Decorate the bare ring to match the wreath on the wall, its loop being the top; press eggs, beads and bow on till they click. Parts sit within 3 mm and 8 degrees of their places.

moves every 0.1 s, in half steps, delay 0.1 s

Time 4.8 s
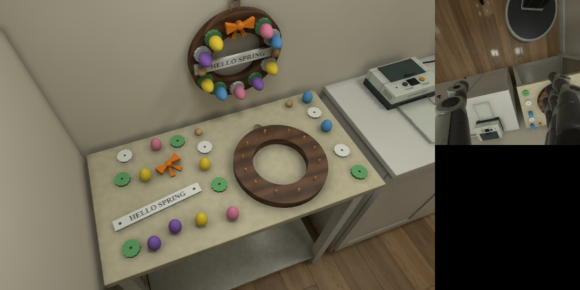C554 R637632318500600500400500497152t500408676i530590678m500590678r470590678e587517246

hold
B504500504
B516500516
B531501531
B544502543
R495502506 B552502551
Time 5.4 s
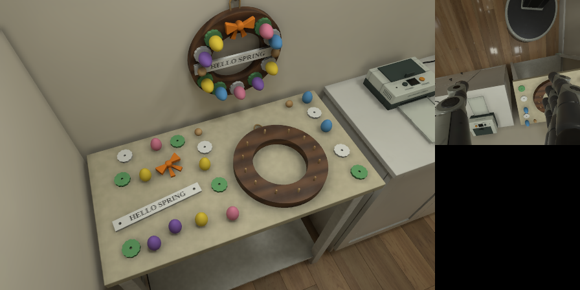C554 R629632331500600501400500491152t500408676i530590678m500590678r470590678e585517253

B556503554
B555503554
R499500502 B549502548
B539502538
B526501525
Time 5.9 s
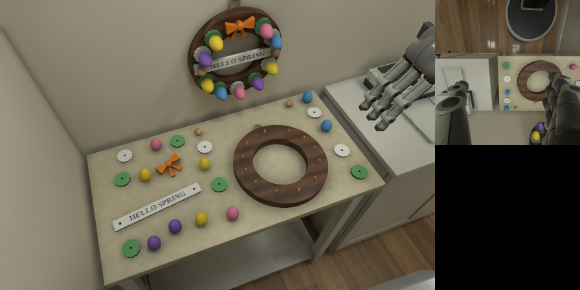C554 R599633367500600500404500472152t500408676i530590678m500590678r470590678e571517282

R502498494 B511500509
R505498494
hold
hold
hold
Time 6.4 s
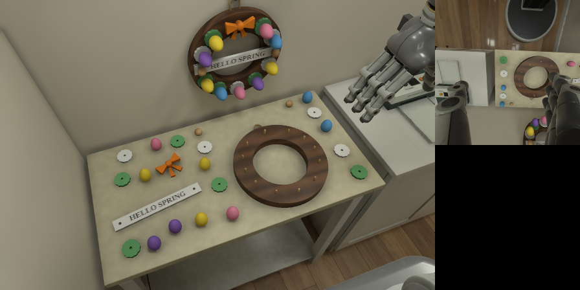C554 R594632371500600500405500469152t500408676i530590678m500590678r470590678e567517289

hold
hold
hold
hold
hold
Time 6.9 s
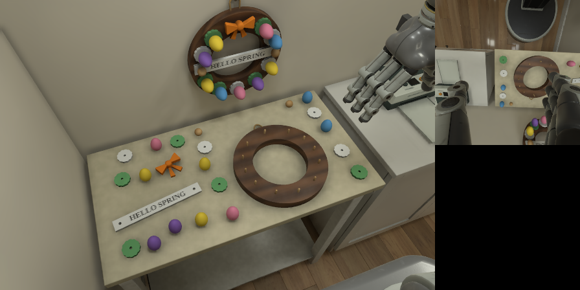C554 R594632372500600500405500469152t500408676i530590678m500590678r470590678e567517289

hold
Ri500506497r500506497
Ri500517492r500517492
Ri500522488r500522488
Ri500522487r500522487
Ri500517488r500517488
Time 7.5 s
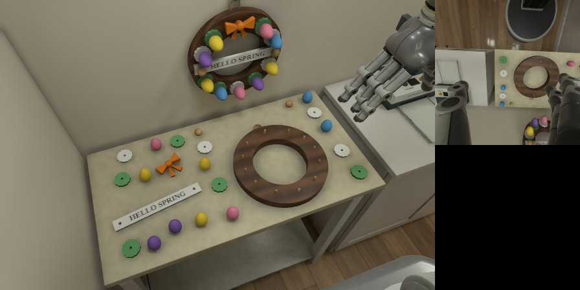C554 R594632372500600500405500469152t500408676i530608669m500590678r470608669e567517289

Ri500513490r500513490
hold
hold
hold
R500508500e500508500
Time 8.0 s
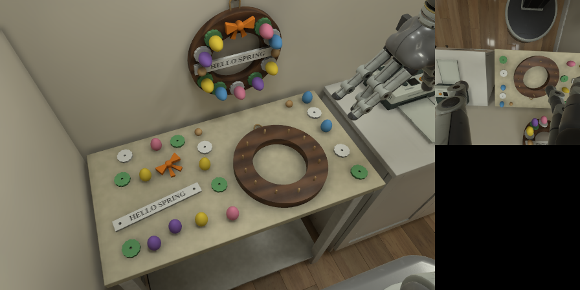C554 R594632372500600500405500469152t500407676i530624657m500590678r470624657e567517289

R500522500e500522500
R500534500e500536500
R500544500e499542502
R500554500e501544506
R500550500e500542503
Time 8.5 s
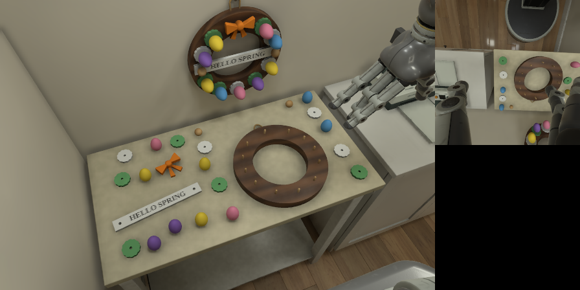C554 R594641372500600500405500469152t500407676i530625657m500590678r470625657e567524289

R500540500e500540500
R500536500e500538497
R500538500e501540498
R500542500e500542500
R501540498e498540499
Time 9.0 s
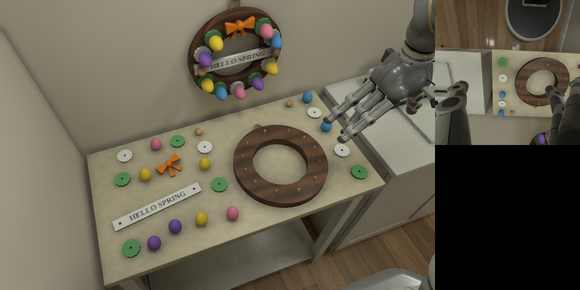C554 R594653372500600500405500469152t500407676i530625657m500590678r470625657e567535289

R501538498e500540500
R500536500e501540498
R500528500e501538493
R500512500e499522494
hold
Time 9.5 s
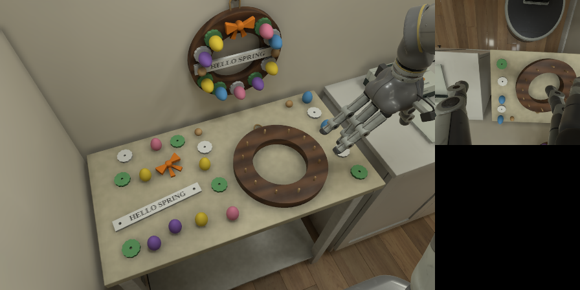C554 R594663372500600500405500469152t500407676i530625657m500590678r470625657e567546289

hold
hold
hold
R501504498497496500500t500502500m500498500
R503506500496490499500t500511500m500489500
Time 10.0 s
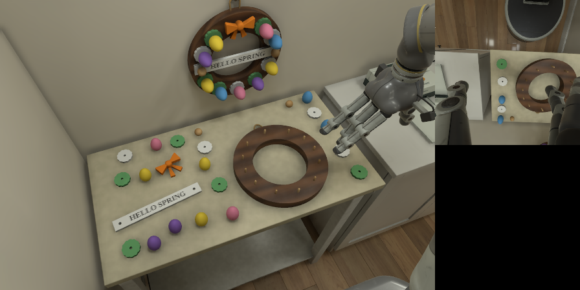C554 R594662371500600500405500468152t500407676i530625657m500590678r470625657e567547289

R504510501496488499500t500512500m500488500
R506510499496488499500t500510499m500489499
R506512499493490499500t500508499m500490499
R506514499493490499500t500507500m500489500
R504516501494488498500t500507500m500488500
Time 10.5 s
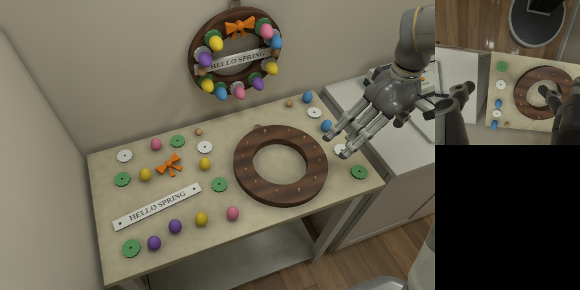C554 R595665371501600494409498459127t500422676i530625657m500573678r470625657e567548293

R506514499496488499500t500507500m500488500
R506516499496488499500t500507500m500488500
R506518499494488498500t500508499m500488500
R504518501494490498500t500508499m500488500
R504520501494490498500t500509500m500488497
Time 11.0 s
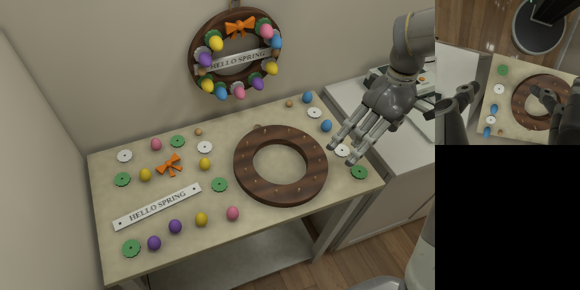C554 R597670371503599489414497448098t500433676i530625657m500554678r470625657e567550297

R506520499494488498500t500509500m500488491
R504522498495488496500t500510500m500490490
R504524498497490497500t500510500
R504524501496488499500t500510500m500497494
R506526499494488498500t500511494
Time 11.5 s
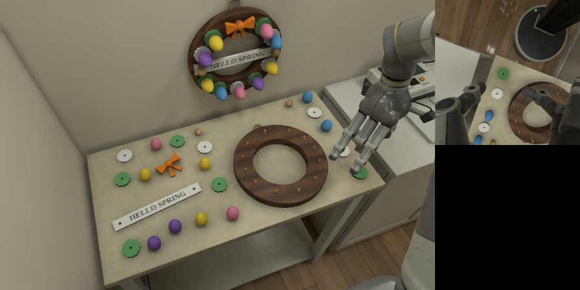C554 R598676371507599485420496440070t500445676i530625657m500538668r470625657e567553303

R506530499495490496500t500512490
R503532500495490496500t500510491m500499499
R503534500495488496500t500506502i500498501m500491498r500498501
R504536501497490497500t500498502i500500499m500501500r500500499
R504538498497492497500t500501495i500501499r500501499
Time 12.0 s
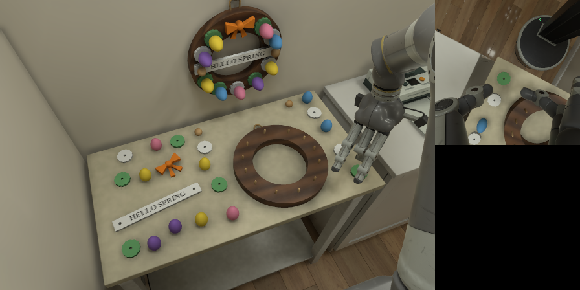C554 R599685371512597481427495431050t500460670i530623659m500533664r470623659e567557309

R504536498497492497500t500505496i500499501m500496499r500499501
R503536500497492497500t500500497i500501500m500502501r500501500
R503534500498494499500t500499497
R500532500498496499500
R500528500m500502500
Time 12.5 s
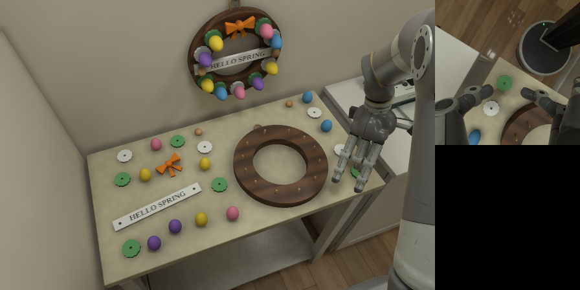C554 R600695371515597479432495427052t500461664i530625657m500536665r470625657e567561315

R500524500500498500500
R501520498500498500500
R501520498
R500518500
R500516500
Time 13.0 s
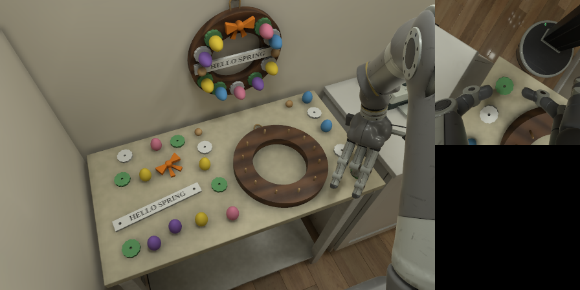C554 R601701371515596479433494426054t500460663i530625657m500537665r470625657e567564319

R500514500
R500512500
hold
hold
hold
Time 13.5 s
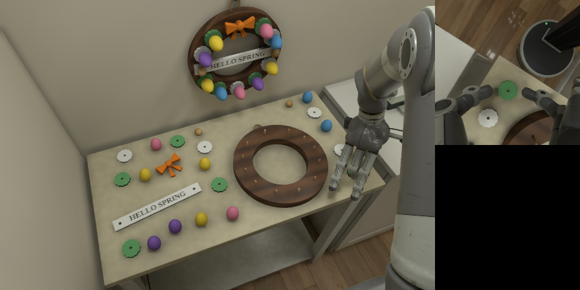C554 R601704371515596479433494426054t500460663i530625657m500537665r470625657e567566321

hold
hold
R487498500500488500500
R473498498500476500500e497490487
R467500499501472498500e495490488
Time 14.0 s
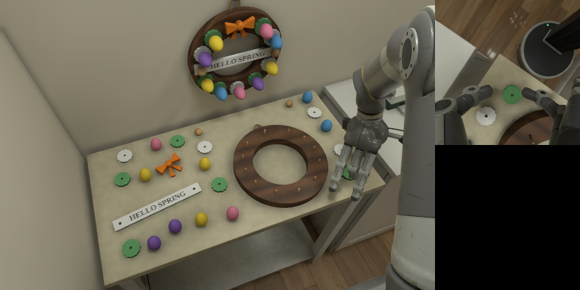C554 R599704371516597480438494422054t500460663i530625657m500537665r470625657e567565321

R472504500501474498500
R482504500500484500500
hold
hold
hold
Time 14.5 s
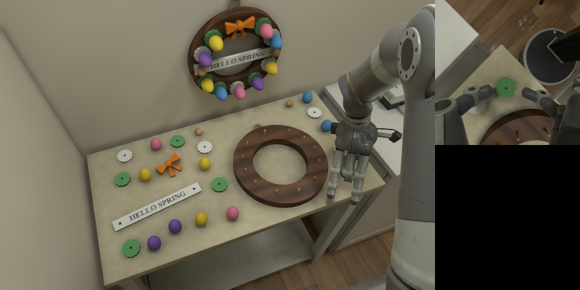C554 R594704371520597483450495413054t500460663i530625657m500537665r470625657e565564319

R497514500
R497528500498502499500
R497534500
R500532500t500502497m500497496
R500524500t500503498m500498499
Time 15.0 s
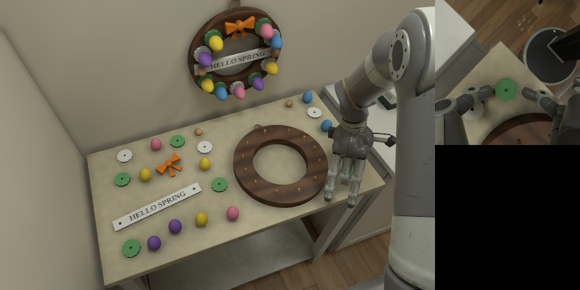C554 R593710371520596482449494414054t500460663i530625657m500537665r470625657e565567322

R500516500t500504499i500497503m500495499r500497503
Rt500502498i500500499m500501500r500500499
Rt500500502i500499501m500498499r500499501
R498504499499500502500t500500502i500495504m500497498r500495504
Rt500501501i500492506m500496497r500492506
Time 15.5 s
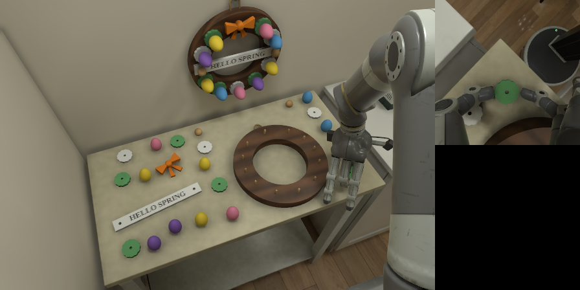C554 R593713371520596483449495414047t500464659i530624658m500534662r470624658e565568324

Ri500492506m500496497r500492506
Rt500503497i500492506m500495497r500492506
Ri500492505r500492505
Ri500492505r500492505
Rt500504499i500492505m500496499r500492505
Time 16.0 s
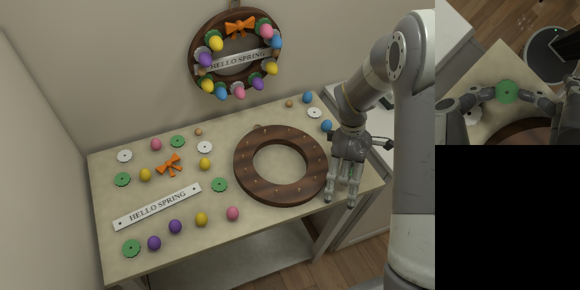C554 R593713371520596482449494414040t500466658i530610668m500529659r470614665e565568324

R500502500i500493504r500492505
Ri500493504m500495499r500492505
hold
hold
R500492500
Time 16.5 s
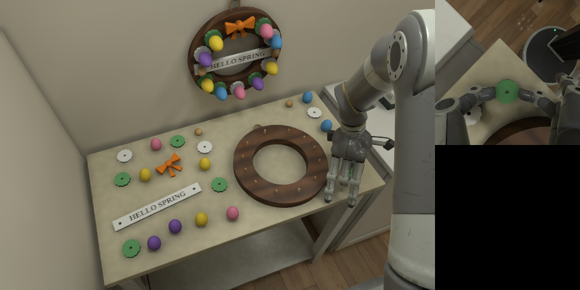C554 R593713371519596481449493414039t500467658i530601673m500529659r470612666e566569324

R500478500
R500464500501504498500r500493504
R496456499501508498500t500502500i500501499m500496499r500495503
R488450498501518498500i500505498m500497499r500500501
R481452495500530500500i500507496r500504498
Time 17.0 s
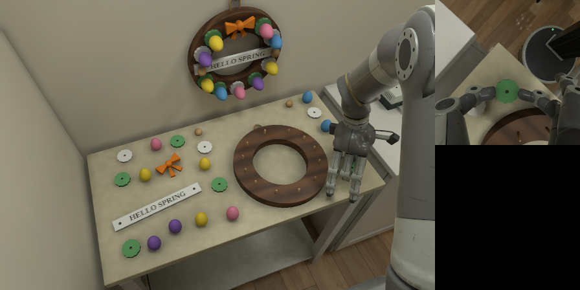C554 R593704370519596482445495416039t500467658i530601673m500529660r470603672e565565320

R478462495500536500500i500506496r500505497
R478474495497536500500i500504497
R477484494497536500500t500503499m500495498
R478488495500536500500i500501500
R478490495500536500500i500498502m500494498r500498502
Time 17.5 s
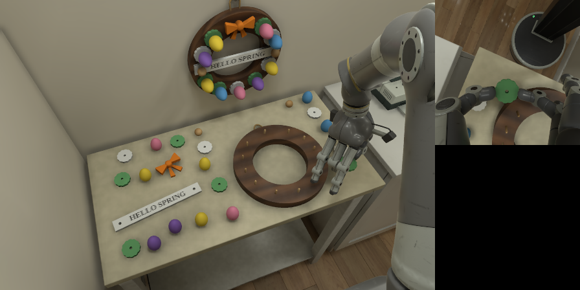C554 R586696369512596476421495439039t500467658i530609669m500529660r470608669e563561316

R478492492499536502500t500504499i500495503r500495503
R477494494499536502500i500494504r500494504
R479494494500536500500i500495503
R479494494500536500500i500496502r500496502e490498497
R477496494499536502500
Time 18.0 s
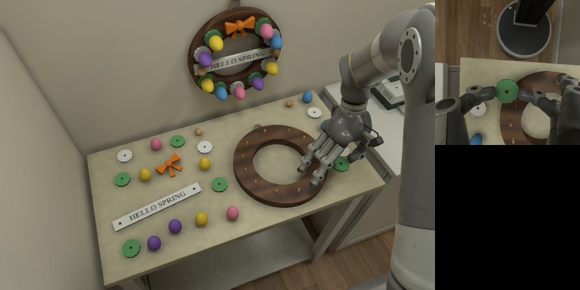C554 R580694367503596474405495471039t500467659i530603673m500529660r470603673e562561314

R477496494500536500500
R479498494500536500500
R479498494500536500500
R478498492499536502500
R477498494499536502500
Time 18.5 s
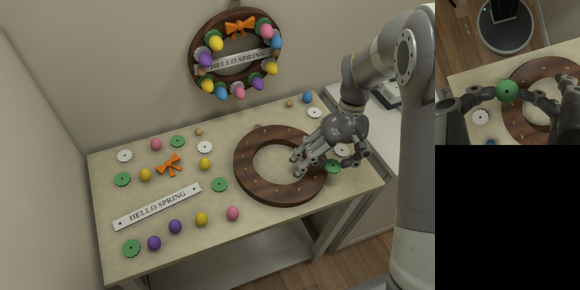C554 R574693365494596474400495506039t500467659i530601673m500529660r470600674e560560313

R478500492500536500500
R478502492500536500500
R478504492502536501500
R479508494502536501500
R479512494500534500500
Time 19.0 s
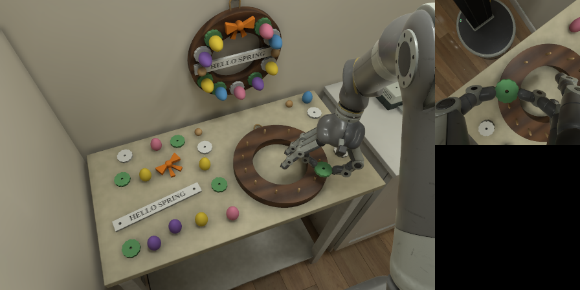C554 R567694363485596478408494540039t500467659i530601673m500529660r470600674e559558311

R481522495500528500500
R487528494500520500500
R495520496500510500500
R500506500
Rt500503499
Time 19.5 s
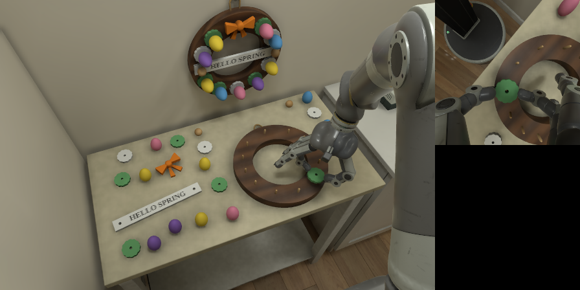C554 R564699362481596481418495557039t500467659i530601673m500529660r470601674e558559312

Rt500502499i500503498m500496499r500503498
Ri500506497r500506497
R500502500503498497500i500507496r500507496
R500506500505496494500i500506497r500506497
R500508500
R500512500
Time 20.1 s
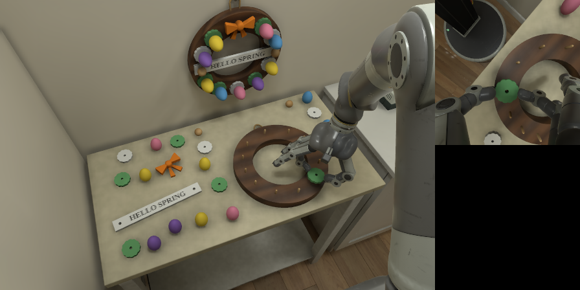C554 R564700362483597483417496555039t500467659i530607670m500529660r470607670e557559311

R502516501i500501499r500501499e491510511
R500520500e491510514
R499518502
R500516500
hold
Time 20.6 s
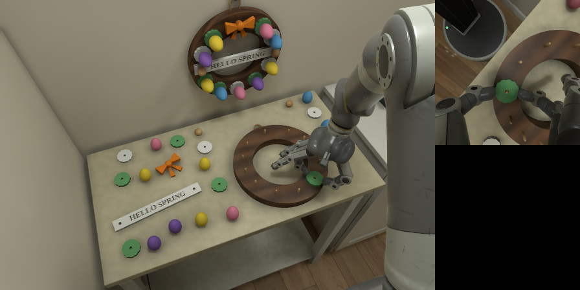C554 R564704362484597483417496555039t500467659i530610668m500529660r470610668e556561314

hold
R500502500
hold
Rm500497499
Rt500501500m500499500
Rt500499500m500501500
Rt500497500m500502500
Rt500496500m500504500
Rt500495502m500505500
Ri500507495m500505502r500507495
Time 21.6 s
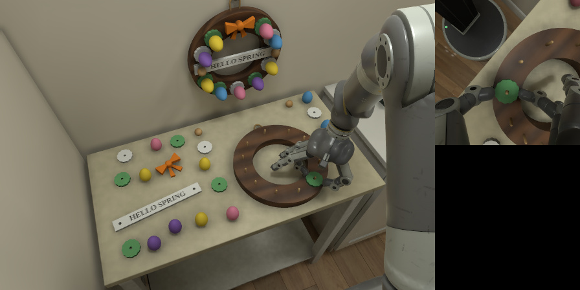C554 R564705362484597483417496555043t500465658i530610668m500531660r470610668e556561315

Rt500498502i500511492r500511492
R500496500i500511492m500502502r500512491
R497482500i500508494
R490470500i500505496r500505496
R465468502
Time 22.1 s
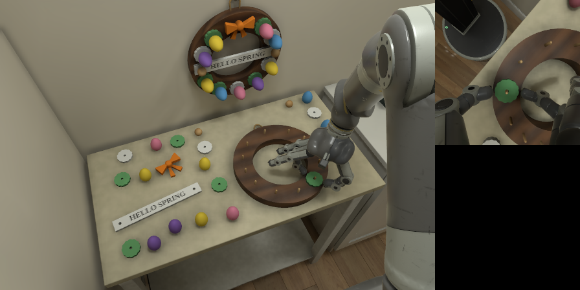C554 R563704363484597483417496555051t500461660i530622659m500536662r470622660e556561314

R434472505500502500500i500501499
R410478509
R398484507499504502500t500499501m500502502
R394488506
R393492508499504502500m500501502
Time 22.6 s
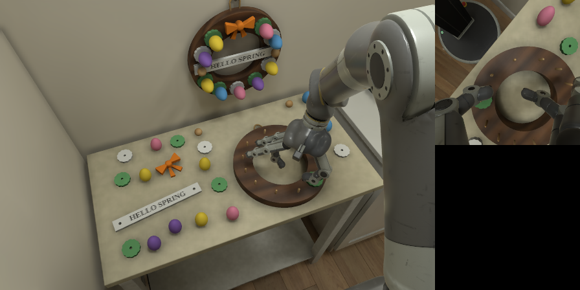C554 R545697364483597483418496557052t500461661i530624657m500536663r470624657e550558308

R393494508
R393496508500504500500e454510496
R393496508502504501500t500500501e453512495
R393498508500504503500e457516499
R394498509
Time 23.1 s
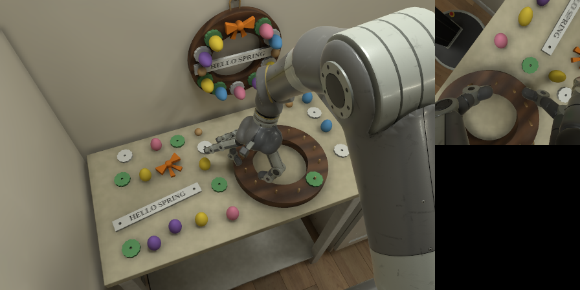C554 R515695366483597484420496560054t500461662i530624657m500538665r470624657e538560306

R394498509500502503500
R393500508500504503500
R393502508
R393502508502504501500
R393504508502504501500
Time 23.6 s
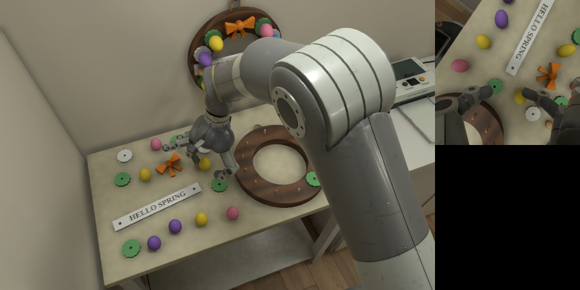C554 R485695368481597483422496562053t500461663i530624657m500537665r470624657e526566308

R394506509500504503500
R394506509500504503500e448540504
R394508509
R393510508500504503500
R396512508
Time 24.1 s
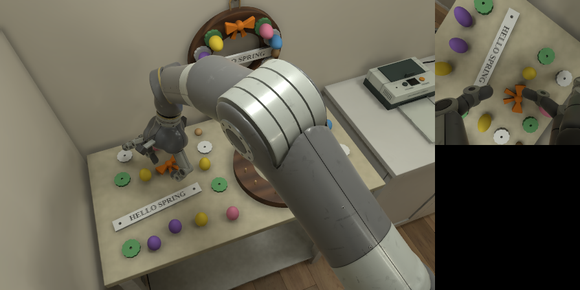C554 R455697370481597484424496565053t500461663i530624657m500537665r470624657e512578309

R397514509502504504500
R406518508503504503500
R418522508
R442526507500502503500
R463526504
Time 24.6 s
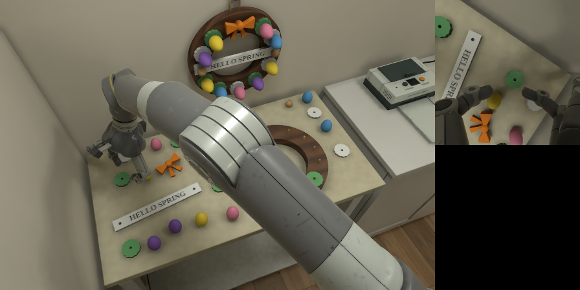C554 R428701372480597484426495567053t500461663i530624657m500537665r470624657e499595312

R485516503
R496504502
hold
hold
hold
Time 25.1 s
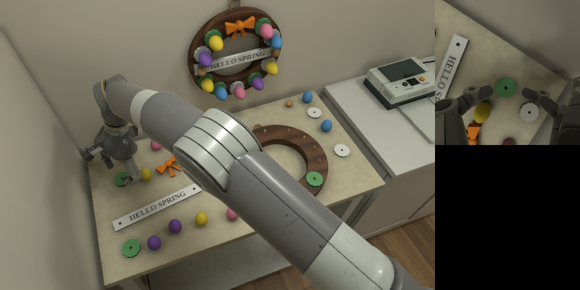C554 R423705372478596484427495568053t500461663i530624657m500537665r470624657e497600313

hold
R500512500
R500526500501500498500
R502532501
R500528500t500502497m500497496
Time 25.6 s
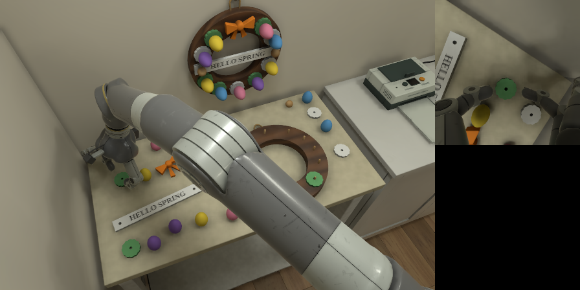C554 R423709372479597485427495568053t500461663i530624657m500537665r470624657e496602314

R500522500t500502498m500498499
R500516500t500503498i500496504m500495499r500497502
Rt500501498i500500499m500501500r500500499
Rt500500501i500498501m500497498r500499501
Rt500501502i500494505m500496498r500494505
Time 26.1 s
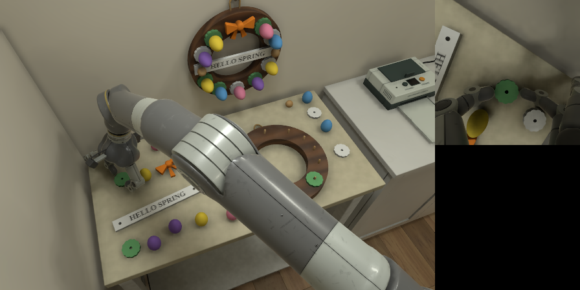C554 R423713372479597485427495568047t500464659i530622659m500534663r470623658e496604314

Rt500501502i500493505m500497498
Rt500502500i500492506m500497498r500492506
Rt500504497i500492506m500496498r500492506
Ri500493505m500496498r500492505
Ri500492505r500492505
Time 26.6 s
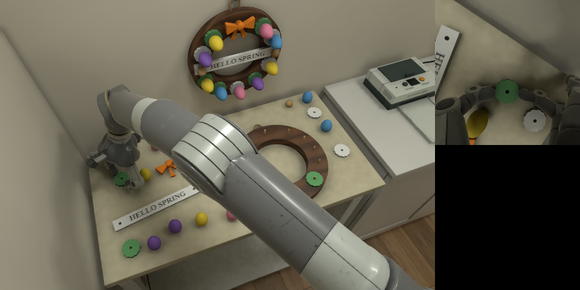C554 R423713372479597485427494568040t500466659i530613666m500529660r470615665e496604314

Rt500504499i500492505m500495499r500492505
Ri500492505r500492505
Ri500494504r500492505
Ri500496502r500492505
Rr500492505
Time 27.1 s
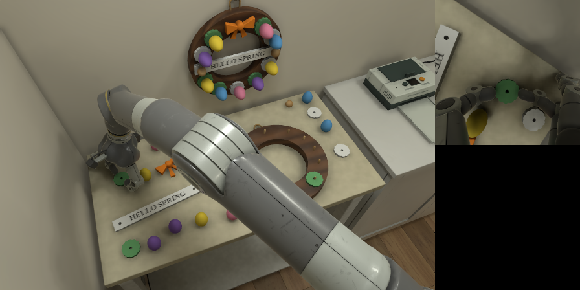C554 R423713372478597486427493568039t500467658i530601673m500529660r470611667e496604314

Rr500492505
R501502498
R501494498
R503482497m500494498r500492505
R508468496r500492505
R518458497498498499500t500502499i500502499m500496498r500497502e509470489
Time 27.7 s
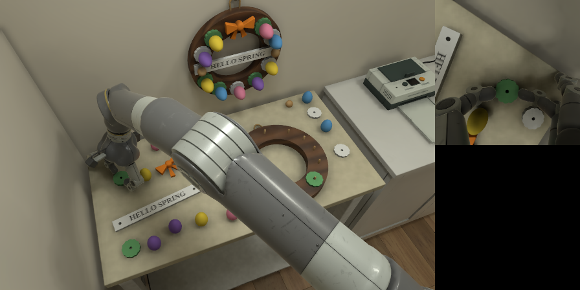C554 R423711372478597486427494568039t500467658i530600674m500529660r470605671e496602314

R541452497500492500500i500505497r500502499e519452487
R562450494500488500500i500507496r500506497
R582454492498486499500i500507496r500506496
R594460489498482499500r500505497
R600470489498480499500r500502498
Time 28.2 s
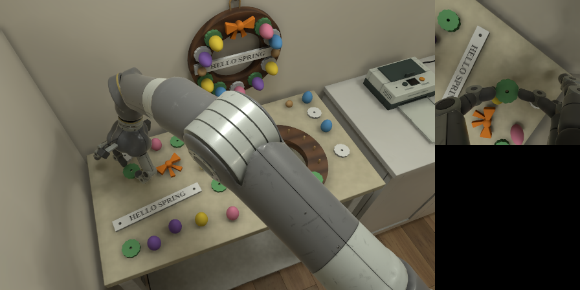C554 R436698371479597484422493562039t500467658i530606670m500529660r470607671e503588311

R601476487498480499500i500500501m500495498r500500499
R604480487498482499500t500503499i500498502r500497501
R605484488498482499500t500504499i500495503m500494498r500496503
R604488487497480497500i500498501r500496503e542464493
R604490487497480497500i500498501r500495503
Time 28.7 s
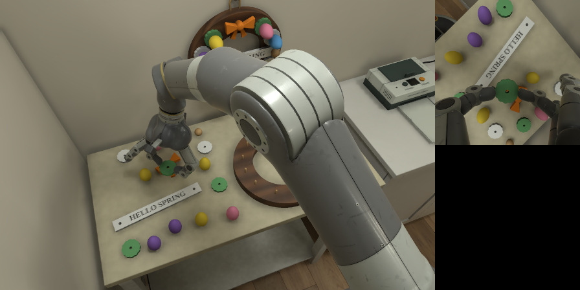C554 R464692367482596481412493547039t500467658i530607671m500529660r470606670e519572309

R604494487500480497500i500497501
R605496488500480497500
R605500488498480499500i500497502r500498501
R603506488498480499500
R603510488498480499500i500498501
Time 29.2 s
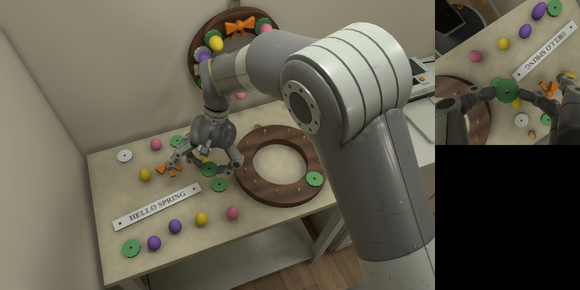C554 R493690364486597478405493530039t500467658i530602673m500529660r470601673e531563307

R601512487500482497500
R590520488500484497500
R572524491498486499500e514502509
R548528495498490499500
R528528497
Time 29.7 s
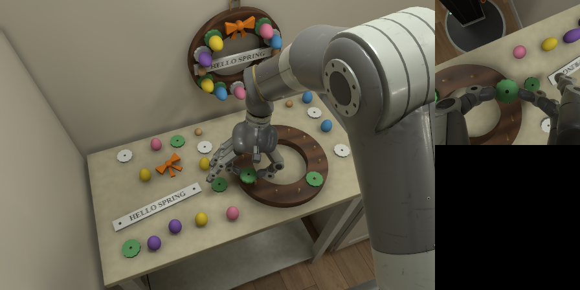C554 R518695361490596476401494514039t500467658i530600674m500529660r470600673e540560308

R514518499t500503499
Rt500502499i500504498m500496498r500503498
R500500500i500506496r500506497
Ri500507496r500507496
Ri500506497r500506497
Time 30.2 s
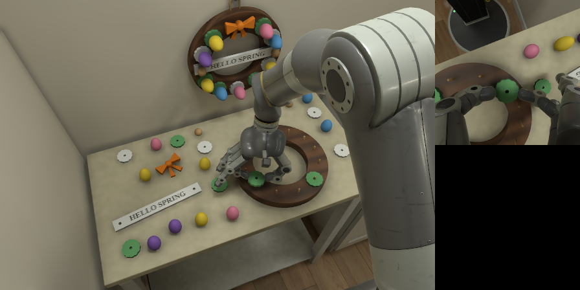C554 R522699361491596475401494512039t500467658i530603672m500529660r470603672e540562310

R497504500501498498500
R497508500501498496500
R498510499i500501499r500501499
R500512500
R500516500
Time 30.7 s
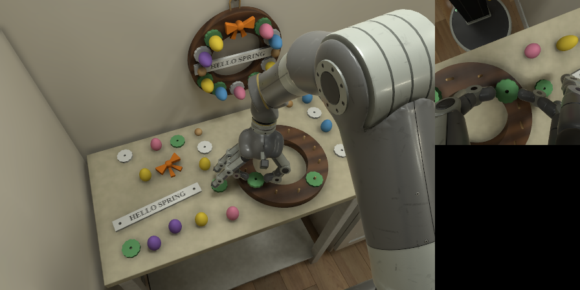C554 R522700361494597475401496511039t500467658i530609669m500529660r470609669e539562310

R500518500
R500518500
R500516500
R500508500502500501500
R500502500
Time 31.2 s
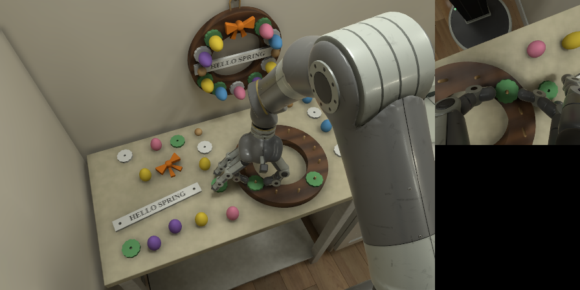C554 R522705361494597475401496511039t500467658i530610668m500529660r470609668e538565313

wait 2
Rt500501500m500498499
Rt500500501m500499500
Rt500498500m500502500
Rt500497500m500503500
Rt500495501m500505500
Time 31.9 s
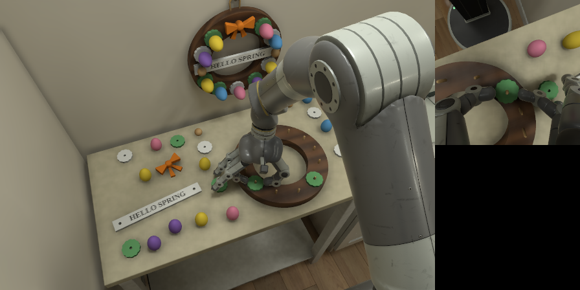C554 R522705361493597476401496511041t500466658i530610668m500530660r470609668e538564313

Rt500496502i500504497m500505502r500504497
Ri500509493m500504503r500509493
Rt500499501i500511492r500511492
R500492500i500509493r500510493
R497476500500498500500i500506495
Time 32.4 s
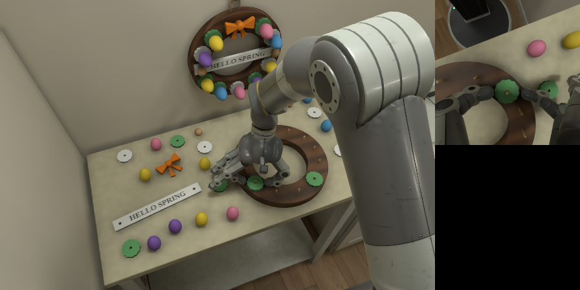C554 R522705361493597476401496511050t500462659i530619661m500536662r470619661e538564313

R479464506503492500500t500499501i500504497r500503497
R450466516507484498500r500501499
R423474525511476499500t500498502i500501499m500502502
R406480529513470500500r500502499
R399486531514466501500t500499502
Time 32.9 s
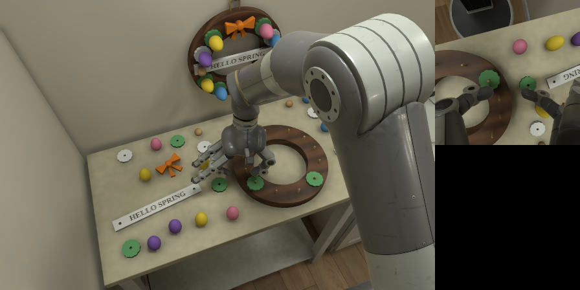C554 R509697365497598481400496496053t500461661i530623658m500537664r470624657e536562309

R397490532516466503500i500504496
R398494533515466504500i500505496
R398496533516466505500e459524503
R400498534515466507500r500502498e459526503
R398500533515466507500i500501499
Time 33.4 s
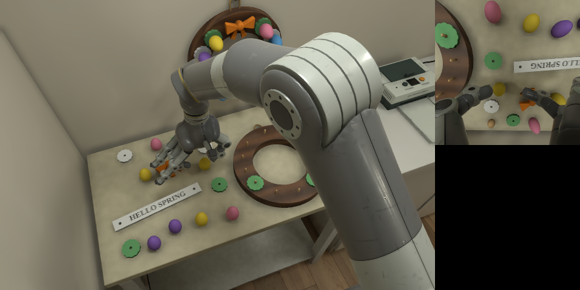C554 R481695374498600494407496463054t500460663i530624657m500538664r470623658e525568309

R400502534515468510500
R398504533515466510500
R401506533514466511500
R400508534513466513500
R401510535513466513500
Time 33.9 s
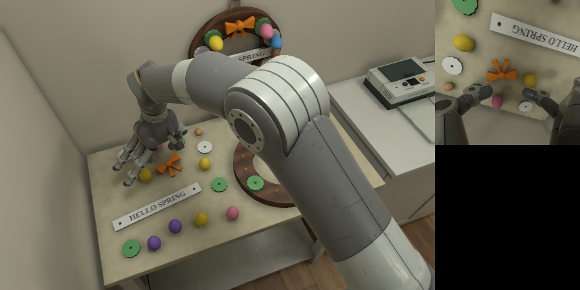C554 R452696383490599504424495435054t500460663i530625657m500538664r470623659e516578313

R401514535511466512500
R405520534510468513500
R417524532510472513500
R436528525508478512500
R458530517505486509500
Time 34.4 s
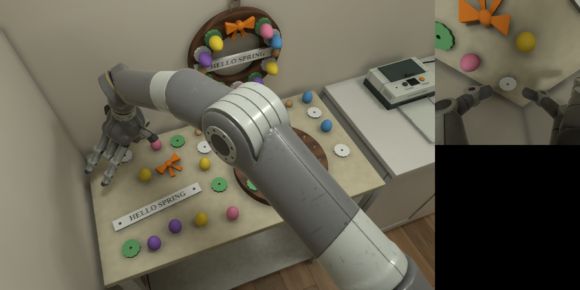C554 R426701392478597508447495415054t500460663i530625657m500538664r470623659e508595321

R477524509503492505500
R493512505
hold
hold
hold
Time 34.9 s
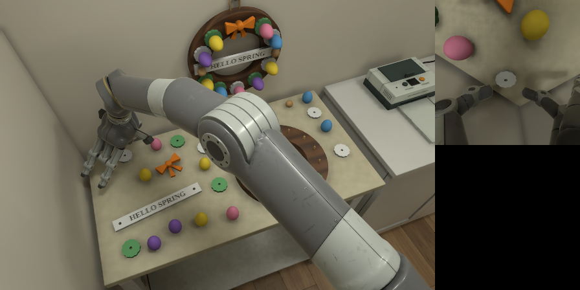C554 R422705393475596509452496412054t500460663i530625657m500538664r470623659e505602324

R500512503499500502500
R500524503
R502530501
R500528500t500502497m500496496r500502498
R500522500t500502498i500499501m500497499
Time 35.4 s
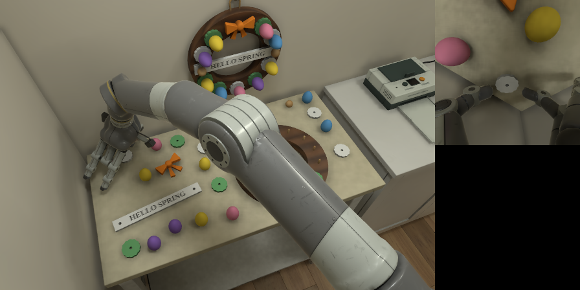C554 R422710394475596508452495412054t500461663i530625657m500538664r470623659e505605325

R500516500t500503499i500496504m500494499r500499501
Rt500501498i500499500m500501500r500502498
Rt500500501i500499500m500498498r500502498
Rt500500502i500498502m500498498r500498501
Rt500501501i500497503m500496497r500495504
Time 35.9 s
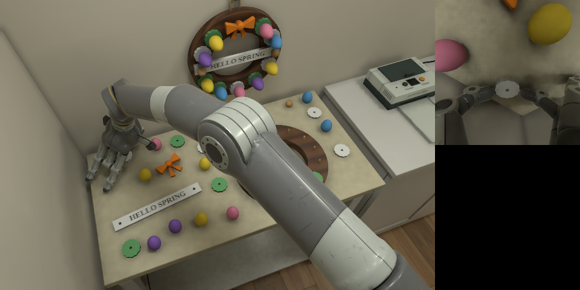C554 R422713394475596508452495412047t500463659i530619662m500534661r470621660e505607325

R500502500t500502500i500496503m500496498r500494505
Rt500504497i500495504m500495498r500497503
Rt500503497i500496503r500498501
Ri500496502r500498501
Rt500504499i500496503m500495499r500496503
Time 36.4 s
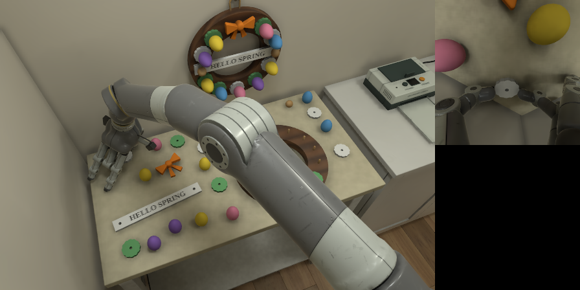C554 R422713393474596508452494412040t500466658i530615665m500529659r470612667e505607325

Ri500495503r500494504
Ri500493505r500495503
Ri500495503r500499500
Ri500494504r500499500
R502500501r500497502
R502492501i500493505m500494498r500495503
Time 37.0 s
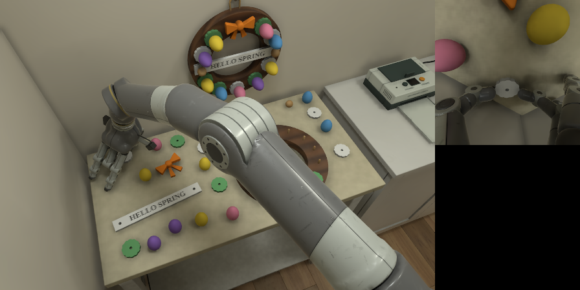C554 R422712393474596507452494412039t500467658i530613667m500529660r470607670e505607326

R502480501
R510468500
R524462496500502500500t500502499i500501499m500496498r500500499
R548458495500504500500i500504497m500496499r500503498e527436486
R572458491500504500500r500505497
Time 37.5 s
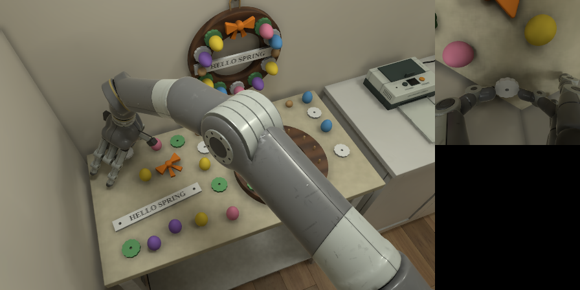C554 R424706393474596508452494413039t500466658i530606671m500529660r470602673e508601325

R587462488500506500500i500502498r500506497
R598470487498506499500r500505497
R601476487498506499500
R603482488498506499500m500496498r500501499
R603486488498506499500i500498501m500495498r500499500
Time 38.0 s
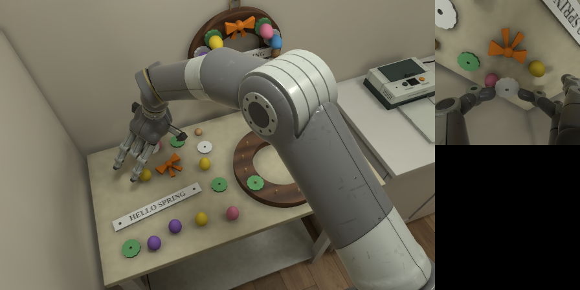C554 R448697391474596510447495415039t500466658i530610668m500529660r470609669e522580320

R605488488498506499500t500503499i500496502m500494497r500497502
R604490487498506499500t500504499i500495503m500493497r500495503
R604492487498506499500i500495503r500494503e552462481
R605496488498506499500i500495503r500495503e549466481
R605498488498506499500i500497502m500494498e551472482
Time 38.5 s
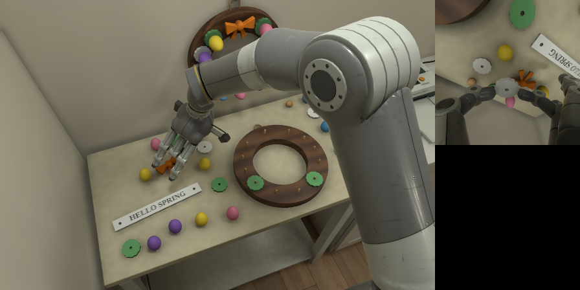C554 R477694387475596512442495419039t500466658i530605671m500529660r470604671e539566316

R605502488498506499500t500503499i500499501m500495498e551476485
R600506489498506499500i500502499r500502499
R590510488498506499500i500504498m500496498r500504497
R577514491i500505497r500506497
R556518494500504500500i500505497r500505497
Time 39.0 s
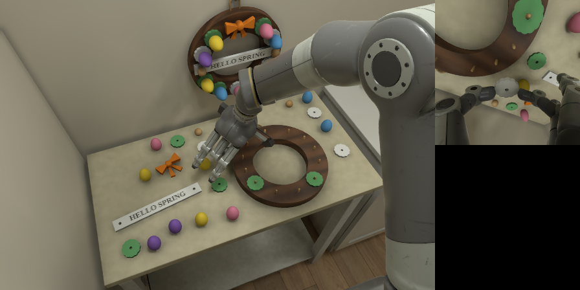C554 R505695384476596513437495422039t500466658i530604672m500529660r470604672e553560312

R535520495m500496499r500504498
R515514497498502499500
hold
Ri500502499r500501499
hold
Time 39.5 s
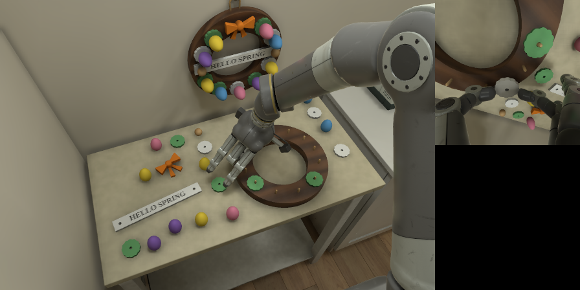C554 R514699383476596513436494424039t500466658i530609669m500529660r470610669e557560313

hold
R500504500
R500508497
R500510497
R500512500
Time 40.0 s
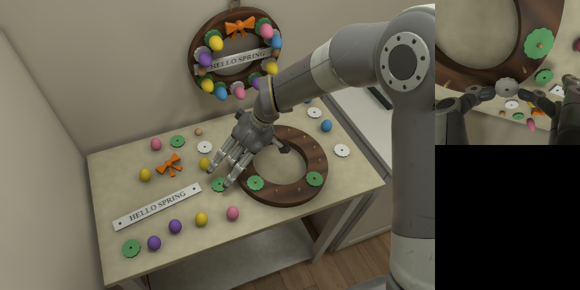C554 R514700383477596512436494424039t500466658i530611668m500529660r470610668e557560313

R500516500
R500518500
R500518500
R500516500
hold
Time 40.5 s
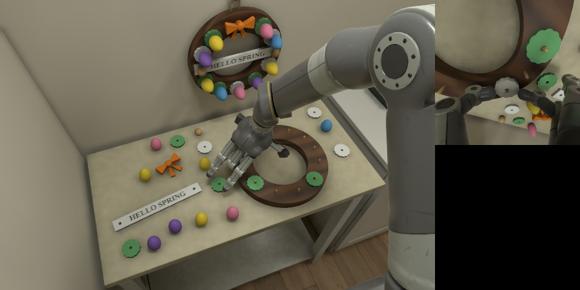C554 R514705383477596512436494424039t500466658i530611668m500529660r470610668e556562316

R500502500
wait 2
Rt500501500m500498499
Rt500499500m500499500
Rt500498500m500502500
Rt500497500m500503500
Rt500496501m500505500
Rt500496502i500504497m500505502r500504497
Ri500509493m500504502r500509494
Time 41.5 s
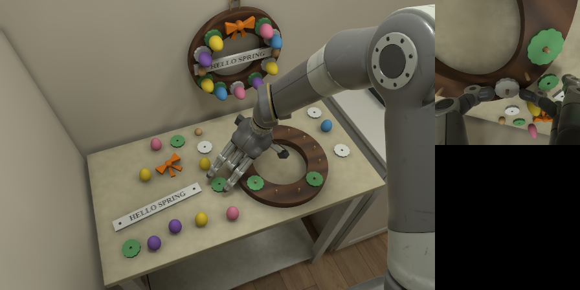C554 R514705383477596513436494424044t500464658i530611668m500532660r470610668e556563317

Ri500511492r500511492
R500492500500498500500i500509493r500509493
R498476499t500499501i500506495r500505495
R486466486500496500500r500503497
R466468462500488497500i500503497r500502498
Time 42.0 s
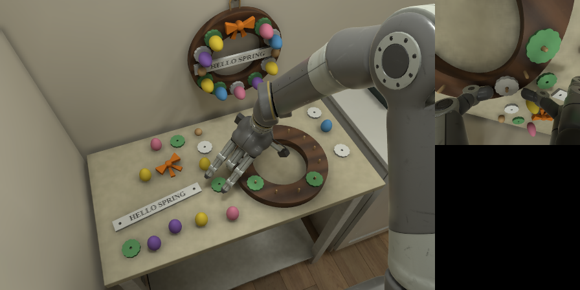C554 R514703383477596512436494423051t500461660i530622659m500535662r470622659e557562315

R446476446498482496500
R434486433497478495500r500501499e464484468
R427492425497476495500t500502499m500499500
R424494422497476495500t500504499i500500499m500495499r500496504
R427496422497476495500t500501499i500503497m500499499r500501500
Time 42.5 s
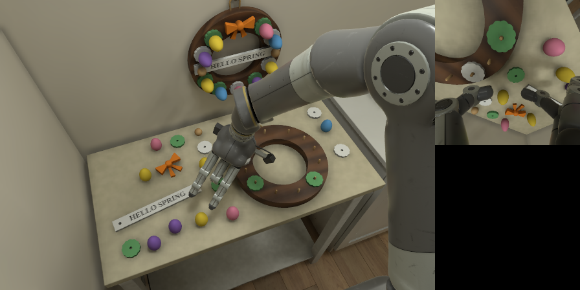C554 R499697367478597507450495413050t500462660i530622660m500535662r470624657e550557306

R427498422497476495500t500502499i500501499m500496499r500496503
R426500424498474496500t500502499i500499501m500497499r500494505
R426500424498474496500t500500499i500505496m500502499r500504497
R429502426497476495500t500499499i500505496r500503497
R434506433498480496500r500505496
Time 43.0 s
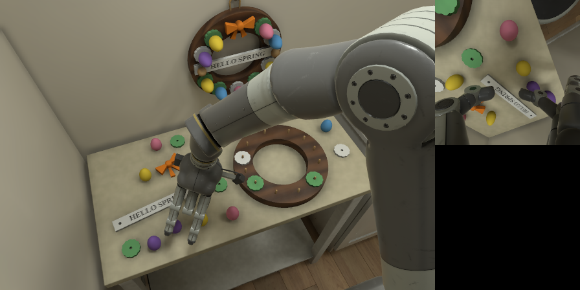C554 R479697346482598501472496404043t500465658i530619662m500531660r470617664e541556300

R448512447500482497500i500503497r500505496
R465516461498488499500r500505496e470510496
R481514479498494499500r500505496
R492508491
hold
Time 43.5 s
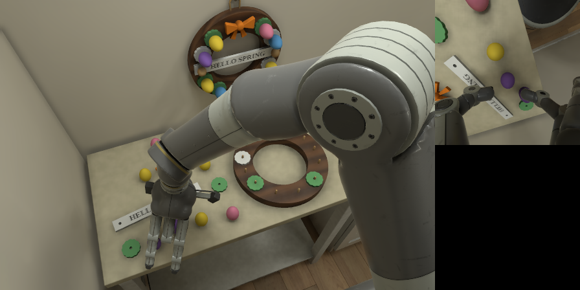C554 R466700332486599497486495401048t500464658i530624657m500535660r470623658e532558298

hold
Rr500502498
R499508502
R500522503
R500534503
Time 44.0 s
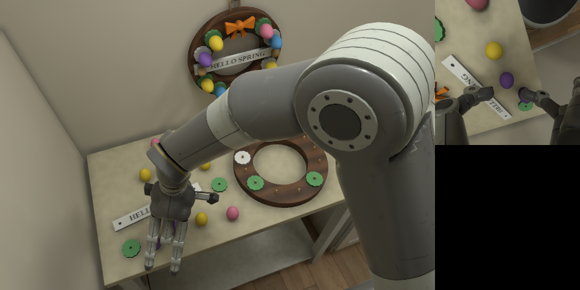C554 R466701332486599497486495401048t500463658i530624657m500535660r470623659e531558299

R499536502
R500532500
R500524500
R500516500
R500510500
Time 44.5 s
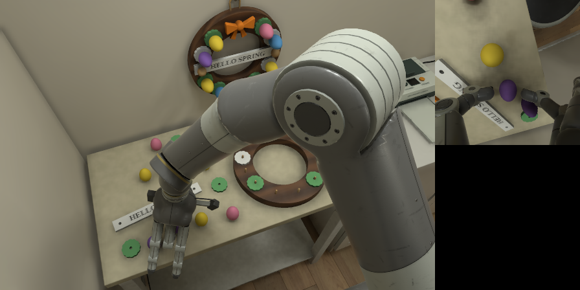C554 R466710333486599497486495401048t500463658i530624657m500535660r470623659e527563303

hold
hold
Rt500503500m500496500r500502498
Rt500511500m500488500
Rm500488500
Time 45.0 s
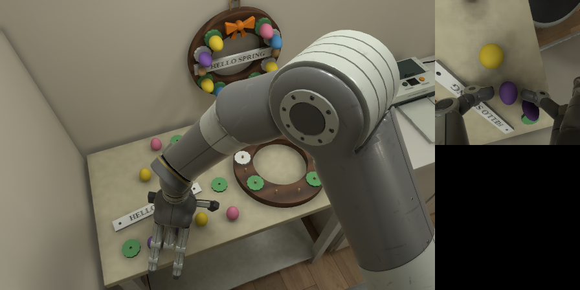C554 R466711333486599497486495401045t500465658i530624657m500533660r470622659e527563304

Rt500512500m500488500
Rt500501499m500499499
Rt500501498i500496504m500497497r500500499
Rt500502498i500493506m500494496r500496503
Rt500503498i500493506r500493506
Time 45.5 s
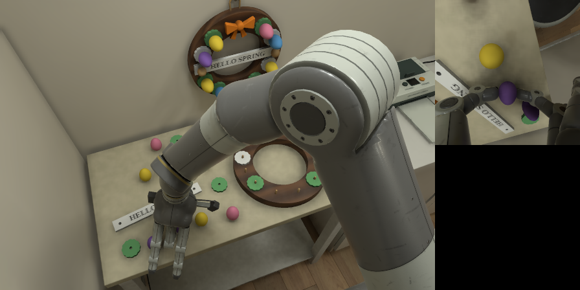C554 R466711333486599497486495401029t500472658i530623659m500524659r470620661e527563304

Rt500505498i500492506m500493498r500493505
Ri500492506r500495503
Ri500492506r500496503
Ri500492505m500493498r500493504
Ri500492505r500493504
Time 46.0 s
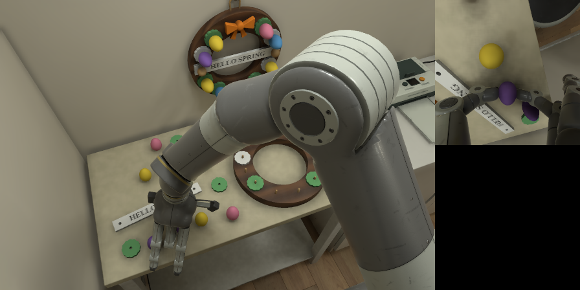C554 R466711333486599497486495401027t500473657i530611668m500524660r470610669e527563304

R500498500t500506498m500490496r500498501
R500486500t500511496i500496502m500483492r500498501
R502472501t500515493i500496502m500477487r500497501
R512462510500504500500i500496502m500476487r500496502
R524460525500510500500t500515493i500495502r500495502
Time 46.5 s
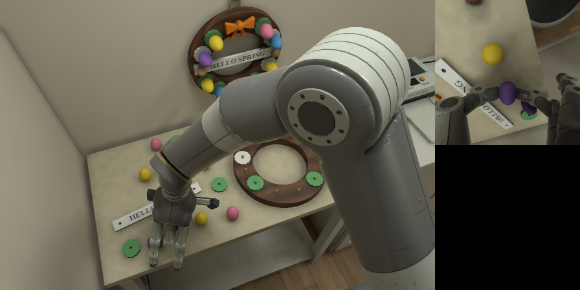C554 R466707333485599497485495401026t500474657i530602673m500523660r470602673e528562303

R544462544500520500500i500495502r500494503
R558468558500526500500i500495502
R566474567499530502500
R568480571498532499500
R568484571498532499500
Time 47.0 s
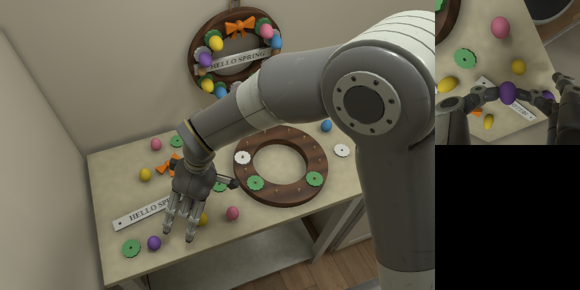C554 R480698348485599501464495407026t500474658i530596676m500523660r470596676e538557301

R568488571500532500500e519498505
R570492573500532500500
R570492573501532498500
R571496571501532498500
R568500569500532500500
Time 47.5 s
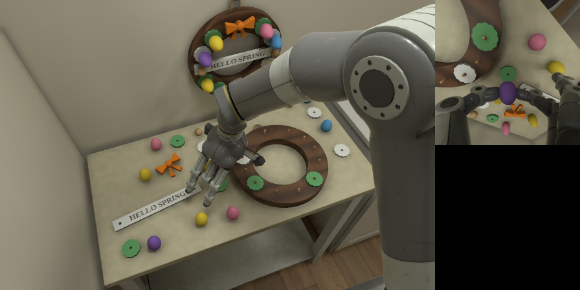C554 R499695368486599505437495423026t500474658i530596676m500524660r470596676e544557304

R560502562500528500500
R551504552501522498500
R538508539501516498500
R524512527501512498500
R513508513
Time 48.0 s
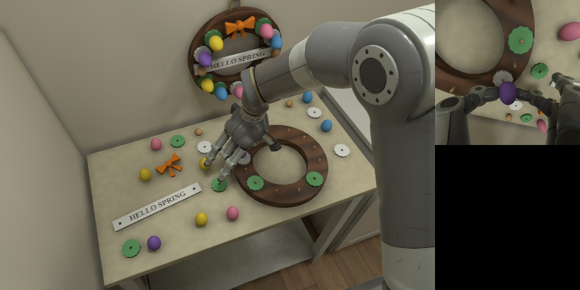C554 R513696382487599508421495438026t500474658i530596676m500523660r470596676e548559310

R505502504502502501500
hold
hold
R498504496500500497500
R498508496
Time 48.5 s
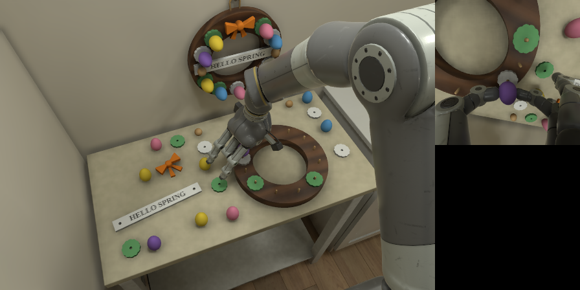C554 R514697383487599508420495440026t500474658i530596676m500524660r470596676e548560311

R500512497
R503512500
R502514501
R500516500
R500516500
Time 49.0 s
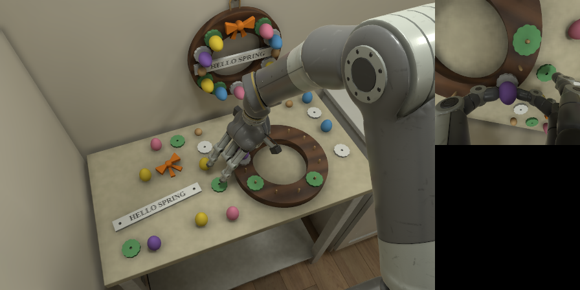C554 R514701383488599508420496440026t500474658i530596676m500524660r470596676e547561312

R500518500
R500524500
R501530498
R500528497
hold
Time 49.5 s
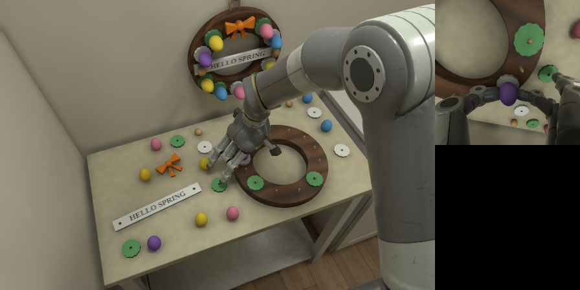C554 R514702383488599509420496440027t500475656i530596676m500525658r470596676e547562314

R500516497
R500508497
R500504497
R500500497
hold
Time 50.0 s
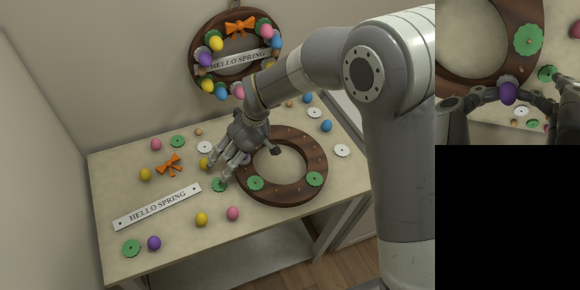C554 R514702383488599508420496440026t500474657i530596676m500524659r470596676e547562313

hold
R501498498t500514494i500498501m500477489r500498501
R501494498t500510496m500483492r500497501
R500492500t500507497i500498501m500487494
R500490500t500505497m500490495r500499500
R500490500t500504498m500492496
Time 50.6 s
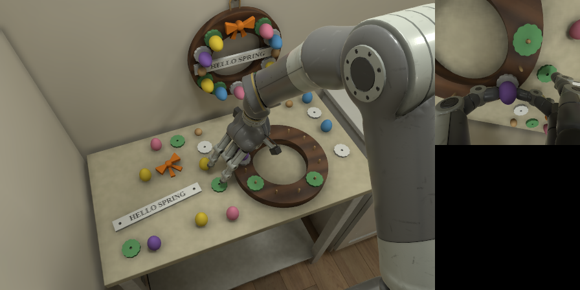C554 R514701383488599508420495440026t500474658i530594677m500523660r470593677e547562313

Rt500503498i500501500m500494497r500501499
Rt500502499i500503499m500495498r500504498
Ri500507497m500497498r500507497
Rt500501499i500505497m500498499
Rt500501500i500499500m500499500r500499500
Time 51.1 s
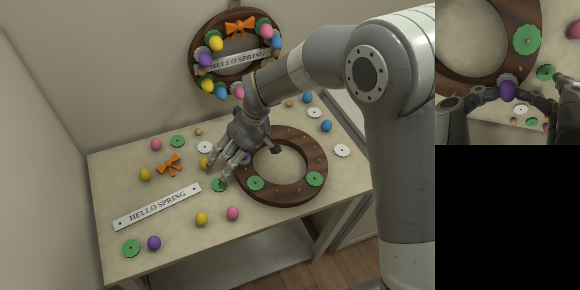C554 R514700383488599508420496440026t500474658i530598675m500523660r470598675e547561312

Rt500499500i500496502m500501500r500495502
Rt500498500i500496502m500502500r500495502
Rt500496500m500503500
Rt500495500m500504500
Rt500492500i500514493m500508500r500513493
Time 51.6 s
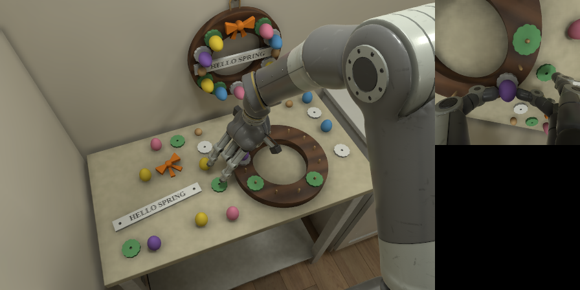C554 R514700383488599508420496440031t500471658i530595676m500526660r470594676e547561312

Rt500494500i500520489r500520489
Ri500523485
Ri500516488r500514491
R500498500i500510492r500511492
R500484500i500506495r500510492
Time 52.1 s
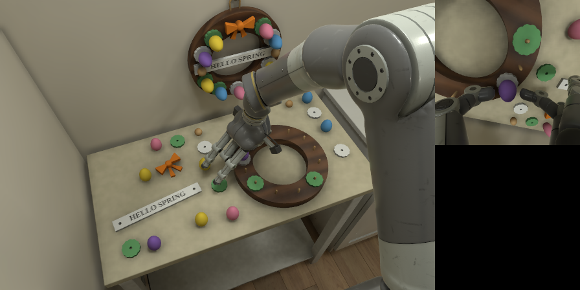C554 R514700383488599508420496440045t500465658i530620661m500533660r470616664e547561312

R496466499500502500500
R477456497498510499500e483484473
R453456495497520497500t500499500m500502500e466490472
R428464493497528497500r500501499e457498477
R418476490497534497500m500501500e450504482
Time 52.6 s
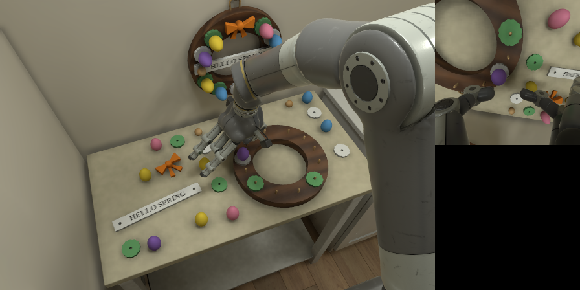C554 R507690382490599508414496449046t500464658i530624657m500534660r470624657e544558307

R414484489497536497500e445512488
R412490487494534498500e445516491
R414496489494534498500
R415500490496534499500
R415502490496534499500
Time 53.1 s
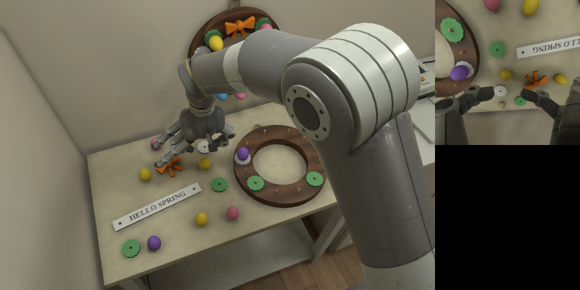C554 R483687379495600506402496481047t500464658i530624657m500535660r470625657e530562304

R414504489496534499500
R414508489497536500500
R414512489496536502500
R414516489496534502500
R415522490496534502500
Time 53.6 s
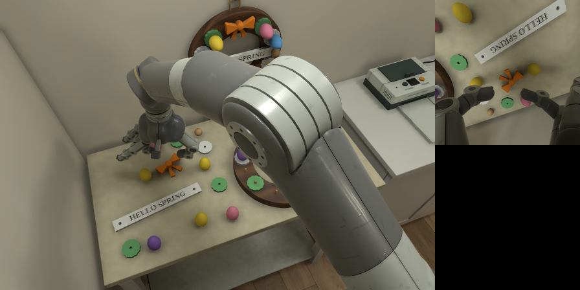C554 R460689375497600503401496516047t500464658i530624657m500535660r470625657e515571304

R422532491496530502500
R434538492497526500500
R455538495499518502500
R475534495500510503500
R493520499500504503500
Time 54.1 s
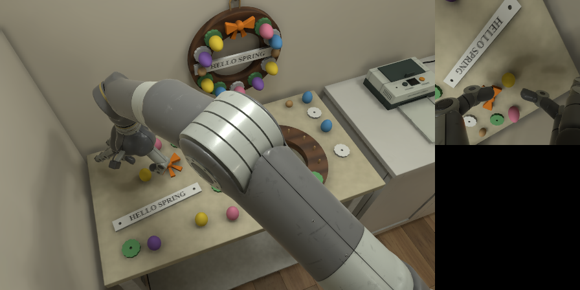C554 R442698373498600501408498539047t500464658i530624657m500535660r470625657e502584305

hold
hold
R500500500
R500504500
R502516501
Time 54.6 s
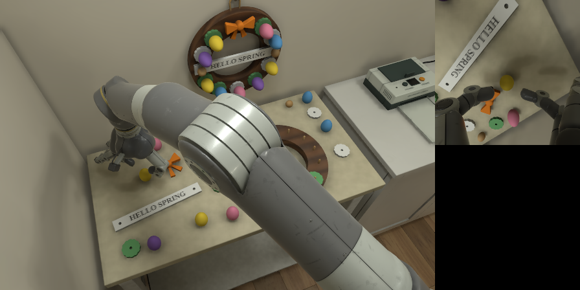C554 R441700373497600501408497540047t500464658i530624657m500535660r470625657e501586306

R504530501
R503538500e489516501
R500536500
R500528500
R502520501
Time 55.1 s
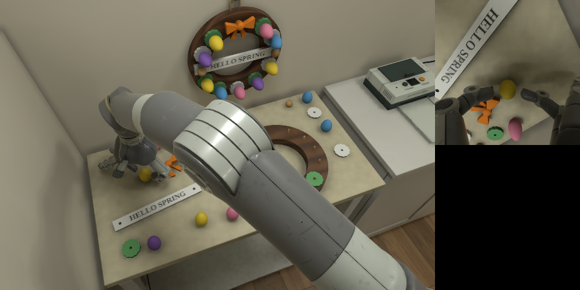C554 R442709373497600501408497540047t500464658i530624657m500535660r470625657e499589307

R502512501
R501506498
hold
R500500500
Rt500503500m500496500
Rt500511500m500488500
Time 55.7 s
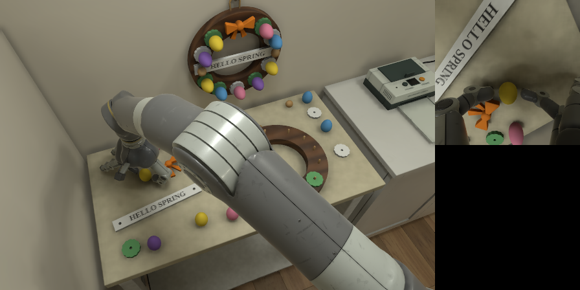C554 R442711373497600501408497540047t500464658i530624657m500534660r470625657e498591307

Rm500488500
Rt500513500m500488500
Rt500501499m500499498r500499501
Rt500501498i500497503m500496496r500495504
Rt500502497i500492506m500493495r500493506
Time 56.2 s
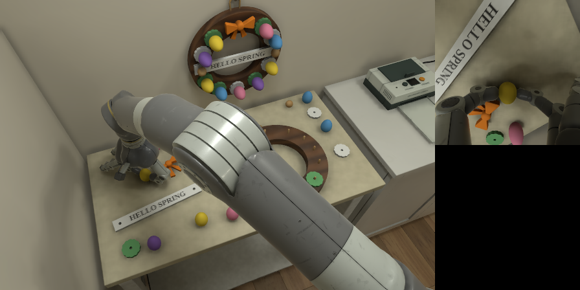C554 R442711373497600501408497540030t500473659i530624657m500526661r470624657e498591307

Ri500491508r500492506
Rt500505498i500492506m500493498r500492506
Ri500492506r500492506
Ri500492505r500492505
R500498500t500506498i500492505m500491497r500492505
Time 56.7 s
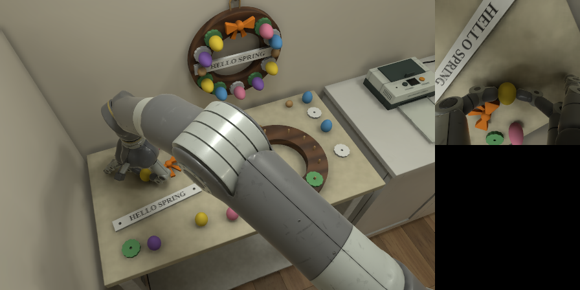C554 R442711373497600501408497540028t500472657i530612667m500524659r470612666e498591307

R500486500t500511496i500494504m500483493r500492505
R503472500t500515493i500493504m500477489r500494504
R518464497500498500500i500494503r500493504
R536462494t500516492m500477488r500492504
R562464491500496500500i500495502r500493504
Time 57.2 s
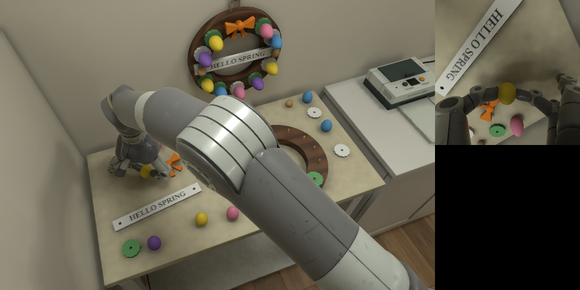C554 R444705373497600501408496539026t500473657i530601673m500523659r470601673e500587306

R581470486498494499500i500495502r500495503
R592476485498494499500
R597480486500494497500
R598484485500494497500i500498501r500499500
R598488485500494497500
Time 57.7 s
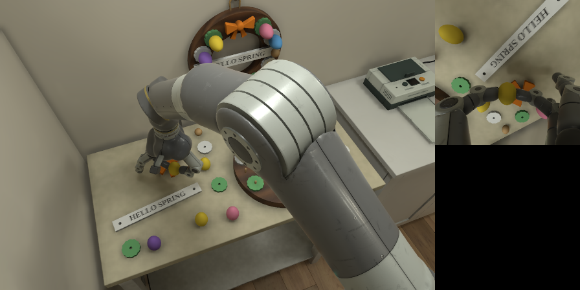C554 R468698369497600501406497534026t500474657i530596675m500523659r470595676e513571303

R598490485498494499500
R599492483498494499500e544466484
R599494483500496497500e541470485
R598496485500494497500e543472489
R599498486500494497500
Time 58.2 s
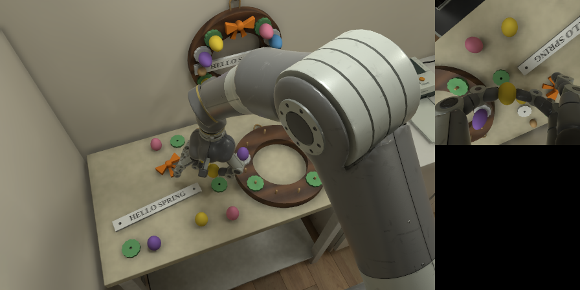C554 R495696365497600501404497529026t500474657i530595676m500523659r470595676e527560299

R597500486497494497500
R584502486
R571504489500496497500
R554508490
R538510492
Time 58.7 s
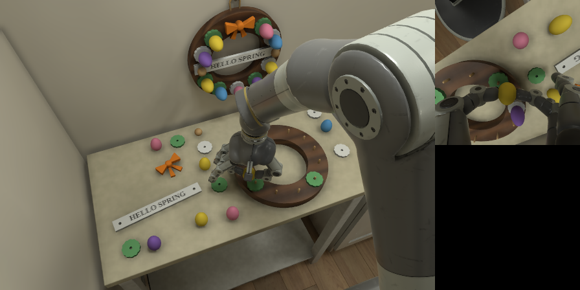C554 R519696362498600501403498524026t500474657i530595676m500523659r470595676e539555297

R520506498
R506502499498498499500
hold
hold
R499504502500502497500
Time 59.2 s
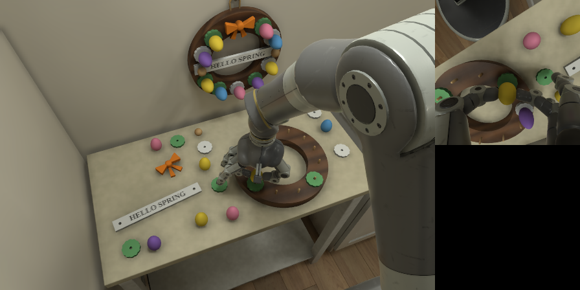C554 R522698361499600500403499523026t500474657i530595676m500523659r470595676e540554298

R497508500
R498512499
R501512498
R500512500
R500514500
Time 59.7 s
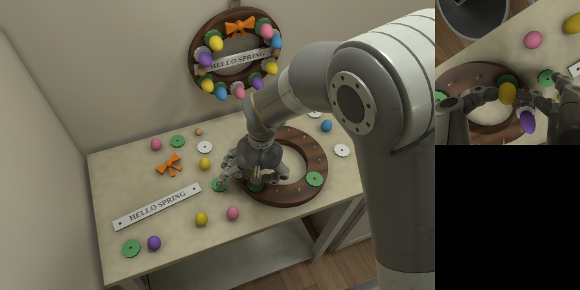C554 R522700361500600500403500524026t500474657i530595676m500523659r470595676e539555299

R500516500
R500516500m500477489
R500520500
R500524500
R499522502
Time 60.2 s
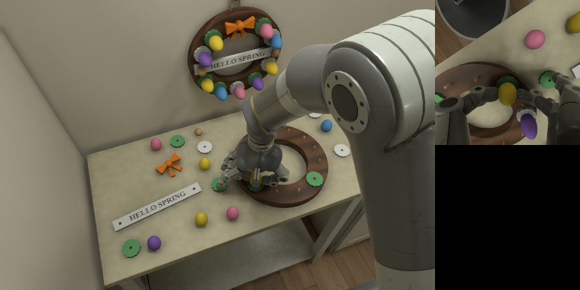C554 R522702361500600501403500524026t500474656i530595676m500523658r470595676e538557301

hold
R500514500
R500506500
R500502500
R500500500
hold
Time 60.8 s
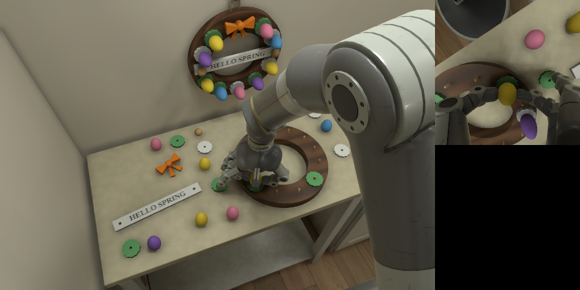C554 R522702361500600500403500524026t500474656i530595676m500523658r470595676e538556300

Rt500515494m500476488
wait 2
R499498502t500512495i500499501m500481491r500499501
R499494502t500508497i500498501m500486494r500498501
R500492500t500506498m500490496
R500490500t500505498i500499500m500492497r500499500
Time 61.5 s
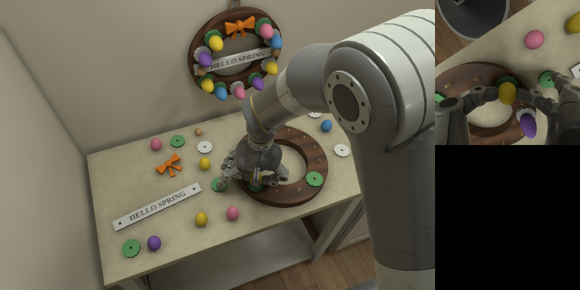C554 R522702361500600500403500524027t500473657i530594677m500523660r470594677e538556300

Rt500504499m500494498r500501500
Ri500503499m500495498r500503499
Rt500503499i500506497m500496498r500506497
Rt500502499i500509496r500508496
Ri500506497m500498499r500506497
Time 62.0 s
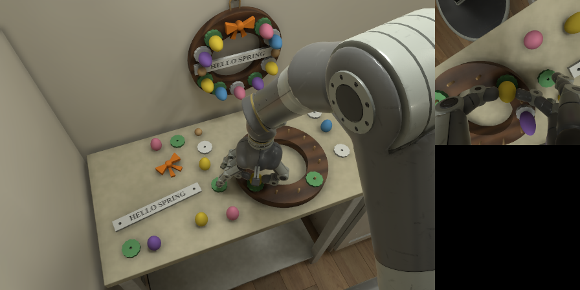C554 R522701361500600500403500524027t500473658i530597675m500524660r470597675e539556299

Rt500501500i500499501m500499500r500499501
Rt500499500i500494503m500501500r500494503
Rt500498500m500502500
Rt500496500m500503500
Rt500495500m500504500
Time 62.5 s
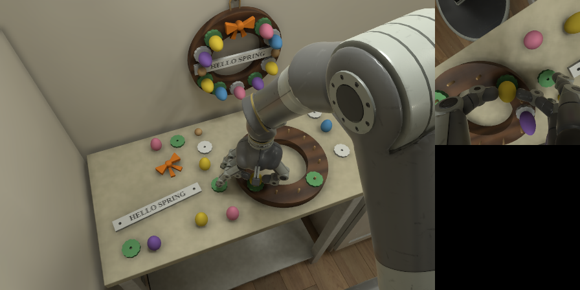C554 R522700361500600500403500524030t500472658i530596676m500525660r470596676e539556299

Rt500493500i500514492m500507500r500514492
Rt500495500i500519489r500518489
Ri500519488r500519488
Ri500516488r500517488
R500496500i500512491r500512491
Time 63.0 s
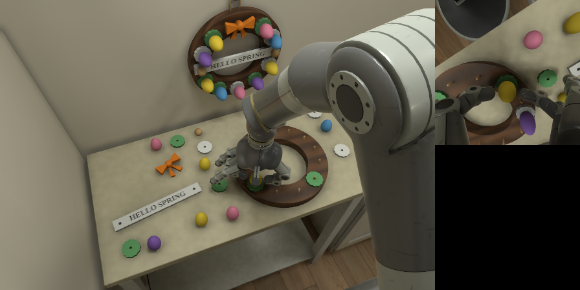C554 R522700361500600500403500524044t500465658i530614665m500533660r470614665e539556299

R500482500r500508494
R497468497500502500500i500504497r500504497
R477464484500510500500
R453470472500520500500t500502500m500499500
R431478464499528502500t500499500i500499500m500498499r500499501
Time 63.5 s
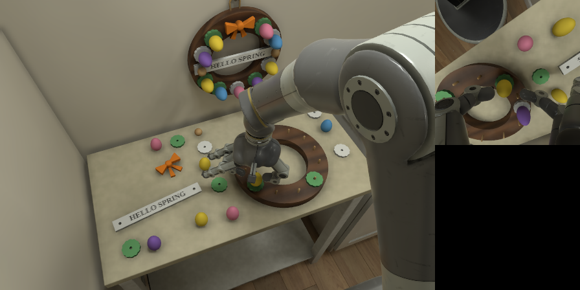C554 R518694359500600500404500529045t500465658i530624657m500533660r470625657e540553295

R417488463500534503500t500501500i500500499m500499500r500500499
R410494468502536501500t500501500i500501499
R408500471502534501500e455510479
R402506477500534503500r500503497e449516484
R400508483500534503500r500503497
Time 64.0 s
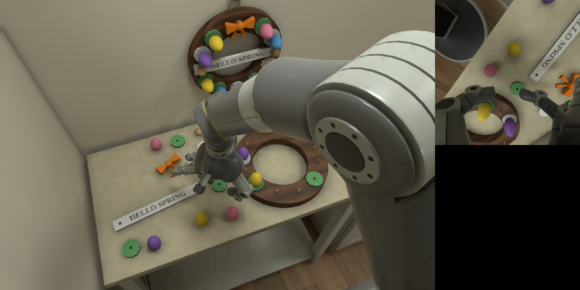C554 R495692350499600502419498558043t500466658i530625656m500532660r470620661e532553287

R400512490502532504500r500503497
R399516494503532503500
R399520500502532501500r500503497
R401524504502530501500r500503497
R414530507503524503500r500503497
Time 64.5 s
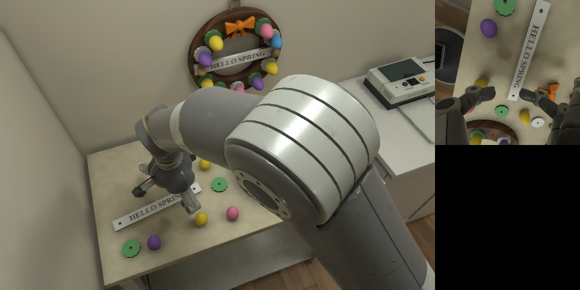C554 R467696348499600503441497581042t500466658i530625657m500532660r470618663e515561286

R428534509502520504500r500504497
R452534508502514504500
R475532505502508501500
R490520502r500505496
Rr500505496
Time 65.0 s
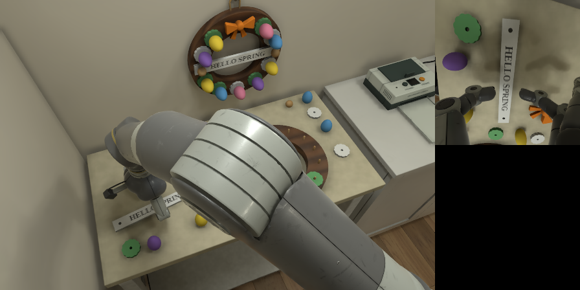C554 R452705349499600504454496589042t500466658i530625657m500532660r470620661e502572287

hold
hold
R501512498500498503500r500502498
R504524498
R504530498
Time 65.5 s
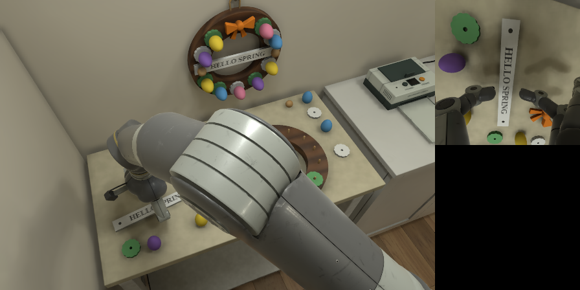C554 R452707349497600505453495588042t500466658i530625657m500532660r470623659e502573288

R500528500t500503500m500497500r500502498
R500522500t500503499i500498502m500497499r500501499
R502514501t500503500i500499500m500497500r500502498
Rt500502499i500499501m500498499r500502498
Rt500499500i500501499m500500501r500503497
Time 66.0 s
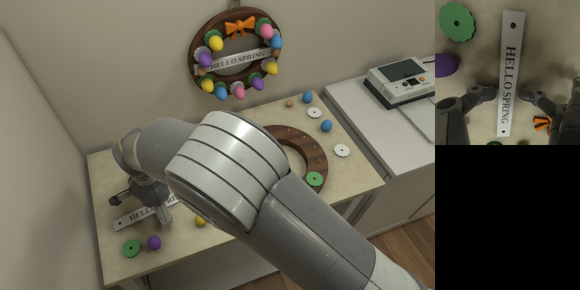C554 R453713349497600505453495588037t500469658i530623658m500529660r470622660e500576290

R498500499t500501500m500500501r500504496
Rt500507500m500492500r500504497
R500500500t500512500m500488499
Rt500511500m500487499
Rt500505500m500499500
Rt500498498i500498502m500497498r500499501
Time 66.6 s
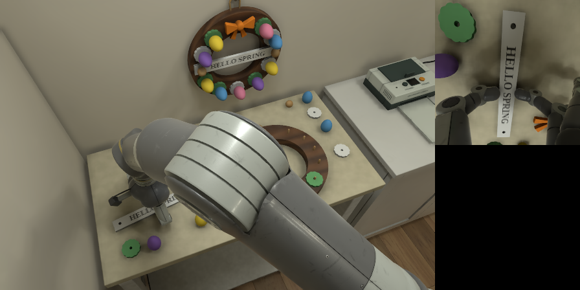C554 R452713349497600505453494588025t500475659i530624657m500523661r470624657e500576290

Ri500493506m500495497r500493506
Rt500498498
Rt500502499i500492506m500495498r500492506
Ri500492506m500496499r500492506
Ri500492506r500492506
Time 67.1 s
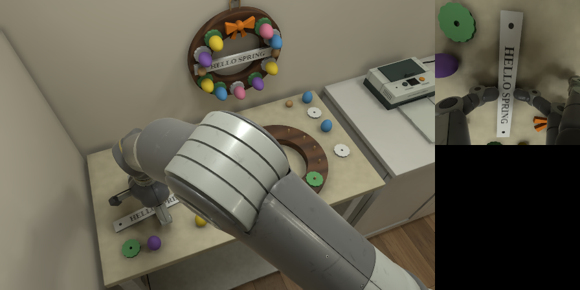C554 R452713349497600505453495588025t500473657i530618663m500521660r470618663e500576290

Ri500492505r500492505
R500496500r500495503
R500486500
R502472501i500498501r500497501
R507462504e513480485
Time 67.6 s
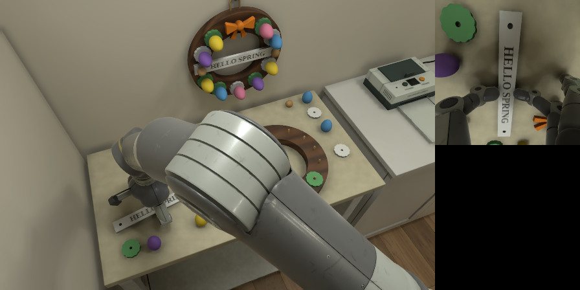C554 R452712349497600505453495588024t500473658i530607670m500521660r470608670e500575289

R522454508502500501500
R541446513502502501500
R562444522500504500500
R578452528500504500500
R587462530500504500500
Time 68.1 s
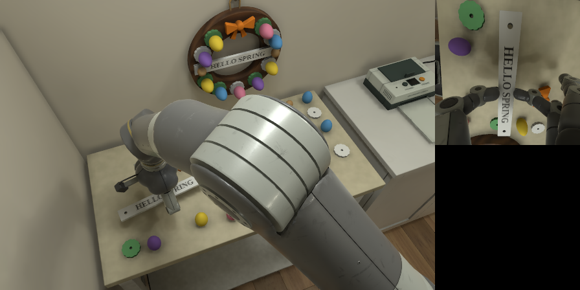C554 R461699352496600506454493589024t500474658i530606670m500521660r470605671e509567287

R593468532500504500500
R594474533500504500500
R594480533501504498500
R596484532501506498500
R596488532500506500500
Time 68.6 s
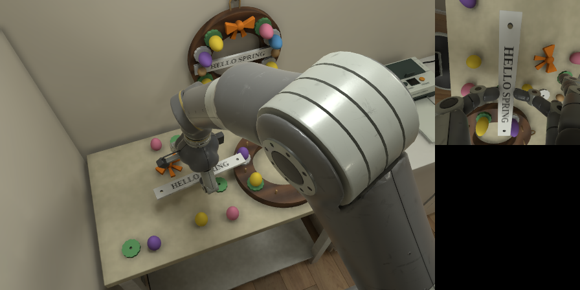C554 R486690361496600507457492590024t500474658i530606670m500521660r470605671e523558289

R597492533502504501500
R597496533503504500500e530492511
R596500532501506498500
R596504532501506498500
R596510534
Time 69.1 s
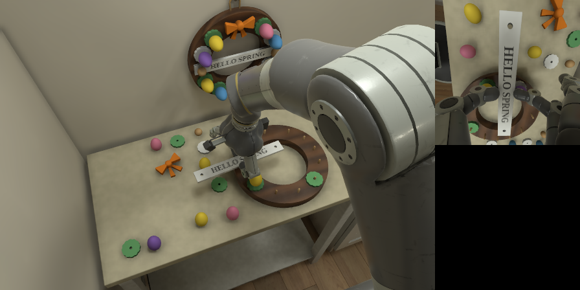C554 R513689370496600508462490592024t500474658i530606670m500521660r470605671e533554292

R596514534503504500500
R587522530503506500500
R573530524
R551532516500502500500
R530534511
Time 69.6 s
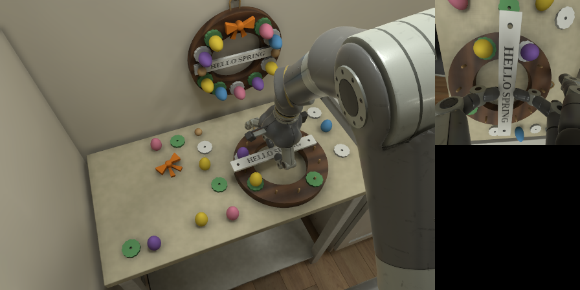C554 R537694379496599510466489593024t500474658i530606670m500521660r470605671e541556301

R513524506
R504512501
hold
hold
hold
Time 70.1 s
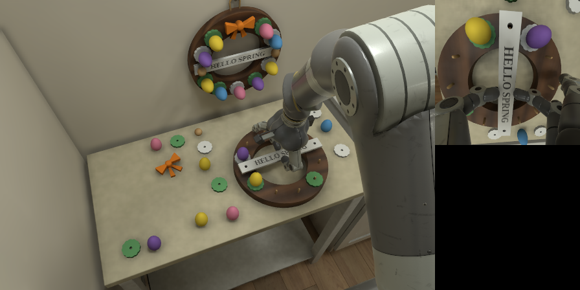C554 R541699380496599510466489593024t500474658i530606670m500521660r470605671e541559306

R501498498501504498500
R503498497500506497500
R500500497500504497500
R500504500
R502508501
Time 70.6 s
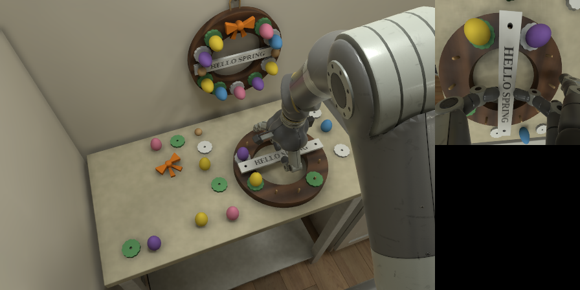C554 R542699380498599510469489594024t500474658i530606670m500521660r470605671e540558305

R500512500
R500516500
R501520498
R500520500
R500516500
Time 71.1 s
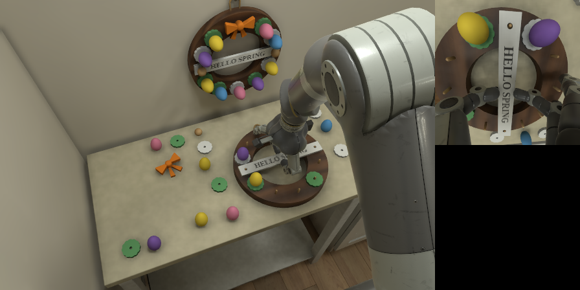C554 R542703380498599510469490594024t500474658i530606670m500521660r470605671e539560307

R500508500
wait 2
Rt500501500m500497499
Rt500500501m500499500
Rt500498500m500502500
Rt500497500m500503500
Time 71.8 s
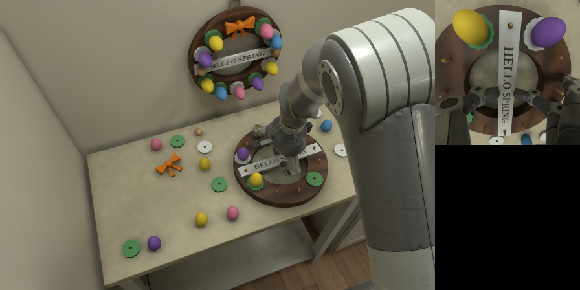C554 R542705380498599510469489594024t500474658i530606670m500521661r470605671e539561309

Rt500495500m500505500
Rt500494500i500509494m500509500r500510494
Ri500513492r500514491
Ri500514490r500515490
Rt500499500i500510492r500510493
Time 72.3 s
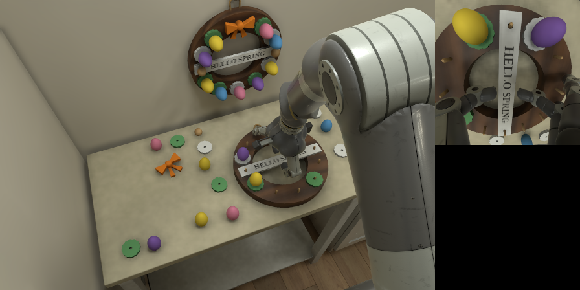C554 R542705380498599510469489594038t500468658i530614666m500529661r470613666e539561309

Rr500506495
Ri500503497m500500499r500503497
Ri500503497
R500490500r500505496
R498474499i500507494r500505496
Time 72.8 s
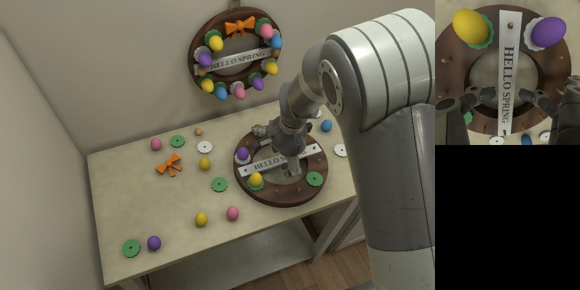C554 R542705380498599510469489594041t500467658i530618663m500531660r470620661e539561309

R492456494500504500500
R480440484499510502500
R459436471497520503500t500494504m500508507e486472442
R438442462497528503500t500490513m500512517
R422456462495534503500t500477517m500523516
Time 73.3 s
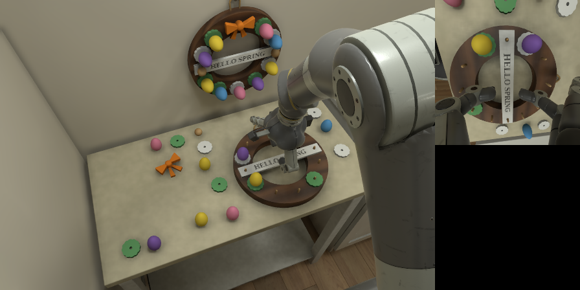C554 R537692376497599510477489597043t500466658i530624658m500532661r470624657e539555298

R417468466495536503500t500480513m500518510
R414478476496536505500
R411484482496536505500t500494502
R408490489496536505500
R405496500498536506500
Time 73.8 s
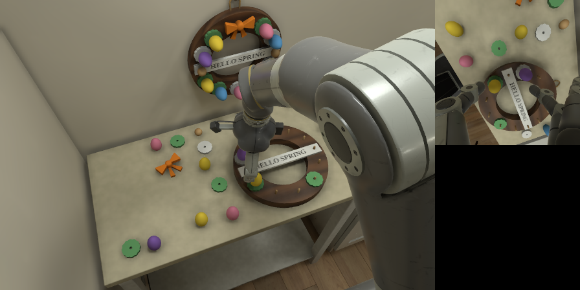C554 R514684368496600508511492599091t500441677i530624658m500556678r470625657e532553287

R401500507499536507500
R401504514499534507500
R399510523499534507500
R401516530501534506500e433548510
R401522535501532506500e432556514
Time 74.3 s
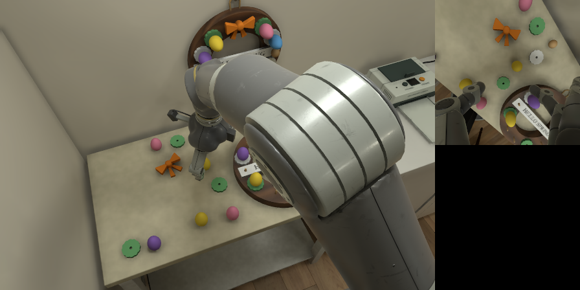C554 R487684370494599508545495589090t500442676i530624658m500556678r470625657e517560287

R405528541502530507500e437560521
R416534540502526507500e444560524
R430542535502522507500
R448546529502516504500
R471544520502508504500
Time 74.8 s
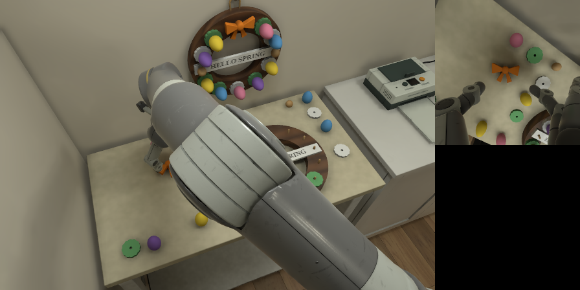C554 R462693380492599510568498574090t500442676i530624658m500556678r470625657e500577292

R488530508503504503500
R499512502
hold
hold
hold
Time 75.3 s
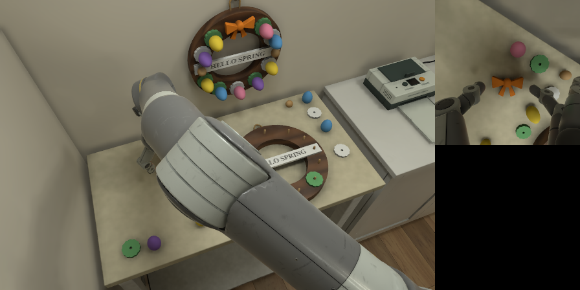C554 R458700383492599512571498570090t500442676i530624658m500556678r470625657e496583295

hold
R502512501499498502500
R500526503
R500532503
R500530500
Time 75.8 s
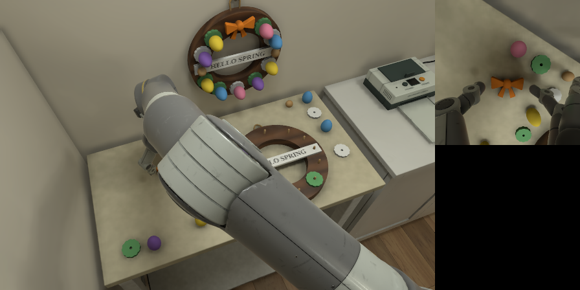C554 R458702383491599511571498571090t500442676i530624658m500556678r470625657e496584296

R501524498
R502514501
R500506500
hold
R501500498
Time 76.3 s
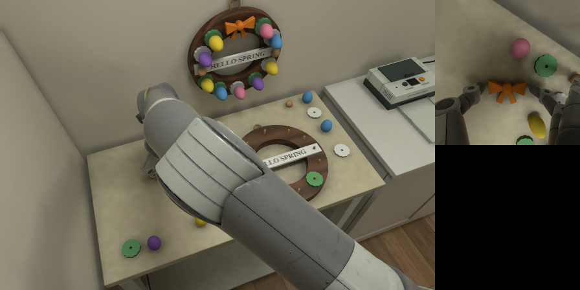C554 R458708383491599511571499571090t500442676i530624658m500556678r470625657e495587298

Rt500504500m500496500
Rt500508498m500494499
Rt500503500i500499501m500496500r500498501
Rt500502500i500501499m500497500r500500499
Rt500505500m500495500r500501499
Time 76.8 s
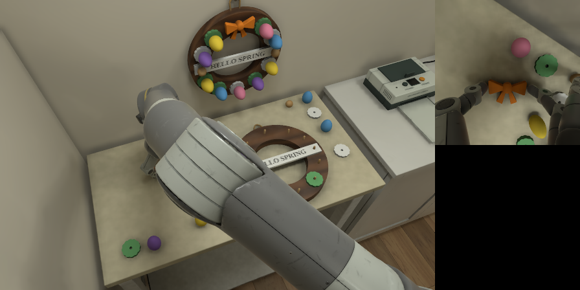C554 R458708383491599511571498571081t500447675i530624658m500551678r470623658e495587297

Rt500505500
Rt500505499m500495498
Rt500501500i500501499m500497500r500499501
Rt500501501i500498501m500496501r500494505
Rt500505500i500497502m500493500r500493506
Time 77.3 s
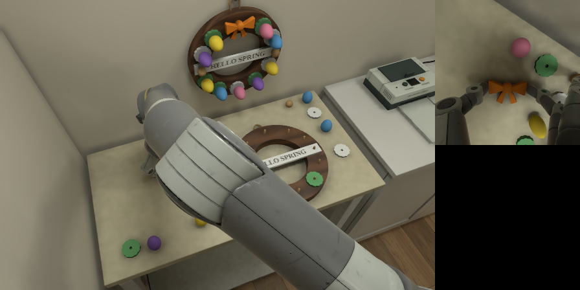C554 R458708383491599511571498571075t500450675i530623659m500548677r470625657e495587297

Ri500497502r500493506
Rr500494505
hold
R500498500
R500490500i500504496m500494499r500498501
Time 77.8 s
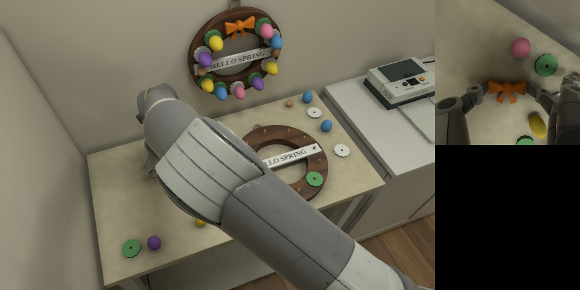C554 R458708383491599511571498571074t500450675i530613666m500547678r470615665e495587297

R500480500
R506468499
R513458500500502500500
R530450498500504500500
R551446498500508500500
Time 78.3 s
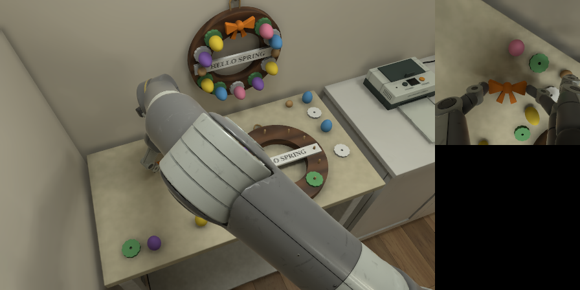C554 R460700383491599511571498570074t500450675i530612667m500547677r470614666e497583296

R571446501500512500500
R586454503498514499500
R593464506498514499500
R596470512498516499500
R597476517498516499500e529480503
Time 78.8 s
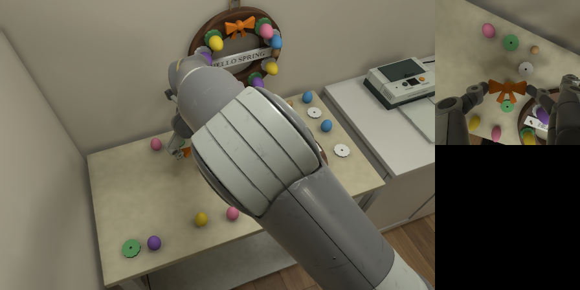C554 R482687384492599513579498561074t500450675i530612667m500547677r470614665e507570292

R596484522498516499500e525486507
R595490526498516499500
R596492532500516500500
R595498536498518499500
R591504541500518497500
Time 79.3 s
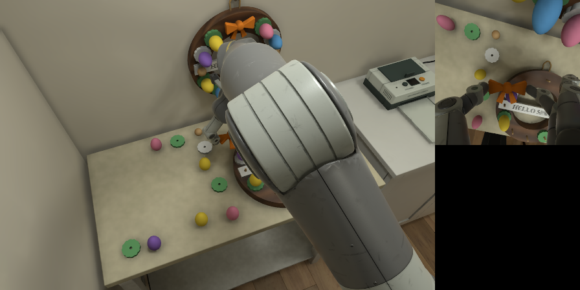C554 R508684391494599513588499548074t500450675i530612667m500547677r470614665e515566296

R587512548501516498500
R583518550500514500500
R570526544500512500500
R552532535501510498500
R531534523501508498500
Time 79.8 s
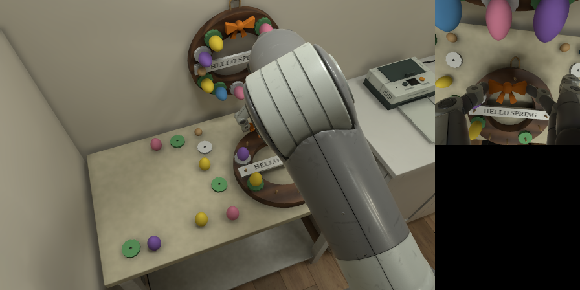C554 R530689404497599513594499535074t500450675i530612667m500547677r470614665e520571309

R518530512
R508518506
R502506501
hold
hold
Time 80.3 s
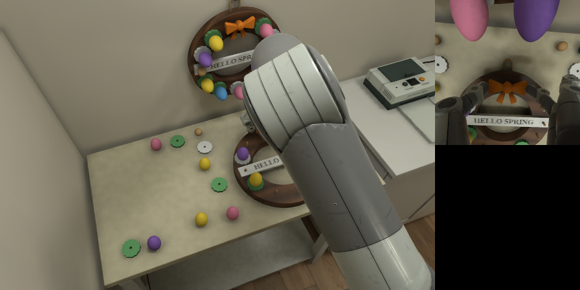C554 R534694406497599513594498533074t500450675i530612667m500547677r470614665e520575314

R498502499502502501500
R498506496
R498508496
R500512500500502500500
R500516500
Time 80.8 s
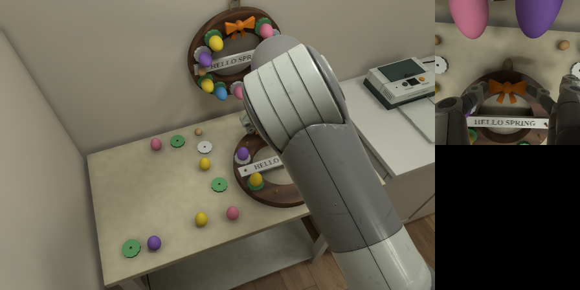C554 R533695406497599514595498532074t500450675i530612667m500547677r470614665e520575314

R500520500
R500518500
R500516500
hold
hold
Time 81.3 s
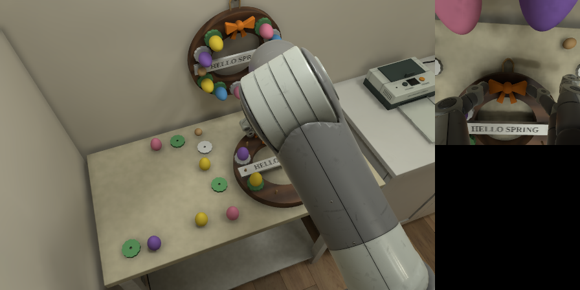C554 R533700406497599514595498531074t500451675i530612667m500548677r470614665e520577315

hold
R500502500t500503500i500505496m500495500r500499501
Rt500501500i500502499m500498500r500499500
Rt500499501i500501500m500501501r500500499
Rt500498501m500502501r500501499
Rt500496500m500503500
Rt500495500m500504500
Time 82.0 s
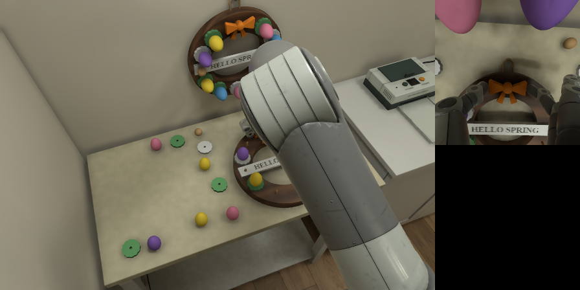C554 R533700406497599514595498531077t500449676i530613667m500550678r470613665e520577316

Rt500495500i500506495m500504500r500505497
Ri500507494r500507495
R500496500i500510492m500501500r500508494
R502482501500500503500
R503470503499498504500i500509493r500504497
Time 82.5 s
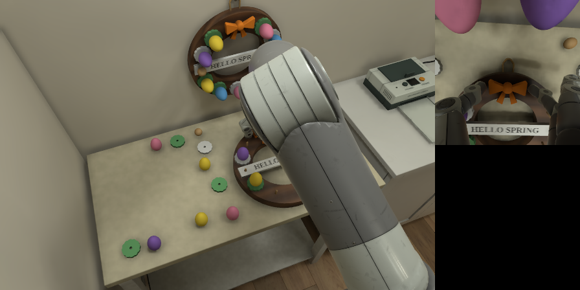C554 R533700406497599514595498531086t500444676i530615665m500554678r470620660e520577316

R503478503i500505495r500502498
Ri500504497
Ri500504496
Rt500504500i500504496m500496500
Rt500512493i500502498m500488492
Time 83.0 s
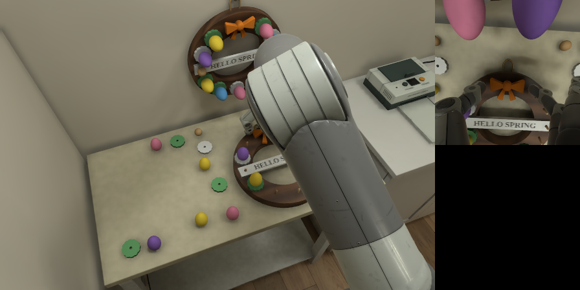C554 R533696407495599514595500532086t500444676i530623659m500554678r470624657e522575315

Rm500488492
Rt500511489m500492492
Rm500495493
Rt500504493m500496494
Rt500502496
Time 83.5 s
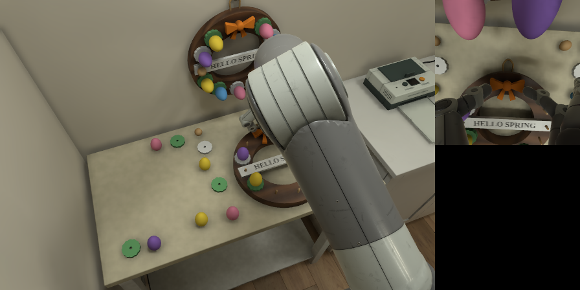C554 R534696407495599514595500532058t500458666i530625657m500540668r470624657e522575315

Rt500501499m500499500
Rt500499504i500498502m500496499r500498502
Rt500498503i500500501m500500499r500501500
Rt500500501m500500499
Rt500501497m500502500
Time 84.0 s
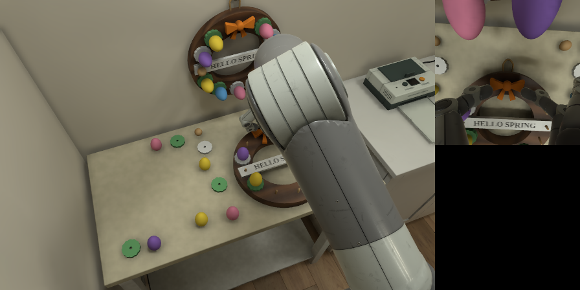C554 R534696407495599514595500532052t500460665i530624657m500535664r470624658e522575315

Rm500501500
Ri500501499
hold
hold
R500512500e490508502
R500526500500502500500
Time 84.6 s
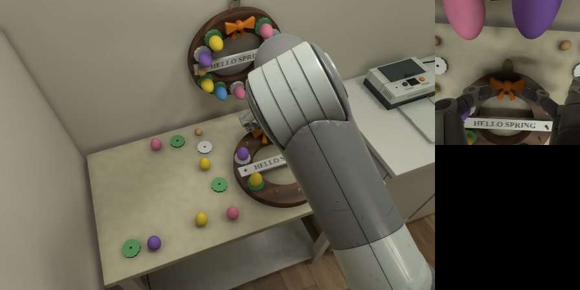C554 R534696407495599514595500532052t500461662i530623658m500537664r470624658e522575315

R500530500
R503526500
R501526498
R501534498
R501532498t500500502
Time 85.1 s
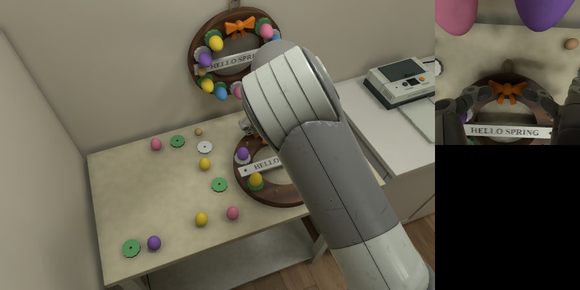C554 R533701407495599514595501531053t500461660i530623658m500537662r470624658e520578317

R501530498
R501520498m500500504
R501508498t500502503m500501504
R501498498m500501504
R501488498t500501505m500505508
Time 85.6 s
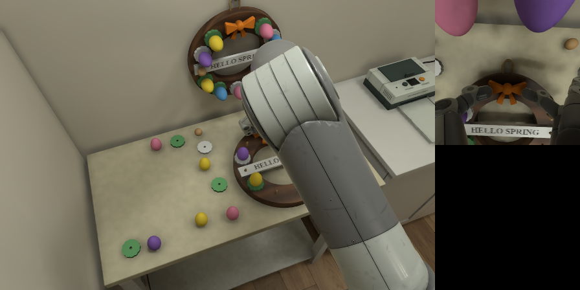C554 R533700407495599514595501531053t500460661i530623658m500537663r470624658e520578317

R501480498t500491514m500515517
R500478500t500484513m500520515
R500488500m500512507
R500496500m500502500
Rm500498498
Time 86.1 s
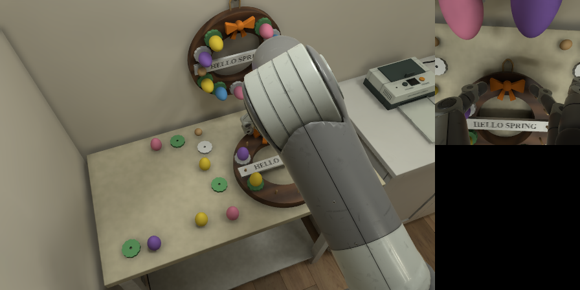C554 R534697407495599514595500531086t500446676i530623658m500556680r470624658e521576315

hold
hold
R500506500501500498500
R501514498
R500518497500500497500t500499500
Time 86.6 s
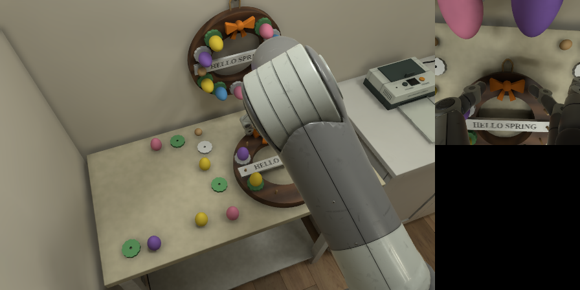C554 R534697406496599514595500531085t500445676i530623658m500553678r470624658e520576315

R501516498
R500508500501500498500
hold
hold
Rt500504500m500496500
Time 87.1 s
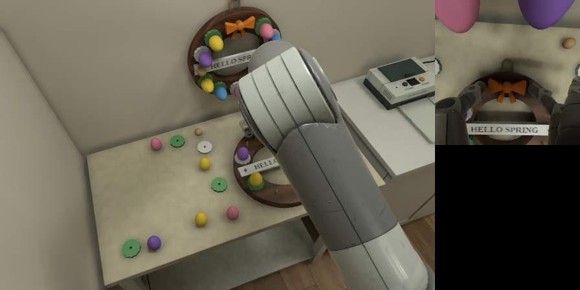C554 R534700406497599514595498531086t500444676i530623658m500554678r470624658e519577315

Rt500505500m500495500
hold
Rt500505500m500495499
Rt500505498m500495497
Rt500501500m500498500
Rt500502500i500499501m500497501r500499501
R500496500t500505500i500497502m500493499r500497503
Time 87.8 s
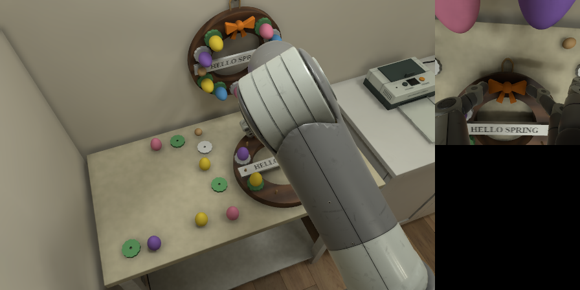C554 R534700406497599514595498531075t500449675i530623658m500548677r470624658e519577315

R500494500i500496503r500496503
R500492500r500496503
R500490500i500494505m500495499r500497502
Rr500495504
Ri500495504r500495504
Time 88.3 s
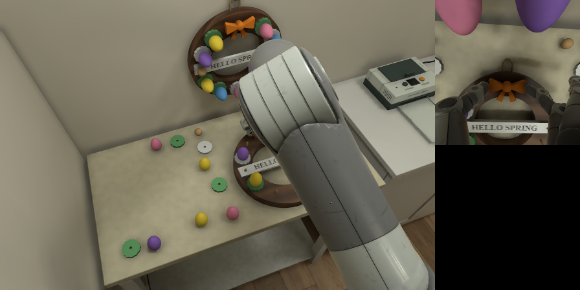C554 R534698406497599515595498531069t500451676i530618662m500544676r470618662e519576315

R500500500i500499501
hold
hold
Rt500498500i500502498m500502500r500502498
Rt500493500i500506495m500509501r500507494
Rt500489501i500508493m500513502r500511491
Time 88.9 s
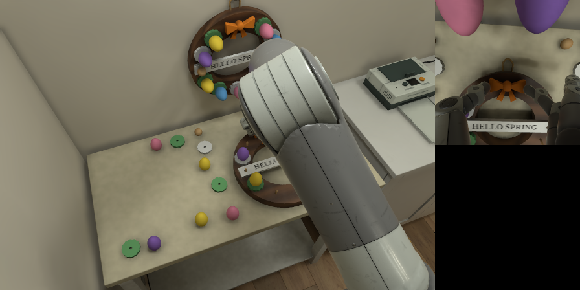C554 R534698406497599514595498531067t500453675i530615665m500543676r470614666e519576315

Ri500508493m500511502
hold
Rt500497500
hold
R500498500
R498488499498500499500
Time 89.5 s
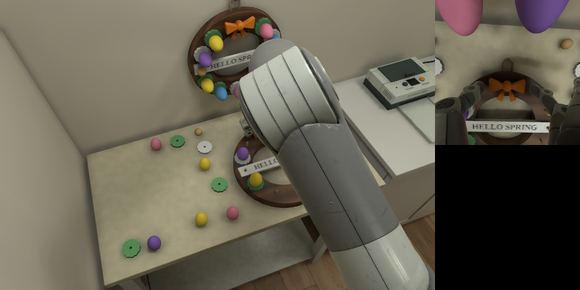C554 R534698406497599514595498531090t500442676i530625657m500556678r470624657e519576315

R491480498
R472482493498498499500
R455488489500496497500
R437494485506492499500
R424500482510488503500
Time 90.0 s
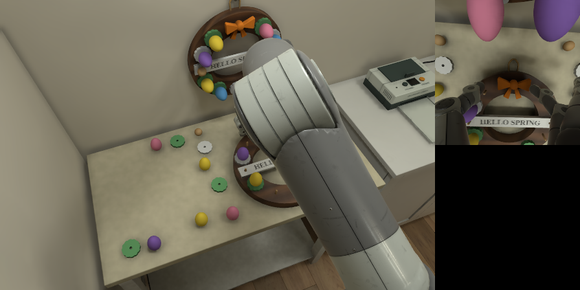C554 R528695405498599514594497533091t500442676i530625657m500556678r470624657e517575311

R420502481515484504500
R417502481516482505500t500504500m500496500
R417504476515482507500t500511497m500489496
R420508471513484506500t500511497m500489496
R422516478510488503500t500511493m500488490
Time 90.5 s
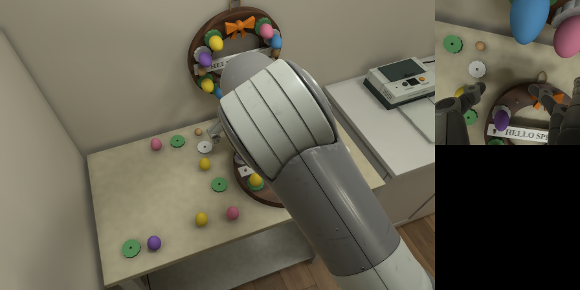C554 R506695399491596525589496546083t500445676i530625657m500552678r470624657e513571302

R423524486507490501500t500508493
R436530499501496498500t500506493m500495493e458534497
R453530510495500496500t500505492m500498495
R472528518494498498500t500503499i500498501m500498500r500499501
R488522521493498499500t500500502i500494505m500498501r500495504
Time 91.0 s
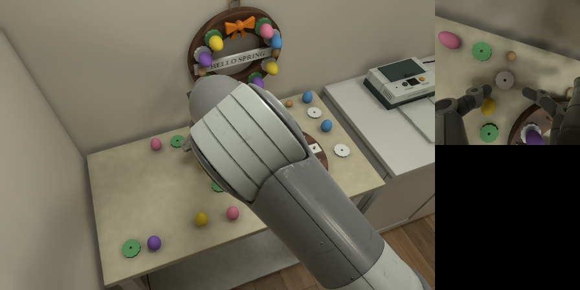C554 R487702397490595528585494552056t500459666i530625657m500538666r470624657e505577299

R499510514t500500499i500501500m500500499r500501500
Rt500499501i500501500m500498498r500500499
Ri500498502m500498498r500498502
Rt500500498i500501499m500501500r500502499
Rt500500498m500502500
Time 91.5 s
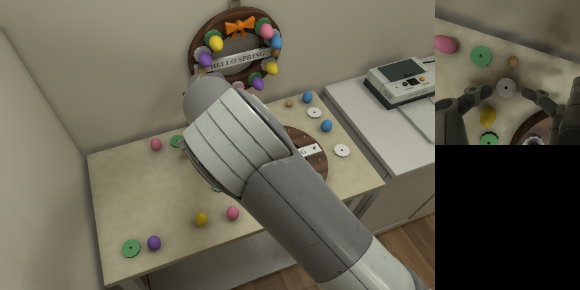C554 R486704400490596525585495553053t500460666i530623658m500536665r470623658e503581303

Rt500500498
R500508500t500500498
R502520501501498498500
R502528501
R503532500
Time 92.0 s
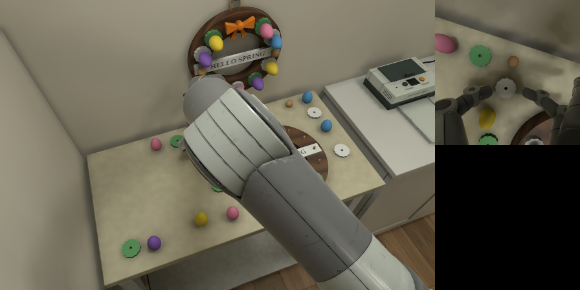C554 R486706400490596525585495553054t500460663i530625657m500538665r470625657e503582303

R503528500t500503496m500498498
R500520500t500502500i500498502m500496499r500499501
R498510499t500501499i500501500m500497495r500499500
Rt500501500i500500499m500499500
Rt500501501i500498502m500497499r500498501
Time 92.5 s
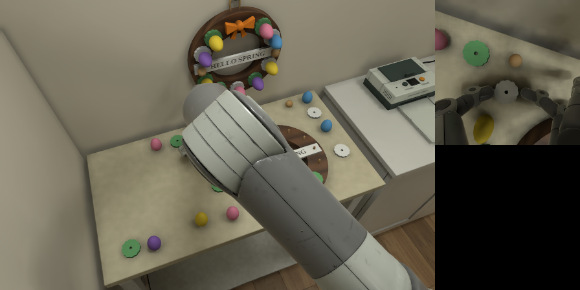C554 R486712400490596525584494553048t500463660i530624657m500535663r470624657e502584306

Rt500501500i500494505m500497499r500497502
Rt500501500i500494505m500496498r500497503
Rt500502499i500493505r500497502
R502502501t500504497i500492506m500496497r500497502
Rt500504498i500492505r500496503
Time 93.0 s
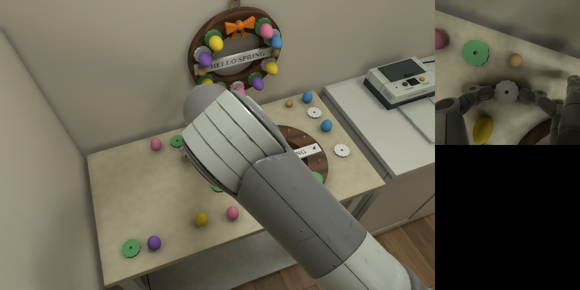C554 R486713400491596525584494553043t500464659i530617664m500531661r470616665e502584306

Ri500492505m500497498r500493505
Rt500504500i500494504m500496500
Ri500494504m500496499r500496503
Rt500504499i500495503m500495499r500495503
Ri500497501
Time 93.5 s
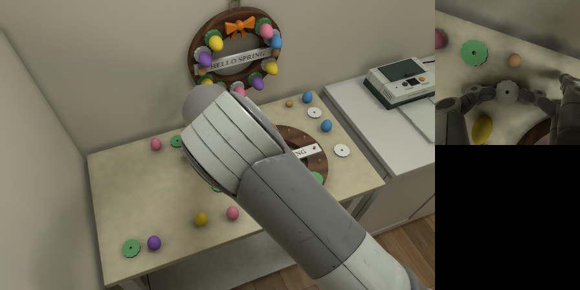C554 R486713400491596526584493553039t500467658i530606671m500530660r470614666e502585306

Rr500496503
Ri500498501r500493505
hold
R498500499i500498501m500494498r500498502
R498492499
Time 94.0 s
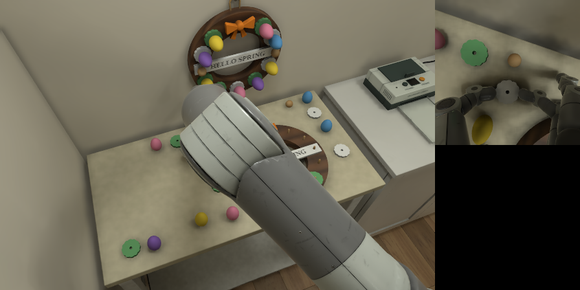C554 R486713400492596526584493553039t500468658i530602673m500530660r470612667e502585305

R498480499
R501464498499502502500
R505450497499504502500t500502499i500502499m500496498r500502498
R517434488500508500500i500505497r500505497
R531426478500516500500i500507496r500506496
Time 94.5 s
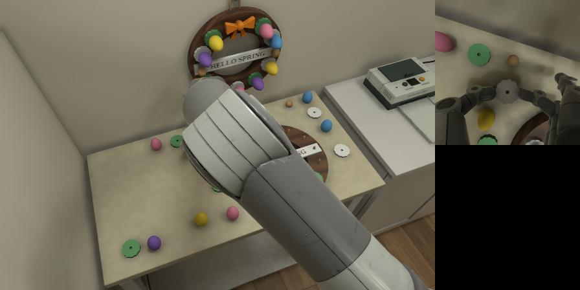C554 R486705400491596525585494552039t500467658i530600673m500530660r470609670e503581303

R548432464500526500500i500507496m500496499r500507495
R564446454498532499500r500505496
R570464449498536499500
R573476449498538499500t500503499i500500501m500495498
R573486449498536499500i500498501r500496502e498482452
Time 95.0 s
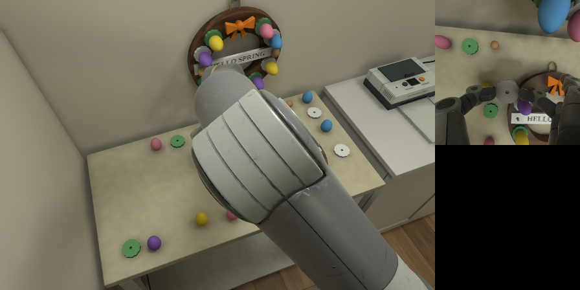C554 R501689390497596527595495530039t500467658i530608669m500530660r470615665e507568288

R572490450498536499500t500504499i500496502m500494498r500494504
R570492449498538499500i500498501r500492505
R572494450500538497500i500495503r500492505
R573496449500538497500r500493504
R571498447498538499500r500494503
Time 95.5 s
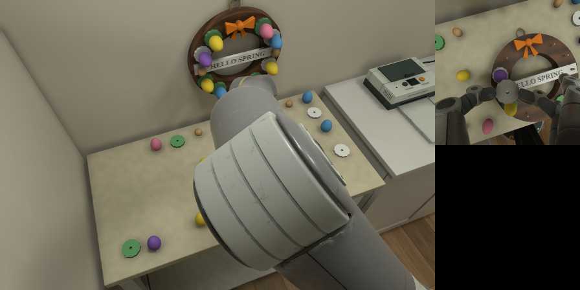C554 R521686375506596526600495495039t500467658i530605671m500530660r470607670e508563276

R573502449498536499500
R572504450498536499500i500498501r500497502
R572510450498538499500
R569520450500536497500
R560536458500530497500
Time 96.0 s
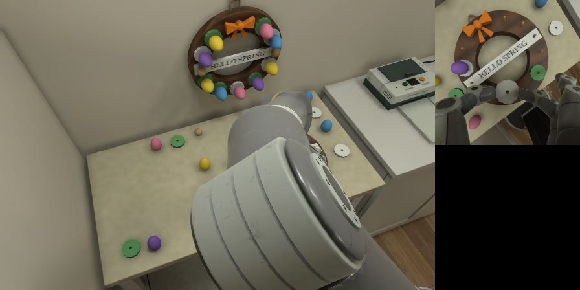C554 R541687361514597522592496460039t500468658i530601674m500530660r470601673e508562269

R547548468498524499500
R528548482498516499500
R512540492
R504522495
R501506498500500500500
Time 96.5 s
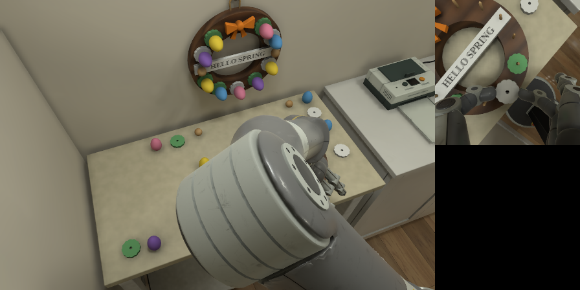C554 R551698354519596518582494444039t500468658i530600674m500530660r470600674e504566275

Rt500503499
Rt500502499i500503498m500496498r500503498
Ri500506496r500506496
R499502502i500507496r500507496
R499506502i500506496r500506496
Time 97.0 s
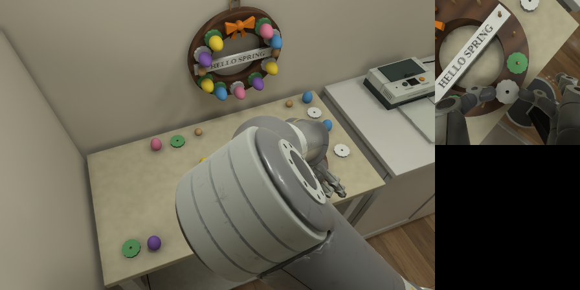C554 R552699354519596518582494444039t500467658i530603672m500530660r470603672e504566276

R499508502
R500510500
R500516500i500502499r500502499
R500520500
R500518500
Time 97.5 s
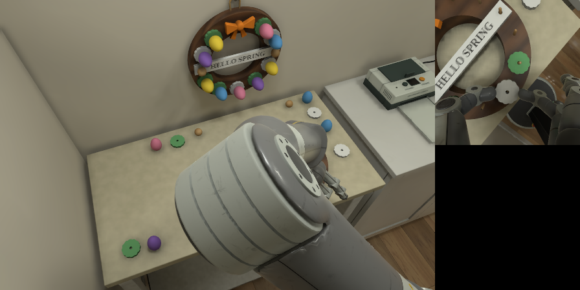C554 R551702354519596518582494444039t500467658i530609668m500530660r470609668e504567278

R500516500
R500510500
hold
hold
Rt500501500m500498499
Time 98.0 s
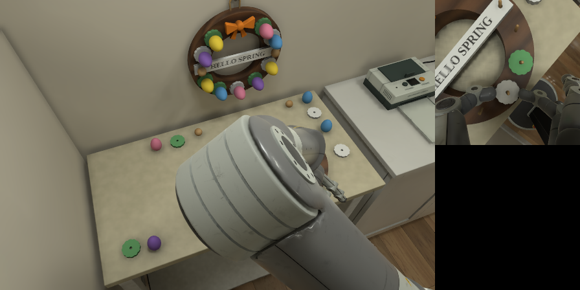C554 R551705354519596518582494444040t500467657i530610668m500530660r470610668e504568281

Rt500500499m500499500
Rt500498500m500502500
Rt500497500m500503500
Rt500495501m500505501
Rt500495503i500505497m500505503r500505497
Ri500510493m500503502r500510493
Rt500499501i500511492r500511492
R502492501
R503476503t500499500r500503497
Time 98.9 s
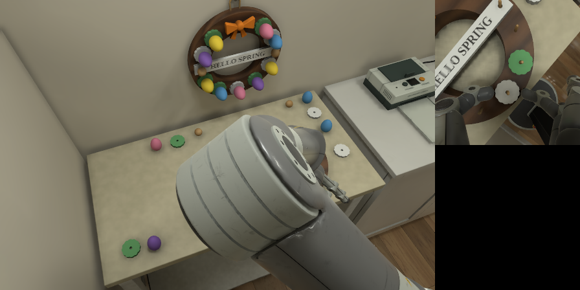C554 R551705354519596518582495444049t500463659i530618662m500536662r470619662e504568281

R517468514500498500500t500499501i500502498r500501499
R537470533i500502498r500502498
R559480554500498500500i500502498r500503497
R572488564500496500500i500502498
R578494569500496500500t500498502m500502502
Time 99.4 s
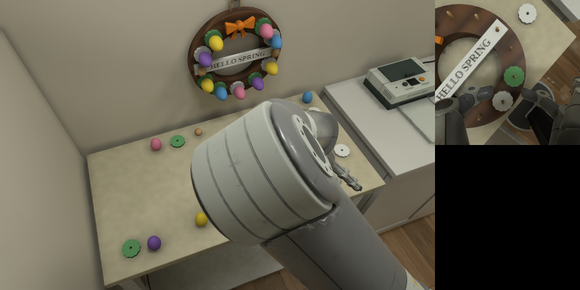C554 R559699361519596519583495445050t500462660i530623658m500536662r470623658e508566285

R579498570500496500500i500501499
R578502572500496500500m500502502
R578506572502496501500
R575512566503496500500
R567516560
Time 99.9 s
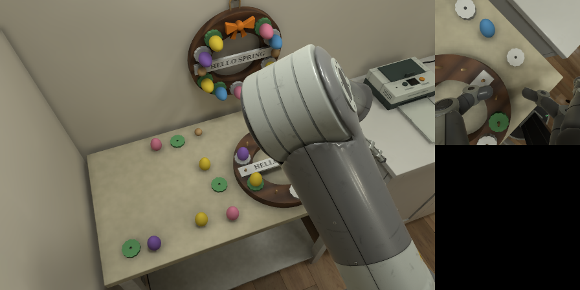C554 R581699381518597519585494448054t500460662i530624657m500538664r470624657e521569308

R550522546503498500500
R534526531
R520520516
hold
R497502500
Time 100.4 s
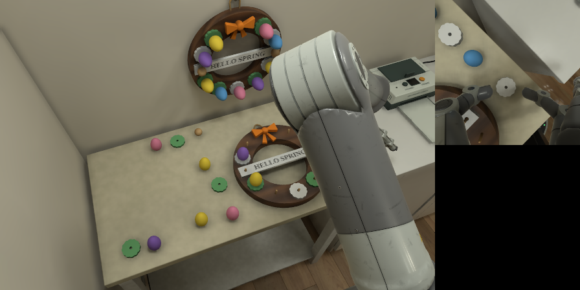C554 R593705392518596520586495450055t500460662i530624657m500538664r470624657e530576321

hold
hold
R500512500498498499500
R500524497
R500530500
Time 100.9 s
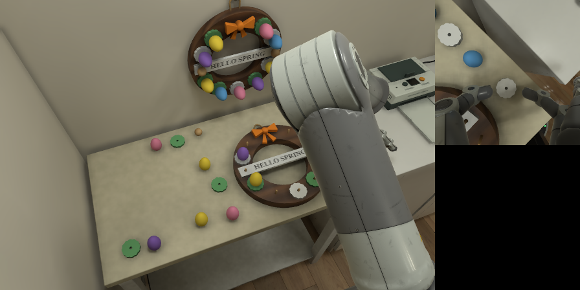C554 R593706392518596520586494450055t500460662i530624657m500538664r470624657e530576322

R500528500t500503497m500496496
R500522500t500503498m500497500
R501516498t500505497i500495504m500495499r500496504
Rt500501499i500501500m500499500r500501500
R501504498t500501501i500497502m500497498r500497503
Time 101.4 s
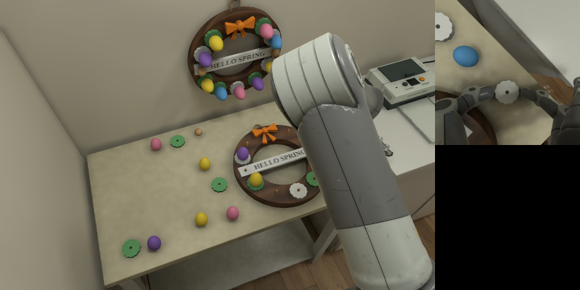C554 R593712392518596520587494450048t500463660i530624658m500535663r470624657e531579325

Ri500494505m500497498r500494505
Rt500500501i500492506r500492507
Rt500502499i500492506m500495497r500494504
Rt500504497i500492506r500497502
Ri500492505r500496503
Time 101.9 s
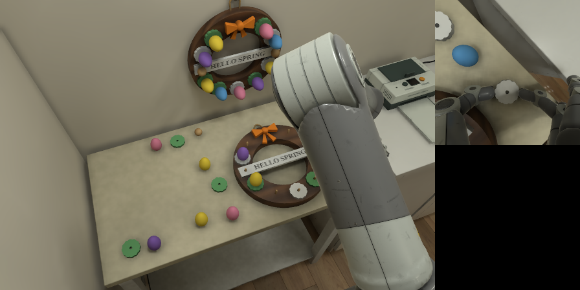C554 R593713392518596520587494450043t500464659i530616664m500530660r470616665e531579325

Rt500505498i500492505m500496499r500492505
Ri500492505m500495499
Ri500494504r500494504
Ri500494504r500492505
Ri500496502r500492505
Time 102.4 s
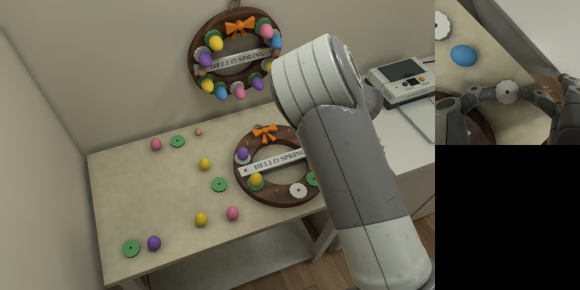C554 R593713392518596519587493450039t500467658i530604672m500529660r470612667e530580325

hold
R497502500
R497500500m500494498r500492505
R497492500
R496480502
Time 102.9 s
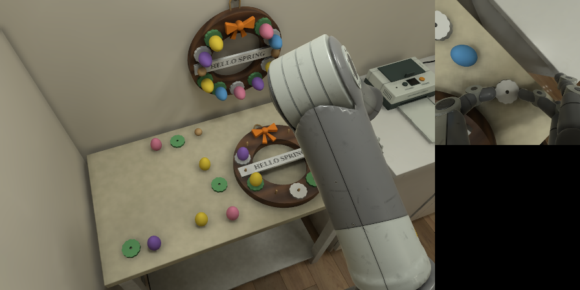C554 R593712392519596519587493451039t500467658i530600674m500529660r470609669e530580325

R493468502500498503500
R486458504500494503500t500502500i500502499m500496498
R464450509502484501500i500505497r500502499
R442448514500476500500i500507496r500504497
R424458518500470500500i500507496r500505497
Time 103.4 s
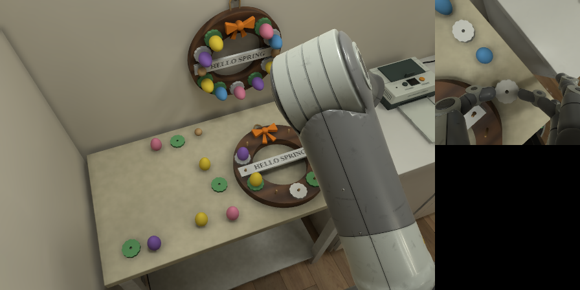C554 R587701393516596521591495458039t500467658i530603672m500529660r470604672e529574319

R415472521500466500500i500505497r500504497
R421486521500466500500
R428498519500470500500t500503499i500500501m500495498r500499500
R447512514500478500500t500504499i500498502r500498502
R467518509499486502500i500495503m500494498r500496503
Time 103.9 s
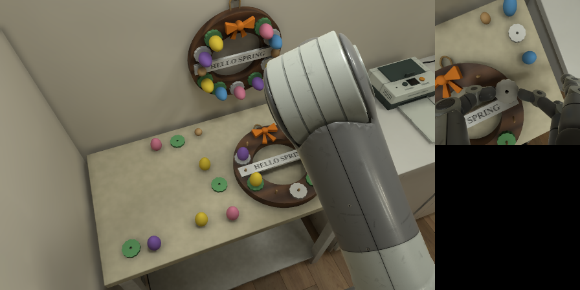C554 R566697398509596525599494487039t500466658i530609669m500529660r470608669e526569311

R485512503499492502500i500496502r500495503
R496504502i500497502m500495498r500497502
Rt500503499i500500499m500496499r500499500
Ri500502498r500503498
Ri500504497r500504497
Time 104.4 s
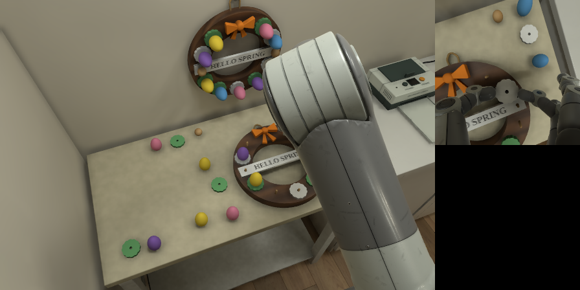C554 R563699399508597525599494492039t500467659i530604672m500529660r470604672e526570312

R501504498500500503500i500505497r500505497
R503508497499500504500
R504510498497500503500
R502512501
R500518500
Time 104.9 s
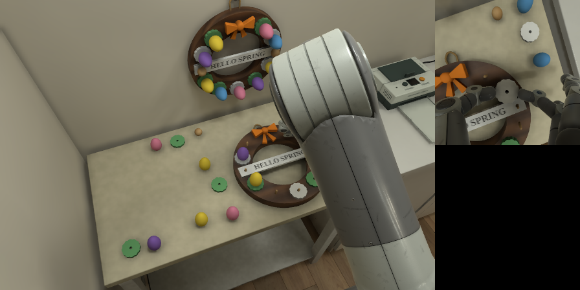C554 R563701399506597524600496492039t500467659i530609668m500529660r470609669e527570313

R500520500i500502499r500501499
R500518500
R500514500
R498508499
R501504498
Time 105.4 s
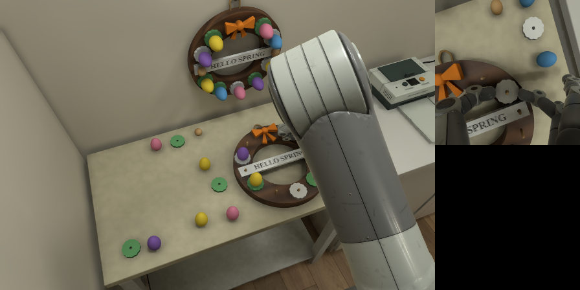C554 R563705399506597524600496492039t500467658i530611667m500529660r470610668e528572316

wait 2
Rt500501500m500498499
Rt500500501m500499500
Rt500498500m500502500
Rt500497500m500503500
Rt500495500m500505500
R500500500t500495502i500504497m500506502r500504497
Rt500497501i500509494r500509494
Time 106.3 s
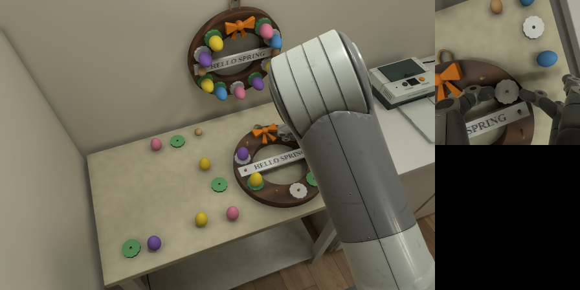C554 R563706399505597524600496492044t500464658i530611667m500532660r470610668e528572316

Rt500498501i500510492r500510493
R500492500t500499501i500508493m500501501r500509494
R500478500i500505495r500506495
R507470514500502500500i500504497r500504496
R516472534500506500500
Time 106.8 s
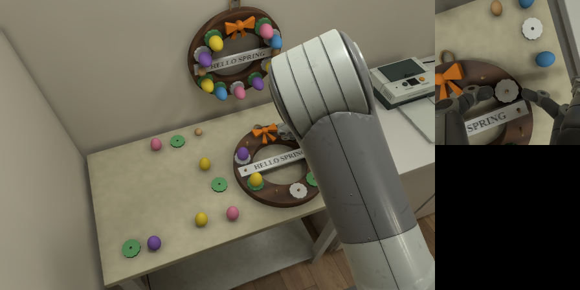C554 R563703399506597524600496492051t500462660i530622659m500536662r470622659e528571315

R528480557501508498500i500501499r500502498
R537488574501512498500
R542496584501514498500
R542506584501514498500
R539512579503514500500t500499502i500501500m500501502
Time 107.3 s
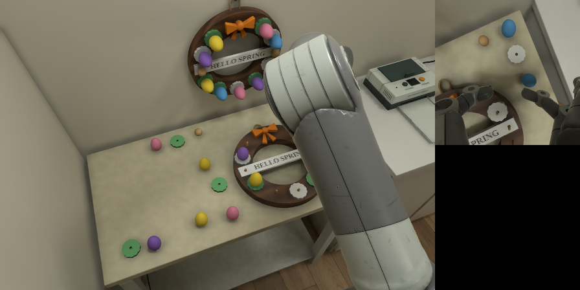C554 R571698415509597524598495483052t500462660i530624657m500536662r470625657e528579324

R535516568503512500500
R526520550501510498500t500499502m500501502
R516524534
R508520519503502500500
R503510505
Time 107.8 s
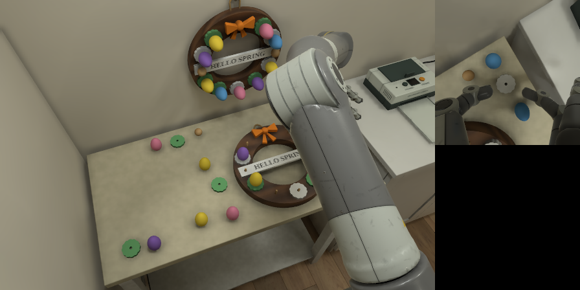C554 R580704432512597522596494473054t500460662i530625657m500538664r470625657e532594336

R500502500503500500500
hold
hold
R500512500
R498524499
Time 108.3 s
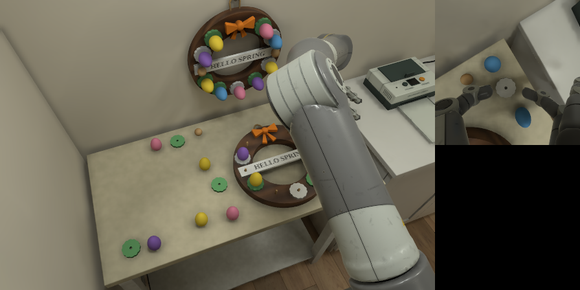C554 R580705432512596524596495472054t500460662i530625657m500538665r470625657e532595337

R497530500
R500528500t500503497m500496495
R503522500t500503498m500497500r500500501
R500514500t500504497i500497503m500495499r500496504
R499506502t500501499i500499500m500500499r500500501
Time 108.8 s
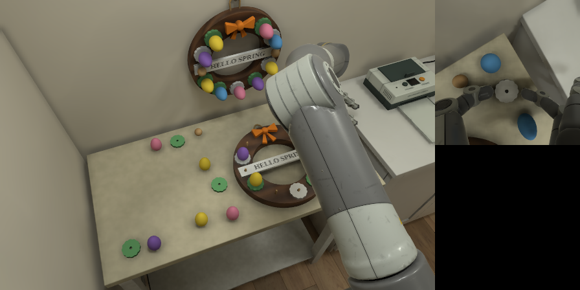C554 R580712432512596523596495472050t500462661i530625657m500535662r470625656e532598339

R500504500t500500501i500498501m500497498r500497502
Rt500501502i500495504m500497498r500495504
Rt500501500i500492506m500497498r500493506
Rt500503498m500495497r500496503
Rt500504497i500492506r500497502
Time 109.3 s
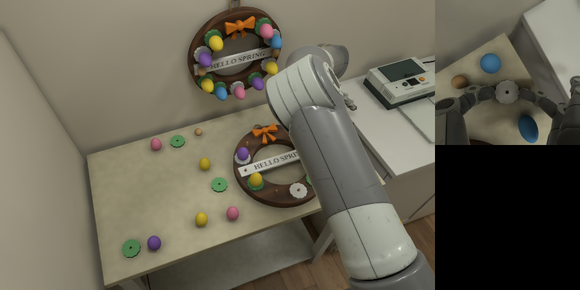C554 R580712433512596524596495472044t500464660i530619662m500531661r470616665e533598339

Ri500492505
Rt500504499i500492505m500496500
Ri500492505
Rm500495499r500503498
Rt500504499i500495503m500494498
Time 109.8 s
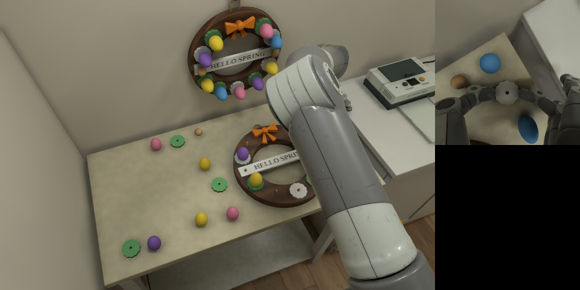C554 R580713433512596524596495472039t500467658i530607669m500529660r470608670e532598339

Ri500495503
R500500500r500501499
R500490500
R500478497
R499468492500498500500
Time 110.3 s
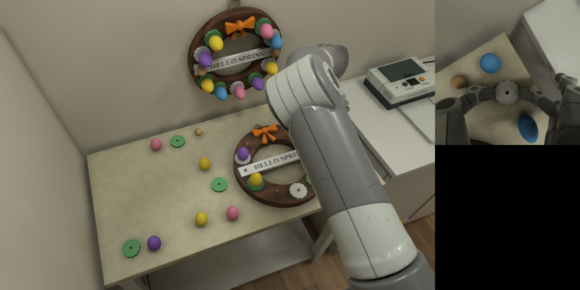C554 R580712433512596524596495472039t500467658i530600673m500529660r470609670e532598338

R497462482500494500500
R493456458500488500500
R489454434500482500500e492430450
R486458416500476500500e495422439
R485468405498474499500e510416434
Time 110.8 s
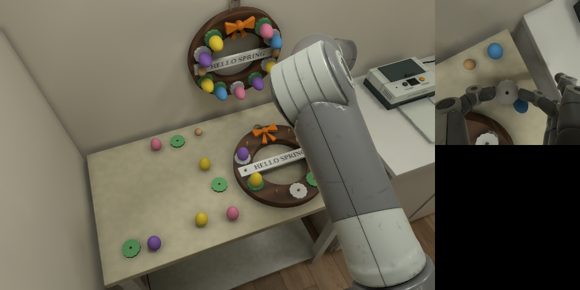C554 R578701424510596525598495481039t500467658i530600674m500529660r470607671e532585330

R481478400498472499500e522418432
R481484397497472500500
R481490397497472500500
R483496401497472500500
R485504410497474500500
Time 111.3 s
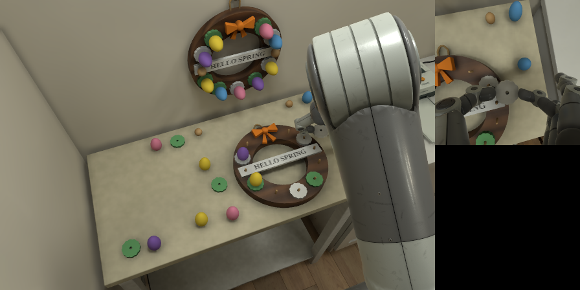C554 R573695396504596528600494508039t500467658i530600674m500529660r470607671e538563311

R487510425497478500500
R490518446497484500500
R495522465499490502500
R497514485
hold
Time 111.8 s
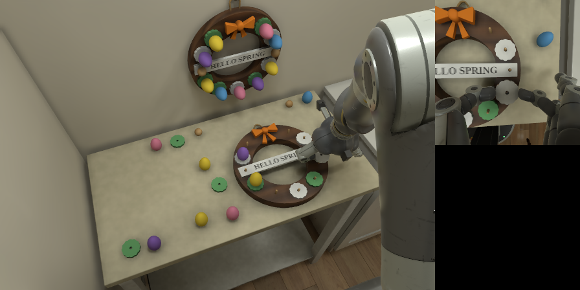C554 R570698378498596527596494526039t500467658i530600674m500529660r470607671e547555302

R500500500
Rt500503499m500493497
hold
R502504501498500499500
R500508500
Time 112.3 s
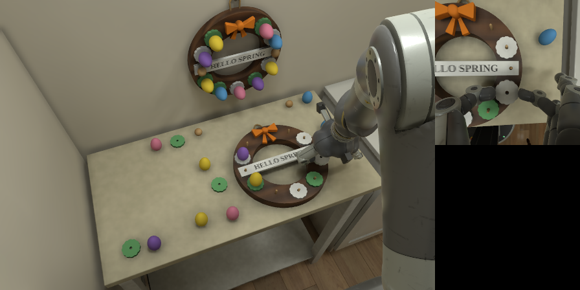C554 R570699377498596527596495526039t500467658i530600674m500529660r470607671e547555302

R499512502
R500512500
R500516500
R500520500
R501518498
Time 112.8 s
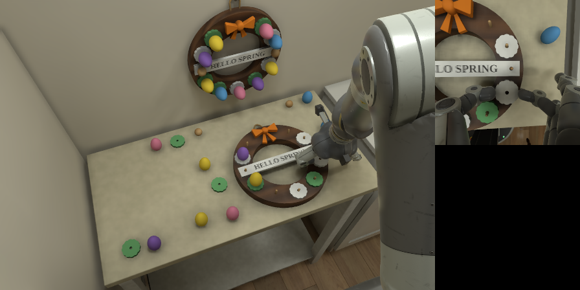C554 R570702378499596526596494526039t500467658i530600674m500529660r470607671e547557305

R500514500
R500508500
R500504500
hold
hold
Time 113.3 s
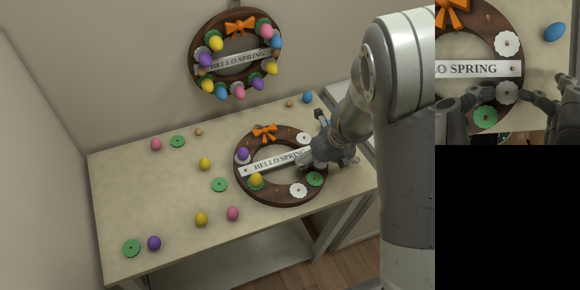C554 R570705378498596526596494526039t500467658i530600674m500529660r470607671e548558308

Rt500502500m500497499r500502499
Rt500501500m500499500r500501500
Rt500498500m500502500
Rt500497500m500503500
Rt500495501m500505500
Rt500495502i500507496m500506503r500505496
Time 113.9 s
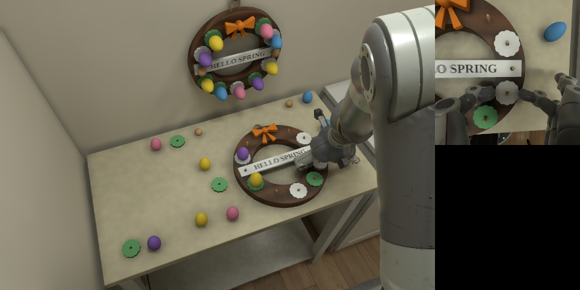C554 R570706378498596526596494526042t500465658i530600674m500531660r470606671e548558308

Ri500515491m500504503r500508495
Ri500518488m500502502r500514489
R497492500t500496502i500515490
R497476500i500510492r500508493
R485462493500496500500t500499501i500506495r500506495
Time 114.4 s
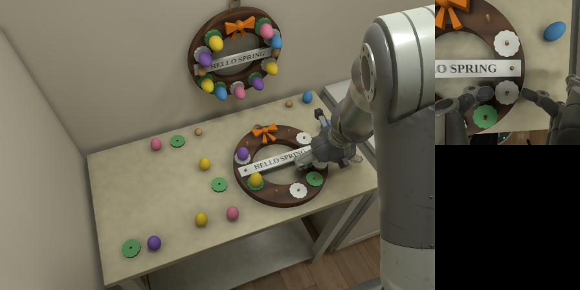C554 R570705378498596526596495526051t500462660i530618663m500536662r470614666e548557307

R464456484500490500500t500501500i500504497
R441458475500484500500t500500502m500502502
R420466465498478499500
R410474462498476499500m500501502r500505496
R405480461500474500500
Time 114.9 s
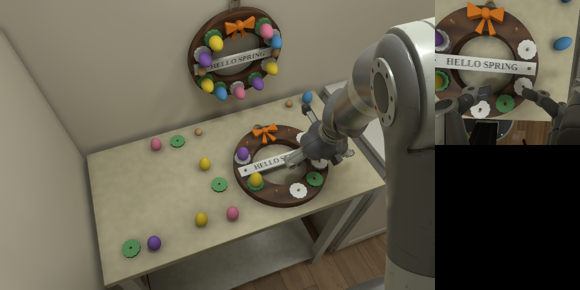C554 R558694372495596526593494537054t500460662i530625657m500538664r470615665e545551293

R404486460500474500500r500505496
R405488458499474502500r500505496
R404490460499474502500r500505496
R404492460499474502500r500505495
R404496460500474500500
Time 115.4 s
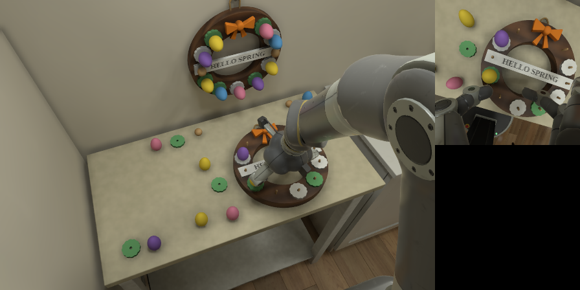C554 R531690361489596524581494559054t500460663i530625657m500538665r470621661e543547281

R404496460500474500500r500504496
R405498458499474502500r500503497
R405500458499474502500r500503497
R404500460499472502500e471506484
R404502460499474502500r500503497e469508487
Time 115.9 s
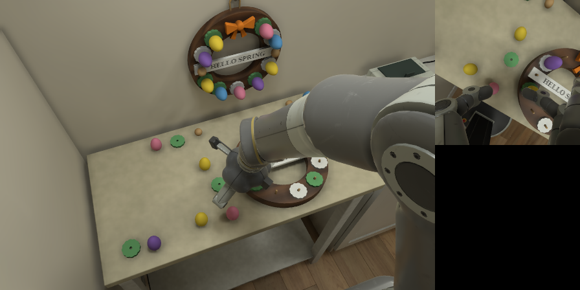C554 R505689349484596521564494577054t500460662i530625657m500538665r470619662e539547275

R402504459499474502500r500503497
R404504460499474502500r500506494
R405508458500474500500
R405510458500474500500
R405512461499474502500
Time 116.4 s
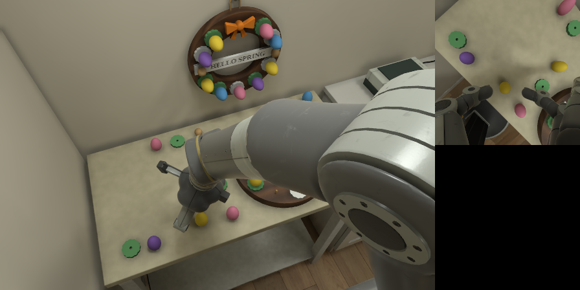C554 R478691337480597516542494590054t500460662i530624657m500538665r470618663e529550272

R405514461500474503500
R405518461500474503500
R406522460499474502500
R414528463499476502500
R424534469500480503500
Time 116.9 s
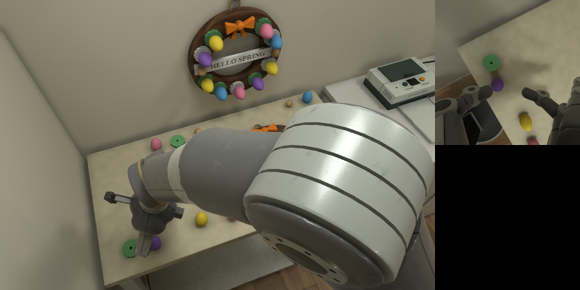C554 R451696326477597510518494598054t500460662i530624657m500538665r470619662e516557272

R444536477500486503500
R465536486499492502500
R484528495500496500500
R496512499502498501500
hold
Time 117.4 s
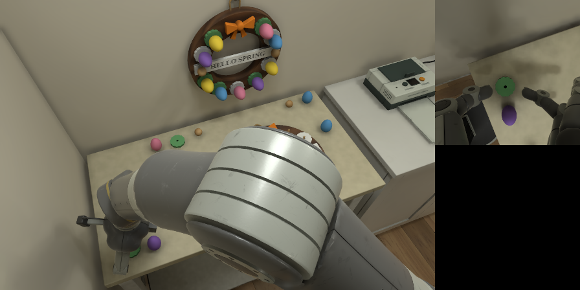C554 R437705320476597507506495600054t500460662i530624657m500538665r470619662e506564274

hold
hold
hold
R501512498499498502500
R501524498499496502500
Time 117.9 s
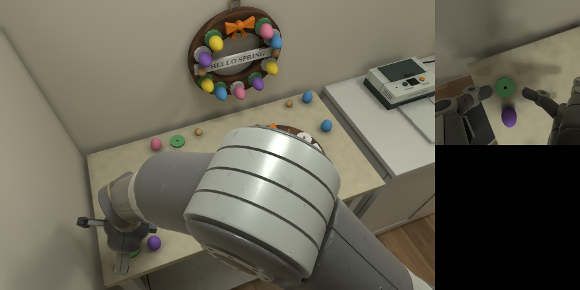C554 R437705320475597507506494600054t500460662i530624657m500538665r470619662e506564275

R500530500
R500528500t500502497m500496495
R500520497t500502499m500498500
R502514501t500504499i500496503m500495499r500503498
Rt500502498i500500499m500501500r500506495
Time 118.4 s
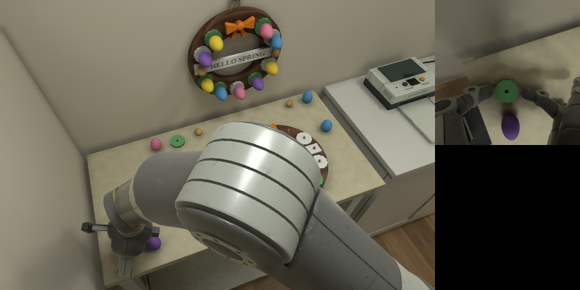C554 R437712320474596506504495600050t500462661i530624657m500535662r470619662e504567279

Rt500501501i500499501m500497498r500504496
Rt500501502i500494505m500496498r500498501
Rt500500502m500497498r500494505
R500502500t500501500i500492506m500497498r500492506
Rt500504496i500492506m500496497r500492506
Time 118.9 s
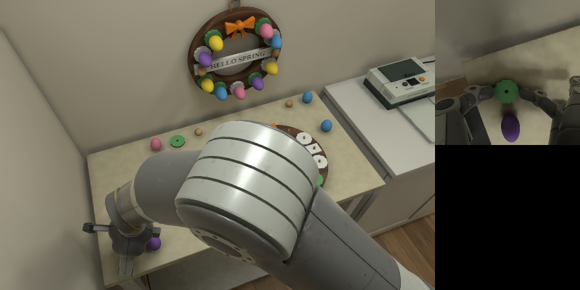C554 R437712320474596506504495600044t500464660i530618662m500531661r470620661e504568279

Ri500492505m500496498r500492506
Ri500492505r500492505
Rt500504499i500492505m500496499r500492505
Rt500503500i500492505r500492505
R500502497497500500500m500495499r500492505
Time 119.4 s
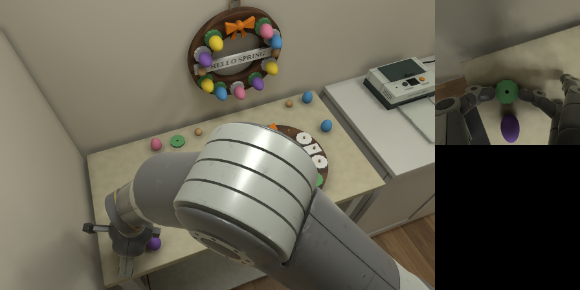C554 R437713320474596507504494600038t500467657i530607670m500529659r470613666e504568279

Ri500496502r500492505
R500502500t500503499
Rr500492505
R500500500
R500492497
R501480498r500492505
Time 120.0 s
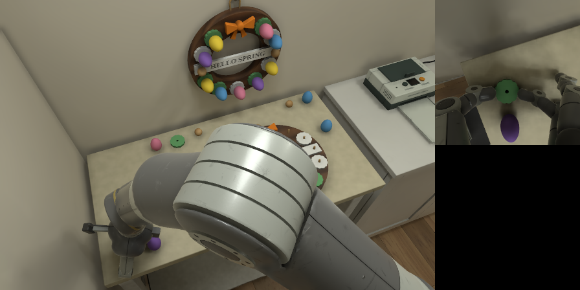C554 R437712320475596507504494600038t500467658i530600674m500528660r470611667e504568279

R503464503497498500500r500492505
R506448508t500502500i500502499m500496499r500496502
R520434519500492500500i500505497r500502499
R536428532500486500500i500507496r500505497
R553434552500478500500i500507496m500497499r500506496e557466518
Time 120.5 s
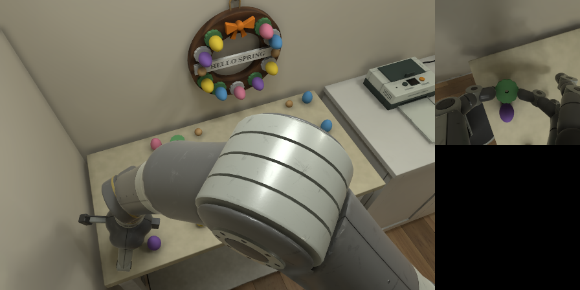C554 R439701322474596506501495600038t500467658i530602673m500528660r470602673e510562277

R567448563498472499500i500505497r500505497e556474530
R577464571498470499500t500503499e552484540
R580476573498470499500t500504499i500500501m500495499r500501500e547492544
R581484574498468499500i500497502m500495498r500497502e540498546
R580488576498468499500i500495503m500494498r500495503e533502545
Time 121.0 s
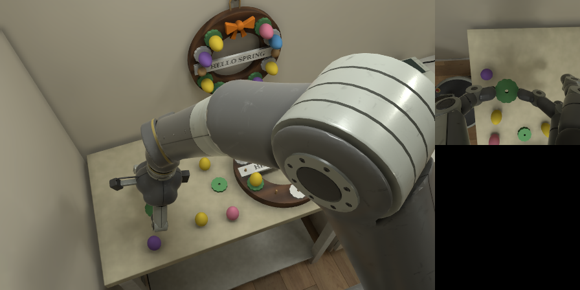C554 R458688339474596499476494597038t500467659i530609669m500528660r470609669e526555285

R582490577500468500500i500498501r500495503e529504547
R581494574500468500500i500497501r500495503
R581496574498468499500i500497502r500496502
R581496574498468499500
R580498576500468500500i500497502r500498501
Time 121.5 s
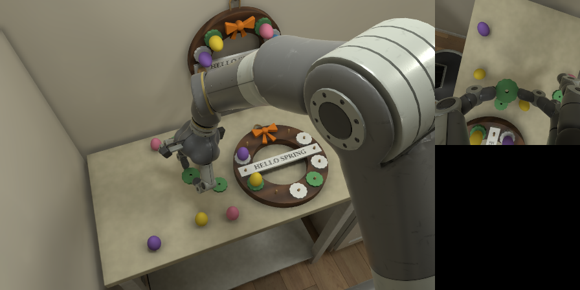C554 R480686359475596490447495585038t500467659i530604672m500528660r470603673e534557298

R581500574500468500500
R581502574500470500500i500499500m500494497
R581506574500470500500
R580512573501468498500
R577522571501470498500i500499500r500499500
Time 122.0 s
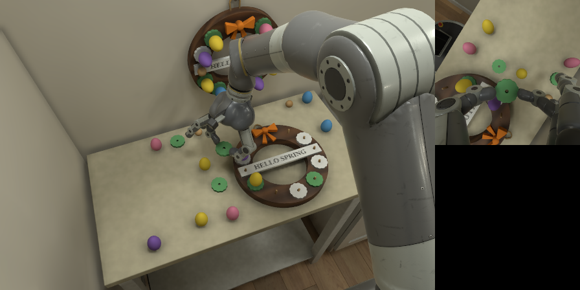C554 R503686380479596483424495565038t500467659i530601674m500528660r470601674e541564313

R563536559500476500500
R549548545500482500500
R528548526501488498500e499536533
R512540510e492524519
R503522503
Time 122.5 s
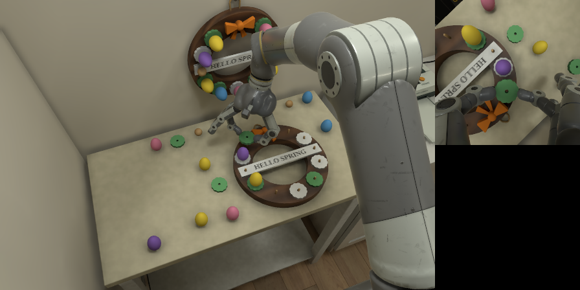C554 R518696394483596479412495547038t500467659i530600674m500528660r470600674e545575328

Ri500502499m500496498r500502499
Rt500503499i500506497m500496499r500506497
Ri500507496r500507496
Ri500507496r500507496
R499502502500498500500i500505497r500505497
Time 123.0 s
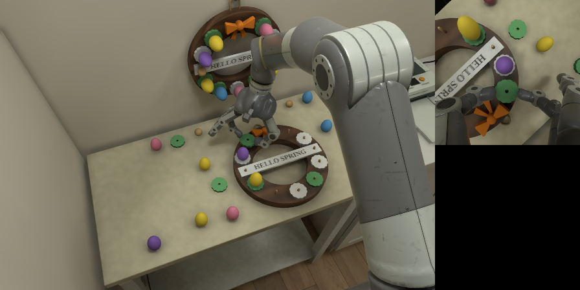C554 R519699395484597479412495547038t500467659i530604671m500528660r470604671e545577328

R497506503501496498500
R497510503
R500512500
R501516498
R500520500
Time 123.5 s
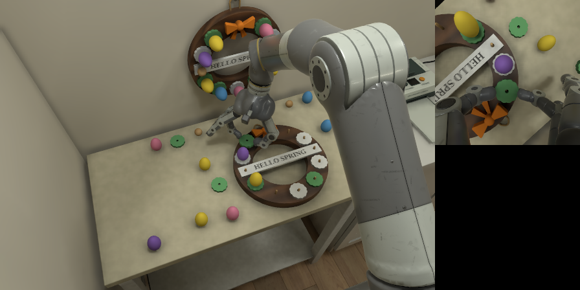C554 R518701395485597480411496545038t500467659i530609669m500528660r470609669e544578329

R499520502
R500516500
hold
R500502500
hold
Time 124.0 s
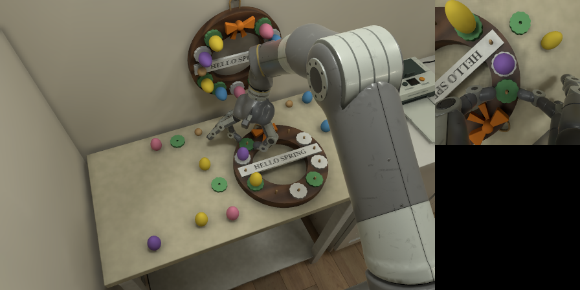C554 R518705395485597480411496545038t500467659i530609669m500528660r470609669e544580331

hold
Rt500501499m500498499
Rt500499500m500499500
Rt500498500m500502500
Rt500497500m500503500
Rt500496500m500505500
Rt500495502i500504497m500507502r500504497
Ri500510493m500505502r500510493
Rt500498502i500511492r500511492
Rt500499500i500509493r500509493
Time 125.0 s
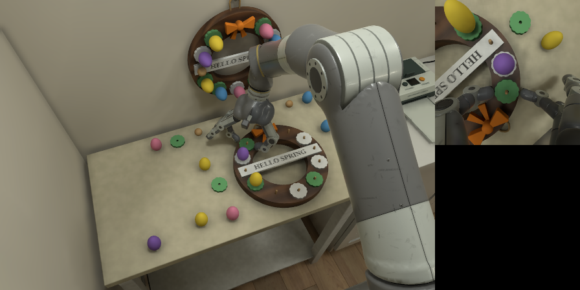C554 R518705395485597480411496545050t500462660i530613666m500535662r470613666e544580331

Rt500501500i500507495r500507495
R501492498t500500499i500505496r500505496
R501478498t500500501
R499464489
R494456472501498498500
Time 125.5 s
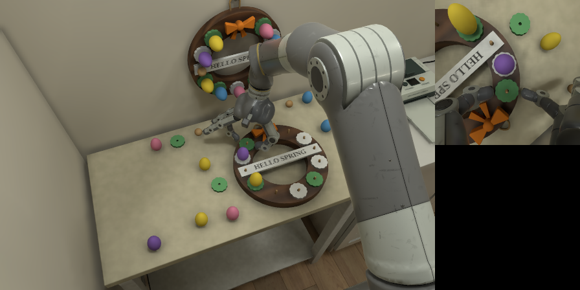C554 R518703395485597480411495545050t500462660i530624657m500536662r470624658e544578330

R482452452505494497500t500501499m500499500
R467454437508490496500t500504498i500496504m500495499r500496504
R447464436512488495500t500501499i500501500m500499500r500501500
R427476448515484491500t500502499i500496503m500497499r500496503
R412492462516482490500t500502499i500495504m500497499r500495504
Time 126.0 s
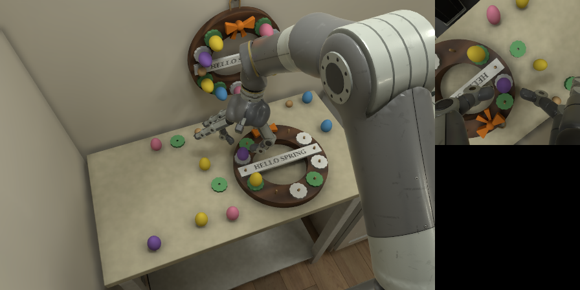C554 R511691382488598486408495539046t500464659i530623658m500533662r470623658e542565315

R408510476518482491500i500492506r500492506
R419524495515486494500t500499499i500507494m500503499r500507494
R435532516511490496500i500512490r500512490
R456536526507494498500
R475534521504496501500i500505496r500505496
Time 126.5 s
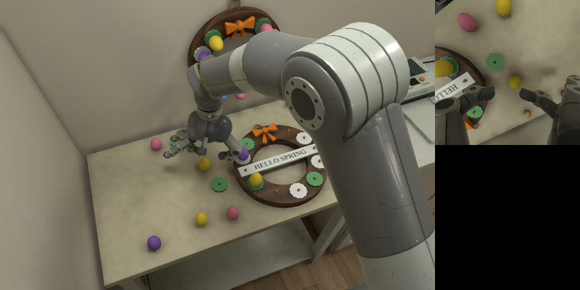C554 R489695378497600499403497525045t500465658i530620661m500533660r470620661e530566310

R490524512
R497510503
R500502500
hold
hold
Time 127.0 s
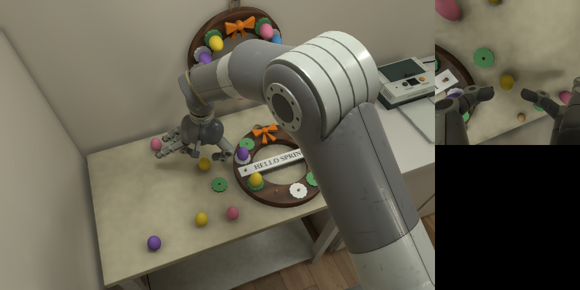C554 R486700381497600500403497523048t500464658i530625657m500535660r470625657e527570313

R500516500
R503532500e485514506
R503538500e484516507
R500536500e491516511
R500530500e495512512
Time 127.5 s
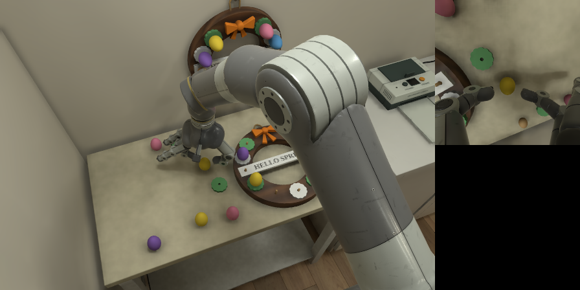C554 R486705381496600500403496523048t500464658i530625657m500535660r470625657e524573314

R502522501e496508507
R500514500e497504503
R500506500e500502500
Re501500498
Rt500503500m500496500
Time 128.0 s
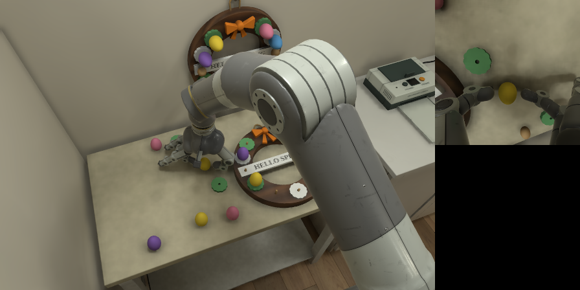C554 R486711381496600500403496523048t500464658i530625657m500535660r470625657e523575317

Rt500511500m500488500
hold
Rt500512500m500488500
Rt500501499i500499501m500498499r500499501
R501500498501500498500t500501498i500496504m500496497r500496504
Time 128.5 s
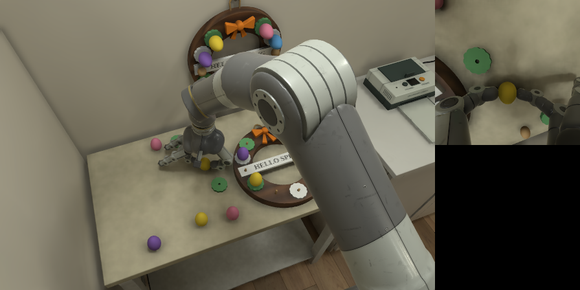C554 R486711381496600501403496523029t500473658i530625657m500525661r470625657e523575317

R500502500t500502497i500493506m500493495r500493506
Ri500492507r500492507
Rt500505499i500490508m500493498r500490508
Rt500505499i500493505r500493505
Ri500494504r500494504
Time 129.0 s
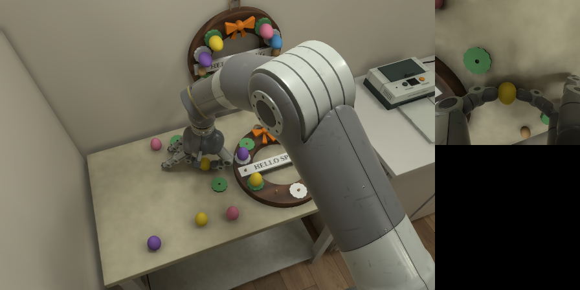C554 R486711381497600501403497523028t500472657i530615665m500524659r470615665e523575316

Ri500496503m500492497
Ri500495503r500495503
R501498498t500506498i500497502m500490496
R501486498t500511495i500501499m500483491
R502472501t500515493i500499500m500476487r500497501
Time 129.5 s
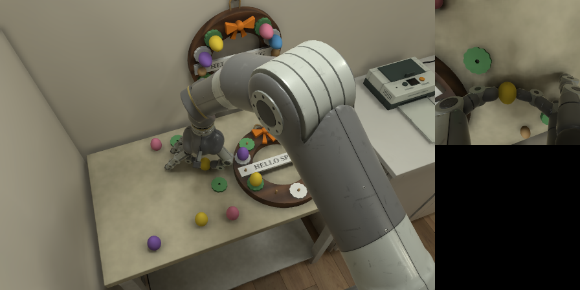C554 R486711381497600501403497523028t500473658i530606671m500524660r470607671e523575316

R503458503i500498501r500497502
R510448503500498500500t500515493i500495503r500496502
R530436511500494500500i500494503r500495502
R549432519499490502500r500497501
R567442529499486502500r500496501
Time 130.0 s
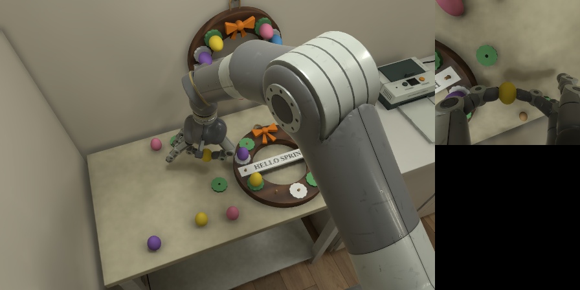C554 R489698382497600502402496521026t500474657i530603673m500523659r470601674e528569312

R579460533498482499500i500496502r500495502
R586480537498480499500
R586498537500480500500
R573516531500484500500
R556530523498488499500
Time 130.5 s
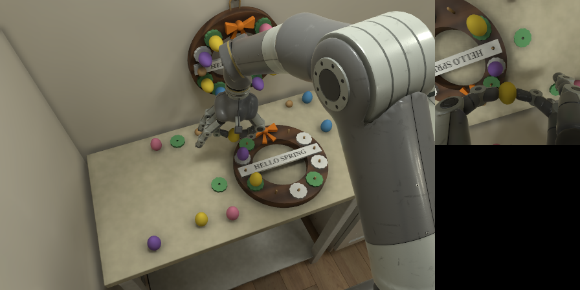C554 R510689392496600501400496504026t500474657i530597676m500523659r470595676e541565314

R533536514
R515534507501498498500
R504520501
hold
hold
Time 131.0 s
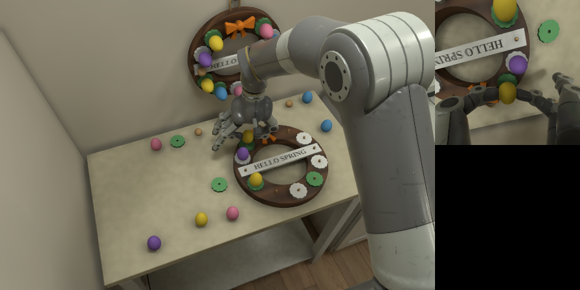C554 R519697395497600500400497498026t500474657i530597676m500523659r470595676e544568320

hold
R500504500
R502508501500498500500
R500510500
R500510500
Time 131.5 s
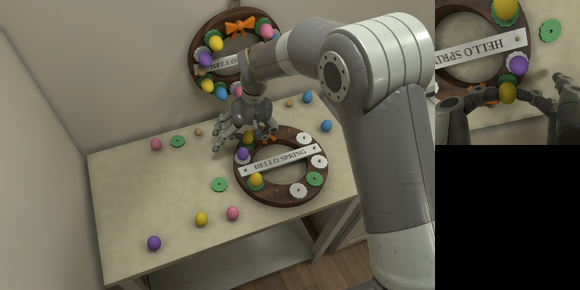C554 R519698395497600500400497497026t500474657i530597676m500523659r470595676e543569320

R500514500
R500516500
R500518500
R500518500
R500524500
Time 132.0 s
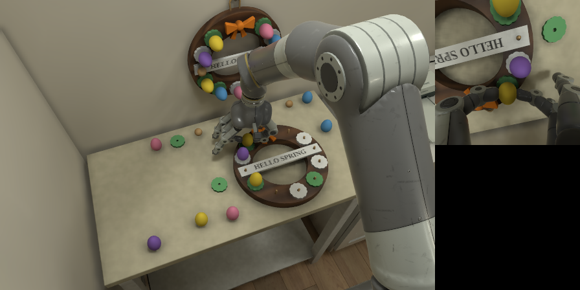C554 R519701395497600501400497497026t500474657i530597676m500524659r470595676e543570322

R500530500
R500528500
R500524500
R500516500
R500508500
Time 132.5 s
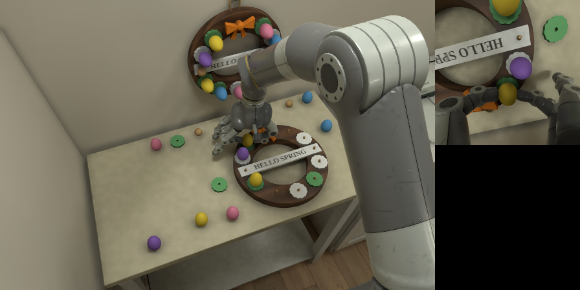C554 R519702395496600501400496497027t500474655i530597676m500524658r470595676e543571322

R500502500
R500498500
hold
hold
R500496500t500513494i500498500m500478489
R500494500t500510496i500498501m500483493r500498501
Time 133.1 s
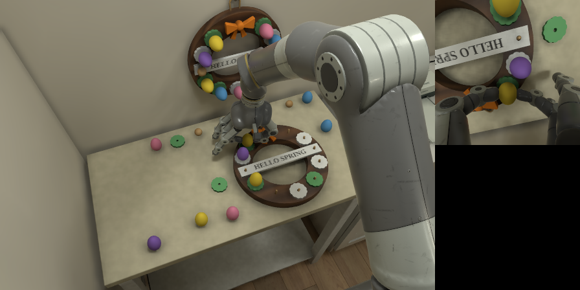C554 R519702395497600500400497497026t500474657i530597676m500524659r470595676e543570322

R500490500t500507498i500497501m500488496
R500488500t500505499m500491497r500499501
Rt500504498i500499500m500492497
R500496500t500503498m500495497r500501499
Ri500504498m500496498r500503498
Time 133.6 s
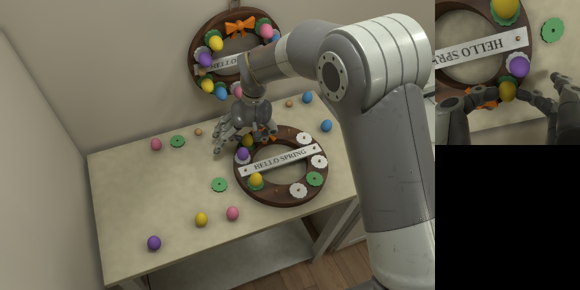C554 R519700395497600500400497497026t500474658i530593677m500523660r470594677e543569321

Rt500502499i500507497r500507496
Rt500501499m500498499r500506497
Rt500501500i500499500m500499500r500500501
Rt500499500i500495502m500501500r500495503
Rt500498500i500495502m500502500
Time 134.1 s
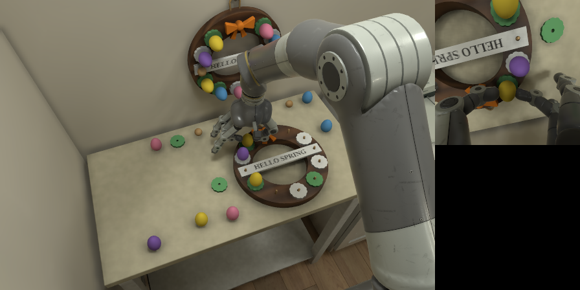C554 R519700395497600500400497497027t500473658i530597675m500524660r470598675e543569321

Rt500496500m500503500
Rt500495500m500504500
Rt500493500i500513493m500507500r500514492
Ri500517491m500506500r500519490
Ri500521488r500520488
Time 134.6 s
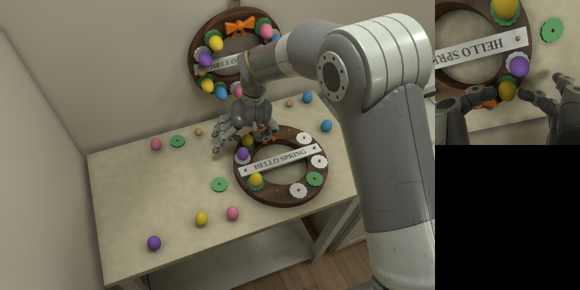C554 R519700395497600500400497497039t500468658i530600673m500530660r470601673e543569321

Ri500518488r500516489
R500498500i500513490r500506495
R500484500r500507495
R498468499500498500500i500504496r500506495
R487458484502490501500r500506495
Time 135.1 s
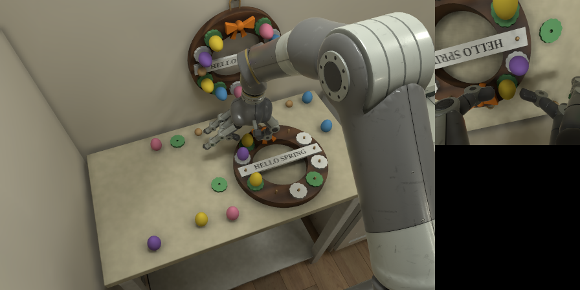C554 R519698395497600500400497497044t500465658i530623659m500533660r470620661e544569320

R473458473504482501500t500497502m500505504
R460466467507474501500t500496504
R450478467509468502500t500496504
R446490474509466502500
R441496483507466504500e486492486
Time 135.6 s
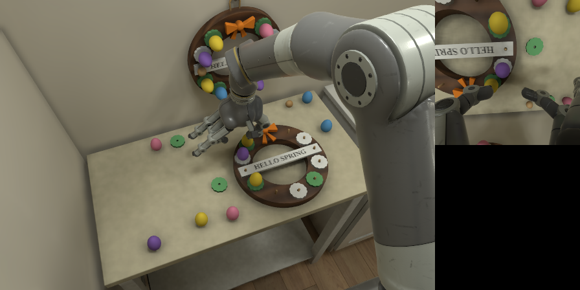C554 R509689388494600506403496474053t500461661i530624657m500537664r470623658e544562312

R438500493509468505500
R435502504509468505500
R432506514508468506500
R429512524508466506500
R425516534508466506500
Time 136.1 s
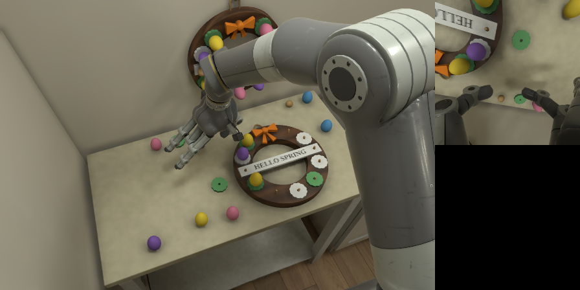C554 R490690388488599510417495445053t500461662i530624657m500537664r470623658e541563312

R423520543506468508500
R424526549506470508500
R426530553506472508500
R434536549505476507500
R449540543505480507500
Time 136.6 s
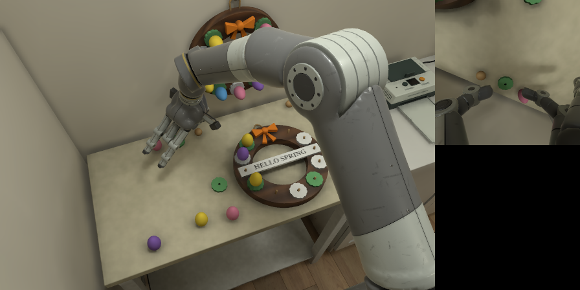C554 R469696401479597510437495423053t500461662i530624657m500537664r470623658e535576325

R469540529503488505500
R485534516502494504500
R492518506
hold
hold
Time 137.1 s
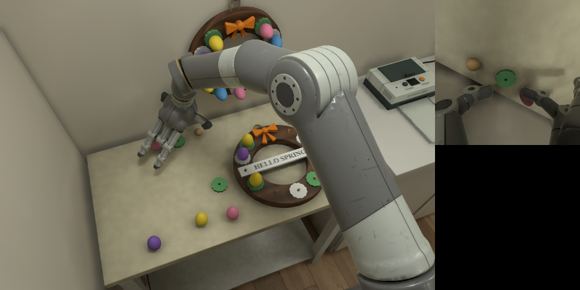C554 R462705406476596510444494417053t500461662i530624657m500537664r470623658e532588333

R503500500
hold
hold
R500512500
R502526501501502498500
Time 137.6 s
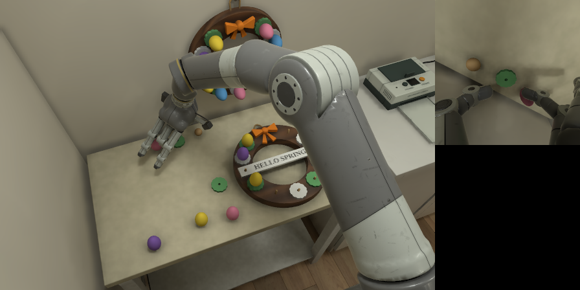C554 R463705406475596510444494417053t500461662i530624657m500537664r470623658e532588332

R502532501
R500530500t500502498m500497496
R500522500t500502499m500498500r500501499
R500514500t500504498i500496503m500495499r500498502
R501508498t500501498i500501500m500499500r500501499
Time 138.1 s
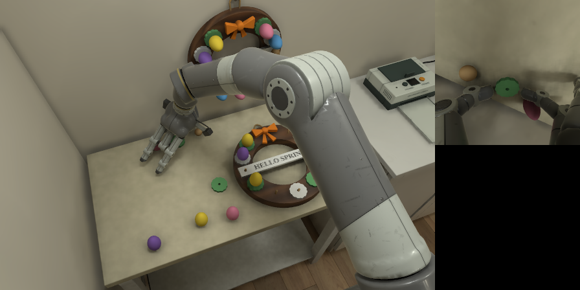C554 R463712407476597511443495418050t500462661i530624657m500535663r470623658e531591334

R500506497t500501500i500498502m500497498r500500499
Rt500501501i500494505m500497498r500496503
Ri500491508m500498498r500494505
Rt500503499i500495504m500495497r500496503
Rt500504497i500497502r500498502
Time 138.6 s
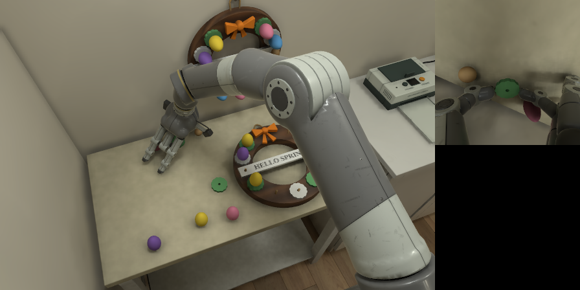C554 R463713406476597511443495418043t500464660i530615665m500531661r470615666e531592334

Ri500497502r500498501
Rt500505498i500497502m500495499
Rt500504499r500499501
R502502501503500500500i500498502r500495503
hold
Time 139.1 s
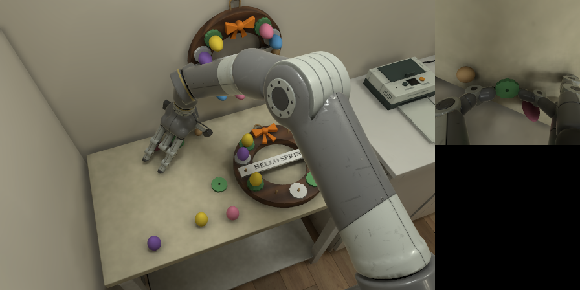C554 R463712406476596510443494418039t500467658i530613667m500529660r470612668e531592335

Rm500494498r500497502
Rr500497502
hold
R502500501r500498501
R502492501
R502480501
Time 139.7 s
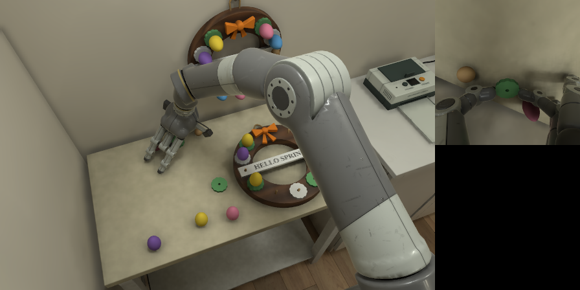C554 R463712406476596510443494418039t500467658i530614666m500529660r470605672e531592334

R508464494t500502500m500495498r500499500
R515456481i500500499m500496498r500500499
R532450464500502500500i500502498r500502498
R547450446i500502499r500504497
R560454433500502500500i500498501r500505498e537422445
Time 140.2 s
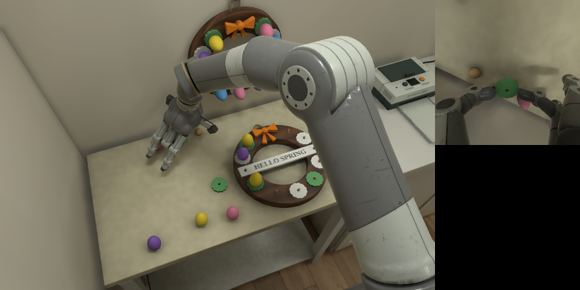C554 R468702401476596512443495418039t500466659i530612667m500529660r470605671e535582330

R566460425498504499500i500498501r500504498
R571468423498504499500i500499500r500501499
R575474424498504499500i500498501m500496498r500499500
R578478424497504500500t500504499i500496503m500495498r500497502
R578480427497504500500i500494504m500494498r500495503
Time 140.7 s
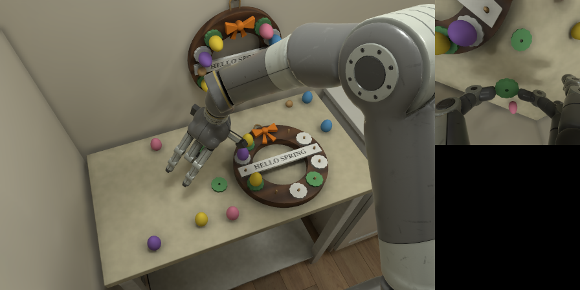C554 R488692380476596513440496420039t500466659i530610668m500529659r470609669e547562313

R581484429498504499500i500494504r500494504
R584488429498504499500i500496502r500495503
R586492433497506500500i500497501r500496502
R591496440497506500500
R596504449498506499500i500497501r500498501
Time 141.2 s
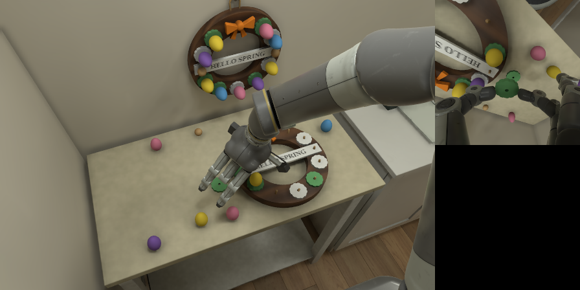C554 R511689361476596514436495424039t500466659i530602673m500529659r470601673e560550296

R597512458498506499500
R585524472498506499500
R571536486498506499500
R545542496498504499500m500495498
R523538498t500503499i500504498m500496499r500504498
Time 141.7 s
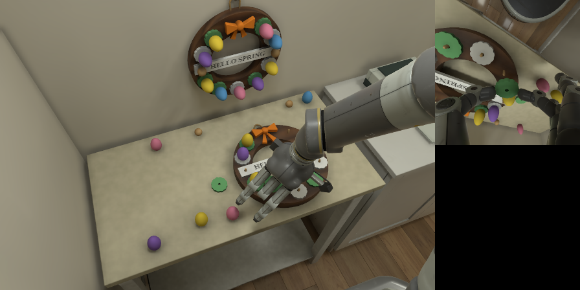C554 R534695353477596515432495427039t500466659i530600673m500529659r470600674e569547289

R508522499i500506497r500506497
Ri500507496r500507496
Ri500506497r500506496
hold
hold
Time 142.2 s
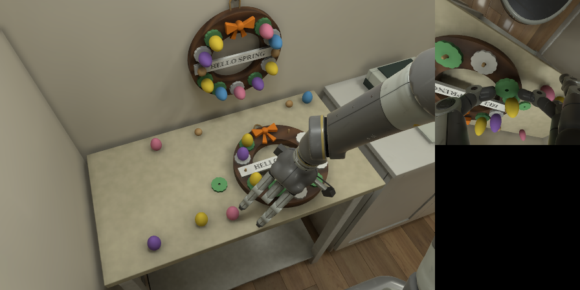C554 R535699353478596515431495427039t500467659i530608669m500529660r470608669e571549294

R498504499501502498500
R498506499503504497500i500501499r500501499
R498510499
R498512499
R500516500
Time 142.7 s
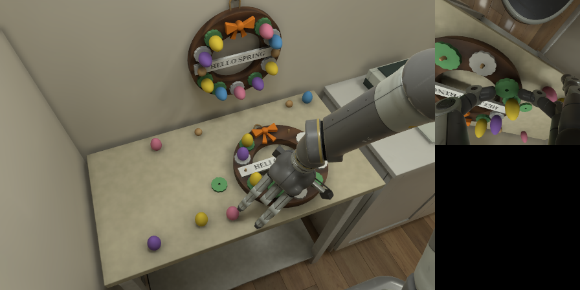C554 R535701353479597516430497429039t500467659i530610668m500529660r470610668e569549294

R500518500
R500518500
R500516500
R500510500
hold
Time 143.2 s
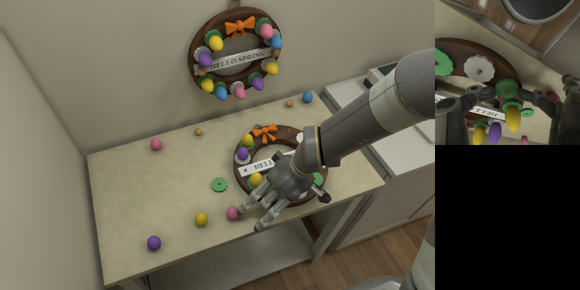C554 R535705353479597516430497429039t500467659i530610668m500529660r470610668e570551299

hold
Rt500501499m500498499
Rt500500499m500499500
Rt500498500m500502500
Rt500497500m500503500
Rt500496501m500505500
Rt500495503i500504497m500505503r500504497
Rt500497502i500509494r500509494
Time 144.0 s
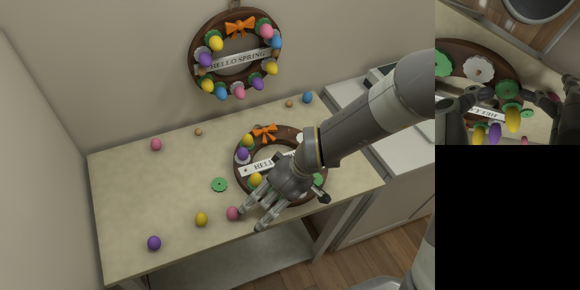C554 R535705353479597516430497429046t500464658i530610668m500533660r470610668e570552300

Ri500511492r500511492
R500492500i500509493m500501500r500510493
R497478500i500506495r500506495
R482468493498504499500r500503497
R457470483494512498500i500502498
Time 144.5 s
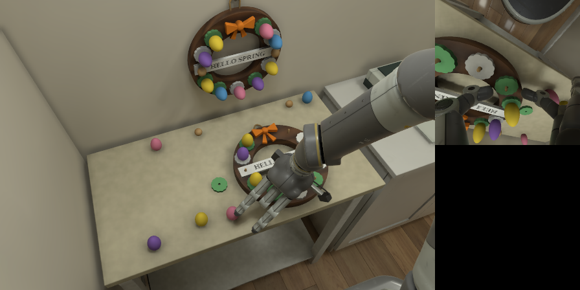C554 R534702353480597516430497429051t500462660i530623658m500536662r470623659e569550297

R434478477491516495500i500501499e453490475
R419484473489520494500r500503497e456496487
R414488469487522494500t500501499m500499500r500506495e457502496
R409492466487524494500t500503499i500497503m500496499r500504496e453506500
R404494466485524496500t500501500i500501500m500499500r500506495e452508505
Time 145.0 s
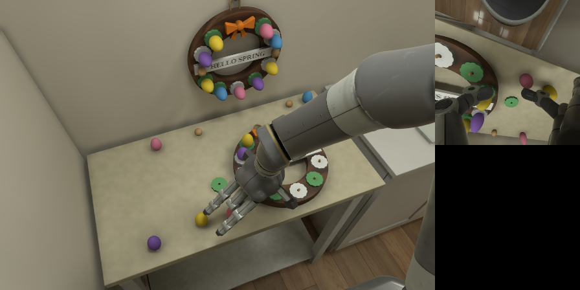C554 R515697345487599510418494443050t500462660i530624657m500536662r470620661e558548291

R404494466484524497500t500502499i500497502m500497499r500501499
R404496466484526497500t500503499i500495504m500496499r500493505
R405498464484526497500i500492506r500493506
R404500466484524500500t500502499i500495504m500496497r500492506
R406500467484524500500t500498499i500512490m500503499r500507494
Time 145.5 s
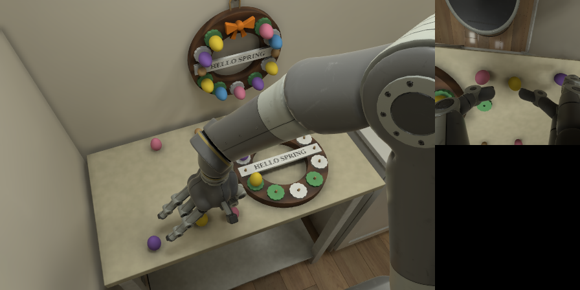C554 R488696335491600498406491466042t500465659i530613667m500531661r470618663e544551293

R407502465484526500500
R405504464485526503500i500511491
R410506465485524503500
R419510470487522503500m500501500
R432512476489518504500
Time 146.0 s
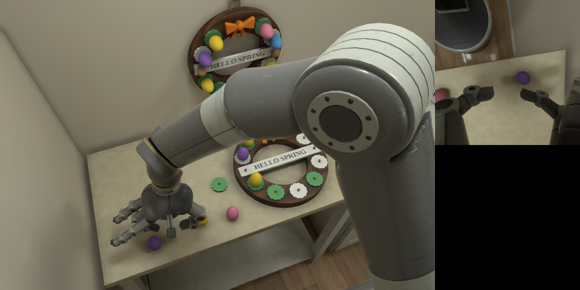C554 R463697325490599487401488491047t500463658i530624657m500534660r470625657e531558298

R451514484492512504500
R471514492495508503500
R488508495
hold
hold
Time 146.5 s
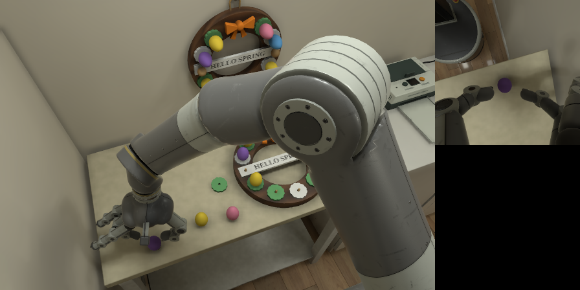C554 R453700321487598482401487500047t500463658i530624658m500534660r470625657e524563301

hold
R502516501
R503532500
R500538500502500501500
R500534500
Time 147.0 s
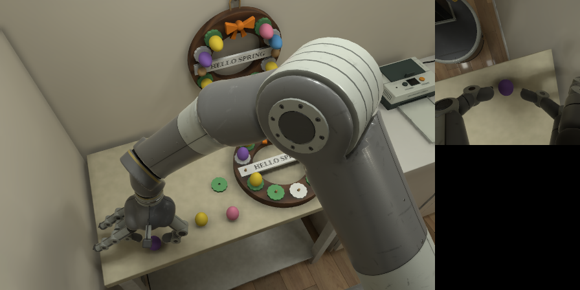C554 R453705321487597482401486500047t500463658i530624658m500534660r470625657e523565303

R501530498
R502522501
R502514501
R500506500
hold
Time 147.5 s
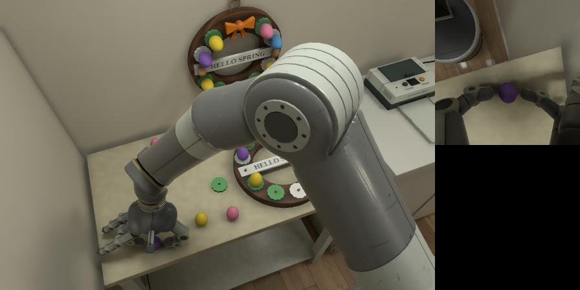C554 R453711321486598483401486500047t500463658i530624658m500534660r470625657e521568306

R500500500
Rt500504500m500496500
Rt500511500m500488500
hold
Rt500513500m500488500
Rt500501499i500500499m500499499r500499501
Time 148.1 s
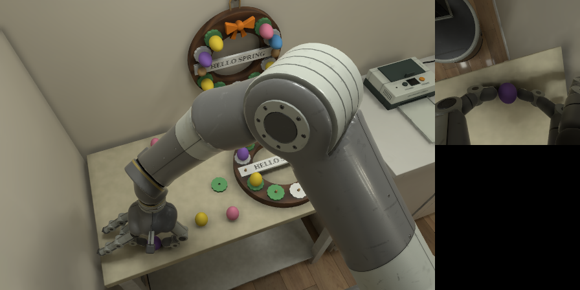C554 R453711321486598483401486500031t500471658i530624658m500525660r470625657e521568306

Rt500501498i500498502m500497497r500494505
Rt500502497i500494505m500493495r500493506
Ri500492506m500494497r500492506
Rt500505499i500491507m500493498r500492506
Ri500492506r500492506
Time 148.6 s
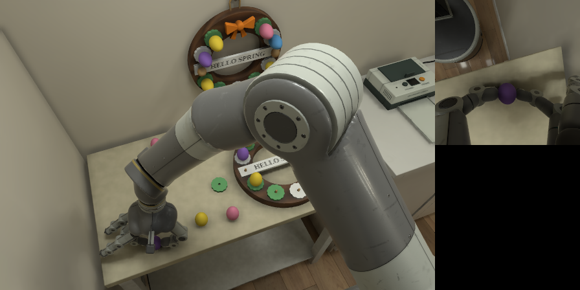C554 R453711321486598483401486500029t500472657i530617664m500524659r470618662e521568306

Ri500492505r500492505
R500496500t500506498i500497502m500491497r500492505
R500484500t500511495i500499500m500483492r500492505
R503470500t500515492i500497501m500477488r500492504
R513454503i500496502r500492504
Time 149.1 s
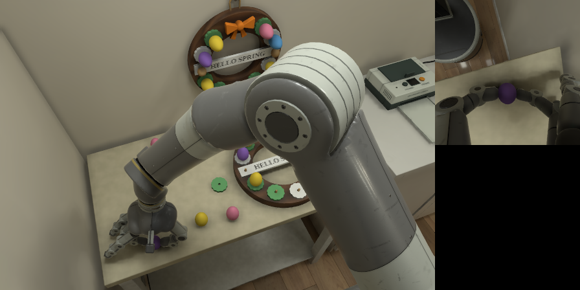C554 R453710321486598483401486500027t500473658i530608670m500523659r470606670e521567305

R528444510t500516493i500493504m500477489r500492504
R553442520i500492504
R575446528r500496502
R590456532
R596466534t500515492i500496502
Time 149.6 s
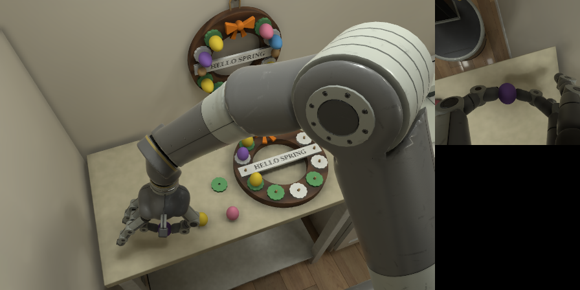C554 R464695325485598484401485500026t500474658i530599675m500523659r470596675e533558300

R599474537e548476480
R600478535
R600482535500500497500
R602486537
R602490537
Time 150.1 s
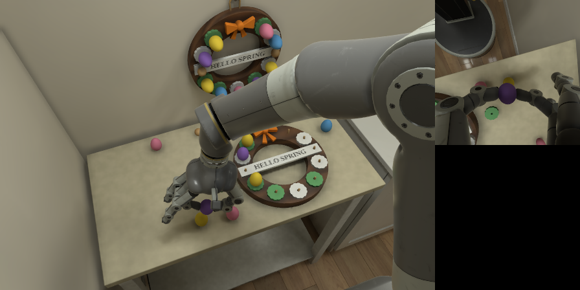C554 R491688335486598483401485500026t500474658i530595676m500523659r470595676e548551294

R602492537
R600494538
R602498537
R602500537500500497500
R602502537
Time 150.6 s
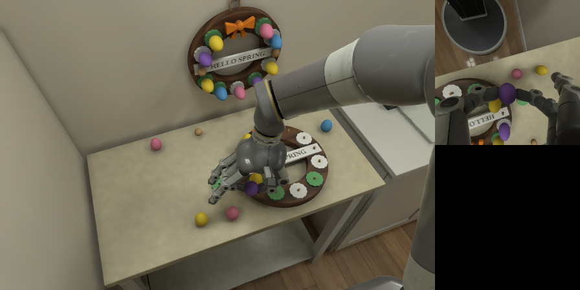C554 R519686346486598483401486500026t500474658i530595676m500523659r470595676e558549293

R602506537
R602510537
R599516537
R595522536
R586528531
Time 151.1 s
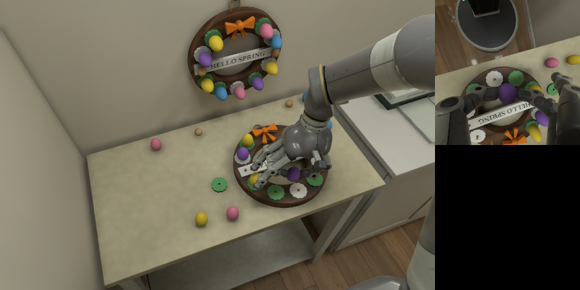C554 R547688356486598483401486500026t500474658i530595676m500523659r470595676e566551298

R571532524501500498500
R546534517
R524532509
R510520503
hold
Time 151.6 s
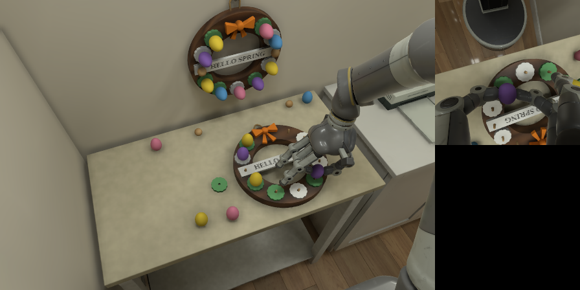C554 R563697362487598483401486500026t500474658i530595676m500523659r470595676e572556307

R500500500501500498500
hold
hold
R500502500499500494500
R499506502500500490500
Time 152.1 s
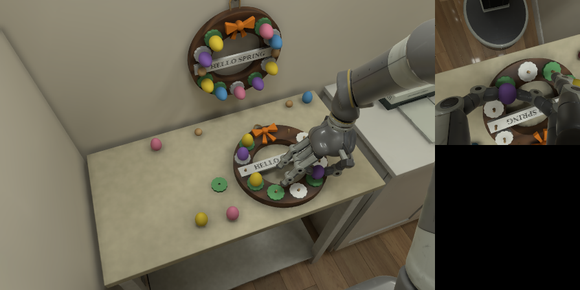C554 R564698362487598484401487500026t500474658i530595676m500523659r470595676e572556308

R497510500
R498512499500500497500
R503514500
R500514500
R500514500
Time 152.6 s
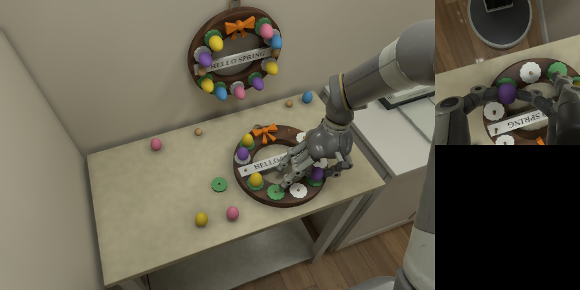C554 R564701362492598483400492500026t500474658i530595676m500523659r470595676e569557310

R500514500
R500518500
R500522500t500515492m500477490
R499520502t500515493m500476489
hold
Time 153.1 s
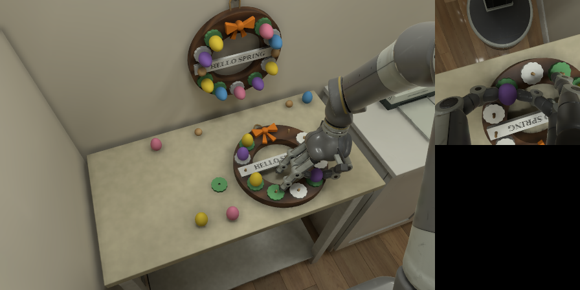C554 R564702362492598484400492500026t500474656i530595676m500524658r470595676e570558311

R499512502
R499504502
R499502502
R499500502
hold
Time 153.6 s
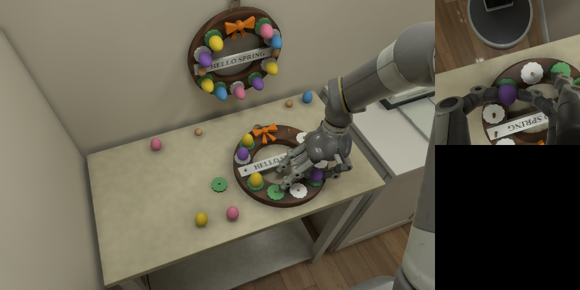C554 R564702362492598484400492500026t500474657i530595676m500523658r470595676e570558311

R499500502
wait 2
R500498500t500512495i500499500m500481492r500498501
R500494500t500509497i500498500m500487495
R499490502t500507498i500499500m500490497
R502490501t500505498m500493497
R500492500t500504498i500501500m500494498
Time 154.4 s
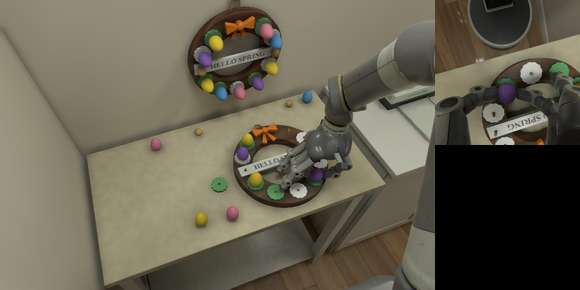C554 R564701362492598483400492500027t500473658i530593677m500523660r470594676e570558310

R500494500i500502499m500495497r500502499
Rt500503498i500505498m500496498r500505498
Ri500508496r500509496
Rt500502499m500497499r500506497
Rt500501500i500499500m500499500r500499500
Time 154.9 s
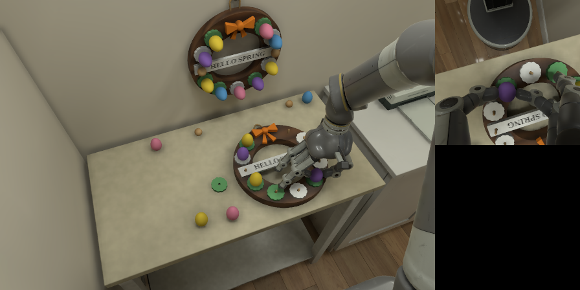C554 R564700362492598484400492500028t500473658i530599674m500524660r470600674e570557309

Rt500499500i500494503m500501500r500494503
Rt500498500m500502500
Rt500496500m500503500
Rt500495500m500504500
Rt500493499i500514492m500507499r500514492
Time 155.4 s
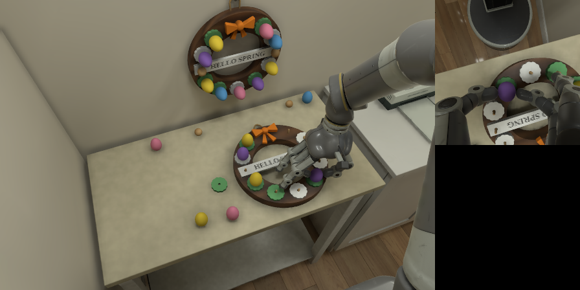C554 R564700362492598484400492500033t500470658i530595676m500527661r470595676e570557309

Rt500495499i500517491r500519490
Rt500497500i500517490r500520488
Ri500514490r500515489
R500498500i500513490r500506495
R500484500
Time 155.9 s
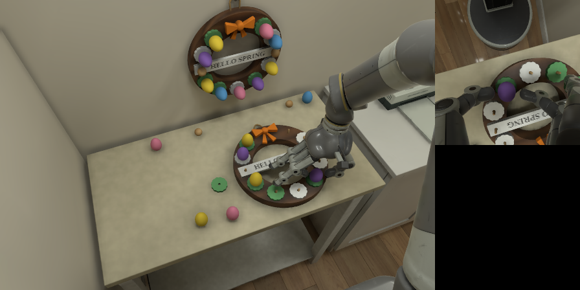C554 R564700362492598484400492500045t500464658i530615664m500533660r470616665e570557309

R497466500r500505496
R482454500498506499500i500503497
R462450502498516499500t500497503m500505505r500505496
R438456503497526500500i500502499r500505495
R422468504496532499500t500497503i500501500r500504496
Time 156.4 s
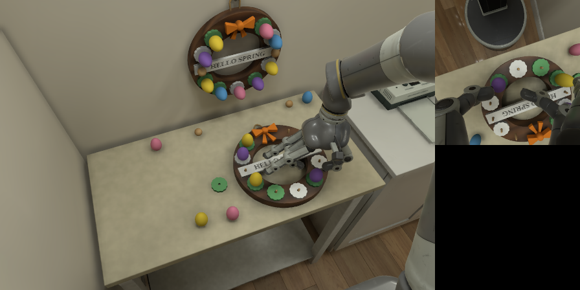C554 R558690363491598484401493509050t500463659i530624657m500536663r470621661e568553303

R417480504496534499500r500504496
R417488504496534502500r500503497
R417494504496534502500
R417500504496534502500t500500501
R414506504496534502500r500503497
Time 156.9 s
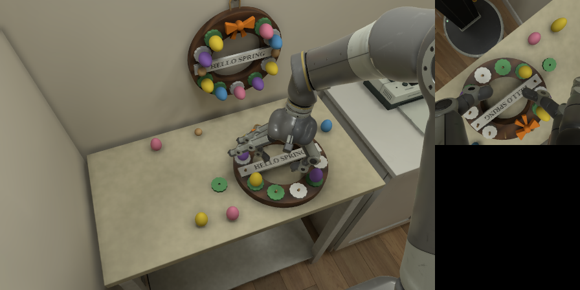C554 R535685363486598484409494541054t500461662i530624657m500538665r470619662e560553302

R417510504497536503500r500503497
R418516503497536503500r500503497
R417520504497534503500r500503497
R417530504497534503500t500500499
R419540504499534502500
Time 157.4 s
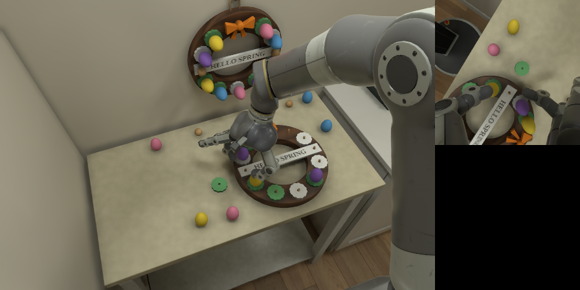C554 R511690365480597486428495569054t500461663i530624657m500538665r470616664e552556305

R431550503499528502500e458524523
R445554501500522503500r500506495e464526525
R467550502500514503500e477524525
R486540501500506503500
R497522500r500505496
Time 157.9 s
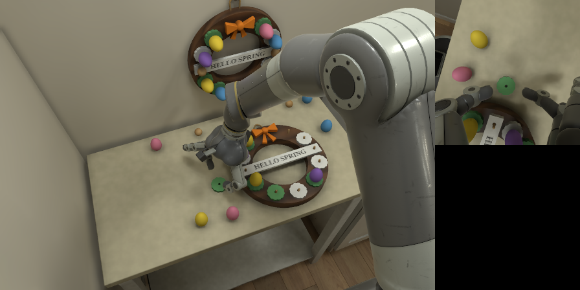C554 R496703365477597489444496583054t500461662i530624657m500538665r470618663e542563312

Rr500505496
R501500498502500501500r500505496
Rr500504496
hold
R500502500r500503497
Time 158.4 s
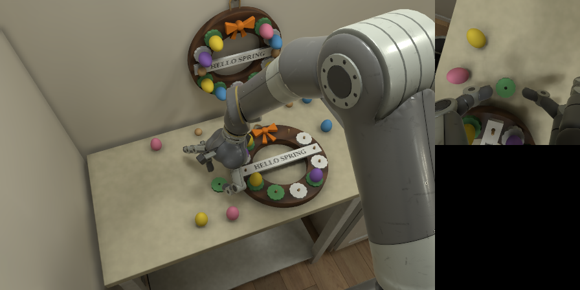C554 R496705365476596489445495583054t500461662i530624657m500538665r470622659e541564314

R500512500
R503524500503500500500r500503497
R503530500r500504496
R501528498t500502497m500496495r500503497
R500522500t500502499m500497499r500503497
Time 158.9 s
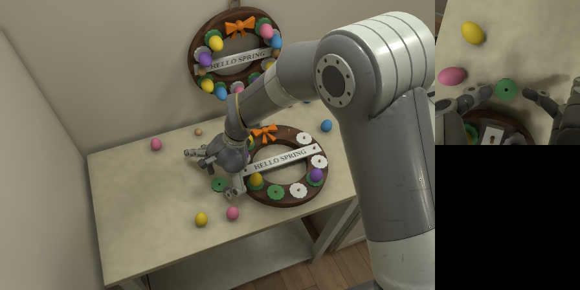C554 R496710365476597490445494583054t500461662i530624657m500538665r470621660e541566316

R500514500t500503499i500497502m500495499r500500499
R500508500t500502498i500500499m500501500r500504496
Rt500500501i500499501m500497498r500504497
Rt500501502i500494505m500496498r500501499
Rt500501501m500495497r500496503
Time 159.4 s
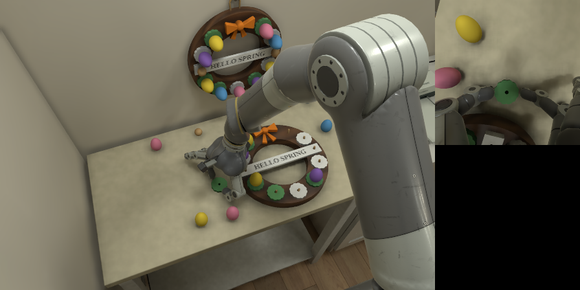C554 R496713365476597490445494583047t500464659i530623658m500533662r470621660e540568318

Ri500492506r500493506
Rt500504497i500492506m500496498r500492506
Ri500492505r500492506
Ri500492505r500494504
R501500498t500504499i500492505m500496499r500494504
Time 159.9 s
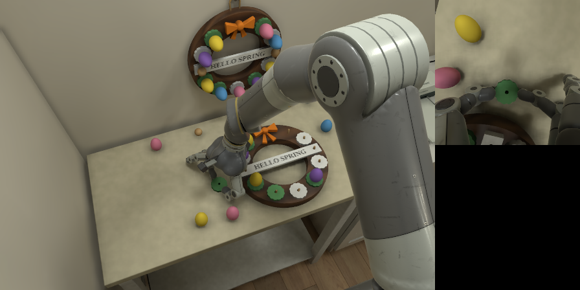C554 R496713365476597491445494583039t500466658i530610668m500528659r470614666e540568318

Ri500492505
Ri500493504m500495499r500494504
Rr500494504
Rr500494504
Rr500494504
R501500498
R501492498
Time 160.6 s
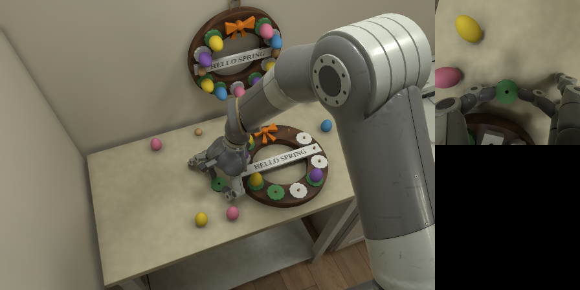C554 R496712365475597491445493583038t500467658i530600674m500528660r470612668e541567318

R501480498
R503466503498502499500
R508452506498506499500t500502499i500502499m500496498
R521438515499512502500t500502500i500505497r500501499
R537430528499520502500i500507496r500503498
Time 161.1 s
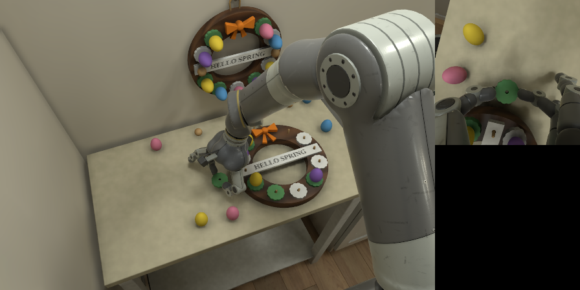C554 R497705366476597491446494584038t500467658i530600674m500528660r470607671e542564313

R554434539498528499500i500507496
R561444545498534499500m500497499
R566456549500536500500t500503499i500502499m500496499
R569466549500536500500t500504499i500499501m500495499
R568476550500536500500i500496502m500495498r500499501
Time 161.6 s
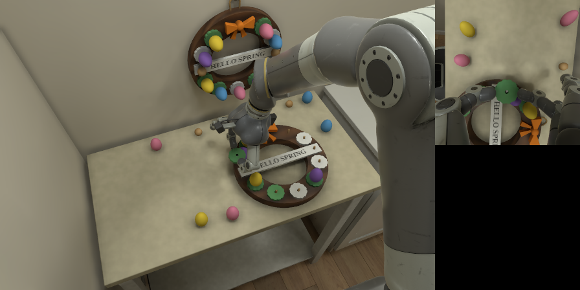C554 R511689376474596498472494596038t500467658i530608669m500528659r470609669e549557306

R568484550500536500500i500495503m500494498r500498501
R569492549500536500500i500495503
R566496549500536500500i500496502
R566502549500536500500r500497502
R568506550501536498500i500498501r500496502
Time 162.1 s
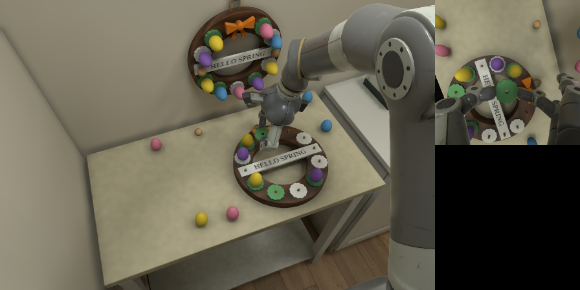C554 R530685390474596507506495600038t500467659i530603673m500528660r470607670e553557308

R569516549501536498500
R567524547500536500500
R557538541500532500500i500499500r500497501
R546546535503526500500
R529546521503516500500
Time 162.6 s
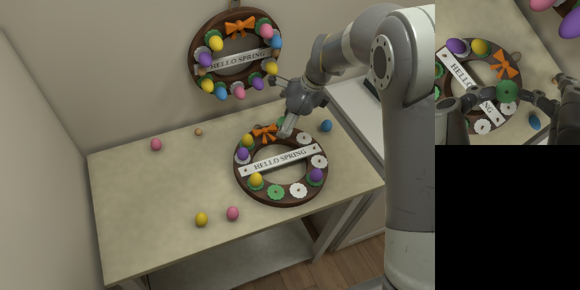C554 R548690404478597514539495592038t500467659i530601673m500528660r470602673e555563316

R514538509501508498500
R503522503501502498500
R500506500t500503499i500502499m500496498r500502499
Ri500505498r500505497
R500500500i500507496r500507496
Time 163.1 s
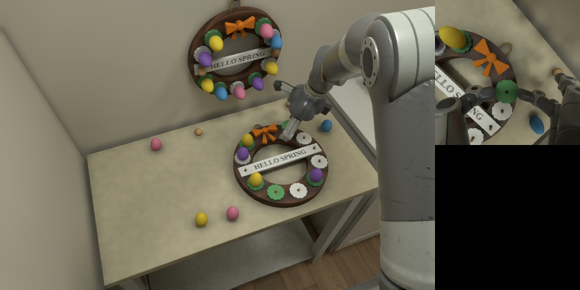C554 R552699407480597516546495589038t500467659i530600673m500528660r470600673e556567322

Ri500507496r500507496
R500504500
R501508498499498502500
R500512497
R498512499i500502499r500502499
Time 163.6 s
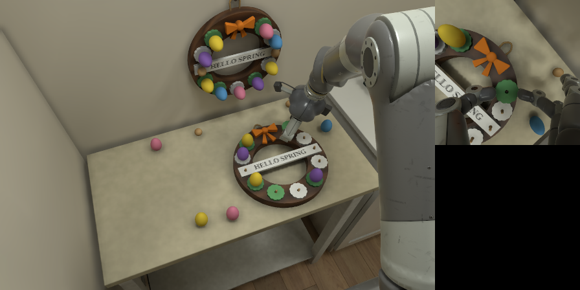C554 R552699407479597516545495589038t500467659i530608669m500528660r470608669e556567322

R498516499
R500518500
R502518501
R502516501
R500510500
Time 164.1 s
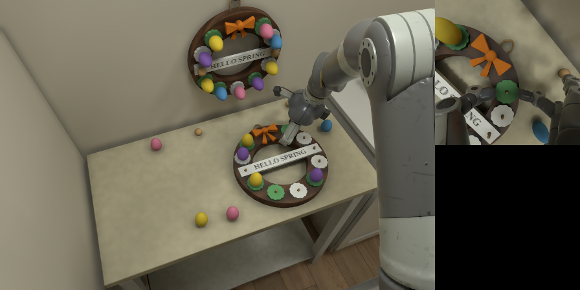C554 R552704407479596516545495589038t500467659i530611668m500528660r470610668e557569324

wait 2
Rt500501500m500498499
Rt500499500m500499500
Rt500498500m500502500
Rt500497500m500503500
Rt500496500m500505500
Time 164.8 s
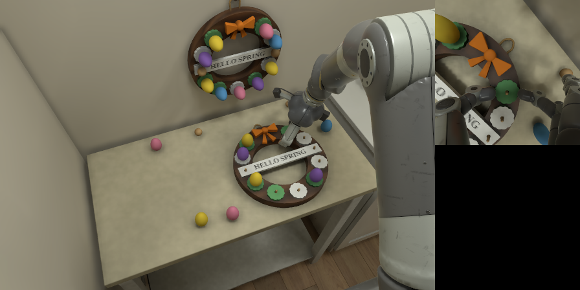C554 R552705407479596516545495589040t500466658i530611668m500529660r470610668e557570325

Rt500495502i500504497m500506502r500504497
Ri500509494r500509494
Rt500498502i500511492m500503502r500511492
R497492497498500499500t500499500i500509493r500509493
R495478493498502496500r500505495
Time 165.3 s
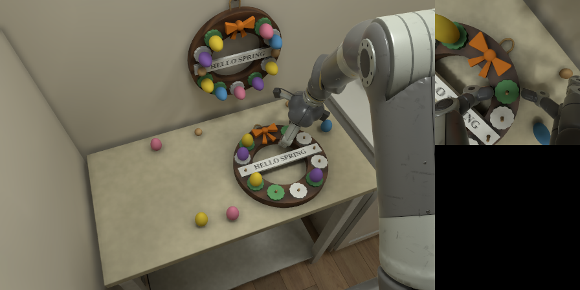C554 R552705407479597516545495589050t500462660i530621661m500536662r470620661e557570325

R484462485498508490500t500500501i500504496r500504497
R463454470495514483500i500502498
R443450459497518482500t500506498i500502498m500495498e436464440
R428446452500520487500t500505497
R422448449504520495500
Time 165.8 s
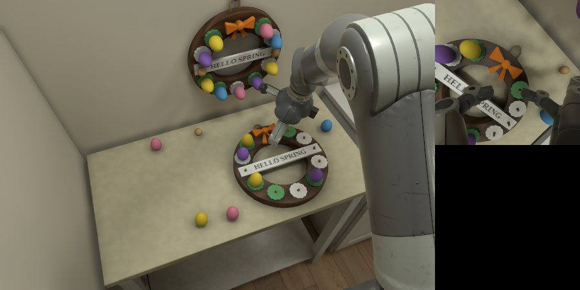C554 R543694399491598516555492583046t500464660i530622660m500534661r470625657e546563315

R414458447507518504500t500502499m500498499
R410470449510516510500
R407478452510514516500t500496502
R404486460512514517500t500501500i500504496m500499500
R400494465514516517500
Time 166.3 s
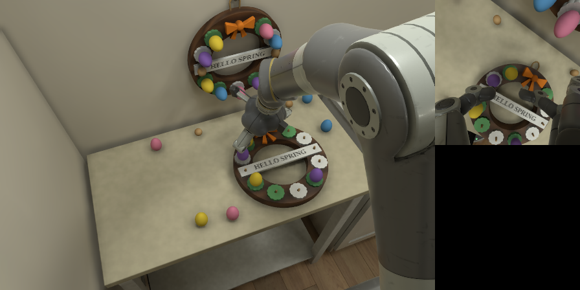C554 R519684386487596526569490572042t500465658i530622660m500531660r470625657e540554296

R397502468513516516500
R398506470511516514500i500504496
R403512473511518509500i500503497
R412518472510518503500e434516467
R418524477507516501500e428526472
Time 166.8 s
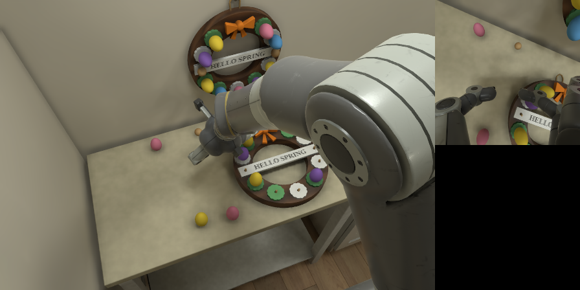C554 R491686378482590539581491558039t500467658i530622660m500530660r470625657e531553286

R427532513503506497500e428540506
R435542551498496493500e435554542
R452550577497502495500i500503497e441564560
R468546590497510497500e445570561
R487540595498520499500e449574556
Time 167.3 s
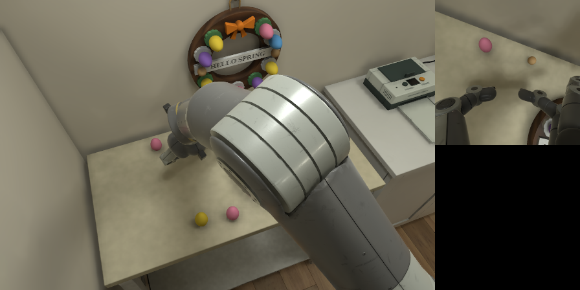C554 R474697388488591540584488553039t500467658i530621661m500530660r470625657e512566290

R504538596497528500500i500503497e453576552
R522530587499532502500e465568546
R533518576500532500500
R534510559500526500500i500503497
R528506541500518500500
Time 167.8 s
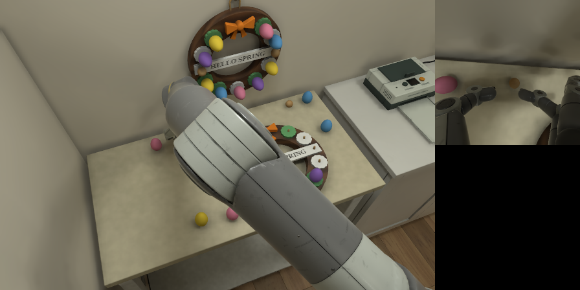C554 R477705411500592539595488529039t500467658i530619662m500530660r470625657e500585303

R518502522i500503497
R506500508502502501500i500503497
Ri500503497
hold
Ri500505496
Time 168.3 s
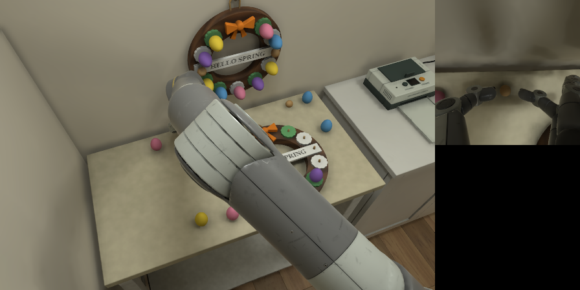C554 R480705415501592539596488524039t500468658i530616665m500530660r470625657e499589307

R498510499i500506495
R498524499
R498530499i500505496
R501528498t500503500i500507494m500497500
R501522498t500502499i500505496m500497499r500498502
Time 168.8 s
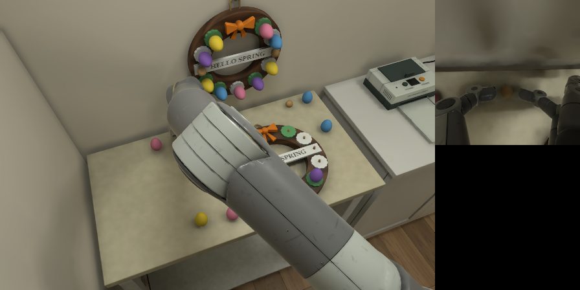C554 R480710415502592540596488524039t500468658i530619662m500530660r470625657e498591308

R500516500t500502500i500504496m500498500r500500499
Rt500502500i500501499m500498500r500499501
Ri500497503m500498499r500496503
Ri500493506m500498499r500496503
Rt500501500i500493506m500498499r500496503
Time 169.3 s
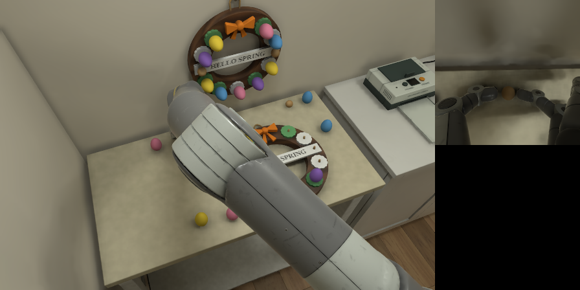C554 R480713415501592540596489524032t500471657i530622659m500526659r470621661e498593309

Rt500501500i500495504m500498500r500493505
Rt500502500i500496503r500492506
Ri500497502r500493505
Rt500502500i500496502m500499500r500494504
Ri500496502m500498500
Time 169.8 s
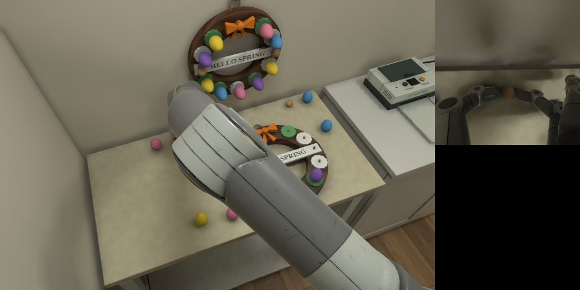C554 R480713415501592540596488524029t500472657i530614665m500524659r470612667e498593309

Rt500502500i500495503
Ri500496503
Rt500502500m500499500
Rm500499500
Rm500498500
R500502500t500501500
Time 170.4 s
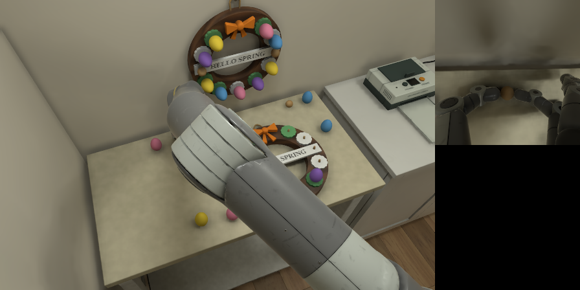C554 R480713415502592540596488524025t500474657i530608669m500522659r470611667e498593309

Rt500502500
Rm500499500
hold
Rt500502500m500498500
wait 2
R498492499
R498480496499500502500
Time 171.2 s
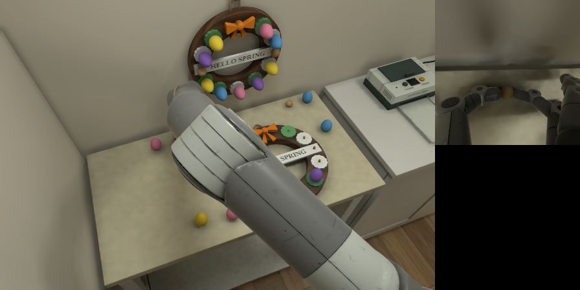C554 R480713415502592540596488524021t500476657i530608670m500521659r470611668e498593309

R497470485496502499500i500501499r500499501
R496464471494506498500m500498500r500501500
R494450454493506496500i500502499r500501499
R501438442491506495500t500502500
R516432433495506496500m500498499r500501499
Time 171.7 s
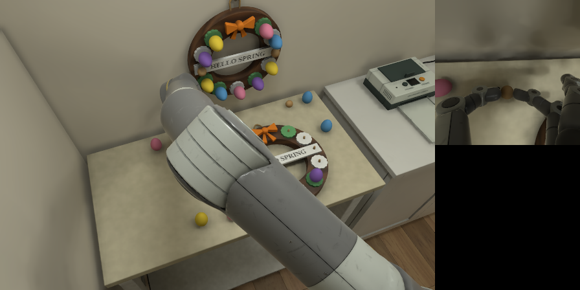C554 R479702407505594535597488521020t500476657i530610668m500520660r470609669e498587302

R533434429498504496500r500501499
R553440432503502497500m500497499
R571450445504498498500
R589462461506494499500t500502499i500500499
R600472479506490499500
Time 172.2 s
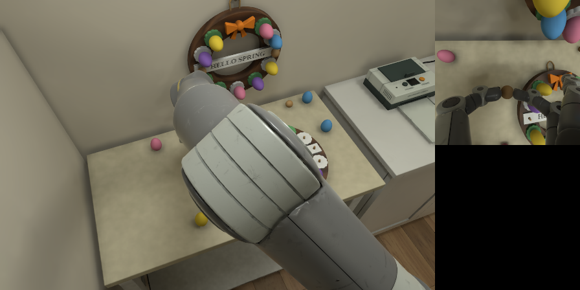C554 R493686390506593537597486520019t500477658i530610668m500519659r470610668e505569285

R606484491504486498500
R608494501501484498500
R606504504498482499500
R602510501497478497500e574476532
R600518491494474495500e562484528
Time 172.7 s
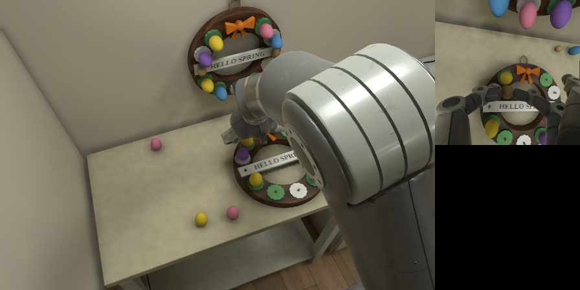C554 R522684389501592540593484535019t500477658i530610667m500520660r470610668e526555287

R597526479492472494500e554490526
R589538467492472494500e549494525
R579548461495472493500e548496526
R559540476500482497500e542500527
R541524497504492501500e541500523
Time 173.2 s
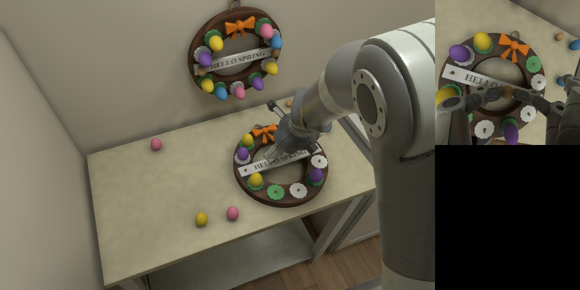C554 R546694381496594535580482558019t500477658i530610667m500520660r470610668e542553294

R532514508506498502500e540500520
R529512508505500504500e545500521
R529512508506498505500e550502521
R532512508506498505500
R549508516503498505500
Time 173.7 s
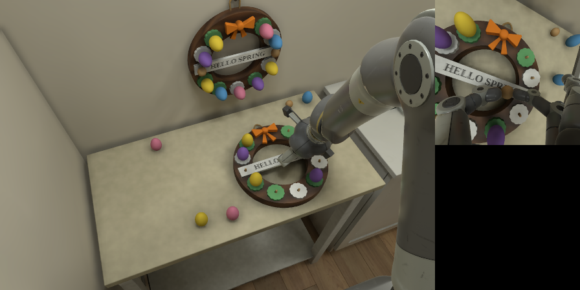C554 R555698383492592539579481559019t500477658i530610667m500520660r470610668e554553301

R564502526501498506500
R561500527499496504500
R545498521
R525498510499500502500
hold
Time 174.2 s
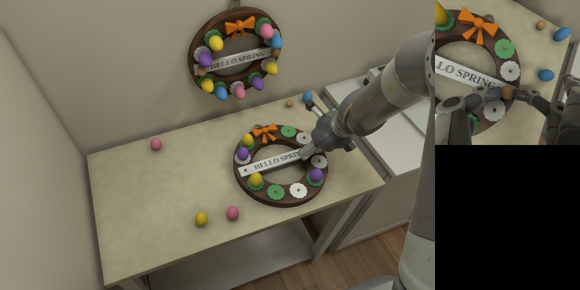C554 R568699389488591539578484560019t500477658i530610667m500520660r470610668e564555306

R500500500500500500500
R500500500
hold
R500500500
hold
R498504499
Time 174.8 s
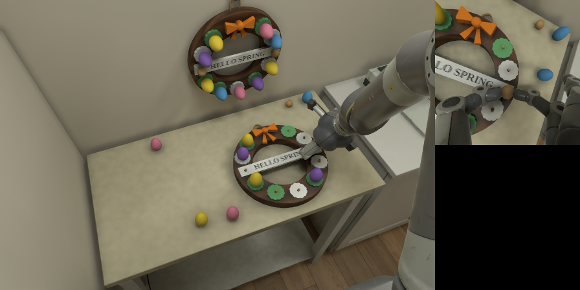C554 R569699389488591539578484560019t500477658i530610667m500520660r470610668e565555307

R500508500
R500512500
R500512500
R501514498
Rt500502500
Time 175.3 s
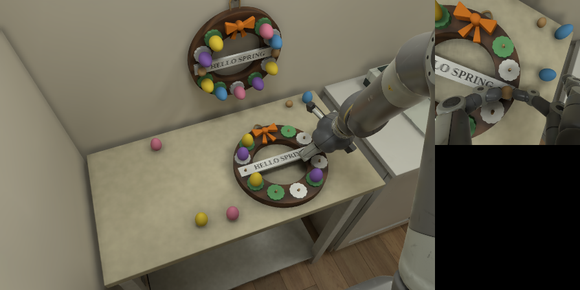C554 R569702389488591539578484560017t500478657i530610667m500519659r470610668e566556308

R500506500
R500504500
hold
Ri500501500m500496499r500501499
R500504500t500505498m500490496r500501500
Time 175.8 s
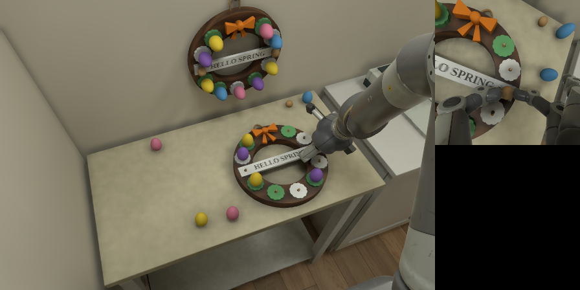C554 R569702389488591539578484560018t500478657i530611667m500519659r470610668e567557309

R500506500t500510496i500497502m500484492r500497502
R500512500t500512494i500492505m500481490r500493504
R500516500i500492505r500492505
R501522498t500511495i500492505r500492505
R503526500i500492504r500492504
Rt500512495m500479490
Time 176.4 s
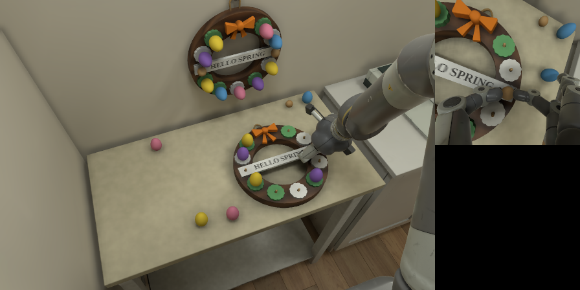C554 R568703389488591540578484560017t500479656i530603672m500519658r470603672e568557310

Rt500514494i500495502m500476489r500495502
R501514498i500497502m500475488r500497501
R501506498t500515493i500497501r500498501
R501502498
R503498500
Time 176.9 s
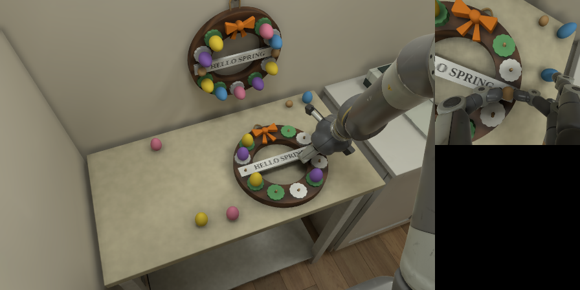C554 R568703389488591539578484560017t500480656i530596676m500520658r470595676e568557310

Rt500514493m500477488
Rt500513494m500479489
Rt500511494m500481490
Rt500510495m500483492
R501500498t500509496m500486494r500499501
R501498498t500506497i500500501m500490496
R501494498t500504498m500492497
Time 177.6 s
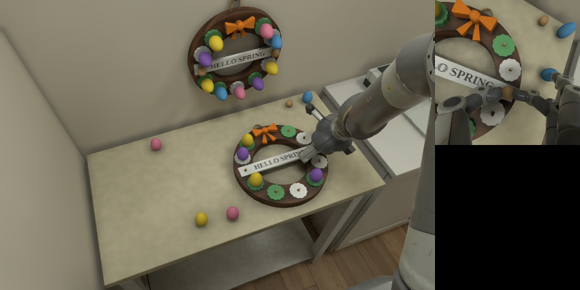C554 R569703389488591539578484560016t500479657i530594676m500519659r470595676e567557309

R500492500t500503499m500494498
R502490501m500495498r500500499
R502490501t500502499i500503498m500496498r500504498
Ri500507496m500498498r500507496
Rt500502499i500510495m500499499r500510495
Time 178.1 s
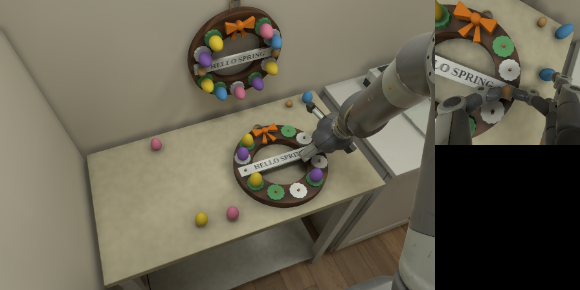C554 R569701389488591539578484560017t500478658i530595677m500518660r470595676e566556308

Ri500511494r500510495
Rt500501499i500507496
R500500500t500501500i500498501r500499501
Rt500499500i500493504m500501500r500493503
Rt500498500m500502500
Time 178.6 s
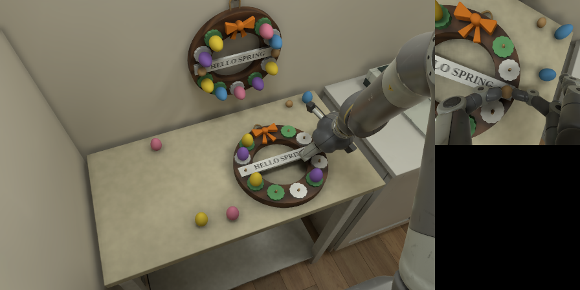C554 R569701389488591539578484560017t500478658i530606670m500518659r470606671e566556308

Rt500496500i500496502m500504500
Rt500494499i500503498m500507500r500504498
Rt500494499i500514491m500508500r500513493
Ri500516490m500506501r500515491
Ri500517488r500515490
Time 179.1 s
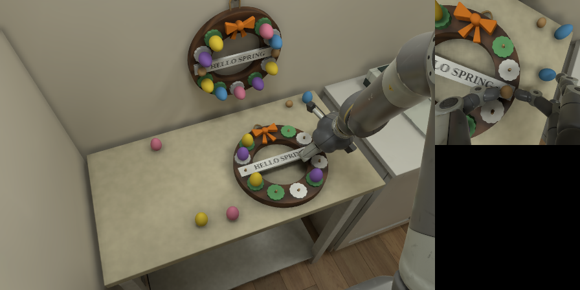C554 R569701389488591539578484560028t500473658i530604671m500524659r470604671e566556308

Ri500511492r500513491
R500498500i500508493r500510492
R502486504498498499500i500505496
R507470511497494497500
R515468525491484495500e461506507
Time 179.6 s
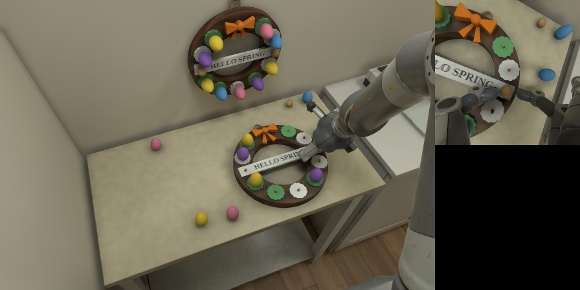C554 R569700390488592538578484561034t500470657i530623658m500527660r470623658e565556307

R525476542484474492500r500501499
R532488549479470488500
R533494551479470488500
R532498549482470488500
R532502549483470486500t500497500m500503500
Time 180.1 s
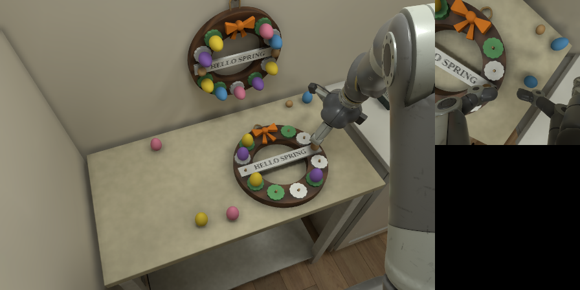C554 R575694400489597522560489579034t500470658i530624657m500527660r470624657e557562316

R532508549483470483500t500493500m500507500
R529514550486472483500
R524522540489476486500
R518528528492484491500
R510520516497492495500
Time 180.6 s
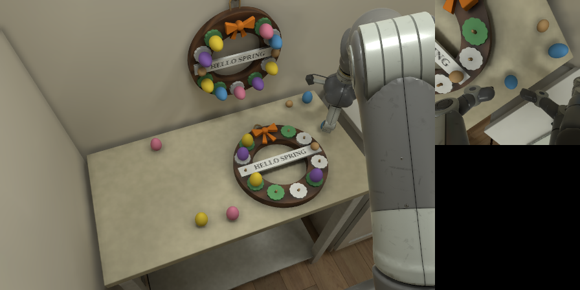C554 R584697412499600505536496593046t500464657i530624657m500534660r470624657e555576330

hold
hold
hold
R500516500
R500532500
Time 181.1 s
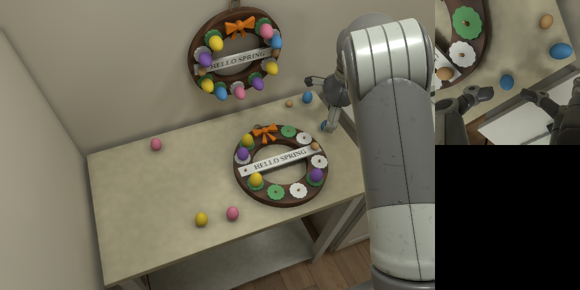C554 R585700414501600503532496595048t500463657i530624657m500534660r470624657e555579333

R500538500
R500536500
R500528500
R500522500
R500514500
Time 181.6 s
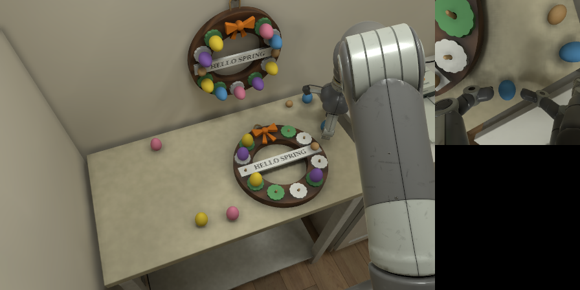C554 R585709414501600503532496595048t500463657i530624657m500534660r470624657e556583336

hold
hold
R500500500t500504501m500496500
Rt500512501m500488500
Rt500511500m500488500
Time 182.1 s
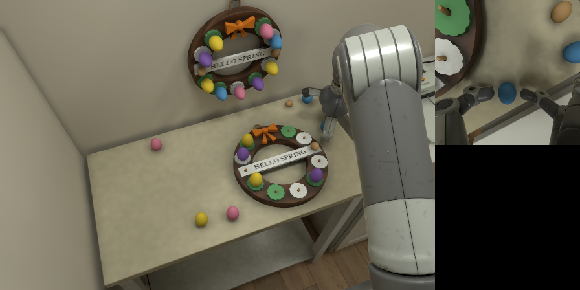C554 R585711414501600504532496595044t500465658i530624657m500532660r470624657e556584337

Rt500512500m500488500
Rt500500499m500499499r500499501
Rt500500498i500495504m500496497r500496504
Rt500502497i500493506m500493495r500493506
Ri500493506r500492506
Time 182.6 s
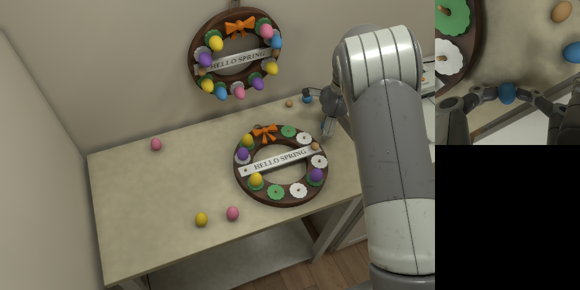C554 R585711414501600504532496595030t500471658i530622659m500524660r470623659e556584337

Rt500506498i500492506m500493497r500492506
Ri500492506r500492506
Ri500492506r500492505
Ri500492505m500493498r500492505
Ri500492505r500492505
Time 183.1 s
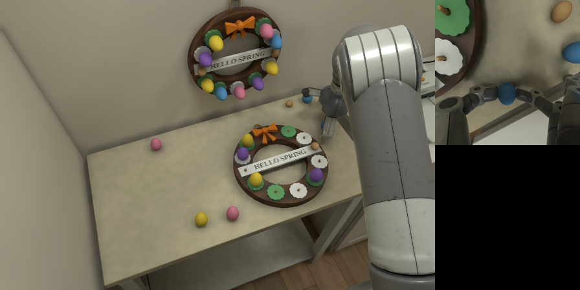C554 R585711414501600504532496595028t500472658i530611668m500524659r470610668e556584337

R501498498t500506498m500491497r500492505
R500484497t500511495i500495502m500483492r500493504
R498470499500498500500t500515493i500496502m500477488r500494503
R489454494i500495502m500477488r500495502
R477448484498498499500t500516493i500494503m500476488r500496502
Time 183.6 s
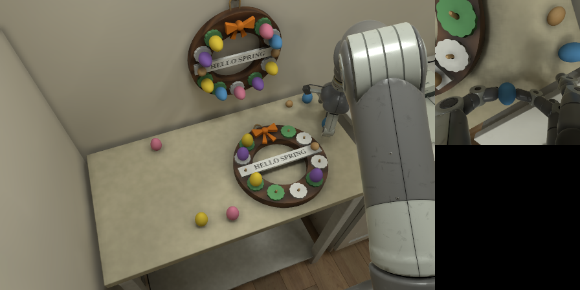C554 R585706414501600504531496595026t500473658i530601673m500523659r470599674e556582335

R451452468498494499500r500497502
R430464453498492499500i500496502
R425478449498492499500
R433490456497492500500
R450502467497494500500
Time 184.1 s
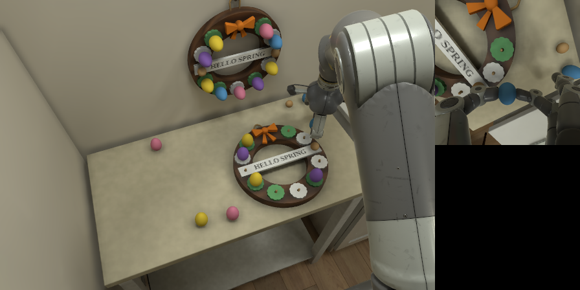C554 R569696403502600504526496597026t500474658i530595676m500523660r470596676e549571324

R467506478
R482506488497498500500
hold
R500500500
hold
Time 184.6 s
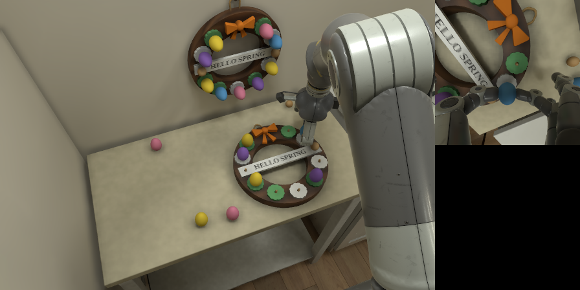C554 R563697399502600502523497597026t500474658i530595676m500523660r470596676e545568321

hold
R500502500500502503500
R501506498
R501510498
R500512500
R500514500e492508506
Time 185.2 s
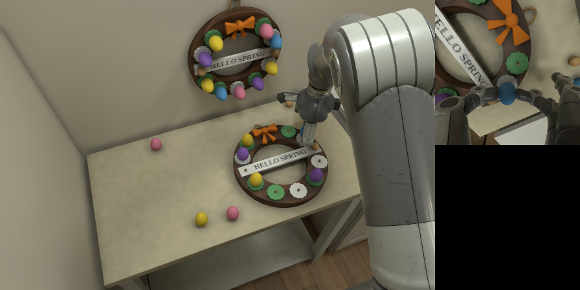C554 R563699399500600502524498597026t500474658i530595676m500523660r470596676e546569321

R502516501
R500518500
R500518500
R500524500
R500528500
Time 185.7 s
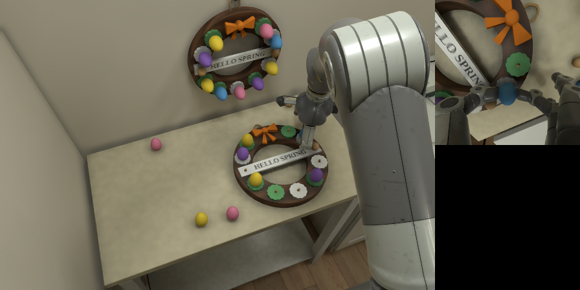C554 R563702399500600503524497597026t500474657i530595676m500524659r470596676e545570323

R500526500
hold
R500516500
R501508498
R501502498
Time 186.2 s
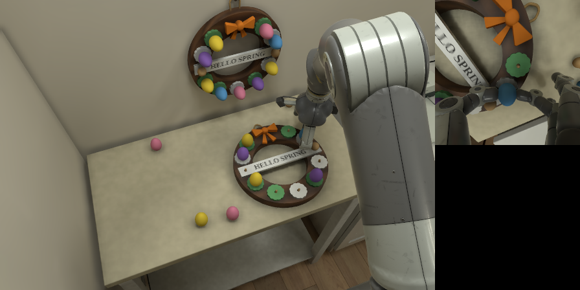C554 R563702399500600502524498597026t500474656i530595676m500523658r470596676e545571323

R501500498
R500500500
R500500500
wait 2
R500498500t500512495i500498501m500480491r500499500
R500494500t500508497m500486494r500498500
R500490500t500506498m500489496
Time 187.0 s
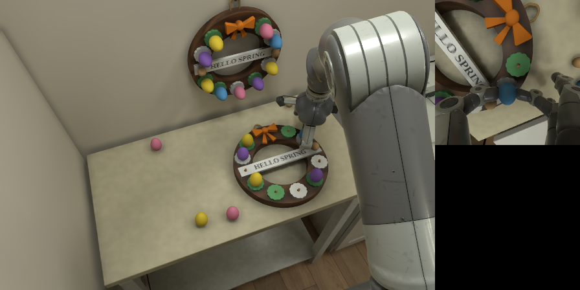C554 R563702399501600502524498597026t500474658i530594676m500524660r470595676e545570323

R500488500t500505498m500491497
Rt500504498m500493497
Rt500503498i500502499m500495497r500502499
Rt500502499i500505497m500496498r500505498
Ri500509496m500497498r500509496
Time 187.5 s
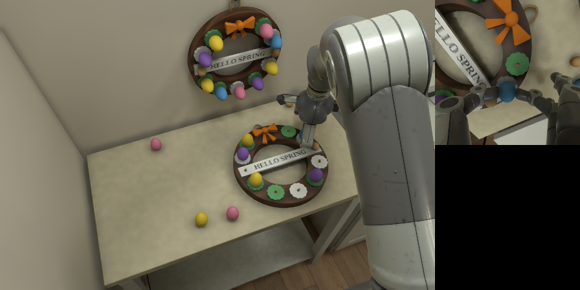C554 R563700399501600502524498597026t500473658i530594677m500523660r470594676e545570322

Rt500501499i500506497m500498499r500506497
Rt500501500i500499501m500499500r500499500
Rt500499500i500493503m500501500r500494503
Rt500498500i500494503m500502500
Rt500496500m500503500
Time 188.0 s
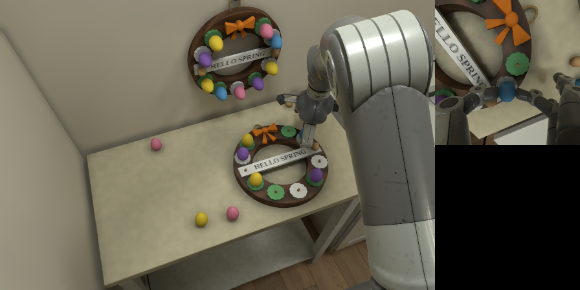C554 R563700399501600502524498597028t500473658i530597676m500524660r470597675e545569322

Rt500495500m500504500
Rt500493500i500514492m500508500r500514492
Ri500520488r500517491
Ri500520487r500517490
Ri500515490r500515490
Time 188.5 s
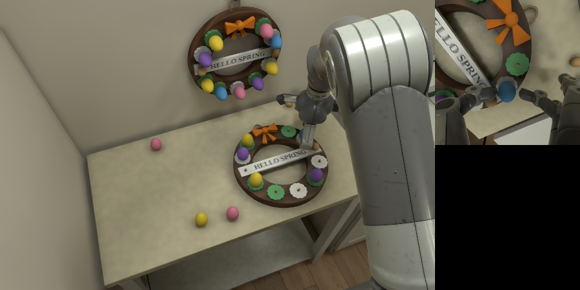C554 R563700399501600502524498597043t500466658i530609668m500532660r470608669e545569322

R501498498i500510493r500513490
R500484497i500508494r500510492
R495468496500498500500
R476462483501492498500
R454466465503486497500t500499500i500501499m500501500
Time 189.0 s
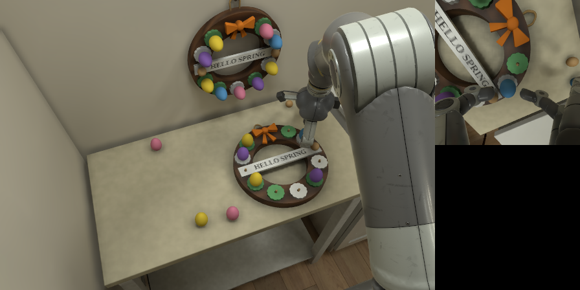C554 R562695398501600503523497597045t500464658i530624657m500533660r470624658e545568320

R434474448501480496500r500501499
R423480439501476496500
R418488436501474496500
R417492434502474494500
R415496436502474494500
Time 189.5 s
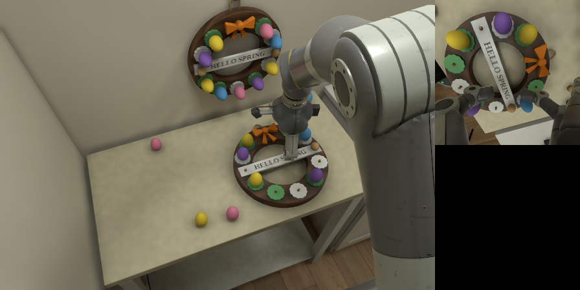C554 R543690383503600506501494600047t500464658i530625657m500534660r470625657e541558305

R415498436503474497500
R415500436503474497500
R418502436503474497500
R418504436503474497500
R418506436503474497500
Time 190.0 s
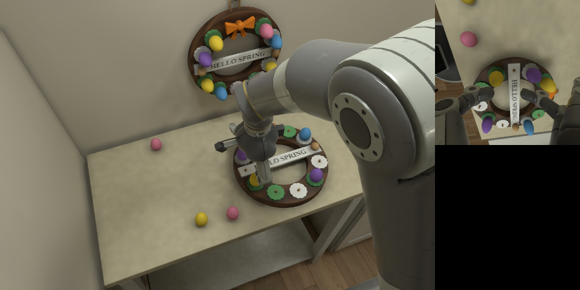C554 R519689365505599511476491597047t500464658i530625657m500534660r470625657e536552290

R415508436503474497500
R415510436504472498500
R418516436504472498500e471502466
R421518438504474498500
R426522442504478498500
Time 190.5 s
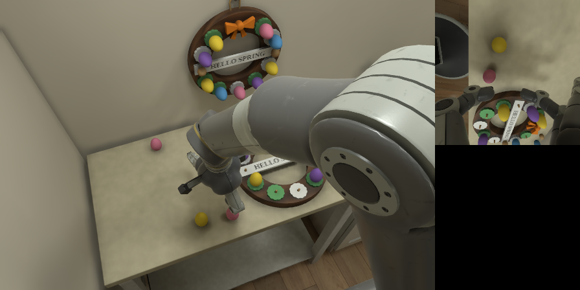C554 R497693347504599516452488587047t500464658i530625657m500534660r470625657e531551281

R438526452504480498500
R458530466503486500500
R475530480502492501500
R489518491
hold
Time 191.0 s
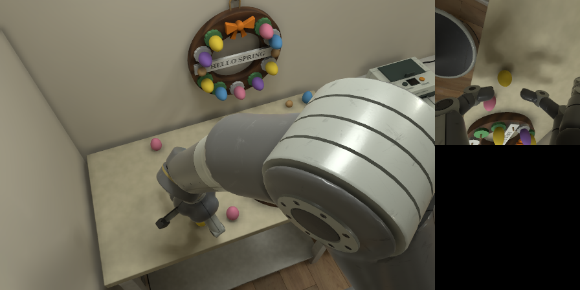C554 R484700337503598520440486579047t500464658i530625657m500534660r470625657e522555276

hold
R500500500
R500502500
R500516500498498499500
R500530500
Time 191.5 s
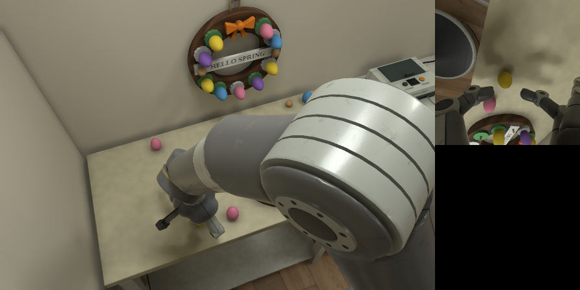C554 R484701337503598519440486579047t500464658i530625657m500534660r470625657e521555277

R500536500
R500536500
R500530500
R500522500
R500512500
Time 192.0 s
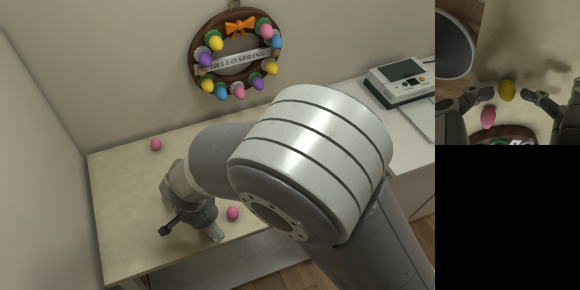C554 R484710337504598519439487579047t500464658i530625657m500534660r470625657e515559280

R501506498
hold
hold
Rt500503500m500497500
Rt500511500m500489500
Rm500488500
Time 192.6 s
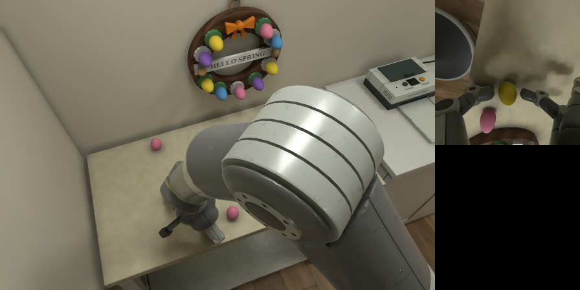C554 R484711337503598519439487579044t500465658i530625657m500533660r470625657e514560281

Rt500512500m500488500
Rt500501499i500499501m500498498r500499501
Rt500501498i500496503m500496497r500495504
Rt500502497i500493506m500493495r500493506
Ri500493506r500492506
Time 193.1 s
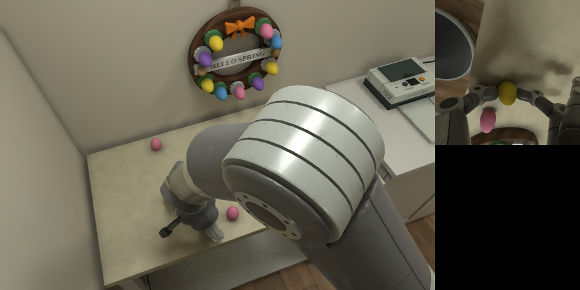C554 R484711337503598519439487579030t500472658i530622659m500525660r470622659e514560281

Rt500505498i500492506m500493497r500492506
Ri500492506m500493498r500492506
Ri500492506r500492505
Ri500492505r500492505
Ri500492505r500492505
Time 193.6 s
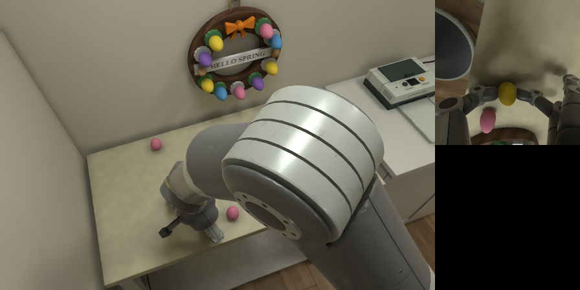C554 R484711337503598519439487579028t500472658i530611668m500524660r470610668e514560281

R500498500t500506497m500491496r500492505
R500484500t500511495i500496502m500483492r500493504
R502470501t500515493i500496502m500477488r500494503
R513456506500496500500i500496502r500495502
R528446513500492500500t500516493i500495502m500477488r500496502
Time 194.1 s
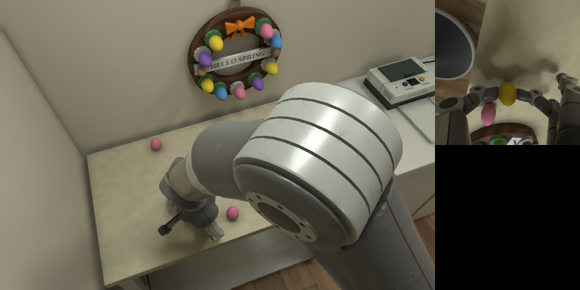C554 R484707337503598519439487578027t500473657i530602673m500523659r470599674e517558280

R553444523500486500500i500495502r500497502
R576450534498478499500i500495502
R589460542498474499500
R594470543498474499500
R595476542500474500500
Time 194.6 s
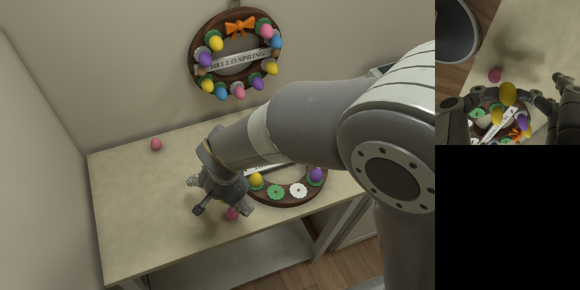C554 R502693346499598519426487565026t500474657i530596676m500523659r470596676e535550280

R595480544500472500500
R598486544500472497500
R597490546500474497500
R597494546498474499500
R600496545500472500500
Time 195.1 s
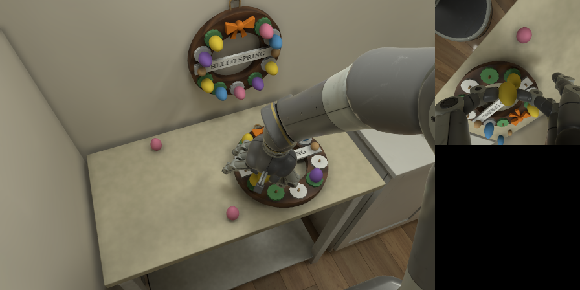C554 R529689358495598518411488544026t500474657i530596676m500523659r470596676e551546283

R600500545501472498500
R597502543501472498500
R595508544501472498500
R595514544501472498500
R586520540500476500500e530520548
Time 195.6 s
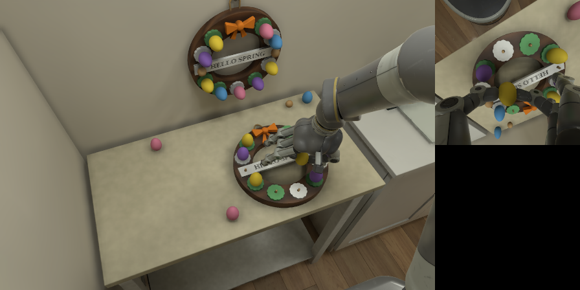C554 R556690371491598516402488518026t500474657i530596676m500523659r470596676e562548292

R571526533500480500500
R546530522501486498500
R527530512501492498500
R510518503
hold
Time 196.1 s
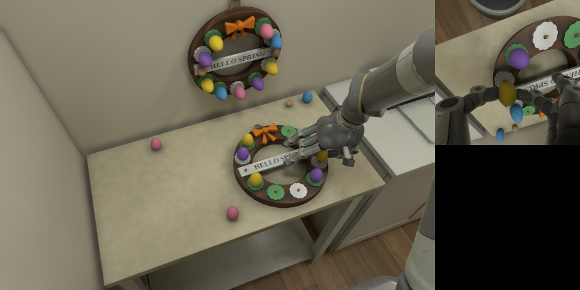C554 R570697377489598514401488504026t500474657i530596676m500523659r470596676e569554303

hold
hold
hold
R502504501498500499500
R503508500
R501512498
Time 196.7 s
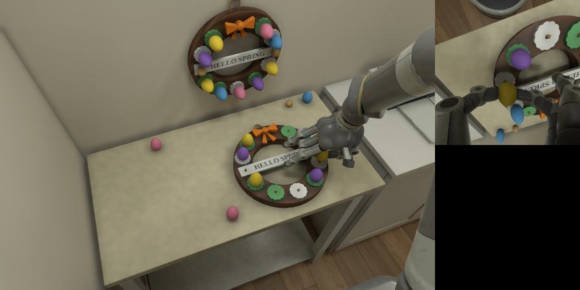C554 R570698377489598514401489504026t500474657i530596676m500523659r470596676e569554304

R500512500
R500514500
R500516500
R500516500
R500516500
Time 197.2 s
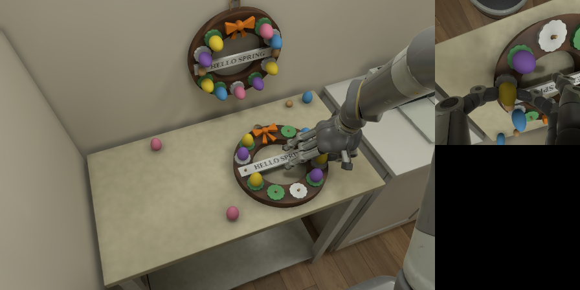C554 R570702377490598514401489504026t500474657i530596676m500524659r470596676e569556307

R500520500
R500524500
R500522500
hold
R498512499
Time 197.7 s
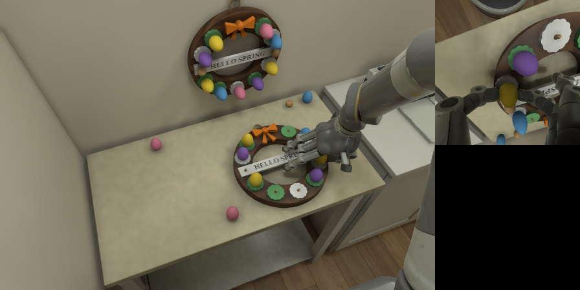C554 R570703377490598515401489504027t500475655i530596676m500525657r470596676e570556308

R498504499
R498502499
R500500500
R500500500
R500500500
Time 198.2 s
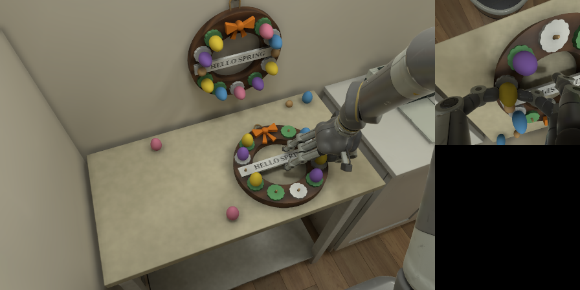C554 R570702377490598514401489504026t500475656i530596676m500525658r470596676e569556307

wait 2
R500498500t500511495i500498501m500480491r500498500
R500494500t500507497i500497501m500485494
R500492500t500505498i500498501m500489496
R500490500t500504499m500491497
R500490500t500503498m500493497
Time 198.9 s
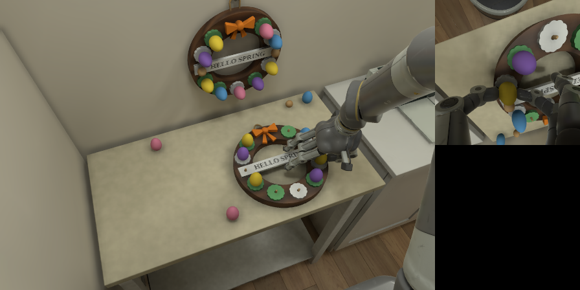C554 R570701377490598514401489504027t500474658i530593677m500525660r470593676e569556307

Rt500502499i500502499m500494498r500502499
Ri500505498m500496498r500505498
Ri500509496m500497499r500509496
Rt500501500i500507497r500507497
Ri500499500m500499500r500499500
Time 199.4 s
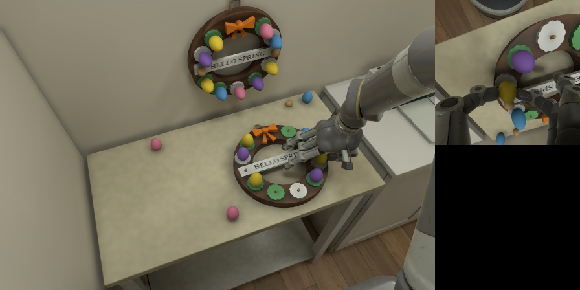C554 R570700377490598514401489504027t500474658i530600674m500524660r470600674e569555306

Rt500499500i500493503m500501500r500493503
Rt500498500m500502500
Rt500496500m500503500
Rt500495500m500504499
Rt500493500i500514492m500507500r500514493
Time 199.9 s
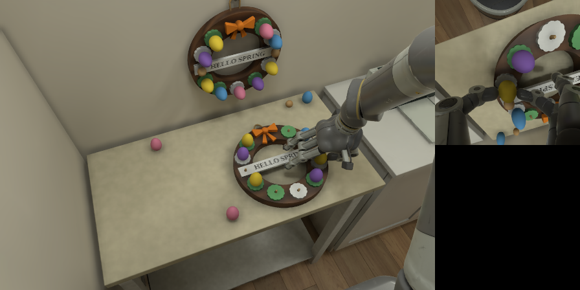C554 R570700377490598514401489504032t500471658i530594676m500527660r470594676e569555306

Ri500517491r500517491
Ri500517490r500521488
Ri500515490r500517488
R500498500i500513490r500512490
R500484500i500510492
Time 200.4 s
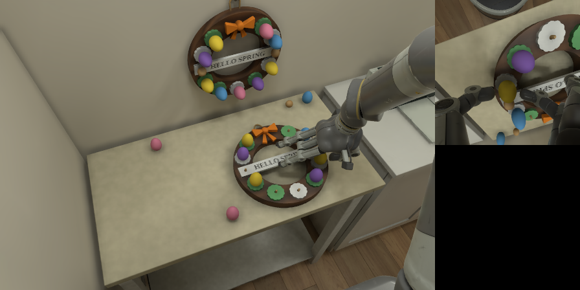C554 R570700377489598514401489504044t500465658i530616664m500533660r470619662e569555306

R501470506i500506495
R503466525501494498500r500508493
R505468548503486500500t500498500m500502500r500509492
R506476572502482501500i500501499r500505496
R507484589503478503500r500502498
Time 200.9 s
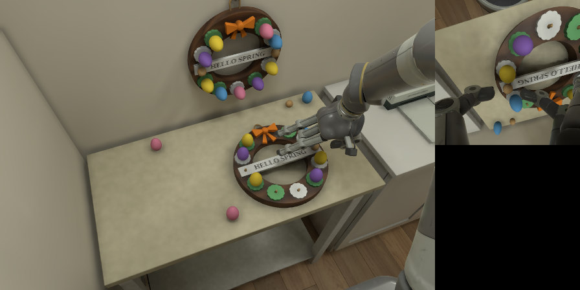C554 R571693384489598515401489497046t500464658i530624657m500534660r470624658e569554304

R507492599506476502500
R509496600506476502500
R508498597506476502500e517548558
R508502597506476502500e519552559
R505506598506476502500e523558560
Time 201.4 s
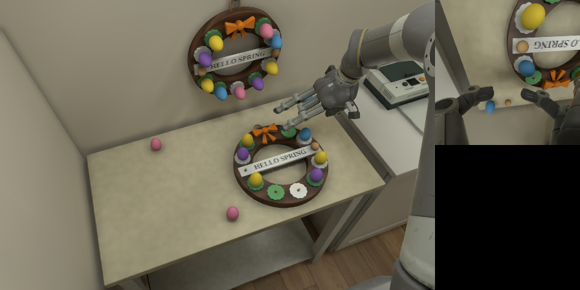C554 R573691411483597515404488474048t500463658i530624657m500535660r470625657e574565319

R508508597506476505500e523566560
R511512597506476505500
R507516596507476504500
R506522585506480502500
R507526570505484504500
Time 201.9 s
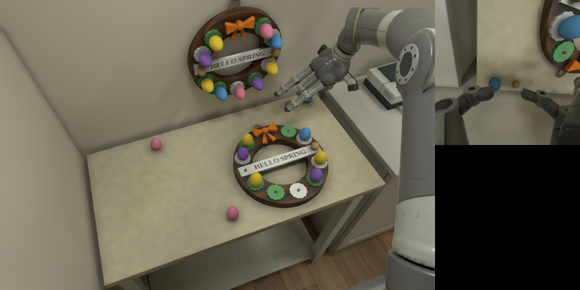C554 R574694438477596514413486452048t500463658i530624657m500535660r470625657e580585337

R505528548505488504500
R503526528504494501500
R500516513503498500500
R499504504
hold
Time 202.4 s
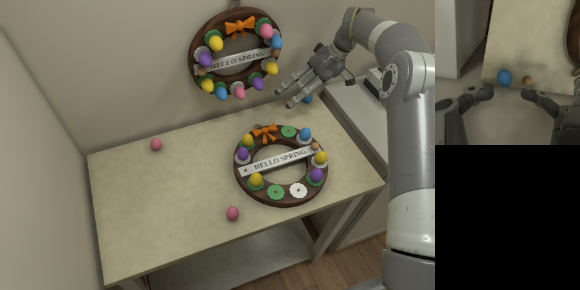C554 R575700447474596513418485445048t500463658i530624657m500535660r470625657e582602345

hold
R500516500
R502532501501500498500
R502540501
R500536500
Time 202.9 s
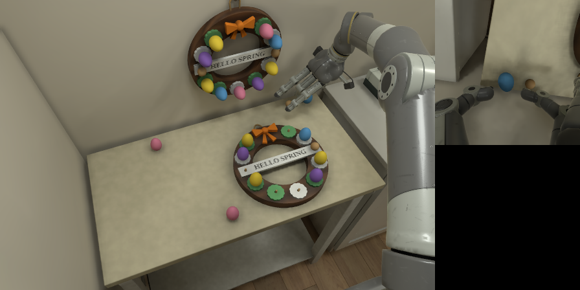C554 R575704448475596514418486445048t500463658i530624657m500535660r470625657e582603346

R498528499
R500522500
R500514500
R500506500
hold
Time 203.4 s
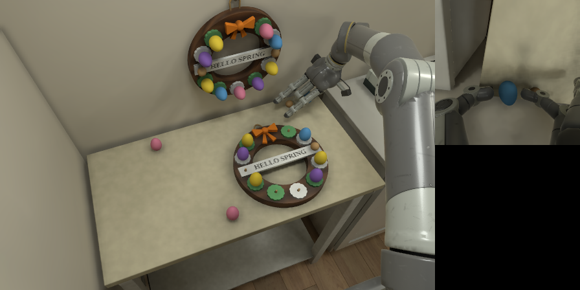C554 R575711448475596514418486445048t500463658i530624657m500535660r470625657e583607347

Rt500504500m500496500
R500500500t500512500m500488500
Rt500511500m500488500
Rt500512500m500488500
Rt500500499i500500501m500499499r500499501
Rt500500499i500496503m500496497r500495504
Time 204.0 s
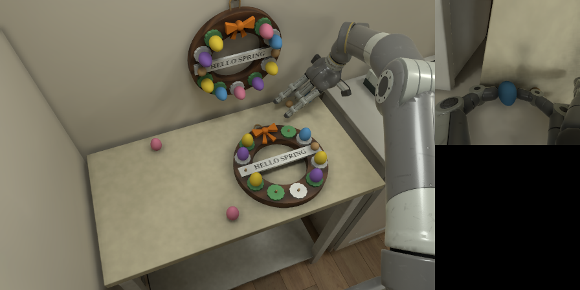C554 R575711448475596514418486445029t500472658i530624657m500525661r470625657e583607347

Rt500502497i500493506m500493495r500493506
Ri500493506r500493506
Rt500505498i500492506m500493497r500492506
Ri500492506m500493498r500492506
Ri500492506r500492506
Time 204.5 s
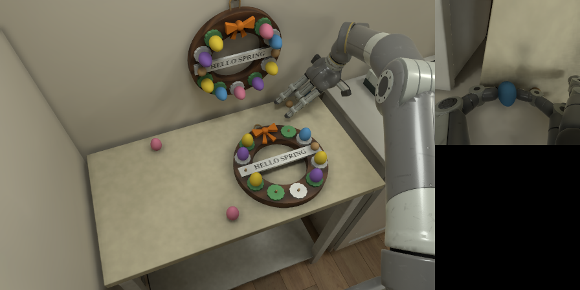C554 R575711448475596514418486445029t500472657i530617663m500524659r470617664e583607347

Ri500492505r500492505
Ri500492505r500492505
R500498500t500506498i500492505m500491497
R500486500t500511495i500493504m500483492r500496502
R500470497t500515493i500494503m500477488r500496502
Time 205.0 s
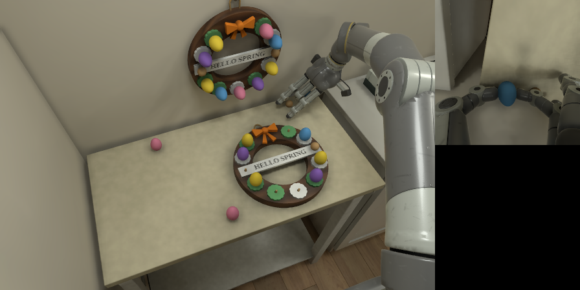C554 R575711448475596514418486445029t500472657i530605671m500524660r470605672e583607347

R495456488r500496502
R487450474500498500500t500515493i500495502m500476488r500495502
R478446451500492500500r500495502
R470450426500490500500r500495502
R464460414500488500500
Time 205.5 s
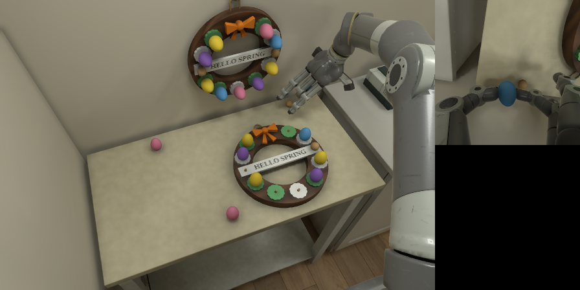C554 R572699442474596514419487443027t500473657i530597675m500523659r470598675e582594342

R461470409500488500500
R459476407497488500500e485428446
R458480406497486500500
R458484406497486500500
R461488406497488500500i500498501
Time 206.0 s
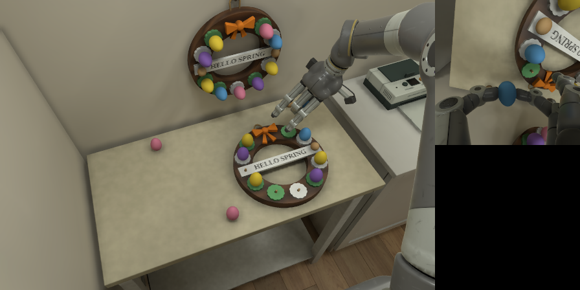C554 R562691417473596512426487434027t500473657i530596675m500523659r470595676e580571325

R459492405498488499500
R458494406500486500500
R458496406499486502500
R461498406497488500500
R458502406497488500500e496472451
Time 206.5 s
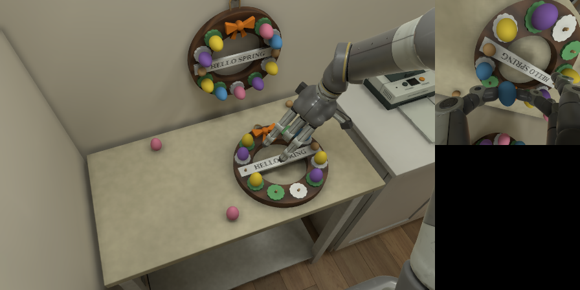C554 R551689390472596509434488425027t500473657i530594676m500523659r470595676e577558310

R458504406498486499500
R461510406500486500500
R459514407499486502500
R465520420497490500500e502488476
R472524436498492499500e512496489
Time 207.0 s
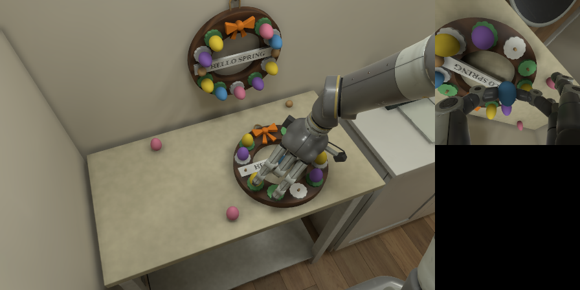C554 R540691364471596506444488418027t500473657i530594676m500523659r470595676e575551296

R481528456500494500500e519504505
R489528473499496502500e520508516
R495518488e513508513
Re505504504
hold
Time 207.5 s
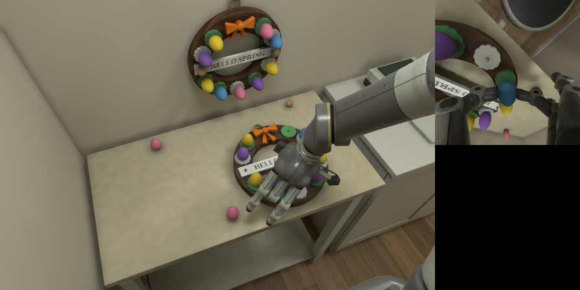C554 R535698353471596504448488415027t500473657i530594676m500523659r470595676e578551297

hold
R502502501
R502506501500498500500
R500510500e513506513
R500512500e515508513
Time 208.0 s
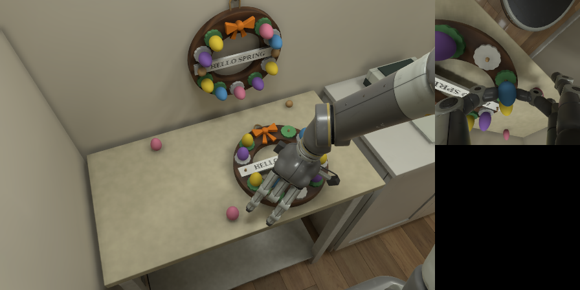C554 R535698353471596504449488415027t500473657i530594676m500523659r470595676e579552298

R500514500e510508513
R500516500e504508514
R500516500e503506513
R500514500e503506513
R500516500e503508515
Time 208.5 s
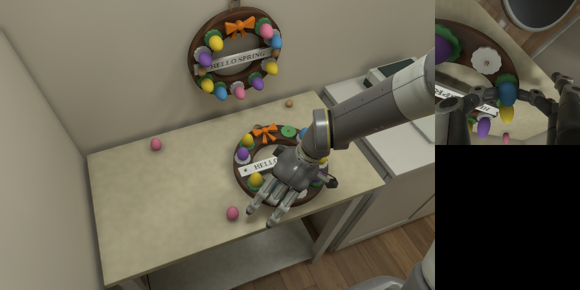C554 R535702353471596504449488415027t500474657i530594676m500524659r470595676e581554301

R500520500e505510517
R500520500500500500500
R501516498
R501510498
R501504498
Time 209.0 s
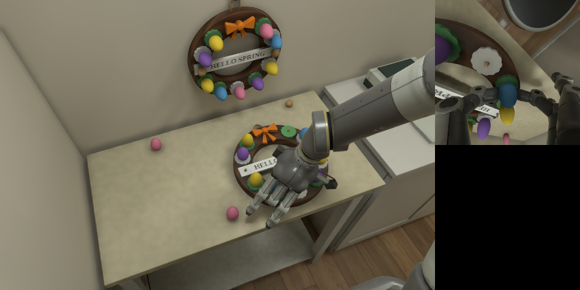C554 R535702353472596505449489415027t500474655i530594676m500524657r470595676e581554302

R501500498
R500498500
hold
R500500500
hold
hold
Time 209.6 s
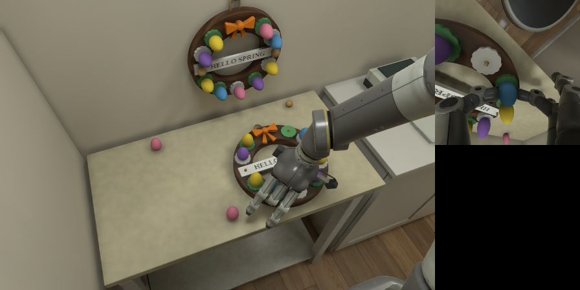C554 R535702353471596504449488415027t500474657i530594676m500524659r470595676e581554301

R500498500t500512496m500480491r500498501
R500494500t500508497i500499501m500486494
R500490500t500506498m500489496
R500490500t500505498i500499500m500491496
R500492500t500504498m500493497
Rt500503498i500502499m500494497r500502499
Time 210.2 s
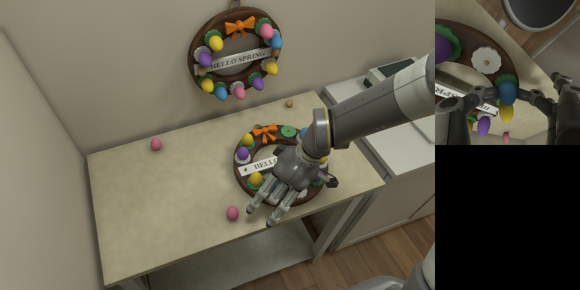C554 R535701353471596504449488415028t500473658i530593677m500524660r470594677e581553300

Rt500502499i500506497m500496498r500505498
Ri500509496r500508496
Ri500506497m500497499
Rt500501500i500499501m500499500r500499500
Rt500499500i500494503m500501500r500494503
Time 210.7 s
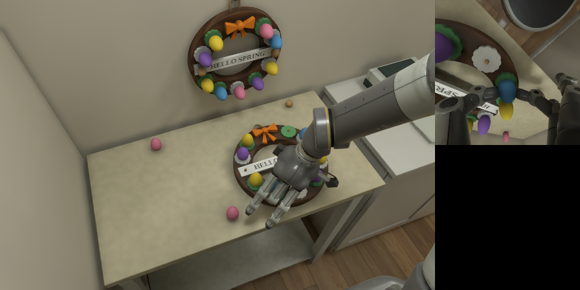C554 R535700353471596504449488415028t500473658i530601673m500524660r470601673e581553300

Rt500498500m500502500
Rt500496500m500503500
Rt500495500m500504500
Rt500493500i500514492m500507500r500514492
Rt500495500i500519489r500520489
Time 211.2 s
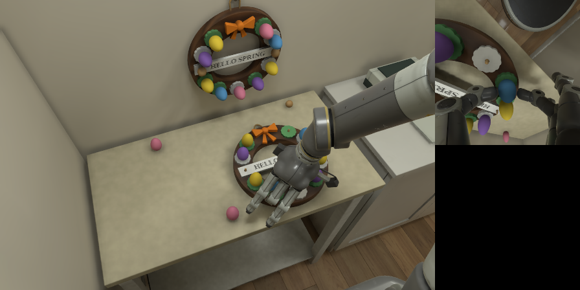C554 R535700353471596504449488415036t500469658i530595676m500528661r470595676e581553300

Ri500523486r500520488
Ri500517488r500517488
R500496500i500510492r500511491
R500482500i500504496
R498468499i500503497r500504497
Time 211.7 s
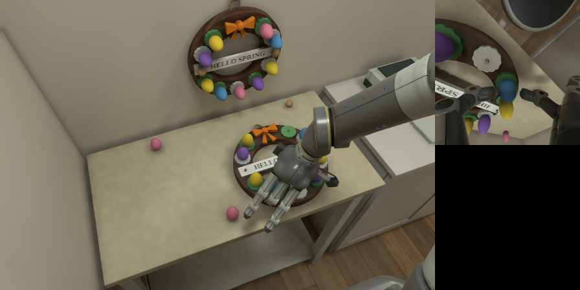C554 R535699353471596504449488415045t500465658i530620662m500533661r470622659e581553300

R482458493498492493500i500503497
R465456486494484485500t500499500i500503497m500501499
R450468482491476480500i500506495
R444482480492474478500i500507494
R442494479493474476500t500499500i500508493m500501500
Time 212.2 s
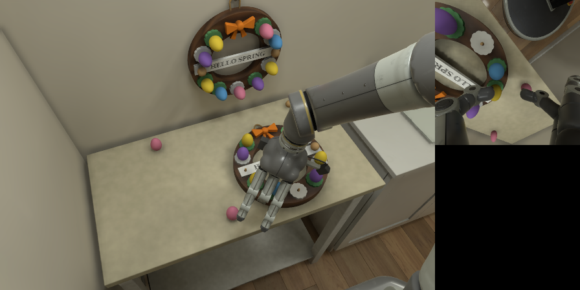C554 R527690350482598497460490409046t500464658i530620661m500534660r470625657e572549293

R442502476495472475500i500503497
R442508476496472476500
R444514477498474477500
R445526478498474477500
R450536479499476479500
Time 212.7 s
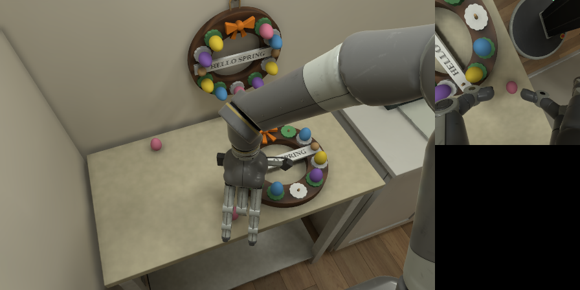C554 R512692343506599492482493402047t500464658i530624657m500534660r470625657e560552300

R465540486501484486500
R481536492501490493500
R494522495
hold
hold
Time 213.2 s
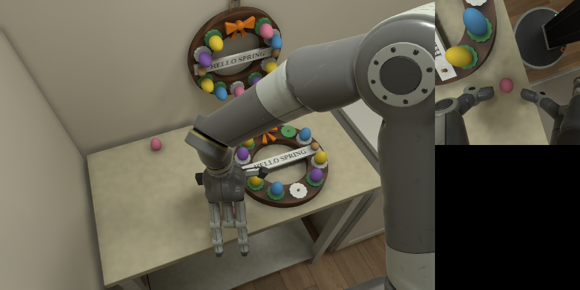C554 R505700340517598493493494400048t500464658i530624657m500534660r470625657e549558309

hold
R500516500501500498500
R500532500
R499538502
R500536500
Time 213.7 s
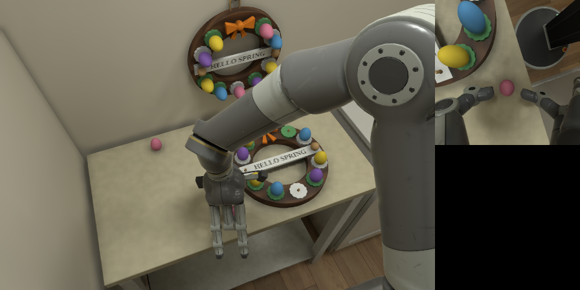C554 R505705340518598494493495400048t500463658i530625657m500534660r470625657e547560311

R500530500
R500522500
R500512500
R501506498
hold
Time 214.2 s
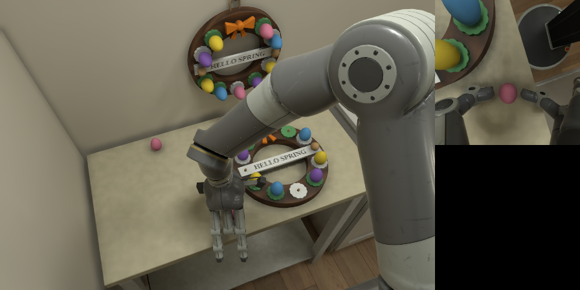C554 R505711340517598494493495400048t500463658i530625657m500534660r470625657e545564315

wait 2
Rt500508500m500492500
Rt500511500m500488500
Rm500488500
Rt500504500m500497500
Rt500500499i500498502m500499499r500499501
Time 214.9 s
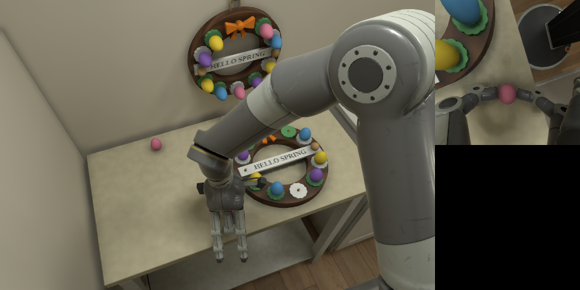C554 R505711340517598494493495400031t500471658i530625657m500525660r470625657e545564315

Rt500502498i500493506m500496497r500495504
Ri500493506m500493496r500492507
Rt500503498i500492506m500494497r500492506
Rt500505499i500492506m500493498r500492506
Ri500492506r500492506
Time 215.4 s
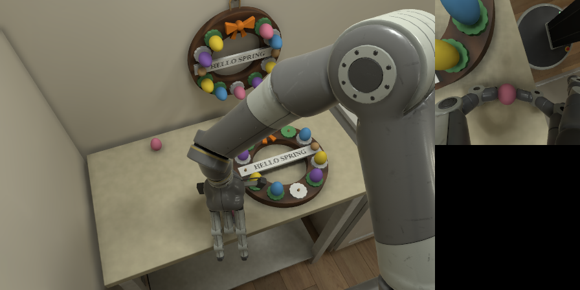C554 R505711340517598494493495400030t500471657i530616664m500525659r470616664e545564315

Ri500492505r500492505
Rt500505498i500492505m500493498r500492505
Ri500492505r500492505
R500492500t500508496i500493504m500486494r500494503
R500480500t500513494m500479489
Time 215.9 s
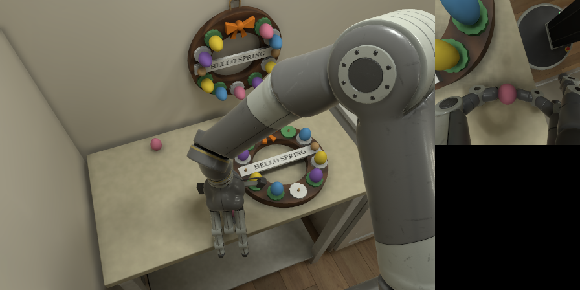C554 R505711340517598494493495400029t500472658i530604672m500525660r470605672e545564315

R503464500t500515493i500496502m500476488r500497502
R509452502500502500500t500516493i500496502m500476488r500495502
R525442507500504500500i500496502
R545436511500508500500i500496502r500497501
R566440518500512500500i500497501r500497501
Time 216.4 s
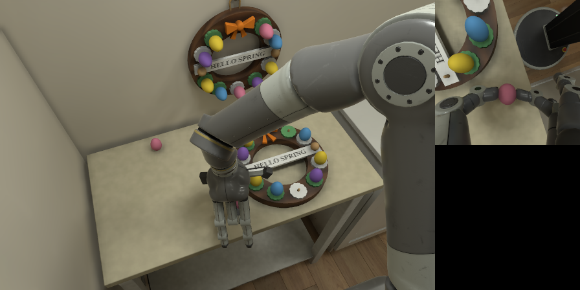C554 R509698341517598494491495401027t500473658i530598675m500524659r470597675e550558308

R580452522498514499500
R589468524498514499500
R592480526498514499500
R593492525498516499500
R595504526500516500500
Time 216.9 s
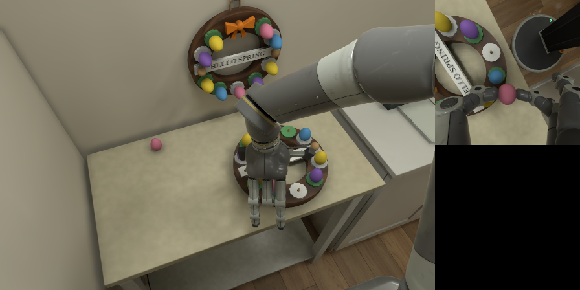C554 R532688348516598491478495403027t500473658i530595676m500524659r470595676e561551297

R586516524501514498500
R570526519501510498500
R547534512500508497500
R528534507
R510526503
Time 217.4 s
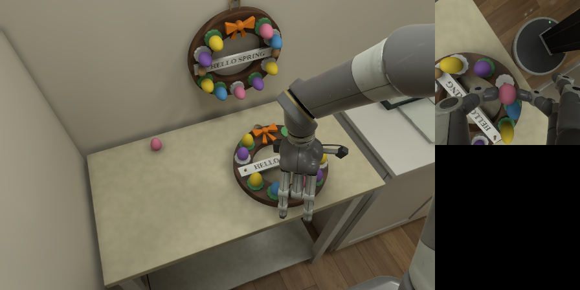C554 R551695353515598489467495406027t500473658i530595676m500524659r470595676e567552300

hold
R500502500
hold
hold
R500504500500500503500
R498508499
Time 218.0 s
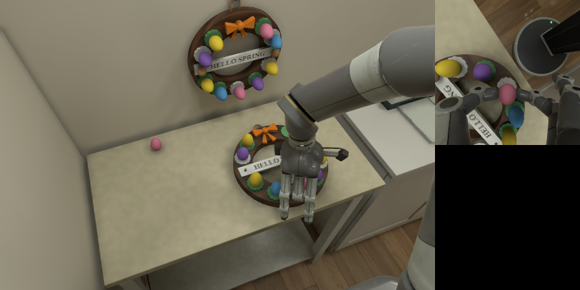C554 R552697353516598490467495406027t500473658i530595676m500524659r470595676e568553303

R498512499
R500512500
R500514500
R500514500
R500514500
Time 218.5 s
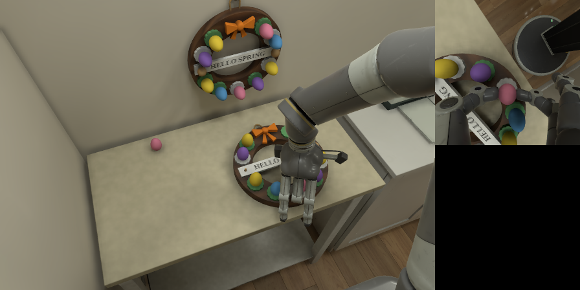C554 R552700353515598490467495406027t500473658i530595676m500524659r470595676e568555305

R500514500
R500518500
R500522500
hold
hold
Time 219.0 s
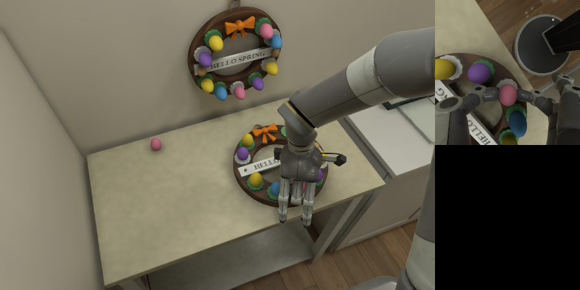C554 R552702353514598490467496406027t500474656i530595676m500525658r470595676e568555307

R500510500
R498504499
R500502500
R500500500
hold
hold
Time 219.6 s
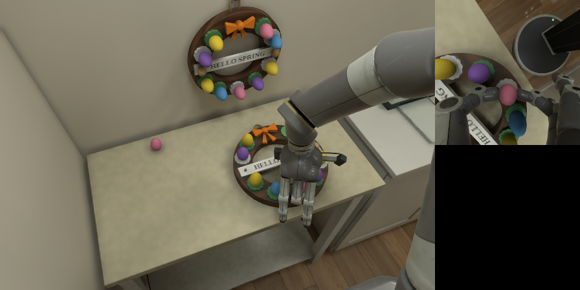C554 R552702353514598490468495406027t500474657i530595676m500525659r470595676e568555306

R500498500t500513494i500499501m500477489
R500494500t500509496i500498501m500483493r500498501
R500492500t500507498m500487496
R500490500t500505498m500490496r500499501
R500490500t500504498m500492497
Rt500503498i500501499m500494497r500501500
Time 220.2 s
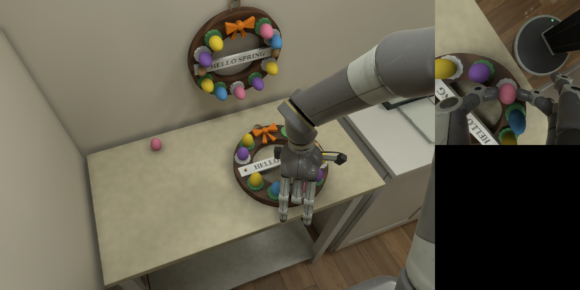C554 R552701353515598490468495406028t500473658i530593677m500525660r470593677e568555305

Ri500504498m500495498r500503498
Rt500502499i500507497m500496498r500507497
Rt500501499m500497498r500506497
Rt500501500i500499500m500499500r500500501
Rt500499500i500495502m500501500r500495502
Rt500498500i500495502m500502500
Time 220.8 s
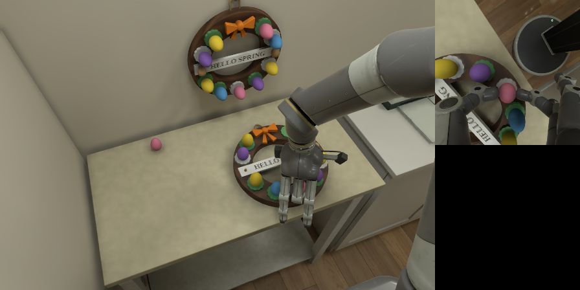C554 R552700353515598490468495406029t500473658i530599674m500525661r470599674e568554305

Rt500496500m500503500
Rt500495500m500504499
Rt500494500i500514493m500506500r500514493
Rt500495500i500517491r500517491
Ri500517490m500503500r500517490
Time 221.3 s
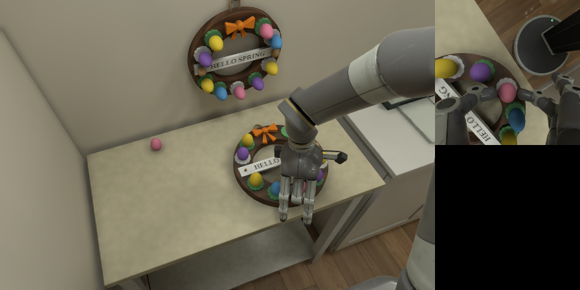C554 R552700353515598490468495406039t500468658i530597675m500530660r470597675e568554305

Ri500516489r500516489
Ri500513490r500514489
Ri500510492r500510492
R500498500i500506495
R500482500r500503498
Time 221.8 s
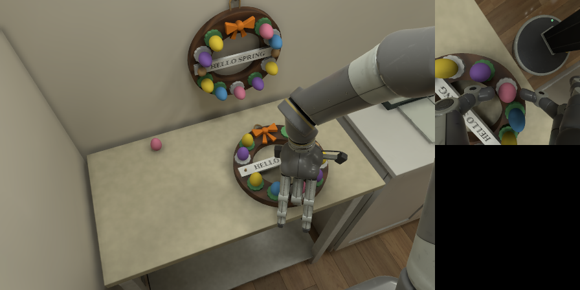C554 R552700353515598490468495406045t500465658i530621660m500533660r470622659e568554305

R495466503499502502500
R470462514501506506500
R444468527501508508500t500498500m500502500
R421476536501508511500
R410484543503510515500
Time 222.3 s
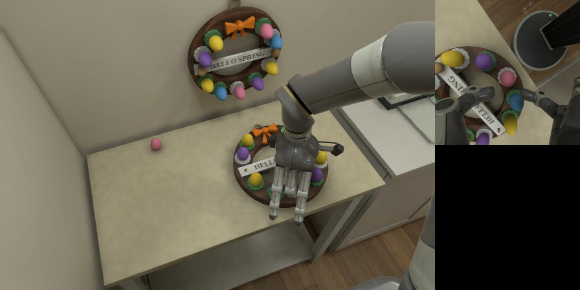C554 R545692356511599490464494407045t500465658i530625657m500533660r470625657e568553302

R406490545503512515500
R405492546503512515500
R404494545505512517500
R404496545506512515500
R404498545506512515500
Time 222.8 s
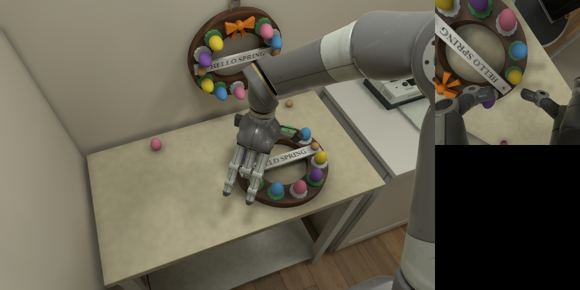C554 R519689368496600492455491411048t500463658i530625657m500535661r470625657e564558310

R402502547507510516500
R405502546507510516500
R404502545507512516500
R404506545507512516500
R404508545507510516500
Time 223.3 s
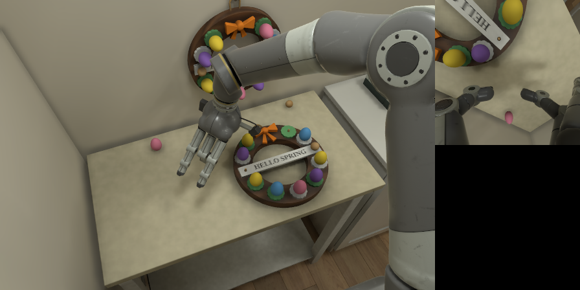C554 R492689381482598498447489416048t500463658i530625657m500535661r470625657e557565320

R405510546509510515500
R405510546510512516500
R404514545510512516500
R408518543509510515500
R416524540510508513500
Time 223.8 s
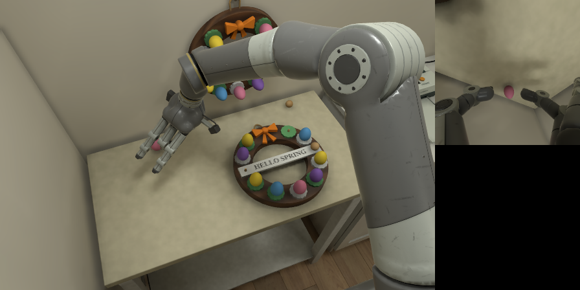C554 R465692393469595506440486421048t500463658i530625657m500535661r470625657e546576328

R427526536508508512500
R446528525508506509500
R468530517506504505500
R488520508
hold
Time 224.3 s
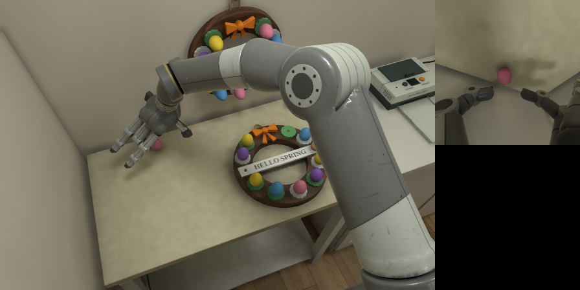C554 R447699401463592513436485424048t500463658i530625657m500535661r470625657e536587334

hold
hold
R500516500
R500532500
R500538500
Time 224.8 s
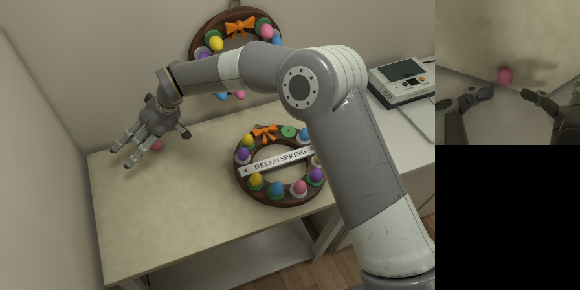C554 R446701401462591514436485424048t500463658i530625657m500535661r470625657e536588334

R500536500
R500528500
R500522500
R500512500
R500506500
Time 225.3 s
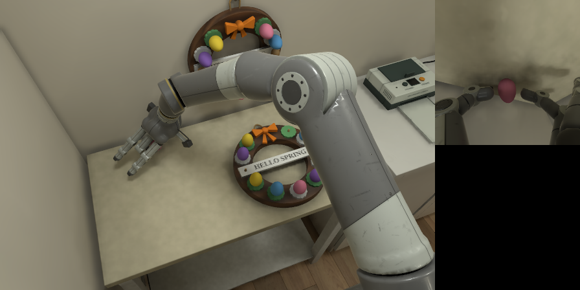C554 R446710402462591514436485424048t500463658i530625657m500535661r470625657e534593336

hold
R500502500
Rt500504500m500496499
Rt500512500m500488499
Rt500511500m500489500
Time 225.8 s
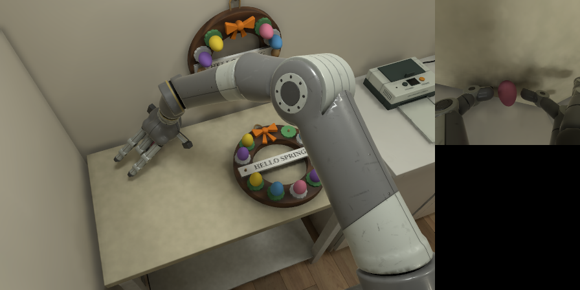C554 R446711402462591514436485424047t500464658i530625657m500534660r470625657e534593337

Rt500512500m500488500
Rt500500499i500499501m500499499
Rt500500498i500495504m500497497r500497503
Rt500502497i500493506m500494495r500493506
Rt500503498i500493506m500494497r500492506
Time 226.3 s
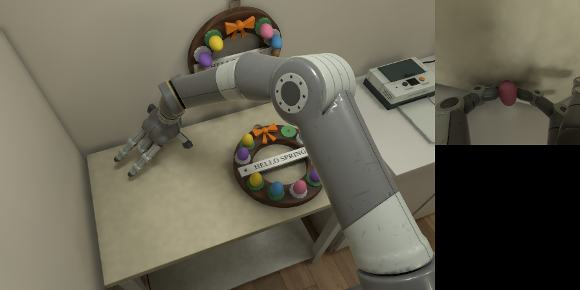C554 R446711402462591514436485424030t500472658i530623658m500525660r470624657e534593337

Rt500505499i500492506m500493498r500492506
Ri500492506r500492506
Ri500492506r500492505
Ri500492505r500492505
Ri500492505r500492505
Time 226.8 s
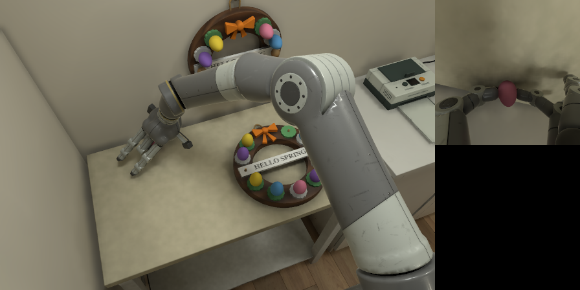C554 R446711402462591514436485424029t500473658i530612667m500524659r470612667e534593337

R502496501t500506498m500490497r500492505
R502484501t500511495i500495502m500483492r500493504
R503468500t500515493i500496502m500477488
R514454496i500495502r500496502
R529444493500502500500t500516493i500494503m500476488r500496502
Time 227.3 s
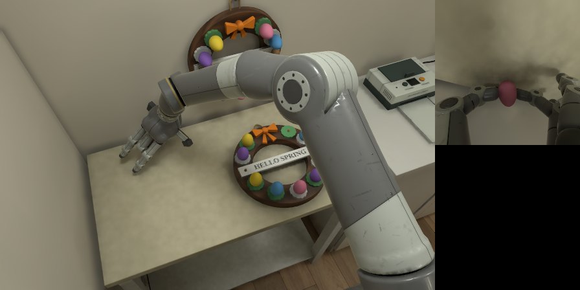C554 R447707402462591514436485424027t500473657i530602673m500524659r470601674e535591336

R556442489r500496502
R581446486500504500500t500515493i500496502r500496501e557436472
R597454486499504502500e564440469
R601464487497504500500e568448470
R603474488498504499500
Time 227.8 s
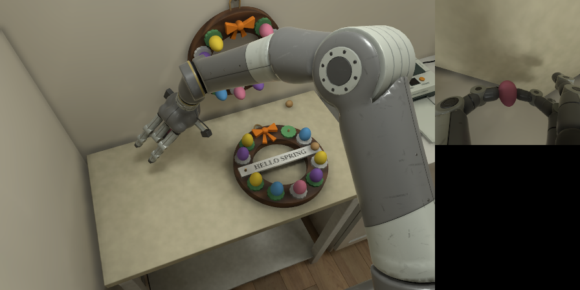C554 R464693399462591516434485426026t500474658i530596676m500524659r470595676e548576329

R606478491498504499500
R608482495498504499500
R608486498498506499500
R608490501
R608492503499504502500
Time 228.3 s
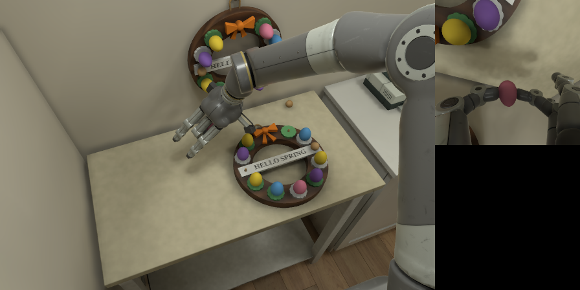C554 R493687397463591518431486429026t500474658i530595676m500524659r470595676e566566321

R609496509499506502500
R609500512498506499500
R605504514498504499500
R607508518500506500500
R606514522500506500500
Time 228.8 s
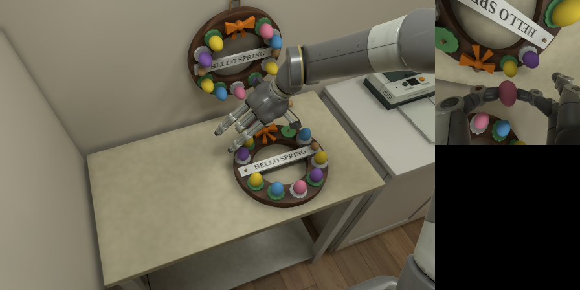C554 R523686399464591519428485433026t500474658i530595676m500524659r470595676e584564316

R599520524500506500500
R586528524
R572534520498504499500
R547536515
R525534507
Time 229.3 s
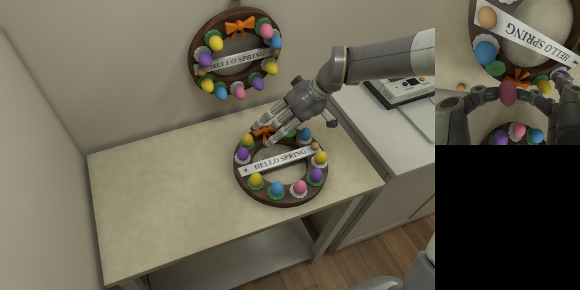C554 R548693406464591520425485436026t500474658i530595676m500524659r470595676e597569317

R510520503
hold
R500500500
hold
hold
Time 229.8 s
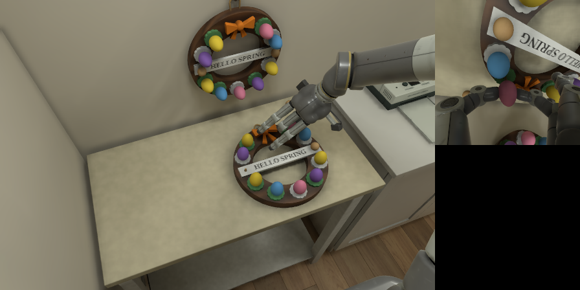C554 R551697407465591520424485436026t500474658i530595676m500524659r470595676e599572319

R500502500
R498506499501502498500
R500510500
R500512500
R500514500
R500516500
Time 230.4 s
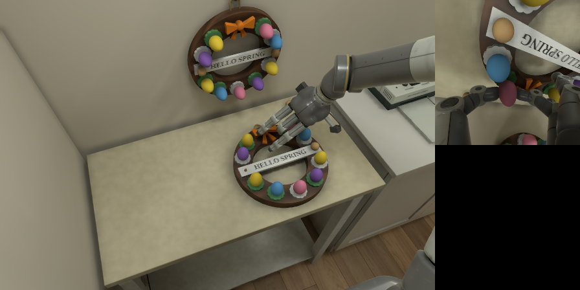C554 R551699407466592521424486437026t500474658i530595676m500524659r470595676e599573320

R500518500
R500520500
R500526500500500500500
R501532498
hold
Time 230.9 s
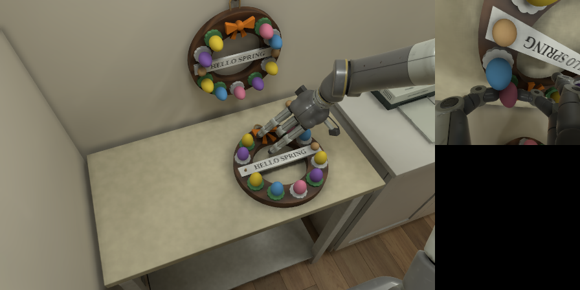C554 R552702407466591522424487437026t500475656i530595676m500525658r470595676e599574322

R500526497
R500518497
R500508497e494500501
R500502497
R498500499
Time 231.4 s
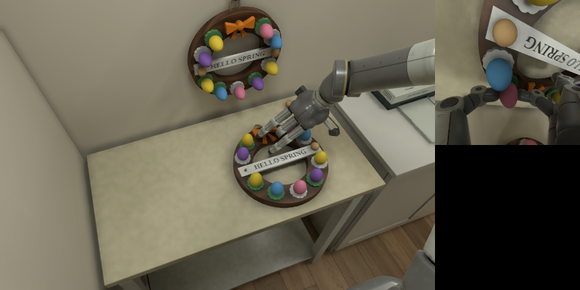C554 R552702407466591522424486437026t500475656i530595676m500525658r470595676e598574322

R498500499
hold
hold
R500498500t500512495i500498501m500480491r500499501
R500494500t500508497m500486495r500498501
R500492500t500506497m500489496r500499501
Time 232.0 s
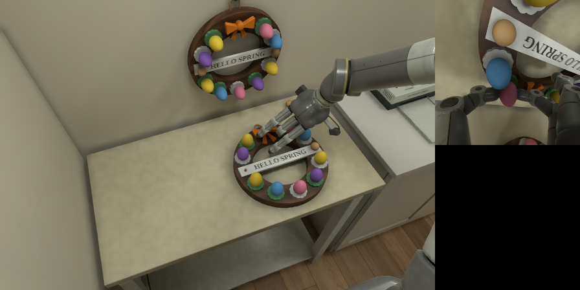C554 R552702407466591521424486437027t500474657i530595676m500524659r470594676e598573321

R500490500t500505498m500492497
Rt500504498m500493497
R500494500t500503499i500502499m500495498r500502499
Rt500502499i500505497m500496498r500505498
Ri500509496r500508496
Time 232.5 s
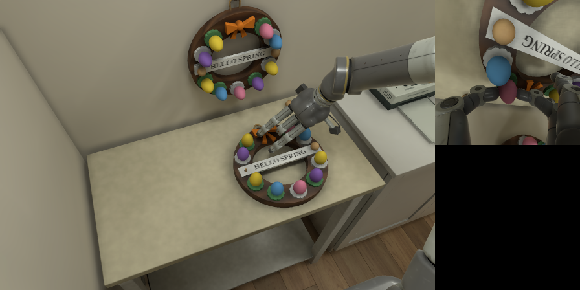C554 R552700407466591522424486437027t500474658i530594677m500524660r470595676e598573321

Rt500501499i500506497m500498499
Rt500501500i500499501m500499500r500499500
Rt500499500i500493503m500501500r500494503
Rt500498500i500494503m500502500
Rt500496500m500504500
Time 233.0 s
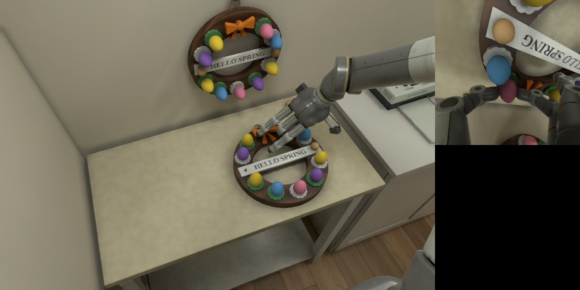C554 R552700407466591522424486437029t500473658i530597676m500525660r470597675e598573320

Rt500495500m500505500
Rt500493500i500514492m500507500r500514492
Ri500520488r500517491
Ri500520487r500520488
Ri500515490r500515489
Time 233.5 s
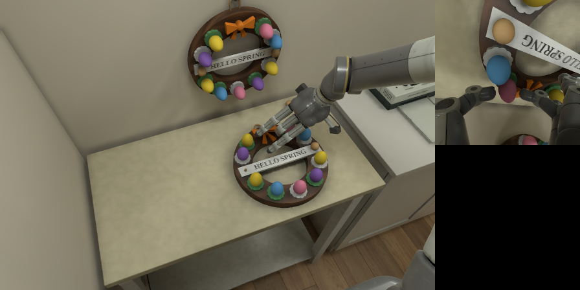C554 R552700407466591522424486437043t500466658i530609668m500533660r470608669e598573320

R500498500i500510493r500513490
R501486498502500501500i500508494
R505474497503500503500r500505496
R526474487509504508500
R540480486511506512500r500501499
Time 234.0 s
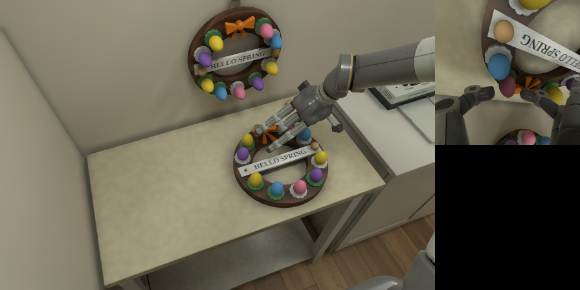C554 R552696406464590524424486437045t500465658i530624657m500533660r470624658e599571318

R531478515500510503500
R510478554488516493500t500502500m500497500
R495498576487522487500t500499500m500498499r500499501
R501522581490526484500t500499500i500498502r500497503
R510538586488526483500t500503499i500499500m500498499r500499500
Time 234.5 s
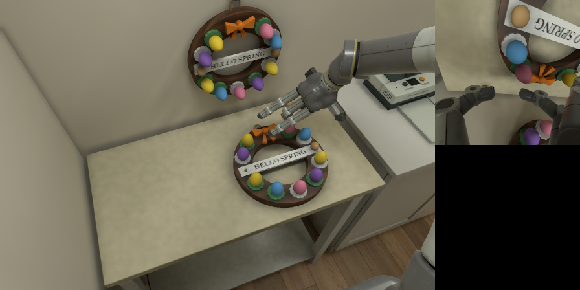C554 R558694417471592525415487450043t500465658i530624657m500531660r470624657e597571319

R507542589484524482500i500499501m500499500r500498502
R503538585483522483500i500499501
R499530577484520485500t500502500
R496524559487514487500t500500501i500503497r500504496
R493520541492506491500i500503497
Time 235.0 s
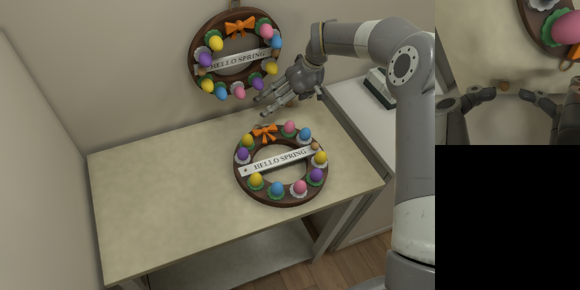C554 R560703439488598515405493470039t500468657i530622660m500530660r470621660e579589339

R496512520497502495500i500503497
R499504507i500504496r500505496
Rr500503497
Rr500504497
R500502500501500498500i500503497r500501499
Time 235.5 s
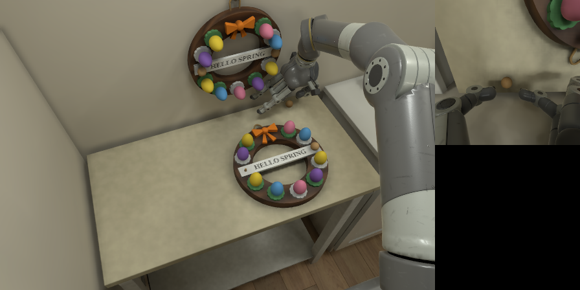C554 R559705443492599512404495471040t500467658i530622660m500530660r470624658e574597344

R501512498
R501524498
R502530501r500502498
R502528501t500503500m500497501r500502498
R500522500t500503499i500503498m500497500r500501499
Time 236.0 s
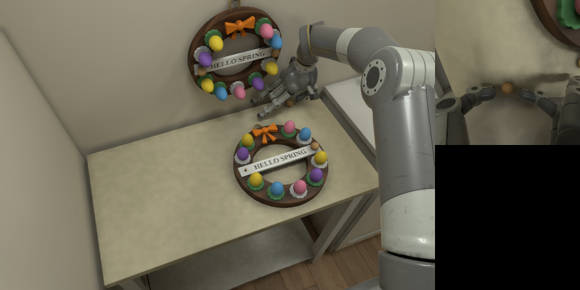C554 R559711443492599512404496471040t500467658i530621660m500530660r470622659e574599345

R498516499i500504496r500502498
Ri500503497m500498499r500502498
R500500500t500501500i500502498m500499500r500503497
Ri500499501m500497500r500502498
Ri500493506m500497499r500499500
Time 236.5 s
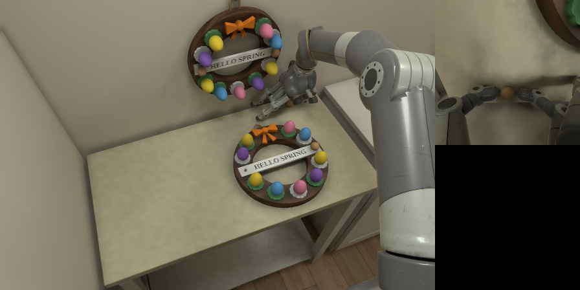C554 R559713443492599513404496471034t500470658i530624657m500527660r470621660e574601346

Rt500503500i500501499m500497500r500504496
Rt500510500m500496501
Rt500505500m500496501
Rt500504500m500496501
Rt500498500m500499500
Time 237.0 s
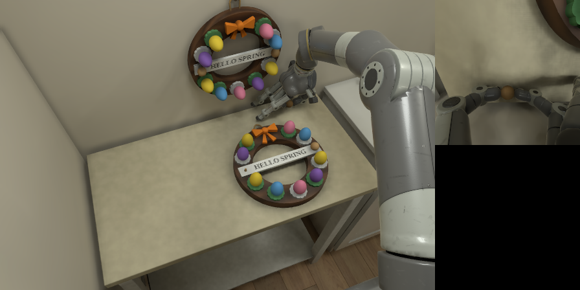C554 R559713443492599513404496471023t500476658i530624657m500522660r470620661e574601346

Rt500500499i500497503m500497498r500503497
Ri500493506r500500499
Rt500502499i500493506m500496499r500498501
Ri500492506r500499501
Ri500492506r500501499
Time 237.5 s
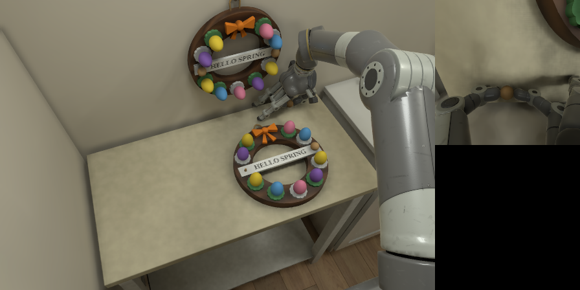C554 R559713443492599513404496471022t500475658i530619662m500521660r470614666e574601346

Rt500503499i500493505m500497499r500502498
R500498500i500493505
R500490500r500497502
R501480498t500502499r500495503
R505468491498500499500
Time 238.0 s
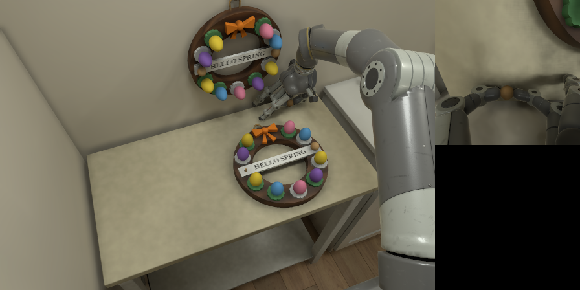C554 R559712443492599513404496471022t500476658i530611668m500520660r470614665e574600346

R506460479496498499500r500496502
R507450459494494498500r500499501
R504444439494492501500
R494444422496492502500
R483448414496492502500
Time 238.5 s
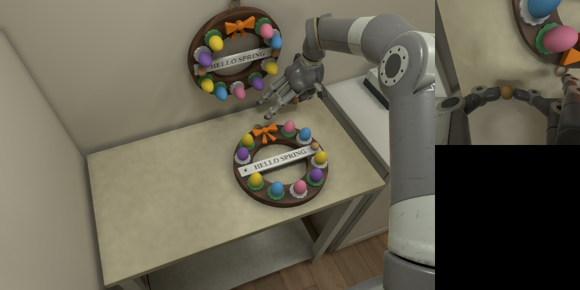C554 R561699432492599509406495467021t500476658i530610669m500520660r470610668e576588339

R463458413
R443468418499498502500
R425482428497502503500
R414492438497502503500
R413502439i500501499
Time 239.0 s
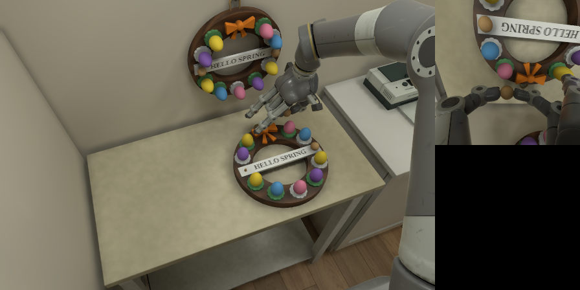C554 R546690410490599509406493465021t500476658i530610669m500520660r470610668e573569324

R420504434496500499500
R430504425493498499500
R440504415
R451506411500502503500
R455510409506506505500
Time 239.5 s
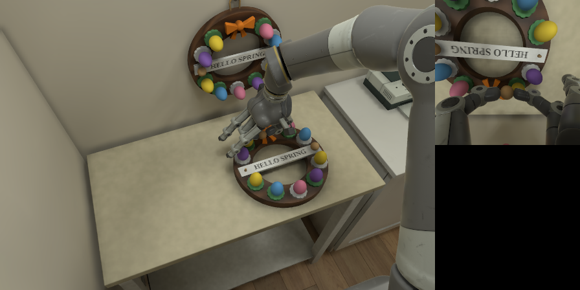C554 R527692389490599506407492465021t500476658i530610668m500520660r470610668e565562316

R458524425507508504500
R460536441506508502500
R466534459
R476524470
R489514486
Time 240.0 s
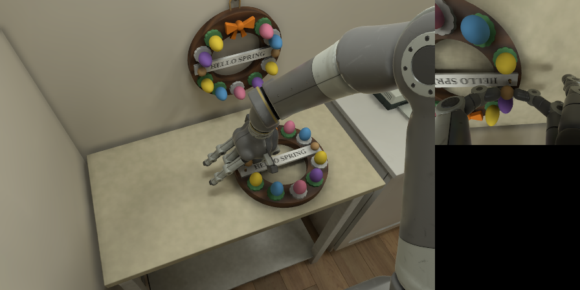C554 R516699372488599512405492470021t500476658i530611668m500520660r470610668e559556308

hold
R500500500
hold
hold
hold
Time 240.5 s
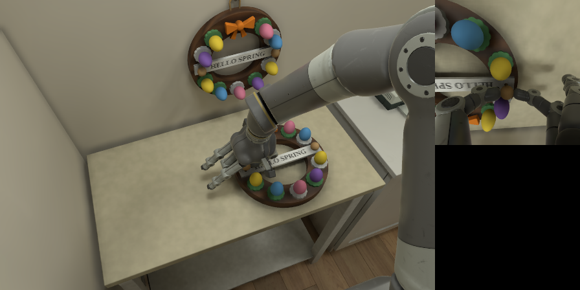C554 R515700371488599511405492470021t500476658i530611668m500520660r470610668e558557308

R502502501498502499500
R500506503
R500508503
R502510501
R500514500
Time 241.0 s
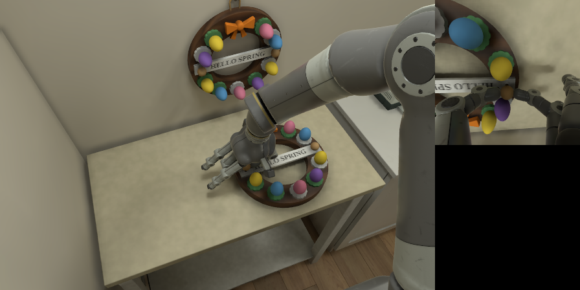C554 R516701372489599511405492471021t500476658i530611668m500520660r470610668e557558309

R498516499
R500510500
hold
hold
hold
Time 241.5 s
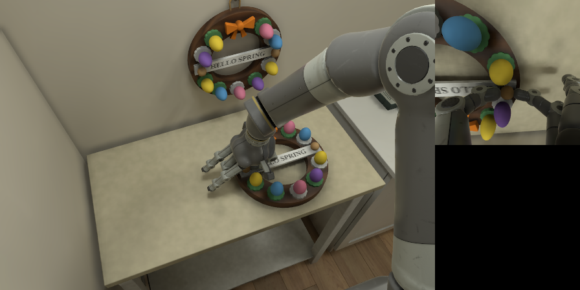C554 R516704371489599511405492471021t500476657i530611668m500521660r470610668e556559311

R500498500t500501500m500498499
R500494500t500502499i500514490m500496498r500514489
Rt500509496i500508494m500486493r500509493
Rt500515493i500498501m500477487r500500499
Rt500516491i500493505m500475485r500492506
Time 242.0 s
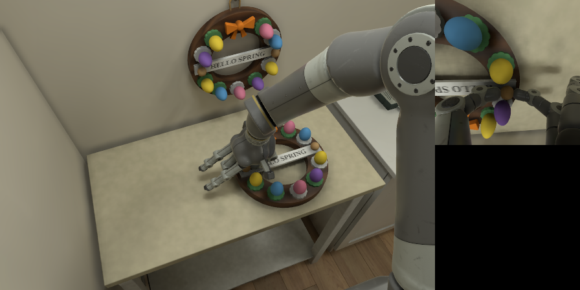C554 R516703371489599511405492471020t500477657i530619662m500520659r470619662e557558310

R500502500t500516492i500496503r500492505
R500508500i500500499m500476486r500492505
R500516500t500515493i500501500m500476487r500492505
R500518500t500514493i500501499m500477488r500492504
R501520498t500513494m500477488r500493504
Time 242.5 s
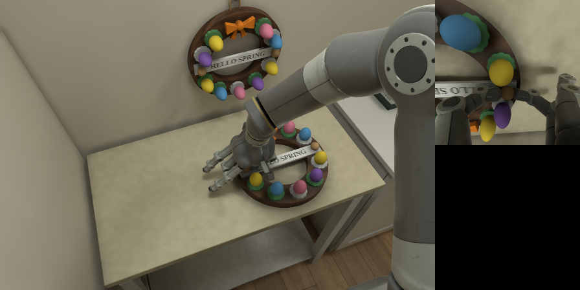C554 R516704371488599511405492471018t500478656i530607671m500520659r470606670e556559311

Ri500499501r500493504
Rt500514494i500495503m500475486
R500508500i500496503r500494503
R500500500i500499501
R500496500i500500499
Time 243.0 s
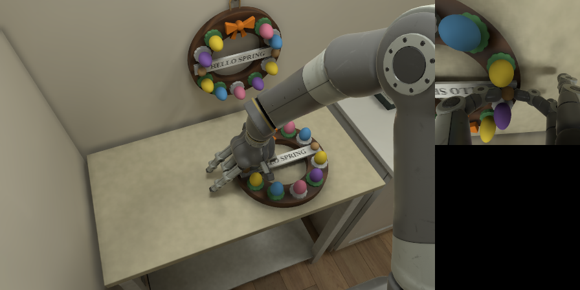C554 R516704371489599511405492471018t500478656i530605672m500520659r470597675e556559312

R500494500i500502498m500474486
Re497496497
Rt500514493m500476486
Rt500513493m500478487
Rt500512494m500479489
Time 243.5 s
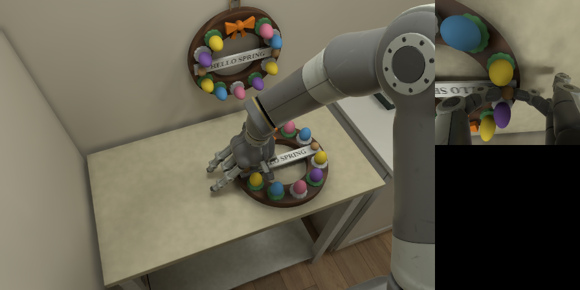C554 R515704371489599511405492471018t500478657i530601674m500519660r470595676e556559311

Rt500510495m500483491
R500494500t500507497m500487494r500499501
R500490500t500505498m500490495
R500488500t500504498m500492496
R500488500t500503498m500494497
Ri500507495m500496498r500502499
Rt500502499i500509494m500497499r500506497
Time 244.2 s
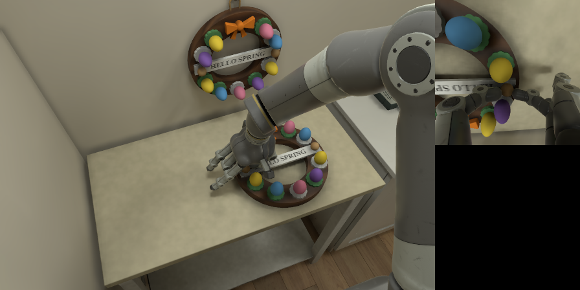C554 R515702371489599511405492471018t500477658i530601674m500519660r470594677e556558310

R501498498i500511493m500498499r500509495
Rt500501499i500512492r500510494
Ri500511492m500499499r500510494
Ri500508494r500509495
Ri500502499r500502499
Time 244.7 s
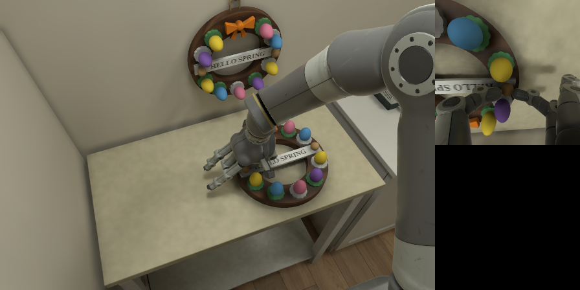C554 R516702371488599511405492471018t500477658i530612668m500519660r470605671e556558310

Rt500500501i500497502m500500501r500494503
R500500500t500498500m500501500r500493504
Rt500497500m500503500
Rt500495500m500505500
Rt500493500i500504497m500508500r500506497
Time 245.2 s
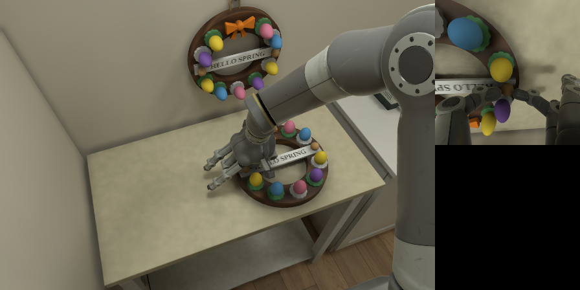C554 R516702371489599511405492471020t500476658i530610669m500520660r470603672e556558310

Rt500495500i500509493r500513492
Ri500511491r500516489
Ri500510492r500514490
Rr500510493
R500494500i500504497
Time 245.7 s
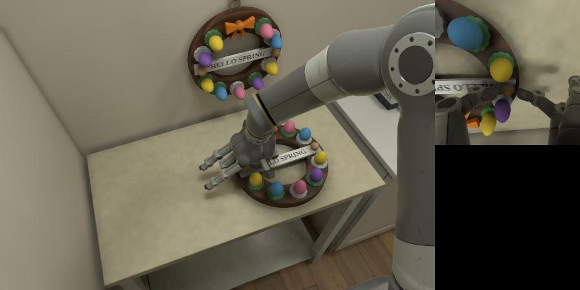C554 R516702371489599511405492471034t500470657i530621661m500528660r470619662e556558310

R500484500r500502498
R500474500
R498468499i500501499r500503497
R496460499i500502498
R493450499497500500500r500504496
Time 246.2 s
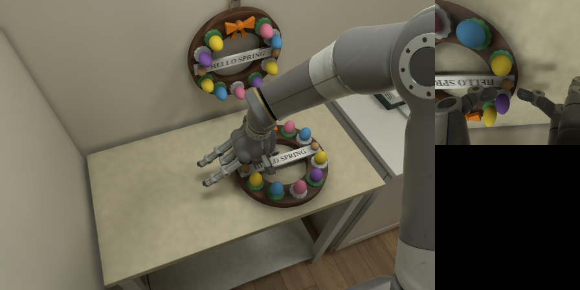C554 R515697371488599511405492471035t500470658i530623659m500528660r470622660e557555306

R487442497t500493502m500508502
R481438495497500500500t500489508m500517514r500504496
R474438494496500499500t500481518m500515516
R467440493494500498500
R461444494494500498500m500505506
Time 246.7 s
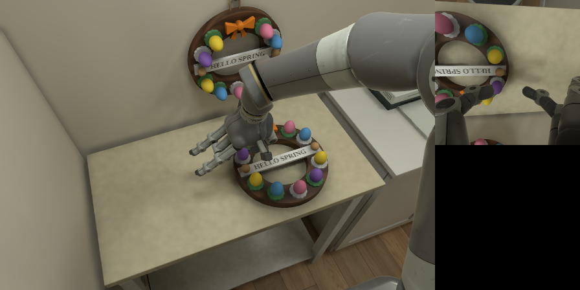C554 R511681370488599509405491471060t500460666i530623659m500543673r470622660e558551297

R461450491494500498500
R462458492496500499500
R465468492496500499500m500501500
R471478494496500499500
R475486495496500499500
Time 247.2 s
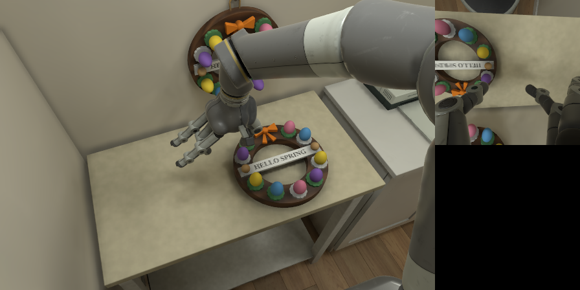C554 R501668368490599505404492472075t500450676i530623659m500548678r470622660e556549294

R483492496
hold
hold
hold
hold
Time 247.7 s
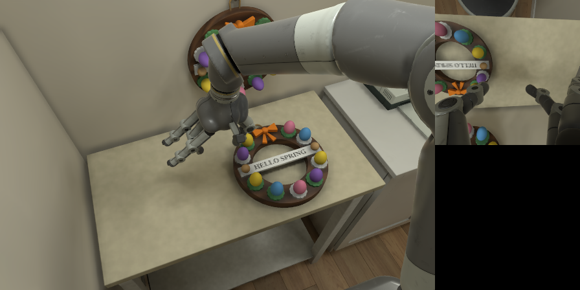C554 R497666367491600503404492472075t500450676i530623659m500548678r470622660e555550295

hold
hold
hold
hold
hold
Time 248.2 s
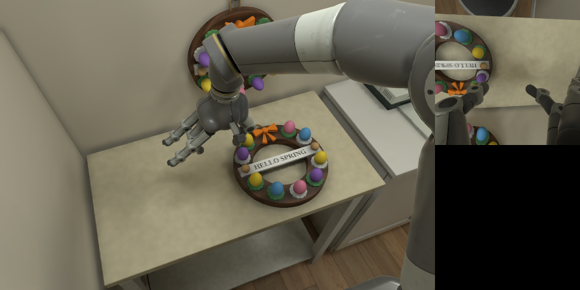C554 R497666367490600503404492472075t500450676i530623659m500548678r470622660e555550295

hold
hold
hold
hold
hold
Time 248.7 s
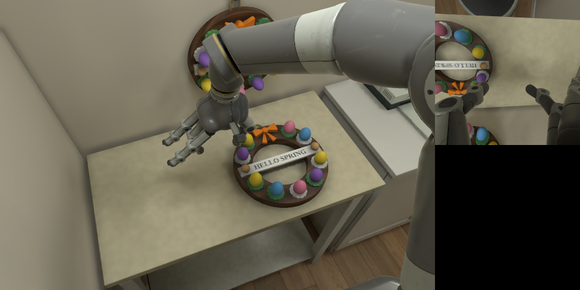C554 R497666367490600503404492472075t500450676i530623659m500548678r470622660e555550295

done
